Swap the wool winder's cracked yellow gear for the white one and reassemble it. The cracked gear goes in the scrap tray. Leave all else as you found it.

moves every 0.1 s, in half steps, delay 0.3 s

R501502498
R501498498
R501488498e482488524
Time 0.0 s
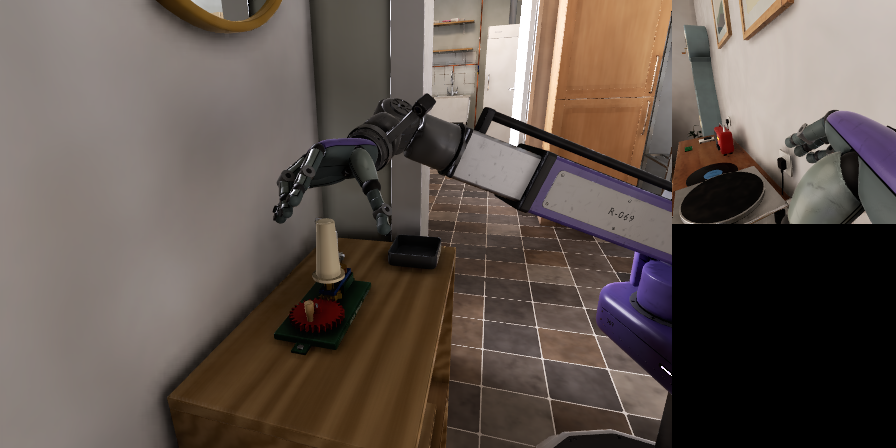C520 R502536357501559419412462472093t515490622i521603619m504605623r487605619l472601598e550529404

R503474497e484474523
R503460497e482460524
R503452497e482452524
R501440496e480442525
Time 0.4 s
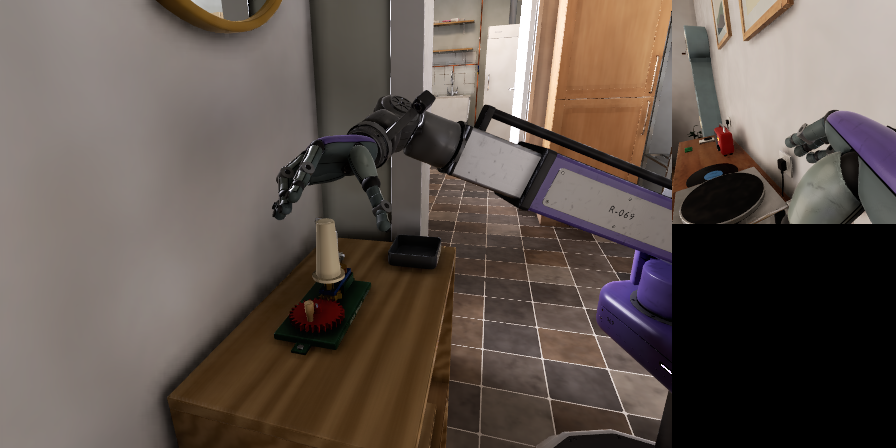C520 R502534357501559419412462472093t515490622i521603619m504605623r487605619l472601598e550528404

R501440496e480442525
R501448498e480448525
R503452497e483452526
R501452498e481454526
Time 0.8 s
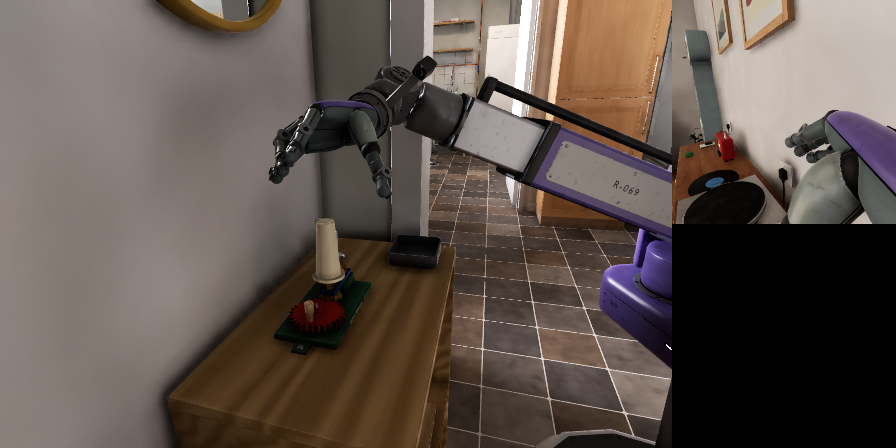C520 R502523357501559419412462472093t515490622i521603619m504605623r487605619l472601598e550518404

R501456496e480456525
R501458498e481458526
R503454497e480454525
R503452497e481452526
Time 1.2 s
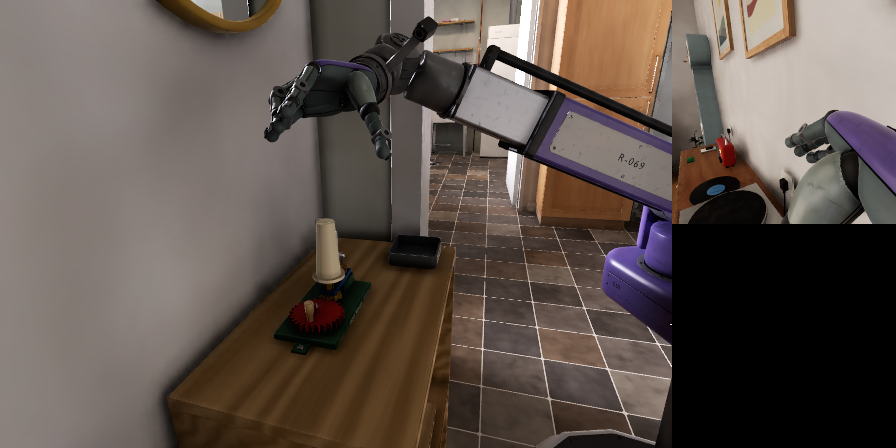C520 R502513357501559419412462472093t515490622i521603619m504605623r487605619l472601598e550508404

R503454495e481454526
R501460496e478460525
R501472498e479472529
hold
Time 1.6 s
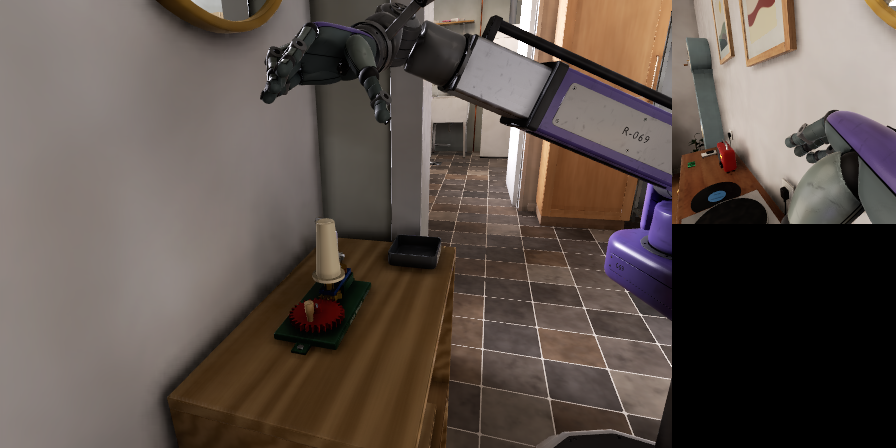C520 R502503357501559419412462472093t515490622i521603619m504605623r487605619l472601598e551498404

hold
R503500495
hold
hold
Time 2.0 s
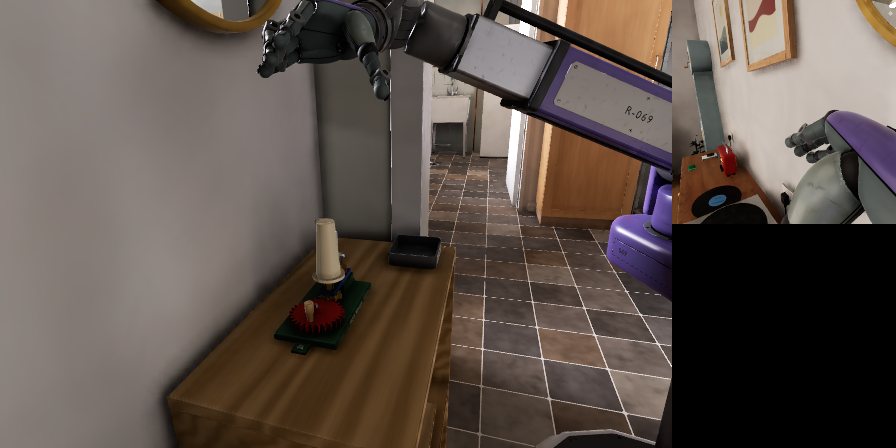C520 R502499357501559419412462472093t515490622i521603619m504605623r487605619l472602598e551492404

hold
B500502500
B500510500
B500523500
B500537500
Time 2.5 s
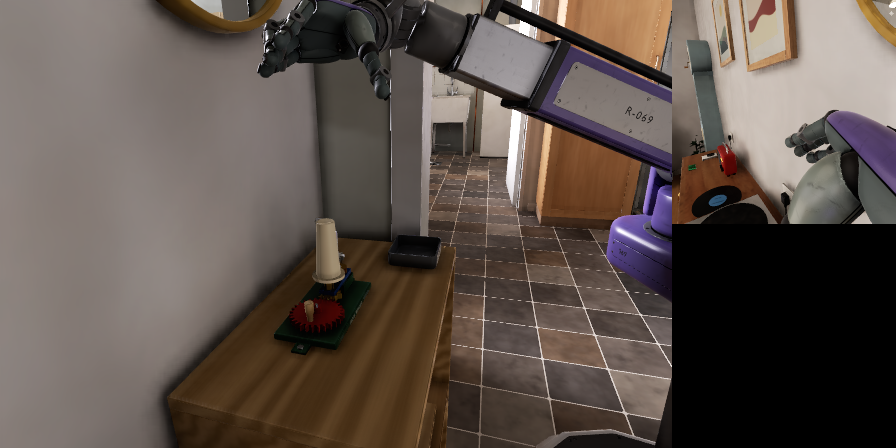C520 R502499357501559419412462472093t515490622i521603619m504605623r487605619l472602598e551492403

B500548501
B500556501
B500562501
B500565500
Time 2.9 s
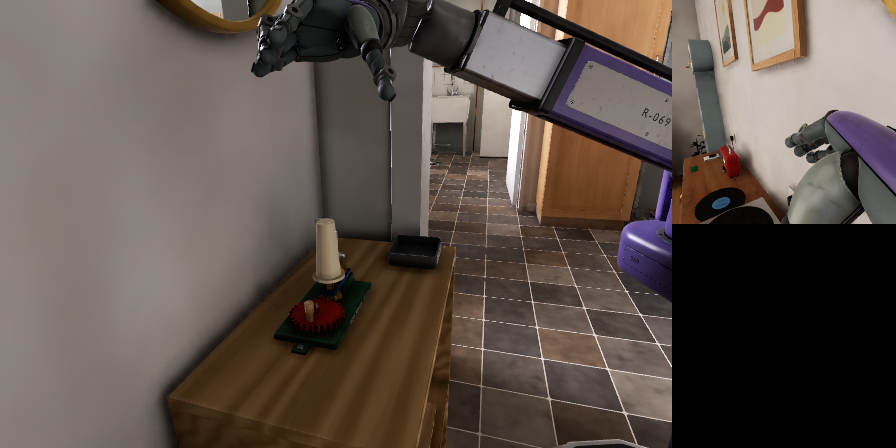C520 R502498346501559419412462472093t515490622i521603619m504605623r487605619l472602598e551492394

B500564500
B500561500
B500553501
B501543501
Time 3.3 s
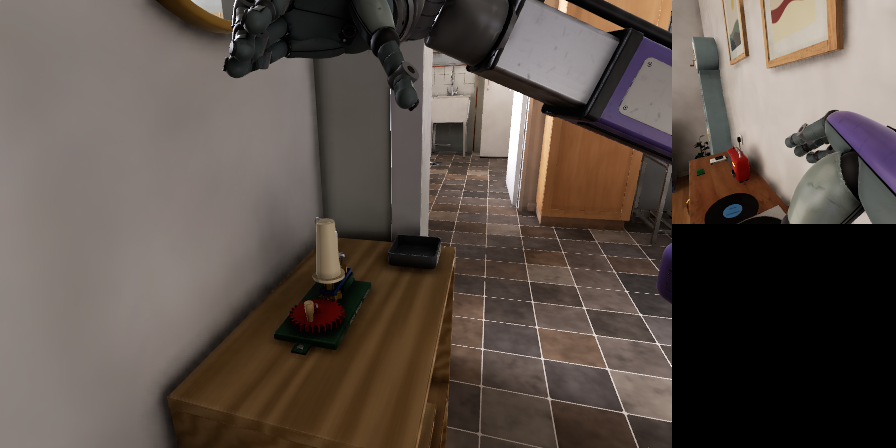C520 R502499320501559419412462471093t515490622i521603619m504605623r487605619l472602598e550492370

B501531500
B500517500
hold
hold
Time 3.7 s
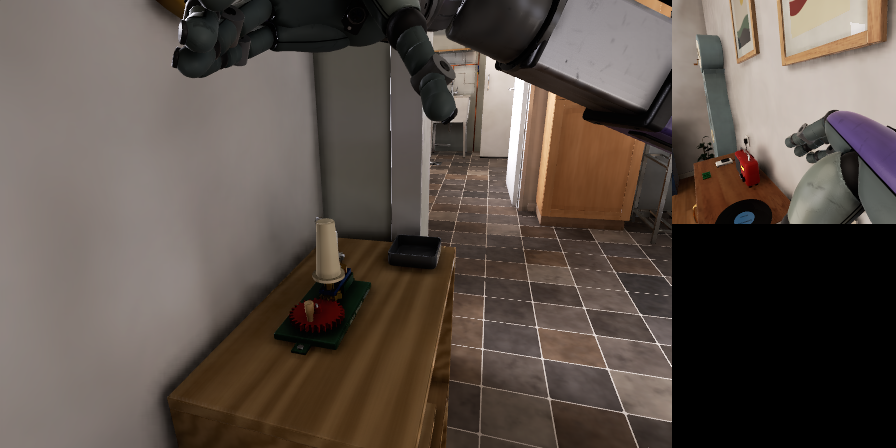C520 R502498299501559419412462471093t515490622i521603619m504605623r487605619l472602598e550492347

hold
hold
hold
hold
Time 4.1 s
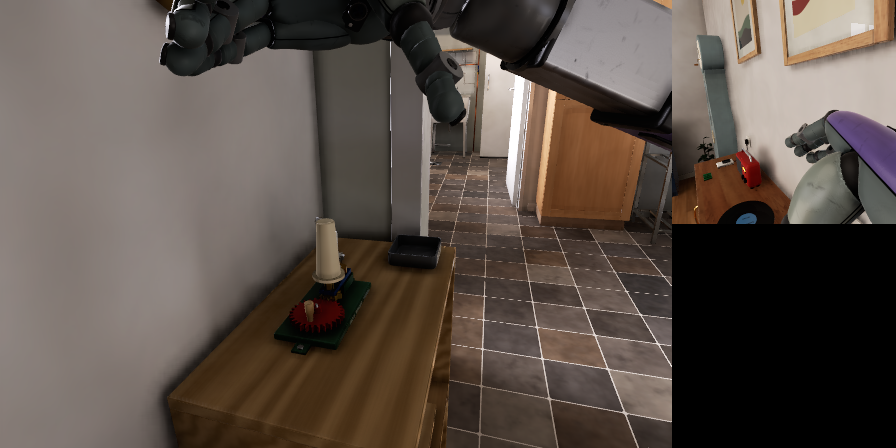C520 R502498297501559419412462471093t515490622i521603619m504605623r487605619l472602598e550492343

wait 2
R503500497i501500500r500493502l500499501
Ri502500500m501500500r500469502l501484506
Rm502500500r502439484l505455503
Ri502500500m502500500r503436461l508439485
Rr501456457l508450470
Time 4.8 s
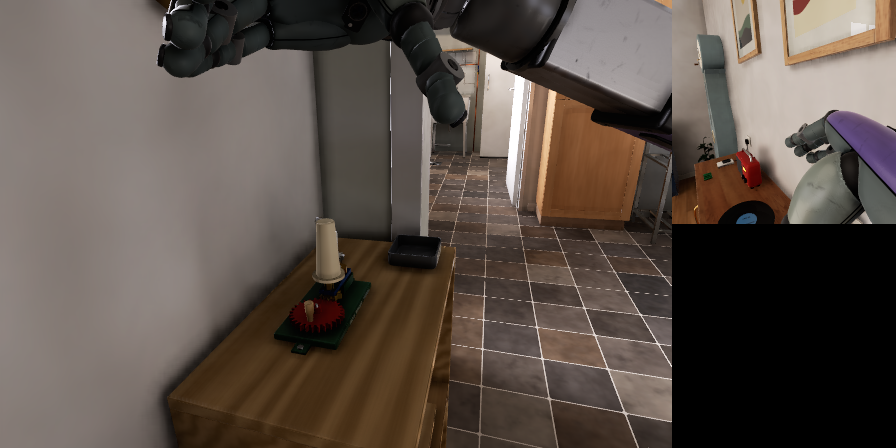C520 R502498296501559419412462471093t515490622i521603619m504605623r487604620l472601598e550492343

Rr501485473l505473472
Rr502497489l503491483
Rr501499496l502497492
R501504498l502498495
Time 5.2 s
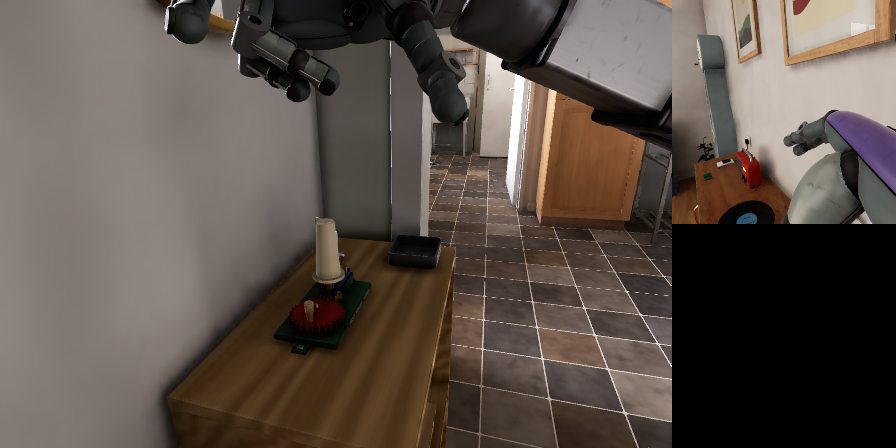C520 R502498296501559419412462471093t515490622i524603619m506605623r489535590l478542591e550492343

R499512504503504495500
R494528516504512484500
R491548534507522473500
R488568551510532464500
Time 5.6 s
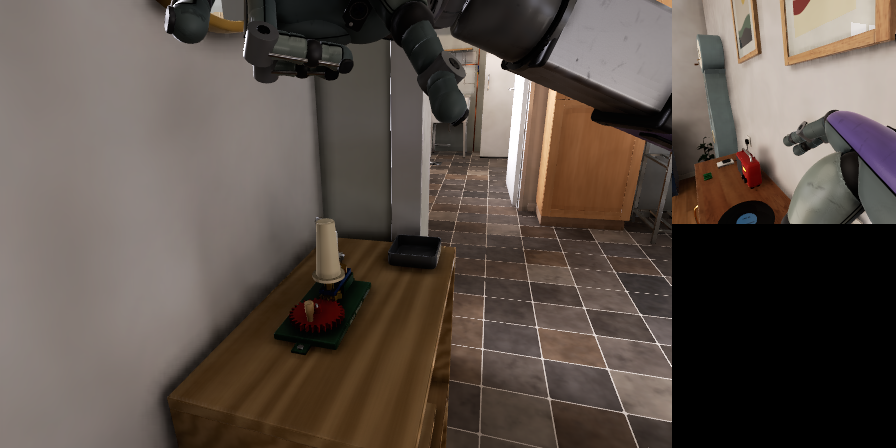C520 R502498296501559419412462471093t515490622i524603619m506605623r491531578l480533573e550492343

R487584570512542457500
R486596589513554452500
R487604612514568448500
R493604633515580450500
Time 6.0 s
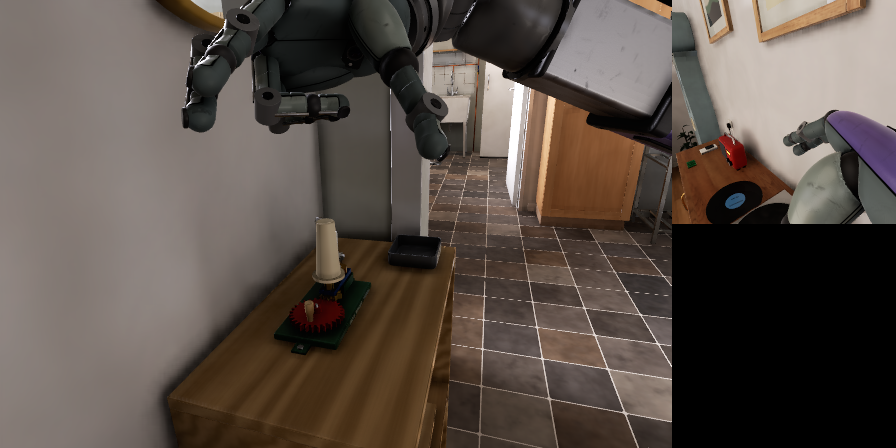C520 R500507303500562422404478483093t515490622i524603619m506605623r491531578l481532571e552494345

R503602653514590454500
R514594669514600463500
R525580680517606472500
R538562681518606482500
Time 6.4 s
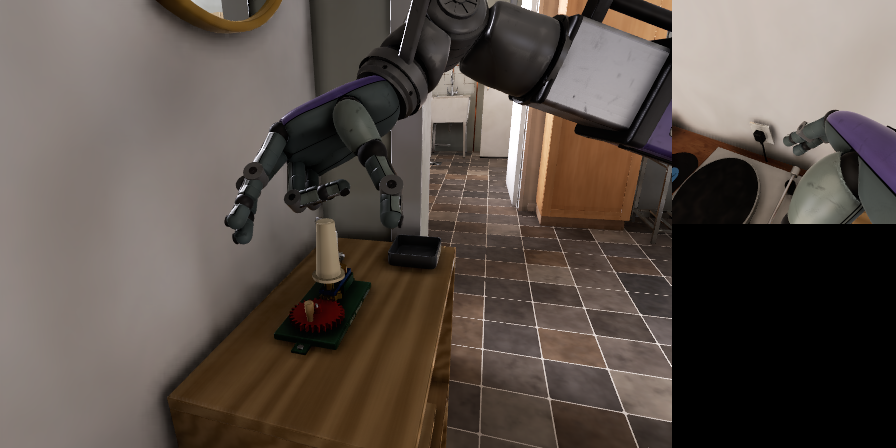C520 R497527326490570429404512526093t515490622i524603619m506605623r491531578l481532571e556500351

R547542678519602494500
R558524671522598504500
R564508654524590512500
R564494634525578516500
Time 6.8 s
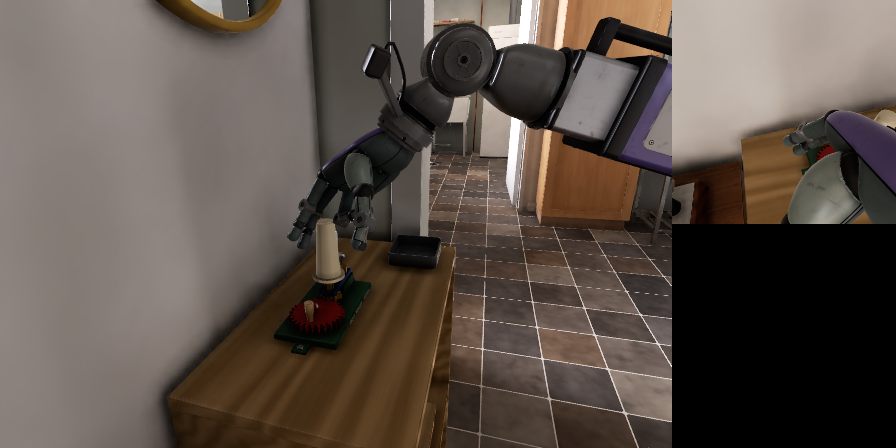C520 R500544362463579452448525582093t515490622i524603619m506605623r491531578l481532571e562507358

R558484608524564518500
R549482584522552519500
R541484561519540515500
R531488537514526511500
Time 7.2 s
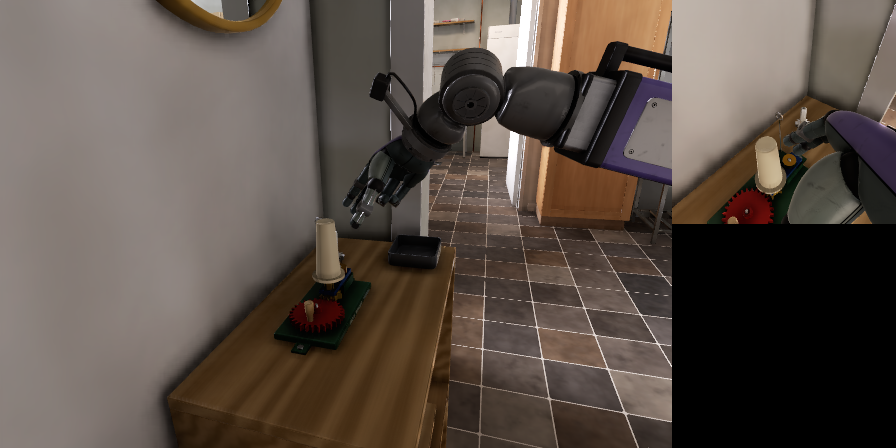C520 R510547396440580494505511599093t515490622i524603619m506605623r491531578l481532571e568513362

R525494516508514506500
hold
hold
hold
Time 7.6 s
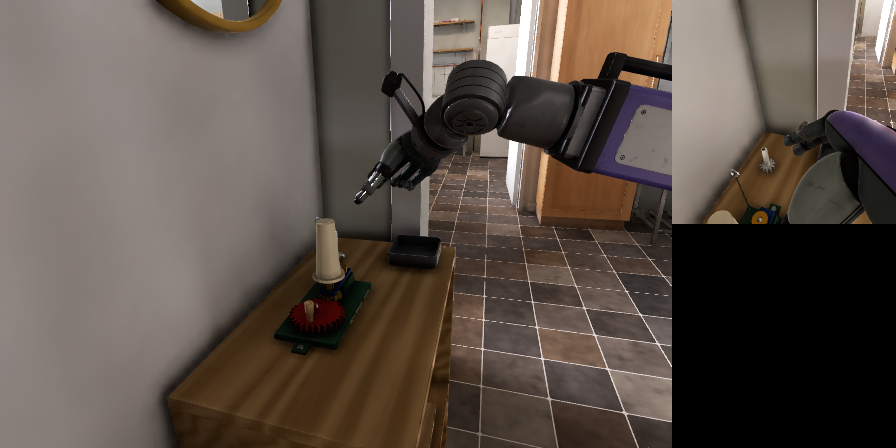C520 R517543411434572521532501595093t515490622i524603619m506605623r491531578l481532571e570515364

hold
R505516490t500502500i500499501m500498500
R497530488t500505500i500496501m500495500
R487542485t500509500i500493502m500492500
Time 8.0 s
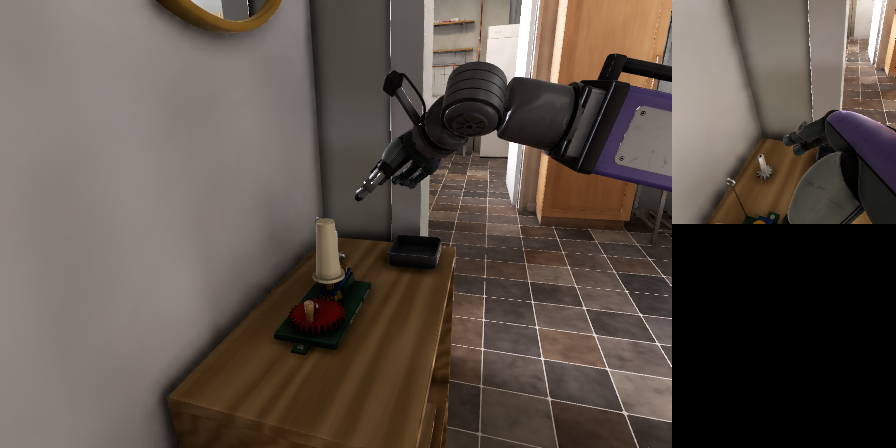C520 R517542412434571524534500594093t515490622i524603619m506605623r491531578l481532571e570515364

R481546485t500510500i500491503m500490500
R472550483500502500500t500511500m500489500
R466552483t500511500i500494502m500488500
R460552485t500511500i500493501m500488500
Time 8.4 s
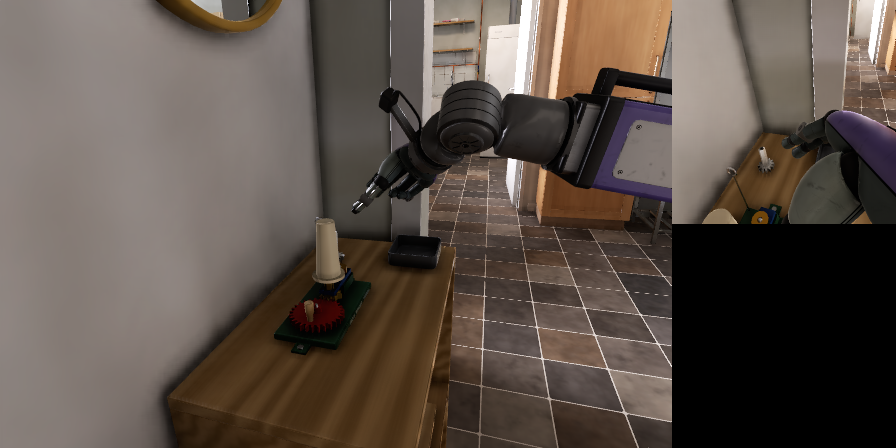C520 R515548410434571524534500594087t515497622i524598621m506599623r491531578l481532571e569519363

R463550488t500509500i500491501m500495500
R466544491m500496500
R469540492t500498500i500494500m500497500
R474534497500502500500t500498500
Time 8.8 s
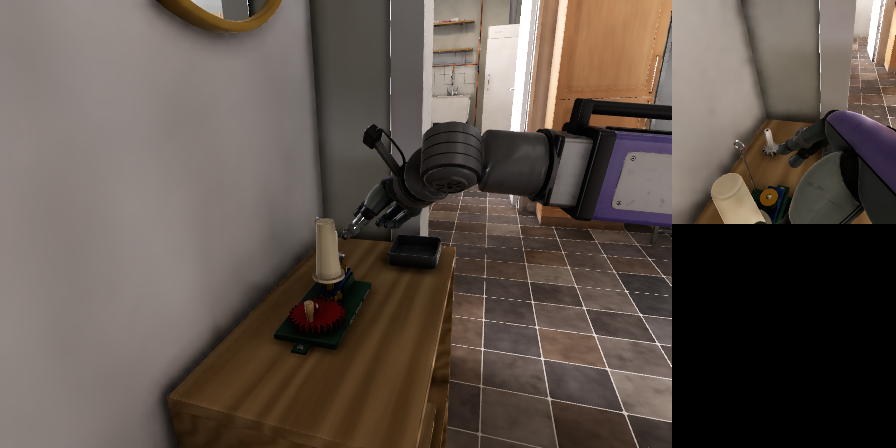C520 R509559408434571525535500594063t515509622i524589623m506585623r491531578l481532571e563527361

R479526500t500499500
R484520503500500500500
R486516502t500507499i499496500m500496499r500500499l501500498
R490510501t500502500i500499500m501500500r500501500l501501500
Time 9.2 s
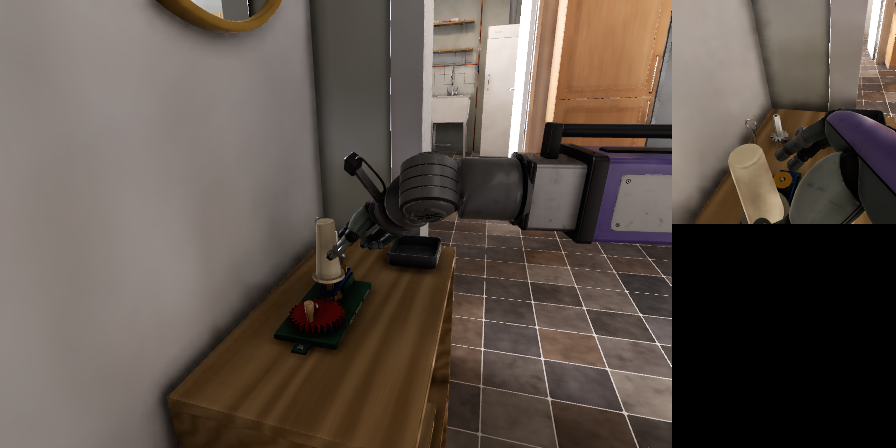C520 R503566407434571525536500593056t515511622i524582623m506582623r491531578l481532571e557534360

R496508499m500501500
R499504498i500502500
Rm500501500l501500500
R501500498r500499500
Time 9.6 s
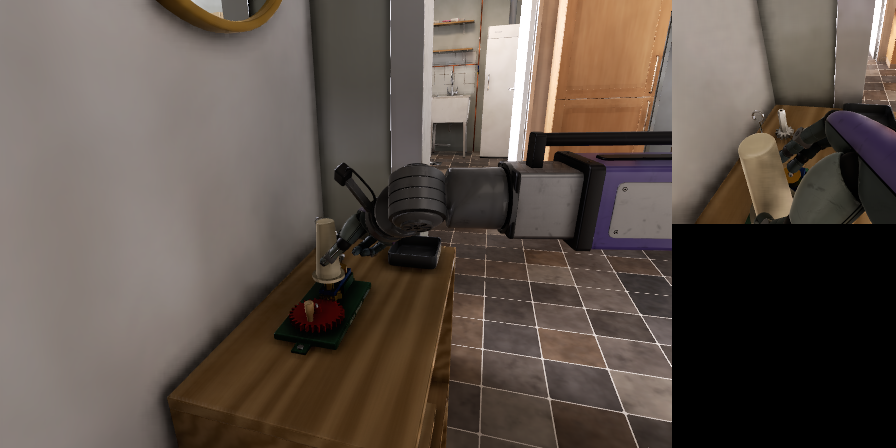C520 R500569408434571525535500594050t515515622i524580623m506580623r491531578l481532570e554537361

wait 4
R503500495
hold
hold
hold
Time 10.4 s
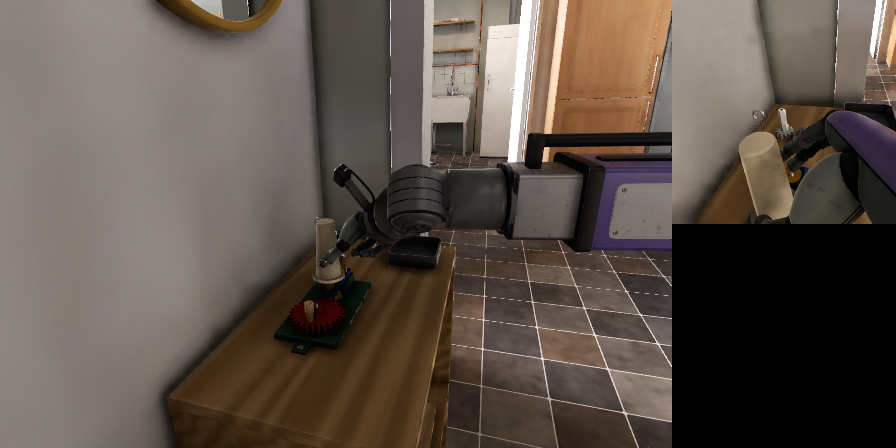C520 R500570408434571525535500594053t515513622i523581623m506581623r491531578l482532570e553537361

R501500498t500504500i500496500m500497500
R501498498t500507500i500493500m500493500
Rt500510500i500490500m500490500
R501502498t500509500i500489500m500489500
Ri500489500m500489500
Rt500501500i500495500m500495500
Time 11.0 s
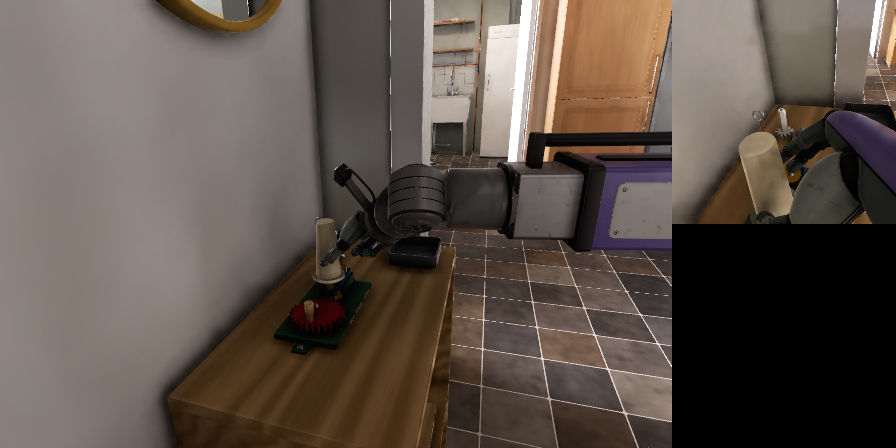C520 R500569408434571525535500594044t515518622i523577623m506577623r491531578l482532570e553537361

Rt500497500i500498500m500498500
Rt501514496i499492499m500495498r500500498l501500499
Rt503529490i498485497m499488495r500499496l501499496
Rt504538483i497480494m499483492l502499496
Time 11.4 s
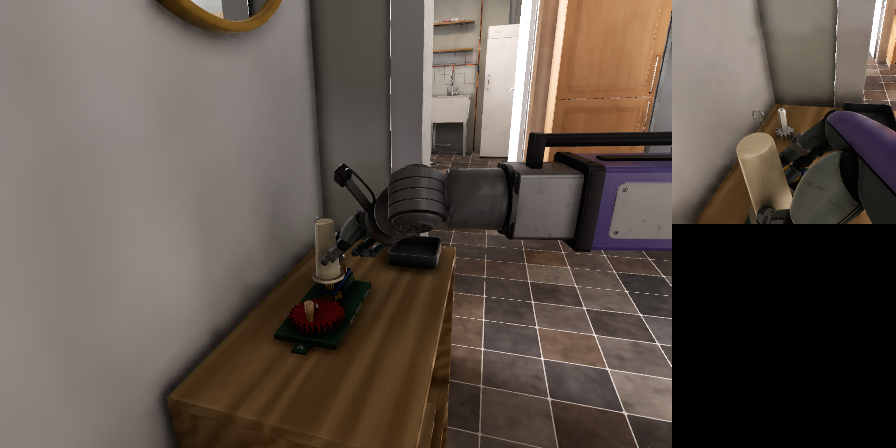C520 R500569408434571525535500594032t515521623i524569623m506567623r491531578l482532570e553537361

Rt504535485i497479494r500499496l502499496
Rt504536484i497476493m499482493r500499496l502500496
Rt504532487i498478494m499485494r500499496l501499496
R501500498t503526491i498482496m500489497r500499496l501499496
R501494498t504529489i498481495m501489496r500499496l501499496
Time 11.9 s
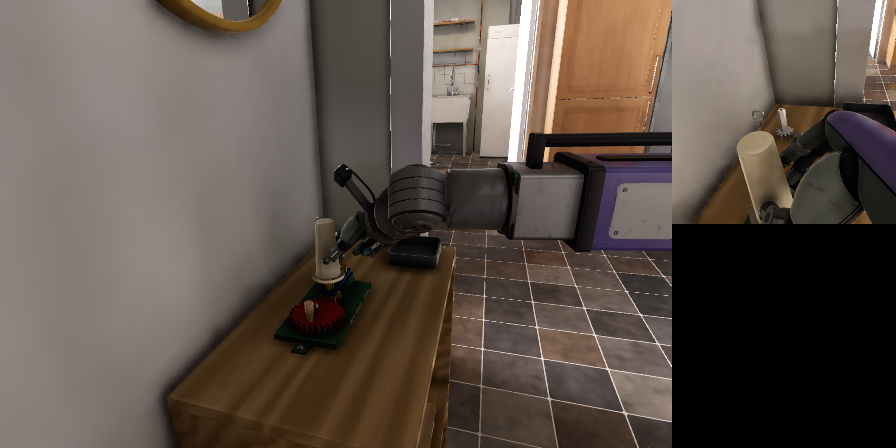C520 R500569408434571525535500594026t515525621i523569623m506564622r492530575l483531566e553537361

R501484498t503527490i497482495m501490496r500499496
R501474498t503523493i497484497m500492497r500499496l501500497
R501468498t503521493i497486497m500493497r500499496
R501466496r500500496l500501499
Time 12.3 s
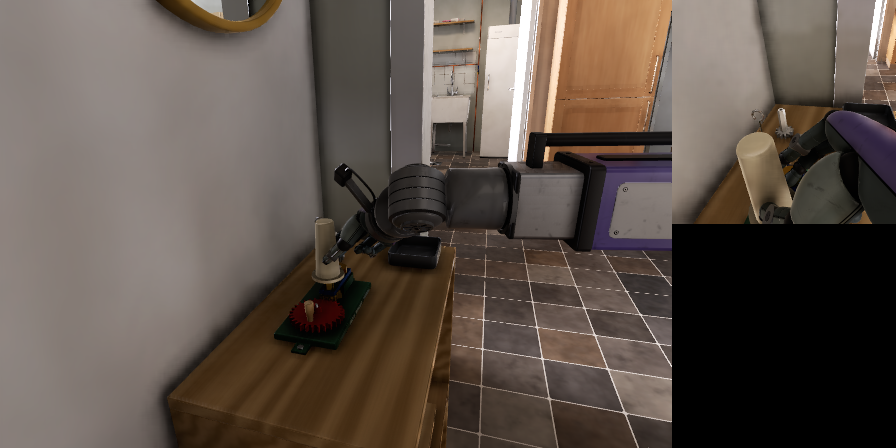C520 R501569408434571525535500594026t515525622i524568623m506563622r492529571l484530561e553536361

R500468492t503519494i498487497m500494498l500501499
R494476481t504521494i498486497r500500497
R488490466500498500500t504525491i498483496m499491496r500500497
R480506445500494500500t504530488i498481495m499488495
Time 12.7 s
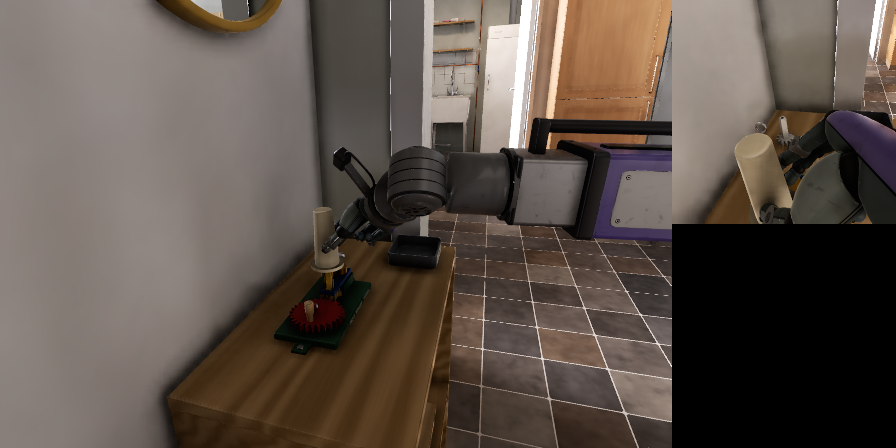C520 R500563408434571525535500594026t514524622i524568624m506563622r492528567l484530558e553532361

R475520428500492500500
R469532413500492500500t504532487i497478494m500487495r500501498
R464540404500490500500t505532487
R462542399498490501500
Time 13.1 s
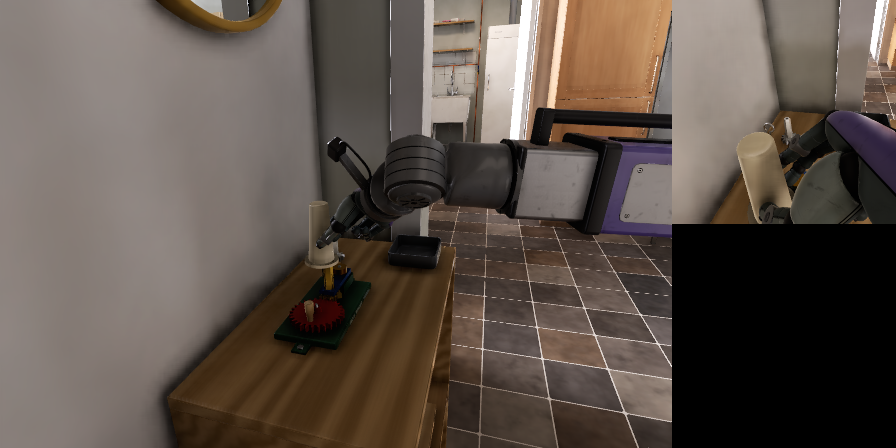C520 R498561402434571524534500594026t515525622i524568623m506563622r492528565l483531557e552530356

R465544402498490501500t506530489i496480495m499489496
R469544413498492501500t506528490i496481495m499490496
R473546427500492500500t506526491i496482496m499491497
R480544445500494500500t505523492i496483496m500493497
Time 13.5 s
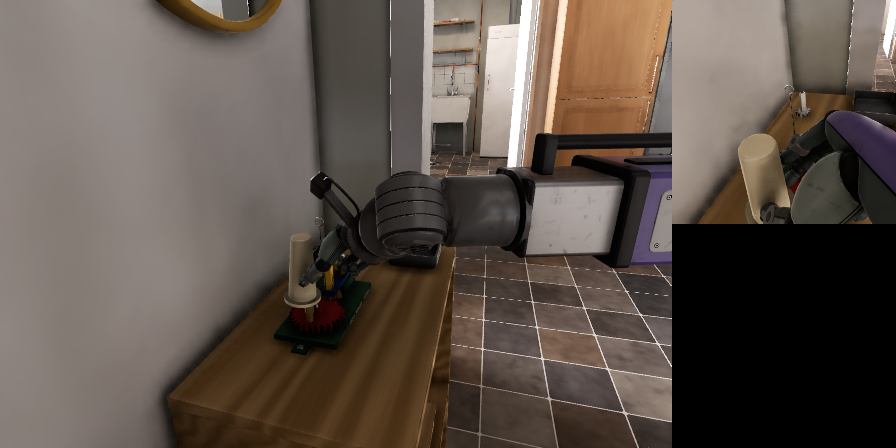C520 R491568383432571520528500596025t514525622i526567623m507562622r492529564l483531557e547536343

R489540464t504521494i497484497m500494498
R497528482t503519495i497486497m500496499
R500520492498498501500t502513497i498489498m500499500
R501510498t503513497m500501500
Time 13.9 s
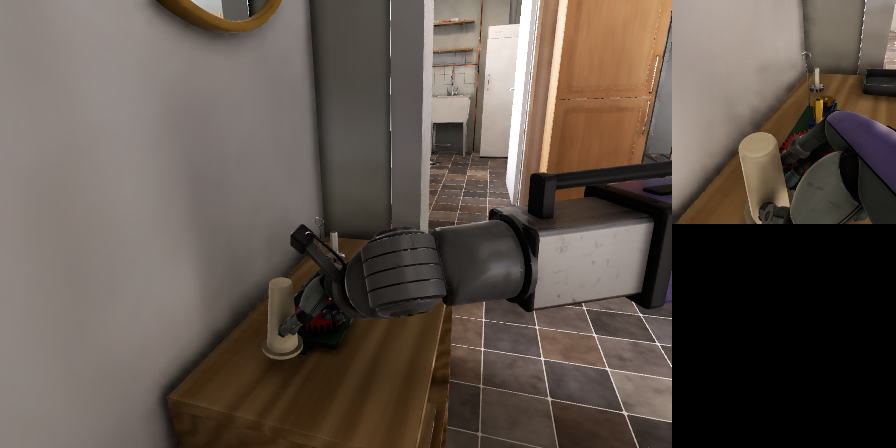C520 R485577368431571516523500597025t515524622i525567624m506562622r492529564l483531557e543543332

Ri499491498
Rt503515496
Rt503518495i498490498m500498500
Rt503520494i498488497m500497499
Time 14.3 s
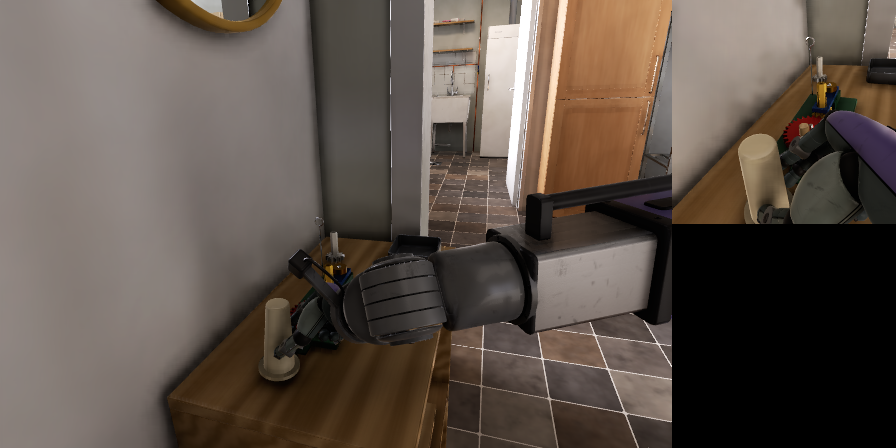C520 R484581366431571515522501597027t515523623i524567623m506562622r492529564l483531557e542547330

R503502497499500498500t503521494i498487497m500496499
R505506496499500496500t503519494i498485497
R510510497498500492500t503520494
R512512497496500493500i497484497
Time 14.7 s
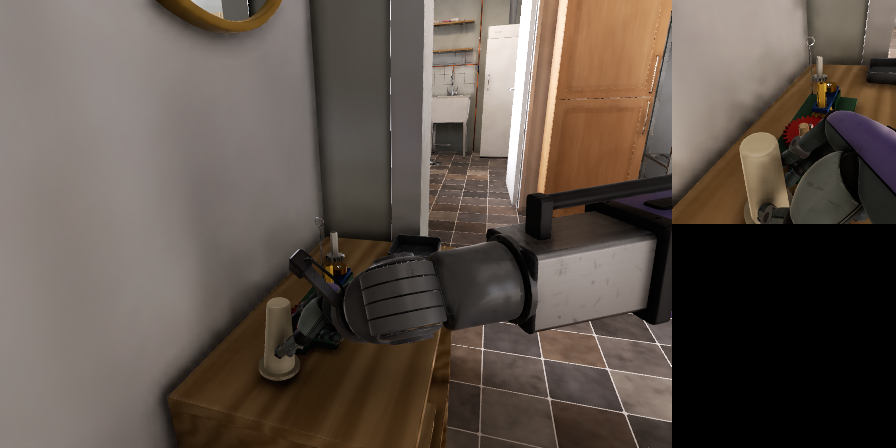C520 R484581366431571515522501597026t516524622i524568624m506562623r492529564l483531557e542547331

R510512497496500493500
R508508498498500494500t503519494i498486497
R505506496499500496500
Ri498487497m500498499
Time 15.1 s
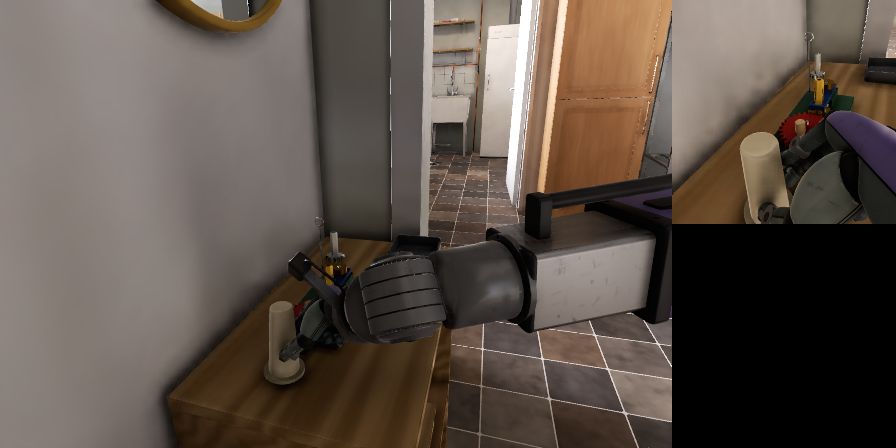C520 R486583366434574514522502597026t516524622i524568624m506562623r492529564l483531557e542547331

Rt503519495
Rt503520494i498486497m500497499
Rt503523493i498485497m500495499
Rt502518495i498488498m500496499
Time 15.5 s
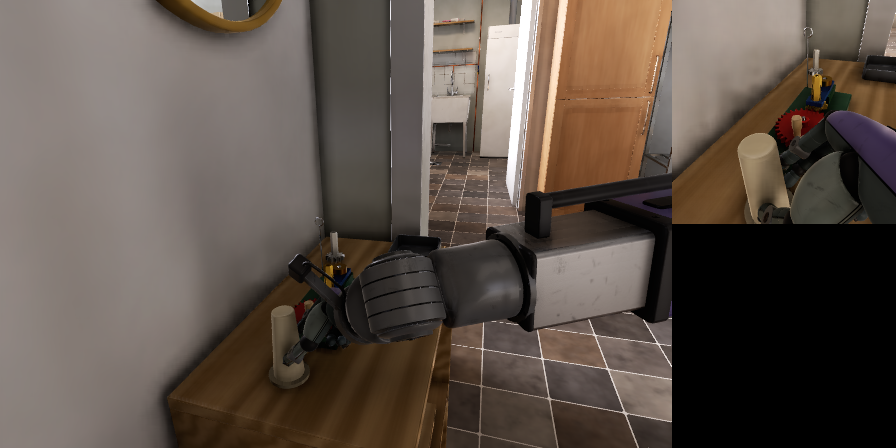C520 R487584366436576513522502597026t516524622i524567623m506562622r492529564l483531557e542547331

R502504499t501506499i499496500m500499500r500500499
Rt500499500i500501500m500501500r500500501l501500500
Ri500501500r499500500l499500500
Ri500502500m500502500r500500499l499500500
Rt500500499m500502500r500500499l500500501
Rt500497500i499503500m500504500l501500500
Rt500494499i499507499m500509500r500500503l501500502
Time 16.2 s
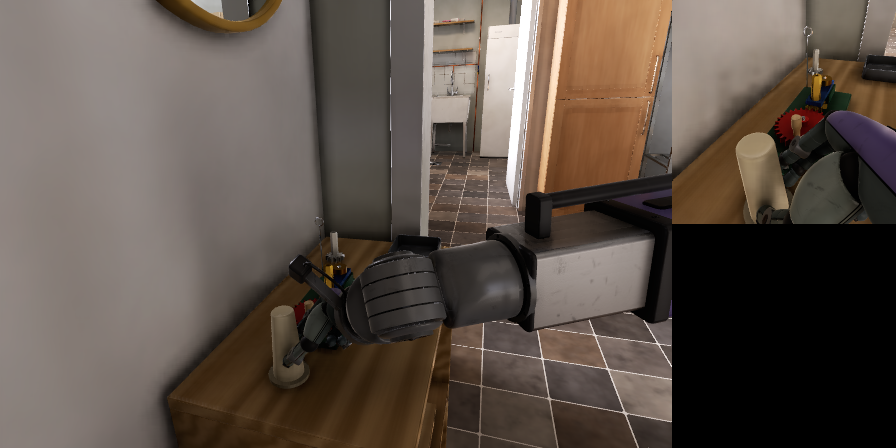C520 R487585366436576513522502597029t516521623i524568624m506563623r492529565l483531556e542547331

R503500497t500493500i500509499m500512500l500500508
R511490495t499493500i500509499m500513500r499501509l500500507
R519480493t499496500l499501510
R527470492t500499500r499501504
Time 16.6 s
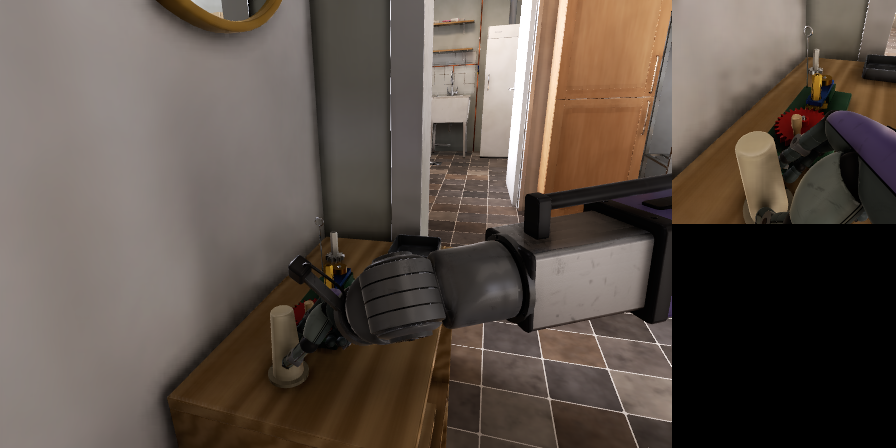C520 R487585366436576513522502597038t516518622i523573624m506569623r493529566l483531557e542547331

R529468492t500501500r500501503l500501505
R525474493r500501503
R519482493t500501500r500501503l500501502
R509492495l500501502
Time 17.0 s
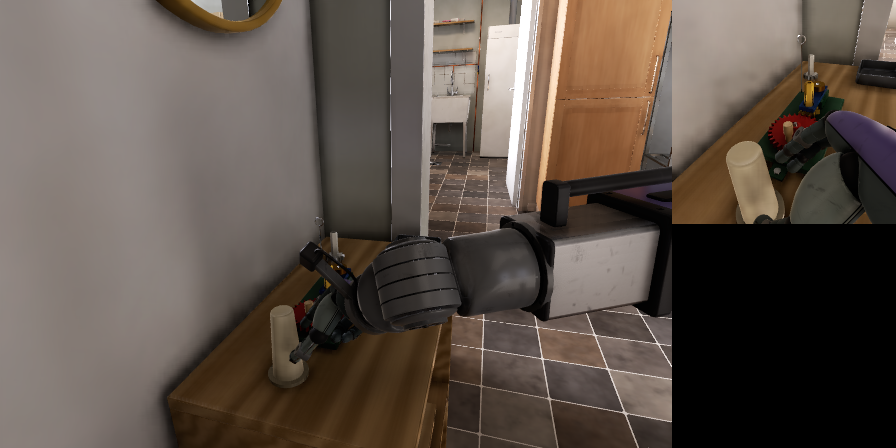C520 R490580365436576513522502597051t515514622i523580623m506580623r492530574l482531567e545544331

Rl500501502
R501500498
hold
hold
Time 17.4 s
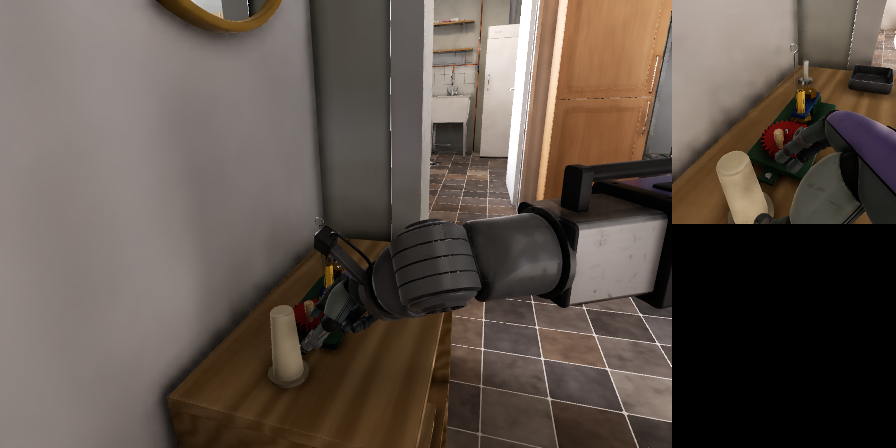C520 R493577365436576513522502597051t515515622i523580623m506580623r492531578l482532570e549540330

R510494514496506495500t500503500i500496500m500497500
R521488529494510487500t500505500i500494500m500495500
R530482545491516482500
R533478555489520478500i500496500m500496500
R531478564487522477500
R529478571486522475500t500501500
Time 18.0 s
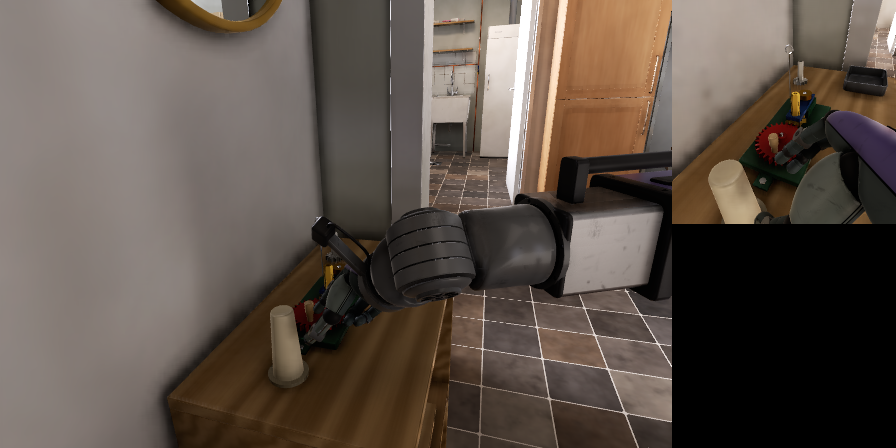C520 R495576367439578513526504597046t515517622i523577623m506577623r492531578l482532570e548538333

R526482576486524473500t500503500
R520486577486524473500t500507498i500497499m500496499r500500499l501500500
R514490577486524473500t500501500i501500500m500499500r499500500
R511494580488524472500t500505499i500499500m500498500
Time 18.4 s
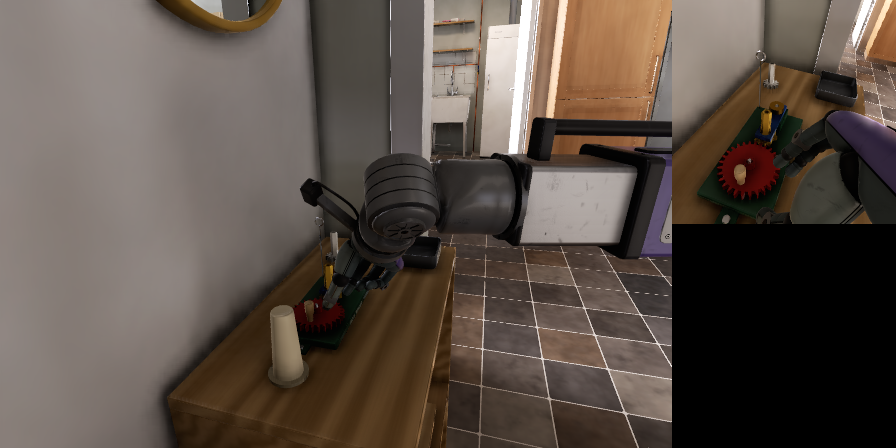C520 R502572380455588513540507591039t515519622i523573623m506574623r492531578l482532570e544529344

R505496582488522472500t500498501i500501501m500502501l500500501
R499500584486522475500
R495506583486522475500
R491514578489520476500
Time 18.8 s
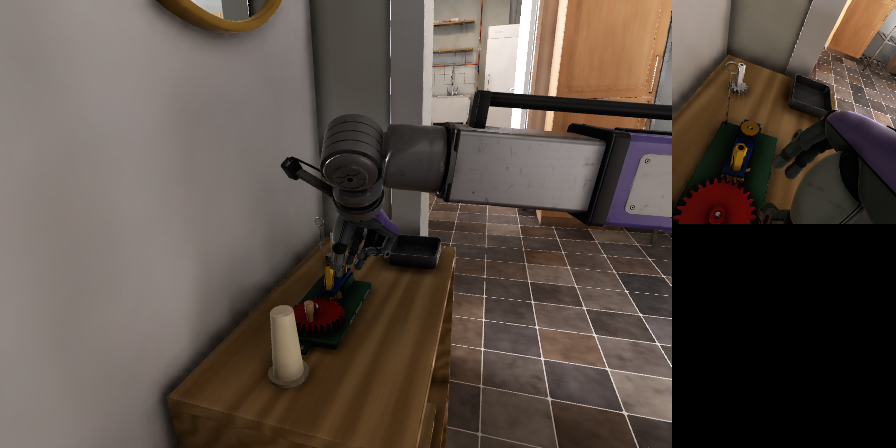C520 R505570397474596510556507583034t515523622i524573623m506572622r491531578l482532570e533523360

R491522563493516481500
R493532548494514485500
R498538528
R499540511499504496500
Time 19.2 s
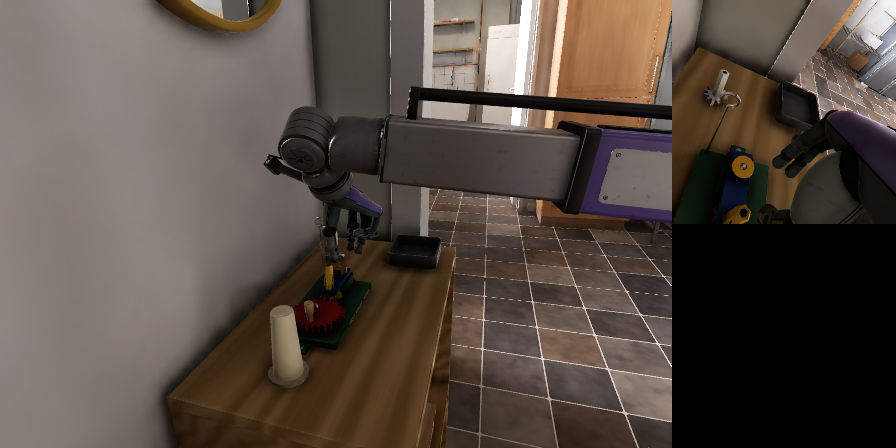C520 R505571413493600503568503573036t515522622i523573623m506573623r491531578l481532570e519522379

R502538501
R502530499
R501520498
R501512498
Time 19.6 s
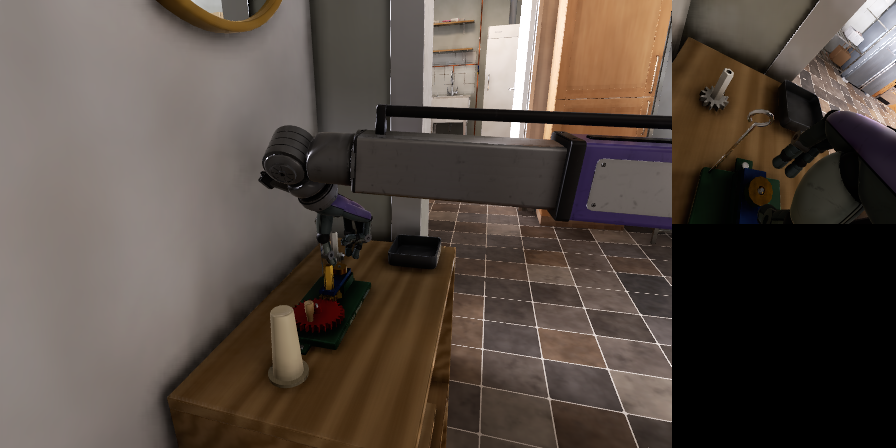C520 R504578420500600500573500568036t515522622i523573623m506573623r491531578l481532570e513528388

R501506498
hold
hold
R501500498t500504500i500494500m500496500
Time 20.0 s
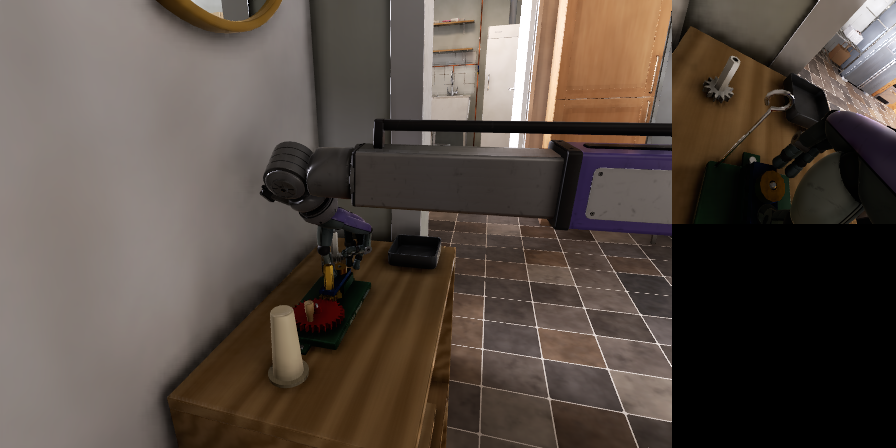C520 R504583420500600500573500568036t515522622i523573623m506573623r491531578l481532570e513532388

R501498496t500506500i500492500m500494500
R501500496i500492500
R501502498t500505500m500494500
Rt500505498i500496499m500498499
Rt502521493i499488497m500491496r501499497l501500498
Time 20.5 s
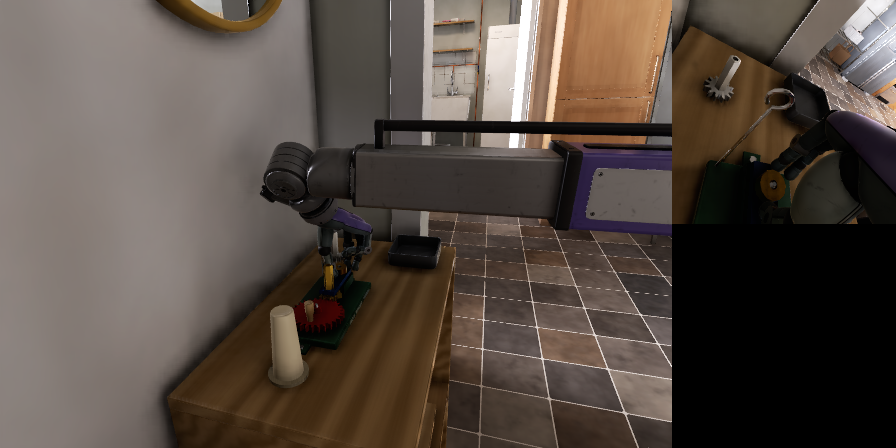C520 R504582420500600500573500568028t515525622i524567623m506569623r491531578l481532570e513532388

Rt504534484i497481494m499485492r501499496l502499496
Rt505537481i497479493m499484492
Rt506536482i496477493m499489495r500499496l502500496
R502500499500496500500t506534484m500493498r500499496l502500496
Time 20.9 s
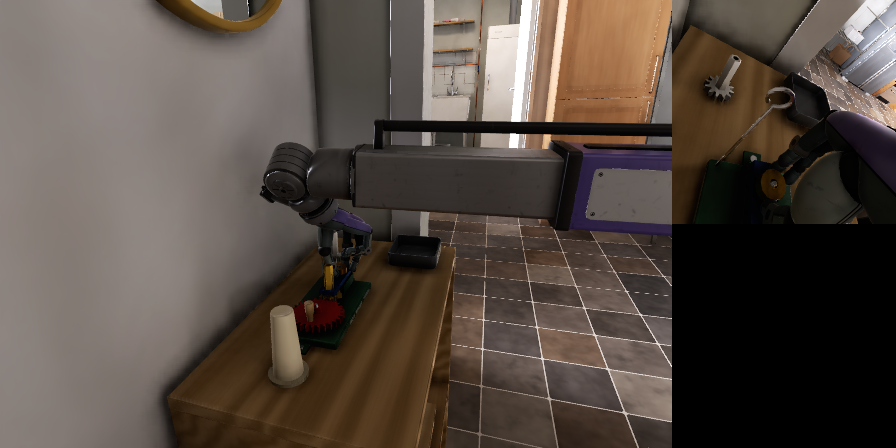C520 R504583420500600500573500568020t515528622i524564623m506562621r491531577l482532569e513532388

R502500501500474500500t509527488i497479494m501499501r500499496
R500500500500450500500t511520492i499483496m501505503r500499496l501499496
R500500500500436500500t511513496i499488497m501508504r500499496l500499496
R499500498500432500500t512508498i497490498m500509504r500499496
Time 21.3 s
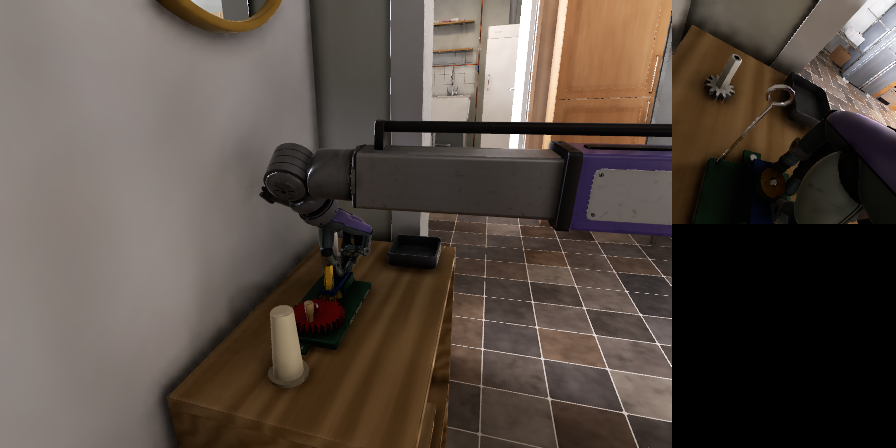C520 R504583420500600500571500570009t509534620i522564623m505552617r492530573l483531564e513533388

R499500496500432500500t511504499i497492498r500499496l500500497
R499502496501436502500t508503499i498493498m500504501r500499496
R497502497501458502500t505502500i499494499m500503501r500500497
R496502495501482502500t502501500i500494499r500501499l500501502
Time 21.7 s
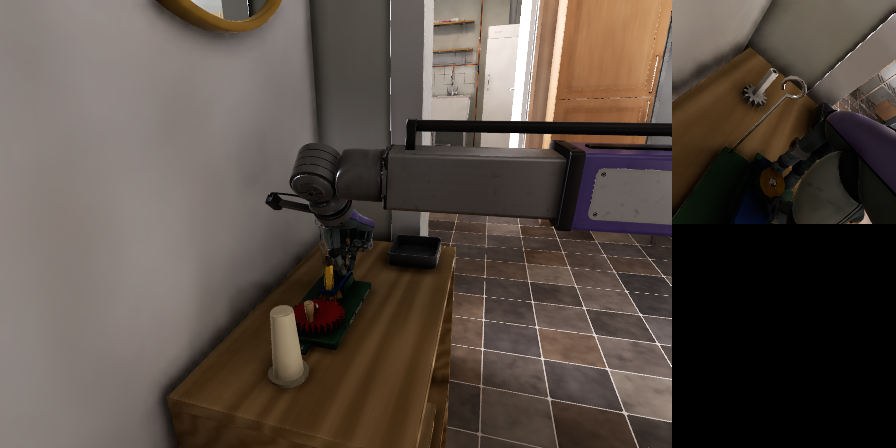C520 R505583421501600500536500593015t513532621i524564623m506560621r492528569l483530560e522533383

Rt502505499i500491498m500500499
Rt503511496i500488497m500497498r500501499l501501501
Rt503512496i499487497m500496498r500500497
R499500496501508502500t502505499i499493499m500499500r500500499l500500499
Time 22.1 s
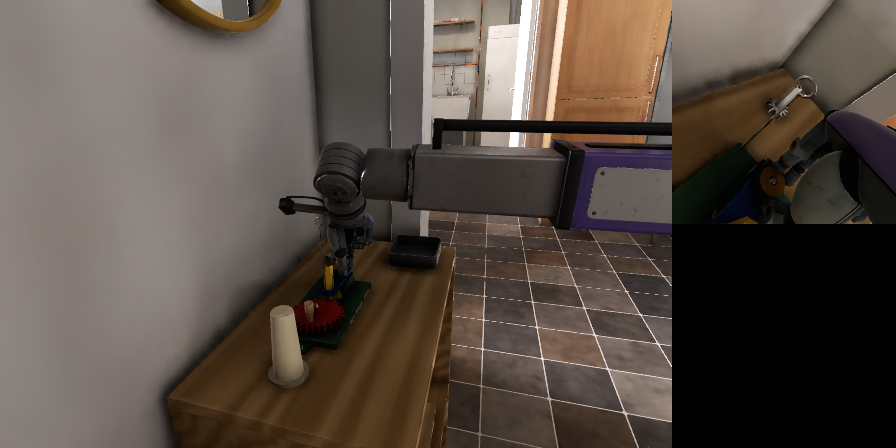C520 R505583421501600500513500599020t515530622i523565623m506563622r492528567l483531559e531533382

R501498502501522502500t501498501i499500500m500502502r500500501l499500500
R502498506501534502500m500504502r500500501l500500501
R505498509500540500500t501498500i500501500
R511498509500540500500i500502500m500503500
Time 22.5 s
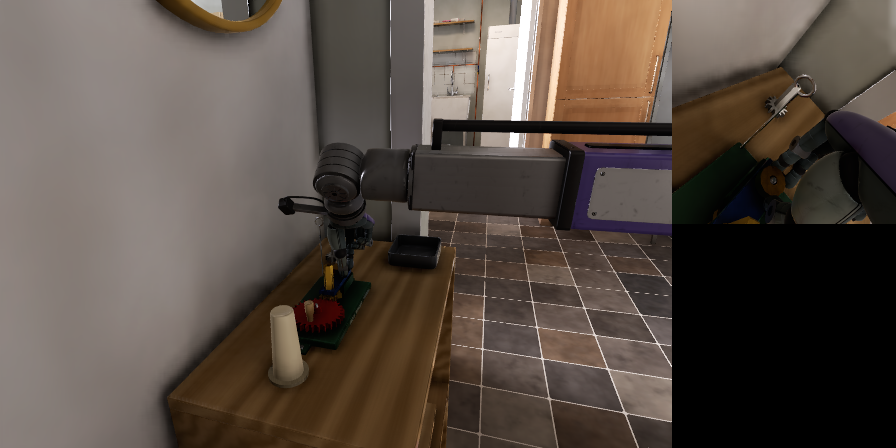C520 R505583421500600500516500599017t514531621i523566623m506560621r492529566l483531558e530533382

R521500507500540500500t503501499i500503500
R529500506500538500500t504499499i500506500m500505500l500500501
R529500508500536500500t504497499i500509499m500509500r499500503l499501504
R526500511500526500500t504493499i500510499m500512500r499501507l500500508
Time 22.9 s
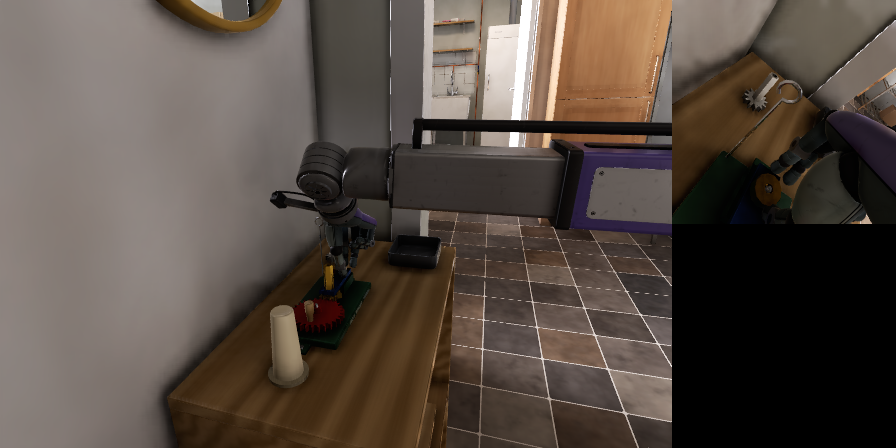C520 R506582422500600500541500591027t512523622i523567623m506564622r492529567l483531559e525532384

R521500517l500500505
R514500519t504495500i501503500m500505501r500502506l500500503
R504498522500502500500r500501503l500501502
R495500518t504500500r500501503l500501505
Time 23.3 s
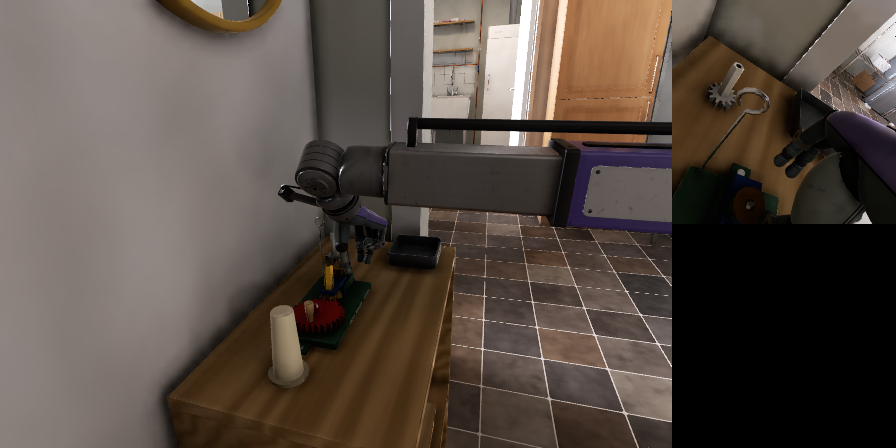C520 R511582425500600500559500581044t514516621i523577623m506575622r492529572l482531564e524532388

R488500516l500501505
R482500509t507501501
R478500502t510500501
R477502494t511496501
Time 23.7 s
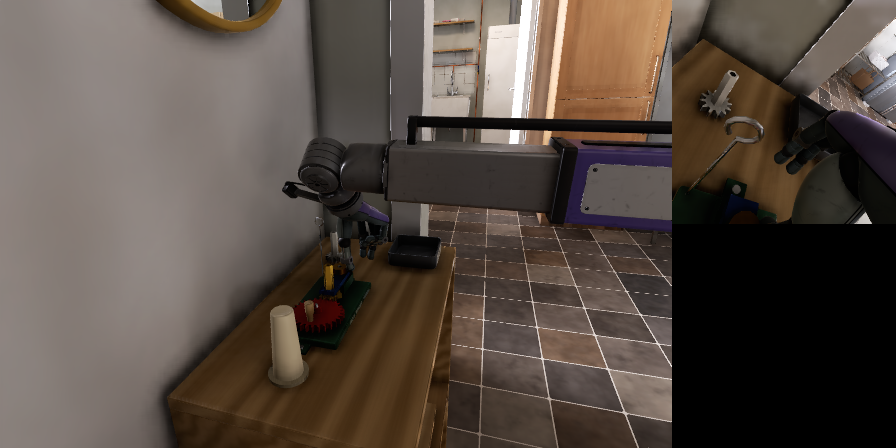C520 R512582429500600500560500580049t511514621i524578623m506578623r492531577l482532568e525532392

R477502486t511492502
R482504480t509487502
R488504474t505482503
R496506472t500477503
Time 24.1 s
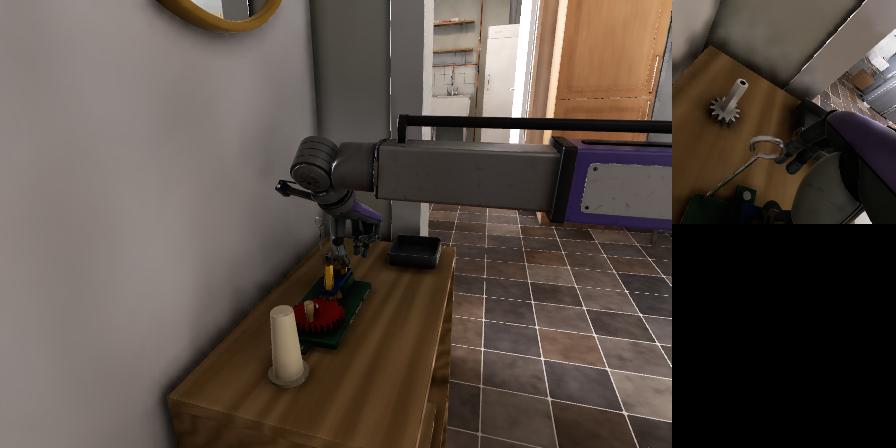C520 R508582430500600500560500580036t515527620i524578623m506578623r492531578l482532570e521532393

R504506470t496475504
R513506473t491475503
R521506479t488482501
R524502491t487495499
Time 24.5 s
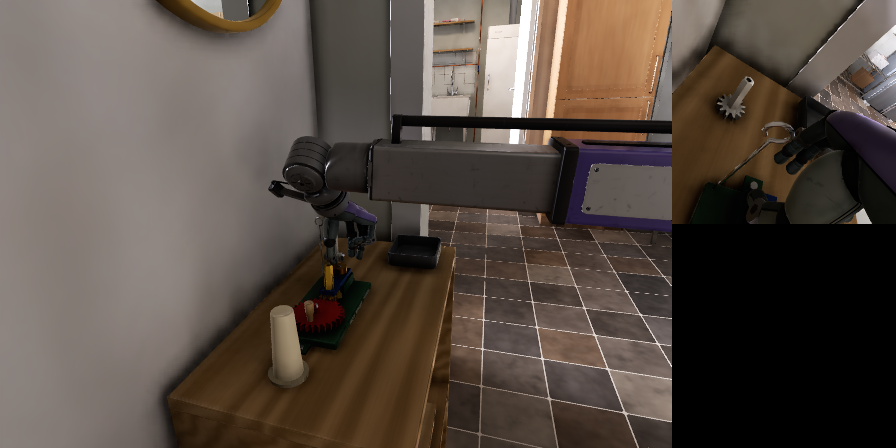C520 R506581427499600500560501580040t531523620i524578623m506578623r492531578l482532570e519531391

R523500500t491509500
R518500505t494514500
R514500511t498513500
R509500516t500509500
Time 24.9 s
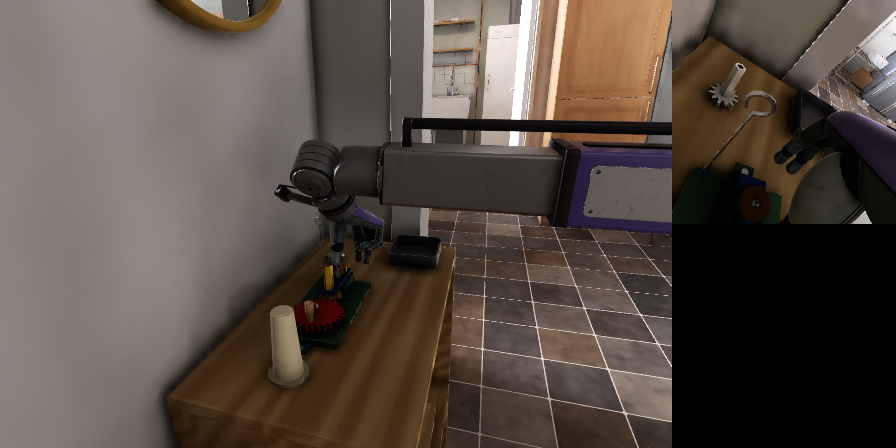C520 R510582424499600500560500580061t519502622i524578623m506578623r492531578l482532570e522532388

R504500520t501507499
R497500518t502505499
R489500514
R483500507t504501500
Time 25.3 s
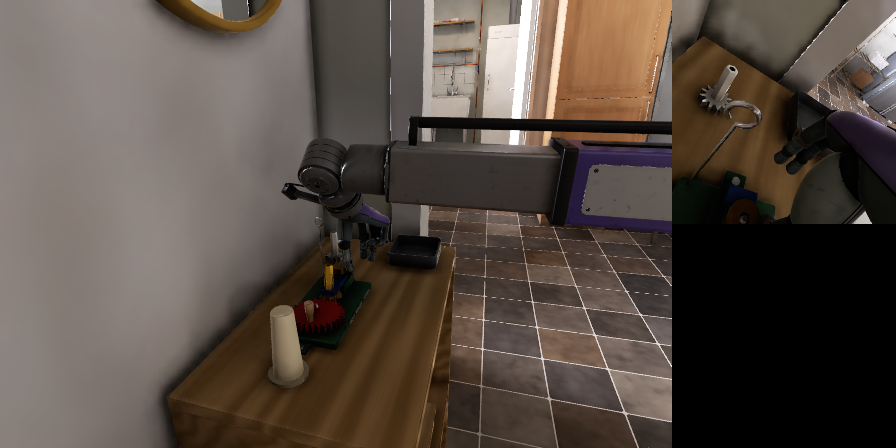C520 R512582427500600500560500580047t513516622i524578623m506578623r492531578l482532570e525532390

R480500502t505499501
R478500496t506496501
R480502487t506492502
R484502480t506488503
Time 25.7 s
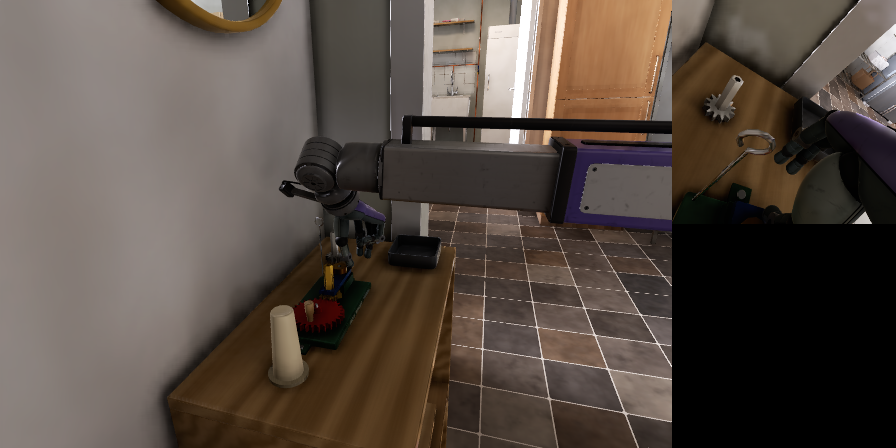C520 R510582430500600500560500580039t512524620i524578623m506578623r492531578l482532570e523532393

R488504474t505483503
R494504471t503477504
R501504468t500472504
R504504472t496466505
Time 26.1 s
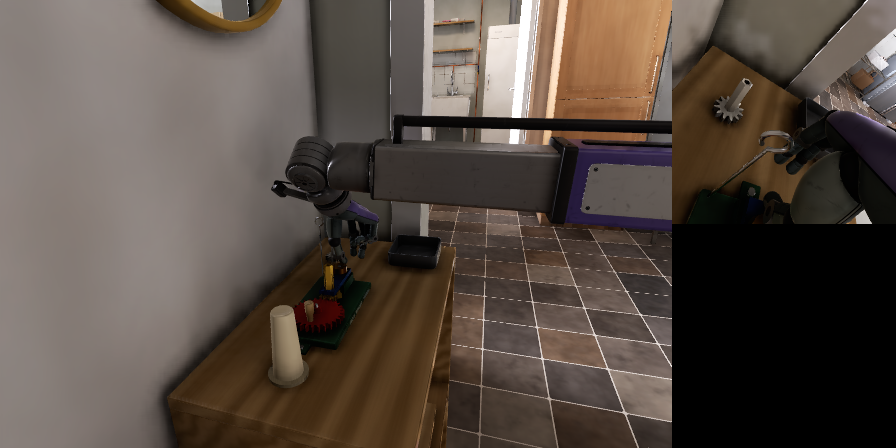C520 R507582429500600500560500580030t518533619i524578623m506578623r492531578l482532570e520532393

R502506477t492462505
R499506482499498498500t488459504
Rt486457503
Rt484457502
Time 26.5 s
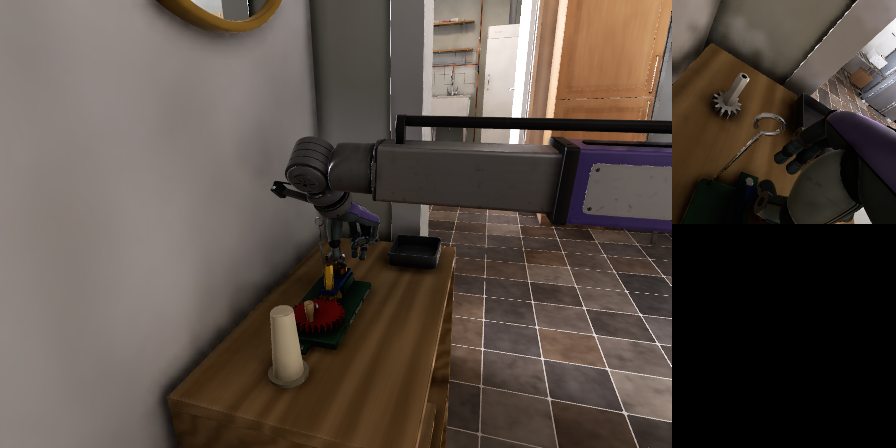C520 R508581426499600501561500579026t527537617i524578623m506578623r492531578l482532570e520531390

Rt482461502
Rt481464502
Rt480468502
Rt480471502
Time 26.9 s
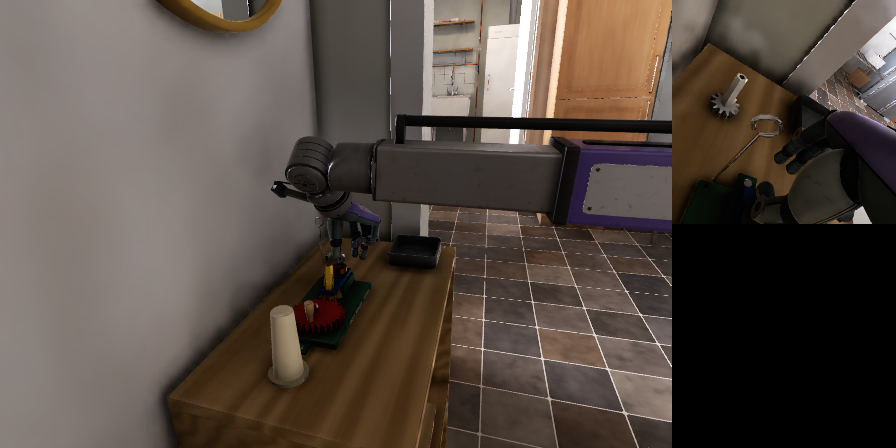C520 R508581426500600501561499579028t527535617i524578623m506578623r492531578l482532570e520531390

R505506480t480472501
R513510486t486474501
R520512496t491482501
R523510500t492486502
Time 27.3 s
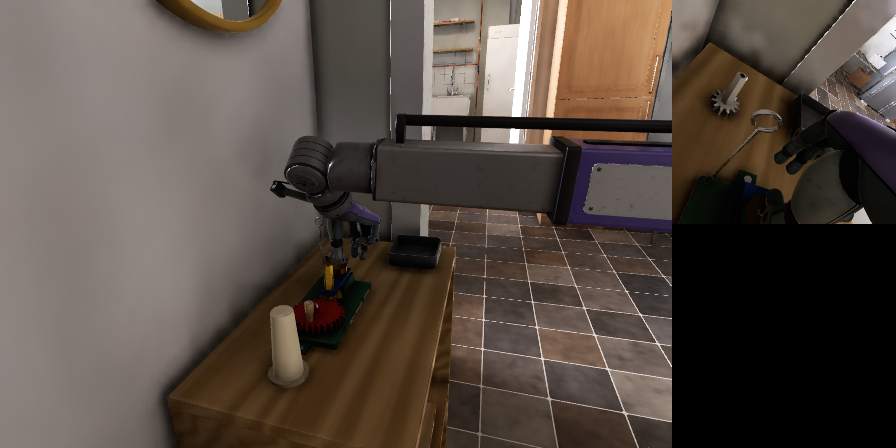C520 R507581425500600501561500580034t515529616i524578623m506578623r492531578l482532570e520531389

R520510505t494489502
R515510510t498496502
R509500516t507507504
R501498518t508509504
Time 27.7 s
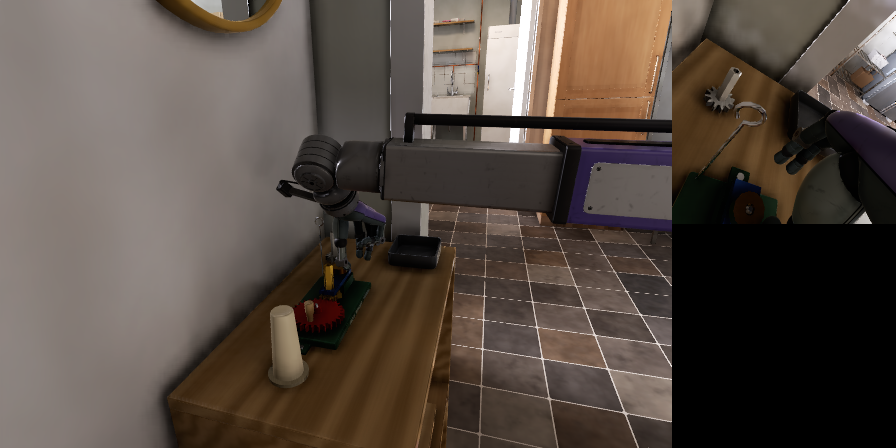C520 R510581425499600500560501580052t507511617i524578623m506578623r492531578l482532570e523531389

R492500517t507508503
R487500512500500500500t505505501
R481502506t507502501
R479502498t508499501
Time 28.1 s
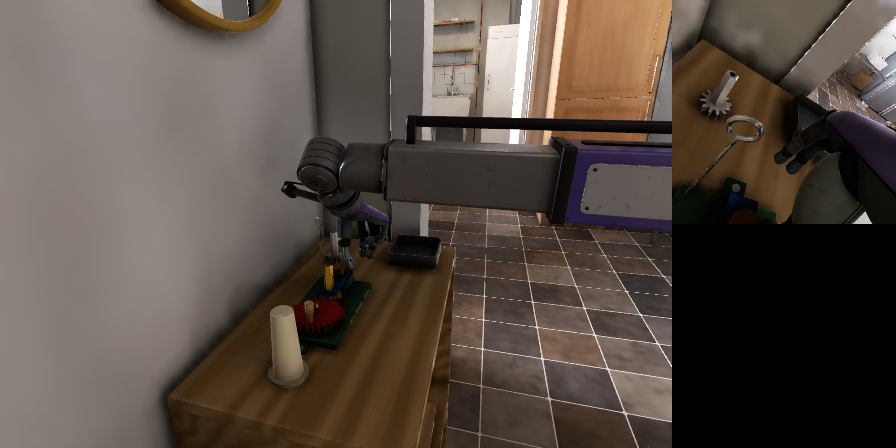C520 R512582428500600500560500580048t510515621i524578623m506578623r492531578l482532570e524532392

R478502490t508495502
R481502485t508491502
R485504477t507486503
R492504473t505481503
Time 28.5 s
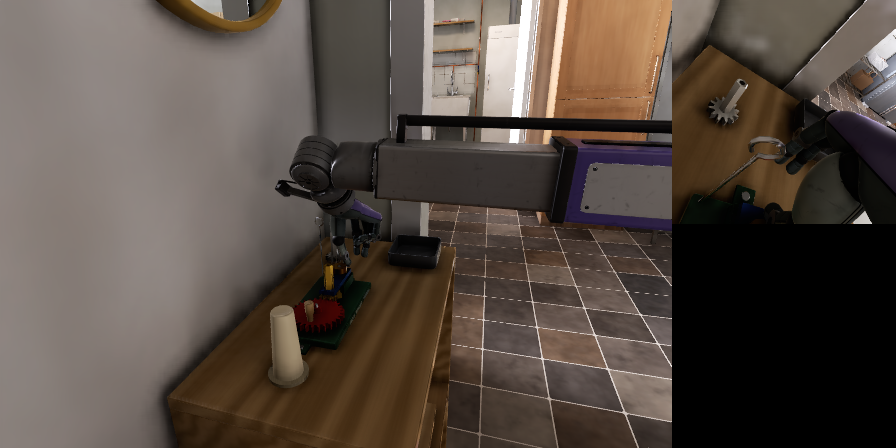C520 R509582430500600500560500580036t512527620i524578623m506578623r492531578l482532570e521532394

R500504471t501476504
R506504471t496471504
R514506475t493468504
R519506478t488466504
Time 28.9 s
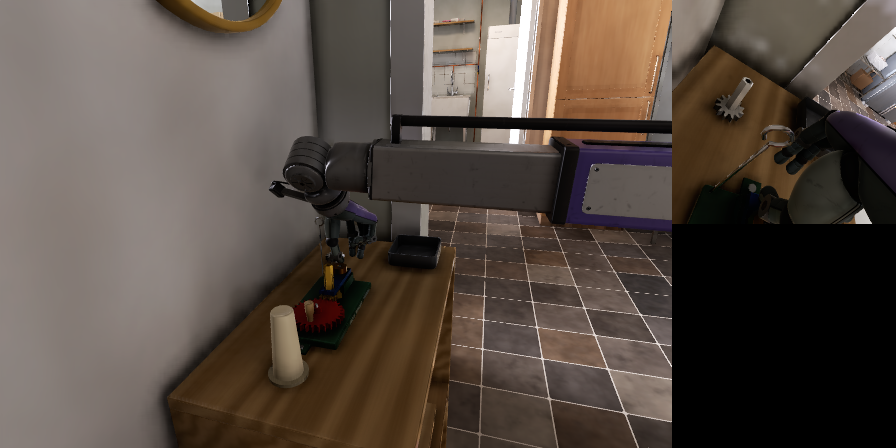C520 R507581428500600500560500580029t525534618i524578623m506578623r492531578l482532570e519531392

R522508483t483467503
R521508488t475470502
R519508494t470472501
R516508499t467479500
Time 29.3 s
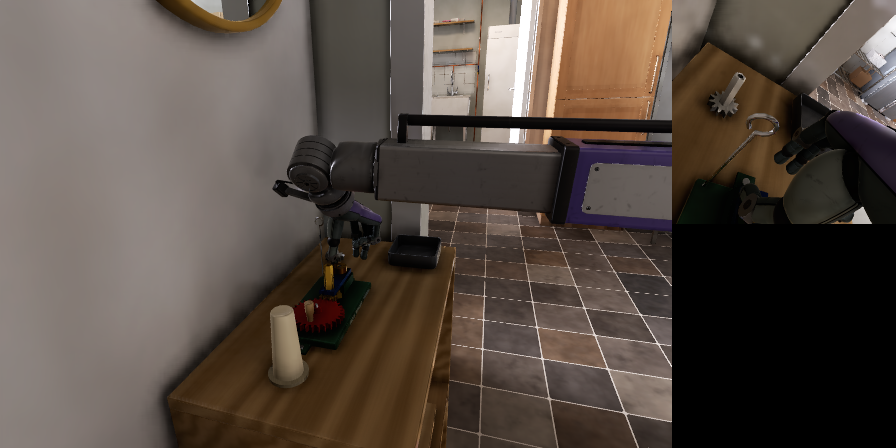C520 R509581426499600501561500579038t540525619i524578623m506578623r492531578l482532570e521531390

R511508503t464486499
R505508503t463492499
R499506502t458495498
R494506500t458495498
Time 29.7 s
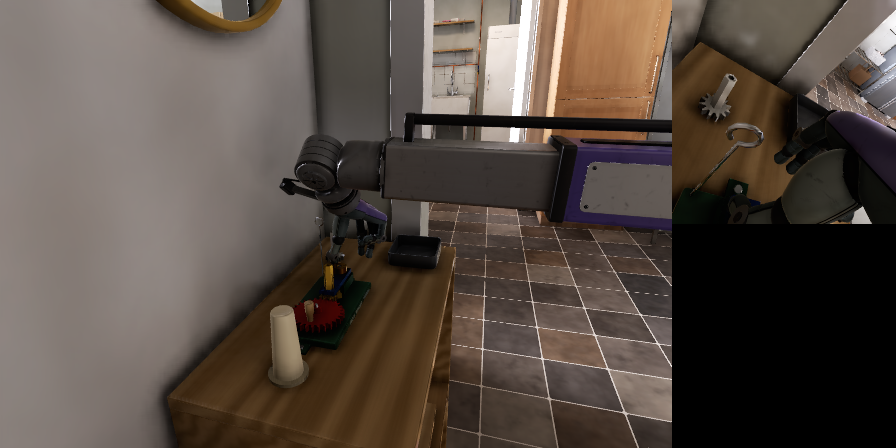C520 R511581428499600500562500578049t541514619i524578623m506578623r492531578l482532570e524531391

R488506495t463496497
R483508490t474492496
R482504487t490493497
R483502486t496496499
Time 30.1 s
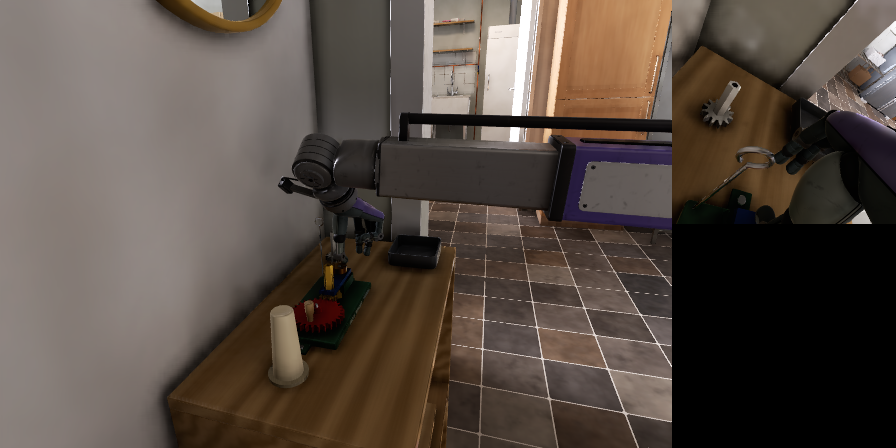C520 R510581431499600500562501579044t510519618i524578623m506578623r492531578l482532570e522531394

R491500482t503495501
R496500480t505497502
R504500478t514501504
R511500480t518507506
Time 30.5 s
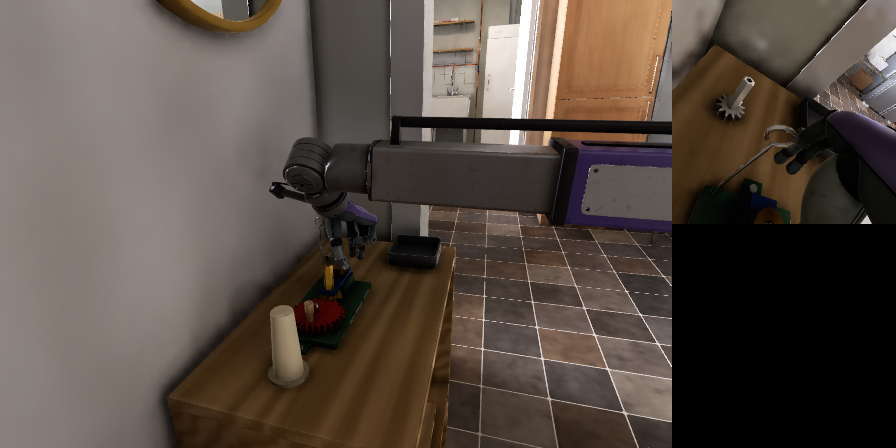C520 R506582428500600500560500580052t492511614i524578623m506578623r492531578l482532570e519532392

R516500485t516509505
R520500490t512508503
R520500496t509508501
R520500505
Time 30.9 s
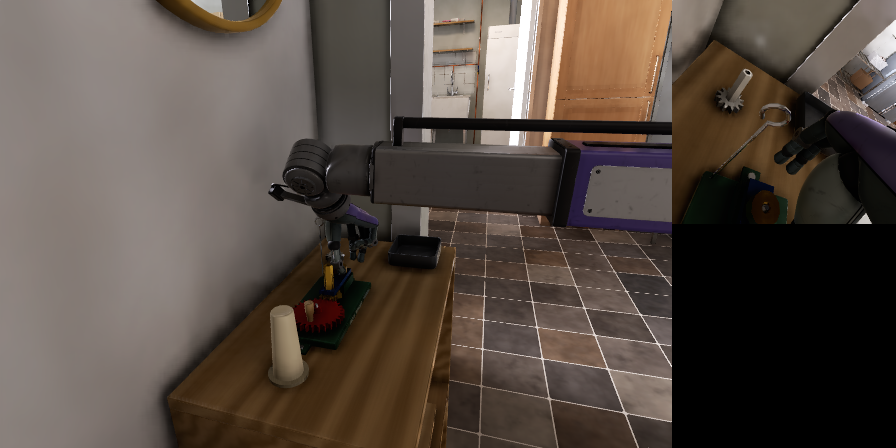C520 R507582425500600500560500580052t507511619i524578623m506578623r492531578l482532570e519532389

R518500511t505506500
R513500517t505507500
R506500519
R500500521
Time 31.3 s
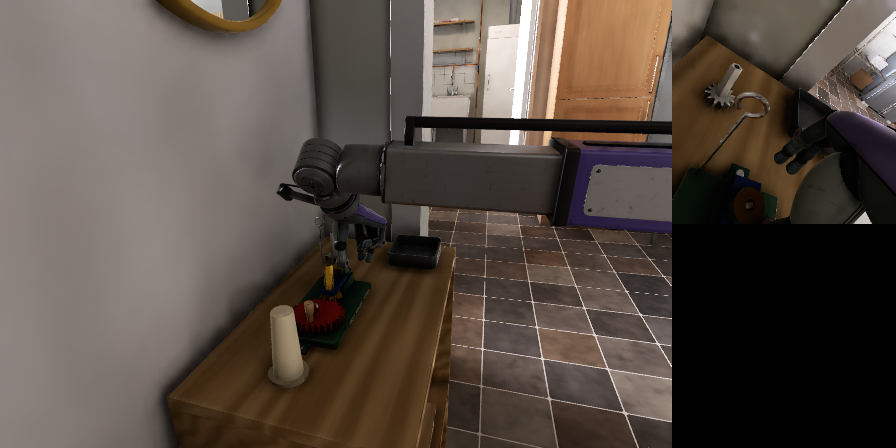C520 R511582424500600500560500580048t514515622i524578623m506578623r492531578l482532570e523532388

R492502517
R485502513
R481502506t503498500
R479502500t503495501
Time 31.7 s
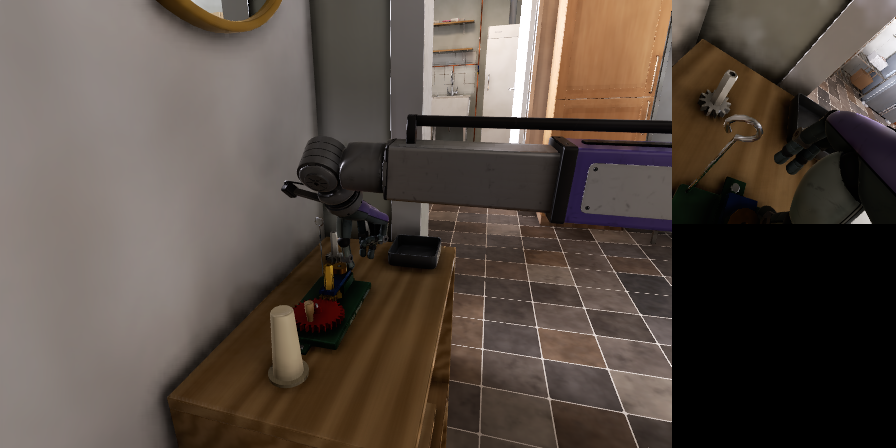C520 R512582428500600500560500580042t516521622i524578623m506578623r492531578l482532570e524532392

R481502491t502492501
R481502485t502489502
R486502479t501485502
R492502473t499480503
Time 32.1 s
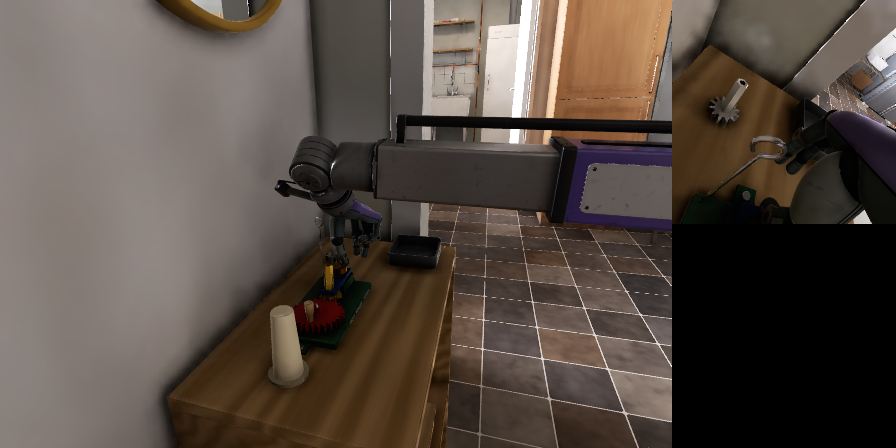C520 R508582430500600500560500580035t517528620i524578623m506578623r492531578l482532570e521532394

R500502471t497476503
R508504471t493472504
R514504475t489467504
R519504478t485466504
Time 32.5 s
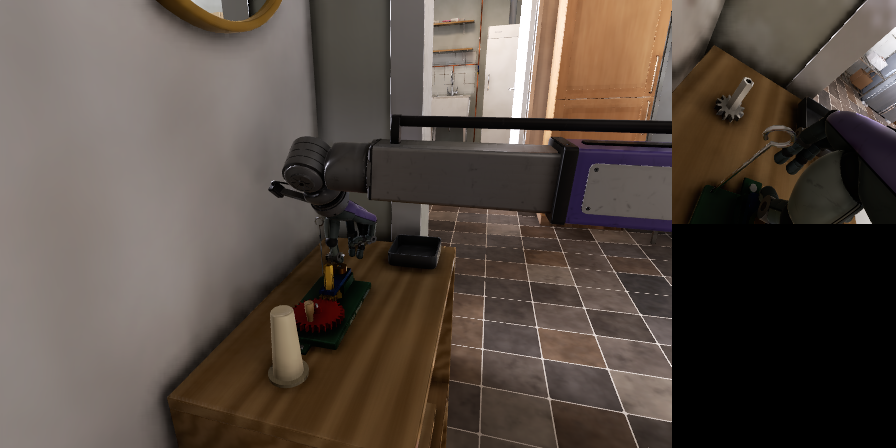C520 R506581428500600500560500580029t524534618i524578623m506578623r492531578l482532570e519531392

R520504482t483462503
R519506488t481462502
R512508499t482466501
R507512508t488477500
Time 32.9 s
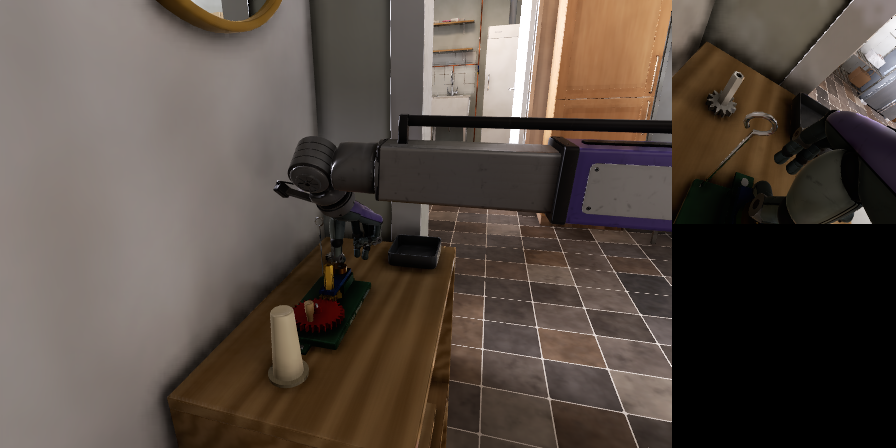C520 R509581426500600500561500579030t528533617i524578623m506578623r492531578l482532570e521531390

R505506517t498503501
R504500520t505514502
R494498516t507514502
R487498512t507512501
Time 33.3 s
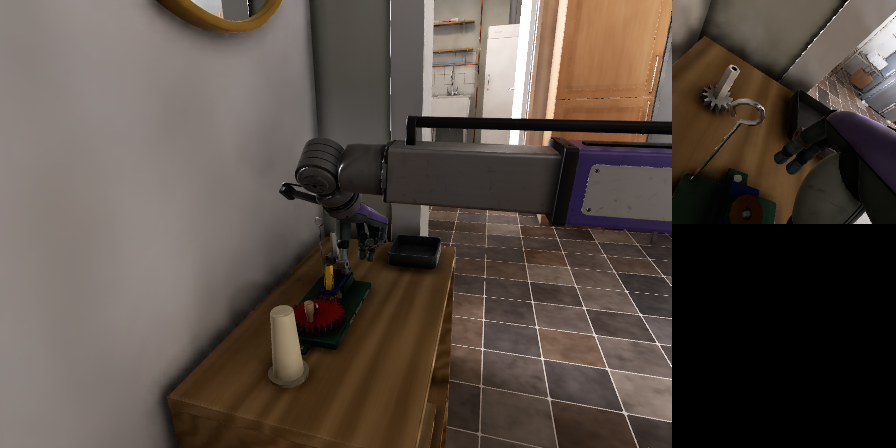C520 R511582426500600500560500580062t507501619i524578623m506578623r492531578l482532570e524532390

R481500506t508508500
R480500502t511506500
R479500493t514502501
R481500485t512496502
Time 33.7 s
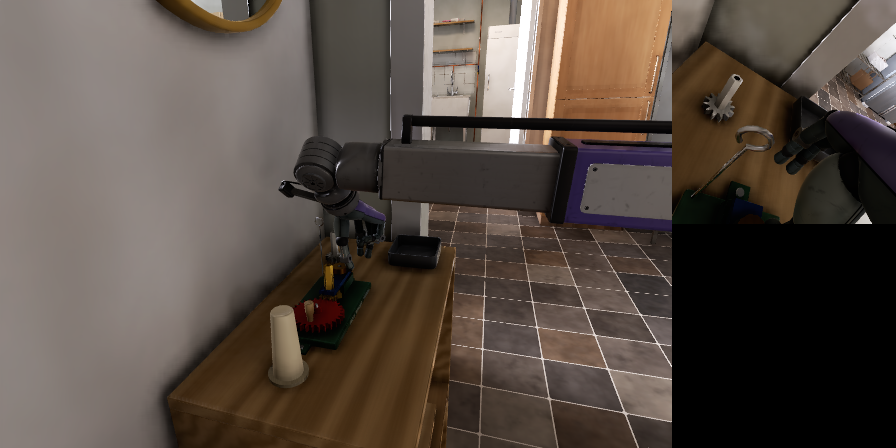C520 R510582429501600500560500580047t506516621i524578623m506578623r492531578l482532570e523532393

R485502477t509491502
R490504474t506485503
R498504471t502480504
R504504472t497475504
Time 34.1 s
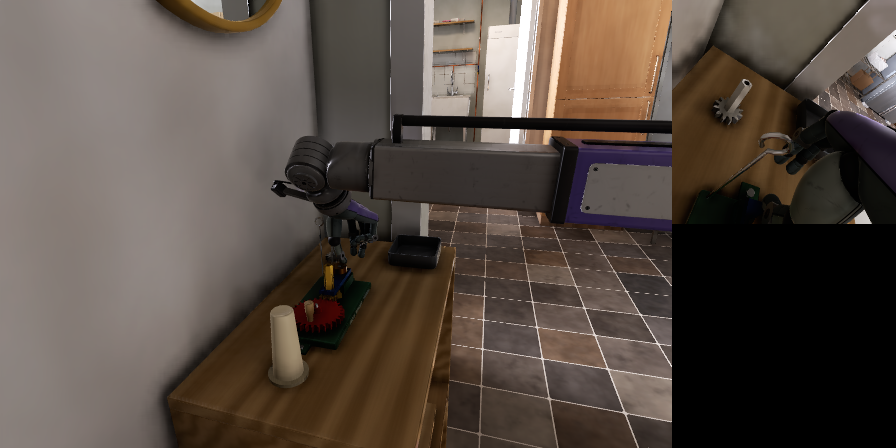C520 R507581429500600500560500580032t519531619i524578623m506578623r492531578l482532570e520531393

R505504476t491471505
Rt487470504
Rt485471503
Rt482481500
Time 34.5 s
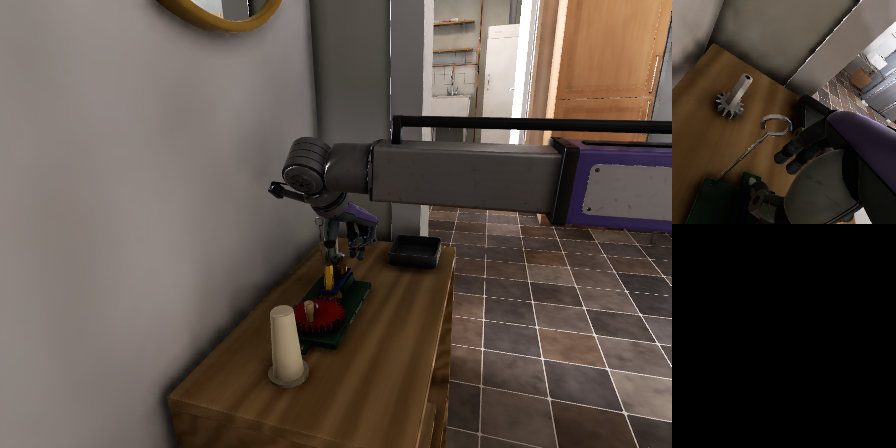C520 R506581426500600500561500580032t534531618i524578623m506578623r492531578l482532570e519531390

Rt488502499
Rt494513500
Rt498515501
R502500499t501510500
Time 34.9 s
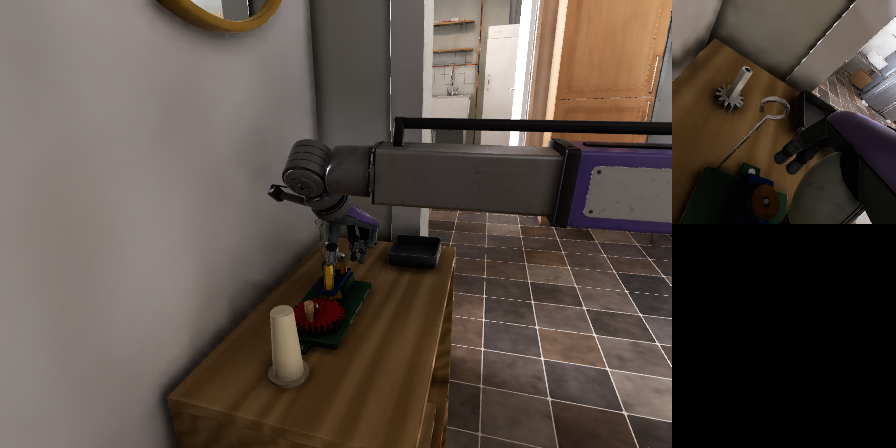C520 R507582424500600500560500580062t519501622i524578623m506578623r492531578l482532570e519532388

Rt501508500
R502500501t502509499
Rt502510499
Rt502511499
Rt502512498
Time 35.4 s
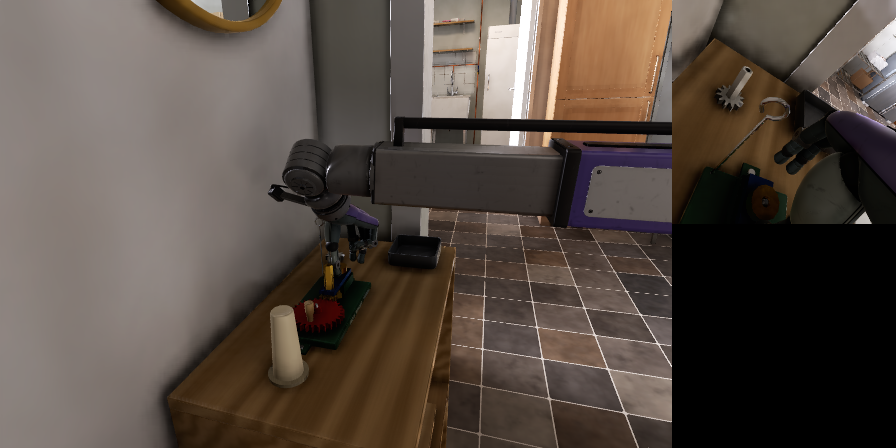C520 R507582424500600500560500580052t514511623i524578623m506578623r492531578l482532570e520532388

R509500502t503513498
R517500501t503514498
R523500502t503514497
R524500505t504515497
R520500511t505514498
R515500515t506510499
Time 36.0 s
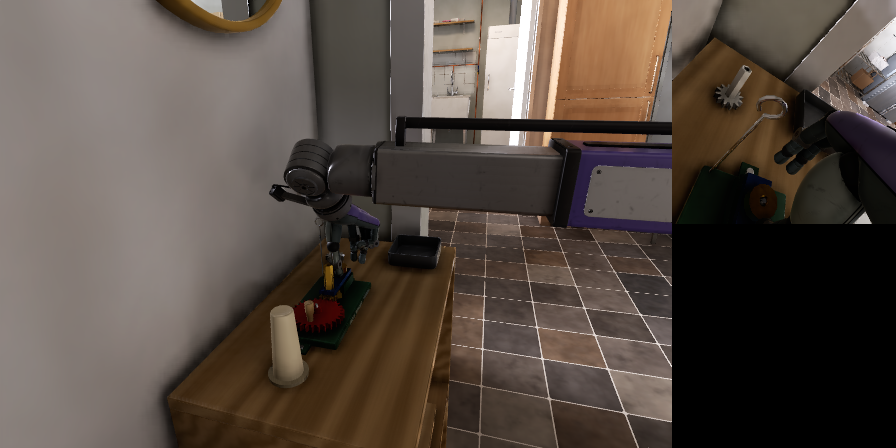C520 R508582424500600499560500580050t513513622i524578623m506578623r492531578l482532570e521532388

R509500516t505504500
R503500516t503499500
R496500516t499492502
R489500514t497491502
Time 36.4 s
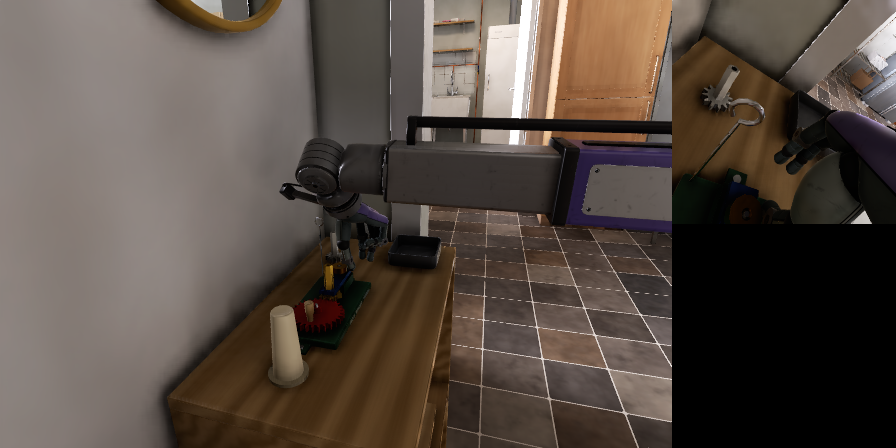C520 R512582426500600500560500580036t516527620i524578623m506578623r492531578l482532570e524532390

R486500508t497492502
R482500501t499492501
R481502493t501491501
R482502487t503488501
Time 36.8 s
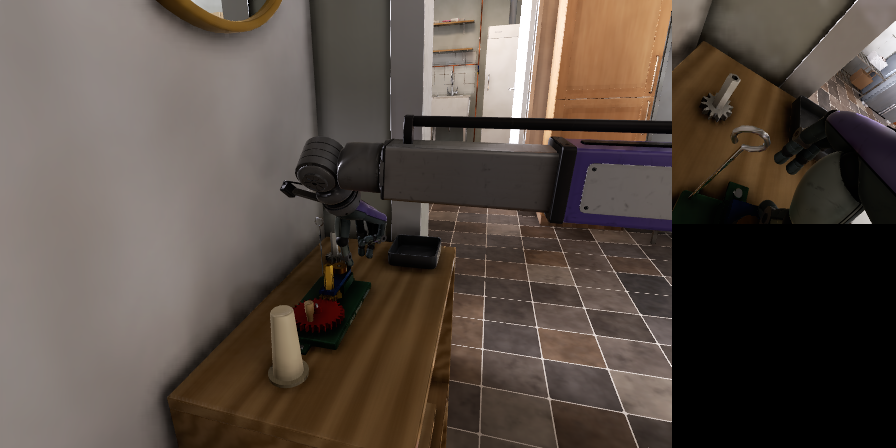C520 R511582430500600500560500580039t516524621i524578623m506578623r492531578l482532570e523532393

R484502480t504484502
R486502475t504480503
R494504473t503475504
R502506472t501469504
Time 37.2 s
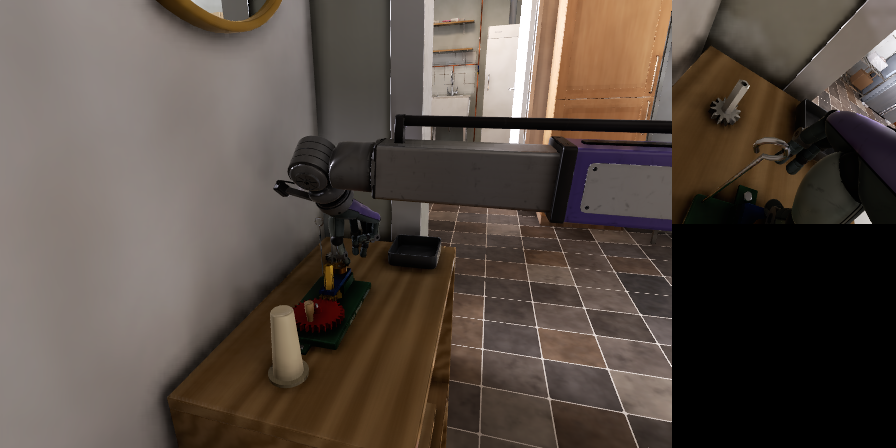C520 R508582430500600500560500580034t513529620i524578623m506578623r492531578l482532570e520532393

R509506472t497465504
R514506475t494460504
R515508479t490457503
R515510487t490455502
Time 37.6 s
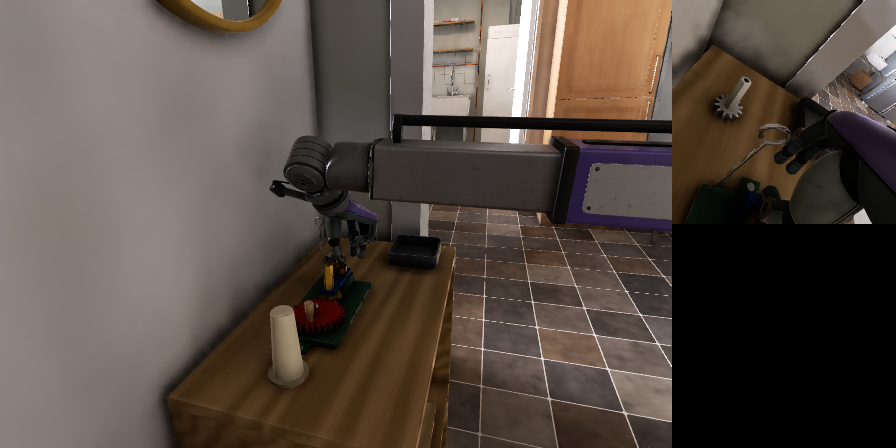C520 R507581427500600500560500580028t522535618i524578623m506578623r492531578l482532570e519531391

R513514494t490460501
R509516504t493467500
R508506514t500498499
R506498519t502516502
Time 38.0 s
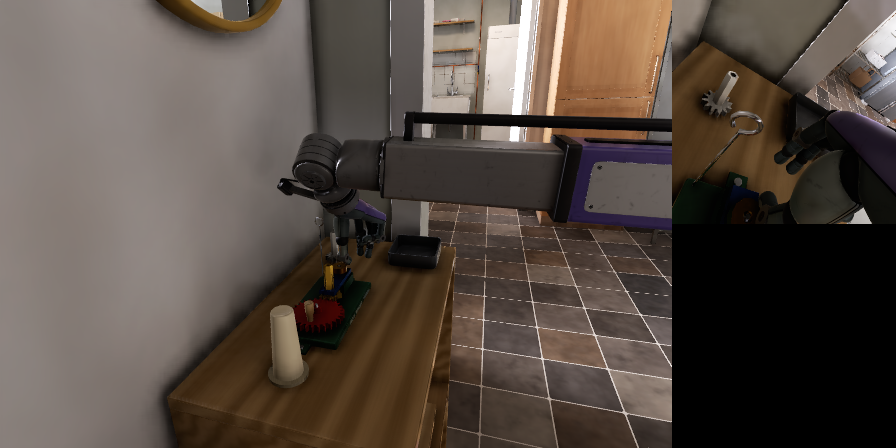C520 R511580426499600500561500579036t518527620i524578623m506578623r492531578l482532570e523531389

R498498515t503518502
R489498514t505518501
R484500511t509518499
R481500506t510515499
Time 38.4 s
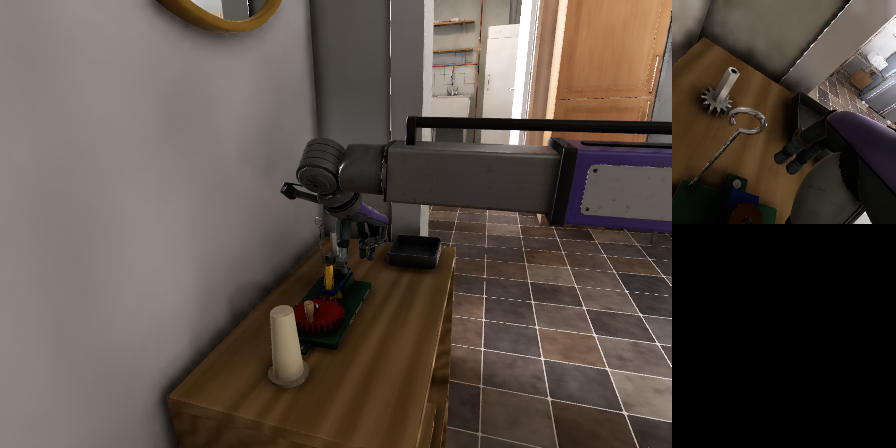C520 R512582427500600500560500580064t511499621i524578623m506578623r492531578l482532570e524532391

R481500499t515512499
R479500492t516505500
R484502482t512497501
R491502478t507493502
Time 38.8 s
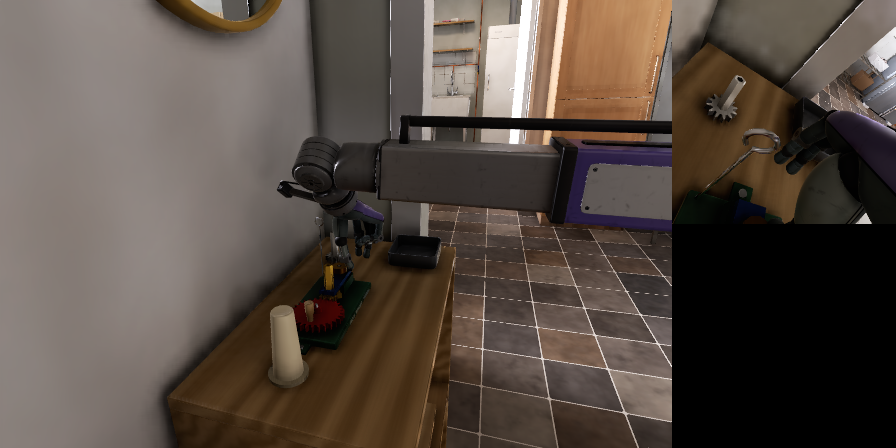C520 R510582430501600499559500581043t505520620i524578623m506578623r492531578l482532570e522532393

R499502475t503488502
R505502474t498484503
R510502476t495480504
R517504479t493475505
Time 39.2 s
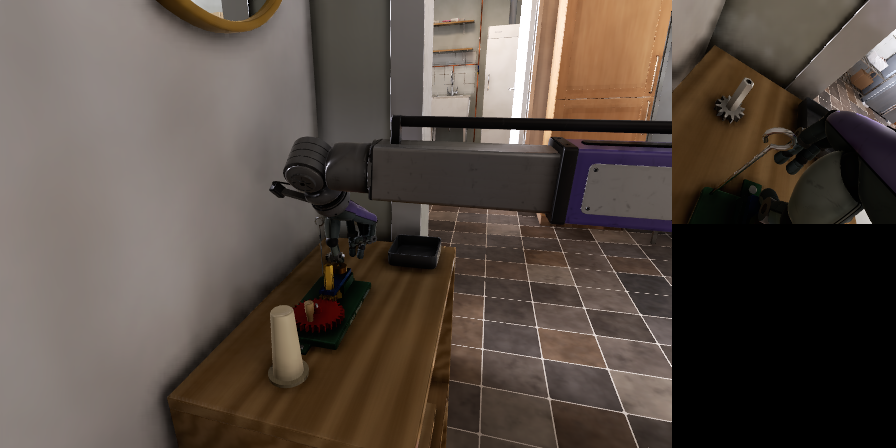C520 R507582428500600500560500580030t523533618i524578623m506578623r492531578l482532570e519532392

R520504482t489472506
R519504488t487469506
R515506496t483467505
R511508503t482467503
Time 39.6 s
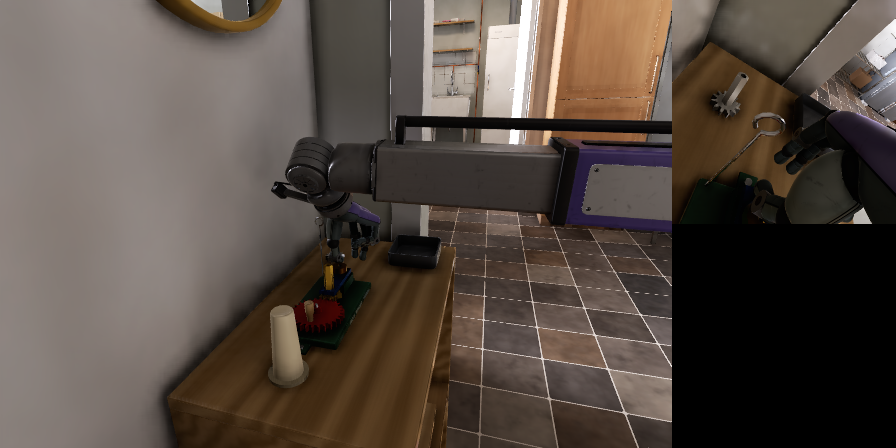C520 R508581426500600500561500579028t530535616i524578623m506578623r492531578l482532570e521531390

R504510507t484469501
R500506513t492481498
R496500516t498500499
R492498515t505512502
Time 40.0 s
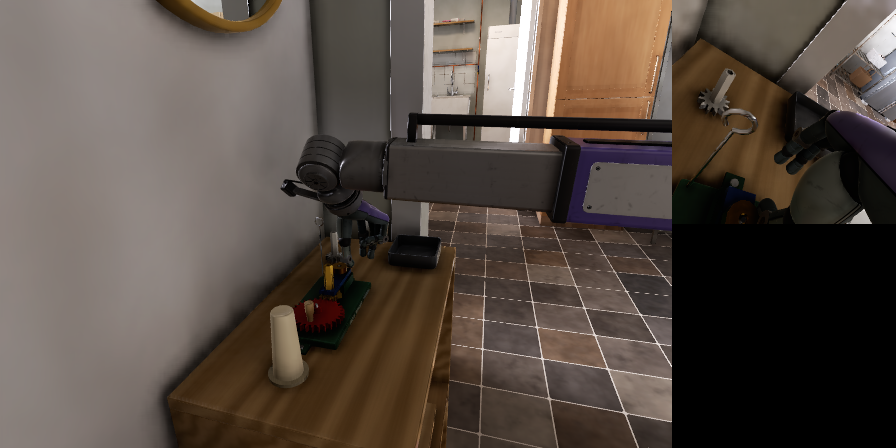C520 R512581426500600500560500580045t514518621i524578623m506578623r492531578l482532570e524531390

R488500508t509517502
R483500505t513517501
R480502497t516514499
R479502492t519509500
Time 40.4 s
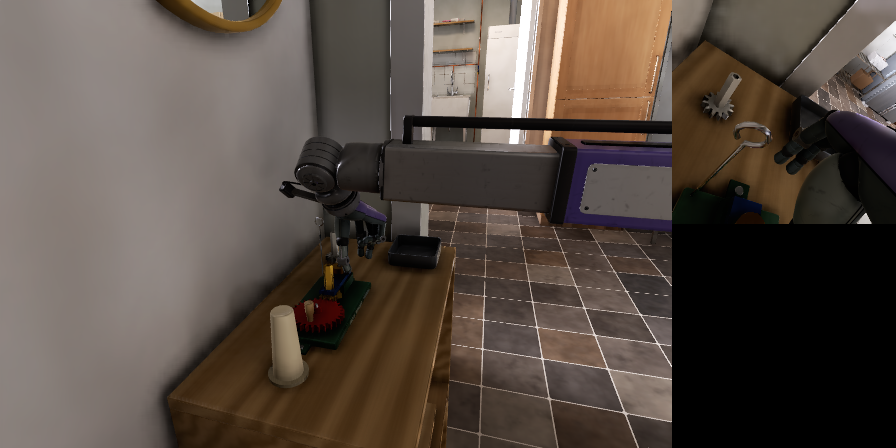C520 R511582429500600500560500580061t503502620i524578623m506578623r492531578l482532570e523532393

R482502487t521504501
R486502481t521495502
R493502475t515488503
R502504472t508483504
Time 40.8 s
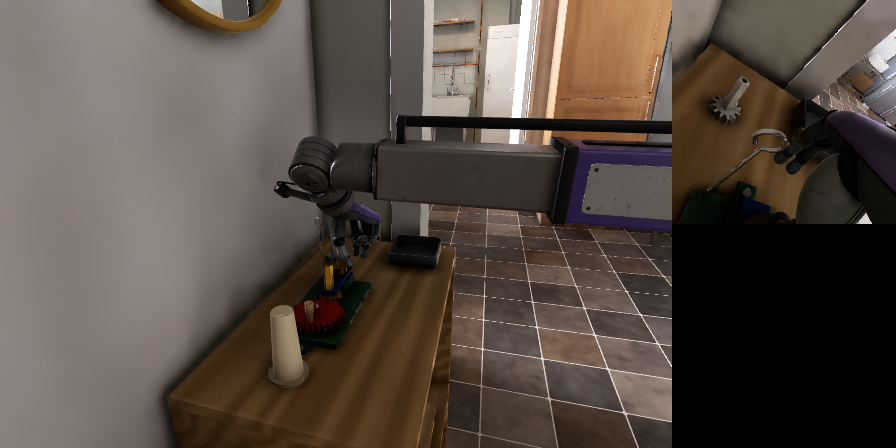C520 R508582429501600500559500581037t505526618i524578623m506578623r492531578l482532570e520532393

R505504476t502479505
Rt498476505
Rt494473505
Rt488474504
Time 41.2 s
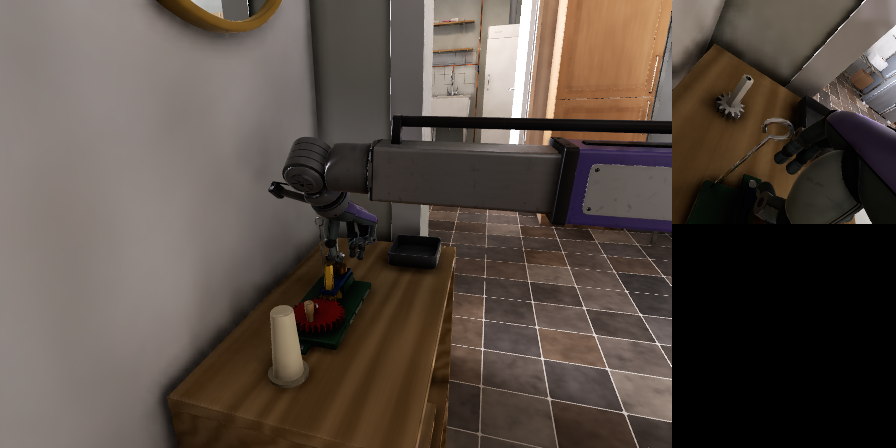C520 R507582427500600500560500580029t530534616i524578623m506578623r492531578l482532570e519531390

Rt485480503
Rt484493500
Rt489506500
Rt492512500
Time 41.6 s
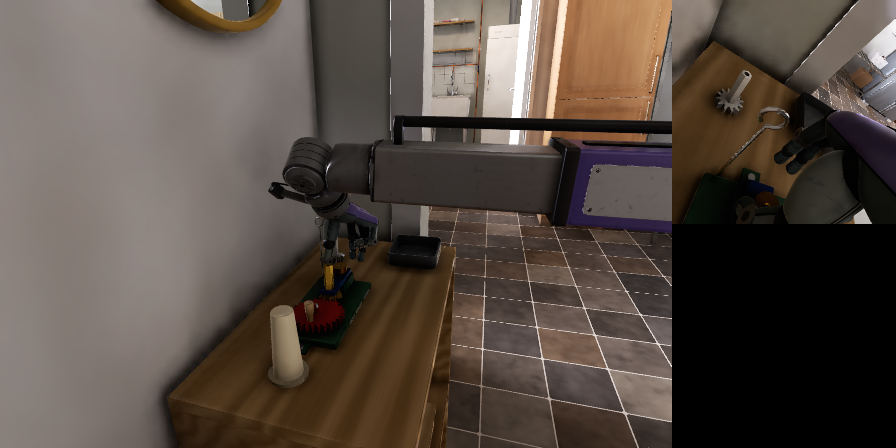C520 R507582425500600500560500580052t533511621i524578623m506578623r492531578l482532570e519532389

R498500492t496500501i500497500m500496500
R492500486t498496500i500493500m500492500
R489500482500498500500i500490500m500490500
R492500486i500489500m500492500
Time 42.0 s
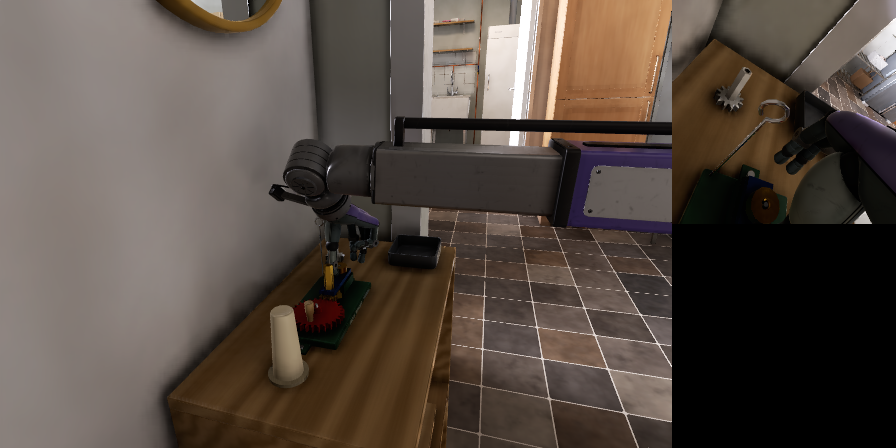C520 R507582424500600500560500580056t517507622i524578623m506578623r492531578l482532570e520532389

R495500489500496500500i500495500m500494500
R497500490i500495500m500495500
R497500488t499502500i499499500m500497499
R494500487501496502500t499508499i499495499m500495498r500499497l501500498
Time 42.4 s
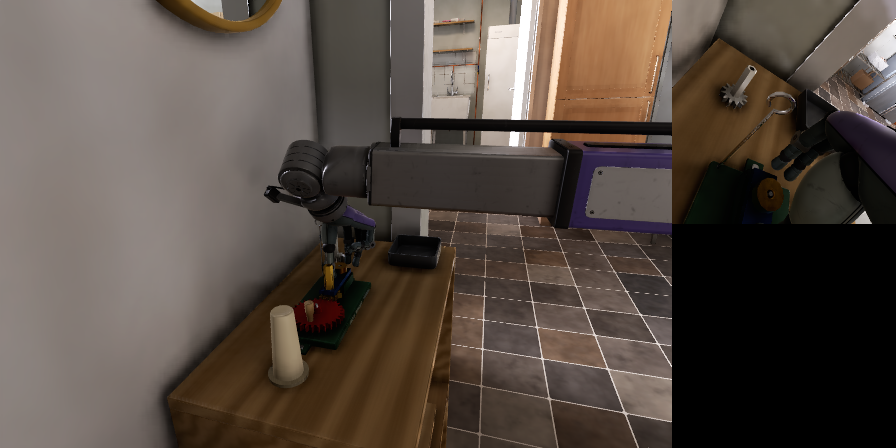C520 R505582422500600500559500580046t516507622i524569623m506568623r492531578l482532570e518532387

Rt499515498i499492498m500492497r500499496l501499496
R500502492t499515497i499490498m500491497r500499496l502499496
R500502494502486499500t500513497i499488497m500491497r500499496l501499496
R500500494500462500500t500511498i498485497m500490498r500499496l501500496
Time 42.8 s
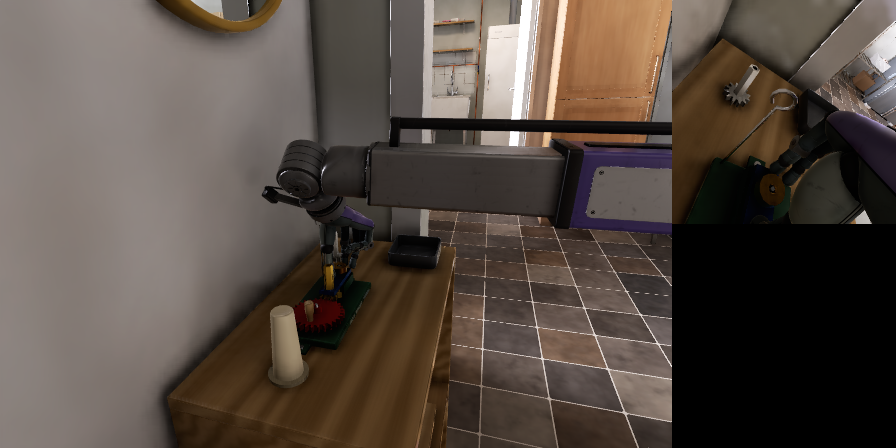C520 R504582421500600500558500582035t517514623i523564623m506563622r492531578l482532570e518532386

R500500494500440500500t500509498i498484496m499489498r500499496l501499496
R498500494500430500500r500499496l501500496
R498498492500440500500m499492497r500499496l501500496
R498490492501466502500m500494497r500499496
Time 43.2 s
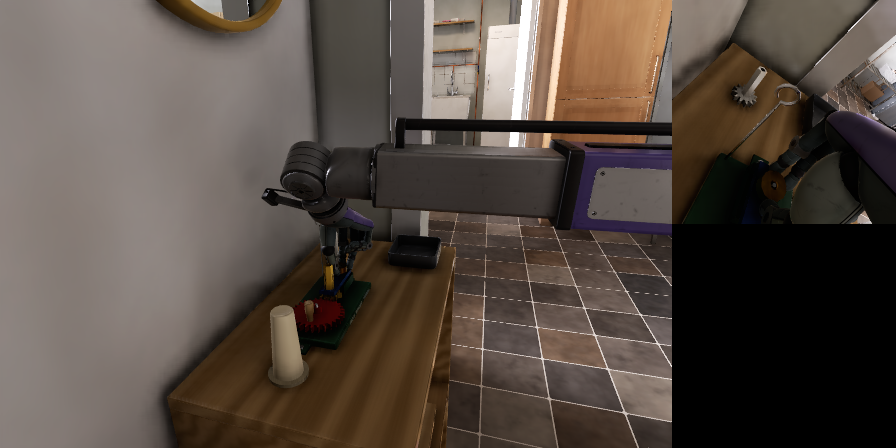C520 R504582421500600500548500588019t516526620i524563623m506557621r492530573l483531564e520532384

R498480492t500506498i497486496m501496498r500499496l500500497
R500468492t500504499i497487497m501497498r500500496
R501464498501496502500t500501499i498488497m500497498
R508474512500490500500t499496503i501508502m500509501r499502508l500501510
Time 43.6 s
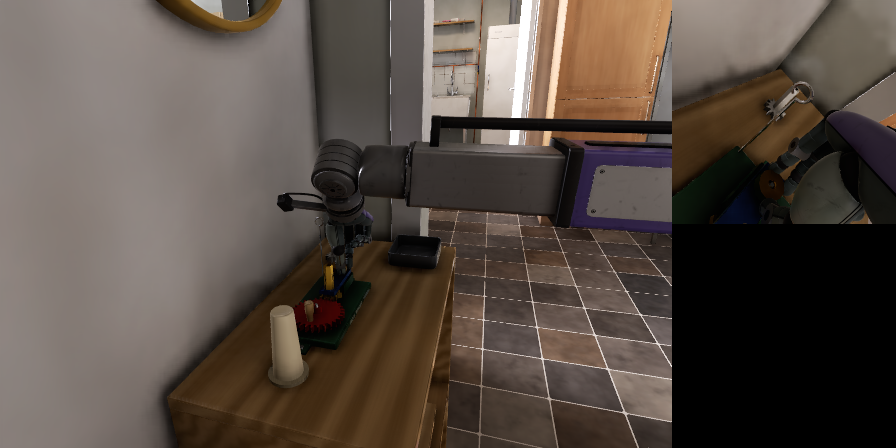C520 R504581422501600500513500599016t516526621i525563623m505553622r492528569l484531559e530532382

R518490532500484500500t499501503l499501510
R524502541500480500500t499503502l499501509
R516504527m500504500r500501503
Rr500501503l500501502
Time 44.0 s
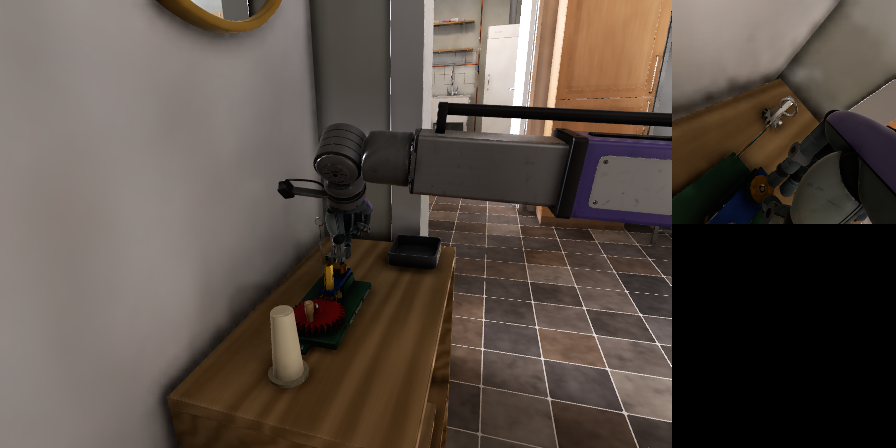C520 R504576422500600500509500600009t516528620i523553621m506553621r492528567l483531558e532527383

Rm500501500l500501502
R501500498t500501500r500501502l500501504
R501500498500506500500t500497500i500503500m500503500
R500500494500516500500t500494500i500507500m500507500l500500502
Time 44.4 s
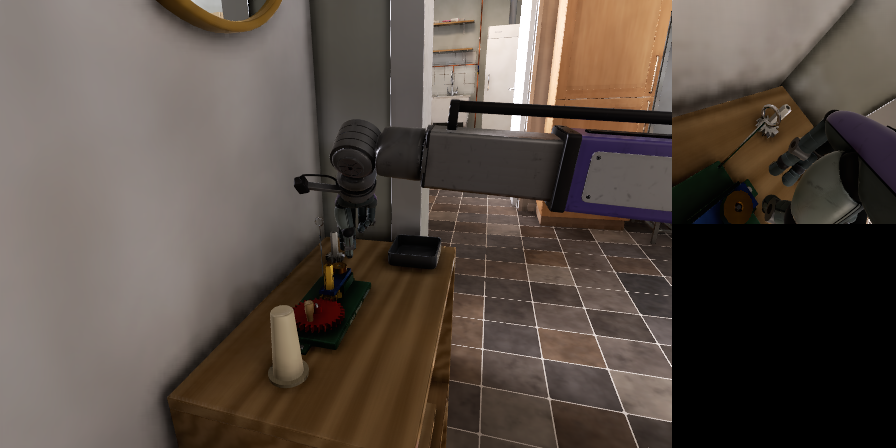C520 R507576428500600500500500600017t515531622i524563623m506563623r491531577l482532567e537527388

R497502490500526500500t500490500i500510500m500509500l500500501
R495502489500534500500t500489500i500511500m500511500
R492502488500540500500t500491500i500509499m500509500
R492500488500542500500
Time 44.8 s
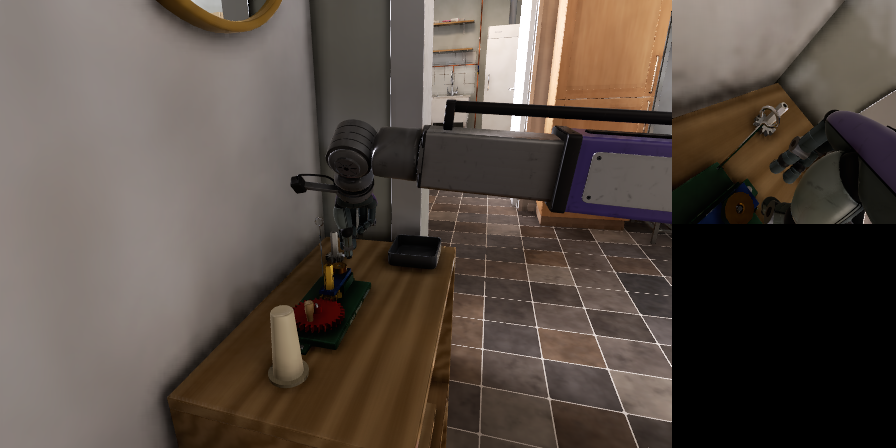C520 R507576427500600500507500600025t515528622i524568624m506568623r491532579l482532570e536527388

R494502487500540500500m500502500
R494502487500540500500
R494502487500540500500
R494500487500538500500
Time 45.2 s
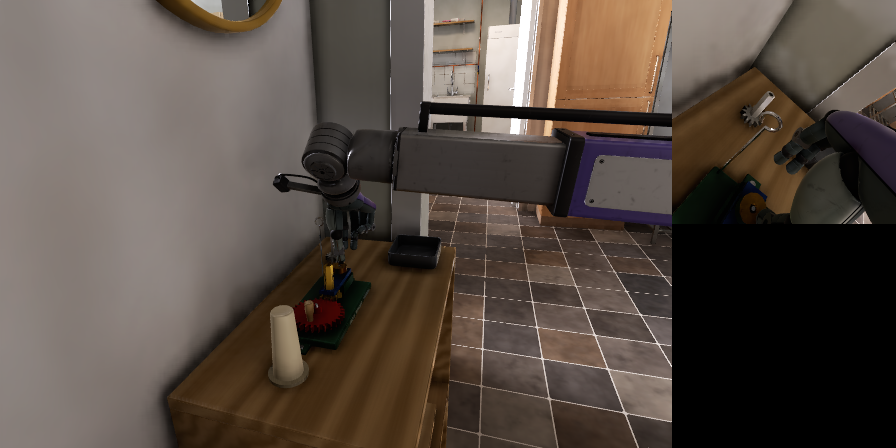C520 R505576425500600500534500594045t515518622i524578623m506578623r491532579l482532570e527527387

R495506491500528500500
R498516494
R501522498
R501520498
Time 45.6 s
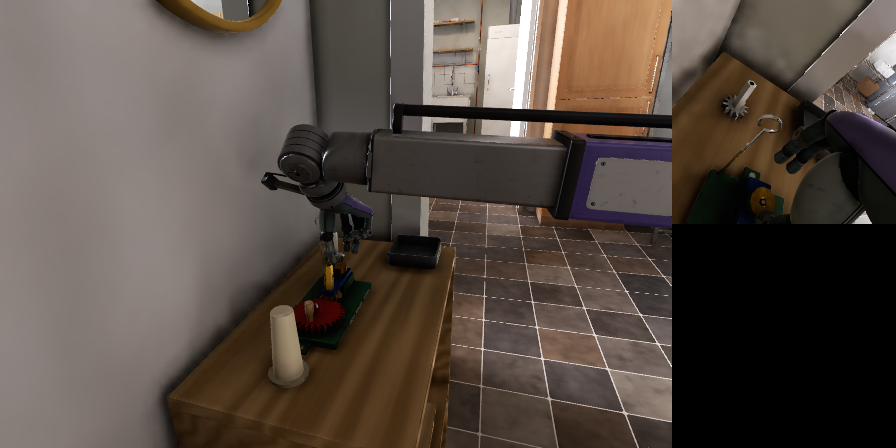C520 R504577423499600500558500581046t515517622i524578623m506578623r491532579l482532570e519527387

R501514498
R501508498
R501504498
R502502499
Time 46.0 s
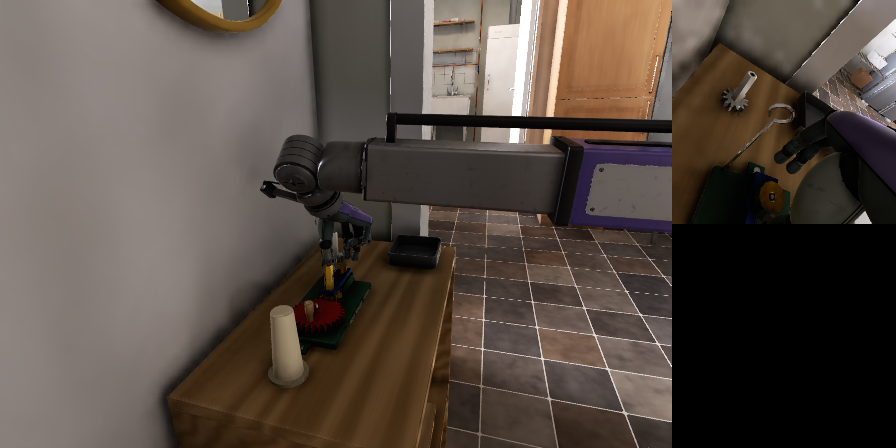C520 R504580423500600500560500580046t515517622i524578623m506578623r491532579l482532570e517530387

hold
hold
hold
hold
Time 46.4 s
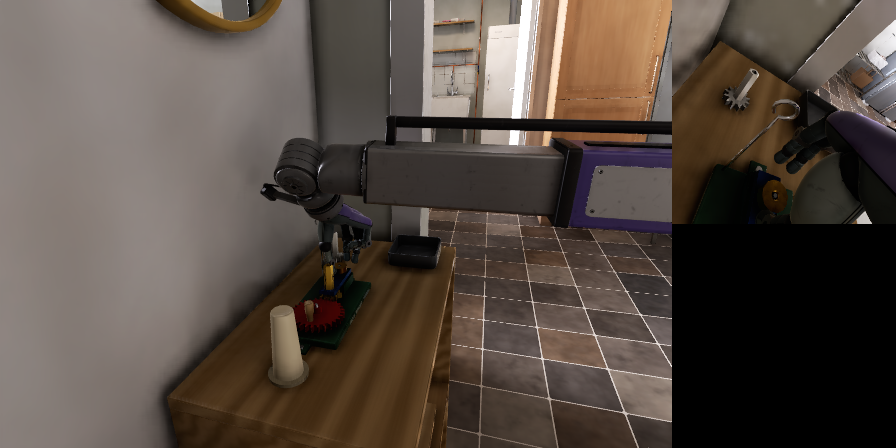C520 R504581423500600500560500580046t515517622i524578623m506578623r491532579l482532570e517531388

hold
R501500496
hold
R501500496
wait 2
R506500498
R518500505
R530500510501500498500
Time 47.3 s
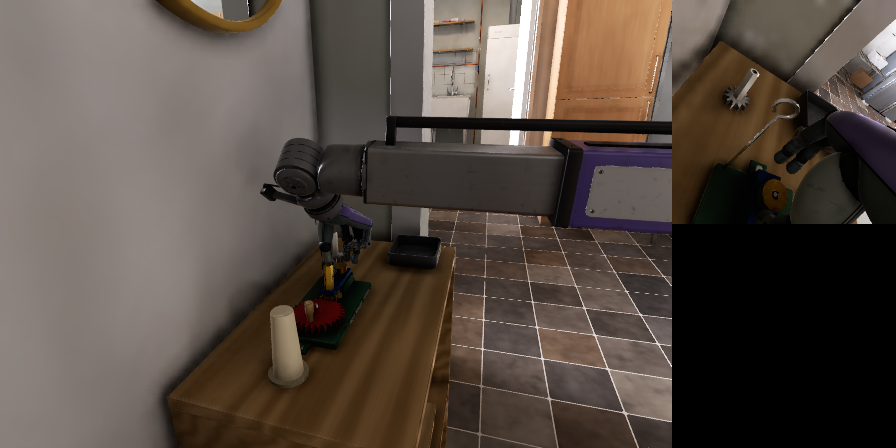C520 R504581423500600500560500580046t515517622i524578623m506578623r491532579l482532570e517531387

R531500512
R526500511
R521502515t501508498
R516502518t504510498
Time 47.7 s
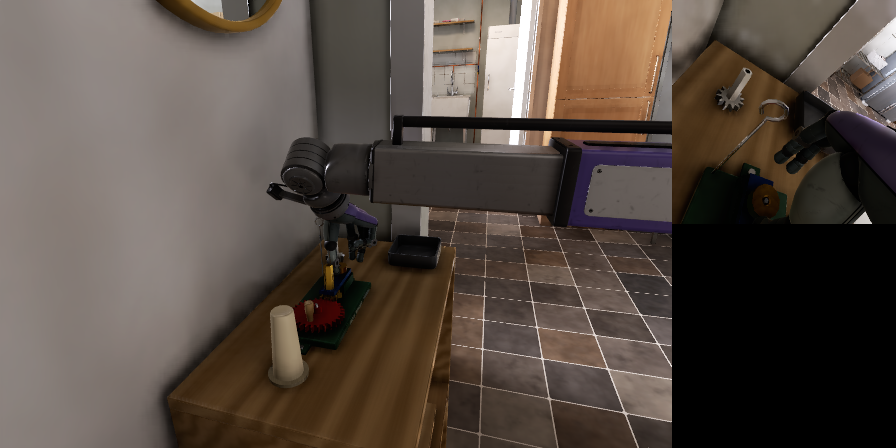C520 R507581424500600500560500580052t515511623i524578623m506578623r491532579l482532570e519531388

R506500521t506510498
R498500521t508508499
R490500517
R485500513t510503500
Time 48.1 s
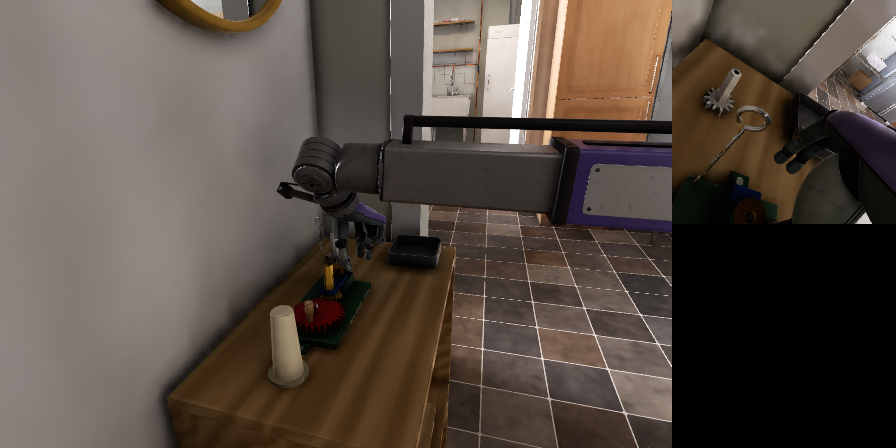C520 R511581427501600500560500580047t511516621i524578623m506578623r491532579l482532570e523532390

R481500506t509498501
R479500498t506495501
R481502491t504492502
R483502484t501491502
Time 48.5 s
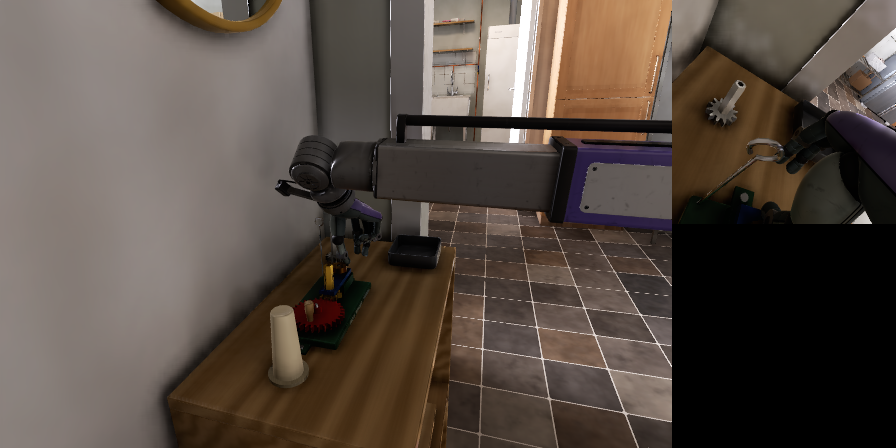C520 R509581431501600500560499580038t515525620i524578623m506578623r491532579l482532570e521531394

R489502478t499490502
R495502474t496488502
R505502474t493488502
R512502476500500500500t491489501
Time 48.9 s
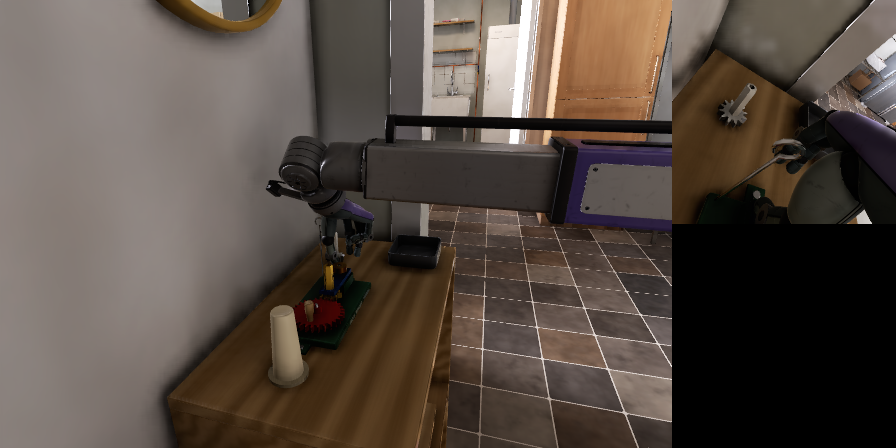C520 R505581430501600500560499580039t522524621i524578623m506578623r491532579l482532570e517531393

R520500482t489493501
R523500487t488499500
R524500495t489503499
R522500504t491507498
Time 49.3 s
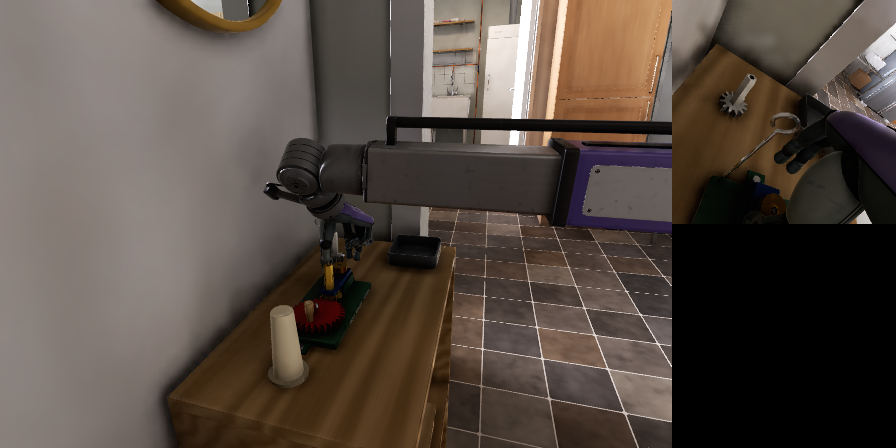C520 R505581425500600500561499580053t522510623i524578623m506578623r491532579l482532570e517531390

R518500511t497507498
R513500515t501507499
R505500517t504505500
R499500519t505504500
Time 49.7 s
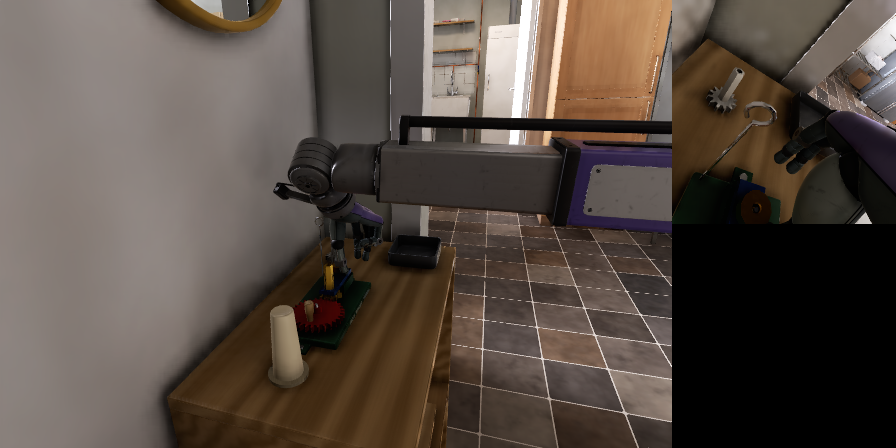C520 R509581425500600500560500580051t508512622i524578623m506578623r491532579l482532570e521532389

R492502515t507502500
R486502510t508500501
R480502504t508497501
R479502498t507494502
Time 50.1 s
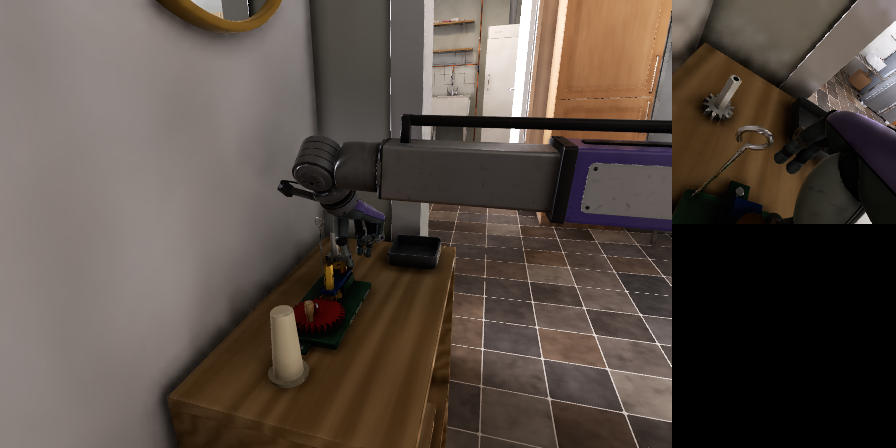C520 R510581429501600500560500580043t508520621i524578623m506578623r491532579l482532570e522531392

R480502489t505491502
R484502482t502490502
R491502478t499489501
R497502474t495489501
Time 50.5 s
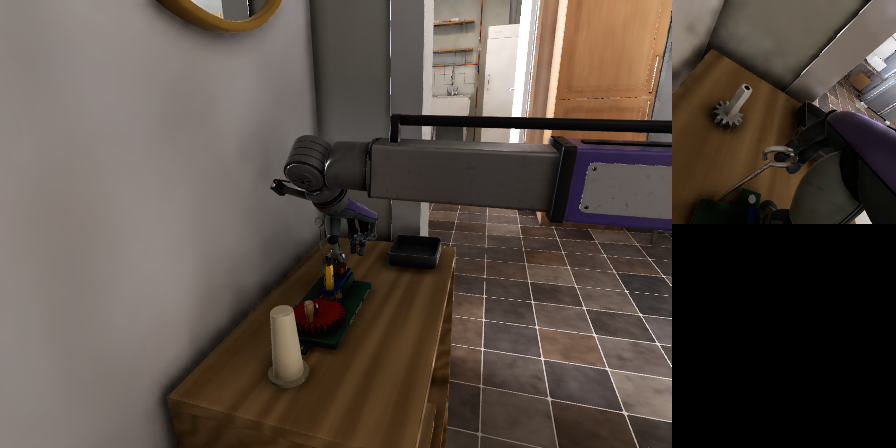C520 R507581431501600500560500580039t518524621i524578623m506578623r491532579l482532570e519531394

R503502474t492492501
R507502475t491497500
R508502483t492501500
Rt493504499
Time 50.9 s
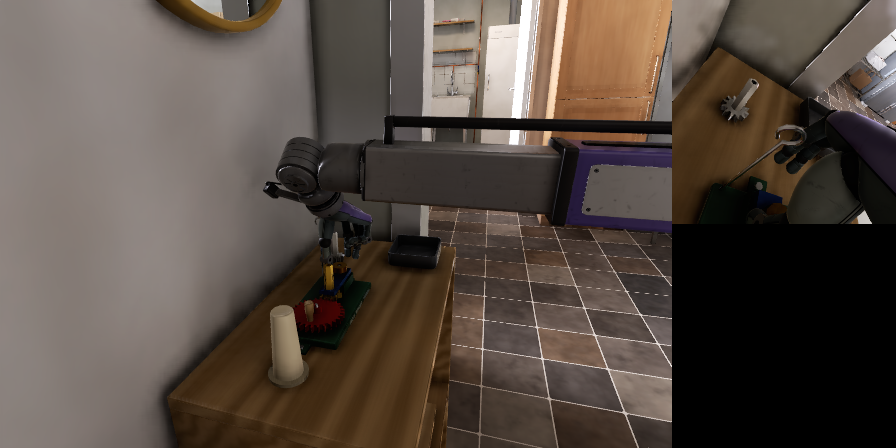C520 R504581427500600500560499580051t522512622i524578623m506578623r491532579l482532570e517531392

R503500497t496505499
Rt498506499
Rt499507499
Rt501508499
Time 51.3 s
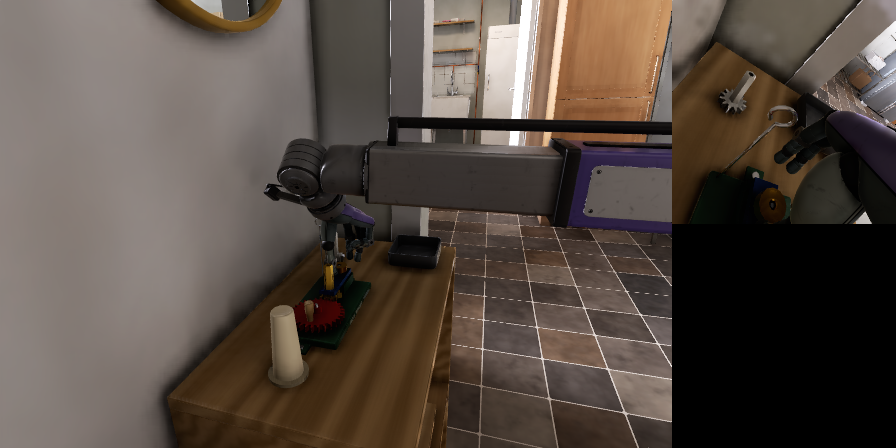C520 R505582425500600500560500580053t513511623i524578623m506578623r491532579l482532570e518532389

Rt501508498
Rt503505499i500499500m500499500
R498500494t503502499i500496500m500495500
R492500488500498500500t503502500i500492500m500492500
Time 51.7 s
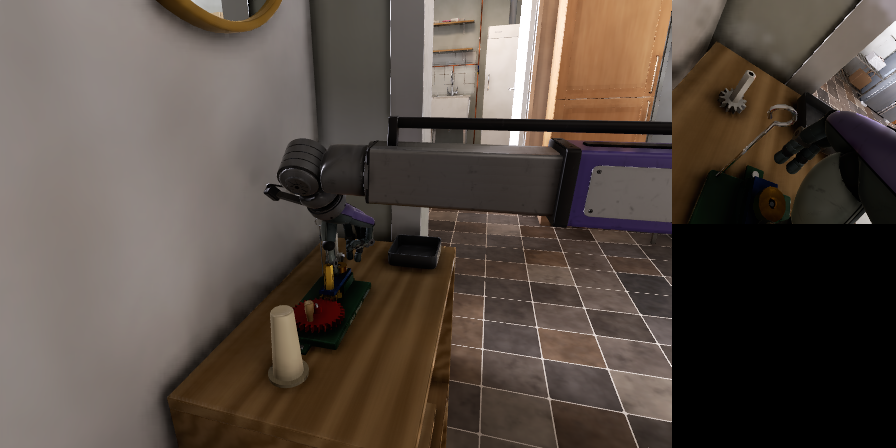C520 R505582424501600500560500580051t511512622i524578623m506578623r491532579l482532570e518532389

R492500486t502501500i500490500m500490500
R494500487500498500500t501500500i500489500m500490500
R497500490500498500500i500496500m500495500
R498500492i500496500m500496500
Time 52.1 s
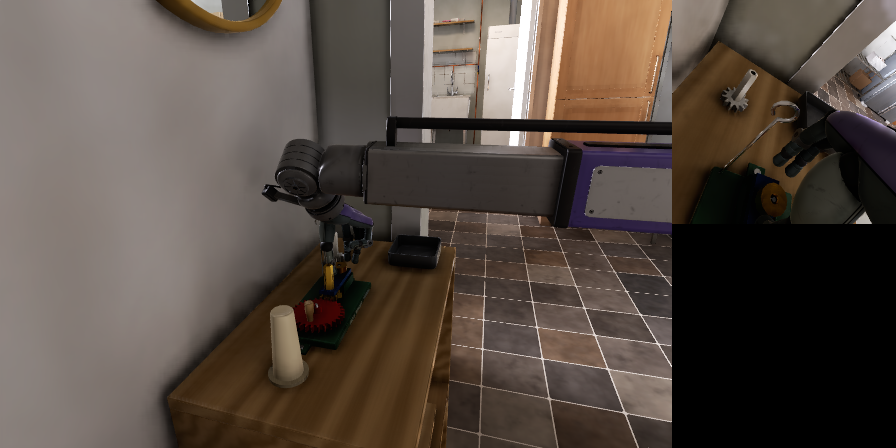C520 R504582423501600500560500580044t514514622i524573623m506572623r491532579l482532570e517532388

R498500492500498500500t500504500i499500500m500499500r500500499
R495500491500496500500t500500501
Rt500503500i500498500m500499500
R500500494501498502500t500505500
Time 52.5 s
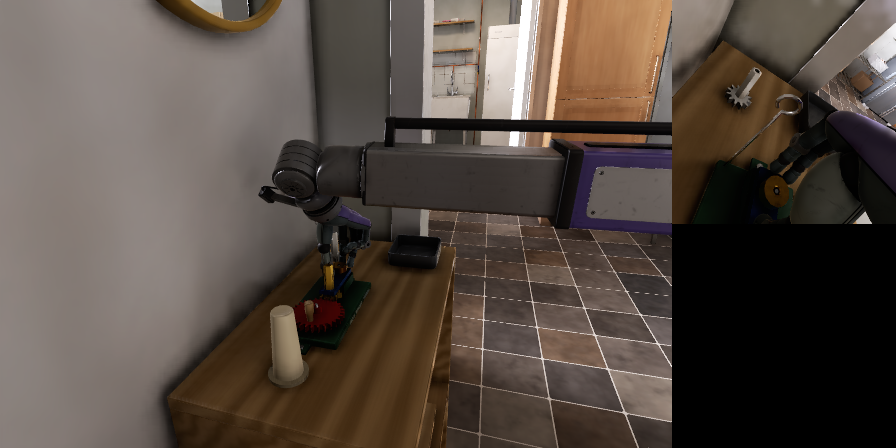C520 R503581422501600500559500581036t515514622i524566623m506565623r491532579l482532570e516532387

R501500496501478502500t500509500m500499500
R501500498500452500500t500511500i499500500
R501500498500434500500t500512500i499500500
R501500498500432500500t500507500
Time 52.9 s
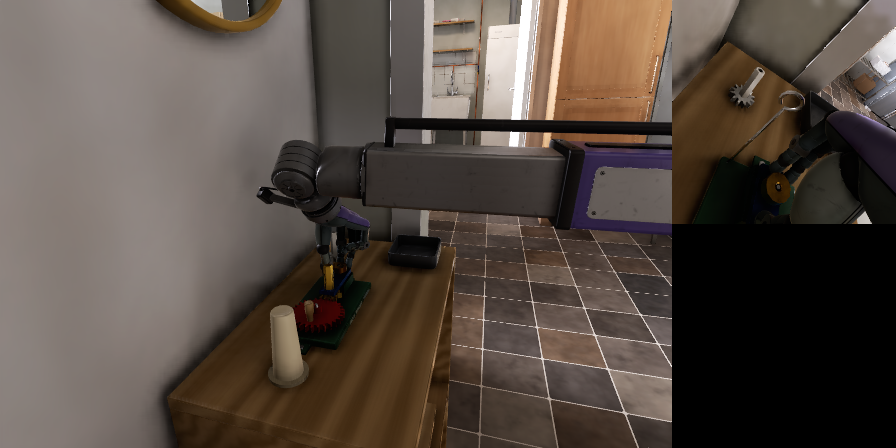C520 R502581421500600500557500582032t515518622i524565623m506565623r491532578l482532570e516532386

R501494496501452502500t500501500i500498500
R503486497501478502500t500507498i500494499m500494498r500499498l501500499
R502476499t501514495i499490498m500491496r500499496l501499496
R502470499t501516494i499490498m500490496l502499496
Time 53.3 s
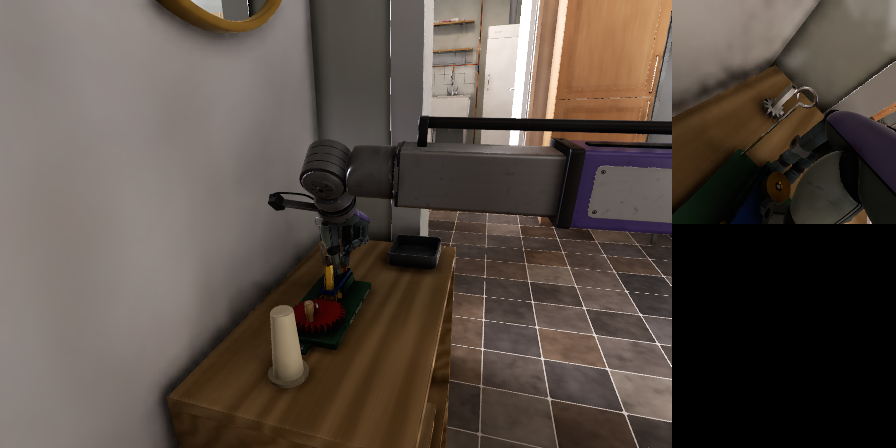C520 R502581421501600500517500599023t515527623i523566623m506565623r491532578l482532570e526532383

R507472508500494500500i499492498r500499496l502499496
R514482521500488500500t501517494i499491498m499491497r500499496l502500496
R524496539500480500500t502518494i498490498m499490497r500499496l501499496
R531508556500474500500t502519494r500499496l501499496
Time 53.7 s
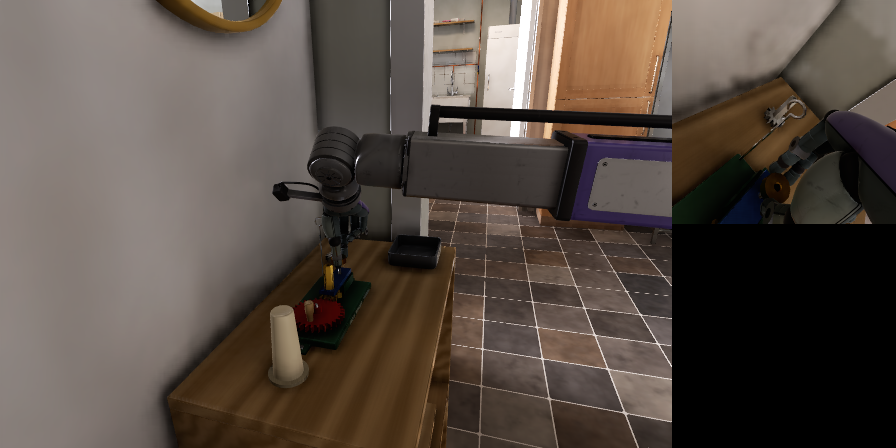C520 R502577421500600500512500599020t515528622i524564623m507563623r492531575l483531566e529528382

R537518569501468502500t502518494m500490496r500499496l500499496
R541526576501464502500t501516495i499492498m500492497r500499496
R540532572502464501500t501514496i499494498m500493497r500499496l500500498
R535536563502468499500t501511497i499495499m500494498r500499496l500501498
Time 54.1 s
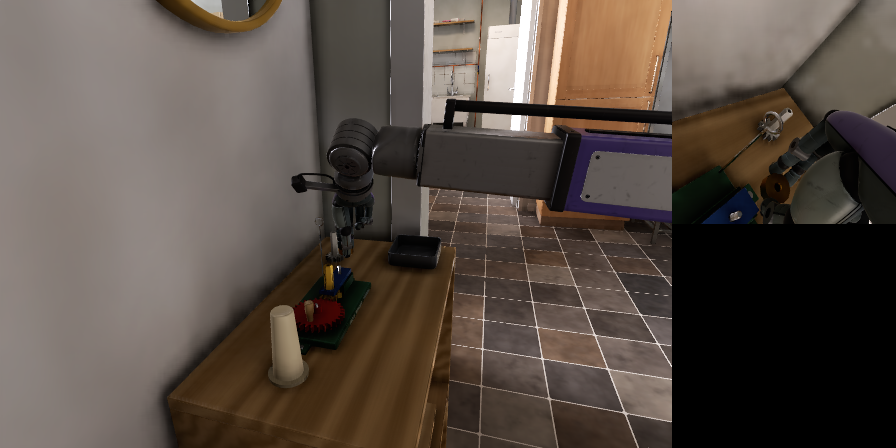C520 R507576430501600499497501600020t515528622i524563623m506562623r492529571l484530561e536527389

R526538547502476499500t501510497i499496499m500495498r500500496
R520536534500484500500t500509498m500496499
R511530516501490502500t500508498i499496499l501500501
R506522507t500510497i499495499m500495498r500501498
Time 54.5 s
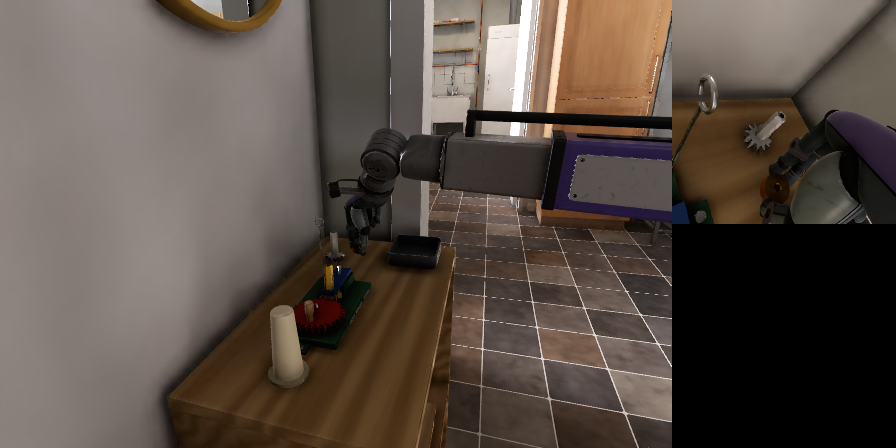C520 R514583445501600500473500596020t515527622i524563623m506562623r492528567l483530558e548532402

R501514498t501512497i499494499m500494497
Rr500500497
Rt501513496m499493497l500501500
Rt501512497m499494498
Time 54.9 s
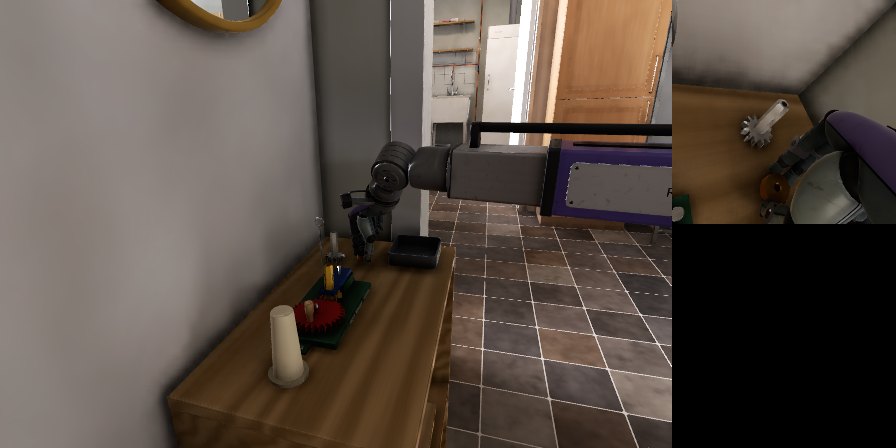C520 R516589448500600500467500595021t515527622i524564623m506563623r492529566l484531557e553537407

Rt501511497i499495499
R502500499m500495498
R502506499498500501500t501510497l501500501
R500510500496500501500i499496499m500496498
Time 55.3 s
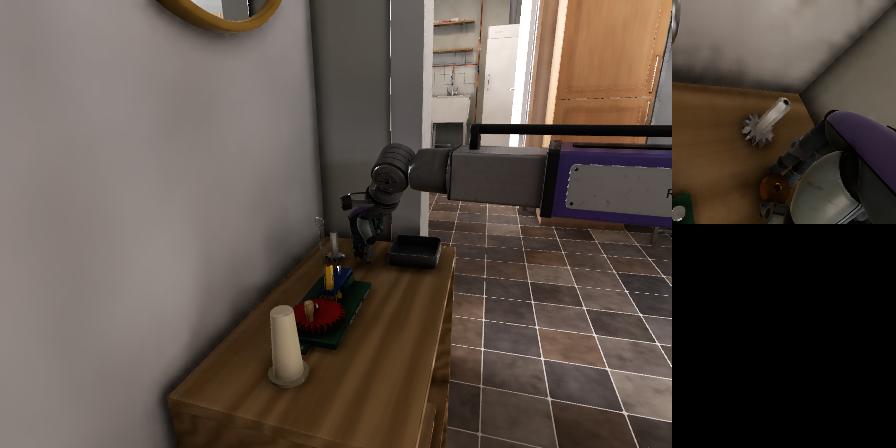C520 R516589448500600500467500595021t515527622i524563623m506562623r492529564l483531557e552538407

R500512500494500502500t500509497
R502508499t500510497i499495499r499501499l500499502
R502504499t500513497i499493499m500493498
Rt501519494i499490498m500490497l500500501
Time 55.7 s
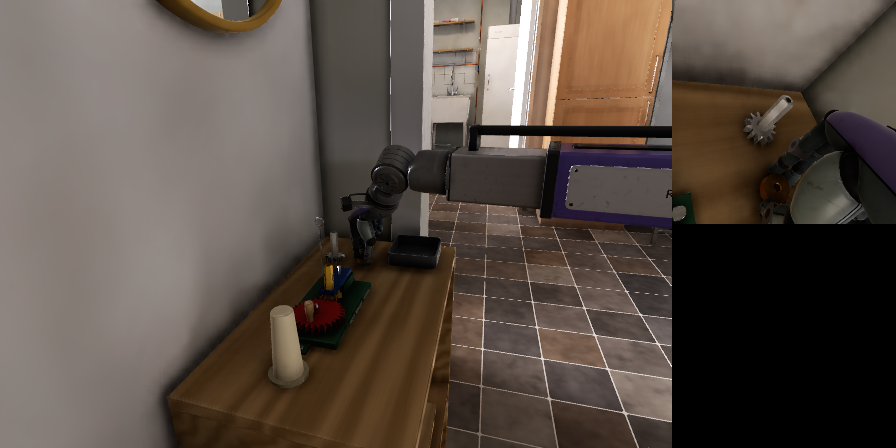C520 R515590448499600498467501595021t516527622i524564623m506563623r492529564l483531557e552539408

Rr500500498
Rt501516495i499492498m500492497l501500500
Rt501512497i499494499m500494498
Rt500505499i499498500m500498499r500500499
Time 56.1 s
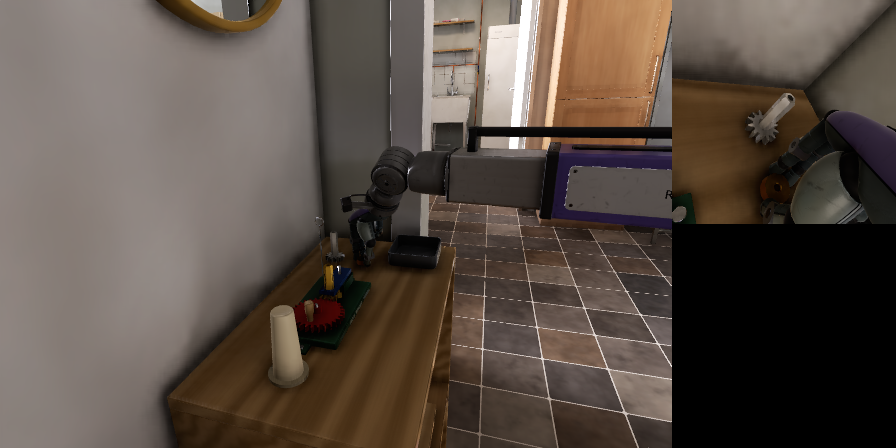C520 R515591449499600497467503595020t515528622i524563623m506562623r492529565l483531557e552539409

R501502498t500500499i500501500m500501500r500500501l500500501
Rt500500499
Rt500500499i500501500m500501500
R501492498t500499500i500501500m500501500
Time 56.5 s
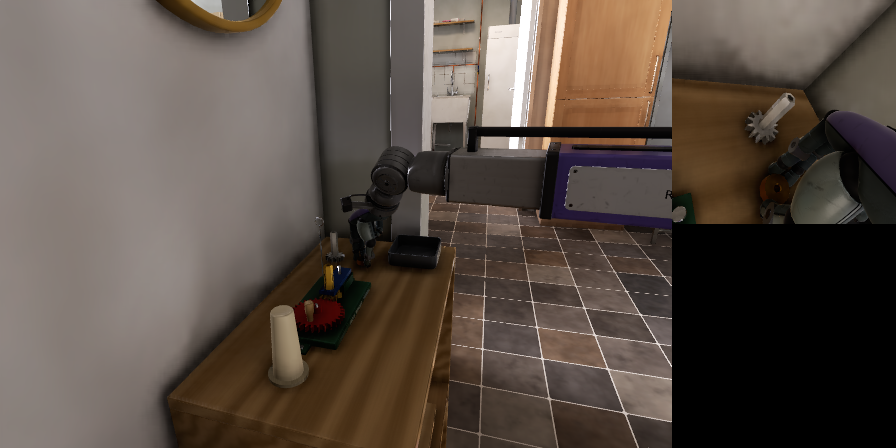C520 R515591449499600497467503595021t515527622i524563623m506563623r492529564l483531557e553539409

R502482499t500498500i500502500m500502500
R502476499t500495500i500507499m500507499r500500502l500500502
R502476499i500508500m500508499r499500503l500500505
R501480498t500498500r500499506l501499507
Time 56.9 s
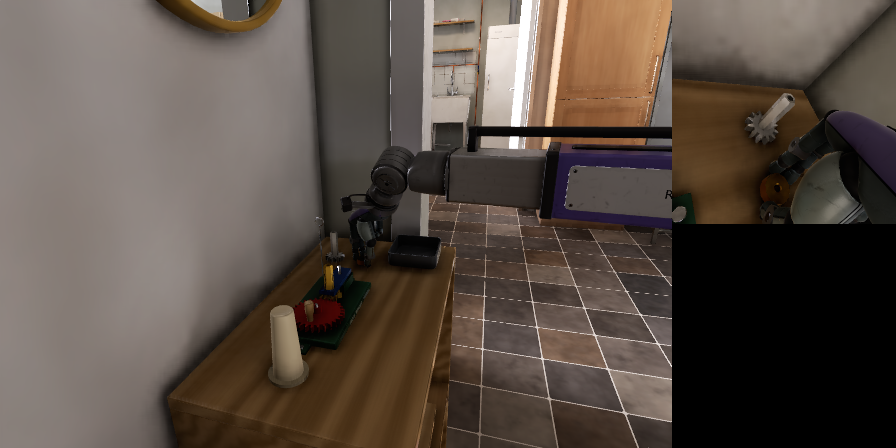C520 R515591449499600497467503595025t515525622i524565623m506565624r492529565l482531557e552539409

R503486497t500501500i499503500m500502500r499502508l500501506
R501492498l500501504
Rr499502505l500501503
Rr500501503l500501502
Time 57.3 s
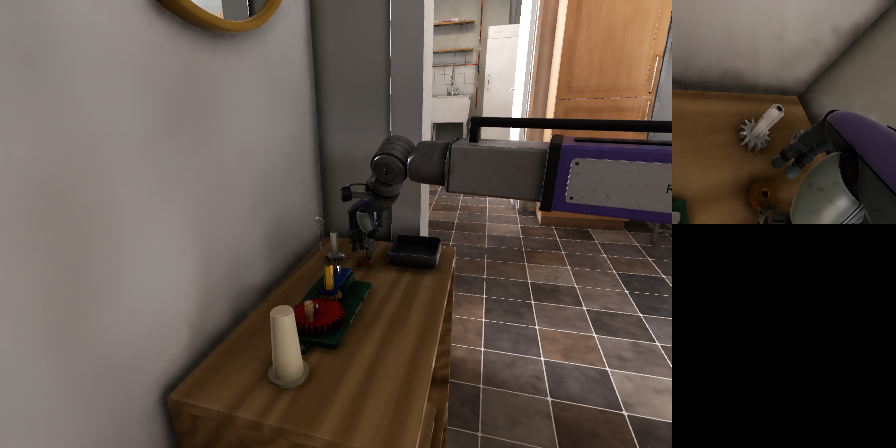C520 R516586449499600497467503595036t515521622i524572623m506572623r492529570l482530562e553535409

Rr500501503l500501505
hold
R502496493500498500500t500497500i500502500m500503500r500500501
R504490478500490500500
R503482462500480500500i500502500
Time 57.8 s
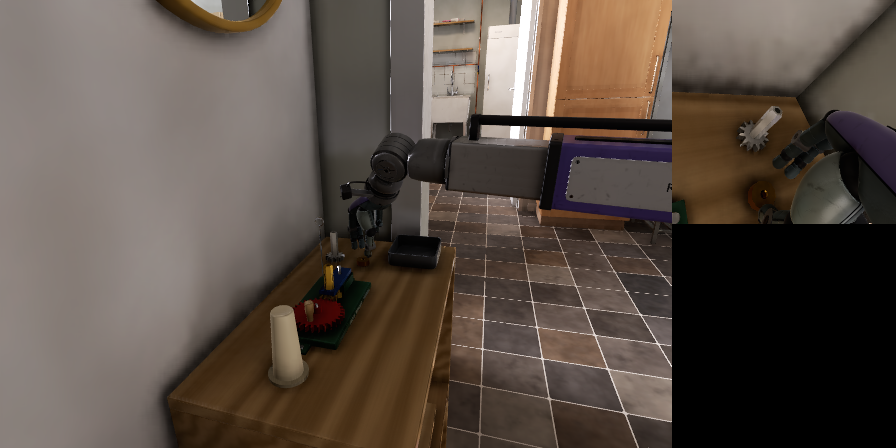C520 R515585449499600497467503595035t515523622i523573623m506572623r491531577l482532567e553534409

R504476449500470500500
R500476442502466499500
R496476437502464501500
R490478436501462502500
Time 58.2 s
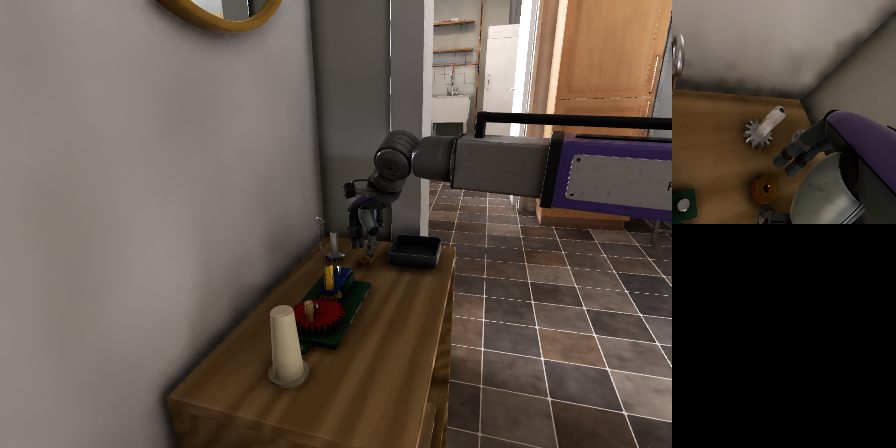C520 R516583445500600497461503592039t515520622i523574623m506575623r491531578l482532570e555533406

R485480440501460502500
R479484443500460500500
R474488445500462500500
R467492445500462500500
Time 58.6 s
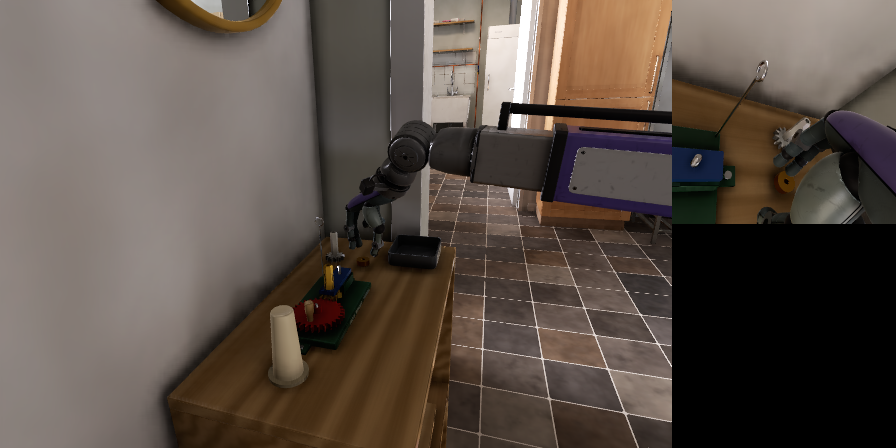C520 R515579433500600498440501580040t515520622i523575623m506575623r491531578l482532570e559529399

R460496449501462502500
R458502454501464502500
R460510462501468502500
R466518468500474500500
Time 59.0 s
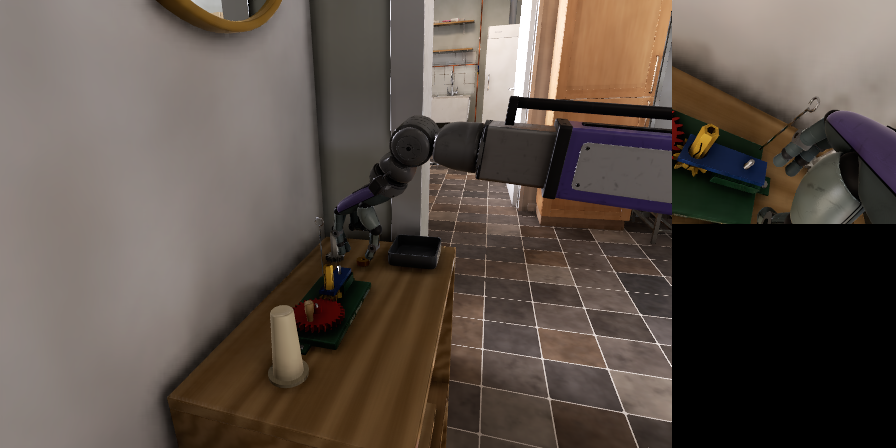C520 R510576423501600499420501560040t515520622i523575623m506575623r491531578l482532570e559527395

R477524478500482500500
R487530485501490502500
R496532493
R501528496
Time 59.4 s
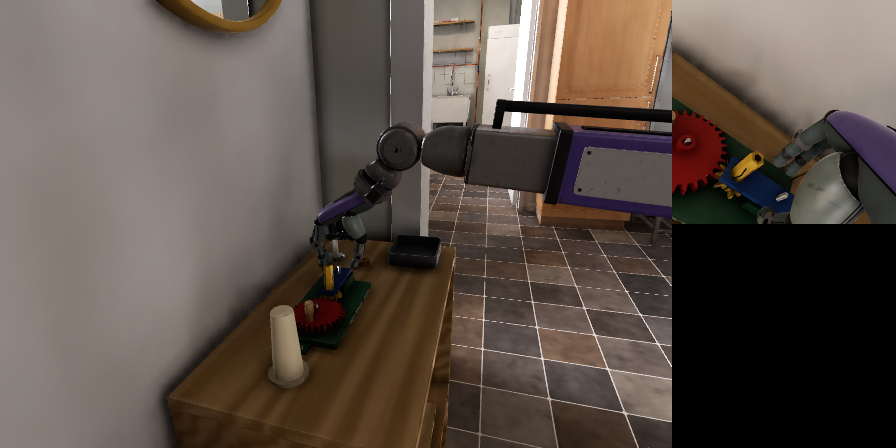C520 R501578415500600500409500541040t515520622i523575623m506575623r491531578l482532570e553529393

R501520498500500500500
R501512498
hold
hold
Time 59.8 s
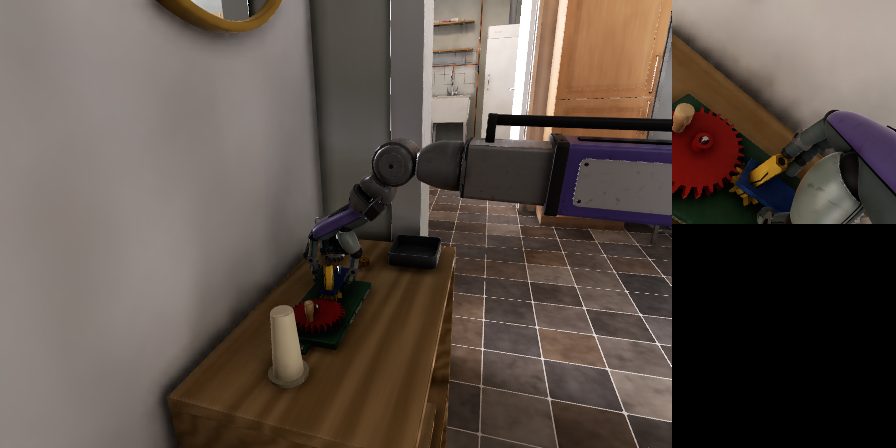C520 R499583413500600500407500536040t515520622i523575623m506575623r491531578l482532570e552534393

hold
Rt500503500i500497500m500497500
R502498499t500507500i500494500m500494500
R502500499t500510500m500495500
R501502498t500504500i500495500m500495500
R501504498t500504500i500495500m500495500
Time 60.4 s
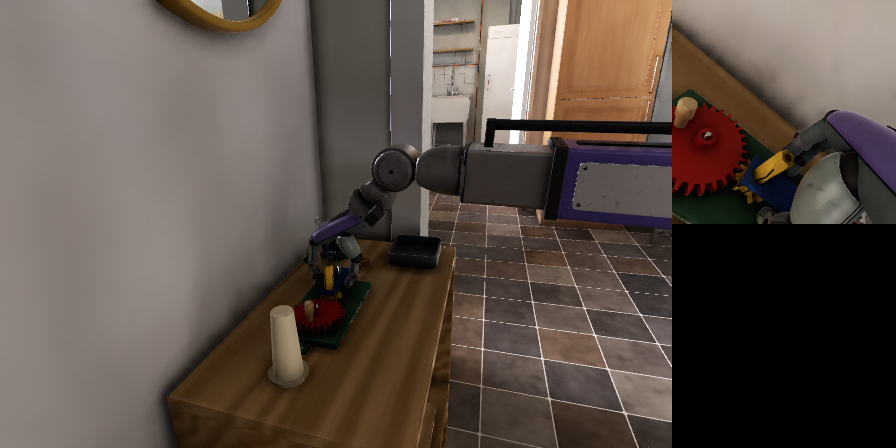C520 R499585413500600500407500536039t515520622i523574623m506574623r491531578l482532570e552535393

Rt501500500i500499500m500499500
Rt501509497i500497499m500497498r500499498l500500499
Rt502517494i499493498m500494497r500499496l501499497
Rt502521492i499490497m499490496l502499496
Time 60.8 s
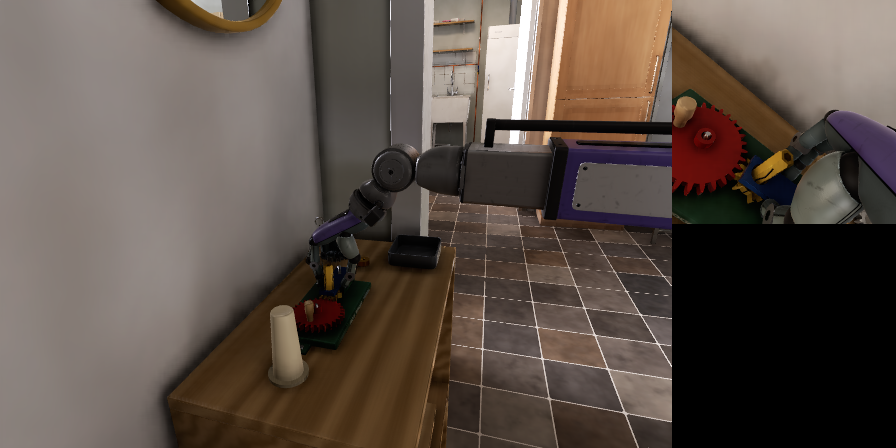C520 R499585413500600500407500536026t515527622i523568623m506568623r491531578l482532570e552535393

R501498498t502518494r500499496l502500496
R501488498t502518494i499489498r500499496l502500496
R501478498m500490497r500499496l501499496
R501466498r500499496l501499496
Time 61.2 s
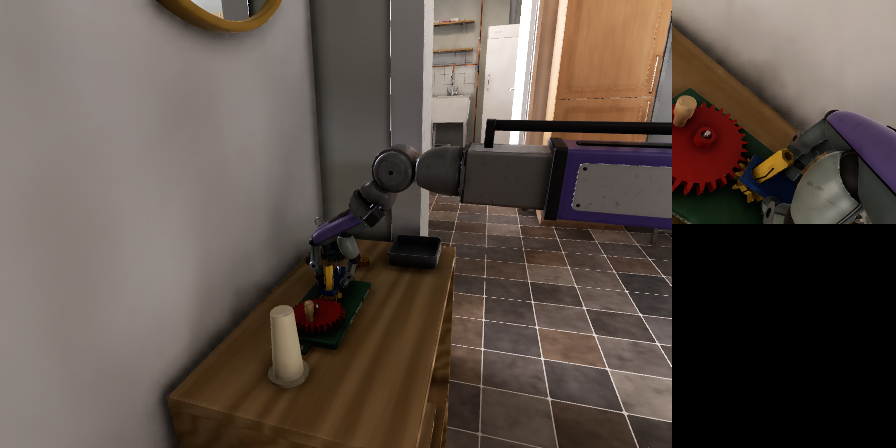C520 R499585413500600500407500536023t515530621i524568623m506568622r491531576l483531567e552535393

R501460498r500499496l500499496
R501454498
R503452497r500499496l500500498
R504454499r500499496l500501498
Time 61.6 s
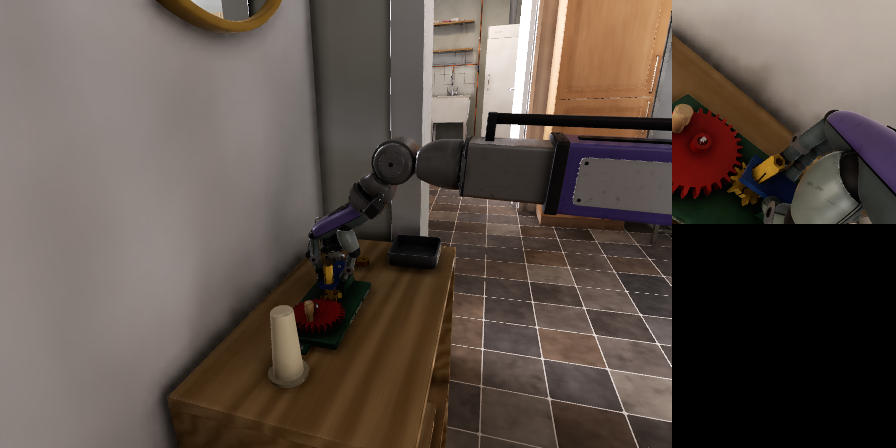C520 R499581413500600500407500536023t515529621i524567623m506567622r492529572l484531562e552532393

R507458502
R517470510r500500496
R533484522
R547504540
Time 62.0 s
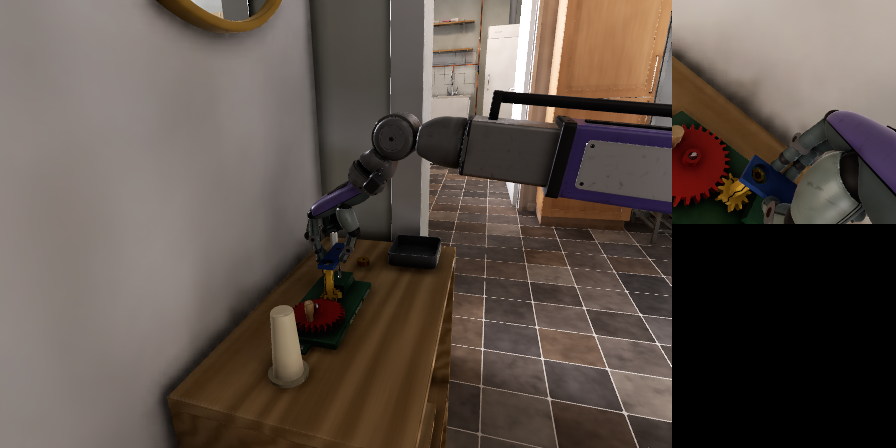C520 R500572413500600500407500536023t515529621i524567623m506567623r492528568l484530558e552524393

R556520557
R553536576
R546544587
R529548587
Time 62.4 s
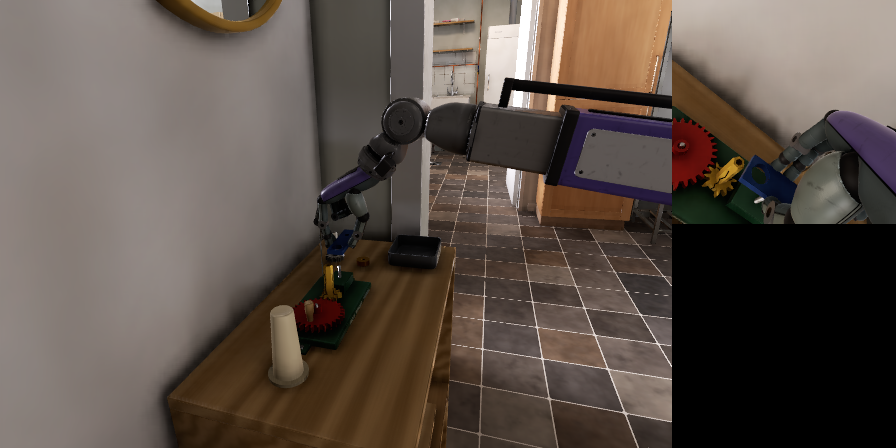C520 R505568418500600500407500536023t515529621i524567623m506567623r492528566l483531557e557521397

R516548577
R507546560
R502542541
R500530521
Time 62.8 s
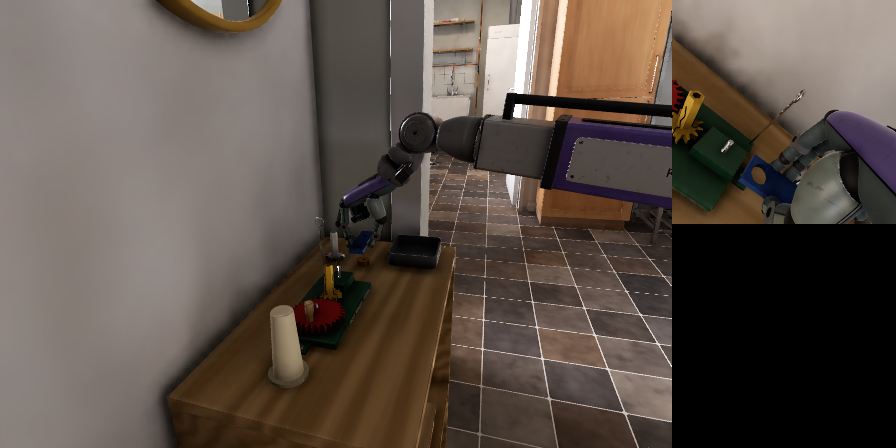C520 R514577435500600499407500536023t515529621i524567623m506567623r492528566l483531557e564528411

R500522506
R502512499
hold
hold
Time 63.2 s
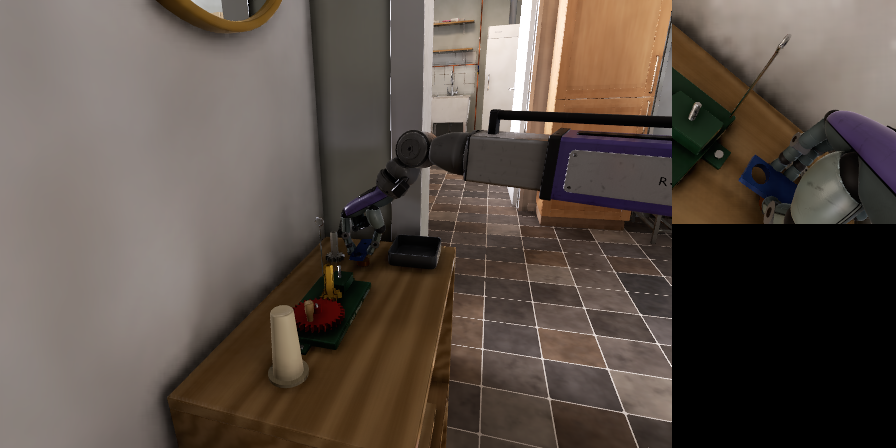C520 R514585445500600500407500536023t515529621i524567623m506567623r492528566l483531557e564534419

hold
R501504498499500502500
R503510497497500505500
R506512498498500507500
R506510498497500505500
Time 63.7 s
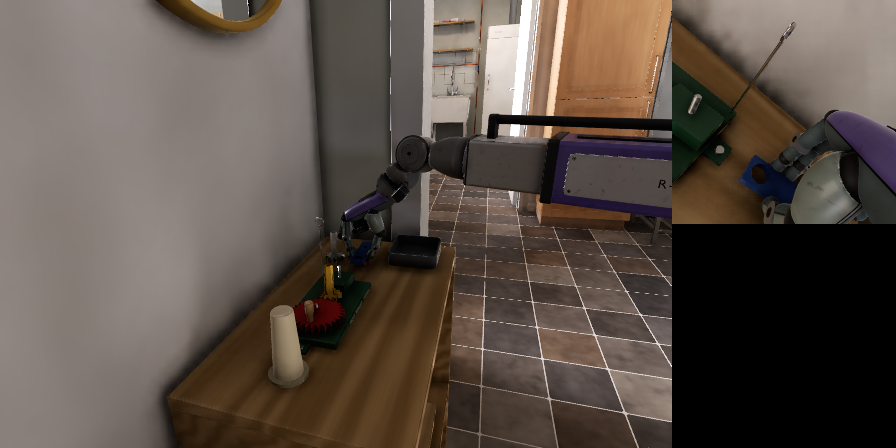C520 R514586445500600500407500536023t515529621i524567623m506567623r492528566l483531557e564536419

R504506499
hold
hold
hold
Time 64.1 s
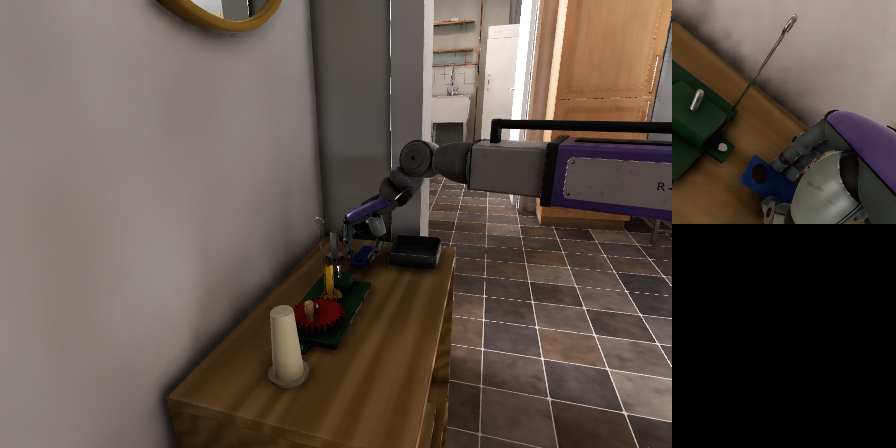C520 R515588445496600498407497536023t515529621i524567623m506567623r492528566l483531557e566538420

R501500498t501509497i499495499m500495498
R501502498t500501500i500501500m500501500r500500501
Rt500499500r500500501
Rm500501500r500500499
Rt500499500i500501500r500500499
R501498498t500499500m500501500
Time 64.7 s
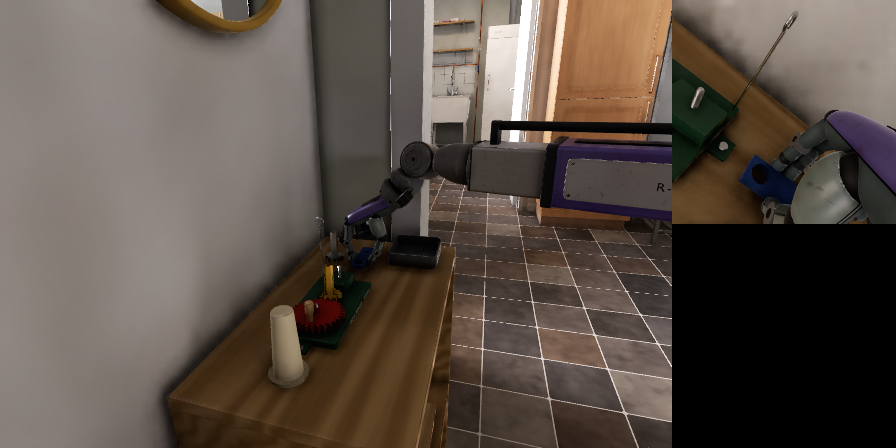C520 R515589445496600498407497536025t515528621i524568623m507569623r492528566l483531557e566539420

R501490498t500496500i500504500m500504500
R501480498i500503500
R501474498m500502500r500500503l500500503
R502476499t500498500i500501500r500501506l500499506
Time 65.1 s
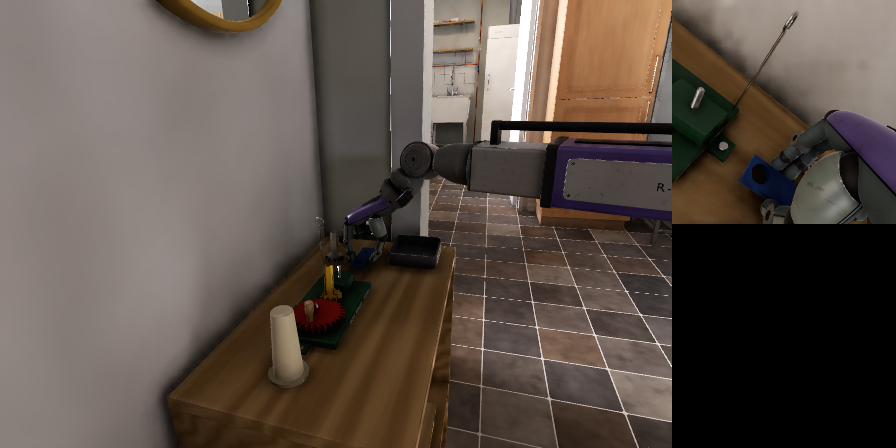C520 R515589445496600498407497536028t515527621i524570623m507570623r492528566l483531557e566539420

R502480499l499500509
R502484499l499500505
Rm500501500r500501503l500500503
Rr500501503l500501502
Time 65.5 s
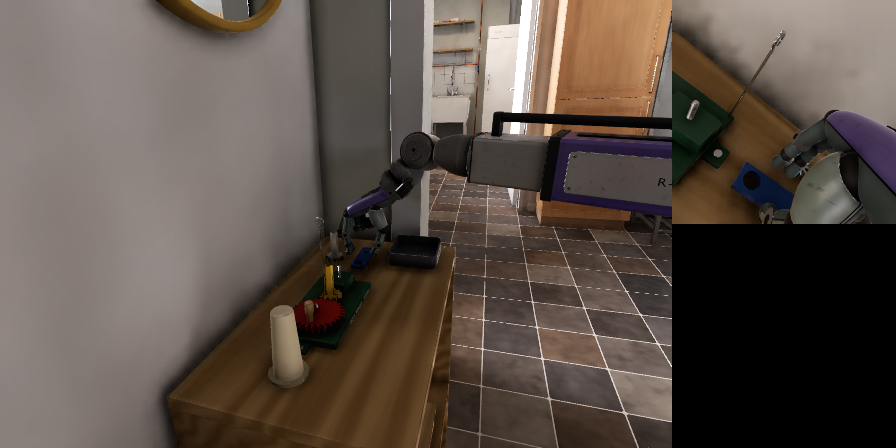C520 R515584445496600498407497536034t515523621i524573623m507573623r492529570l483531561e566535420

Rl500501503
Rr499501503
Rr499501503l500501505
R500498492499504502500t500503500i500496500m500497500
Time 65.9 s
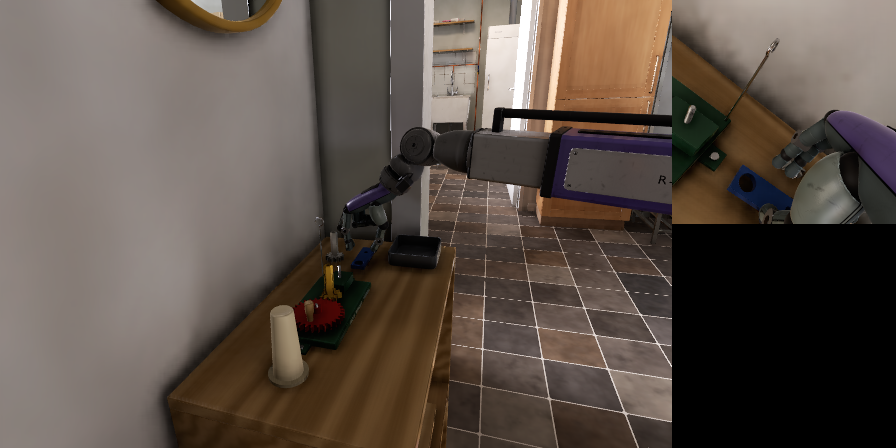C520 R515583445496600498407497536035t515523621i524573623m507573623r492530575l482531566e566533420

R497496484497512505500t500504500i500495500m500495500r500501501
R497492476494520508500i500494500
R495490470493526510500t500503501m500495500
R492488465489530514500t501503500m500498500
R491488463490532515500t502515495i499491498m499492497r500499496l501500498
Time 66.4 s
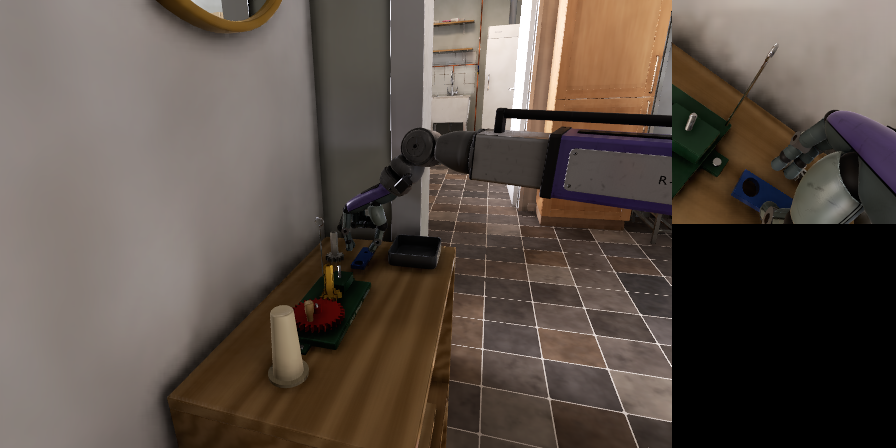C520 R514582443494600497409496541029t515526621i524569623m507570623r491531579l482532570e566533419

R491488463490534515500t500501500i499500500m500499500r500500499l500500501
R492488459489534514500i500501500
R490488459489534514500
R490488459490534515500l500501501
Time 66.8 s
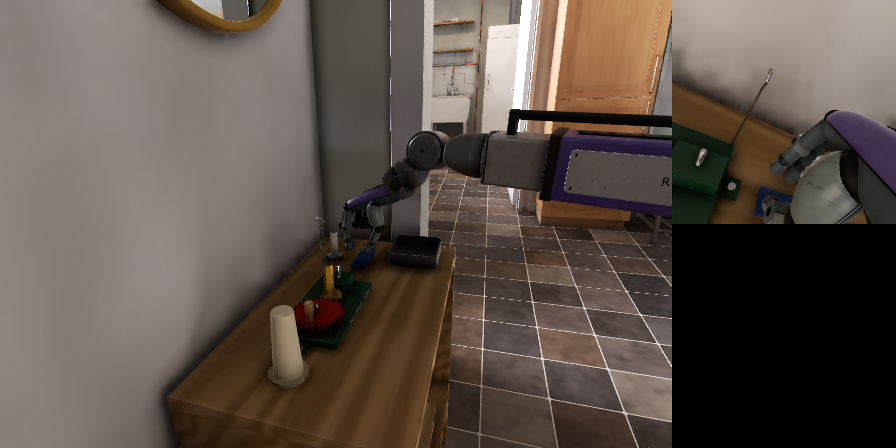C520 R512580437483598492420492560014t516534620i523563622m506564622r491531577l482532569e568533410

R491488461490534515500i500501500
R492488459489534514500
R490488459489534514500
R490490459487534514500
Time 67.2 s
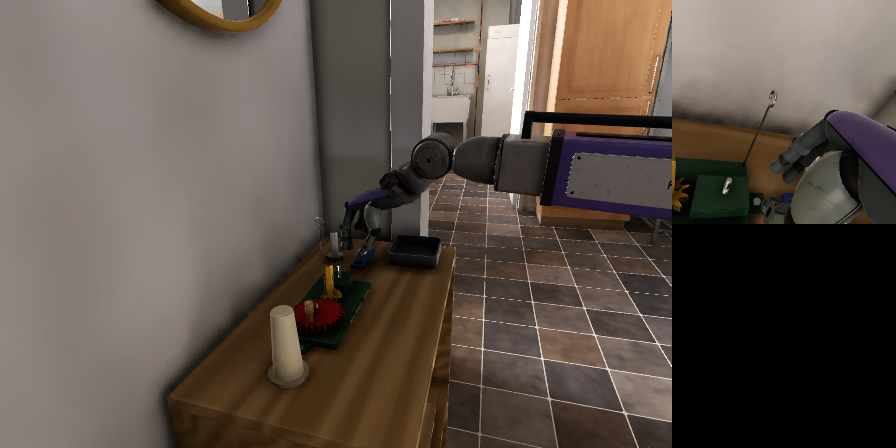C520 R510577429471595490438490578022t515529622i524566623m507566623r491532578l482532570e568534400

R490490459488534516500
R492488459490534515500
R492488459489534514500
R490490459489534514500
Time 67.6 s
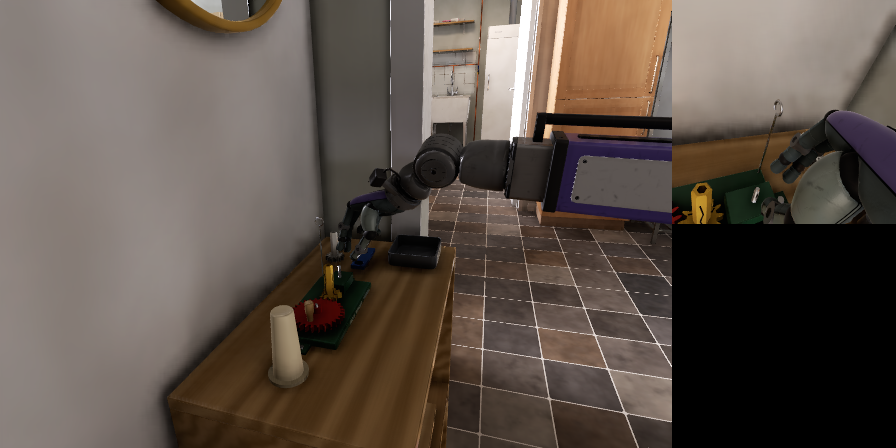C520 R507575421460591490459492591023t515529622i524566623m507566623r491532578l482532570e567533389

R489494462489530514500
R486498465491526511500
R484508473492520509500
R482516480495514506500
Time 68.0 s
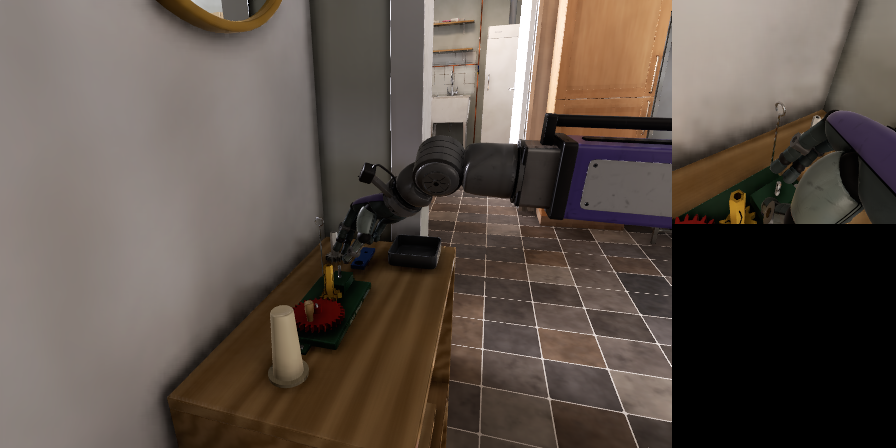C520 R505572414449586495482495598023t515529622i524566623m507566623r491532578l482532570e565533379

R484522488497508503500
R485524492
R488522495
R491516498
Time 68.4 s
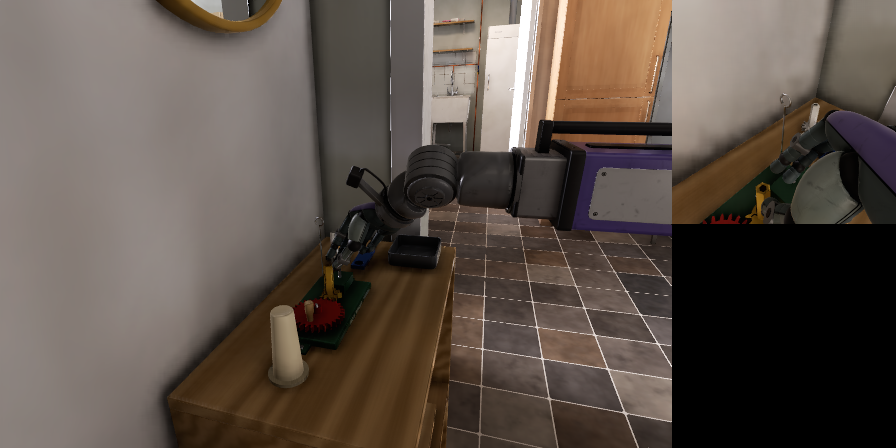C520 R501574409444583498495500600023t515529622i524566623m507566623r491532578l482532570e561534373

R495510497
R499504498
hold
hold
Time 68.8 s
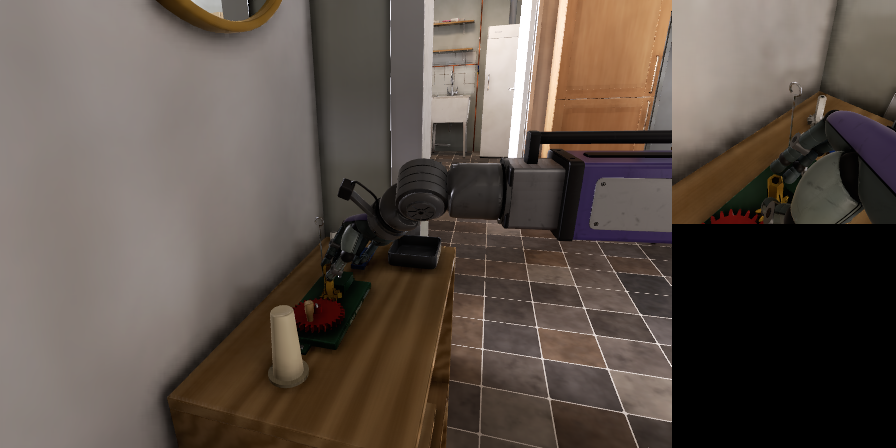C520 R499577409444583498496500600023t515529622i524566623m507566623r491532578l482532570e558538372

R501498498t500504500i500498500m500497500
R501496498t500505500i500496500m500495500
R501498498t500505500
R501502498t500505500i500496500m500495500
R501504498t500504500i500496499m500495500
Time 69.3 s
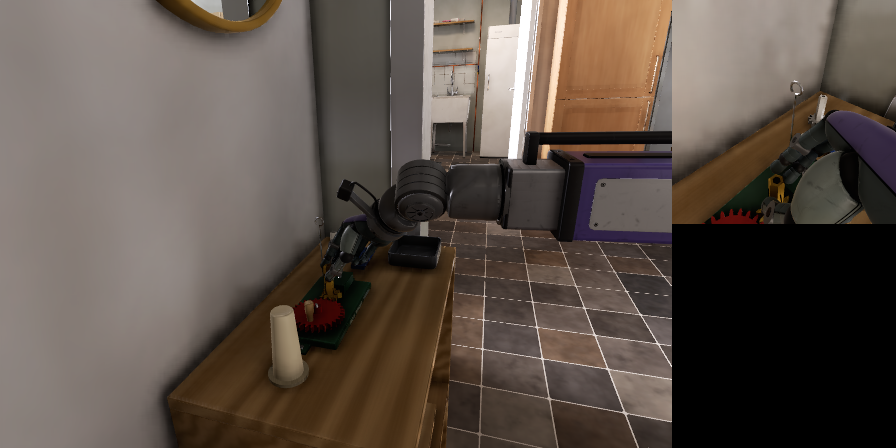C520 R498578409444583498496500600020t515530622i524566623m507565623r491532578l482532570e557538372

Rt500499500i500496499
Rm499500500
Rt500504499i500503501m500499500
Rt501510497i500502500m500497498r500499498l501500499
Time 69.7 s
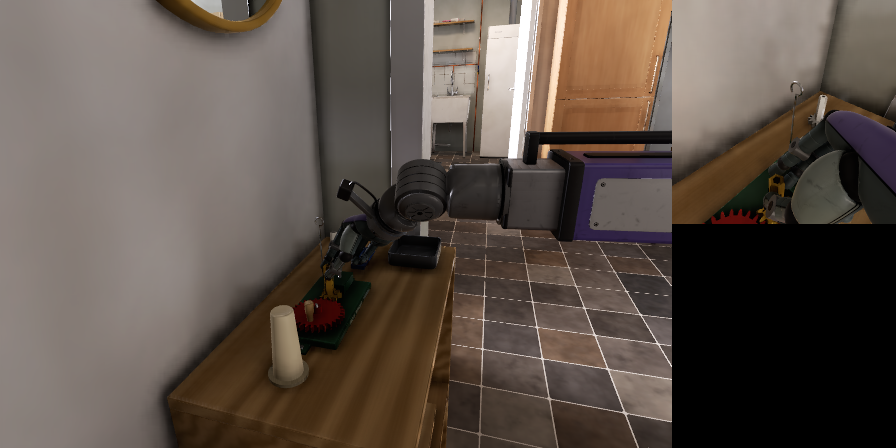C520 R499578409444583498496500600011t515534622i524561622m507559623r491532578l482532570e557538372

Rt501513496i499498500m500494498r500499496l502499496
Rm499494497
Rr500499496l502499496
Rr500499496l502499496
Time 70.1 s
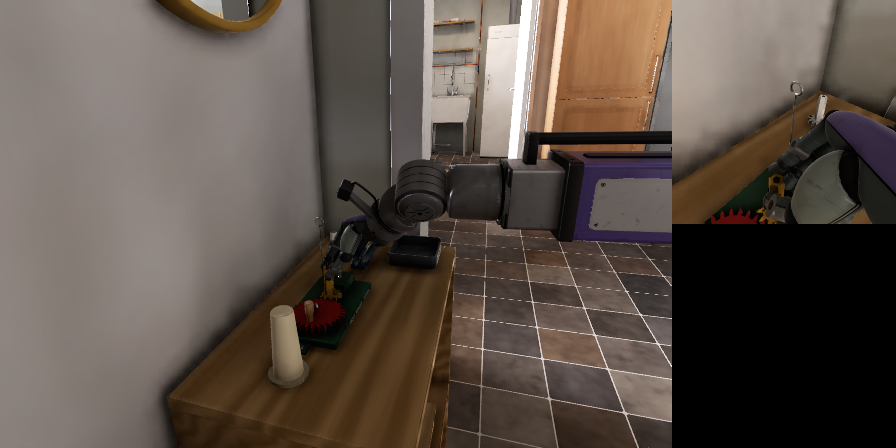C520 R499578409444583498496500600011t515535622i524562623m507559623r491531578l482532570e557538372

R501498498r500499496l501499496
R501488498m500496499r500499496l501499496
R501476498r500499496l501499496
R501464498
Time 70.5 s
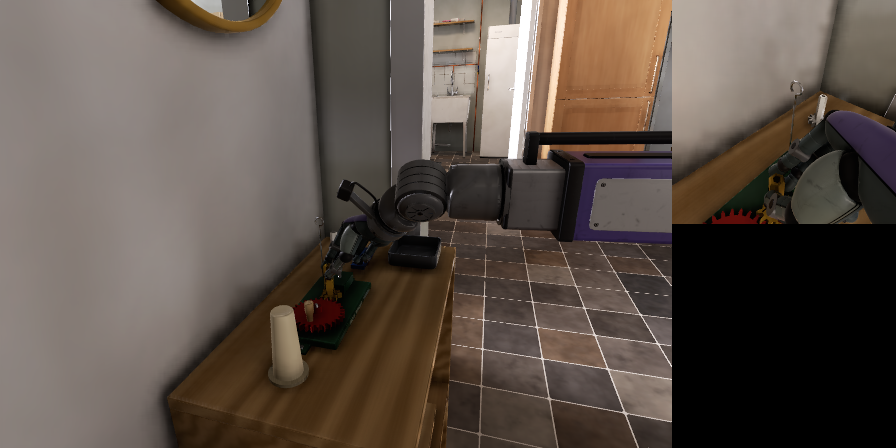C520 R499578409444583498496500600008t515535622i523560622m506557622r492530573l483531564e557538372

R501456498r500499496l500500498
R501450498
R501448498502502501500t501509497i500497499r500499496l500501499
R502450499
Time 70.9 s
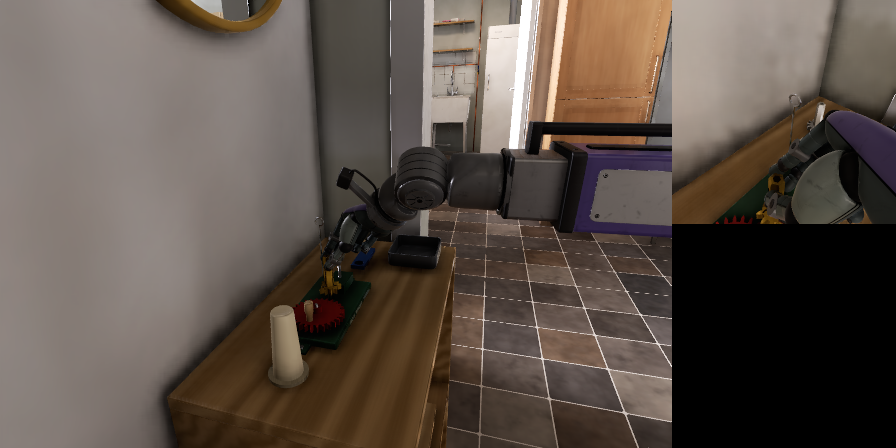C520 R499572409444583498496500600008t515536622i523560622m506557623r492529570l484529560e557535372

R507454502500504500500t501510497i499495499m500495498r500500496l500501499
R518464513500510500500
R532476524500518500500
R547490539500526500500
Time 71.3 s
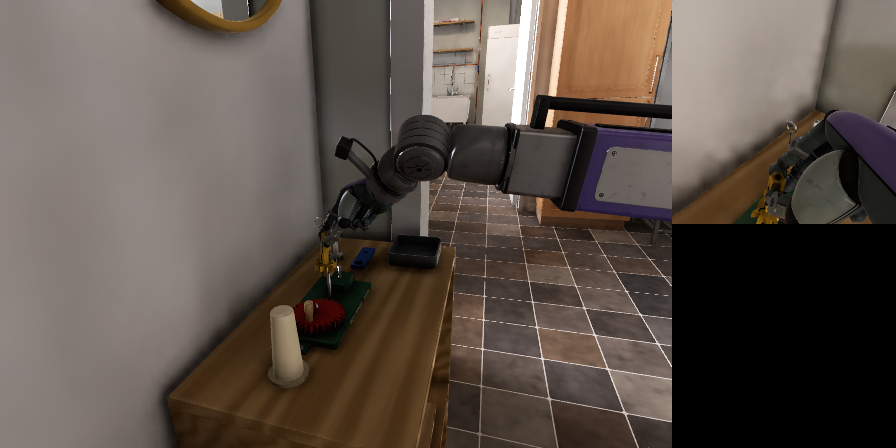C520 R499562409444583499497499600007t515537621i524561622m506557623r492528567l483530558e557526372

R560502549500532500500
R566510556500536500500
R569514557500540500500
R569514559502542499500
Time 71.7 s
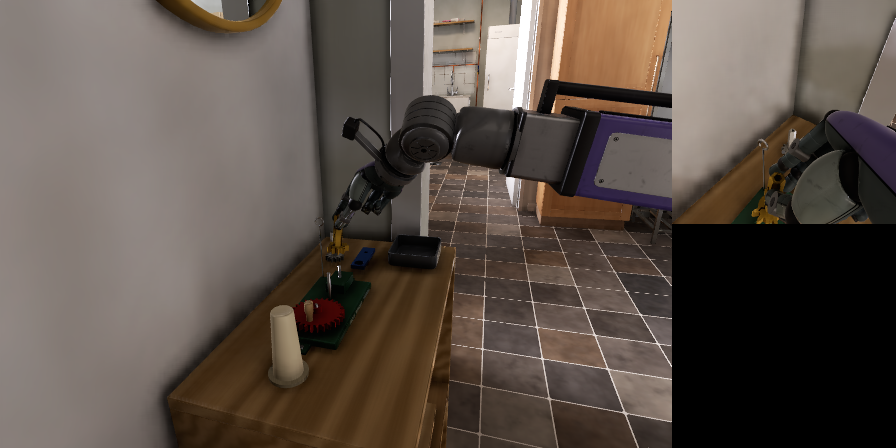C520 R506558416444583506511500599007t515537622i523561623m506557622r492528565l483531557e559522374

R572514560502542499500
R572514560502540499500
R572514562500540500500
R570516561499542498500
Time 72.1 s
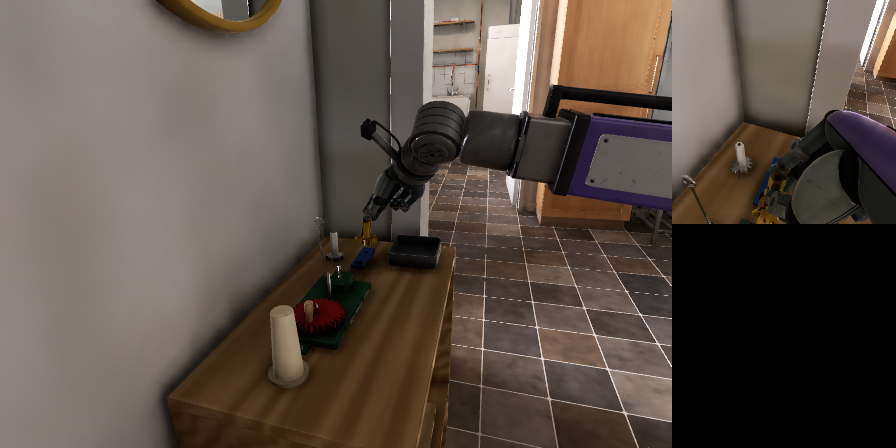C520 R519560429448583521537500593007t515537622i523561623m506557622r492528565l483531557e564524378

R570516561499542498500
R562520555502538499500
R553524547502532499500
R542528536499524498500
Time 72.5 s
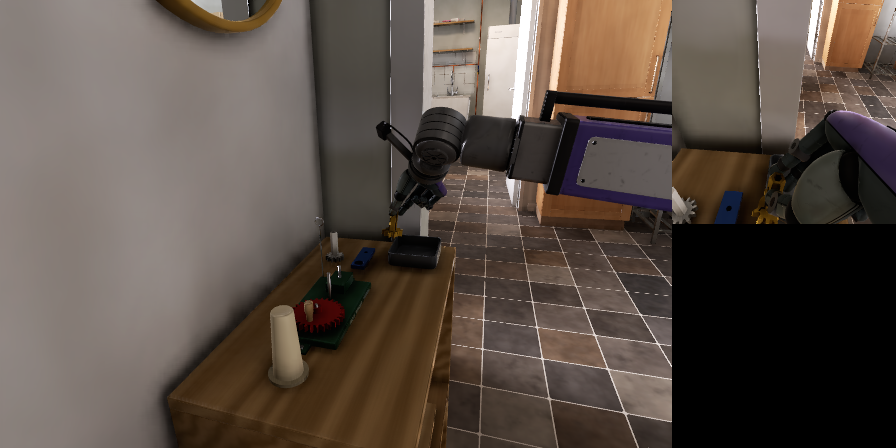C520 R534563442456583534562500579007t515537622i523561623m506557622r492528565l483531557e566526386

R528528523499516498500
R515526510
R507522502502504499500
hold
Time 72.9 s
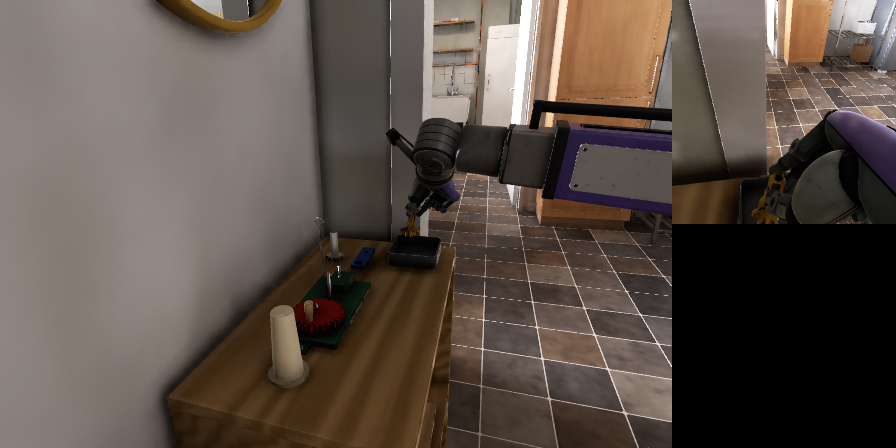C520 R544568452464583542576500565007t515537622i523561623m506557622r492528565l483531557e567529394

hold
hold
R499514496496500495500
R499528496493500490500
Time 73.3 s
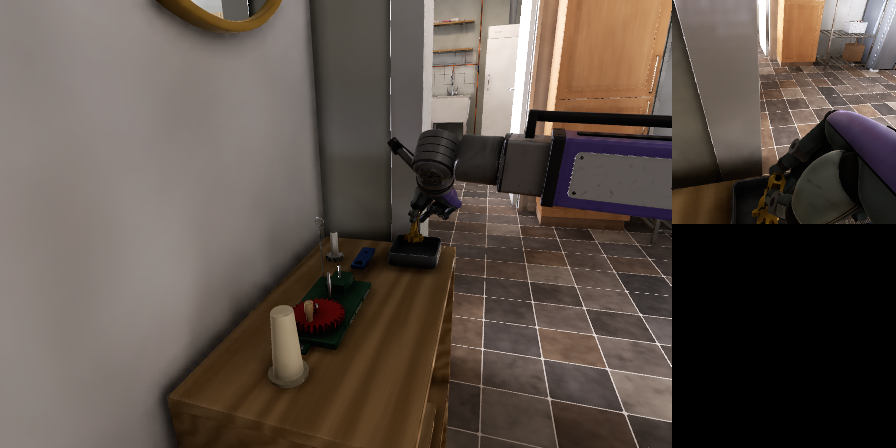C520 R545571453465583544578499563007t515537622i523561623m506557622r492528565l483531557e567533395

R499538496490500488500
R499538498490500488500
R499528498
R501520498
Rt501508497i500494499r500501498
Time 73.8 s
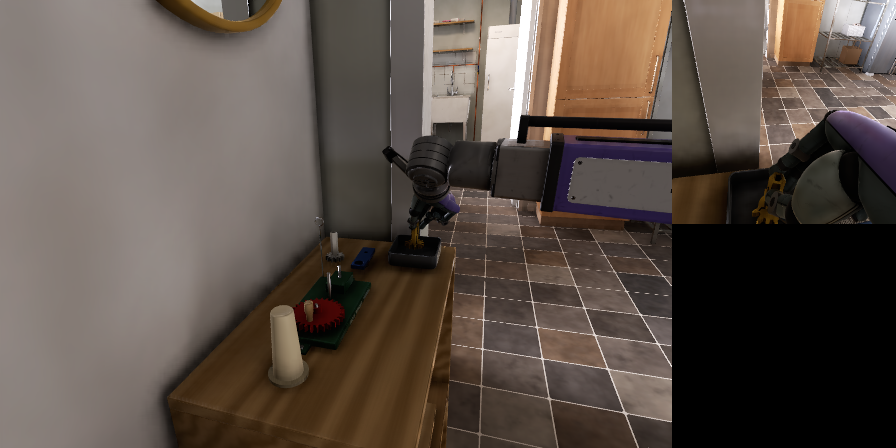C520 R545576453470586540578498563007t515537622i523561623m506557622r492528565l483531557e565535397

hold
hold
R501502498t501507498i499496499m500497499r500500499
Rt500503499i499499500m500499500
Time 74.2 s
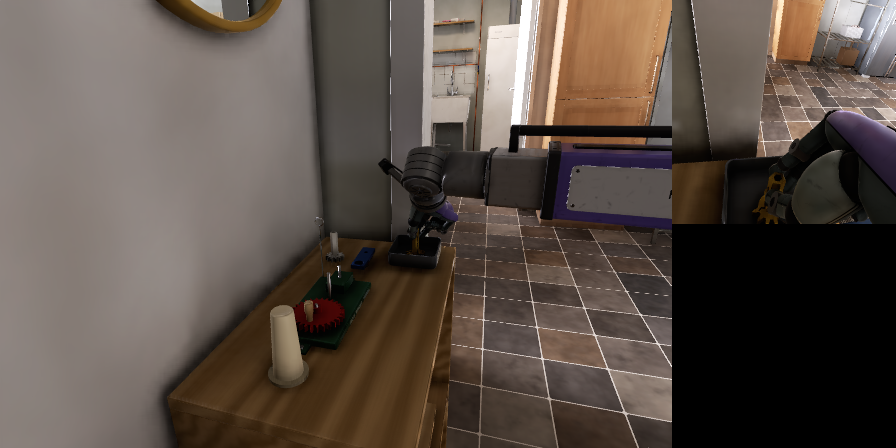C520 R545581453473588538578497563007t515537622i523561623m506557622r492529565l483531557e564538398

Rt500500499i500501500m500501500r500499500l501500500
R501500498t500499500i500501500m500501500l501500500
R503492495i500501500m500502500l500499500
R505482490t500499500i500501500l499500500
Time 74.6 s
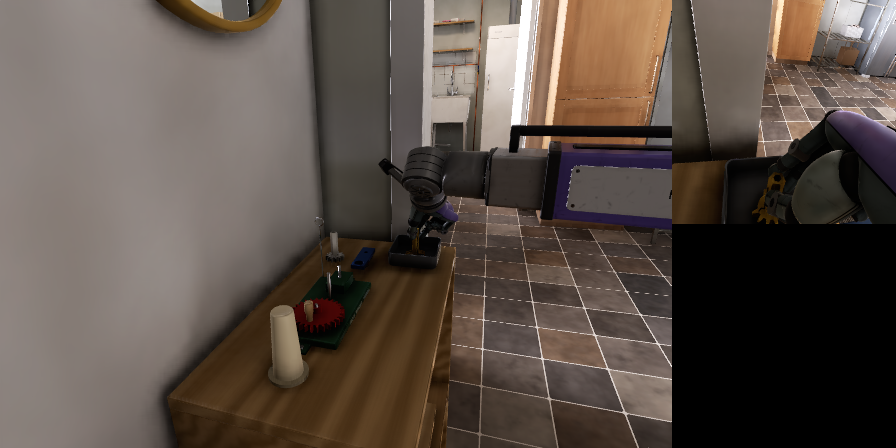C520 R545581453473588538578497563007t515536622i524560622m506556623r492529564l483531557e564538398

R509476487t500497500i500503500m500503500r500501500
R511476486t500494500i500506500m500508500r500500503l500501504
R507480490t500494500m500508500r499502506
R505486490i500503500r499501505l500501510
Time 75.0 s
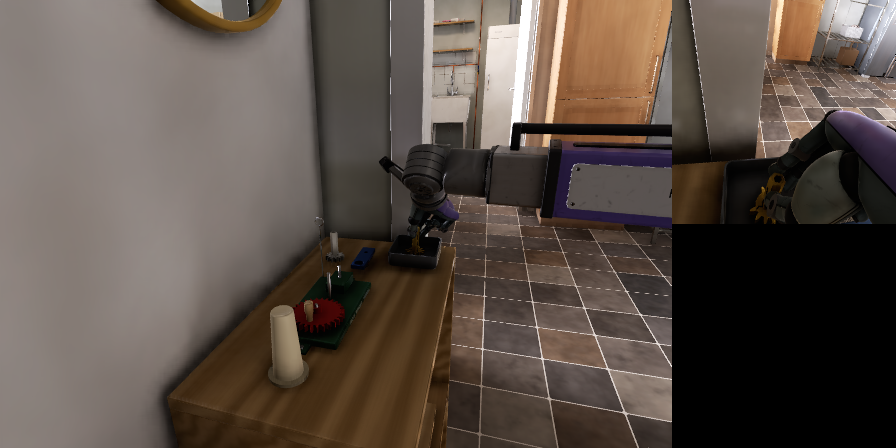C520 R545579452473588538578497563010t515535622i524562623m506558623r492528565l483530556e564537397

Rr499502509l500501506
hold
Rl500501502
Rr500501503l500501505
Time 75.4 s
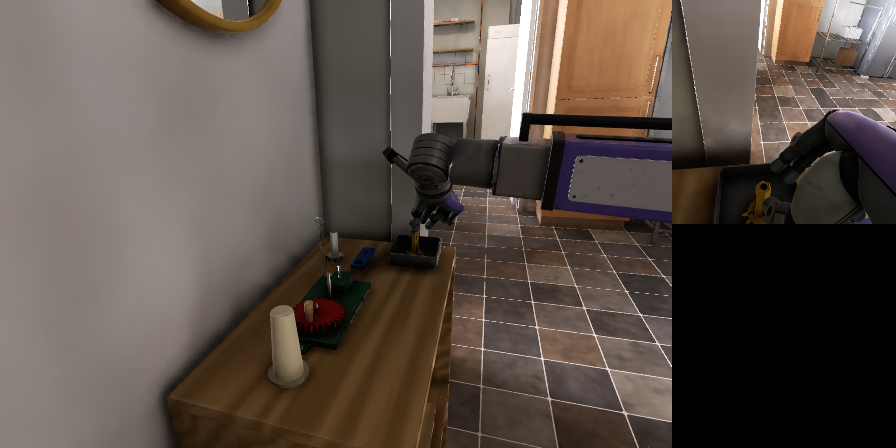C520 R547575450473588538578497563023t514529622i524567623m506566623r492530570l482531561e565534395

hold
R496496499500496500500t501501500l500500504
R484488503501488504500t501506499i500498500m500497500r500500499l500500501
R474478505502478508500t501500500i500499500m500499500r499500500l500500502
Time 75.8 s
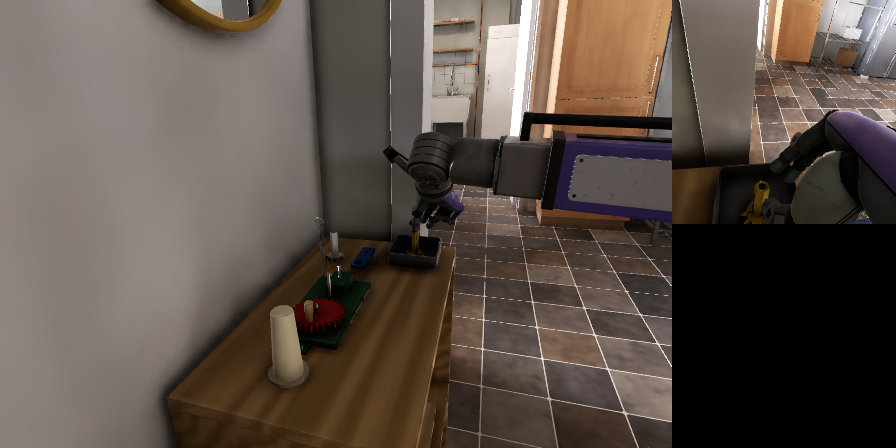C520 R547575450473588538578497563024t514528622i524567623m506567623r491531576l482532566e566534395

R465472510503470510500t500499500r499500500l500500501
R460472512505464511500m500501500r500500501
R456478513506462513500r501500500
R456484513504462513500
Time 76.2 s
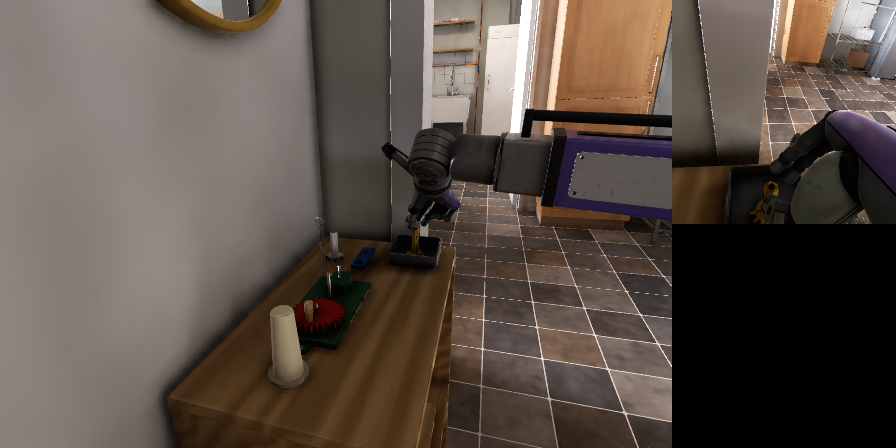C520 R543573451468587536573498569019t515531621i524566623m506565623r491531578l482532570e566532395

R456488513504462513500r500500499
R453494511504460513500
R454500513506460513500
R454506513504460513500
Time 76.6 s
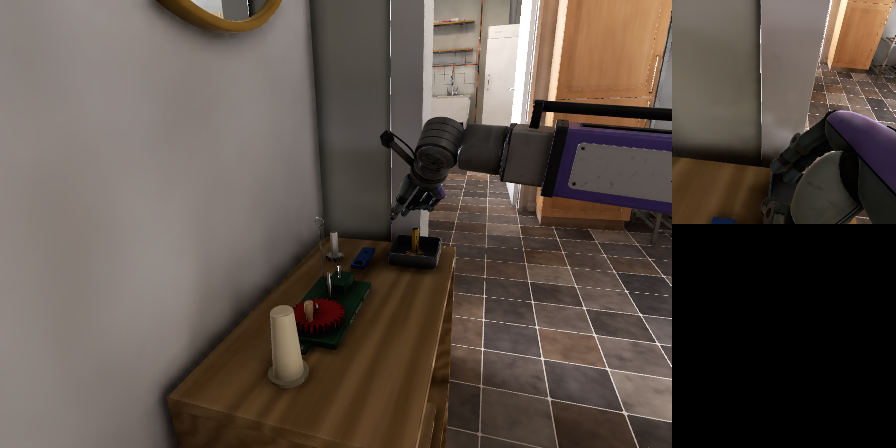C520 R534568453453584528553501585022t515529622i524566623m506566623r492531579l482532570e569529398

R454512513504462513500
R454522513504462513500
R454528513504462513500
R458532512503466512500
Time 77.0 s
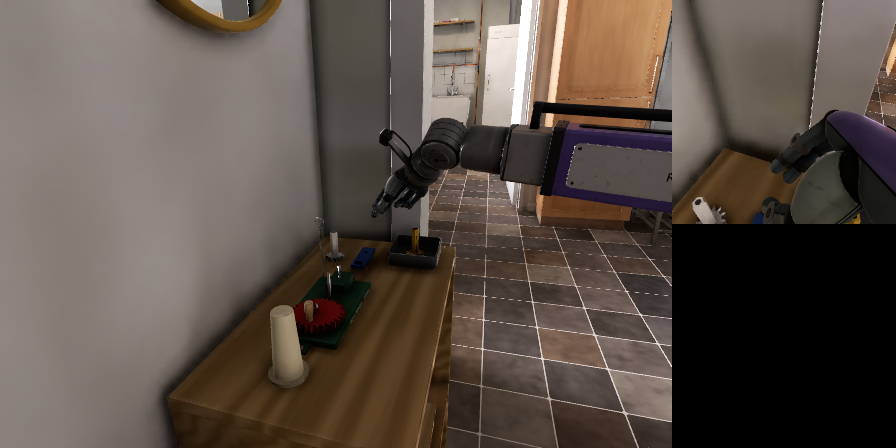C520 R524567456440579516528502596022t515529622i524566623m506566623r491531578l482532570e572531403

R462530511503472510500
R471526506502482508500
R478520502502488506500
R489514499
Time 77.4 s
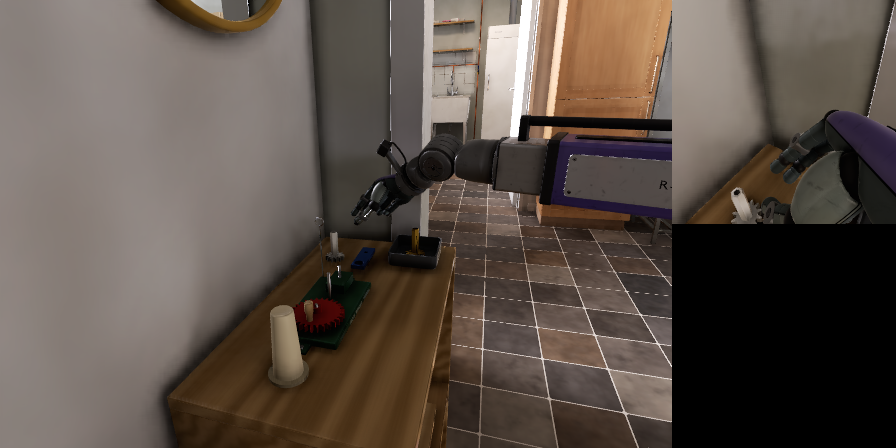C520 R514572458432573501503501600022t515529622i524566623m506566623r491531578l482532570e572537411

hold
hold
hold
R493506496
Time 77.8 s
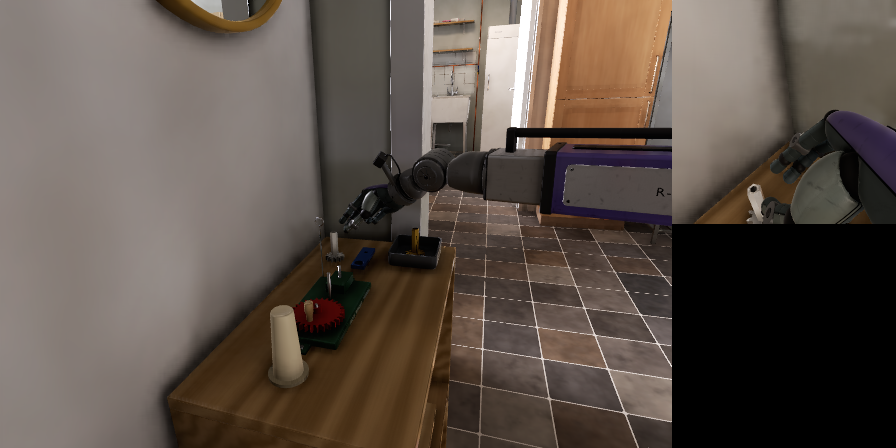C520 R508576459429571495493500600022t515529622i524566623m506566623r491531578l482532570e571542415

R486514496
R480520495
R480522495
R479522493
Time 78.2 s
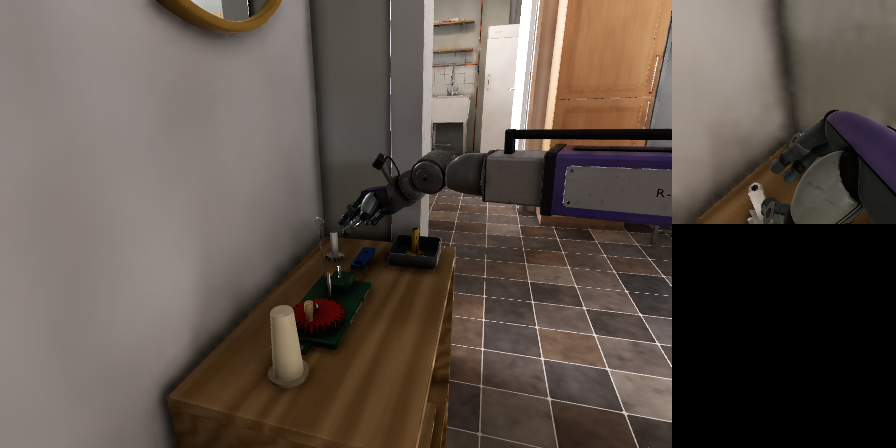C520 R508577459429571495493500600022t515529622i524566623m506566623r491531578l482532570e570542415

R482520495
R486514496
R493508498
hold
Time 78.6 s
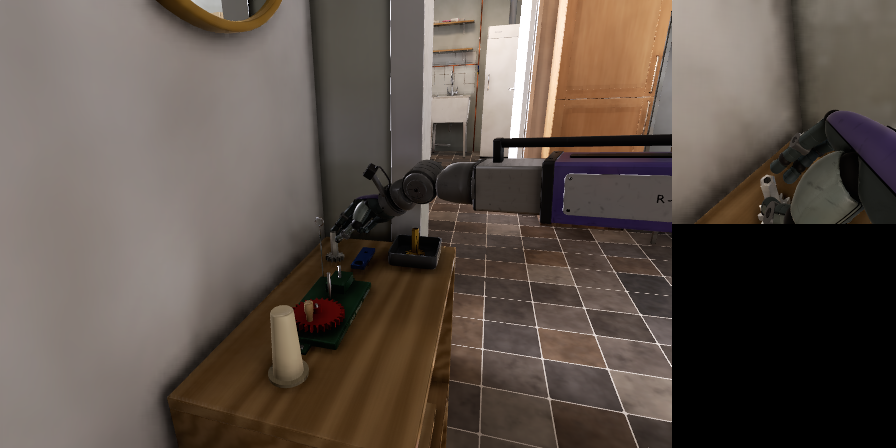C520 R503582458429571495493500600022t515529622i524566623m506566623r491531578l482532570e566546415

hold
R501500498
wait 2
Rt500503500i500498500m500497500
R501498498502498499500t500504500i500496500m500495500
R501500498t500504500
R501502498t500504500i500496499m500495500
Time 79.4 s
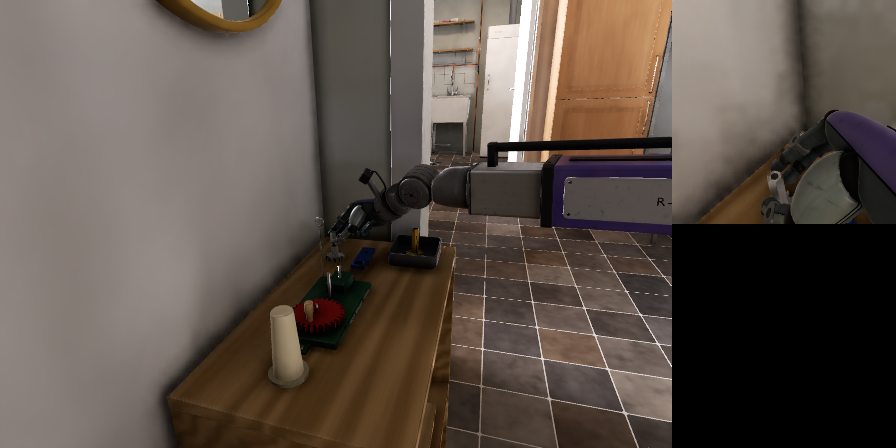C520 R502583458429571495493500600022t515529622i524566623m506566623r491531578l482532570e564547415

Rt500504500i500496499m500495500
hold
Rt500499500i500499500m500501500
hold
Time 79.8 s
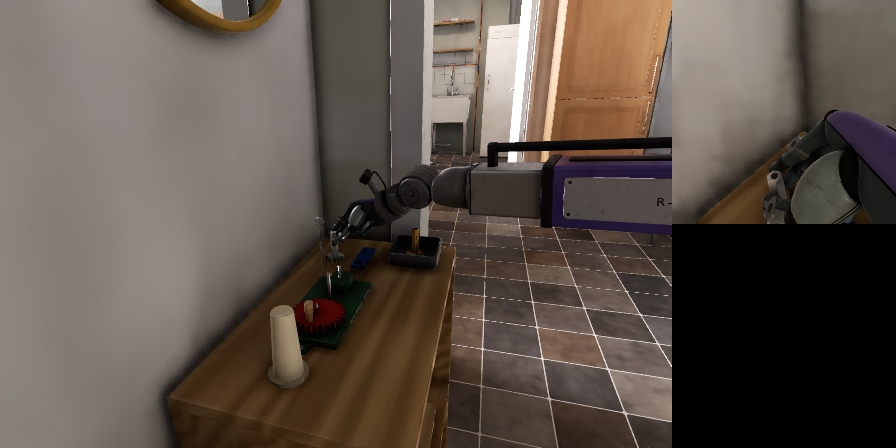C520 R502583458430571495492499600013t515533622i524561622m506560623r491531578l482532570e564547415

Rt500505499i499503501m500497499r500500499
Rt501510497i499500500m500493498r500499496l501500497
Rt501510497l502499496
Rt500509497i500497499m500493497r500499496
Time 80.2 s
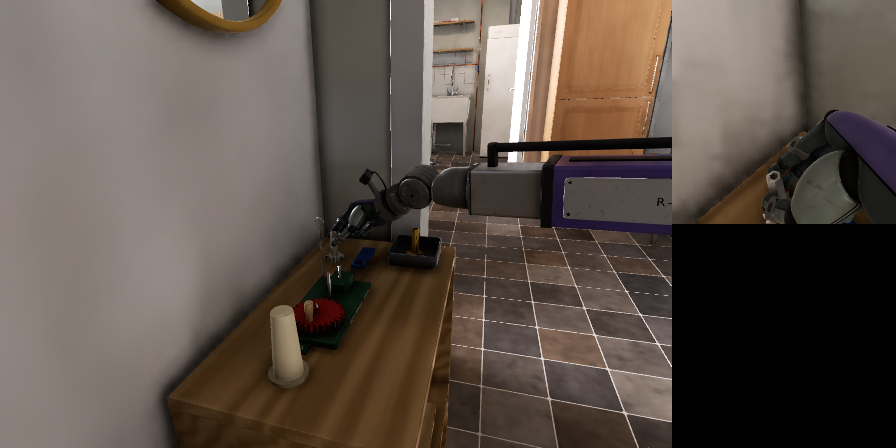C520 R502583458430571495492499600013t515532622i524560622m506561623r491531578l482532570e564547415

Rr500499496l502500496
R501498498r500499496l501499496
R501488498r500499496
R502478493500502500500r500499496l501499496
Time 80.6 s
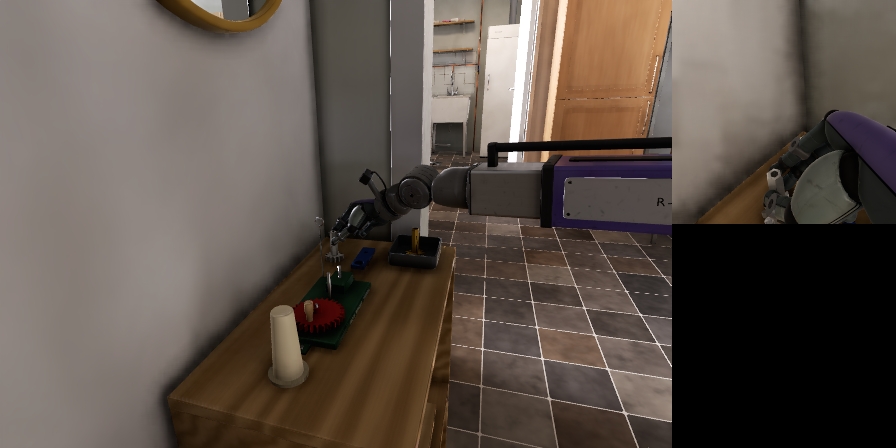C520 R502583458430571495492499600010t516535622i523561622m507559623r491531575l483531566e564547415

R506468484500506500500r500499496l501500496
R509464468500510500500
R512464447500516500500r500499496l500500498
R514466427500522500500
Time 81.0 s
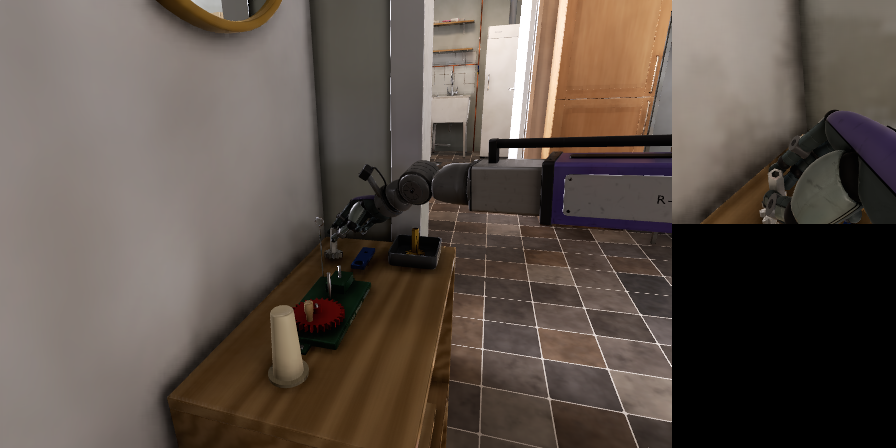C520 R502580458430571495493500600010t516535622i523561622m507559623r492529571l483530561e564546415

R514470411500528500500i500499500r500500496l500501498
R513474400500534500500
R506474398500536500500
R498474399500536500500r500500497
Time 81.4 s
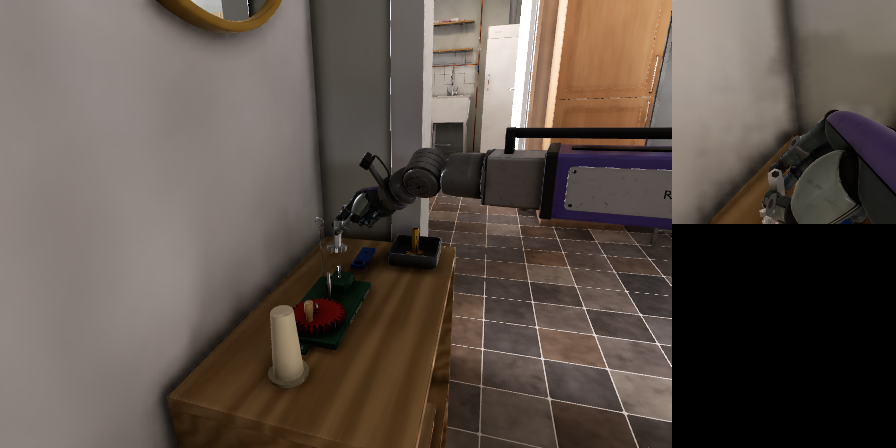C520 R504573447430571504505500600010t516535622i524561622m507559623r492528567l483530558e565540403

R488476401500536500500
R480476404500536500500
R472480412498534501500
R469488423498530499500
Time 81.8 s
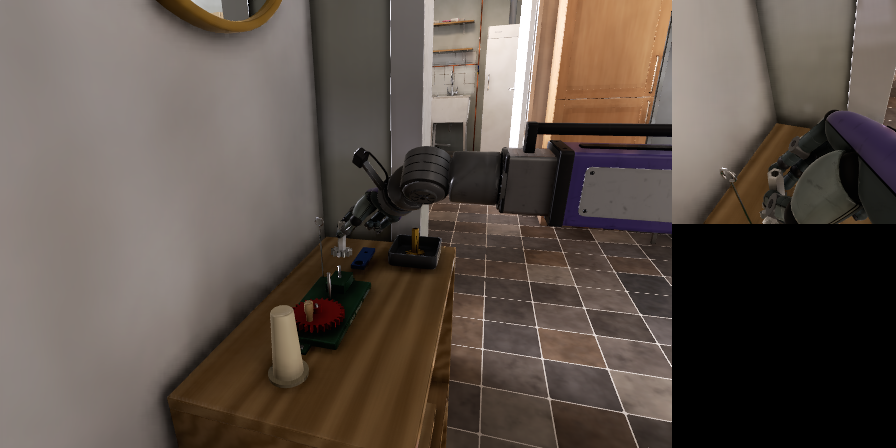C520 R506568428433571521530500595010t516535622i524561622m507559623r492529565l483531556e561536381

R472498439499524498500
R478504454499518498500
R488508472500510500500
R494510487500506500500
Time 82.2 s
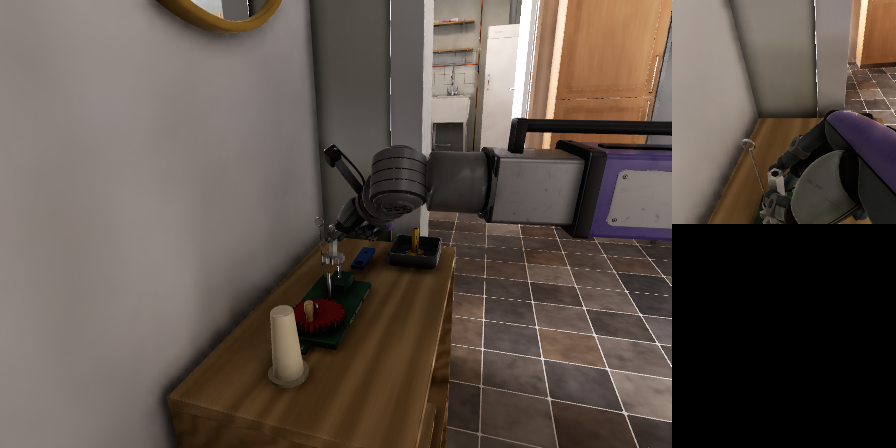C520 R501564413439571536551500586010t516535622i524561622m507559623r492528565l483531556e548532364

R498508494
hold
hold
hold
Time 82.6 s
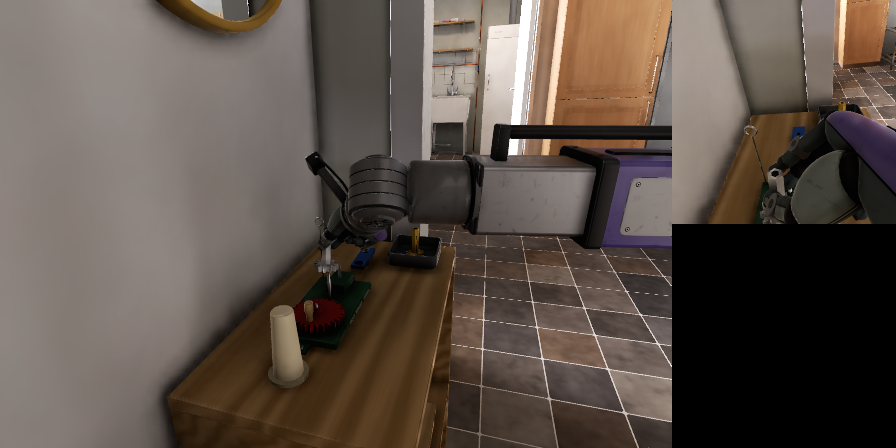C520 R498565408442571540557500582010t516535622i524561622m507559623r492528565l483531556e541533357

R502500499499492498500
R502500499502486493500
R504500499504482491500
R503502497504480491500
R503500497502482493500
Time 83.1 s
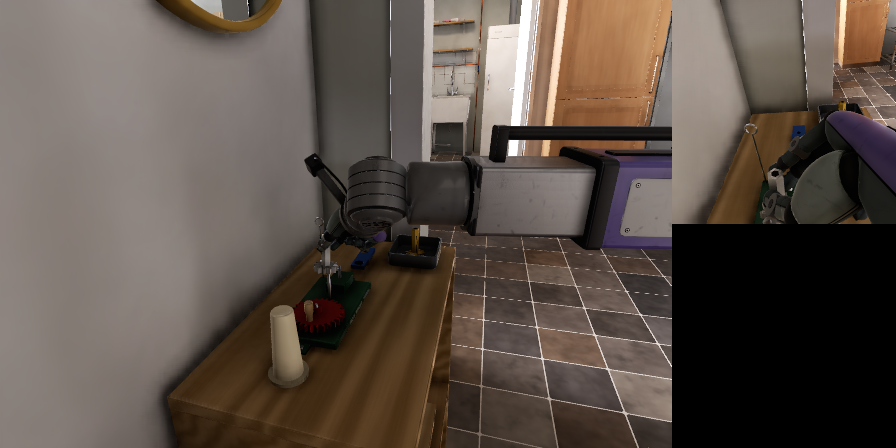C520 R498566408442571539556500583010t516535622i524561622m507559623r492528565l483531556e542533358

R501500498503488495500
R501500498
R501502498502498499500
hold
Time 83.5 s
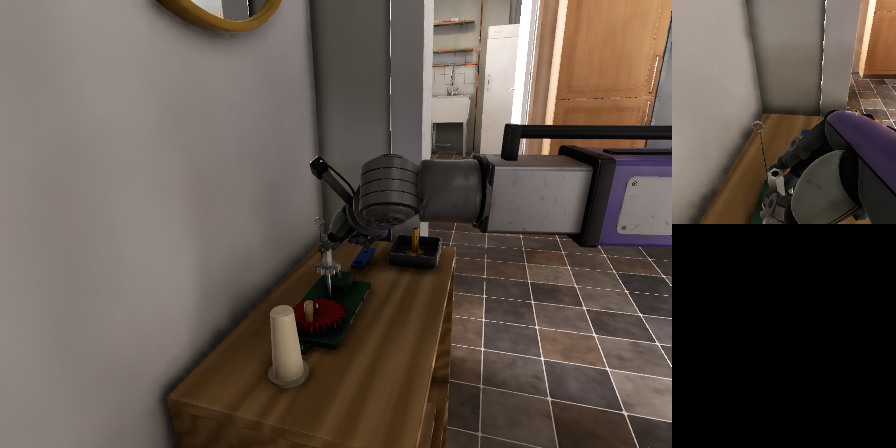C520 R499566408442574533544495589010t516535622i524561622m507559623r492528565l483531556e545533359

hold
hold
hold
R501502498500498500500
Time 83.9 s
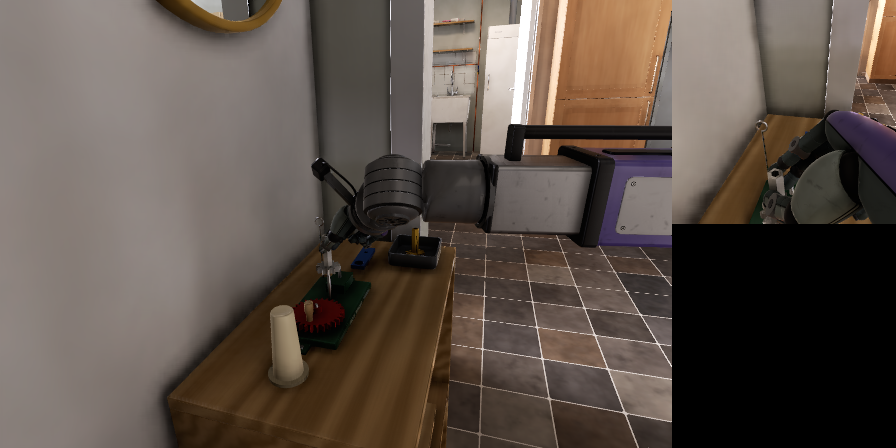C520 R499566408442574533542493591010t516535622i524561622m507559623r492528565l483531556e546534359

R501506498
R501510498
R501518498
R501528498
R503538497
R503544497
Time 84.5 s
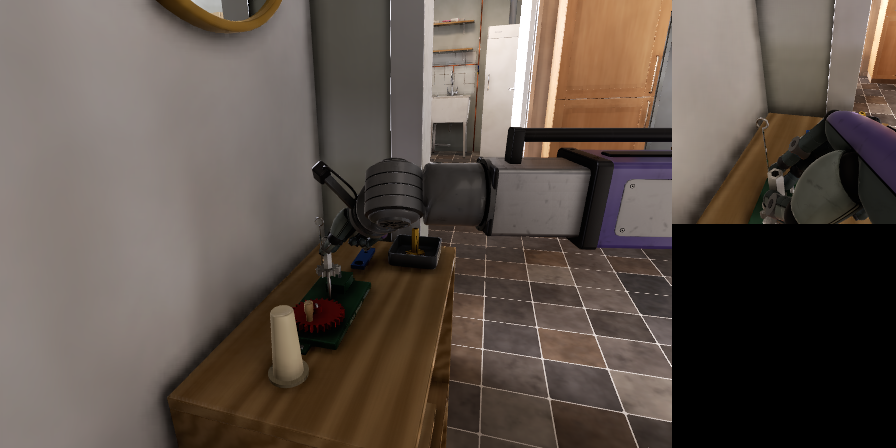C520 R498567408441574532541493591010t516535622i524561622m507559623r492528565l483531556e546534359

R501542498
R501538498
R501526498
R501516498
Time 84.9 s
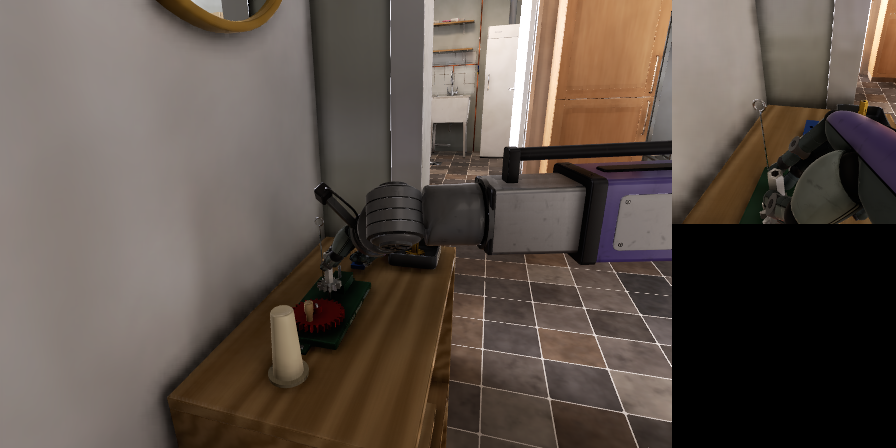C520 R499575408441574532541493591010t516535622i524561622m507559623r492528565l483531556e546540359

hold
hold
hold
R501502498t500504499m500496499r500500499
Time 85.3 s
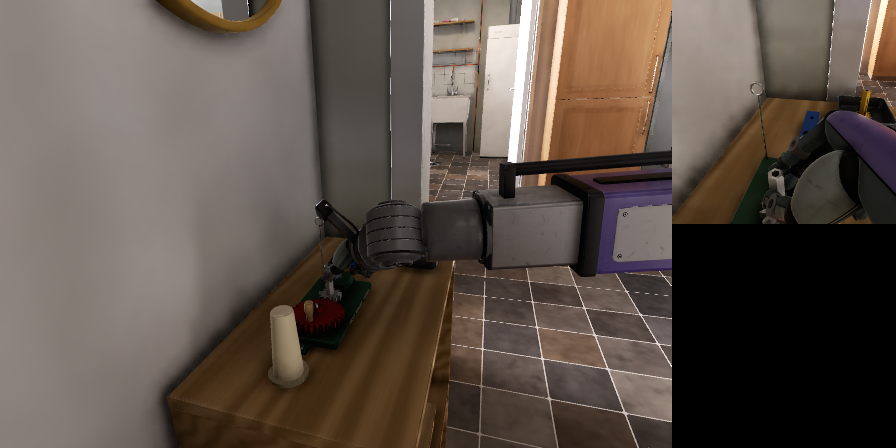C520 R499580408441574532541493591010t516535622i524561622m507559623r492528565l483531556e546545359

R501504498t501500500i500501500m500501500r499500500
Rt500499500r499500500
R501502498i500501500r500500499
R507494494t499499500i500501500m500501500r500500499
R514484490t499499500i500502500
R518478489t499495500i500505500m500505500r500500501l500500501
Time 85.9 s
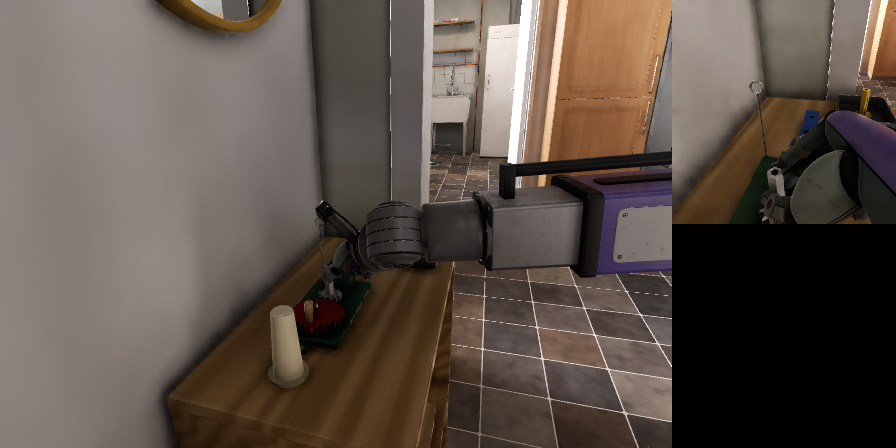C520 R499580408441575532541493591012t517534622i524562622m507560623r491528565l483531556e546545359

R518480489m500507500r500500504l500499505
R514484490r500502509l500500509
R510488493l500501510
R507494496r500502506l500500506
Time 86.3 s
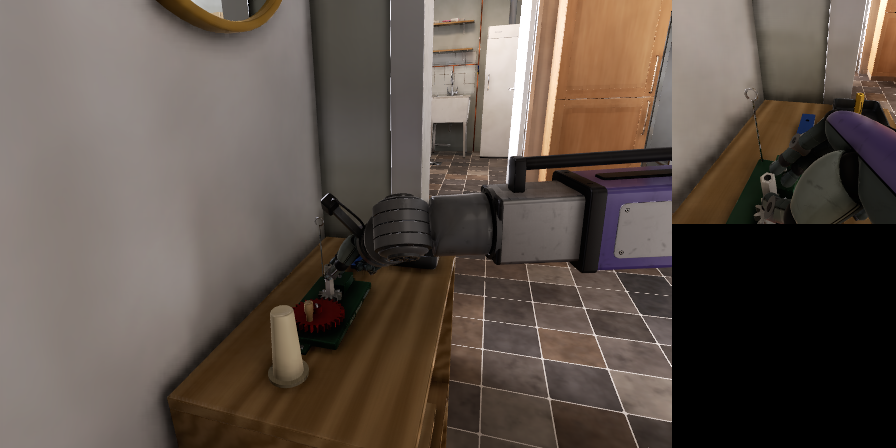C520 R501577407441574532541493591018t516531622i524565622m507563623r492528566l483531557e548543358

Rl500500502
Rr500501503l500501502
Rl499502504
Rl499501504
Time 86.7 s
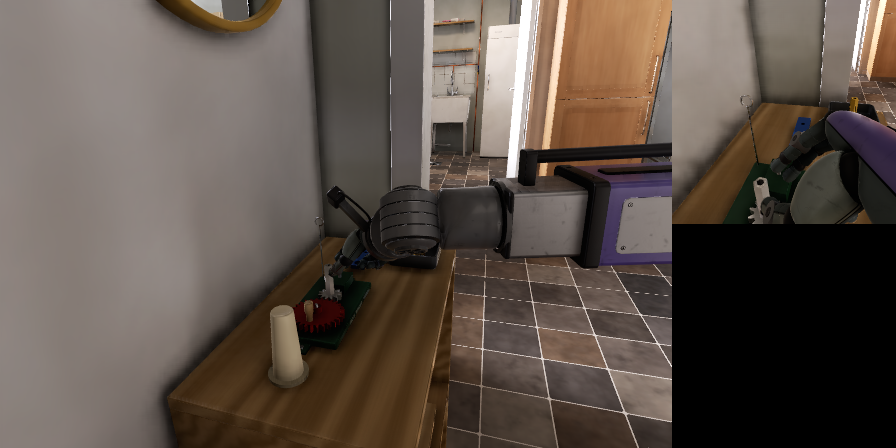C520 R503575406441575532541493591024t516529622i524567622m507568623r492530575l483531566e550541357

R502498501499496498500t499495500i500504501m499504500
R505494509502488493500t499492500i500507501m499507500
R507490517504480491500l501500501
R511486522504472486500i500504500
R512484528506468484500
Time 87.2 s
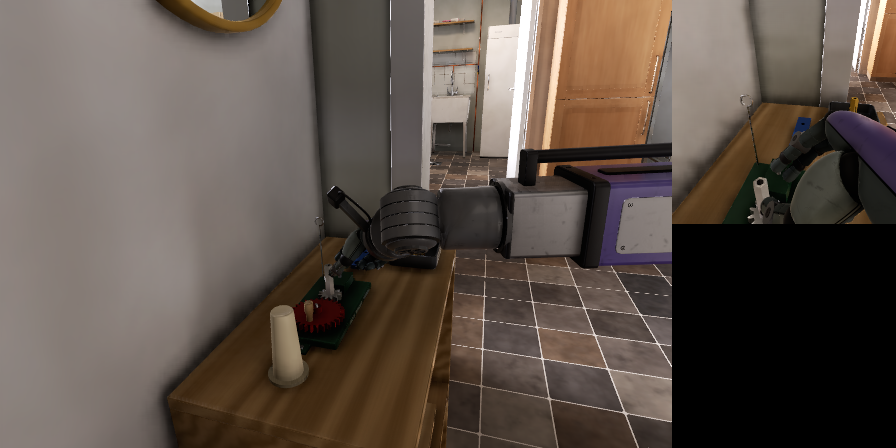C520 R503575406442575531540493591025t515528622i524568623m507568623r492531578l482532570e551541358

R511480530506464484500
R511482532506464484500
R511484532505464482500
R511488530507464481500
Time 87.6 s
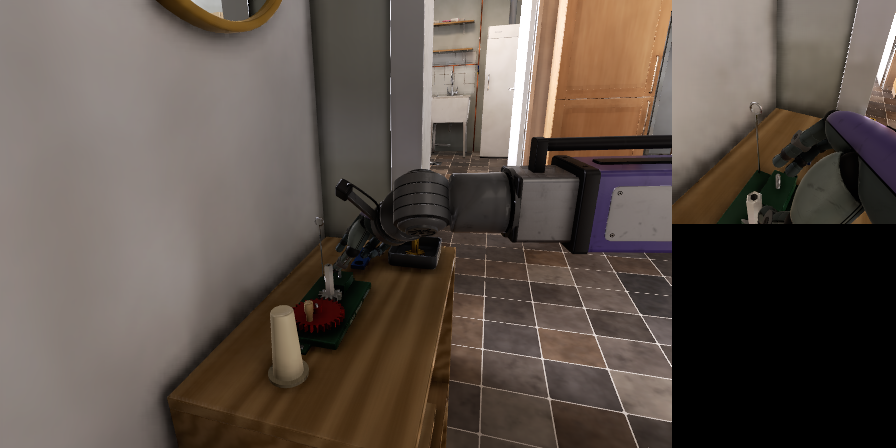C520 R504572411444579523523488597038t514521622i524574623m506574623r492531578l482532570e556538364

R509490531508464483500
R511496530506464484500
R511498530505464482500
R511500530507464481500
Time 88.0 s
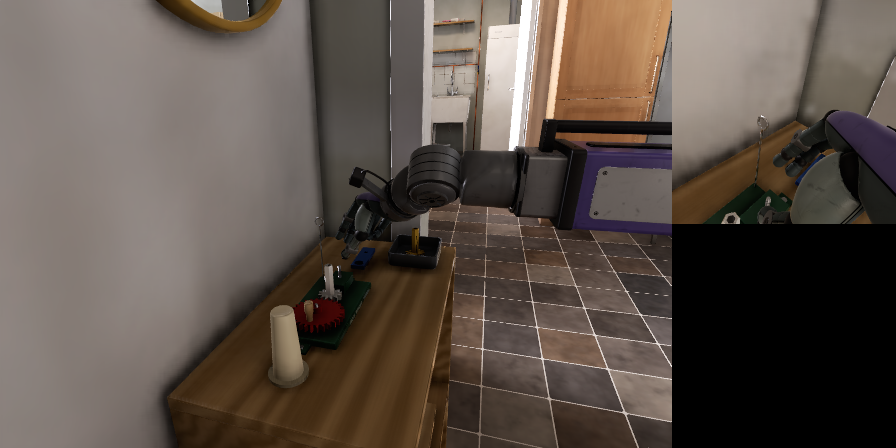C520 R506569417450586513496483598039t514521622i524575623m506575623r492531578l482532570e562534373

R509502531508464483500
R509504531505464482500
R509502531505464482500
R510504528505464482500
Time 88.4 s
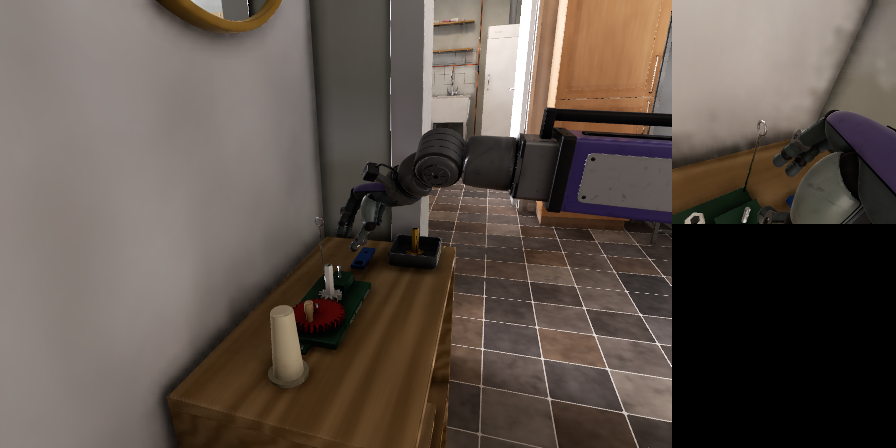C520 R508569423459591505469481593039t514521622i524575623m506575623r492531578l482532570e566531383

R510506528507464481500
R510510528507464481500
R508512529508464483500
R508516529505464482500
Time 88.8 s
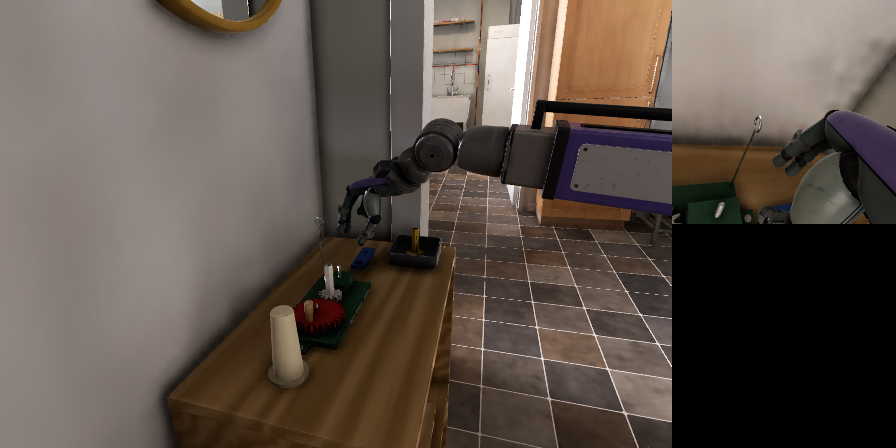C520 R510570430470595499445483582039t514521622i524575623m506575623r492531578l482532570e568529394

R508520529505464482500
R508524529505464482500
R510526528506464484500
R509526524506468484500
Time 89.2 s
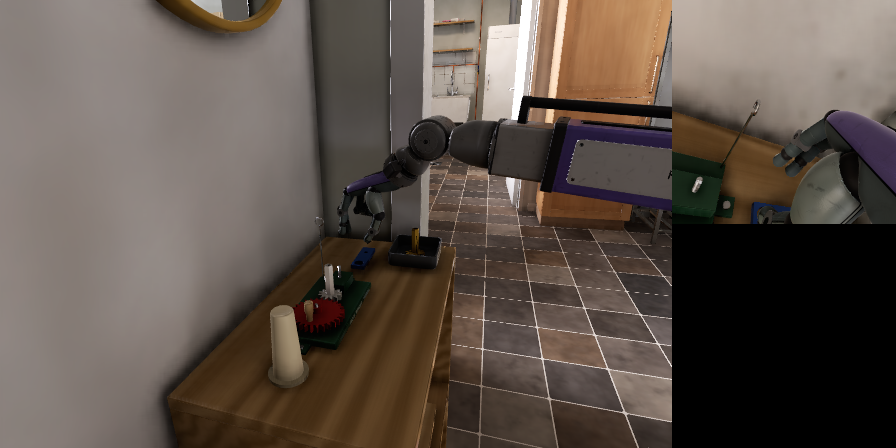C520 R512572436483598497424488564039t514521622i524575623m506575623r492531578l482532570e567528405

R508526521504474486500
R504524513504482491500
R504520507503490495500
R502512501501496498500
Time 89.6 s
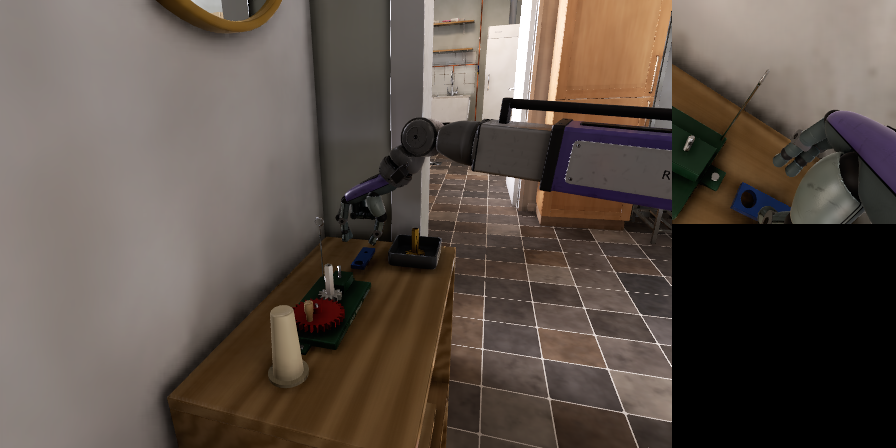C520 R514577442495600498410496543039t514521622i524575623m506575623r492531578l482532570e565529415

hold
hold
hold
R501510498
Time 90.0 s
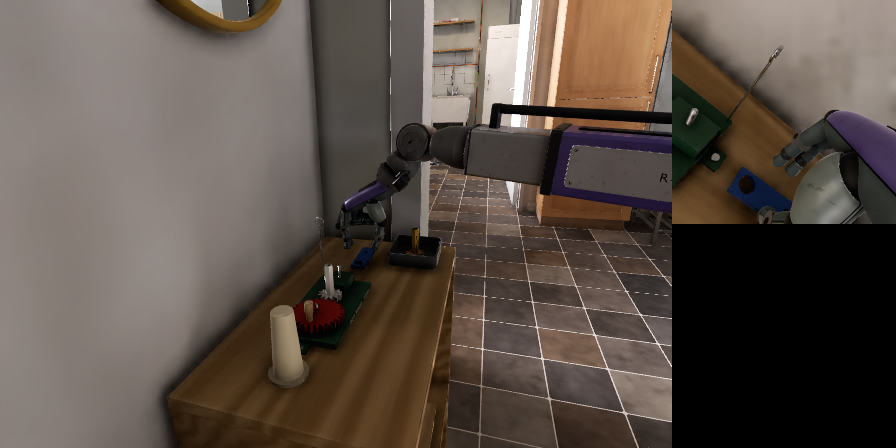C520 R515581445500600500406500535039t514521622i524575623m506575623r492531578l482532570e564531419

R501524498
R502532499
R502534499
R502526499
R501518498
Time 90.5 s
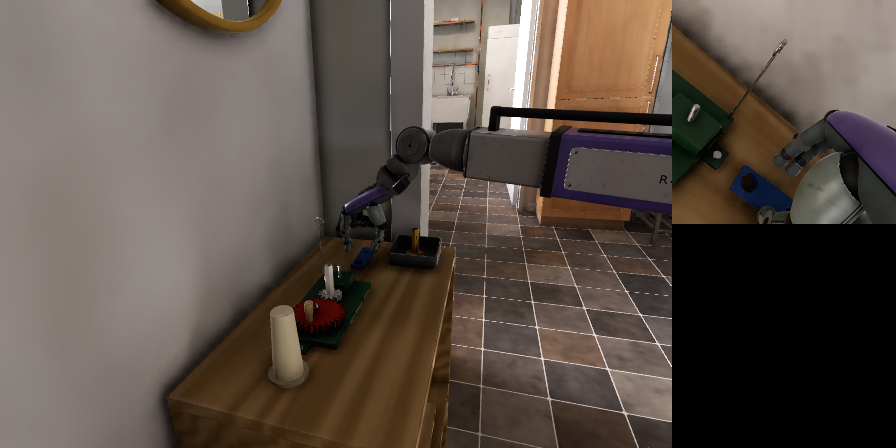C520 R514583445500600500406500535039t514521622i524575623m506575623r492531578l482532570e564533419

hold
hold
R501500498
hold
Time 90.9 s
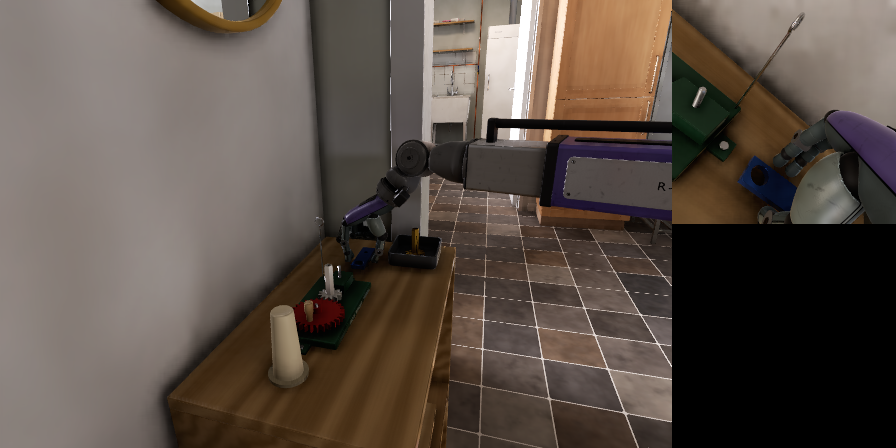C520 R515589445500600500406500535039t514521622i524575623m506575623r492531578l482532570e564538419

hold
Rt501505500i500494500m500496500
R502498499501500502500t501506500i500492500m500494500
Ri500492500m500494500
R501502498t500504500i500494500m500494500
Rt500504500m500495500
Rt500503499i499495499m500498499
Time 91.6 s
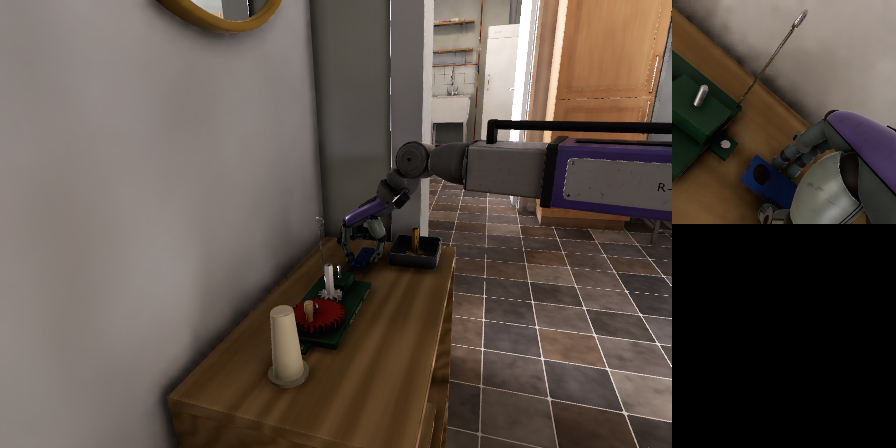C520 R515589445500600500406500535032t515524622i524570623m506571623r492531578l482532570e564538419

Rt501512496i499492498m500495497r500499497l501500498
R501498498t502519493i498489497m500491496r500499496l501499496
R503488495t502521492i498488497l502499496
R505474490m500491497r500499496l502499496
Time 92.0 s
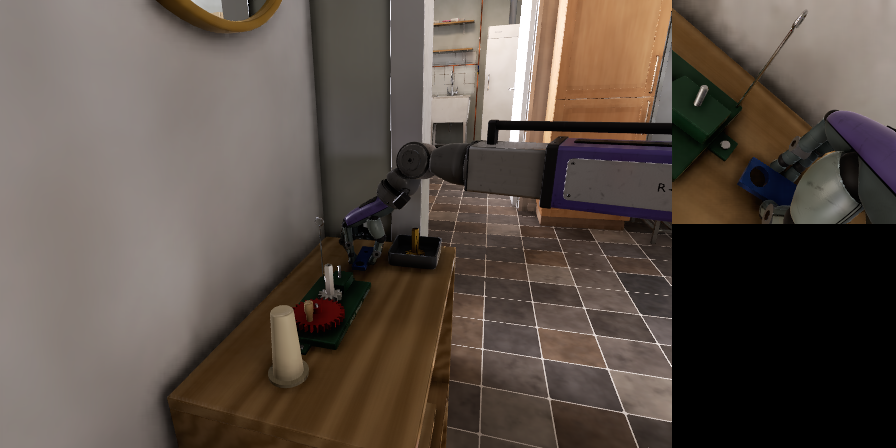C520 R514589445499600500406499535025t515526622i524566623m506567624r492531578l482532570e564538419

R514464475t502520493r500499496l502500496
R521462457i499487497m500490496r500499496l501499496
R520460434r500499496l501499496
R515460415r500499496l500499496
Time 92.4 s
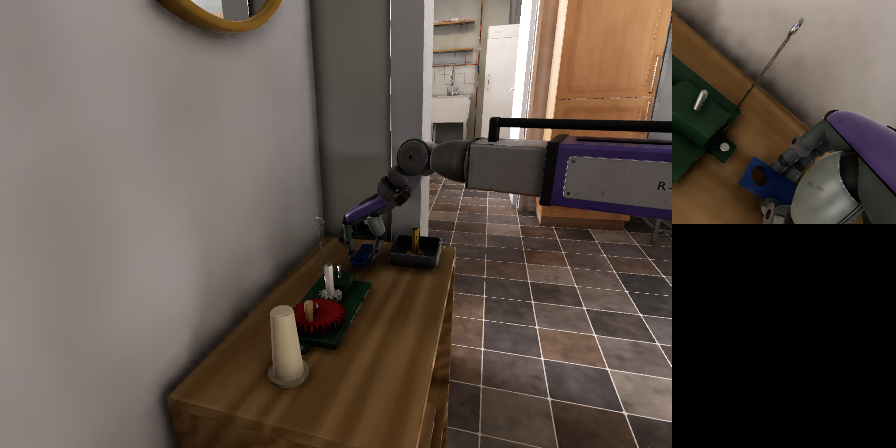C520 R515587444499600500406499535023t515528621i523565623m506566622r492530574l483531566e565536419

R494460408501500502500r500499496
R472460412t503520493r500499496
R447464426r500499496l500501499
R430470439
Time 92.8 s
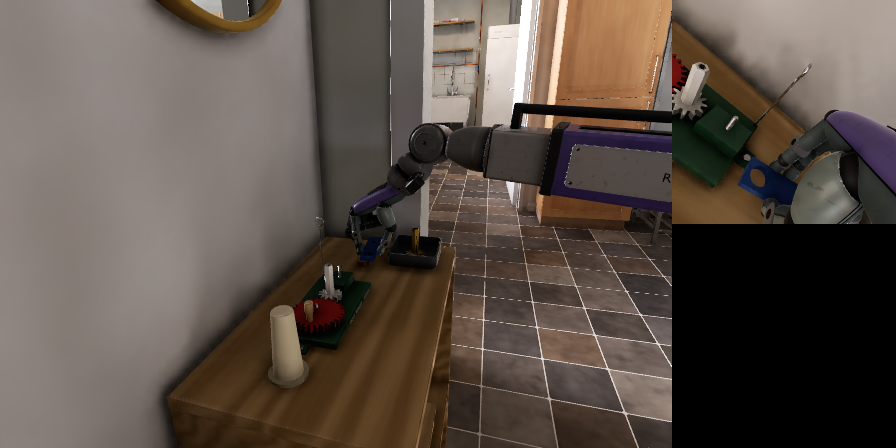C520 R518579432499600500406499535023t515528621i524565623m507566622r492529570l484530561e569530408

R429482456
R440492472499500502500m499490497r499500497l501501499
R462502484
R481506491
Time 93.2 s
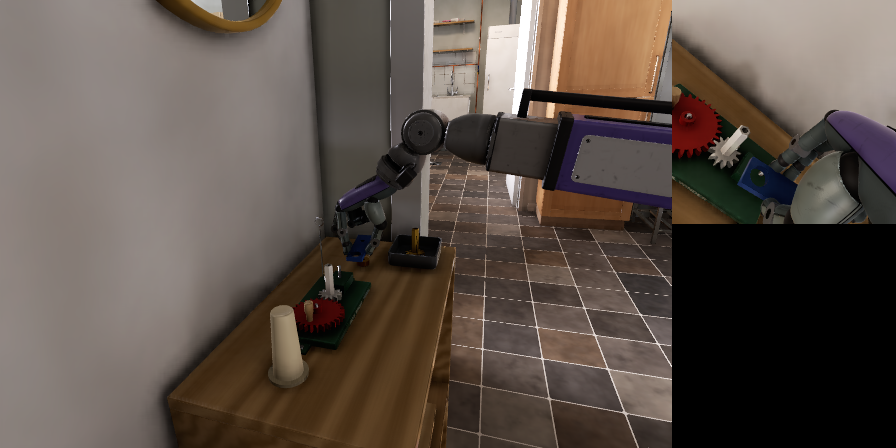C520 R509572417499600501407499536023t515528621i524565623m507566622r492528566l483530558e562524395

R494504495
hold
R501500498
hold
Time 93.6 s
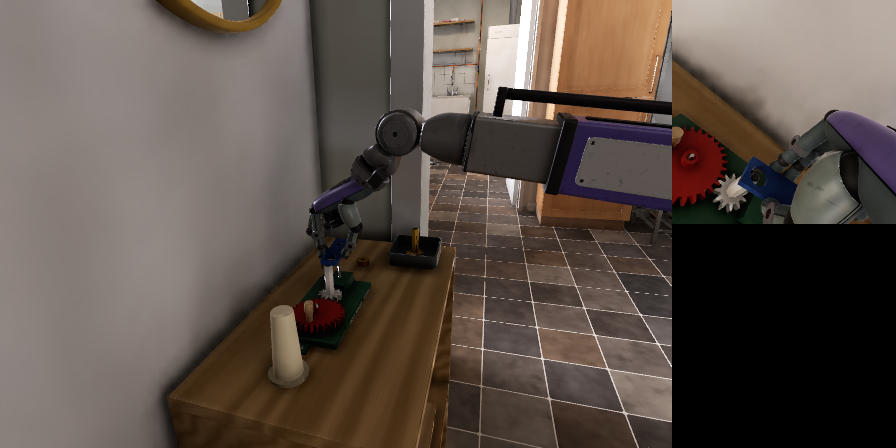C520 R500571413498600500407498536023t515528621i524565623m507566623r492528564l483531557e554524393

hold
R499502498499504502500
R498504501495508506500
R500508500495508504500
R501514498
R501524496
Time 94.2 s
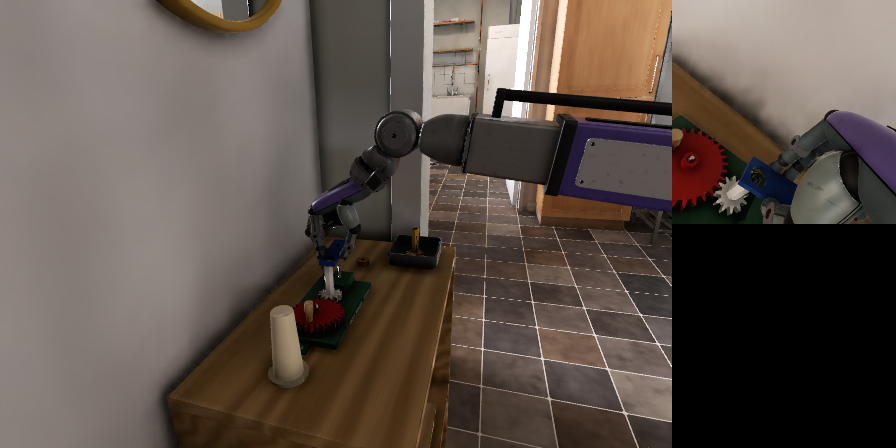C520 R499572413497600500407498536023t515528621i524565623m507566623r492528564l483531557e553524393

R501530498t504520493r500501498
R501530498
R501528498
R501526498
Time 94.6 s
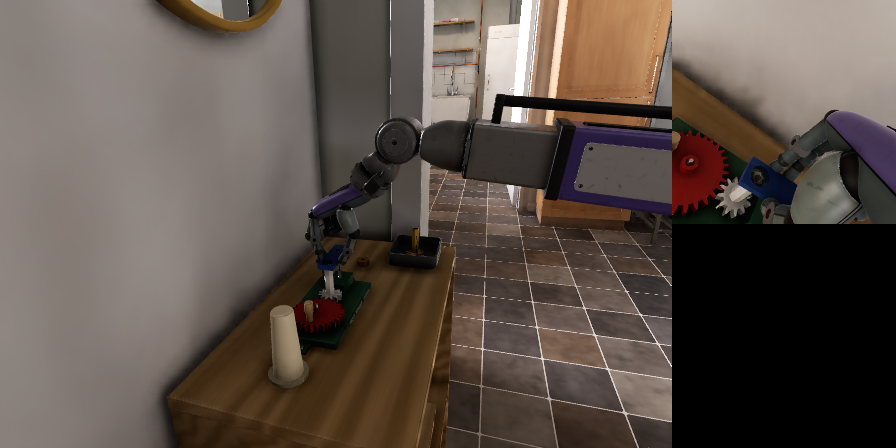C520 R499574413496600497408497540023t515528621i524565623m507566623r492528564l483531557e553527393

R503524497
R503524497
R501524498
R501520498
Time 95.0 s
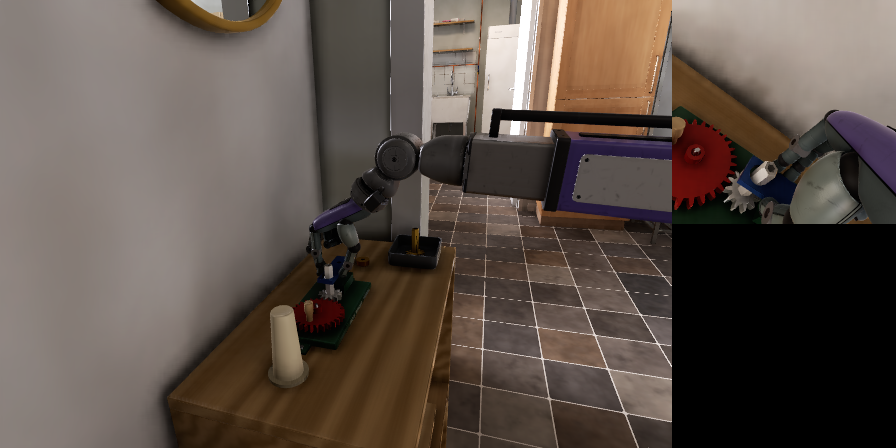C520 R499580414496600497408497540023t517528621i524565623m507566623r492529564l483531556e554532393

R501512498
hold
hold
R501504498t501510497i499493499m499496498r500500499l500500501
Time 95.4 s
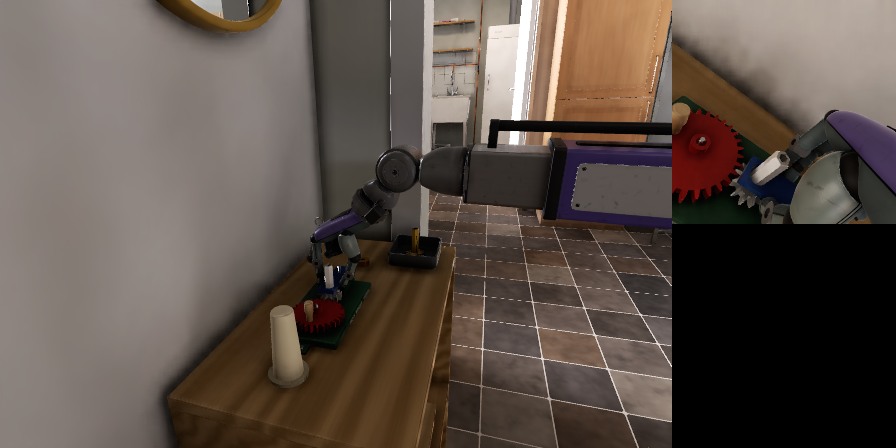C520 R499585414496600497408497540023t517528621i524565623m507566623r492529564l483531556e554536393

R501506498t500501500i500501500m500501500r500499500l500500499
Rt500499500r499500500l501500500
Ri500501500r500501500l501500500
Rt500500499i500501500m500501501r500501500
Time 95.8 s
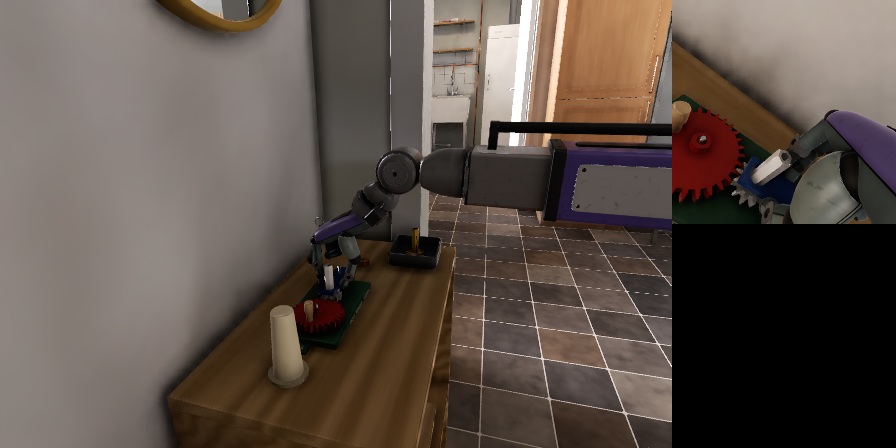C520 R499585414496600497408497540023t517527621i524565623m506566623r492529564l483531556e554536393

R501502498t500499500i500501500m500502501
R501492498t500496500i500505500m500507501l500500501
R503480497t500495500i500506499m500509500r499500506l500500506
R504472499t499496500i499505499m500507500r499501506l499500510
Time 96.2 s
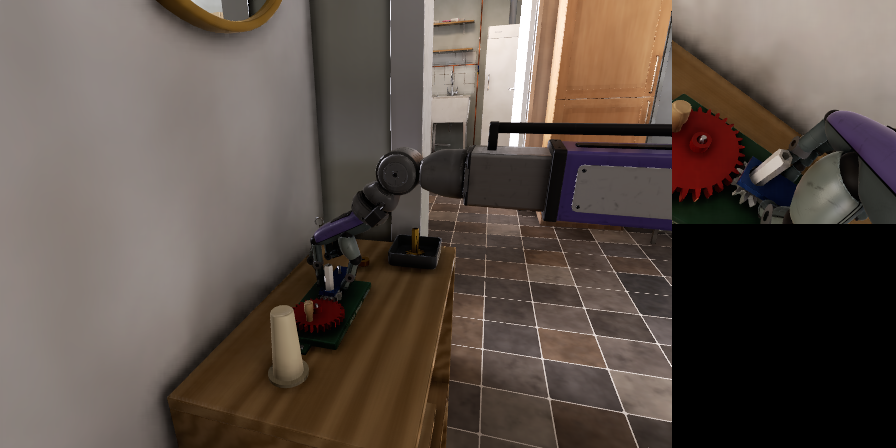C520 R499585414495600497408497540026t516525622i525567623m507566622r492529564l483531556e554536393

R504470499t499499500m500502500l499500506
R501476498t499501500m500499500r500501503l500501508
R501482498r500501503l500501506
R501490498r500501503
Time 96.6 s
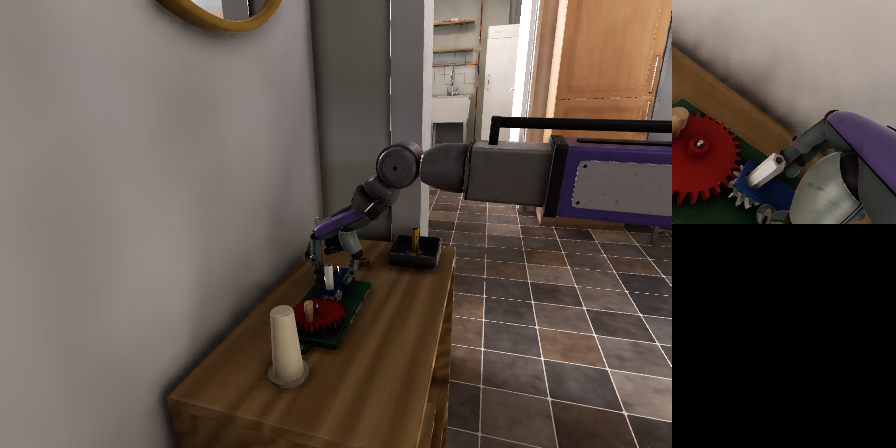C520 R499582414496600497408497540037t516521622i524572623m507574623r492529569l483531561e554533393

Rr500501503l500501504
Rr500501503
hold
hold
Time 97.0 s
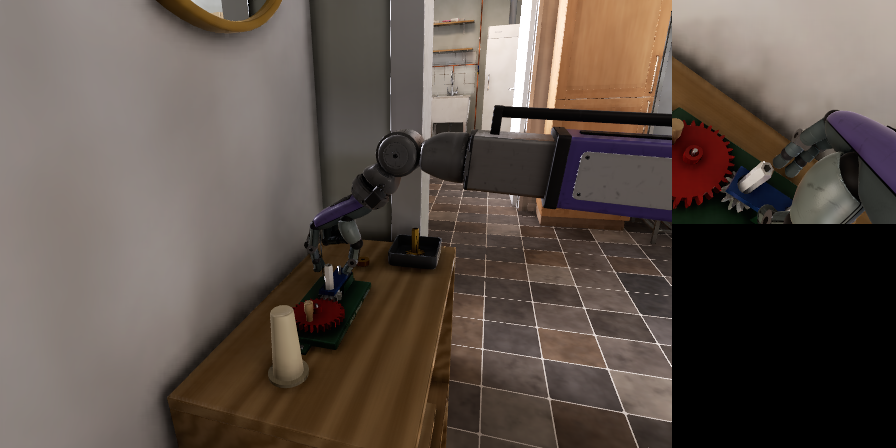C520 R499578414496600497408497540037t515522622i524573623m507573623r492531574l482531568e554530393

R517496510502508499500
R534492523502518499500
R548490536501526498500
R550490544501532498500
R549494554501536498500
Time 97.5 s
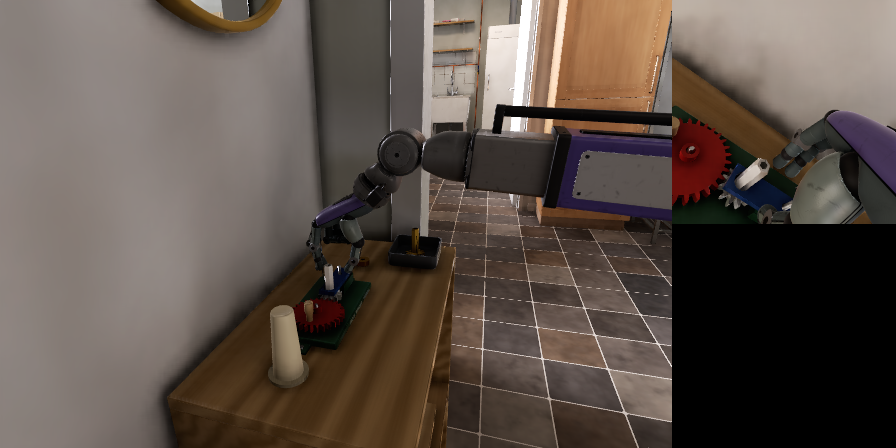C520 R501578415496600498410497543036t515522622i524573623m507573623r492532577l482532570e555530393

R546498559501536498500
R535504565501536496500
R526510569501538496500
R516518570501538498500
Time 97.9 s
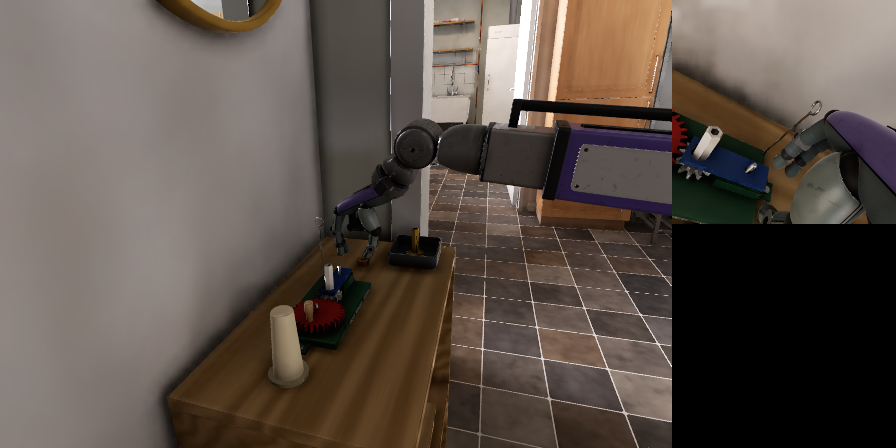C520 R511576425497600499421498562036t515522622i524573623m507573623r492532577l482532570e561528396

R511522566503534497500
R504526555503528497500
R500526544501522498500
R500522527502514499500
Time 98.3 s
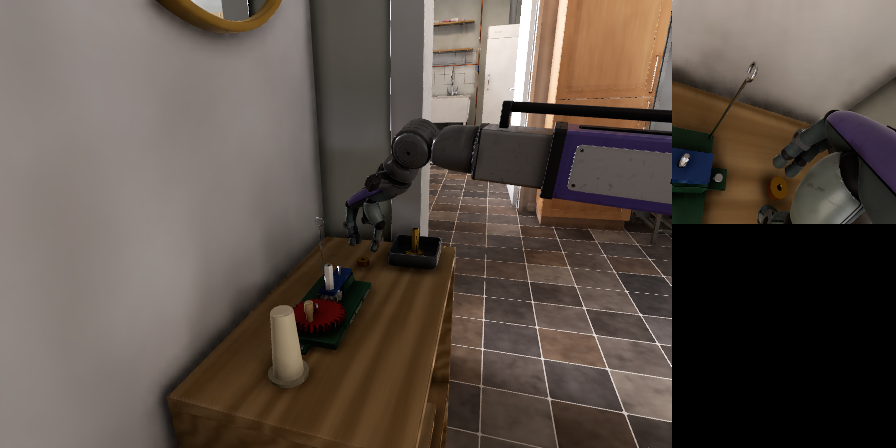C520 R516579440498600499440500580036t515522622i524573623m507573623r492532577l482532570e561529402

R500518513
R501510502500502500500
hold
hold
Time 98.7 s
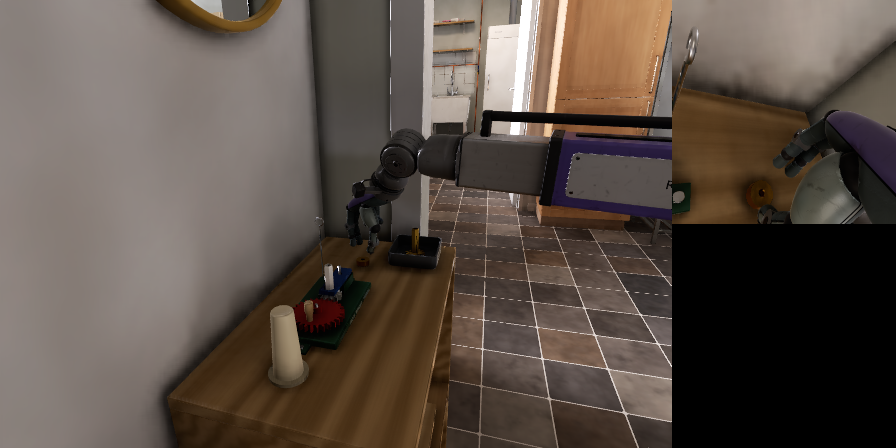C520 R516584448500600500451500587036t515522622i524573623m507573623r492532577l482532570e557533408

hold
R499510498
R499522498
R499530498
R501530498
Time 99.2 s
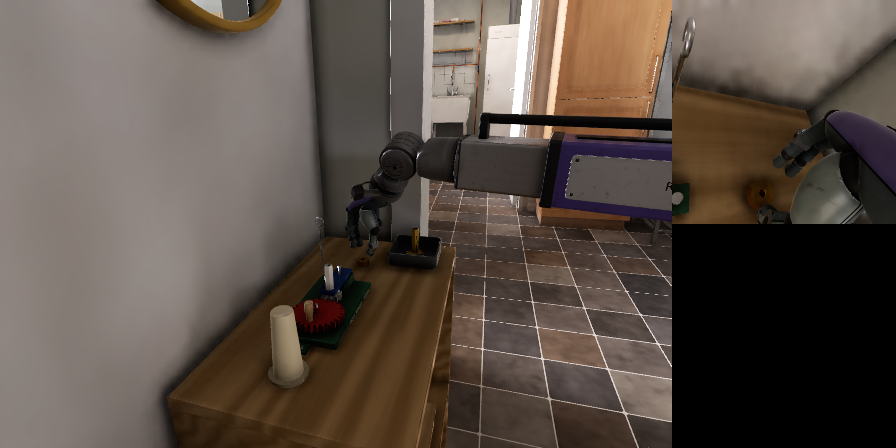C520 R516584448500600500452500587036t515522622i524573623m507573623r492532577l482532570e556534409

R501524498
R501516498
R501508498
hold
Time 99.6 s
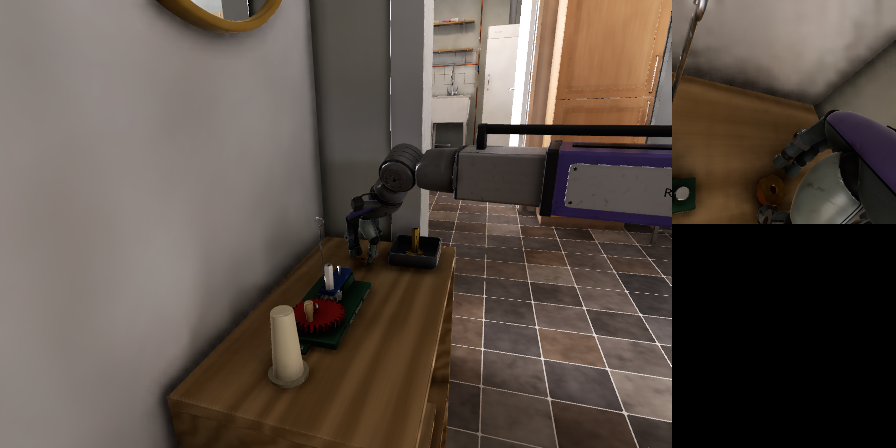C520 R515590448500600500452500587036t515522622i524573623m507573623r492532577l482532570e556538409

hold
R501498498t500501500m500498500
Rt500504500i500497500m500495500
Rt500508500i500493500
R501502498t500509500i500491500m500495500
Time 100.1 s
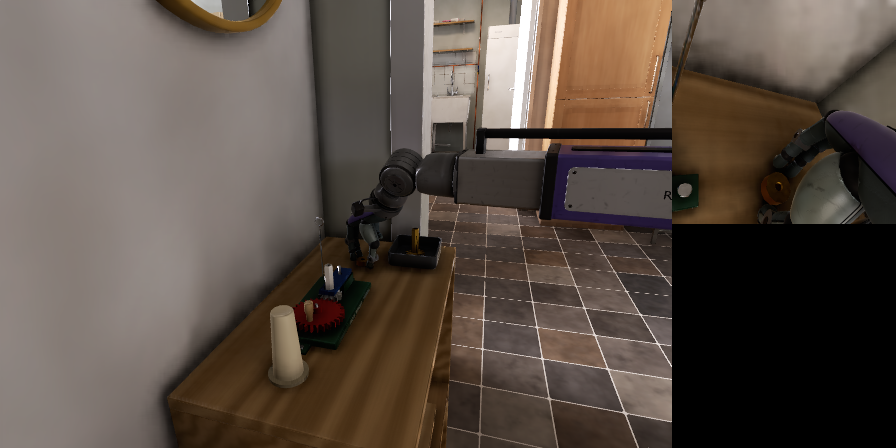C520 R515592448500600500452500587036t515522622i524573623m507573623r492532577l482532570e556540409

Rt500503500i500497500m500495500
Ri500497500m500495500
Rt500503499i500499500m500499499
Rt501510497i499496499m500497498r500499496l501500497
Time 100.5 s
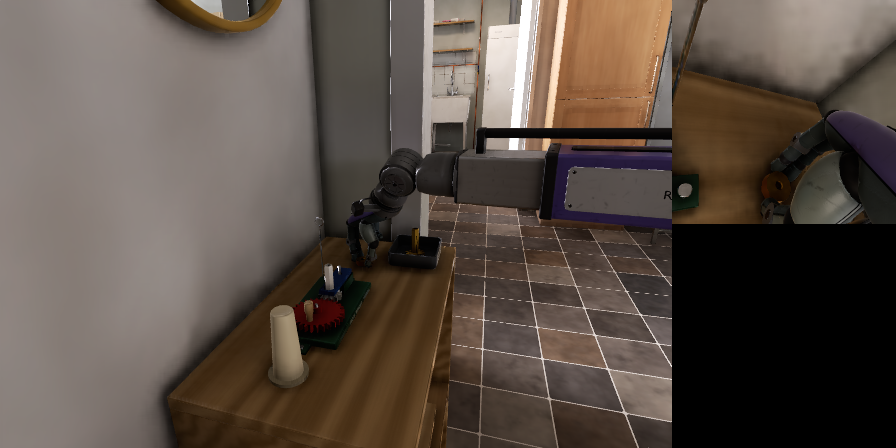C520 R515592448500600500452500587023t515529622i524566623m506568623r492532577l482532570e556540409

Rt501511497l502499496
R501498498t501511497i499496499m499496499r500499496
R501488496r500499496l502500496
R500476492500502500500t501510497i500494499m500494498r500499496l502500496
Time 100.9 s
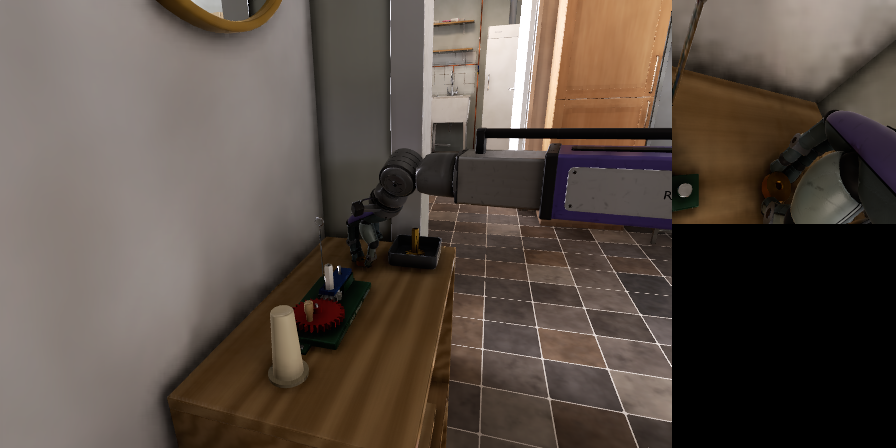C520 R515592448500600500452500587022t515529621i524566623m507566622r492531576l482532569e556540409

R496468485500508500500r500499496
R490464474502514499500i499493499r500499496l501499496
R482466459502524499500
R476470447500530500500t501510497r500499496l500499496
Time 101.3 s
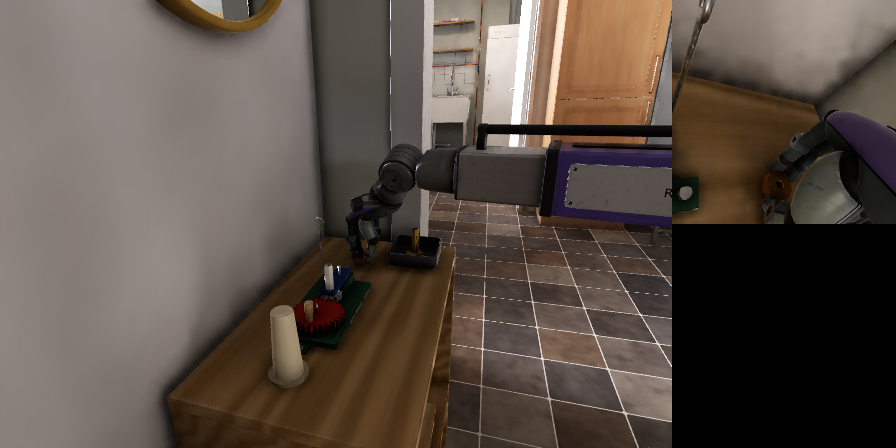C520 R515589447500600500452500588021t515530621i524566623m506566623r492530572l483531563e556538408

R470472438500534500500t501512496i499493498m499493498r500499496l500500497
R470474434499536498500t502514495i499492498r500499496
R470476434499538498500t502516495i499491498m499492498r499500496
R471478437500536500500m500492497l501501499
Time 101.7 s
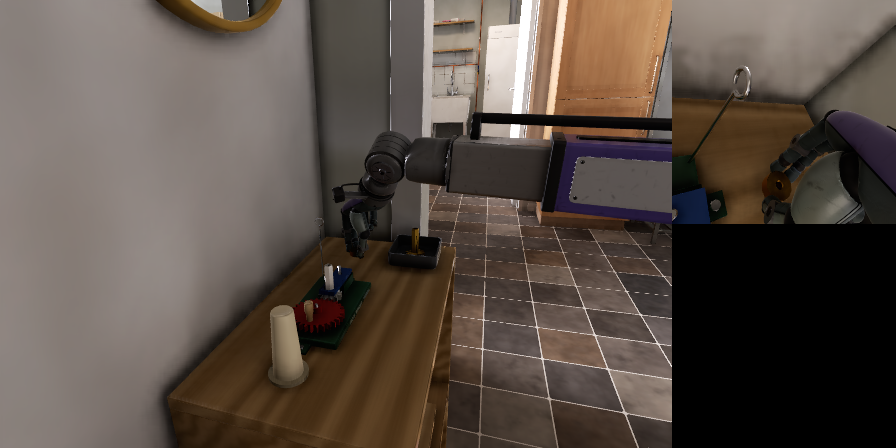C520 R511582439500600500468500595021t515530621i523566623m507566622r492529568l483530559e550533400

R474486447500530500500
R481492457500524500500r500500498
R487498470499516498500
R494502481500508500500
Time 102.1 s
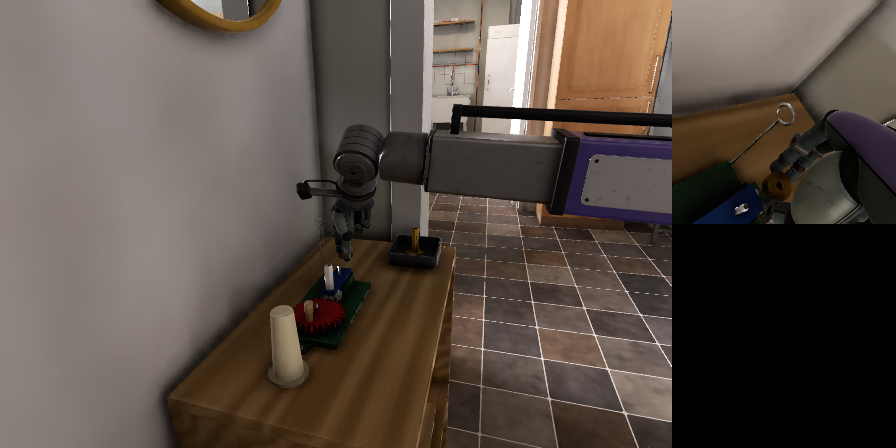C520 R505577426500600501493499600020t515531621i524566623m506566623r492529565l483531557e538529388

Rt501510497i499494499m500495499
hold
R501500498l500500501
Rm500494498
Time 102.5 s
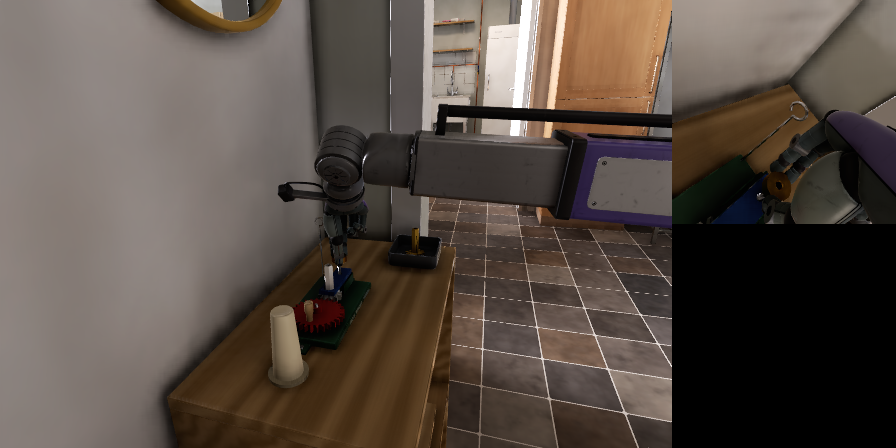C520 R503577421500600501503499600020t515530621i524565623m506565622r492529564l483531556e532528383

hold
R501500496
R500500494504500499500
R500504492
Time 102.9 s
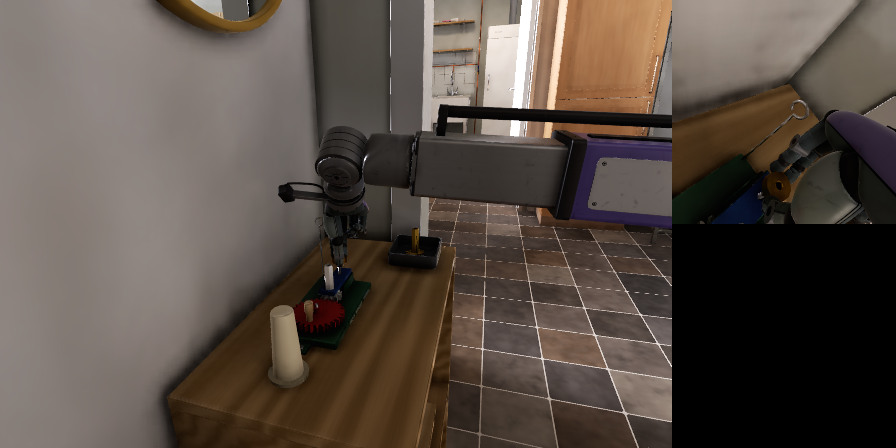C520 R503577421500600500503500600021t515530621i524566623m506566623r492529564l483531557e532528382

R500508494502500501500
R501512496
R501516498
R501516498
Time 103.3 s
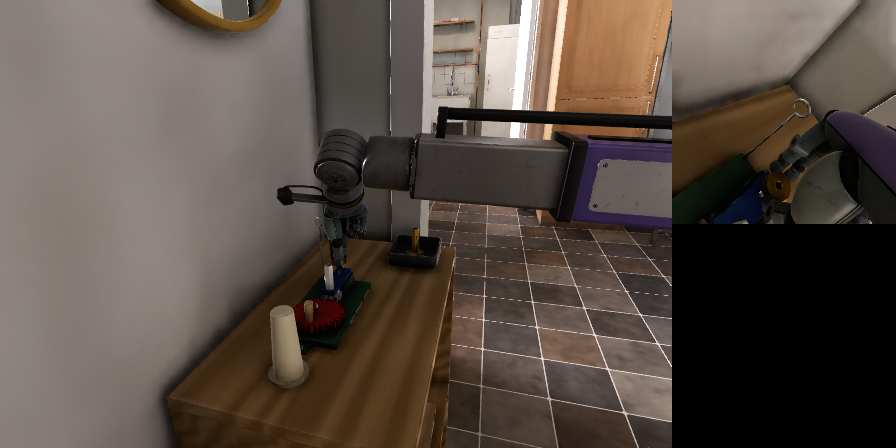C520 R502578421501600502503498600021t515530622i524566623m506566623r492529564l483531557e531529381

R501514498
R501510498500510500500
R499504498500524500500
R499502498500536500500
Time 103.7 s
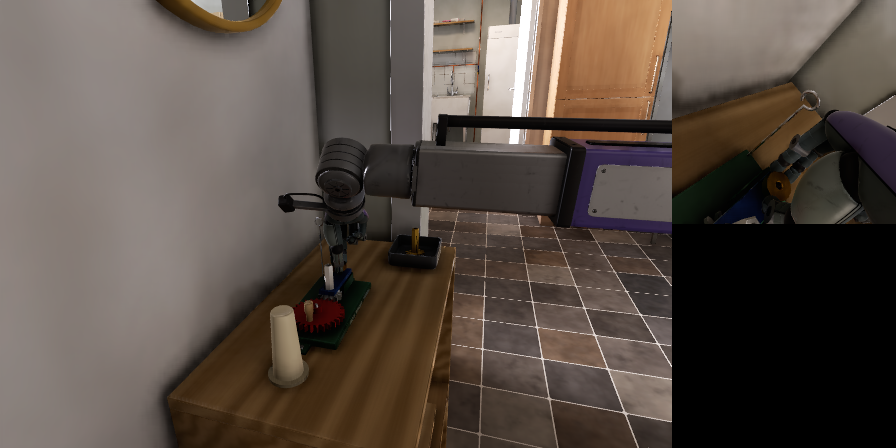C520 R502581421500600502503498600021t515530622i524566623m506566623r492529564l483531557e532531381

R499502498500540500500t502512496i499493498m500493497
R499502498500540500500t503514496i499492498m500492497
R499500498499540498500t504516495
R499500498499540498500m499491497
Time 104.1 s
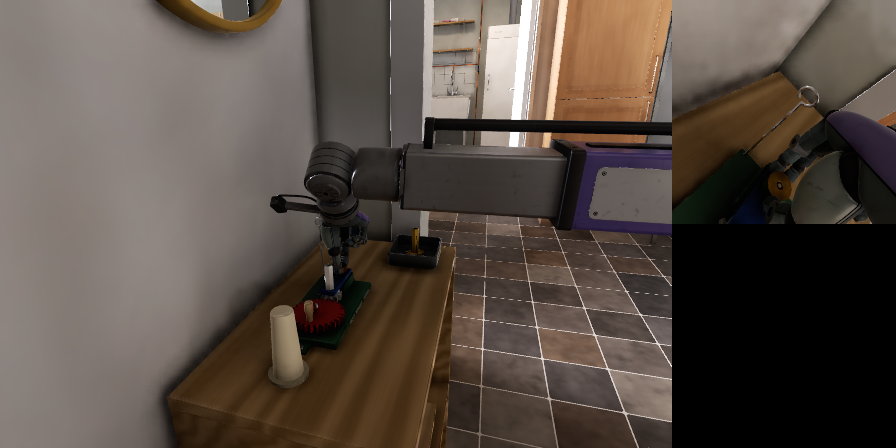C520 R502581421500600502520498598020t514530621i524565623m506566623r492529564l483531557e528532381

R499500498500540500500i498492498
R499502498500540500500m499491496
R499502498500540500500
R499500498500532500500
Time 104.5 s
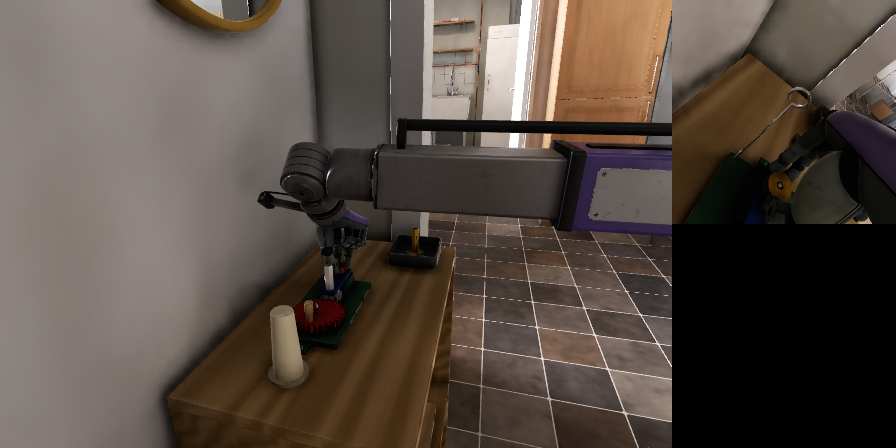C520 R502581421501600502546498589020t514531621i524565623m506566623r492529564l483531557e519532383

hold
R501500498
hold
R501500498500500500500
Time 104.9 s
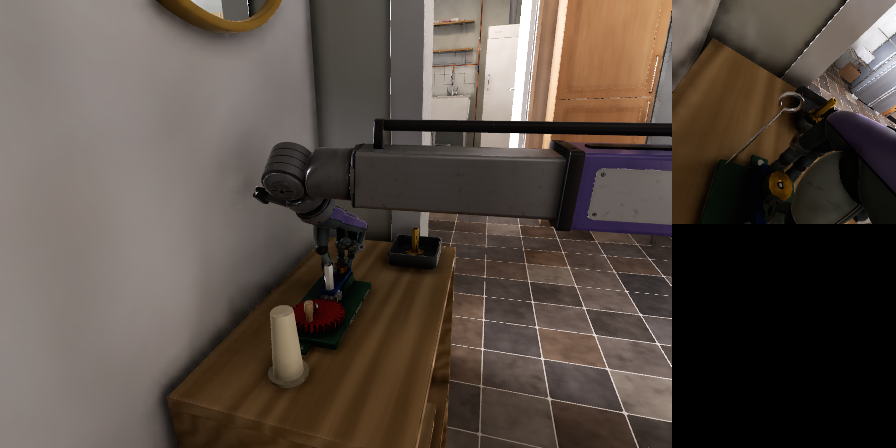C520 R502581421502600502566498575020t514531621i523566623m506566623r492529564l483531557e512532386

R502500499t503509497i499494499m500494498
R507502504498492501500t501503499i500498499m500498499r500500499
R513502509497484503500t500499500i500501500m500501500r500500501
R514502513499486502500r499500500
R512502513i500503500m500503500r500500499
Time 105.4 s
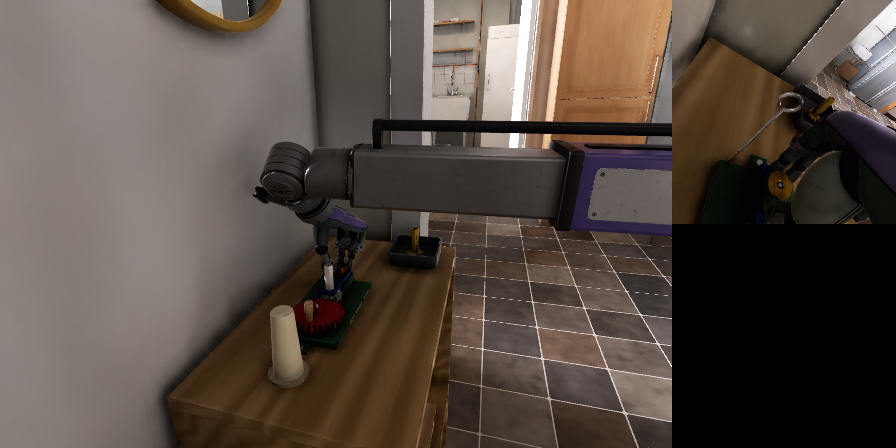C520 R502581421502600501567498575020t515531621i523566623m506566622r492529564l483531557e512532386

R507502519500498500500t499504499m500502500r500500499
R505502524t500505498i500504500m500504500
R506502529t500503498i500507500m500507500r500500503l500500503
R511502530t503503498i500510500m500510500r499501507l500500504
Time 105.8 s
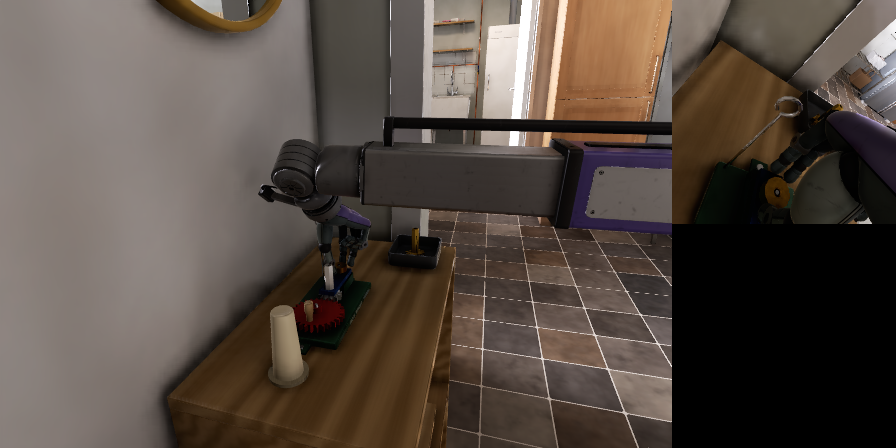C520 R503581423500600500560500580030t515522623i523567623m506567622r492529565l483531557e516531387

R516502527r499501506l500500509
R523502522t499508498l500500505
R527502513t495507498r500502507l500501508
R528500502t494505499
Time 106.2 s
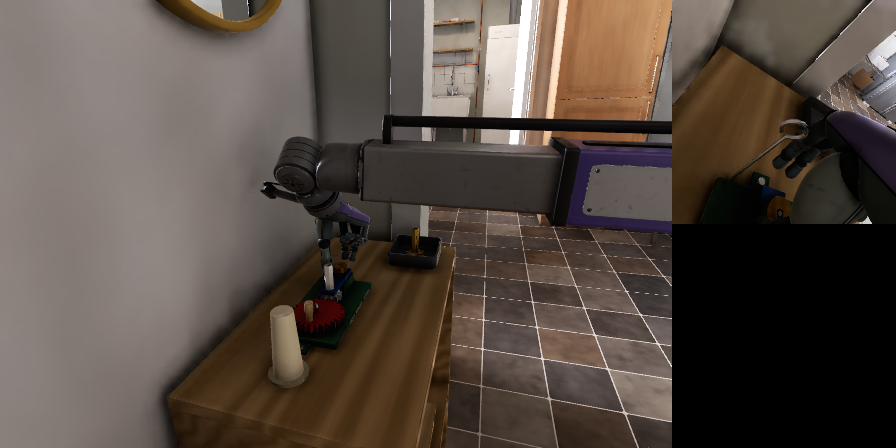C520 R503581427500600499560501580047t517512623i523574623m506574622r492529567l482531559e516531392

R525500493t491505499m501500501r500501503l500501506
R521500486t490502500r500501502l500501502
R515502479t491498500l500501502
R510502476t493495501
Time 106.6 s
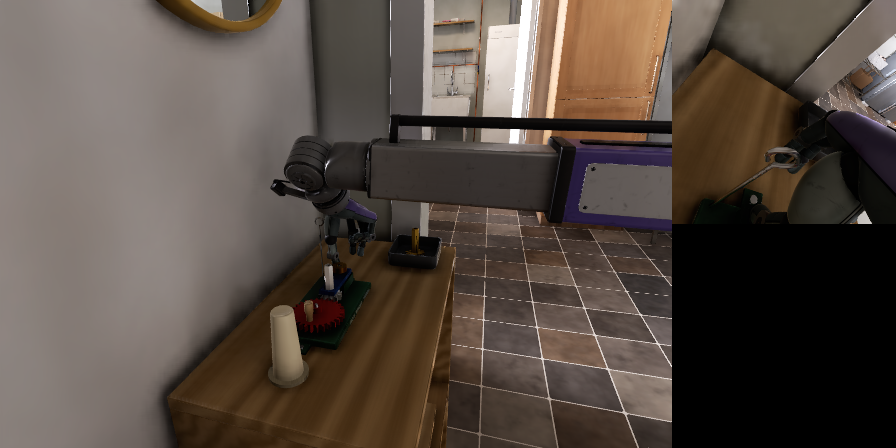C520 R507582431500600500561500580043t521520621i523578622m506578622r492531576l482531567e520531395

R501502475t496493501
R493502477t499491502
R487502483t502491502
R482502489t504490502
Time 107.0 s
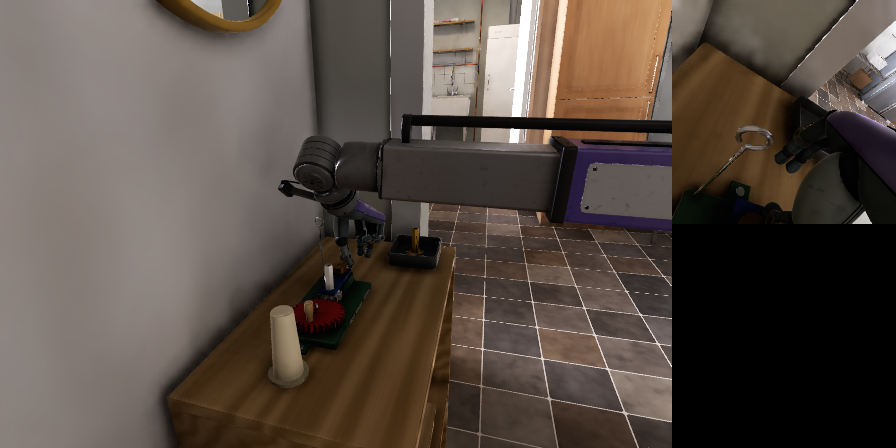C520 R511582428500600500560500580038t511525620i523578622m507579623r492532578l482532570e523531392

R480502495t506491502
R480502502t508493501
R482500509t511497501
R486500517t512501500
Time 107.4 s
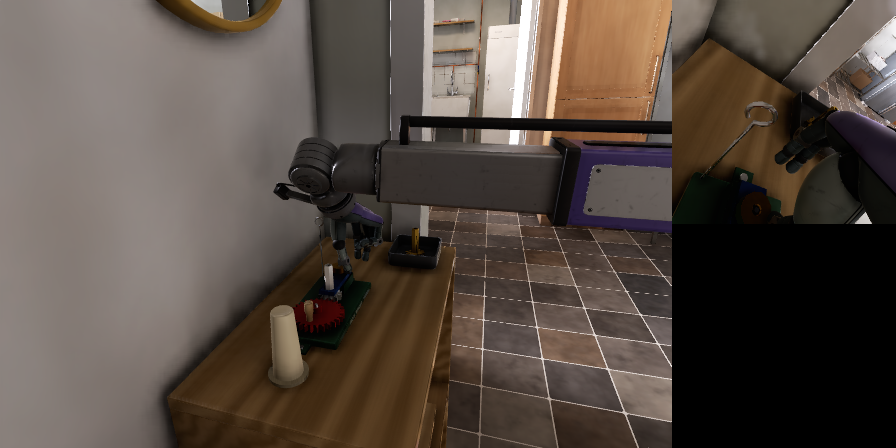C520 R508582425500600500560500580045t507519621i523578622m507578623r492532578l482532570e521532389

R494500523t512504500
R503500524t509507499
R512500519t504508498
R519498515t500509498
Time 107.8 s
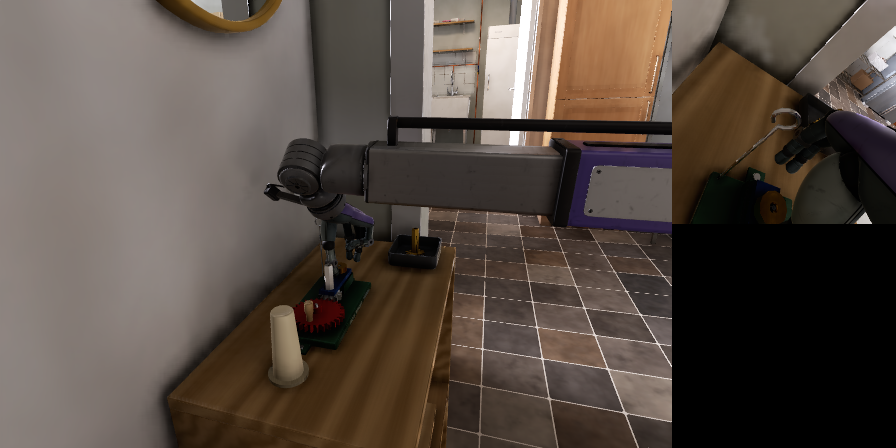C520 R504582426501600500560500580055t512509623i523578622m507578623r492532578l482532570e517532390

R521498508t497508499
R523500502t495507499
R523500493t493505500
R521500488t491502500
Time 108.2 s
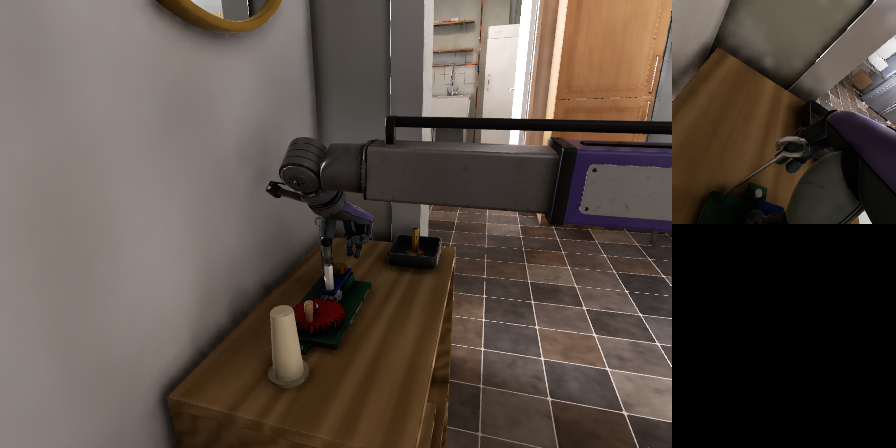C520 R506582430500600500560500580050t524514622i523578622m507578623r492532578l482532570e518532394

R515502481t489499500
R508502477t489496501
R501502475t490493501
R493502475t493490502
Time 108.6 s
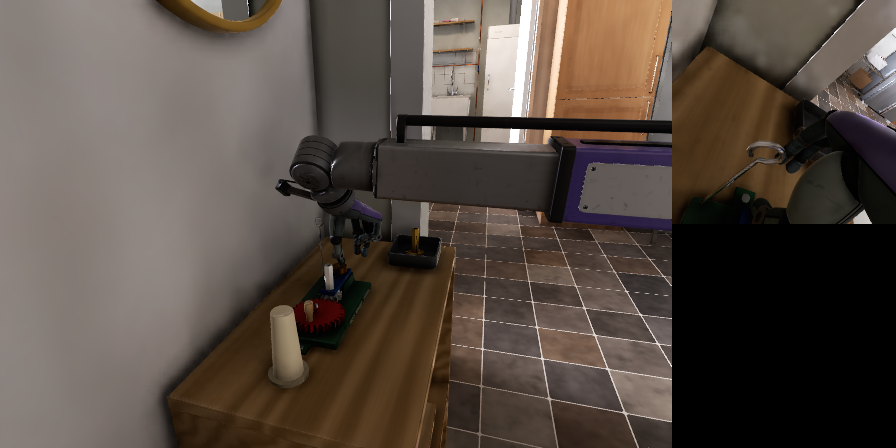C520 R510582430500600500560500580040t522523621i523578622m507578623r492532578l482532570e522531394

R486502479t496488502
R482502487t500487502
R479502493t503488501
R480502502t507491501
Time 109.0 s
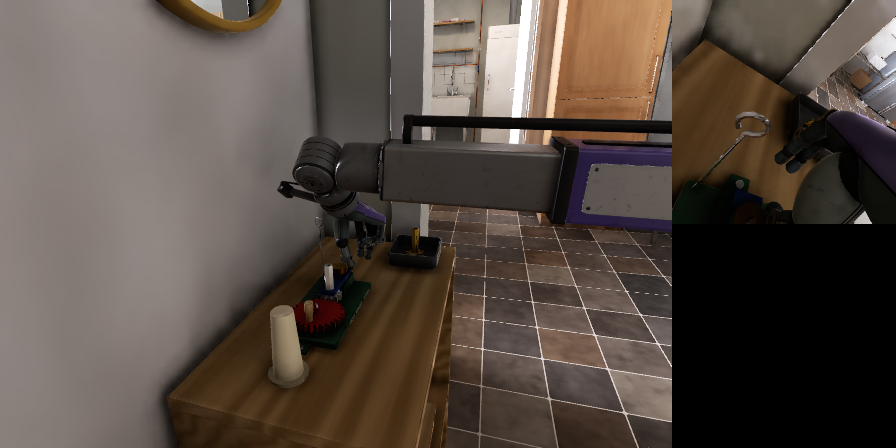C520 R510582426500600500560500580038t510526620i523578622m507578623r492532578l482532570e522532390

R482502509t510495501
R488500516t511499501
R495500520t512503500
R502500522t510506500
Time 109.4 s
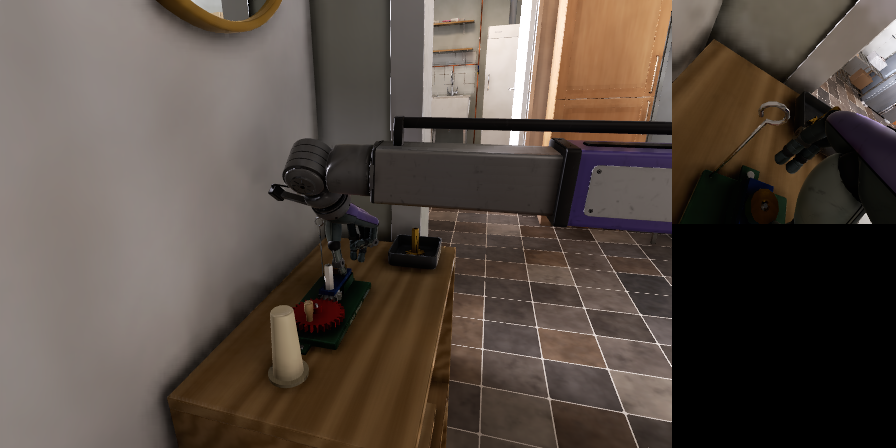C520 R506582425501600500560500580051t506512621i523578622m507578623r492532578l482532570e519532389

R511500522t506509499
R517500516t501510498
R521500508t498511498
R523500502t495510498
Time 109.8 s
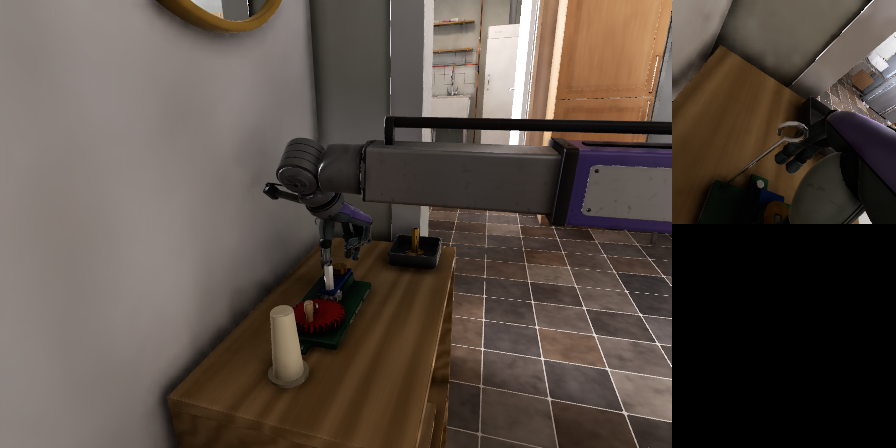C520 R504582428500600499560500580056t519508623i523578622m507578623r492532578l482532570e517532392

R524500495t493508499
R521500488t492504499
R515500481t490500500
R510502476t491497501
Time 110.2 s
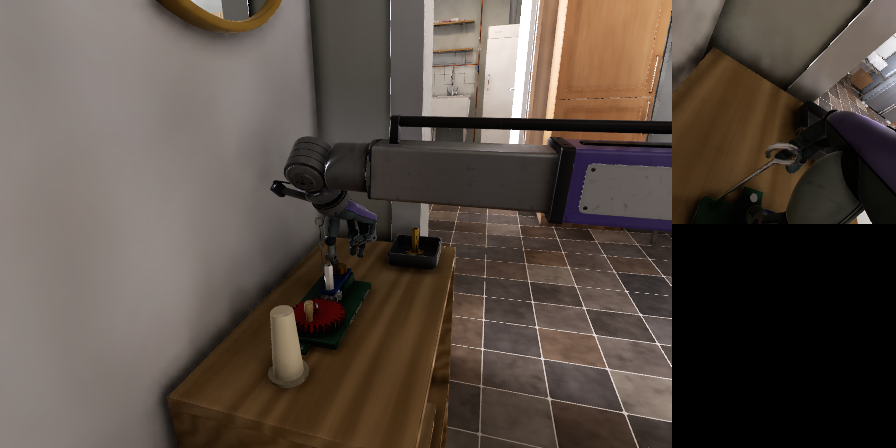C520 R507582431500600500560500580046t524518621i523578622m507578623r492532578l482532570e520532394

R501502475t492494501
R493502477t495492502
R486502481t497490502
R482502487t500488502
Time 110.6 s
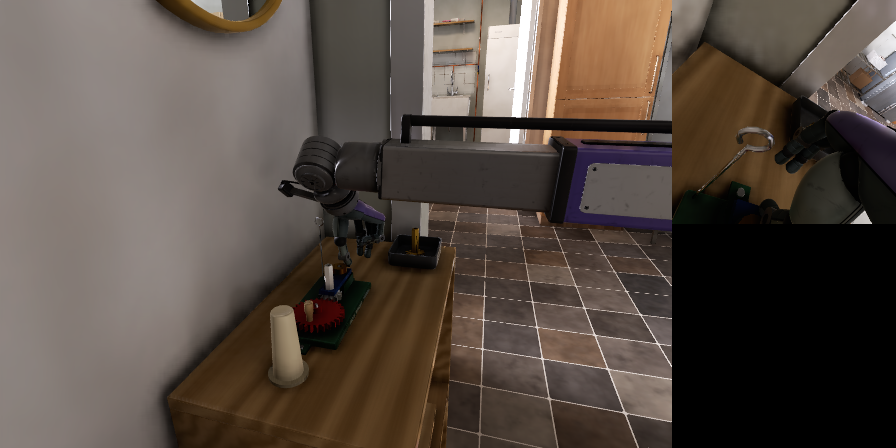C520 R511582428500600500560500580038t515526620i523578622m507578623r492532578l482532570e523532392

R477502492t503487502
R476502497t507488502
R483502499t511491502
Rt512498501
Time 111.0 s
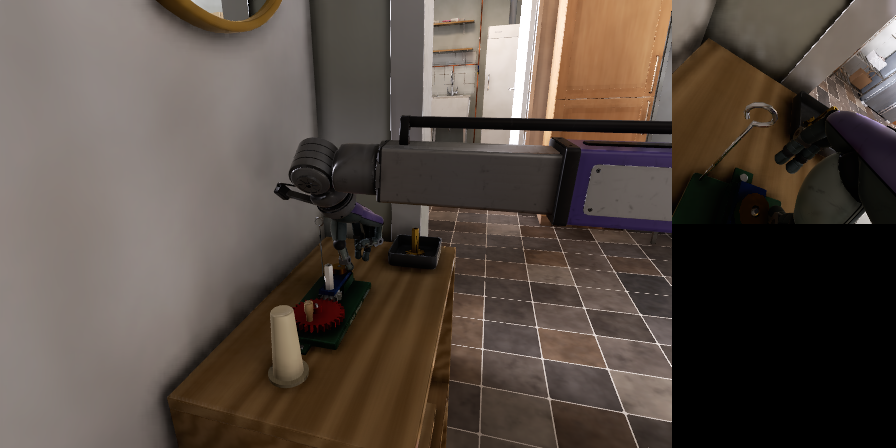C520 R509582425500600500560500580040t507523620i523578622m507578623r492532578l482532570e521532389

Rt511501500
Rt507504499
R502498499t505506499
R497498505t503507499
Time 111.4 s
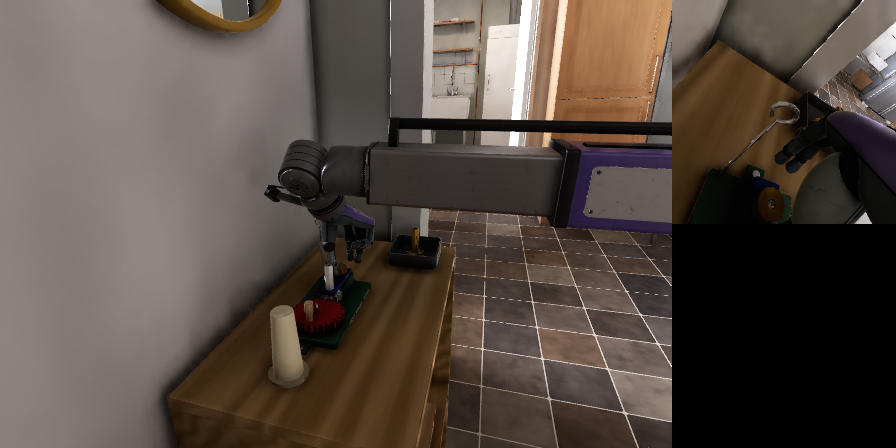C520 R505582425501600500560500580053t513510622i523578622m507578623r492532578l482532570e518532389

R489498512t502508498
R489500520t501509498
R497500526t499508498
R508500527
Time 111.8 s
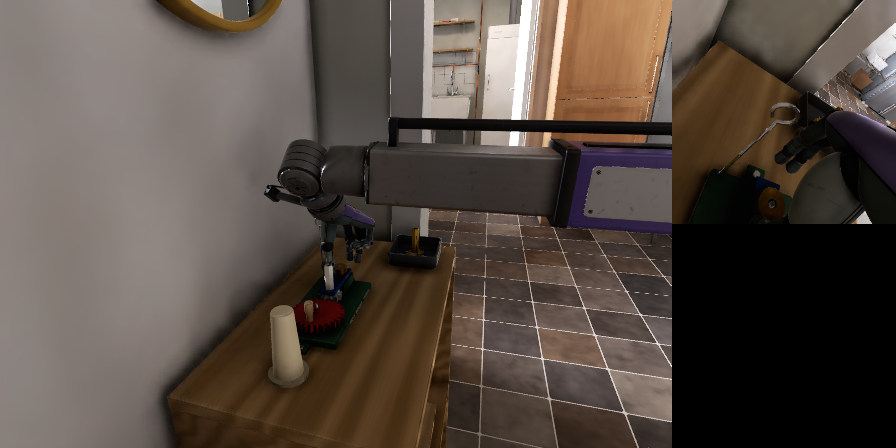C520 R505582425500600500560500580052t518511622i523578622m507578623r492532578l482532570e517532389

R517498522t496504499
R523500516
R529500506t497500501
R530500497t498497502
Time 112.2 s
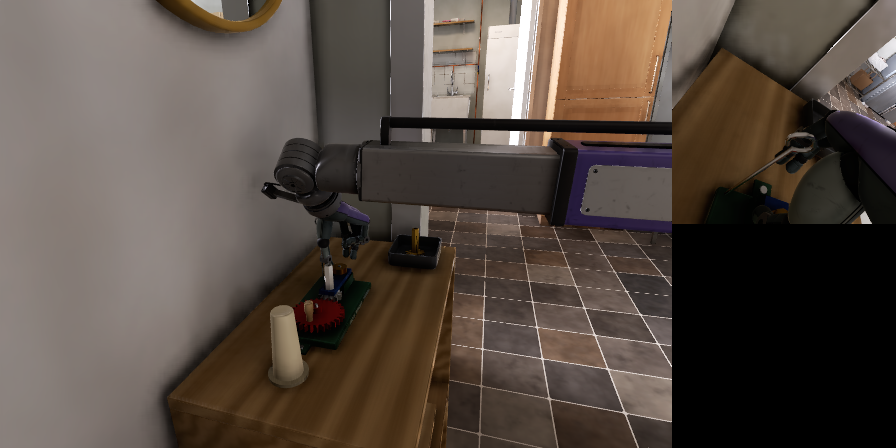C520 R504582430501600500560500580044t519519621i523578622m507578623r492532578l482532570e516532394

R528500488
R522500481500494500500t499496501
R512500476500484500500
R501500475500472500500t498495501
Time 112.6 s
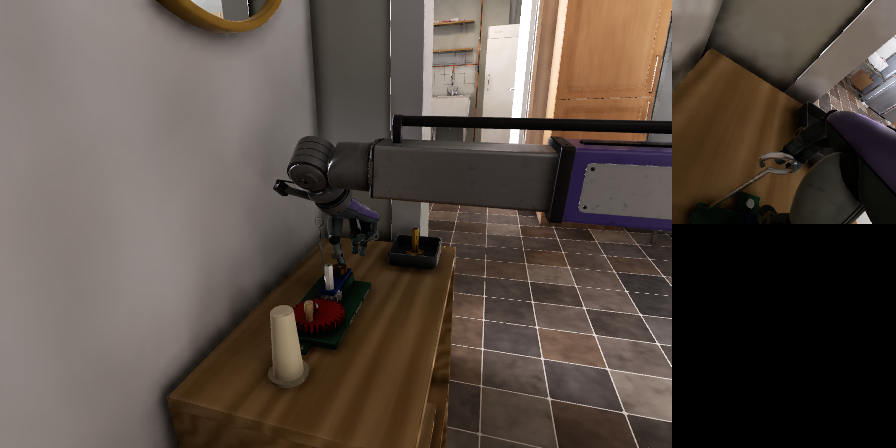C520 R509582432500600500560500580043t516520621i523578622m507578623r492532578l482532570e521532395

R489502478500464500500
R481502478500460500500t499494501
R476500482500460500500t500495500
R471500486500460500500t501494500
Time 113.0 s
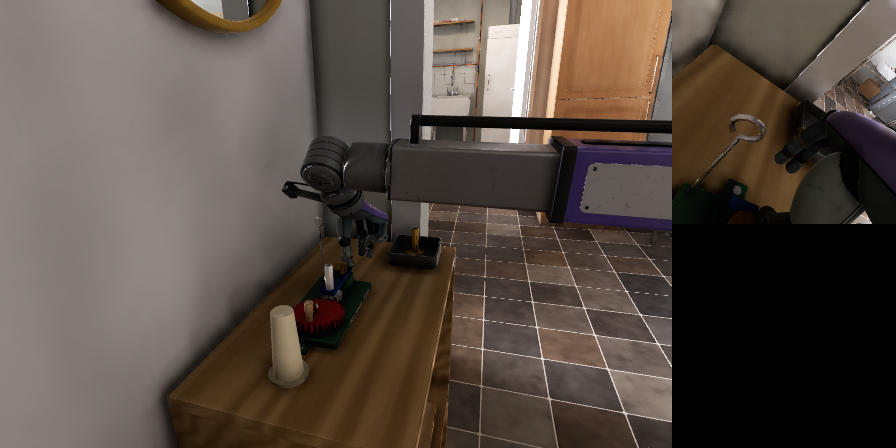C520 R511582428500600500552500586043t515521622i523578622m507578623r492532578l482532570e526532391

R466500489501460502500t503496500
R472500491501470502500t504499500
R488500495502484501500
Rt501503500
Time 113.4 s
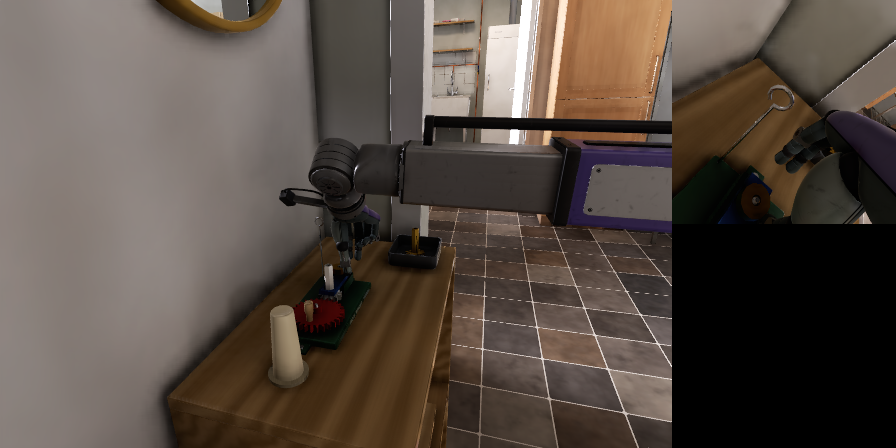C520 R507582425501600499526500597049t512515622i523578622m507578623r492532578l482532570e529532386

R501500498500500500500t500503500
Rt499504500
Rt499504500
R502500499500502500500
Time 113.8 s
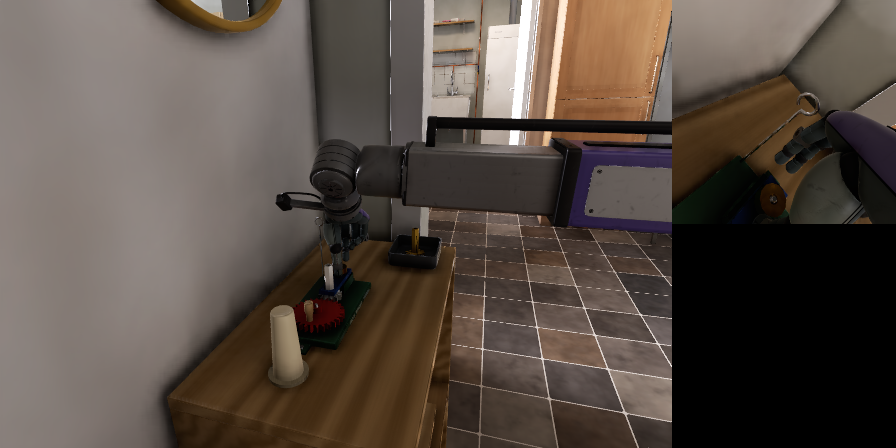C520 R503582424501600500512499599050t516514622i523578622m507578623r492532578l482532570e530532385

R504500501500516500500t500504500
R504500501501530502500t500505499
R506500500500538500500
R506500500500540500500t501506499
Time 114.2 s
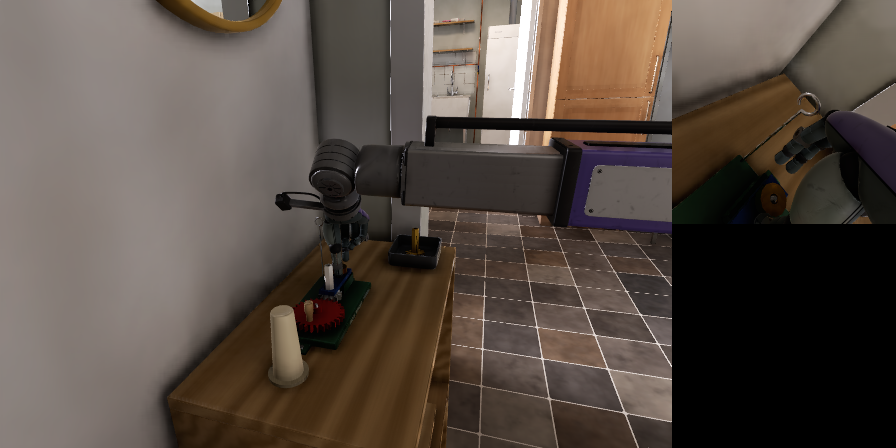C520 R503582424501600500512500599048t515515622i523578622m507578623r492532578l482532570e529532385

R498500507500542500500t502507499
R492500517500540500500
R497500526500536500500t503508499
R507500531502532499500t503509499
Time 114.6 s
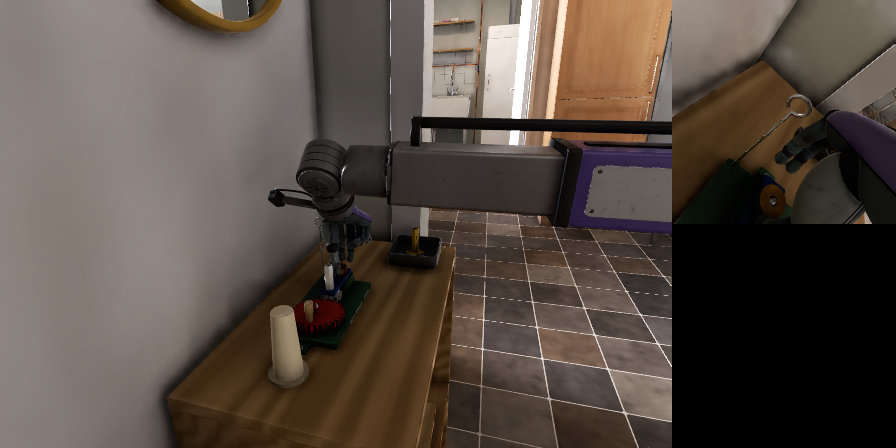C520 R504582424500600500535500594049t513514622i523578622m507578623r492532578l482532570e524532386

R519500528501520498500t502510499
R525500522
R528500511t499505499
R530500502t498497500
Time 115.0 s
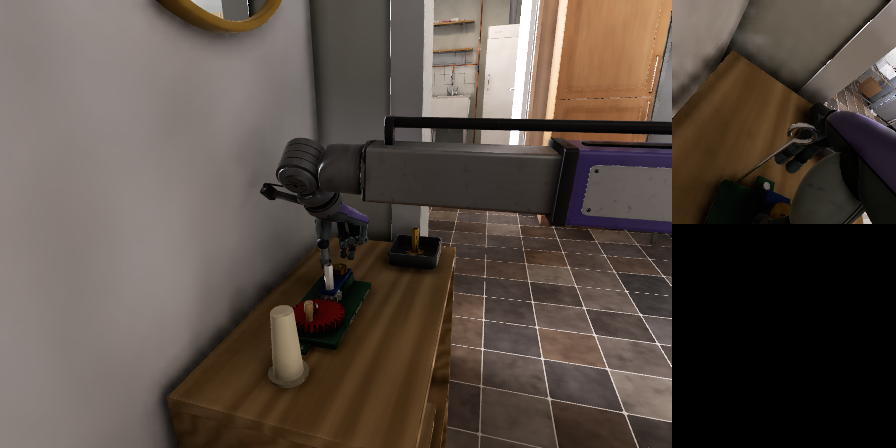C520 R503582429500600500557500582049t517515622i523578622m507578623r492532578l482532570e516532392

R529500492t498495501
R527500484500498500500t499494501
R517500479500488500500
R505500476500478500500t499496500
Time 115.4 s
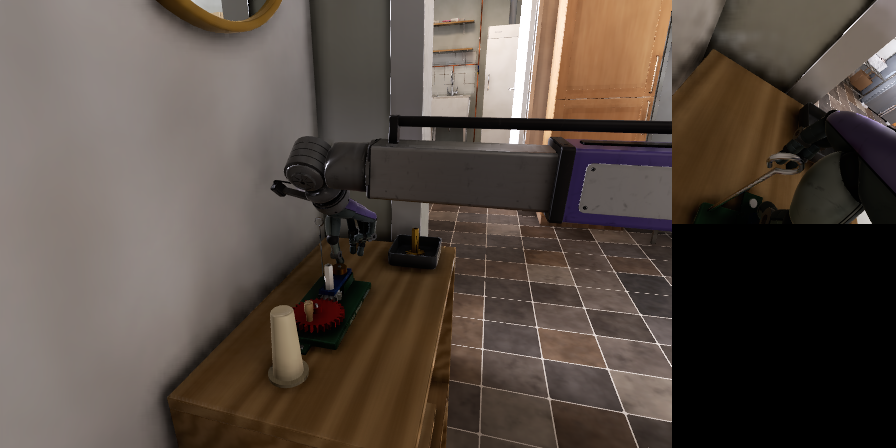C520 R508582432501600500560500580040t516523621i523578622m507578623r492532578l482532570e520532395

R495500476500468500500
R485502477500462500500t499494501
R477502479500460500500t500493501
R472502483501460502500t501492501
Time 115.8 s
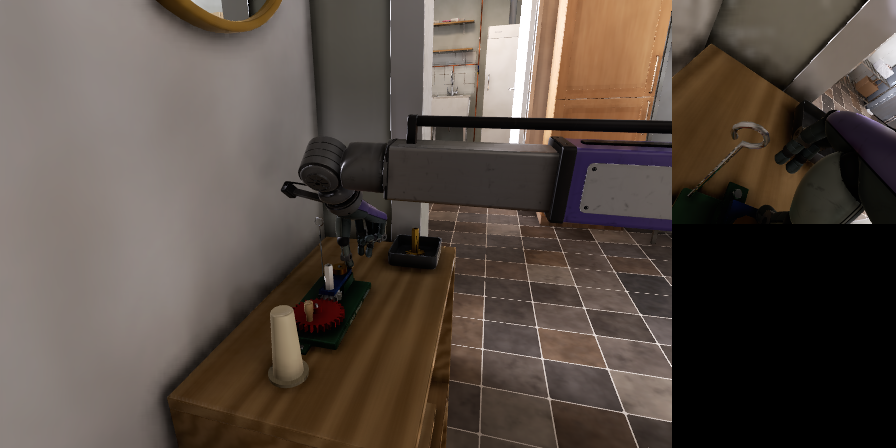C520 R511582429501600500554500584042t516521621i523578622m507578623r492532578l482532570e525532392

R469500486501460502500
R468500491501464502500t504496501
R477500494500476500500t504499500
Rt502502500
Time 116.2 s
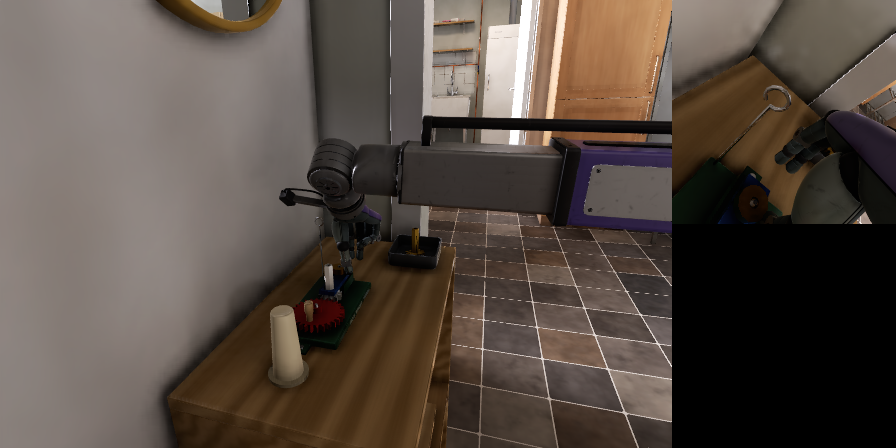C520 R507582425501600500529500596047t511517622i523578622m507578623r492532578l482532570e529532386

Rt500504500
hold
Rt499503500
R503500497t500500499i500497501m500496500
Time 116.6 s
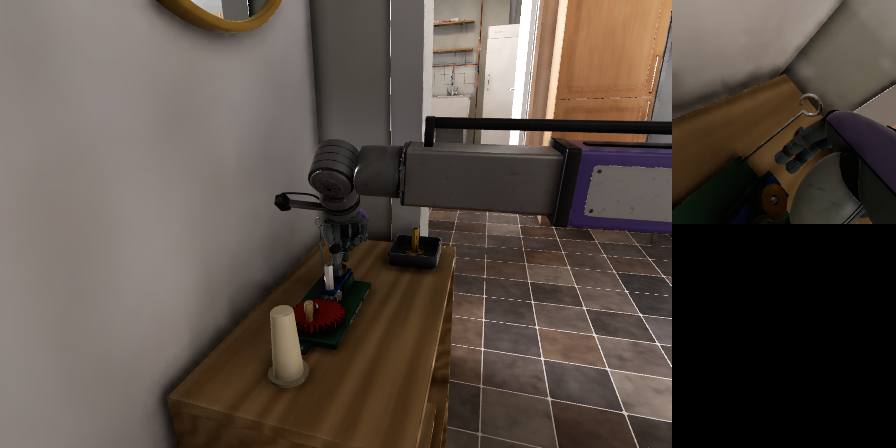C520 R503582424501600500512500599050t516513622i523578622m507578623r492532578l482532570e529532385

R502502493i500494501m500492500
R502504491i500490500m500489499
R502502491t499499500i500491500m500489500
R502500491i500492500m500494500
R502500491
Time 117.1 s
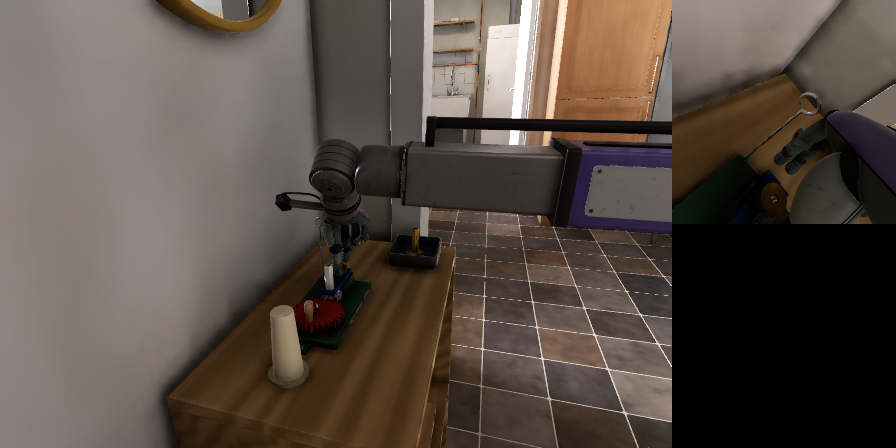C520 R503582424501600500512500599046t516515622i523576623m507575623r492532578l482532570e529532385

R501500489t501514498i499493498m499495497r500499498l501500499
R501500489t500501500i500498500m500498500r500499500l500500501
R500500492t500502500m500499500
Rt500500501i501501500m500503501
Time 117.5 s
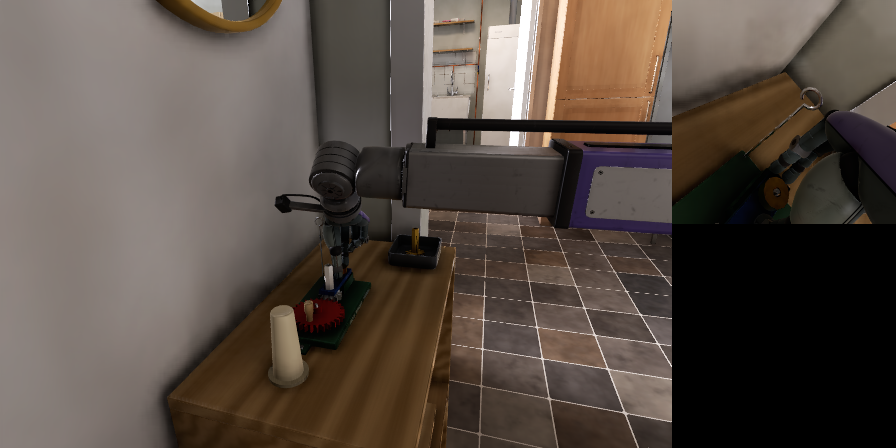C520 R503582423501600500512500599037t515514622i523566623m507565623r492532578l482532570e529532384

R501500496501512502500t500506500m500502500
R501500496501534502500t500510500
R501500498500552500500t500507500i500498500m500499500
R501500498500560500500t502520494i498487497m499489496r500500497l501500498
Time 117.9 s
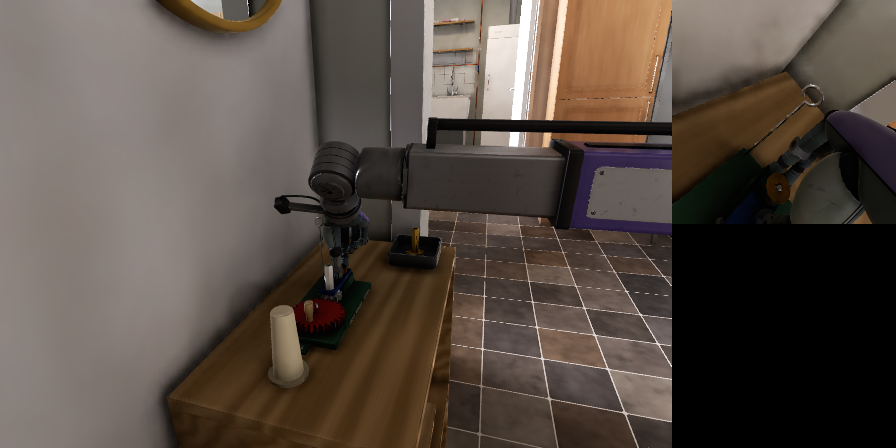C520 R503582421501600500512500599031t515518622i524565623m506564623r492531579l482532571e529532383

R501500498500548500500t504533485i497478494m499481492r500499496l502499496
R501500498499526498500t505534483i496478493m499482491r500499496
Rt505532485i496479493m499481492r500499496l502499496
R501500498500500500500t505528488i496483494m499484493r500499496l502499496
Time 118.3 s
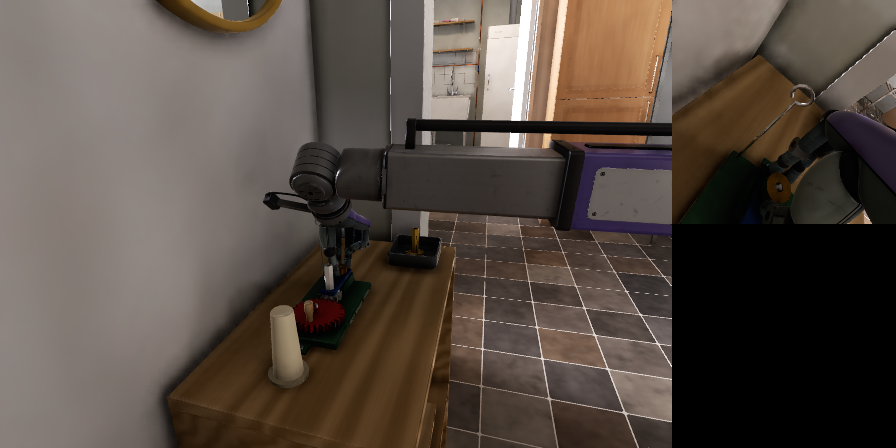C520 R502582421500600500541500591022t515527622i524563623m506564622r492531578l482532570e521532384

Rt505523491i498485495m500487495r500499496
Rt504517494i498488497m501491497r500499496l501499496
R501500498500502500500t503511497i498491498m501494498r500499496l501499496
R501500498500516500500t502509497i497493498m500495498r500499496l500500497
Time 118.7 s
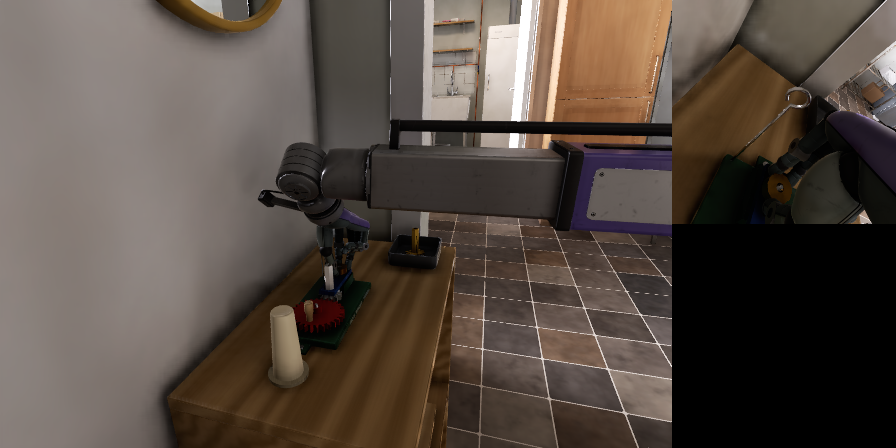C520 R502582421500600500552500586018t514528621i524561623m505562622r492530574l483531565e518532385

R501500498500530500500t502506498i498494498m500496498r500499496
R501500496500538500500t502505499i498495499m500497499r500500496
R501500496500538500500t502507498i499494499m500496499l500501500
R501500496500524500500t503512497i498492498m500494498
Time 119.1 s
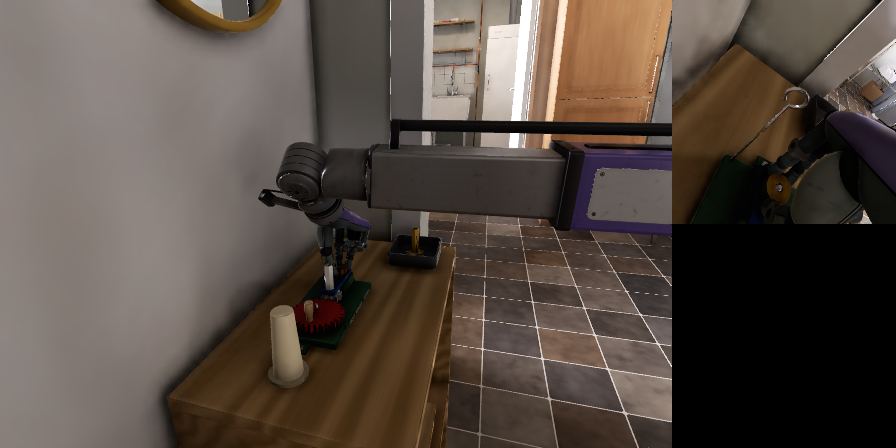C520 R503582421500600500555500584020t515527622i525561623m506563623r492529570l484529560e517532386

R501500498500510500500t503517495i498489497m500491497r500500497l500501500
R501500498l500501499
Rr500500497
Rm499491496
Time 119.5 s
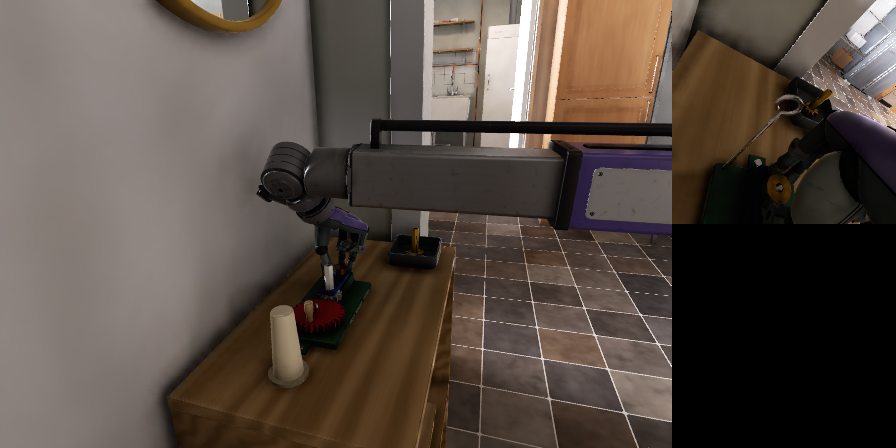C520 R503582421500600500573500569021t514527621i524562623m506563623r492529567l483530559e511532389

Rt502508498i499494499m499495498r500500499
R501500498t500500499i499500500m501500500r500500501l500500501
R502500499t500499500i500501500m501501500
hold
R501500498500488500500t500499500i500501500m500501500
R501500498500462500500i500501500m500501500
R501500498500444500500t500496500i500505500m500504500
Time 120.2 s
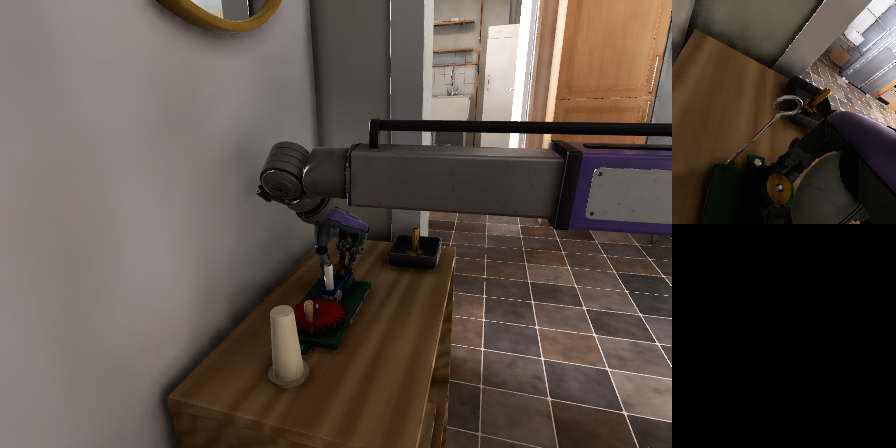C520 R503582421500600500573500568022t514526621i524563623m507564623r492529566l483531558e511532389

R502500499500436500500t500497500m500505500
R501500498501434502500i500503500m500503500
R501500498501432502500t501500500i500503500m499503500r500500503l500500502
R501500498502446501500t501501501i499503500l500499506
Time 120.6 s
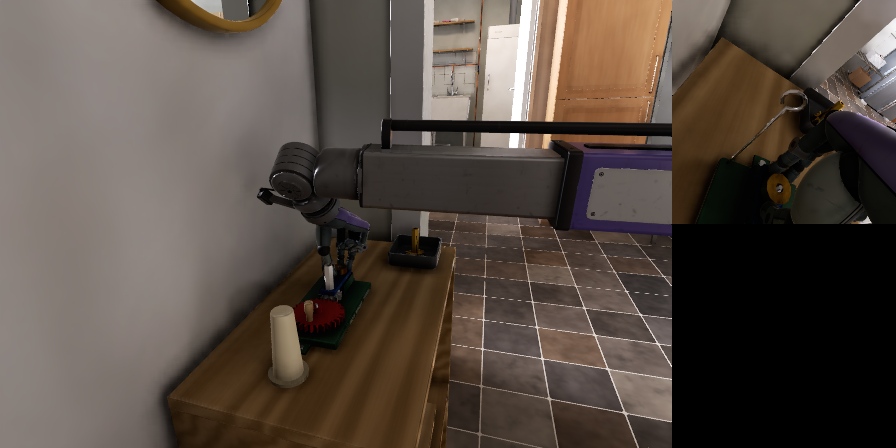C520 R503582422501600500556500583026t514524621i525565623m507566623r492529566l483531558e516532386

R501500498502470501500t501502501r499502509l500499508
Rl500501508
Rl500502506
Rr500501503l500502504
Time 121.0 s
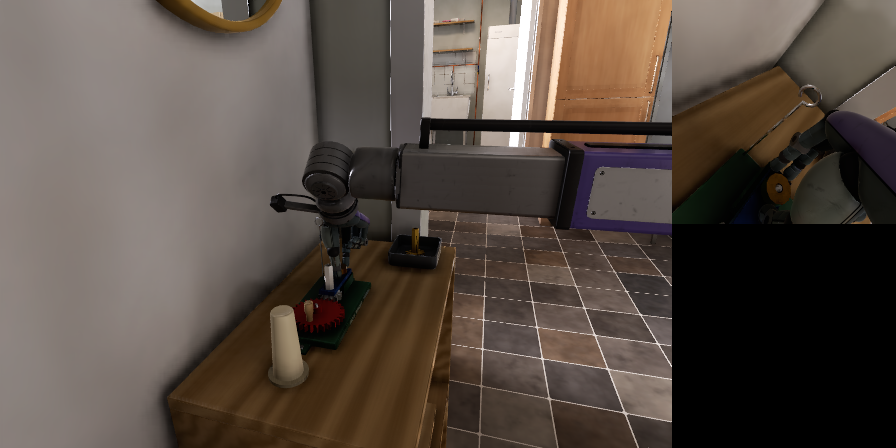C520 R502582422501600500516500599032t515523622i524569623m506570623r492529568l482531560e528532383

Rt500503500i500498500m500497500r500501503l500501504
Rt500506500i500494500m500494500
R503500495
Rt500503499i500498500m500499500
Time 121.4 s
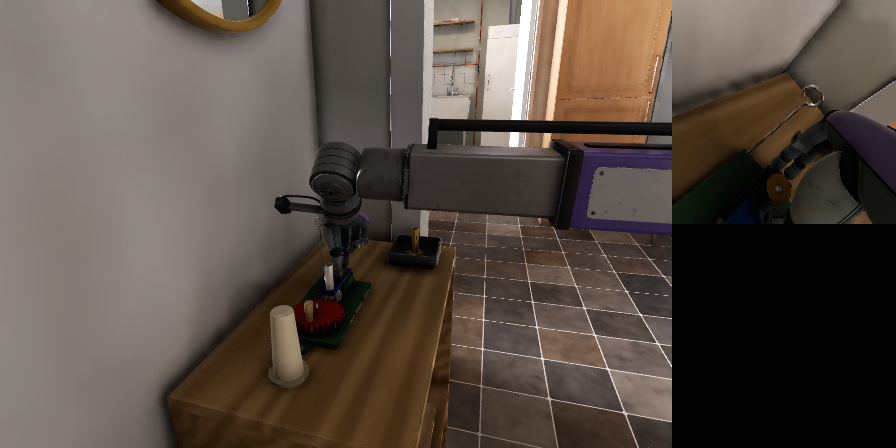C520 R502582422500600500512500599031t515524622i524571623m506571623r492531577l482532568e529533383

Rt501512496i499496499m500496498r500499497l500500499
Rt502520493i499492498m500492496r500499496l501499496
R501500498500504500500t503527488i498488496m499488494l502499496
R501500498500524500500t503531486i498486496m499487494r500499496l502500496
R502500499500546500500t503532485i498485495m499486494r500499496l502500496
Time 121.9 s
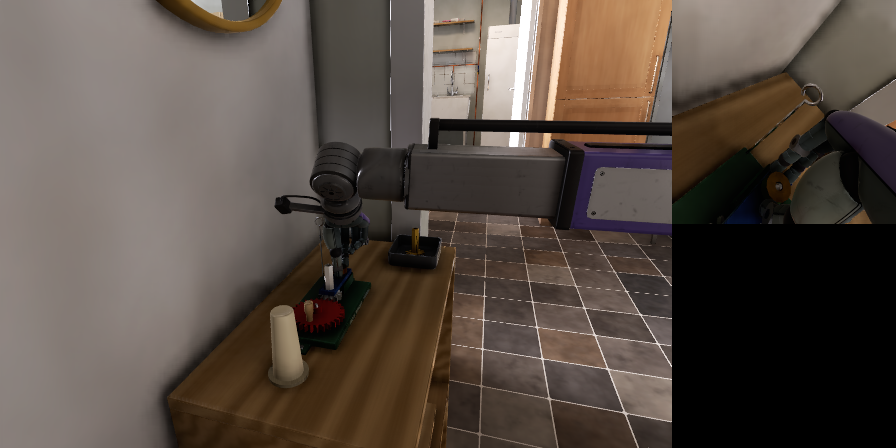C520 R503582421500600500512500599023t515527622i523566623m506566623r492531579l482532570e530533382

R502498499500558500500t504534482i498483494m500485493r500499496l501499496
R502498499499556498500t505533483i498484495r500499496l501499496
R502498499499538498500t505531485i498486496m500486494r500499496l500499496
Rt506530486i498487496m499487494r500499496
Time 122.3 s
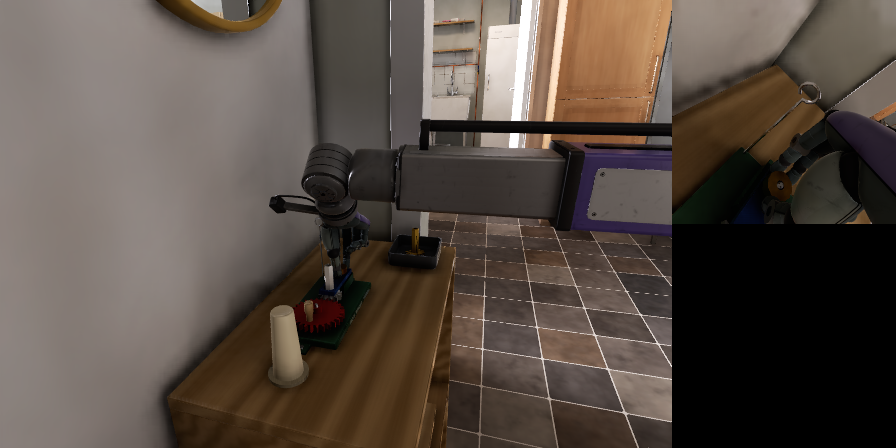C520 R502583421500600500526500596019t515530621i523564622m505564622r492530574l483531565e525533383

R504498499t506527488i498489497m499488495r500499496l500500498
Rt506523491i498491498m500491497r500499496l500501498
Rt505520492i498493498m500492497r500500496
R504498499500508500500t504516494i498494498m500494498r500500496l500501498
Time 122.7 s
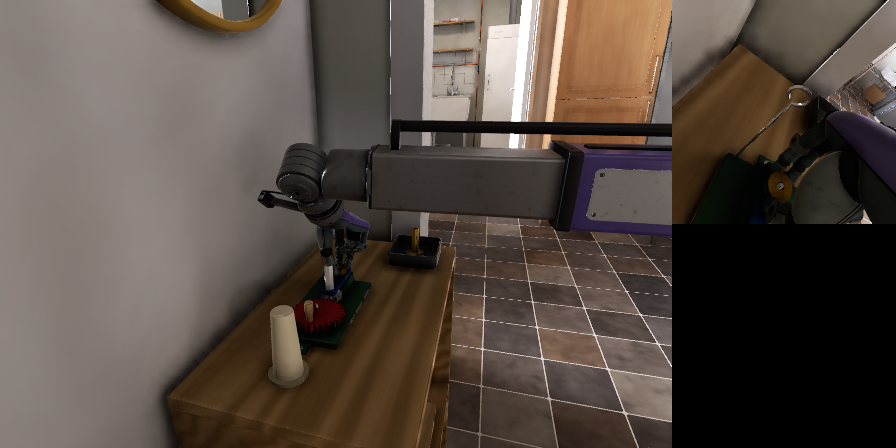C520 R502583421500600500551500586019t513530621i524564622m506564622r492529570l484530560e518532385

R502500499500524500500t504514495i499494499m500495498
R502500499500536500500t504516494i499493498m500494497r500500497
R502498499502542499500t505525490i498488497m500489496l501500501
R504498499502534499500t506527488i498487496m500488495
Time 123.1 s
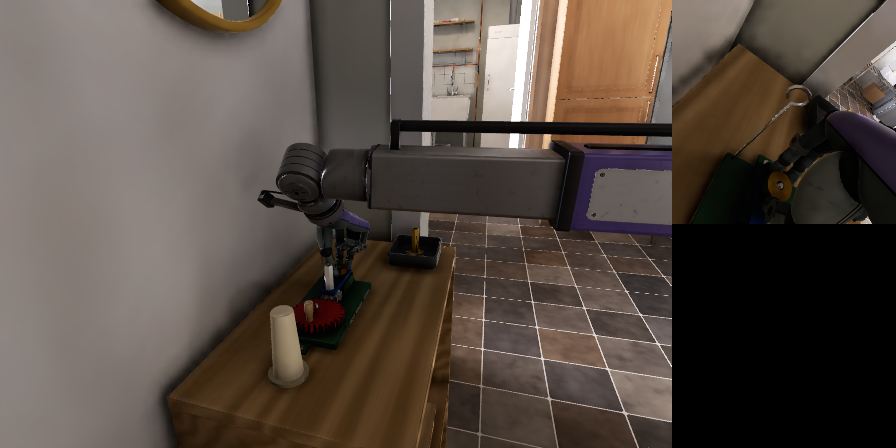C520 R502583421500600500552500585020t514530621i524565622m506564622r492528566l483531557e517532385

Rt507531486i498486496m500486494
hold
Rm499486494
Rt507530486i497487496m499487494
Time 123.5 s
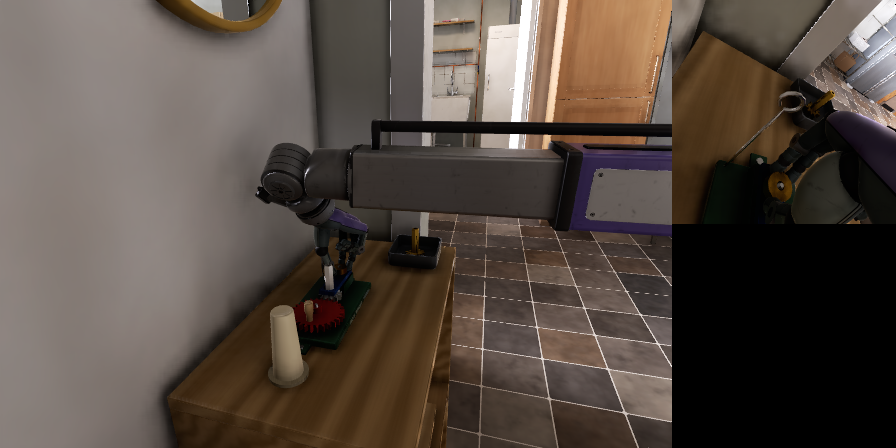C520 R502583421501600500571499570019t513530621i524564622m506564622r492528564l483531556e511532388

Rt506522491i498491497m499490496
Rt502508498i499497499m500497499r500500499l500500501
R504498501t500499500i501500500m500501500r499500500l500500499
Ri500501500r499500500l501500500
R504500501498496501500i500501500m500501500r500500499l501500500
R502500499498476501500t501501499i500502500m500502500r501500500l500500501
R502500499500452500500t501499499i500503500m500504500
R501500498502438501500t501499499m500503500
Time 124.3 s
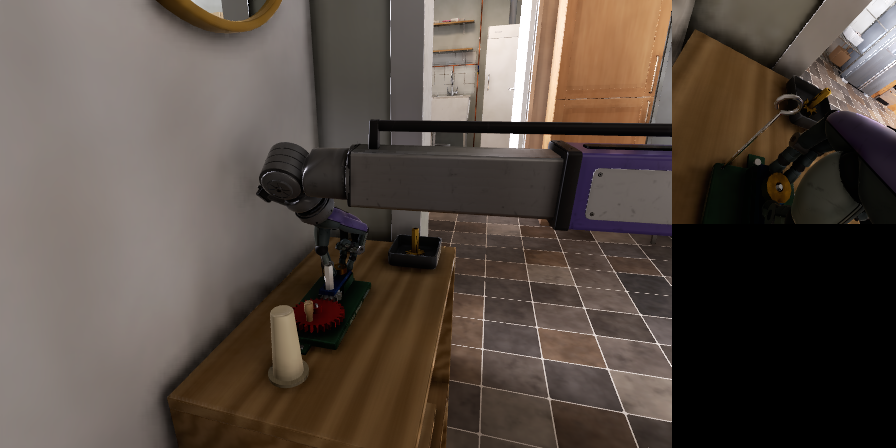C520 R503582421501600500573499568023t513526622i525564622m507565622r492528565l483531556e511532389

R501500498501434502500i500501500
R501500498500434500500
R501500498500436500500
R501500498502456501500
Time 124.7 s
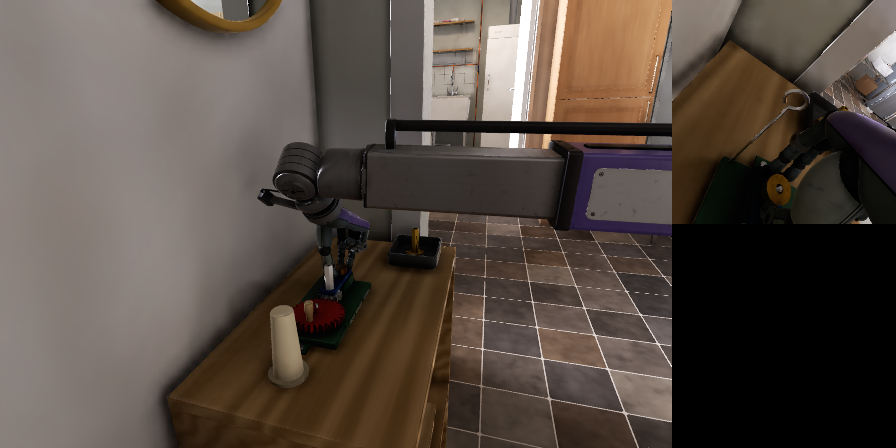C520 R503583422501600500551500586028t514524621i525567622m507568622r493528565l483531557e518532385

Rt499501500
hold
hold
R501500496t501499501i499501501m500499501r499503513l499501514
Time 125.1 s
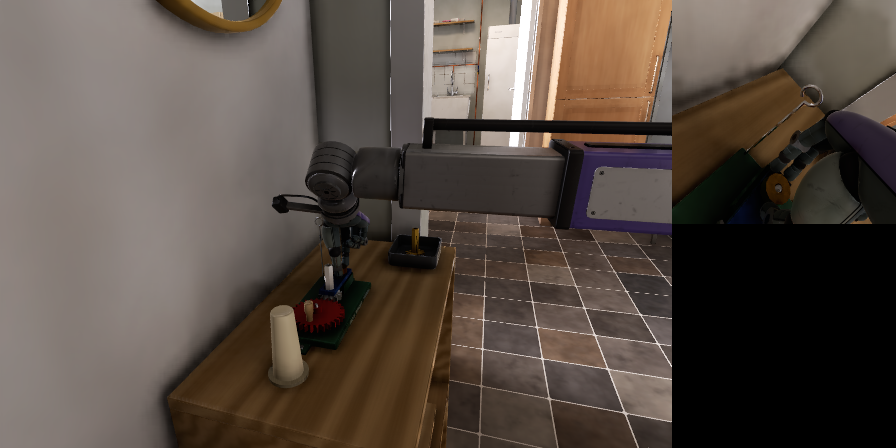C520 R503582422501600500514500599028t514524621i525567622m507569622r493528565l483531557e529532383

Ri499499501m500497501
R501500496
R503500495t501502500i500499500m499500500
Rt501516496i499493498m499494497r499500499l501500500
R501500498500504500500t500502500i500497500m500498500r499500500l500501501
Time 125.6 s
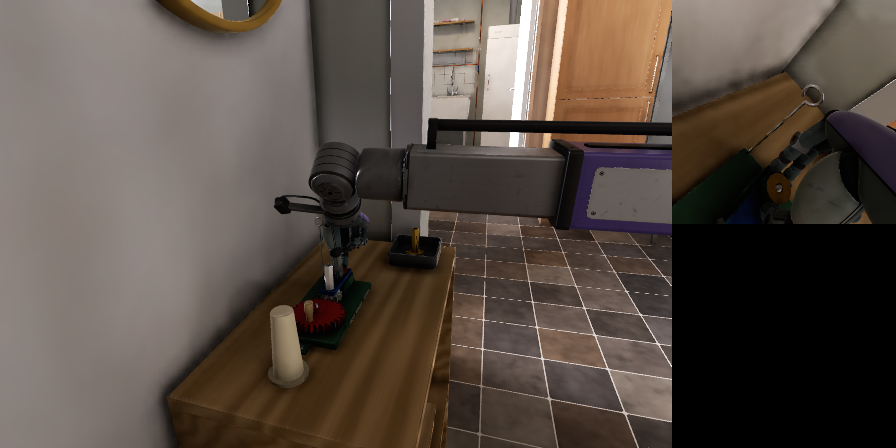C520 R502582422500600500512500599029t514524622i524567623m507568623r492530574l482531566e529533383

R501500498500522500500t500501500i500499500m500499500
R501500498500544500500t502519493i499490497m500492497r500499498l501500499
R499500498500558500500t505537482i497481493m499483491r500499496l502499496
R499500498500556500500t507541478i496477492m499480490
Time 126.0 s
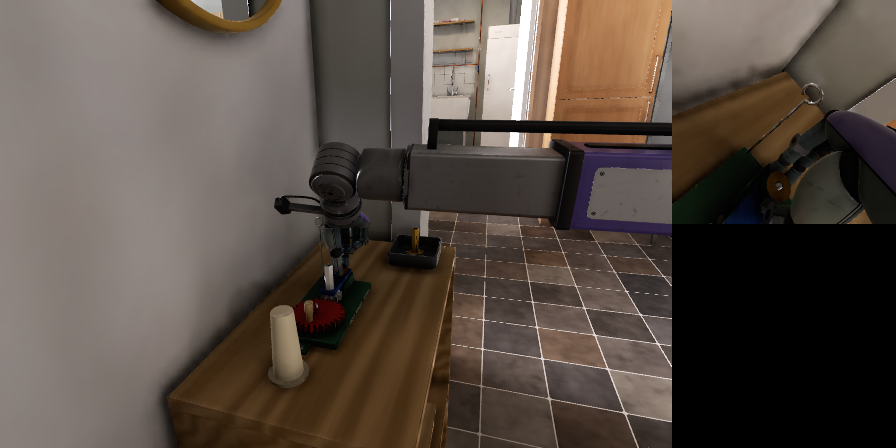C520 R503582421500600500513500599022t515528621i524565623m506564622r491531578l482532570e529533382

R501498498500538500500t508538480i496480493m499481491r500499496l502499496
Ri497480493r500499496l502499496
Rt510534483i498481494m498482492r500499496
Rt509529487i498484495m499485494r500499496l501499496
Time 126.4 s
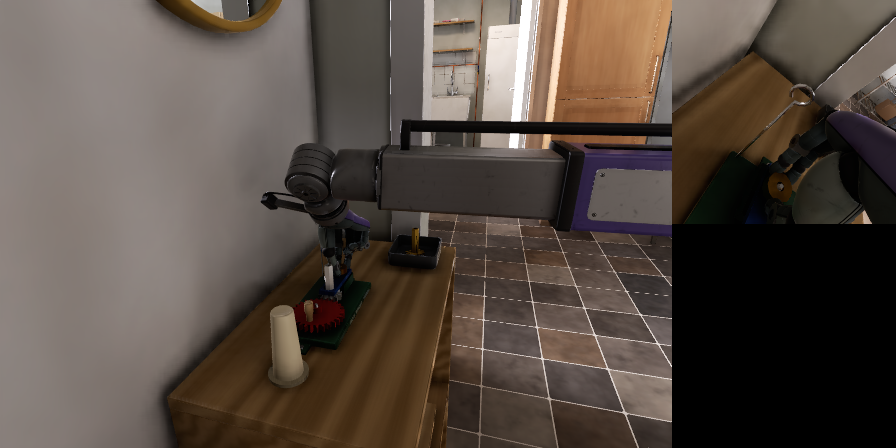C520 R502583421500600500546500589018t511530621i524563622m506563622r491531575l482531567e520532384

Rt508522492i498488497m499489496r500499496l501500496
R503500497500508500500t507514496i499493498m501494498r500499496
R501500498500524500500t507510498i499495499m500496499r500499496l500500498
R502500499500536500500t506507498i499496499m500497499r500499496l500500498
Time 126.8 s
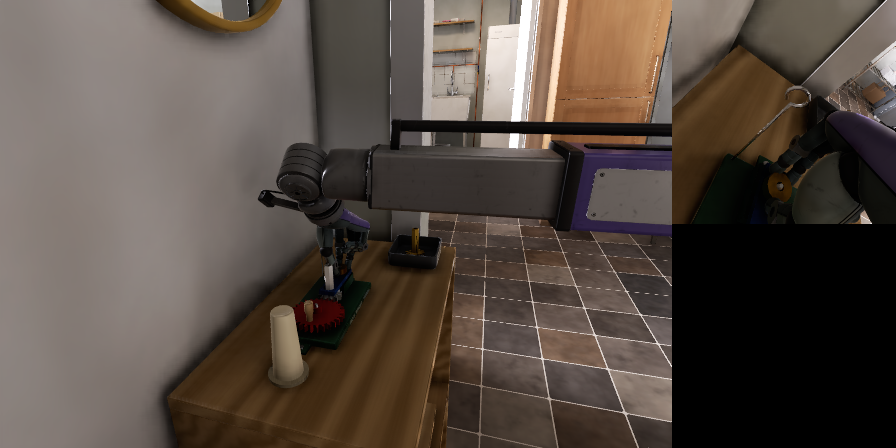C520 R502582421500600500551500586019t512530621i524563623m505563622r491529572l484530562e518532385

R501500498500540500500t506510497i498494499m500495498r500500496
R501500498499532498500t507515495i498492498m499492497l500501499
R500500500499518498500t508521493i498488497m499489496r500500497
R500500500500506500500t508523491i498486496m499489495r500500497
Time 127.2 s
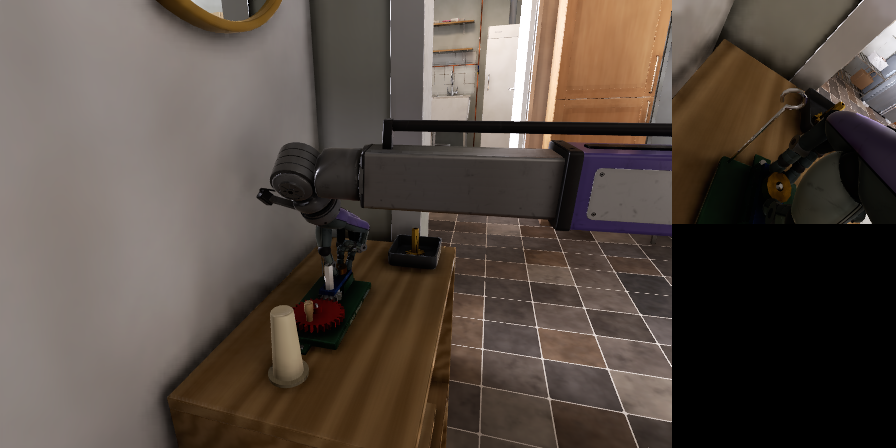C520 R502582421500600500562500578021t513528622i524564623m506565623r492528568l483530558e515532386

Rt509524490m500489495
Rt510524491
Rt508518494i498490497m500493497
Rt503506498i499497499m500498499r500500499
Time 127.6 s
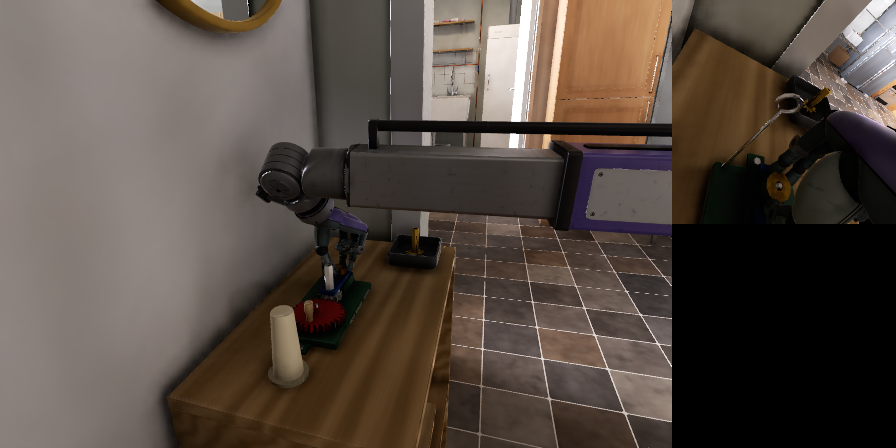C520 R503582421501600500573499568019t512529621i524564623m505563622r492528565l483531557e511532389

R500498500t500499500i500501500m499500500r500500501l500500501
Rm500501500r500500501l500500501
R500496500t501499500i500501500r499500500l501500500
R501486498i500501500m500501500r500500499l500500499
R501472498t501498500i500503500m500503500
R501462498t501495500i500506500m500506500r500500503l500500504
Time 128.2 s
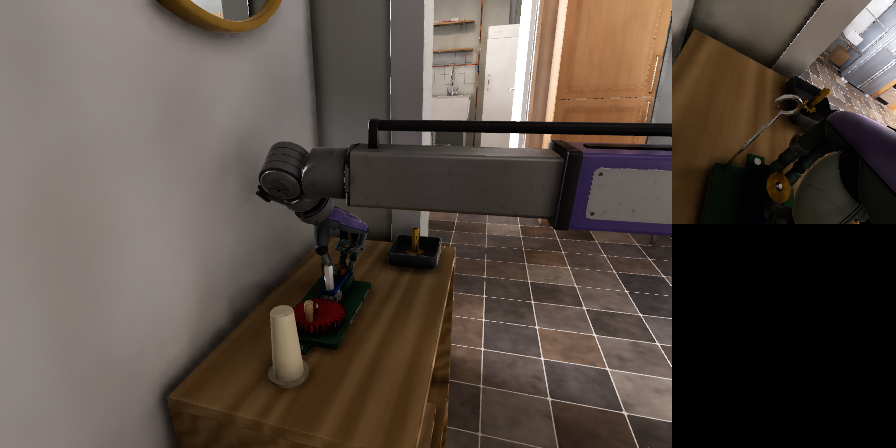C520 R503582421501600500573500568023t511527622i524565623m505564622r492528566l483531557e511532389

R501458498t502496500r500501506l500500505
R501464498t502498500m501504500l500501510
R501476498l500500505
Rm501501500r500501503l500500506
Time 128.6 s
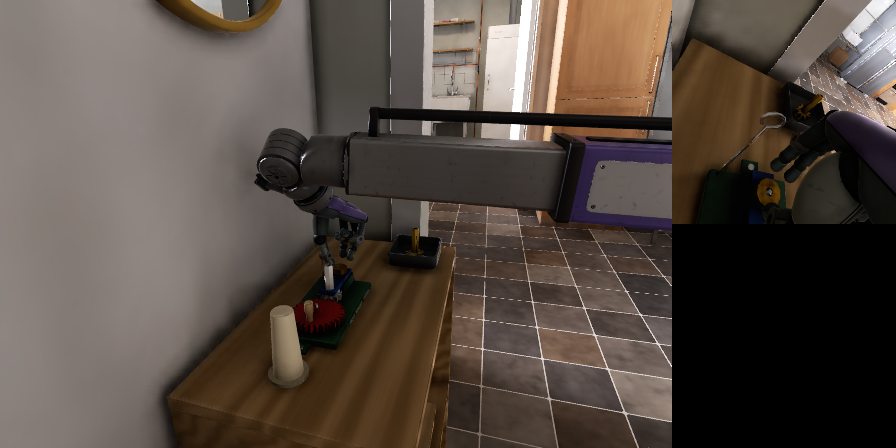C520 R502576421501600500573500568030t513524621i524569623m505569622r492528567l483531558e511528389

R501496498r500501503l500500505
Rr500501503
Rr499501503
Rr499501503l500501502
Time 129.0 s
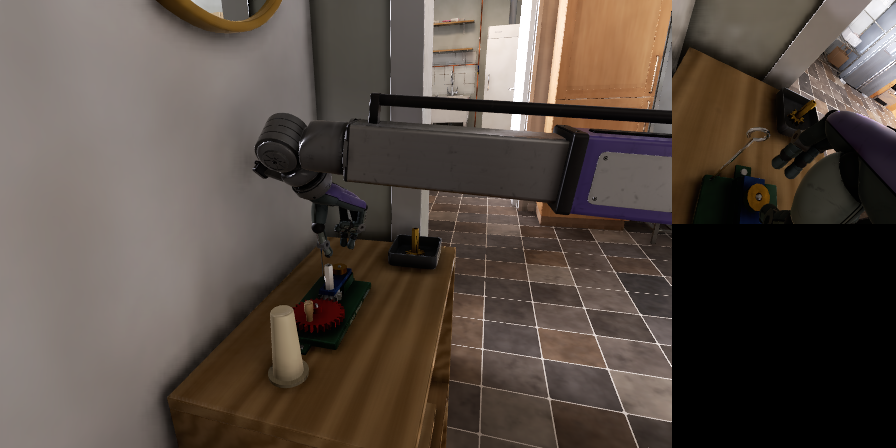C520 R502572421501600500573500568033t514523621i524571623m506572623r492530573l482531565e511523389

R501496489501496504500t501496500i499505500m500505500l500501502
R499490475503490510500t501492500i499508500m500508500
R498484457506484515500t501491500i500509500m500509500l500501502
R496478443510478520500i500506500
R496478437511476522500
R495478433509474524500
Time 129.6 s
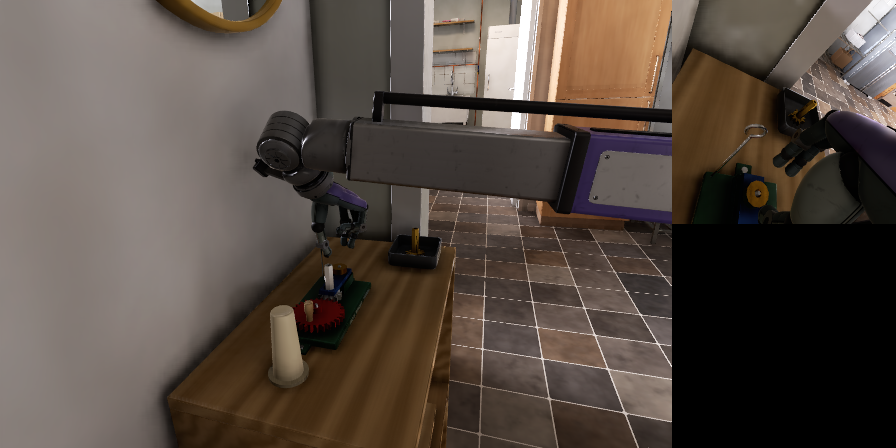C520 R502571419498600501571501570041t515520621i524575623m507576623r491531578l482532570e513522386

R494484429510472526500
R493490427512470526500
R494496429512472526500
R494500431510472526500
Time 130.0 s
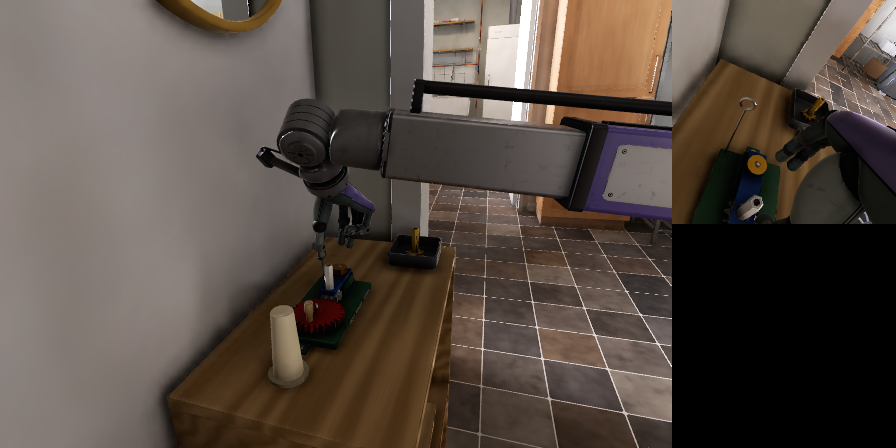C520 R500567408483598505558506581052t515514621i524581623m507582623r491531579l482532570e523519372

R494506431510472526500
R494508431510472526500
R494512431512472526500
R494518431512472526500
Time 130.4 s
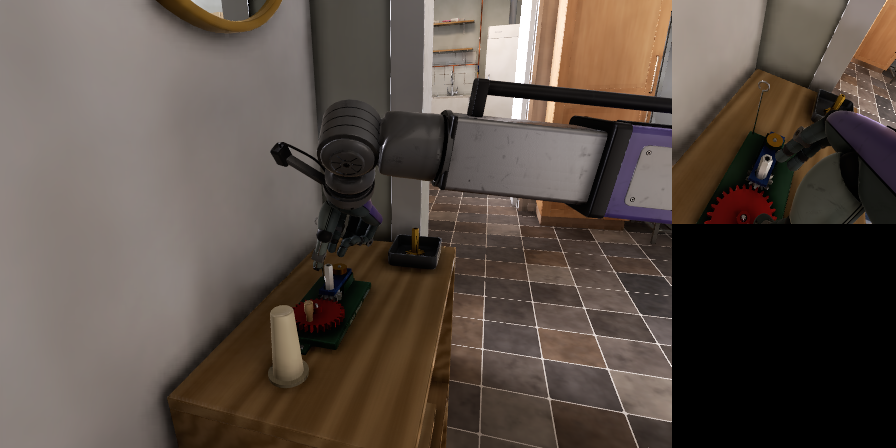C520 R498565394464593507540508592053t515514621i524581623m507582623r491531579l482532571e536521357

R493526431509472524500
R491532434509472524500
R492534442508476521500
R490532453507480517500
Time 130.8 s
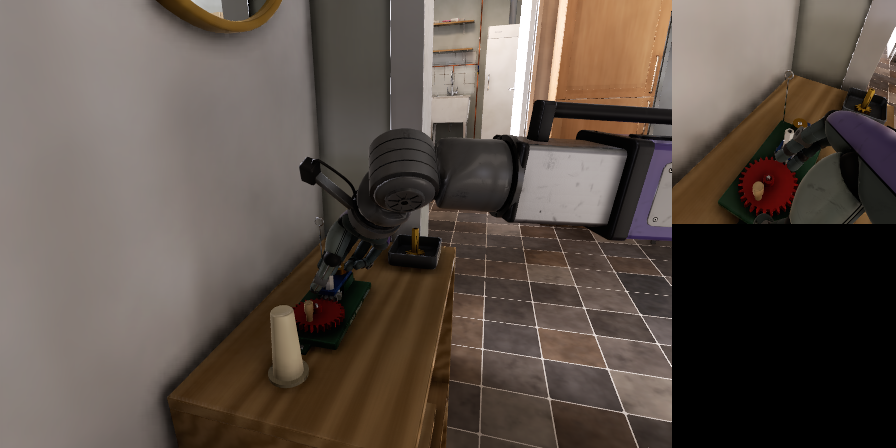C520 R496567380447585506519506598053t515514621i524581623m507582623r491531579l482532571e548528346

R491526467504486513500
R492520479502492508500
R495512489501496504500
hold
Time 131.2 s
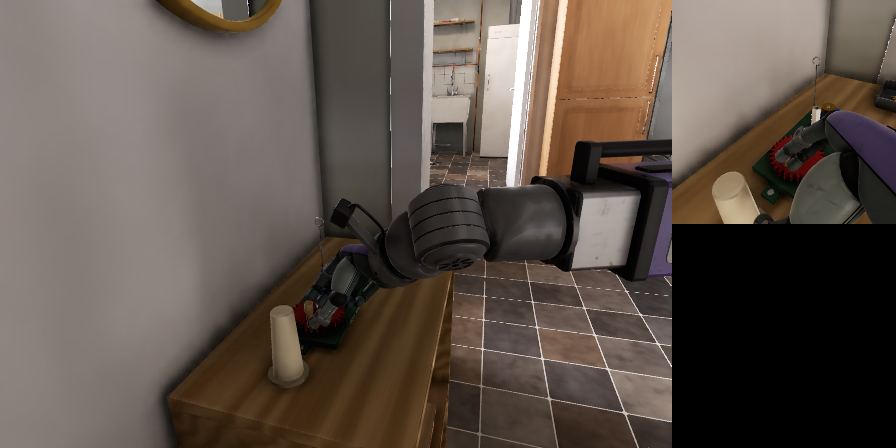C520 R493573369435576500502501600053t515514621i524581623m507582623r491531579l482532571e556538339

hold
hold
R494508500
R484518501
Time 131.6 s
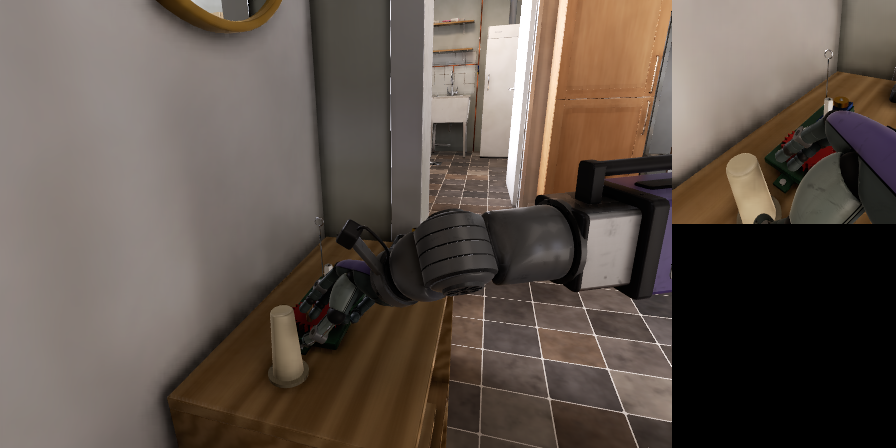C520 R492576366432573498498500600053t515514621i524581623m507582623r491531579l482532571e557541338

R477526500
R475528499
R477526498
R479524498
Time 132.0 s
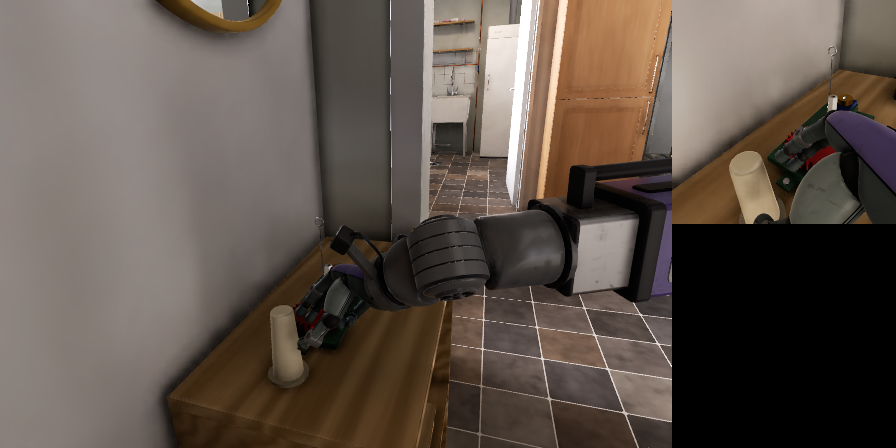C520 R489578367432573498498500600053t515514621i524581623m507582623r491531579l482532571e555542338

R487518498
R491512498
R497506497
hold
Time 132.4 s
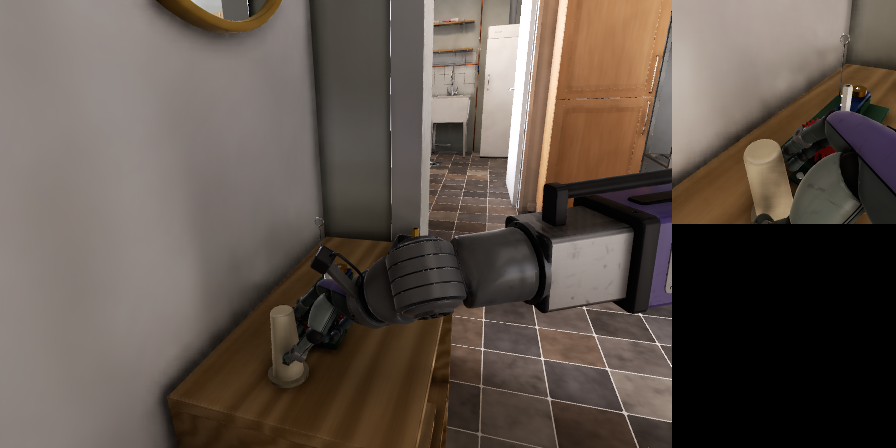C520 R485583367432573498498500600053t515514621i524581623m507582623r491531579l482532571e550547338

hold
hold
R501500498501502502500t500502500i500496500m500497500
R501498498t500505500i500492500m500493500
R501500498t500508500i500489500m500490500
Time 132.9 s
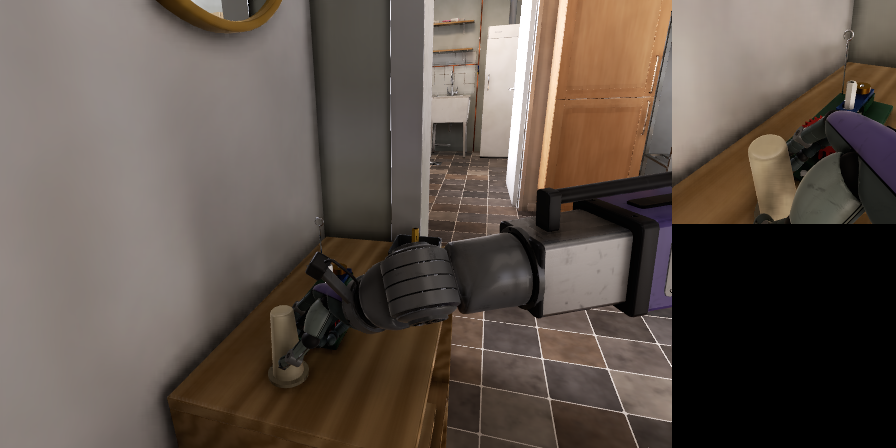C520 R484584367432573498498500600053t515514621i524581623m507582623r491531579l482532571e548548338

R501502498t500510500i500489500m500489500
R503504497i500490500m500489500
Ri500495500m500496500
Rt500501499i500497499r500500499l501500500
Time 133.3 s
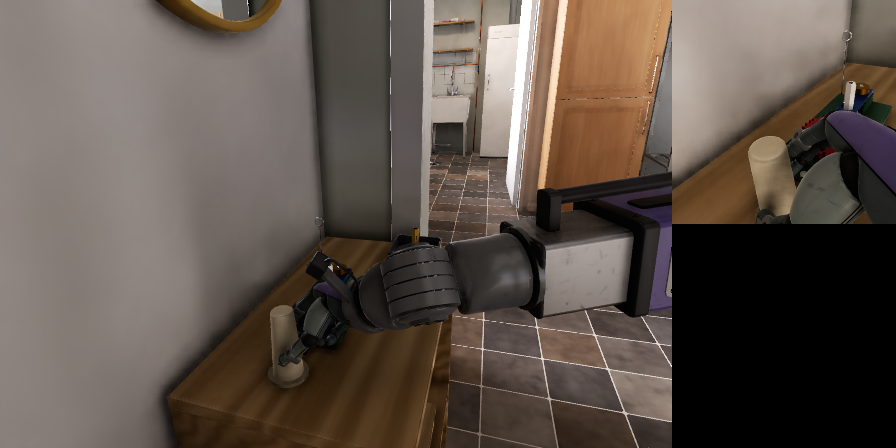C520 R484584367431573499499500600039t515519622i524572623m507574623r491531579l482532571e548548338

Rt501517495i499492498m499492497r500499496l501500497
Rt503530489i498485496m499485494l502499496
Rt503533487i497483495m499484493r501499496
Rt503535486i497480495m499480492r501499496l502500496
Ri497479494r500499496l501499496
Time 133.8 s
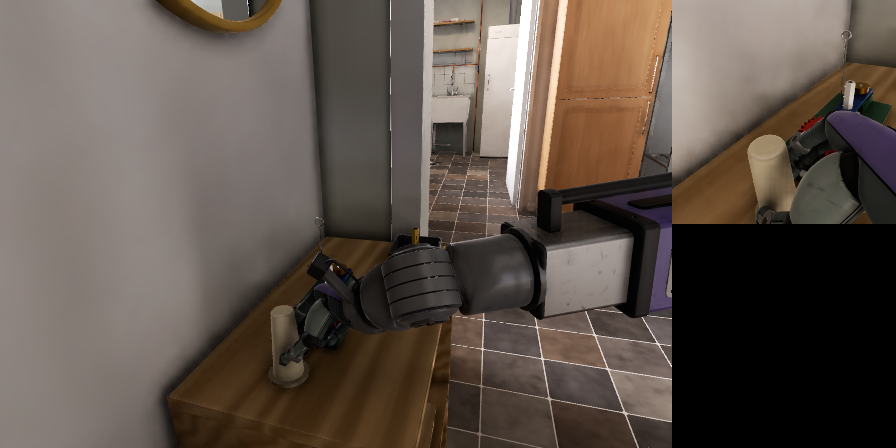C520 R484584367431573499499500600032t516521622i524568623m507569623r491531578l482532570e548548338

Rr500499496
R501500498r500499496l501499496
R501490498
R502476499t504535485r500499496l501500497
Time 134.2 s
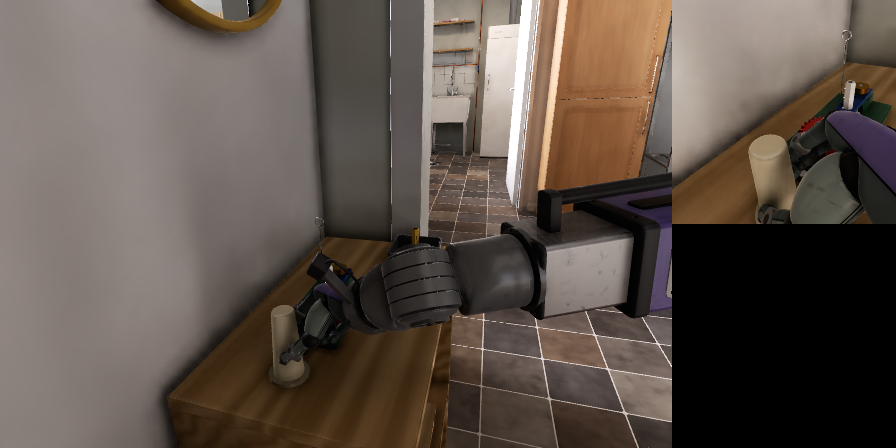C520 R484584367431573499499500600030t515523621i523567623m506568622r492530573l483531564e548548338

R505460509502504499500r500499496l500500498
R510448520502508499500
R516438535500514500500r500500496l500501498
R521434550500518500500
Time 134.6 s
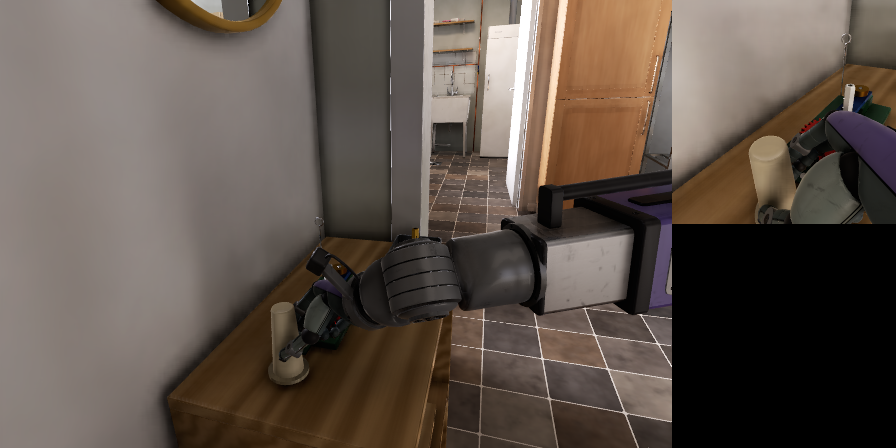C520 R484582367432573499499500600030t515522622i523566623m506567623r492529570l484530560e548546338

R525436566500524500500
R531440577500530500500r500500497
R535452586500534500500
R536464589501534502500
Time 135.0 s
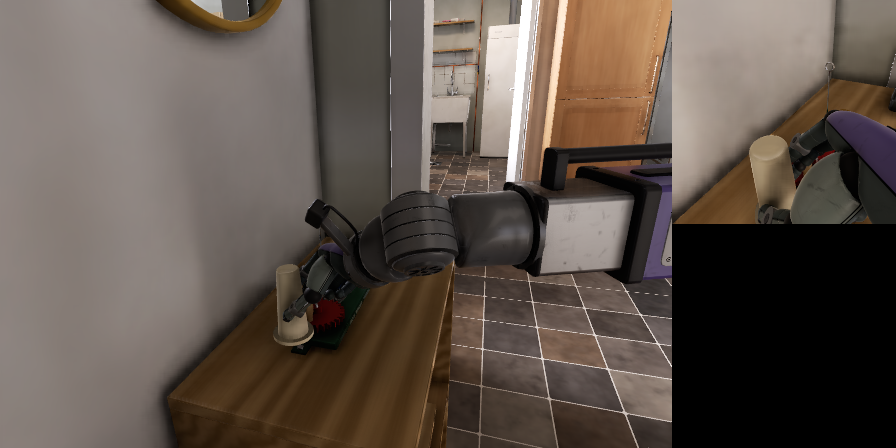C520 R486570374432573505507500600030t515523622i523567623m506568623r492528566l483531557e549536341

R534482590502534499500
R532496582502532499500
R525510566502526499500
R520518548500520500500
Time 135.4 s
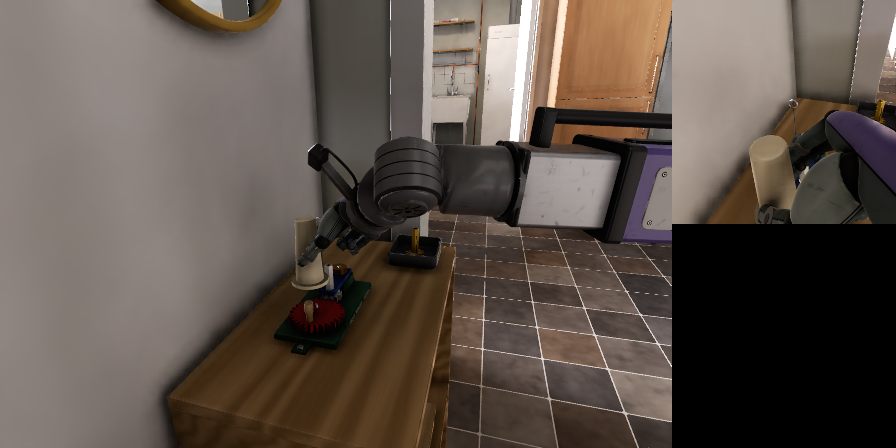C520 R493560392435573519528501596030t515523622i523567623m506568623r492528565l483531557e548528350

R513520530500512500500
R508516512
R502510501502502499500
R501504498
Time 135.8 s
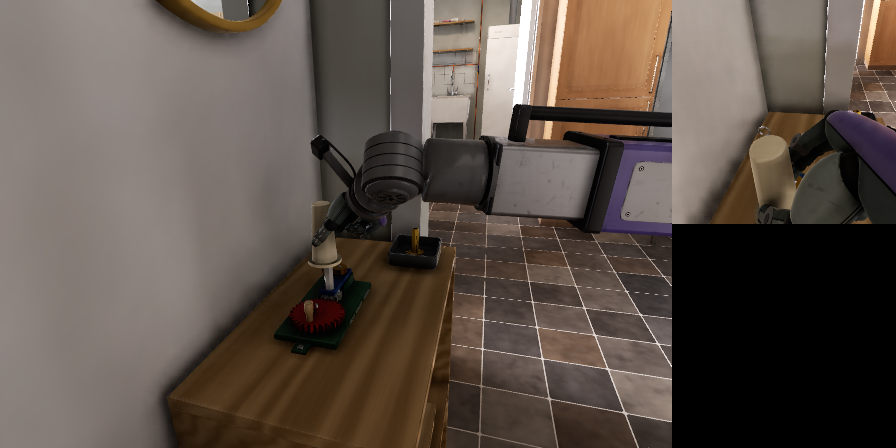C520 R498561407439574530545501589030t515523622i523567623m506568623r492528565l483531557e546528359

hold
hold
R501498498
R501498498498500501500
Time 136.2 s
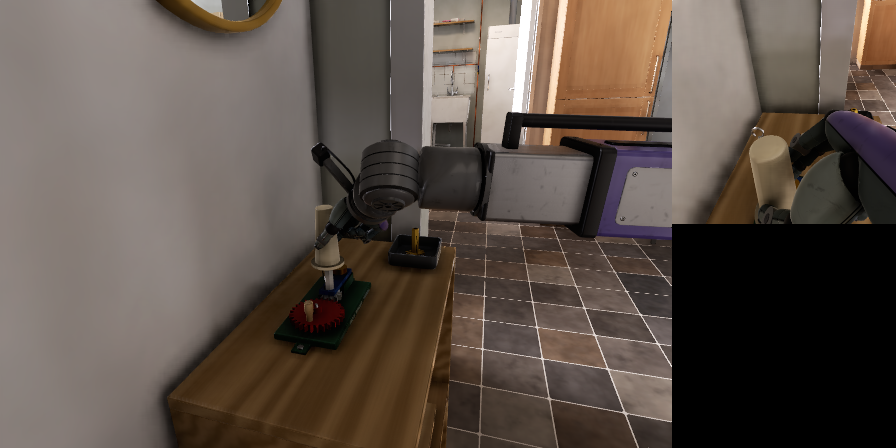C520 R499563409440573532548500588030t515523622i523567623m506568623r492528565l483531557e545530360

R501504498
R503510497
R503514497
R501516498
R501518498
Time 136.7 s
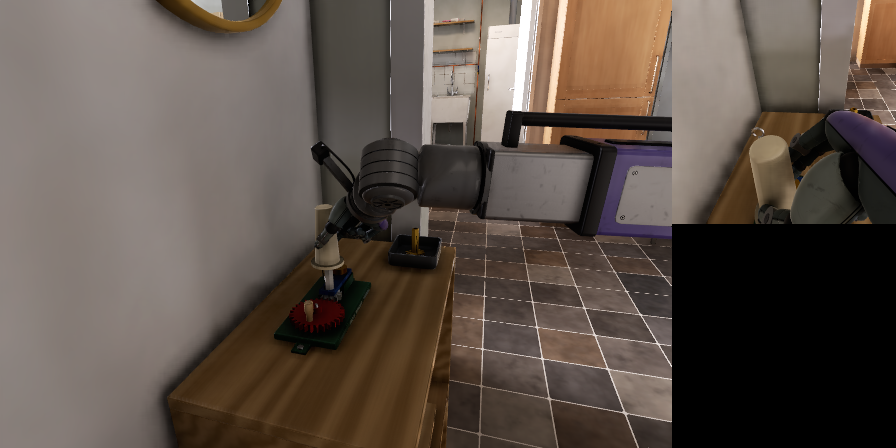C520 R499563409440574532548501588030t515523622i523567623m506568623r492528565l483531557e545530360

R499522498t502535485
R499526498
R499526498
R501522498t500534486
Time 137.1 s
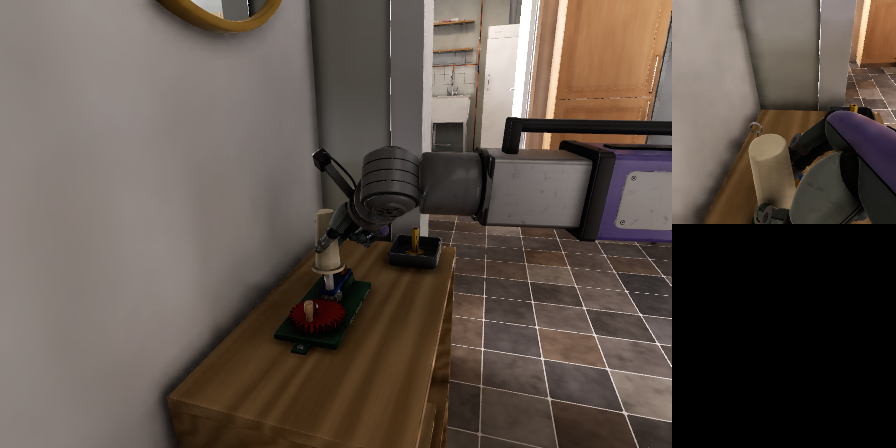C520 R499565409440573532548501588029t517523622i523567623m506567623r492528565l483531557e545532360

R501516498
R501512498
hold
hold
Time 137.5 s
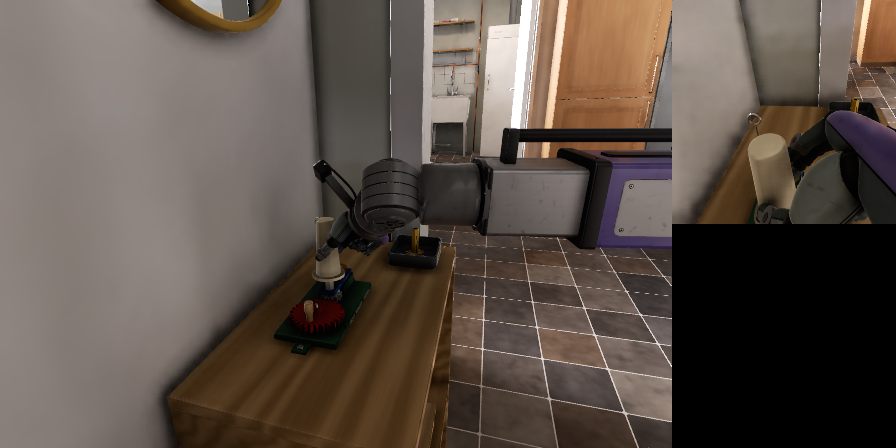C520 R499569409440573532548501588030t517522622i523567623m506567623r492528565l483531557e545535360

R499506498t499518495i499490498m500491497r500500499
R501502498t500501500i499500500m499500500r500500501
Rt500499500i500501500m500501500r499500500
Rr500500499
Rt500500499i500501500m500501500r500500499
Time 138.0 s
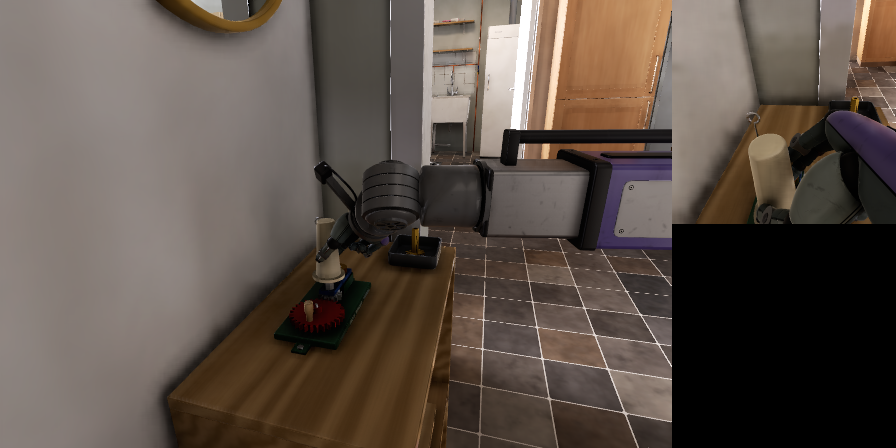C520 R499569409440573532548501588030t517522622i524567623m506568623r492528565l483531557e545535360

Ri500501500m500501500
Rt500496500i500505500m500505500r500500501l500500501
R503498497t499494500i500509500m500510500r500500504l500500502
R510490493t498493501i500510500m500510500r499502509l499500509
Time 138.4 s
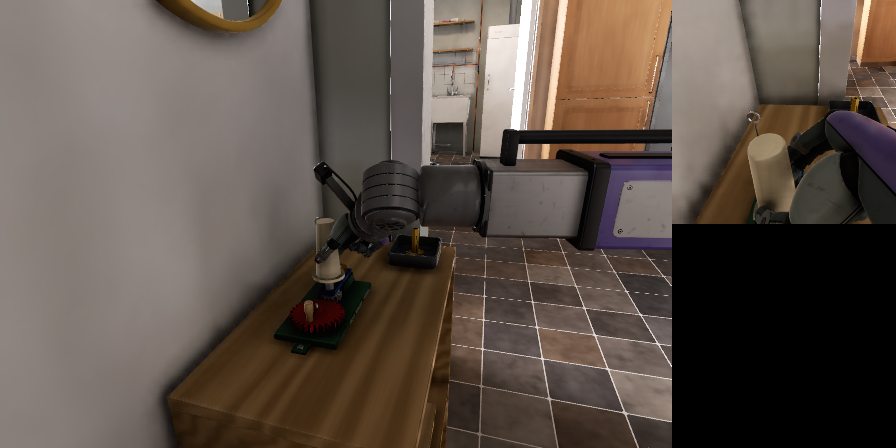C520 R499569409440574532548501588035t517520621i524569623m506569623r492528565l483531557e545535360

R519478488t498497501l500500506
R528466481t499500500m500502500r499502508l500501509
R534460480r500501503l500500505
R536458479t500501500r500501503l499501506
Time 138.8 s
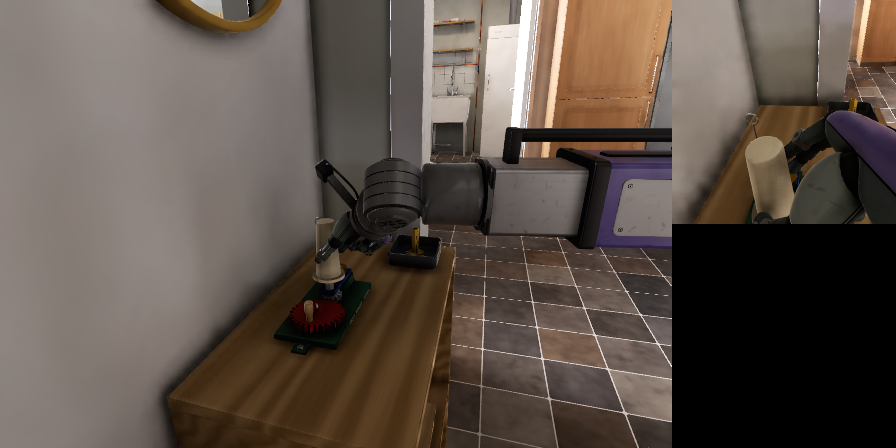C520 R500568408440574532548501588050t516514622i524578623m506579623r492529571l483531562e546535360

R534462480l500501502
R524470483l500501502
R518482489r500500501l500501502
hold
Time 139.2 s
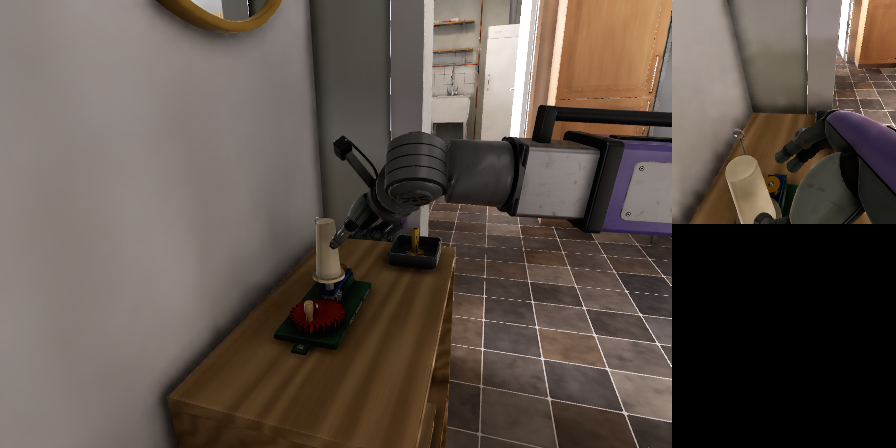C520 R507560405440574531547501588050t515515622i524580623m506580623r492531577l482531569e552529357

R503498497
R501500498
hold
hold
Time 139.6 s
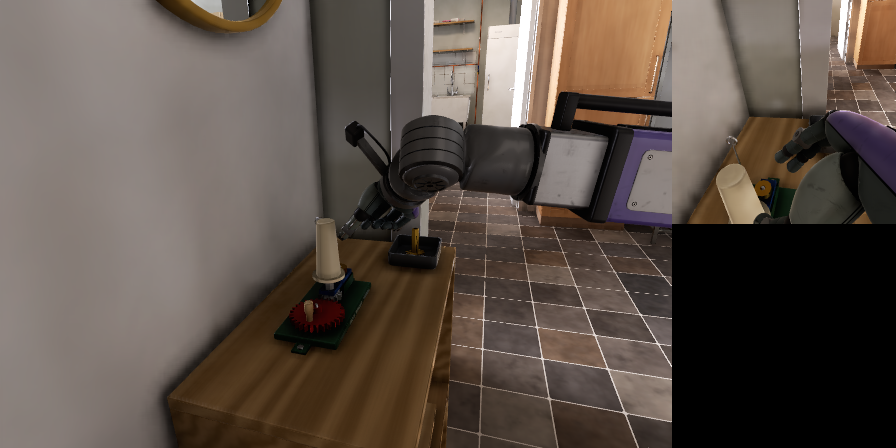C520 R509557403440574531547501588050t515515622i524580623m506580623r492531578l482532570e556525356

hold
hold
hold
hold
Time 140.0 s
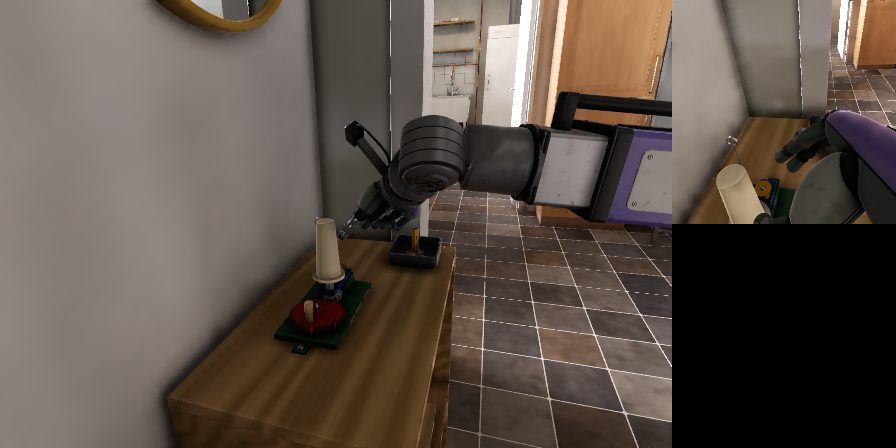C520 R509557403440574532548501588050t515515622i524580623m506580623r492531579l482532571e556525356

hold
hold
hold
hold
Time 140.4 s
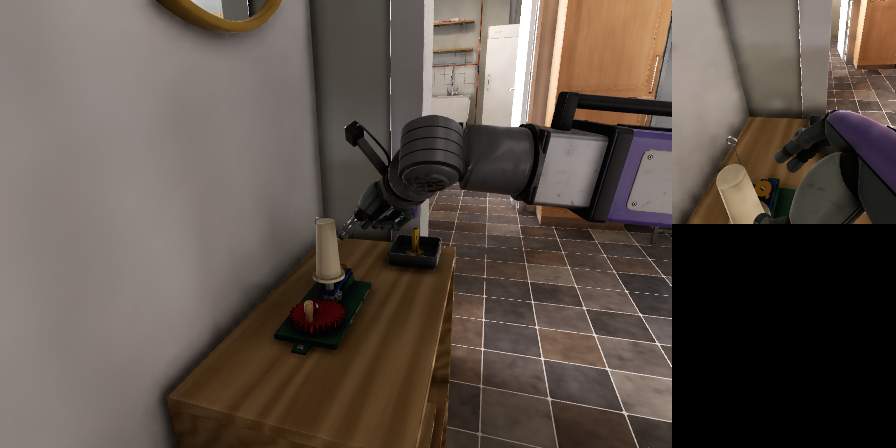C520 R509557403440574532548501588050t515515622i524580623m506580623r492531579l482532571e556525356

done
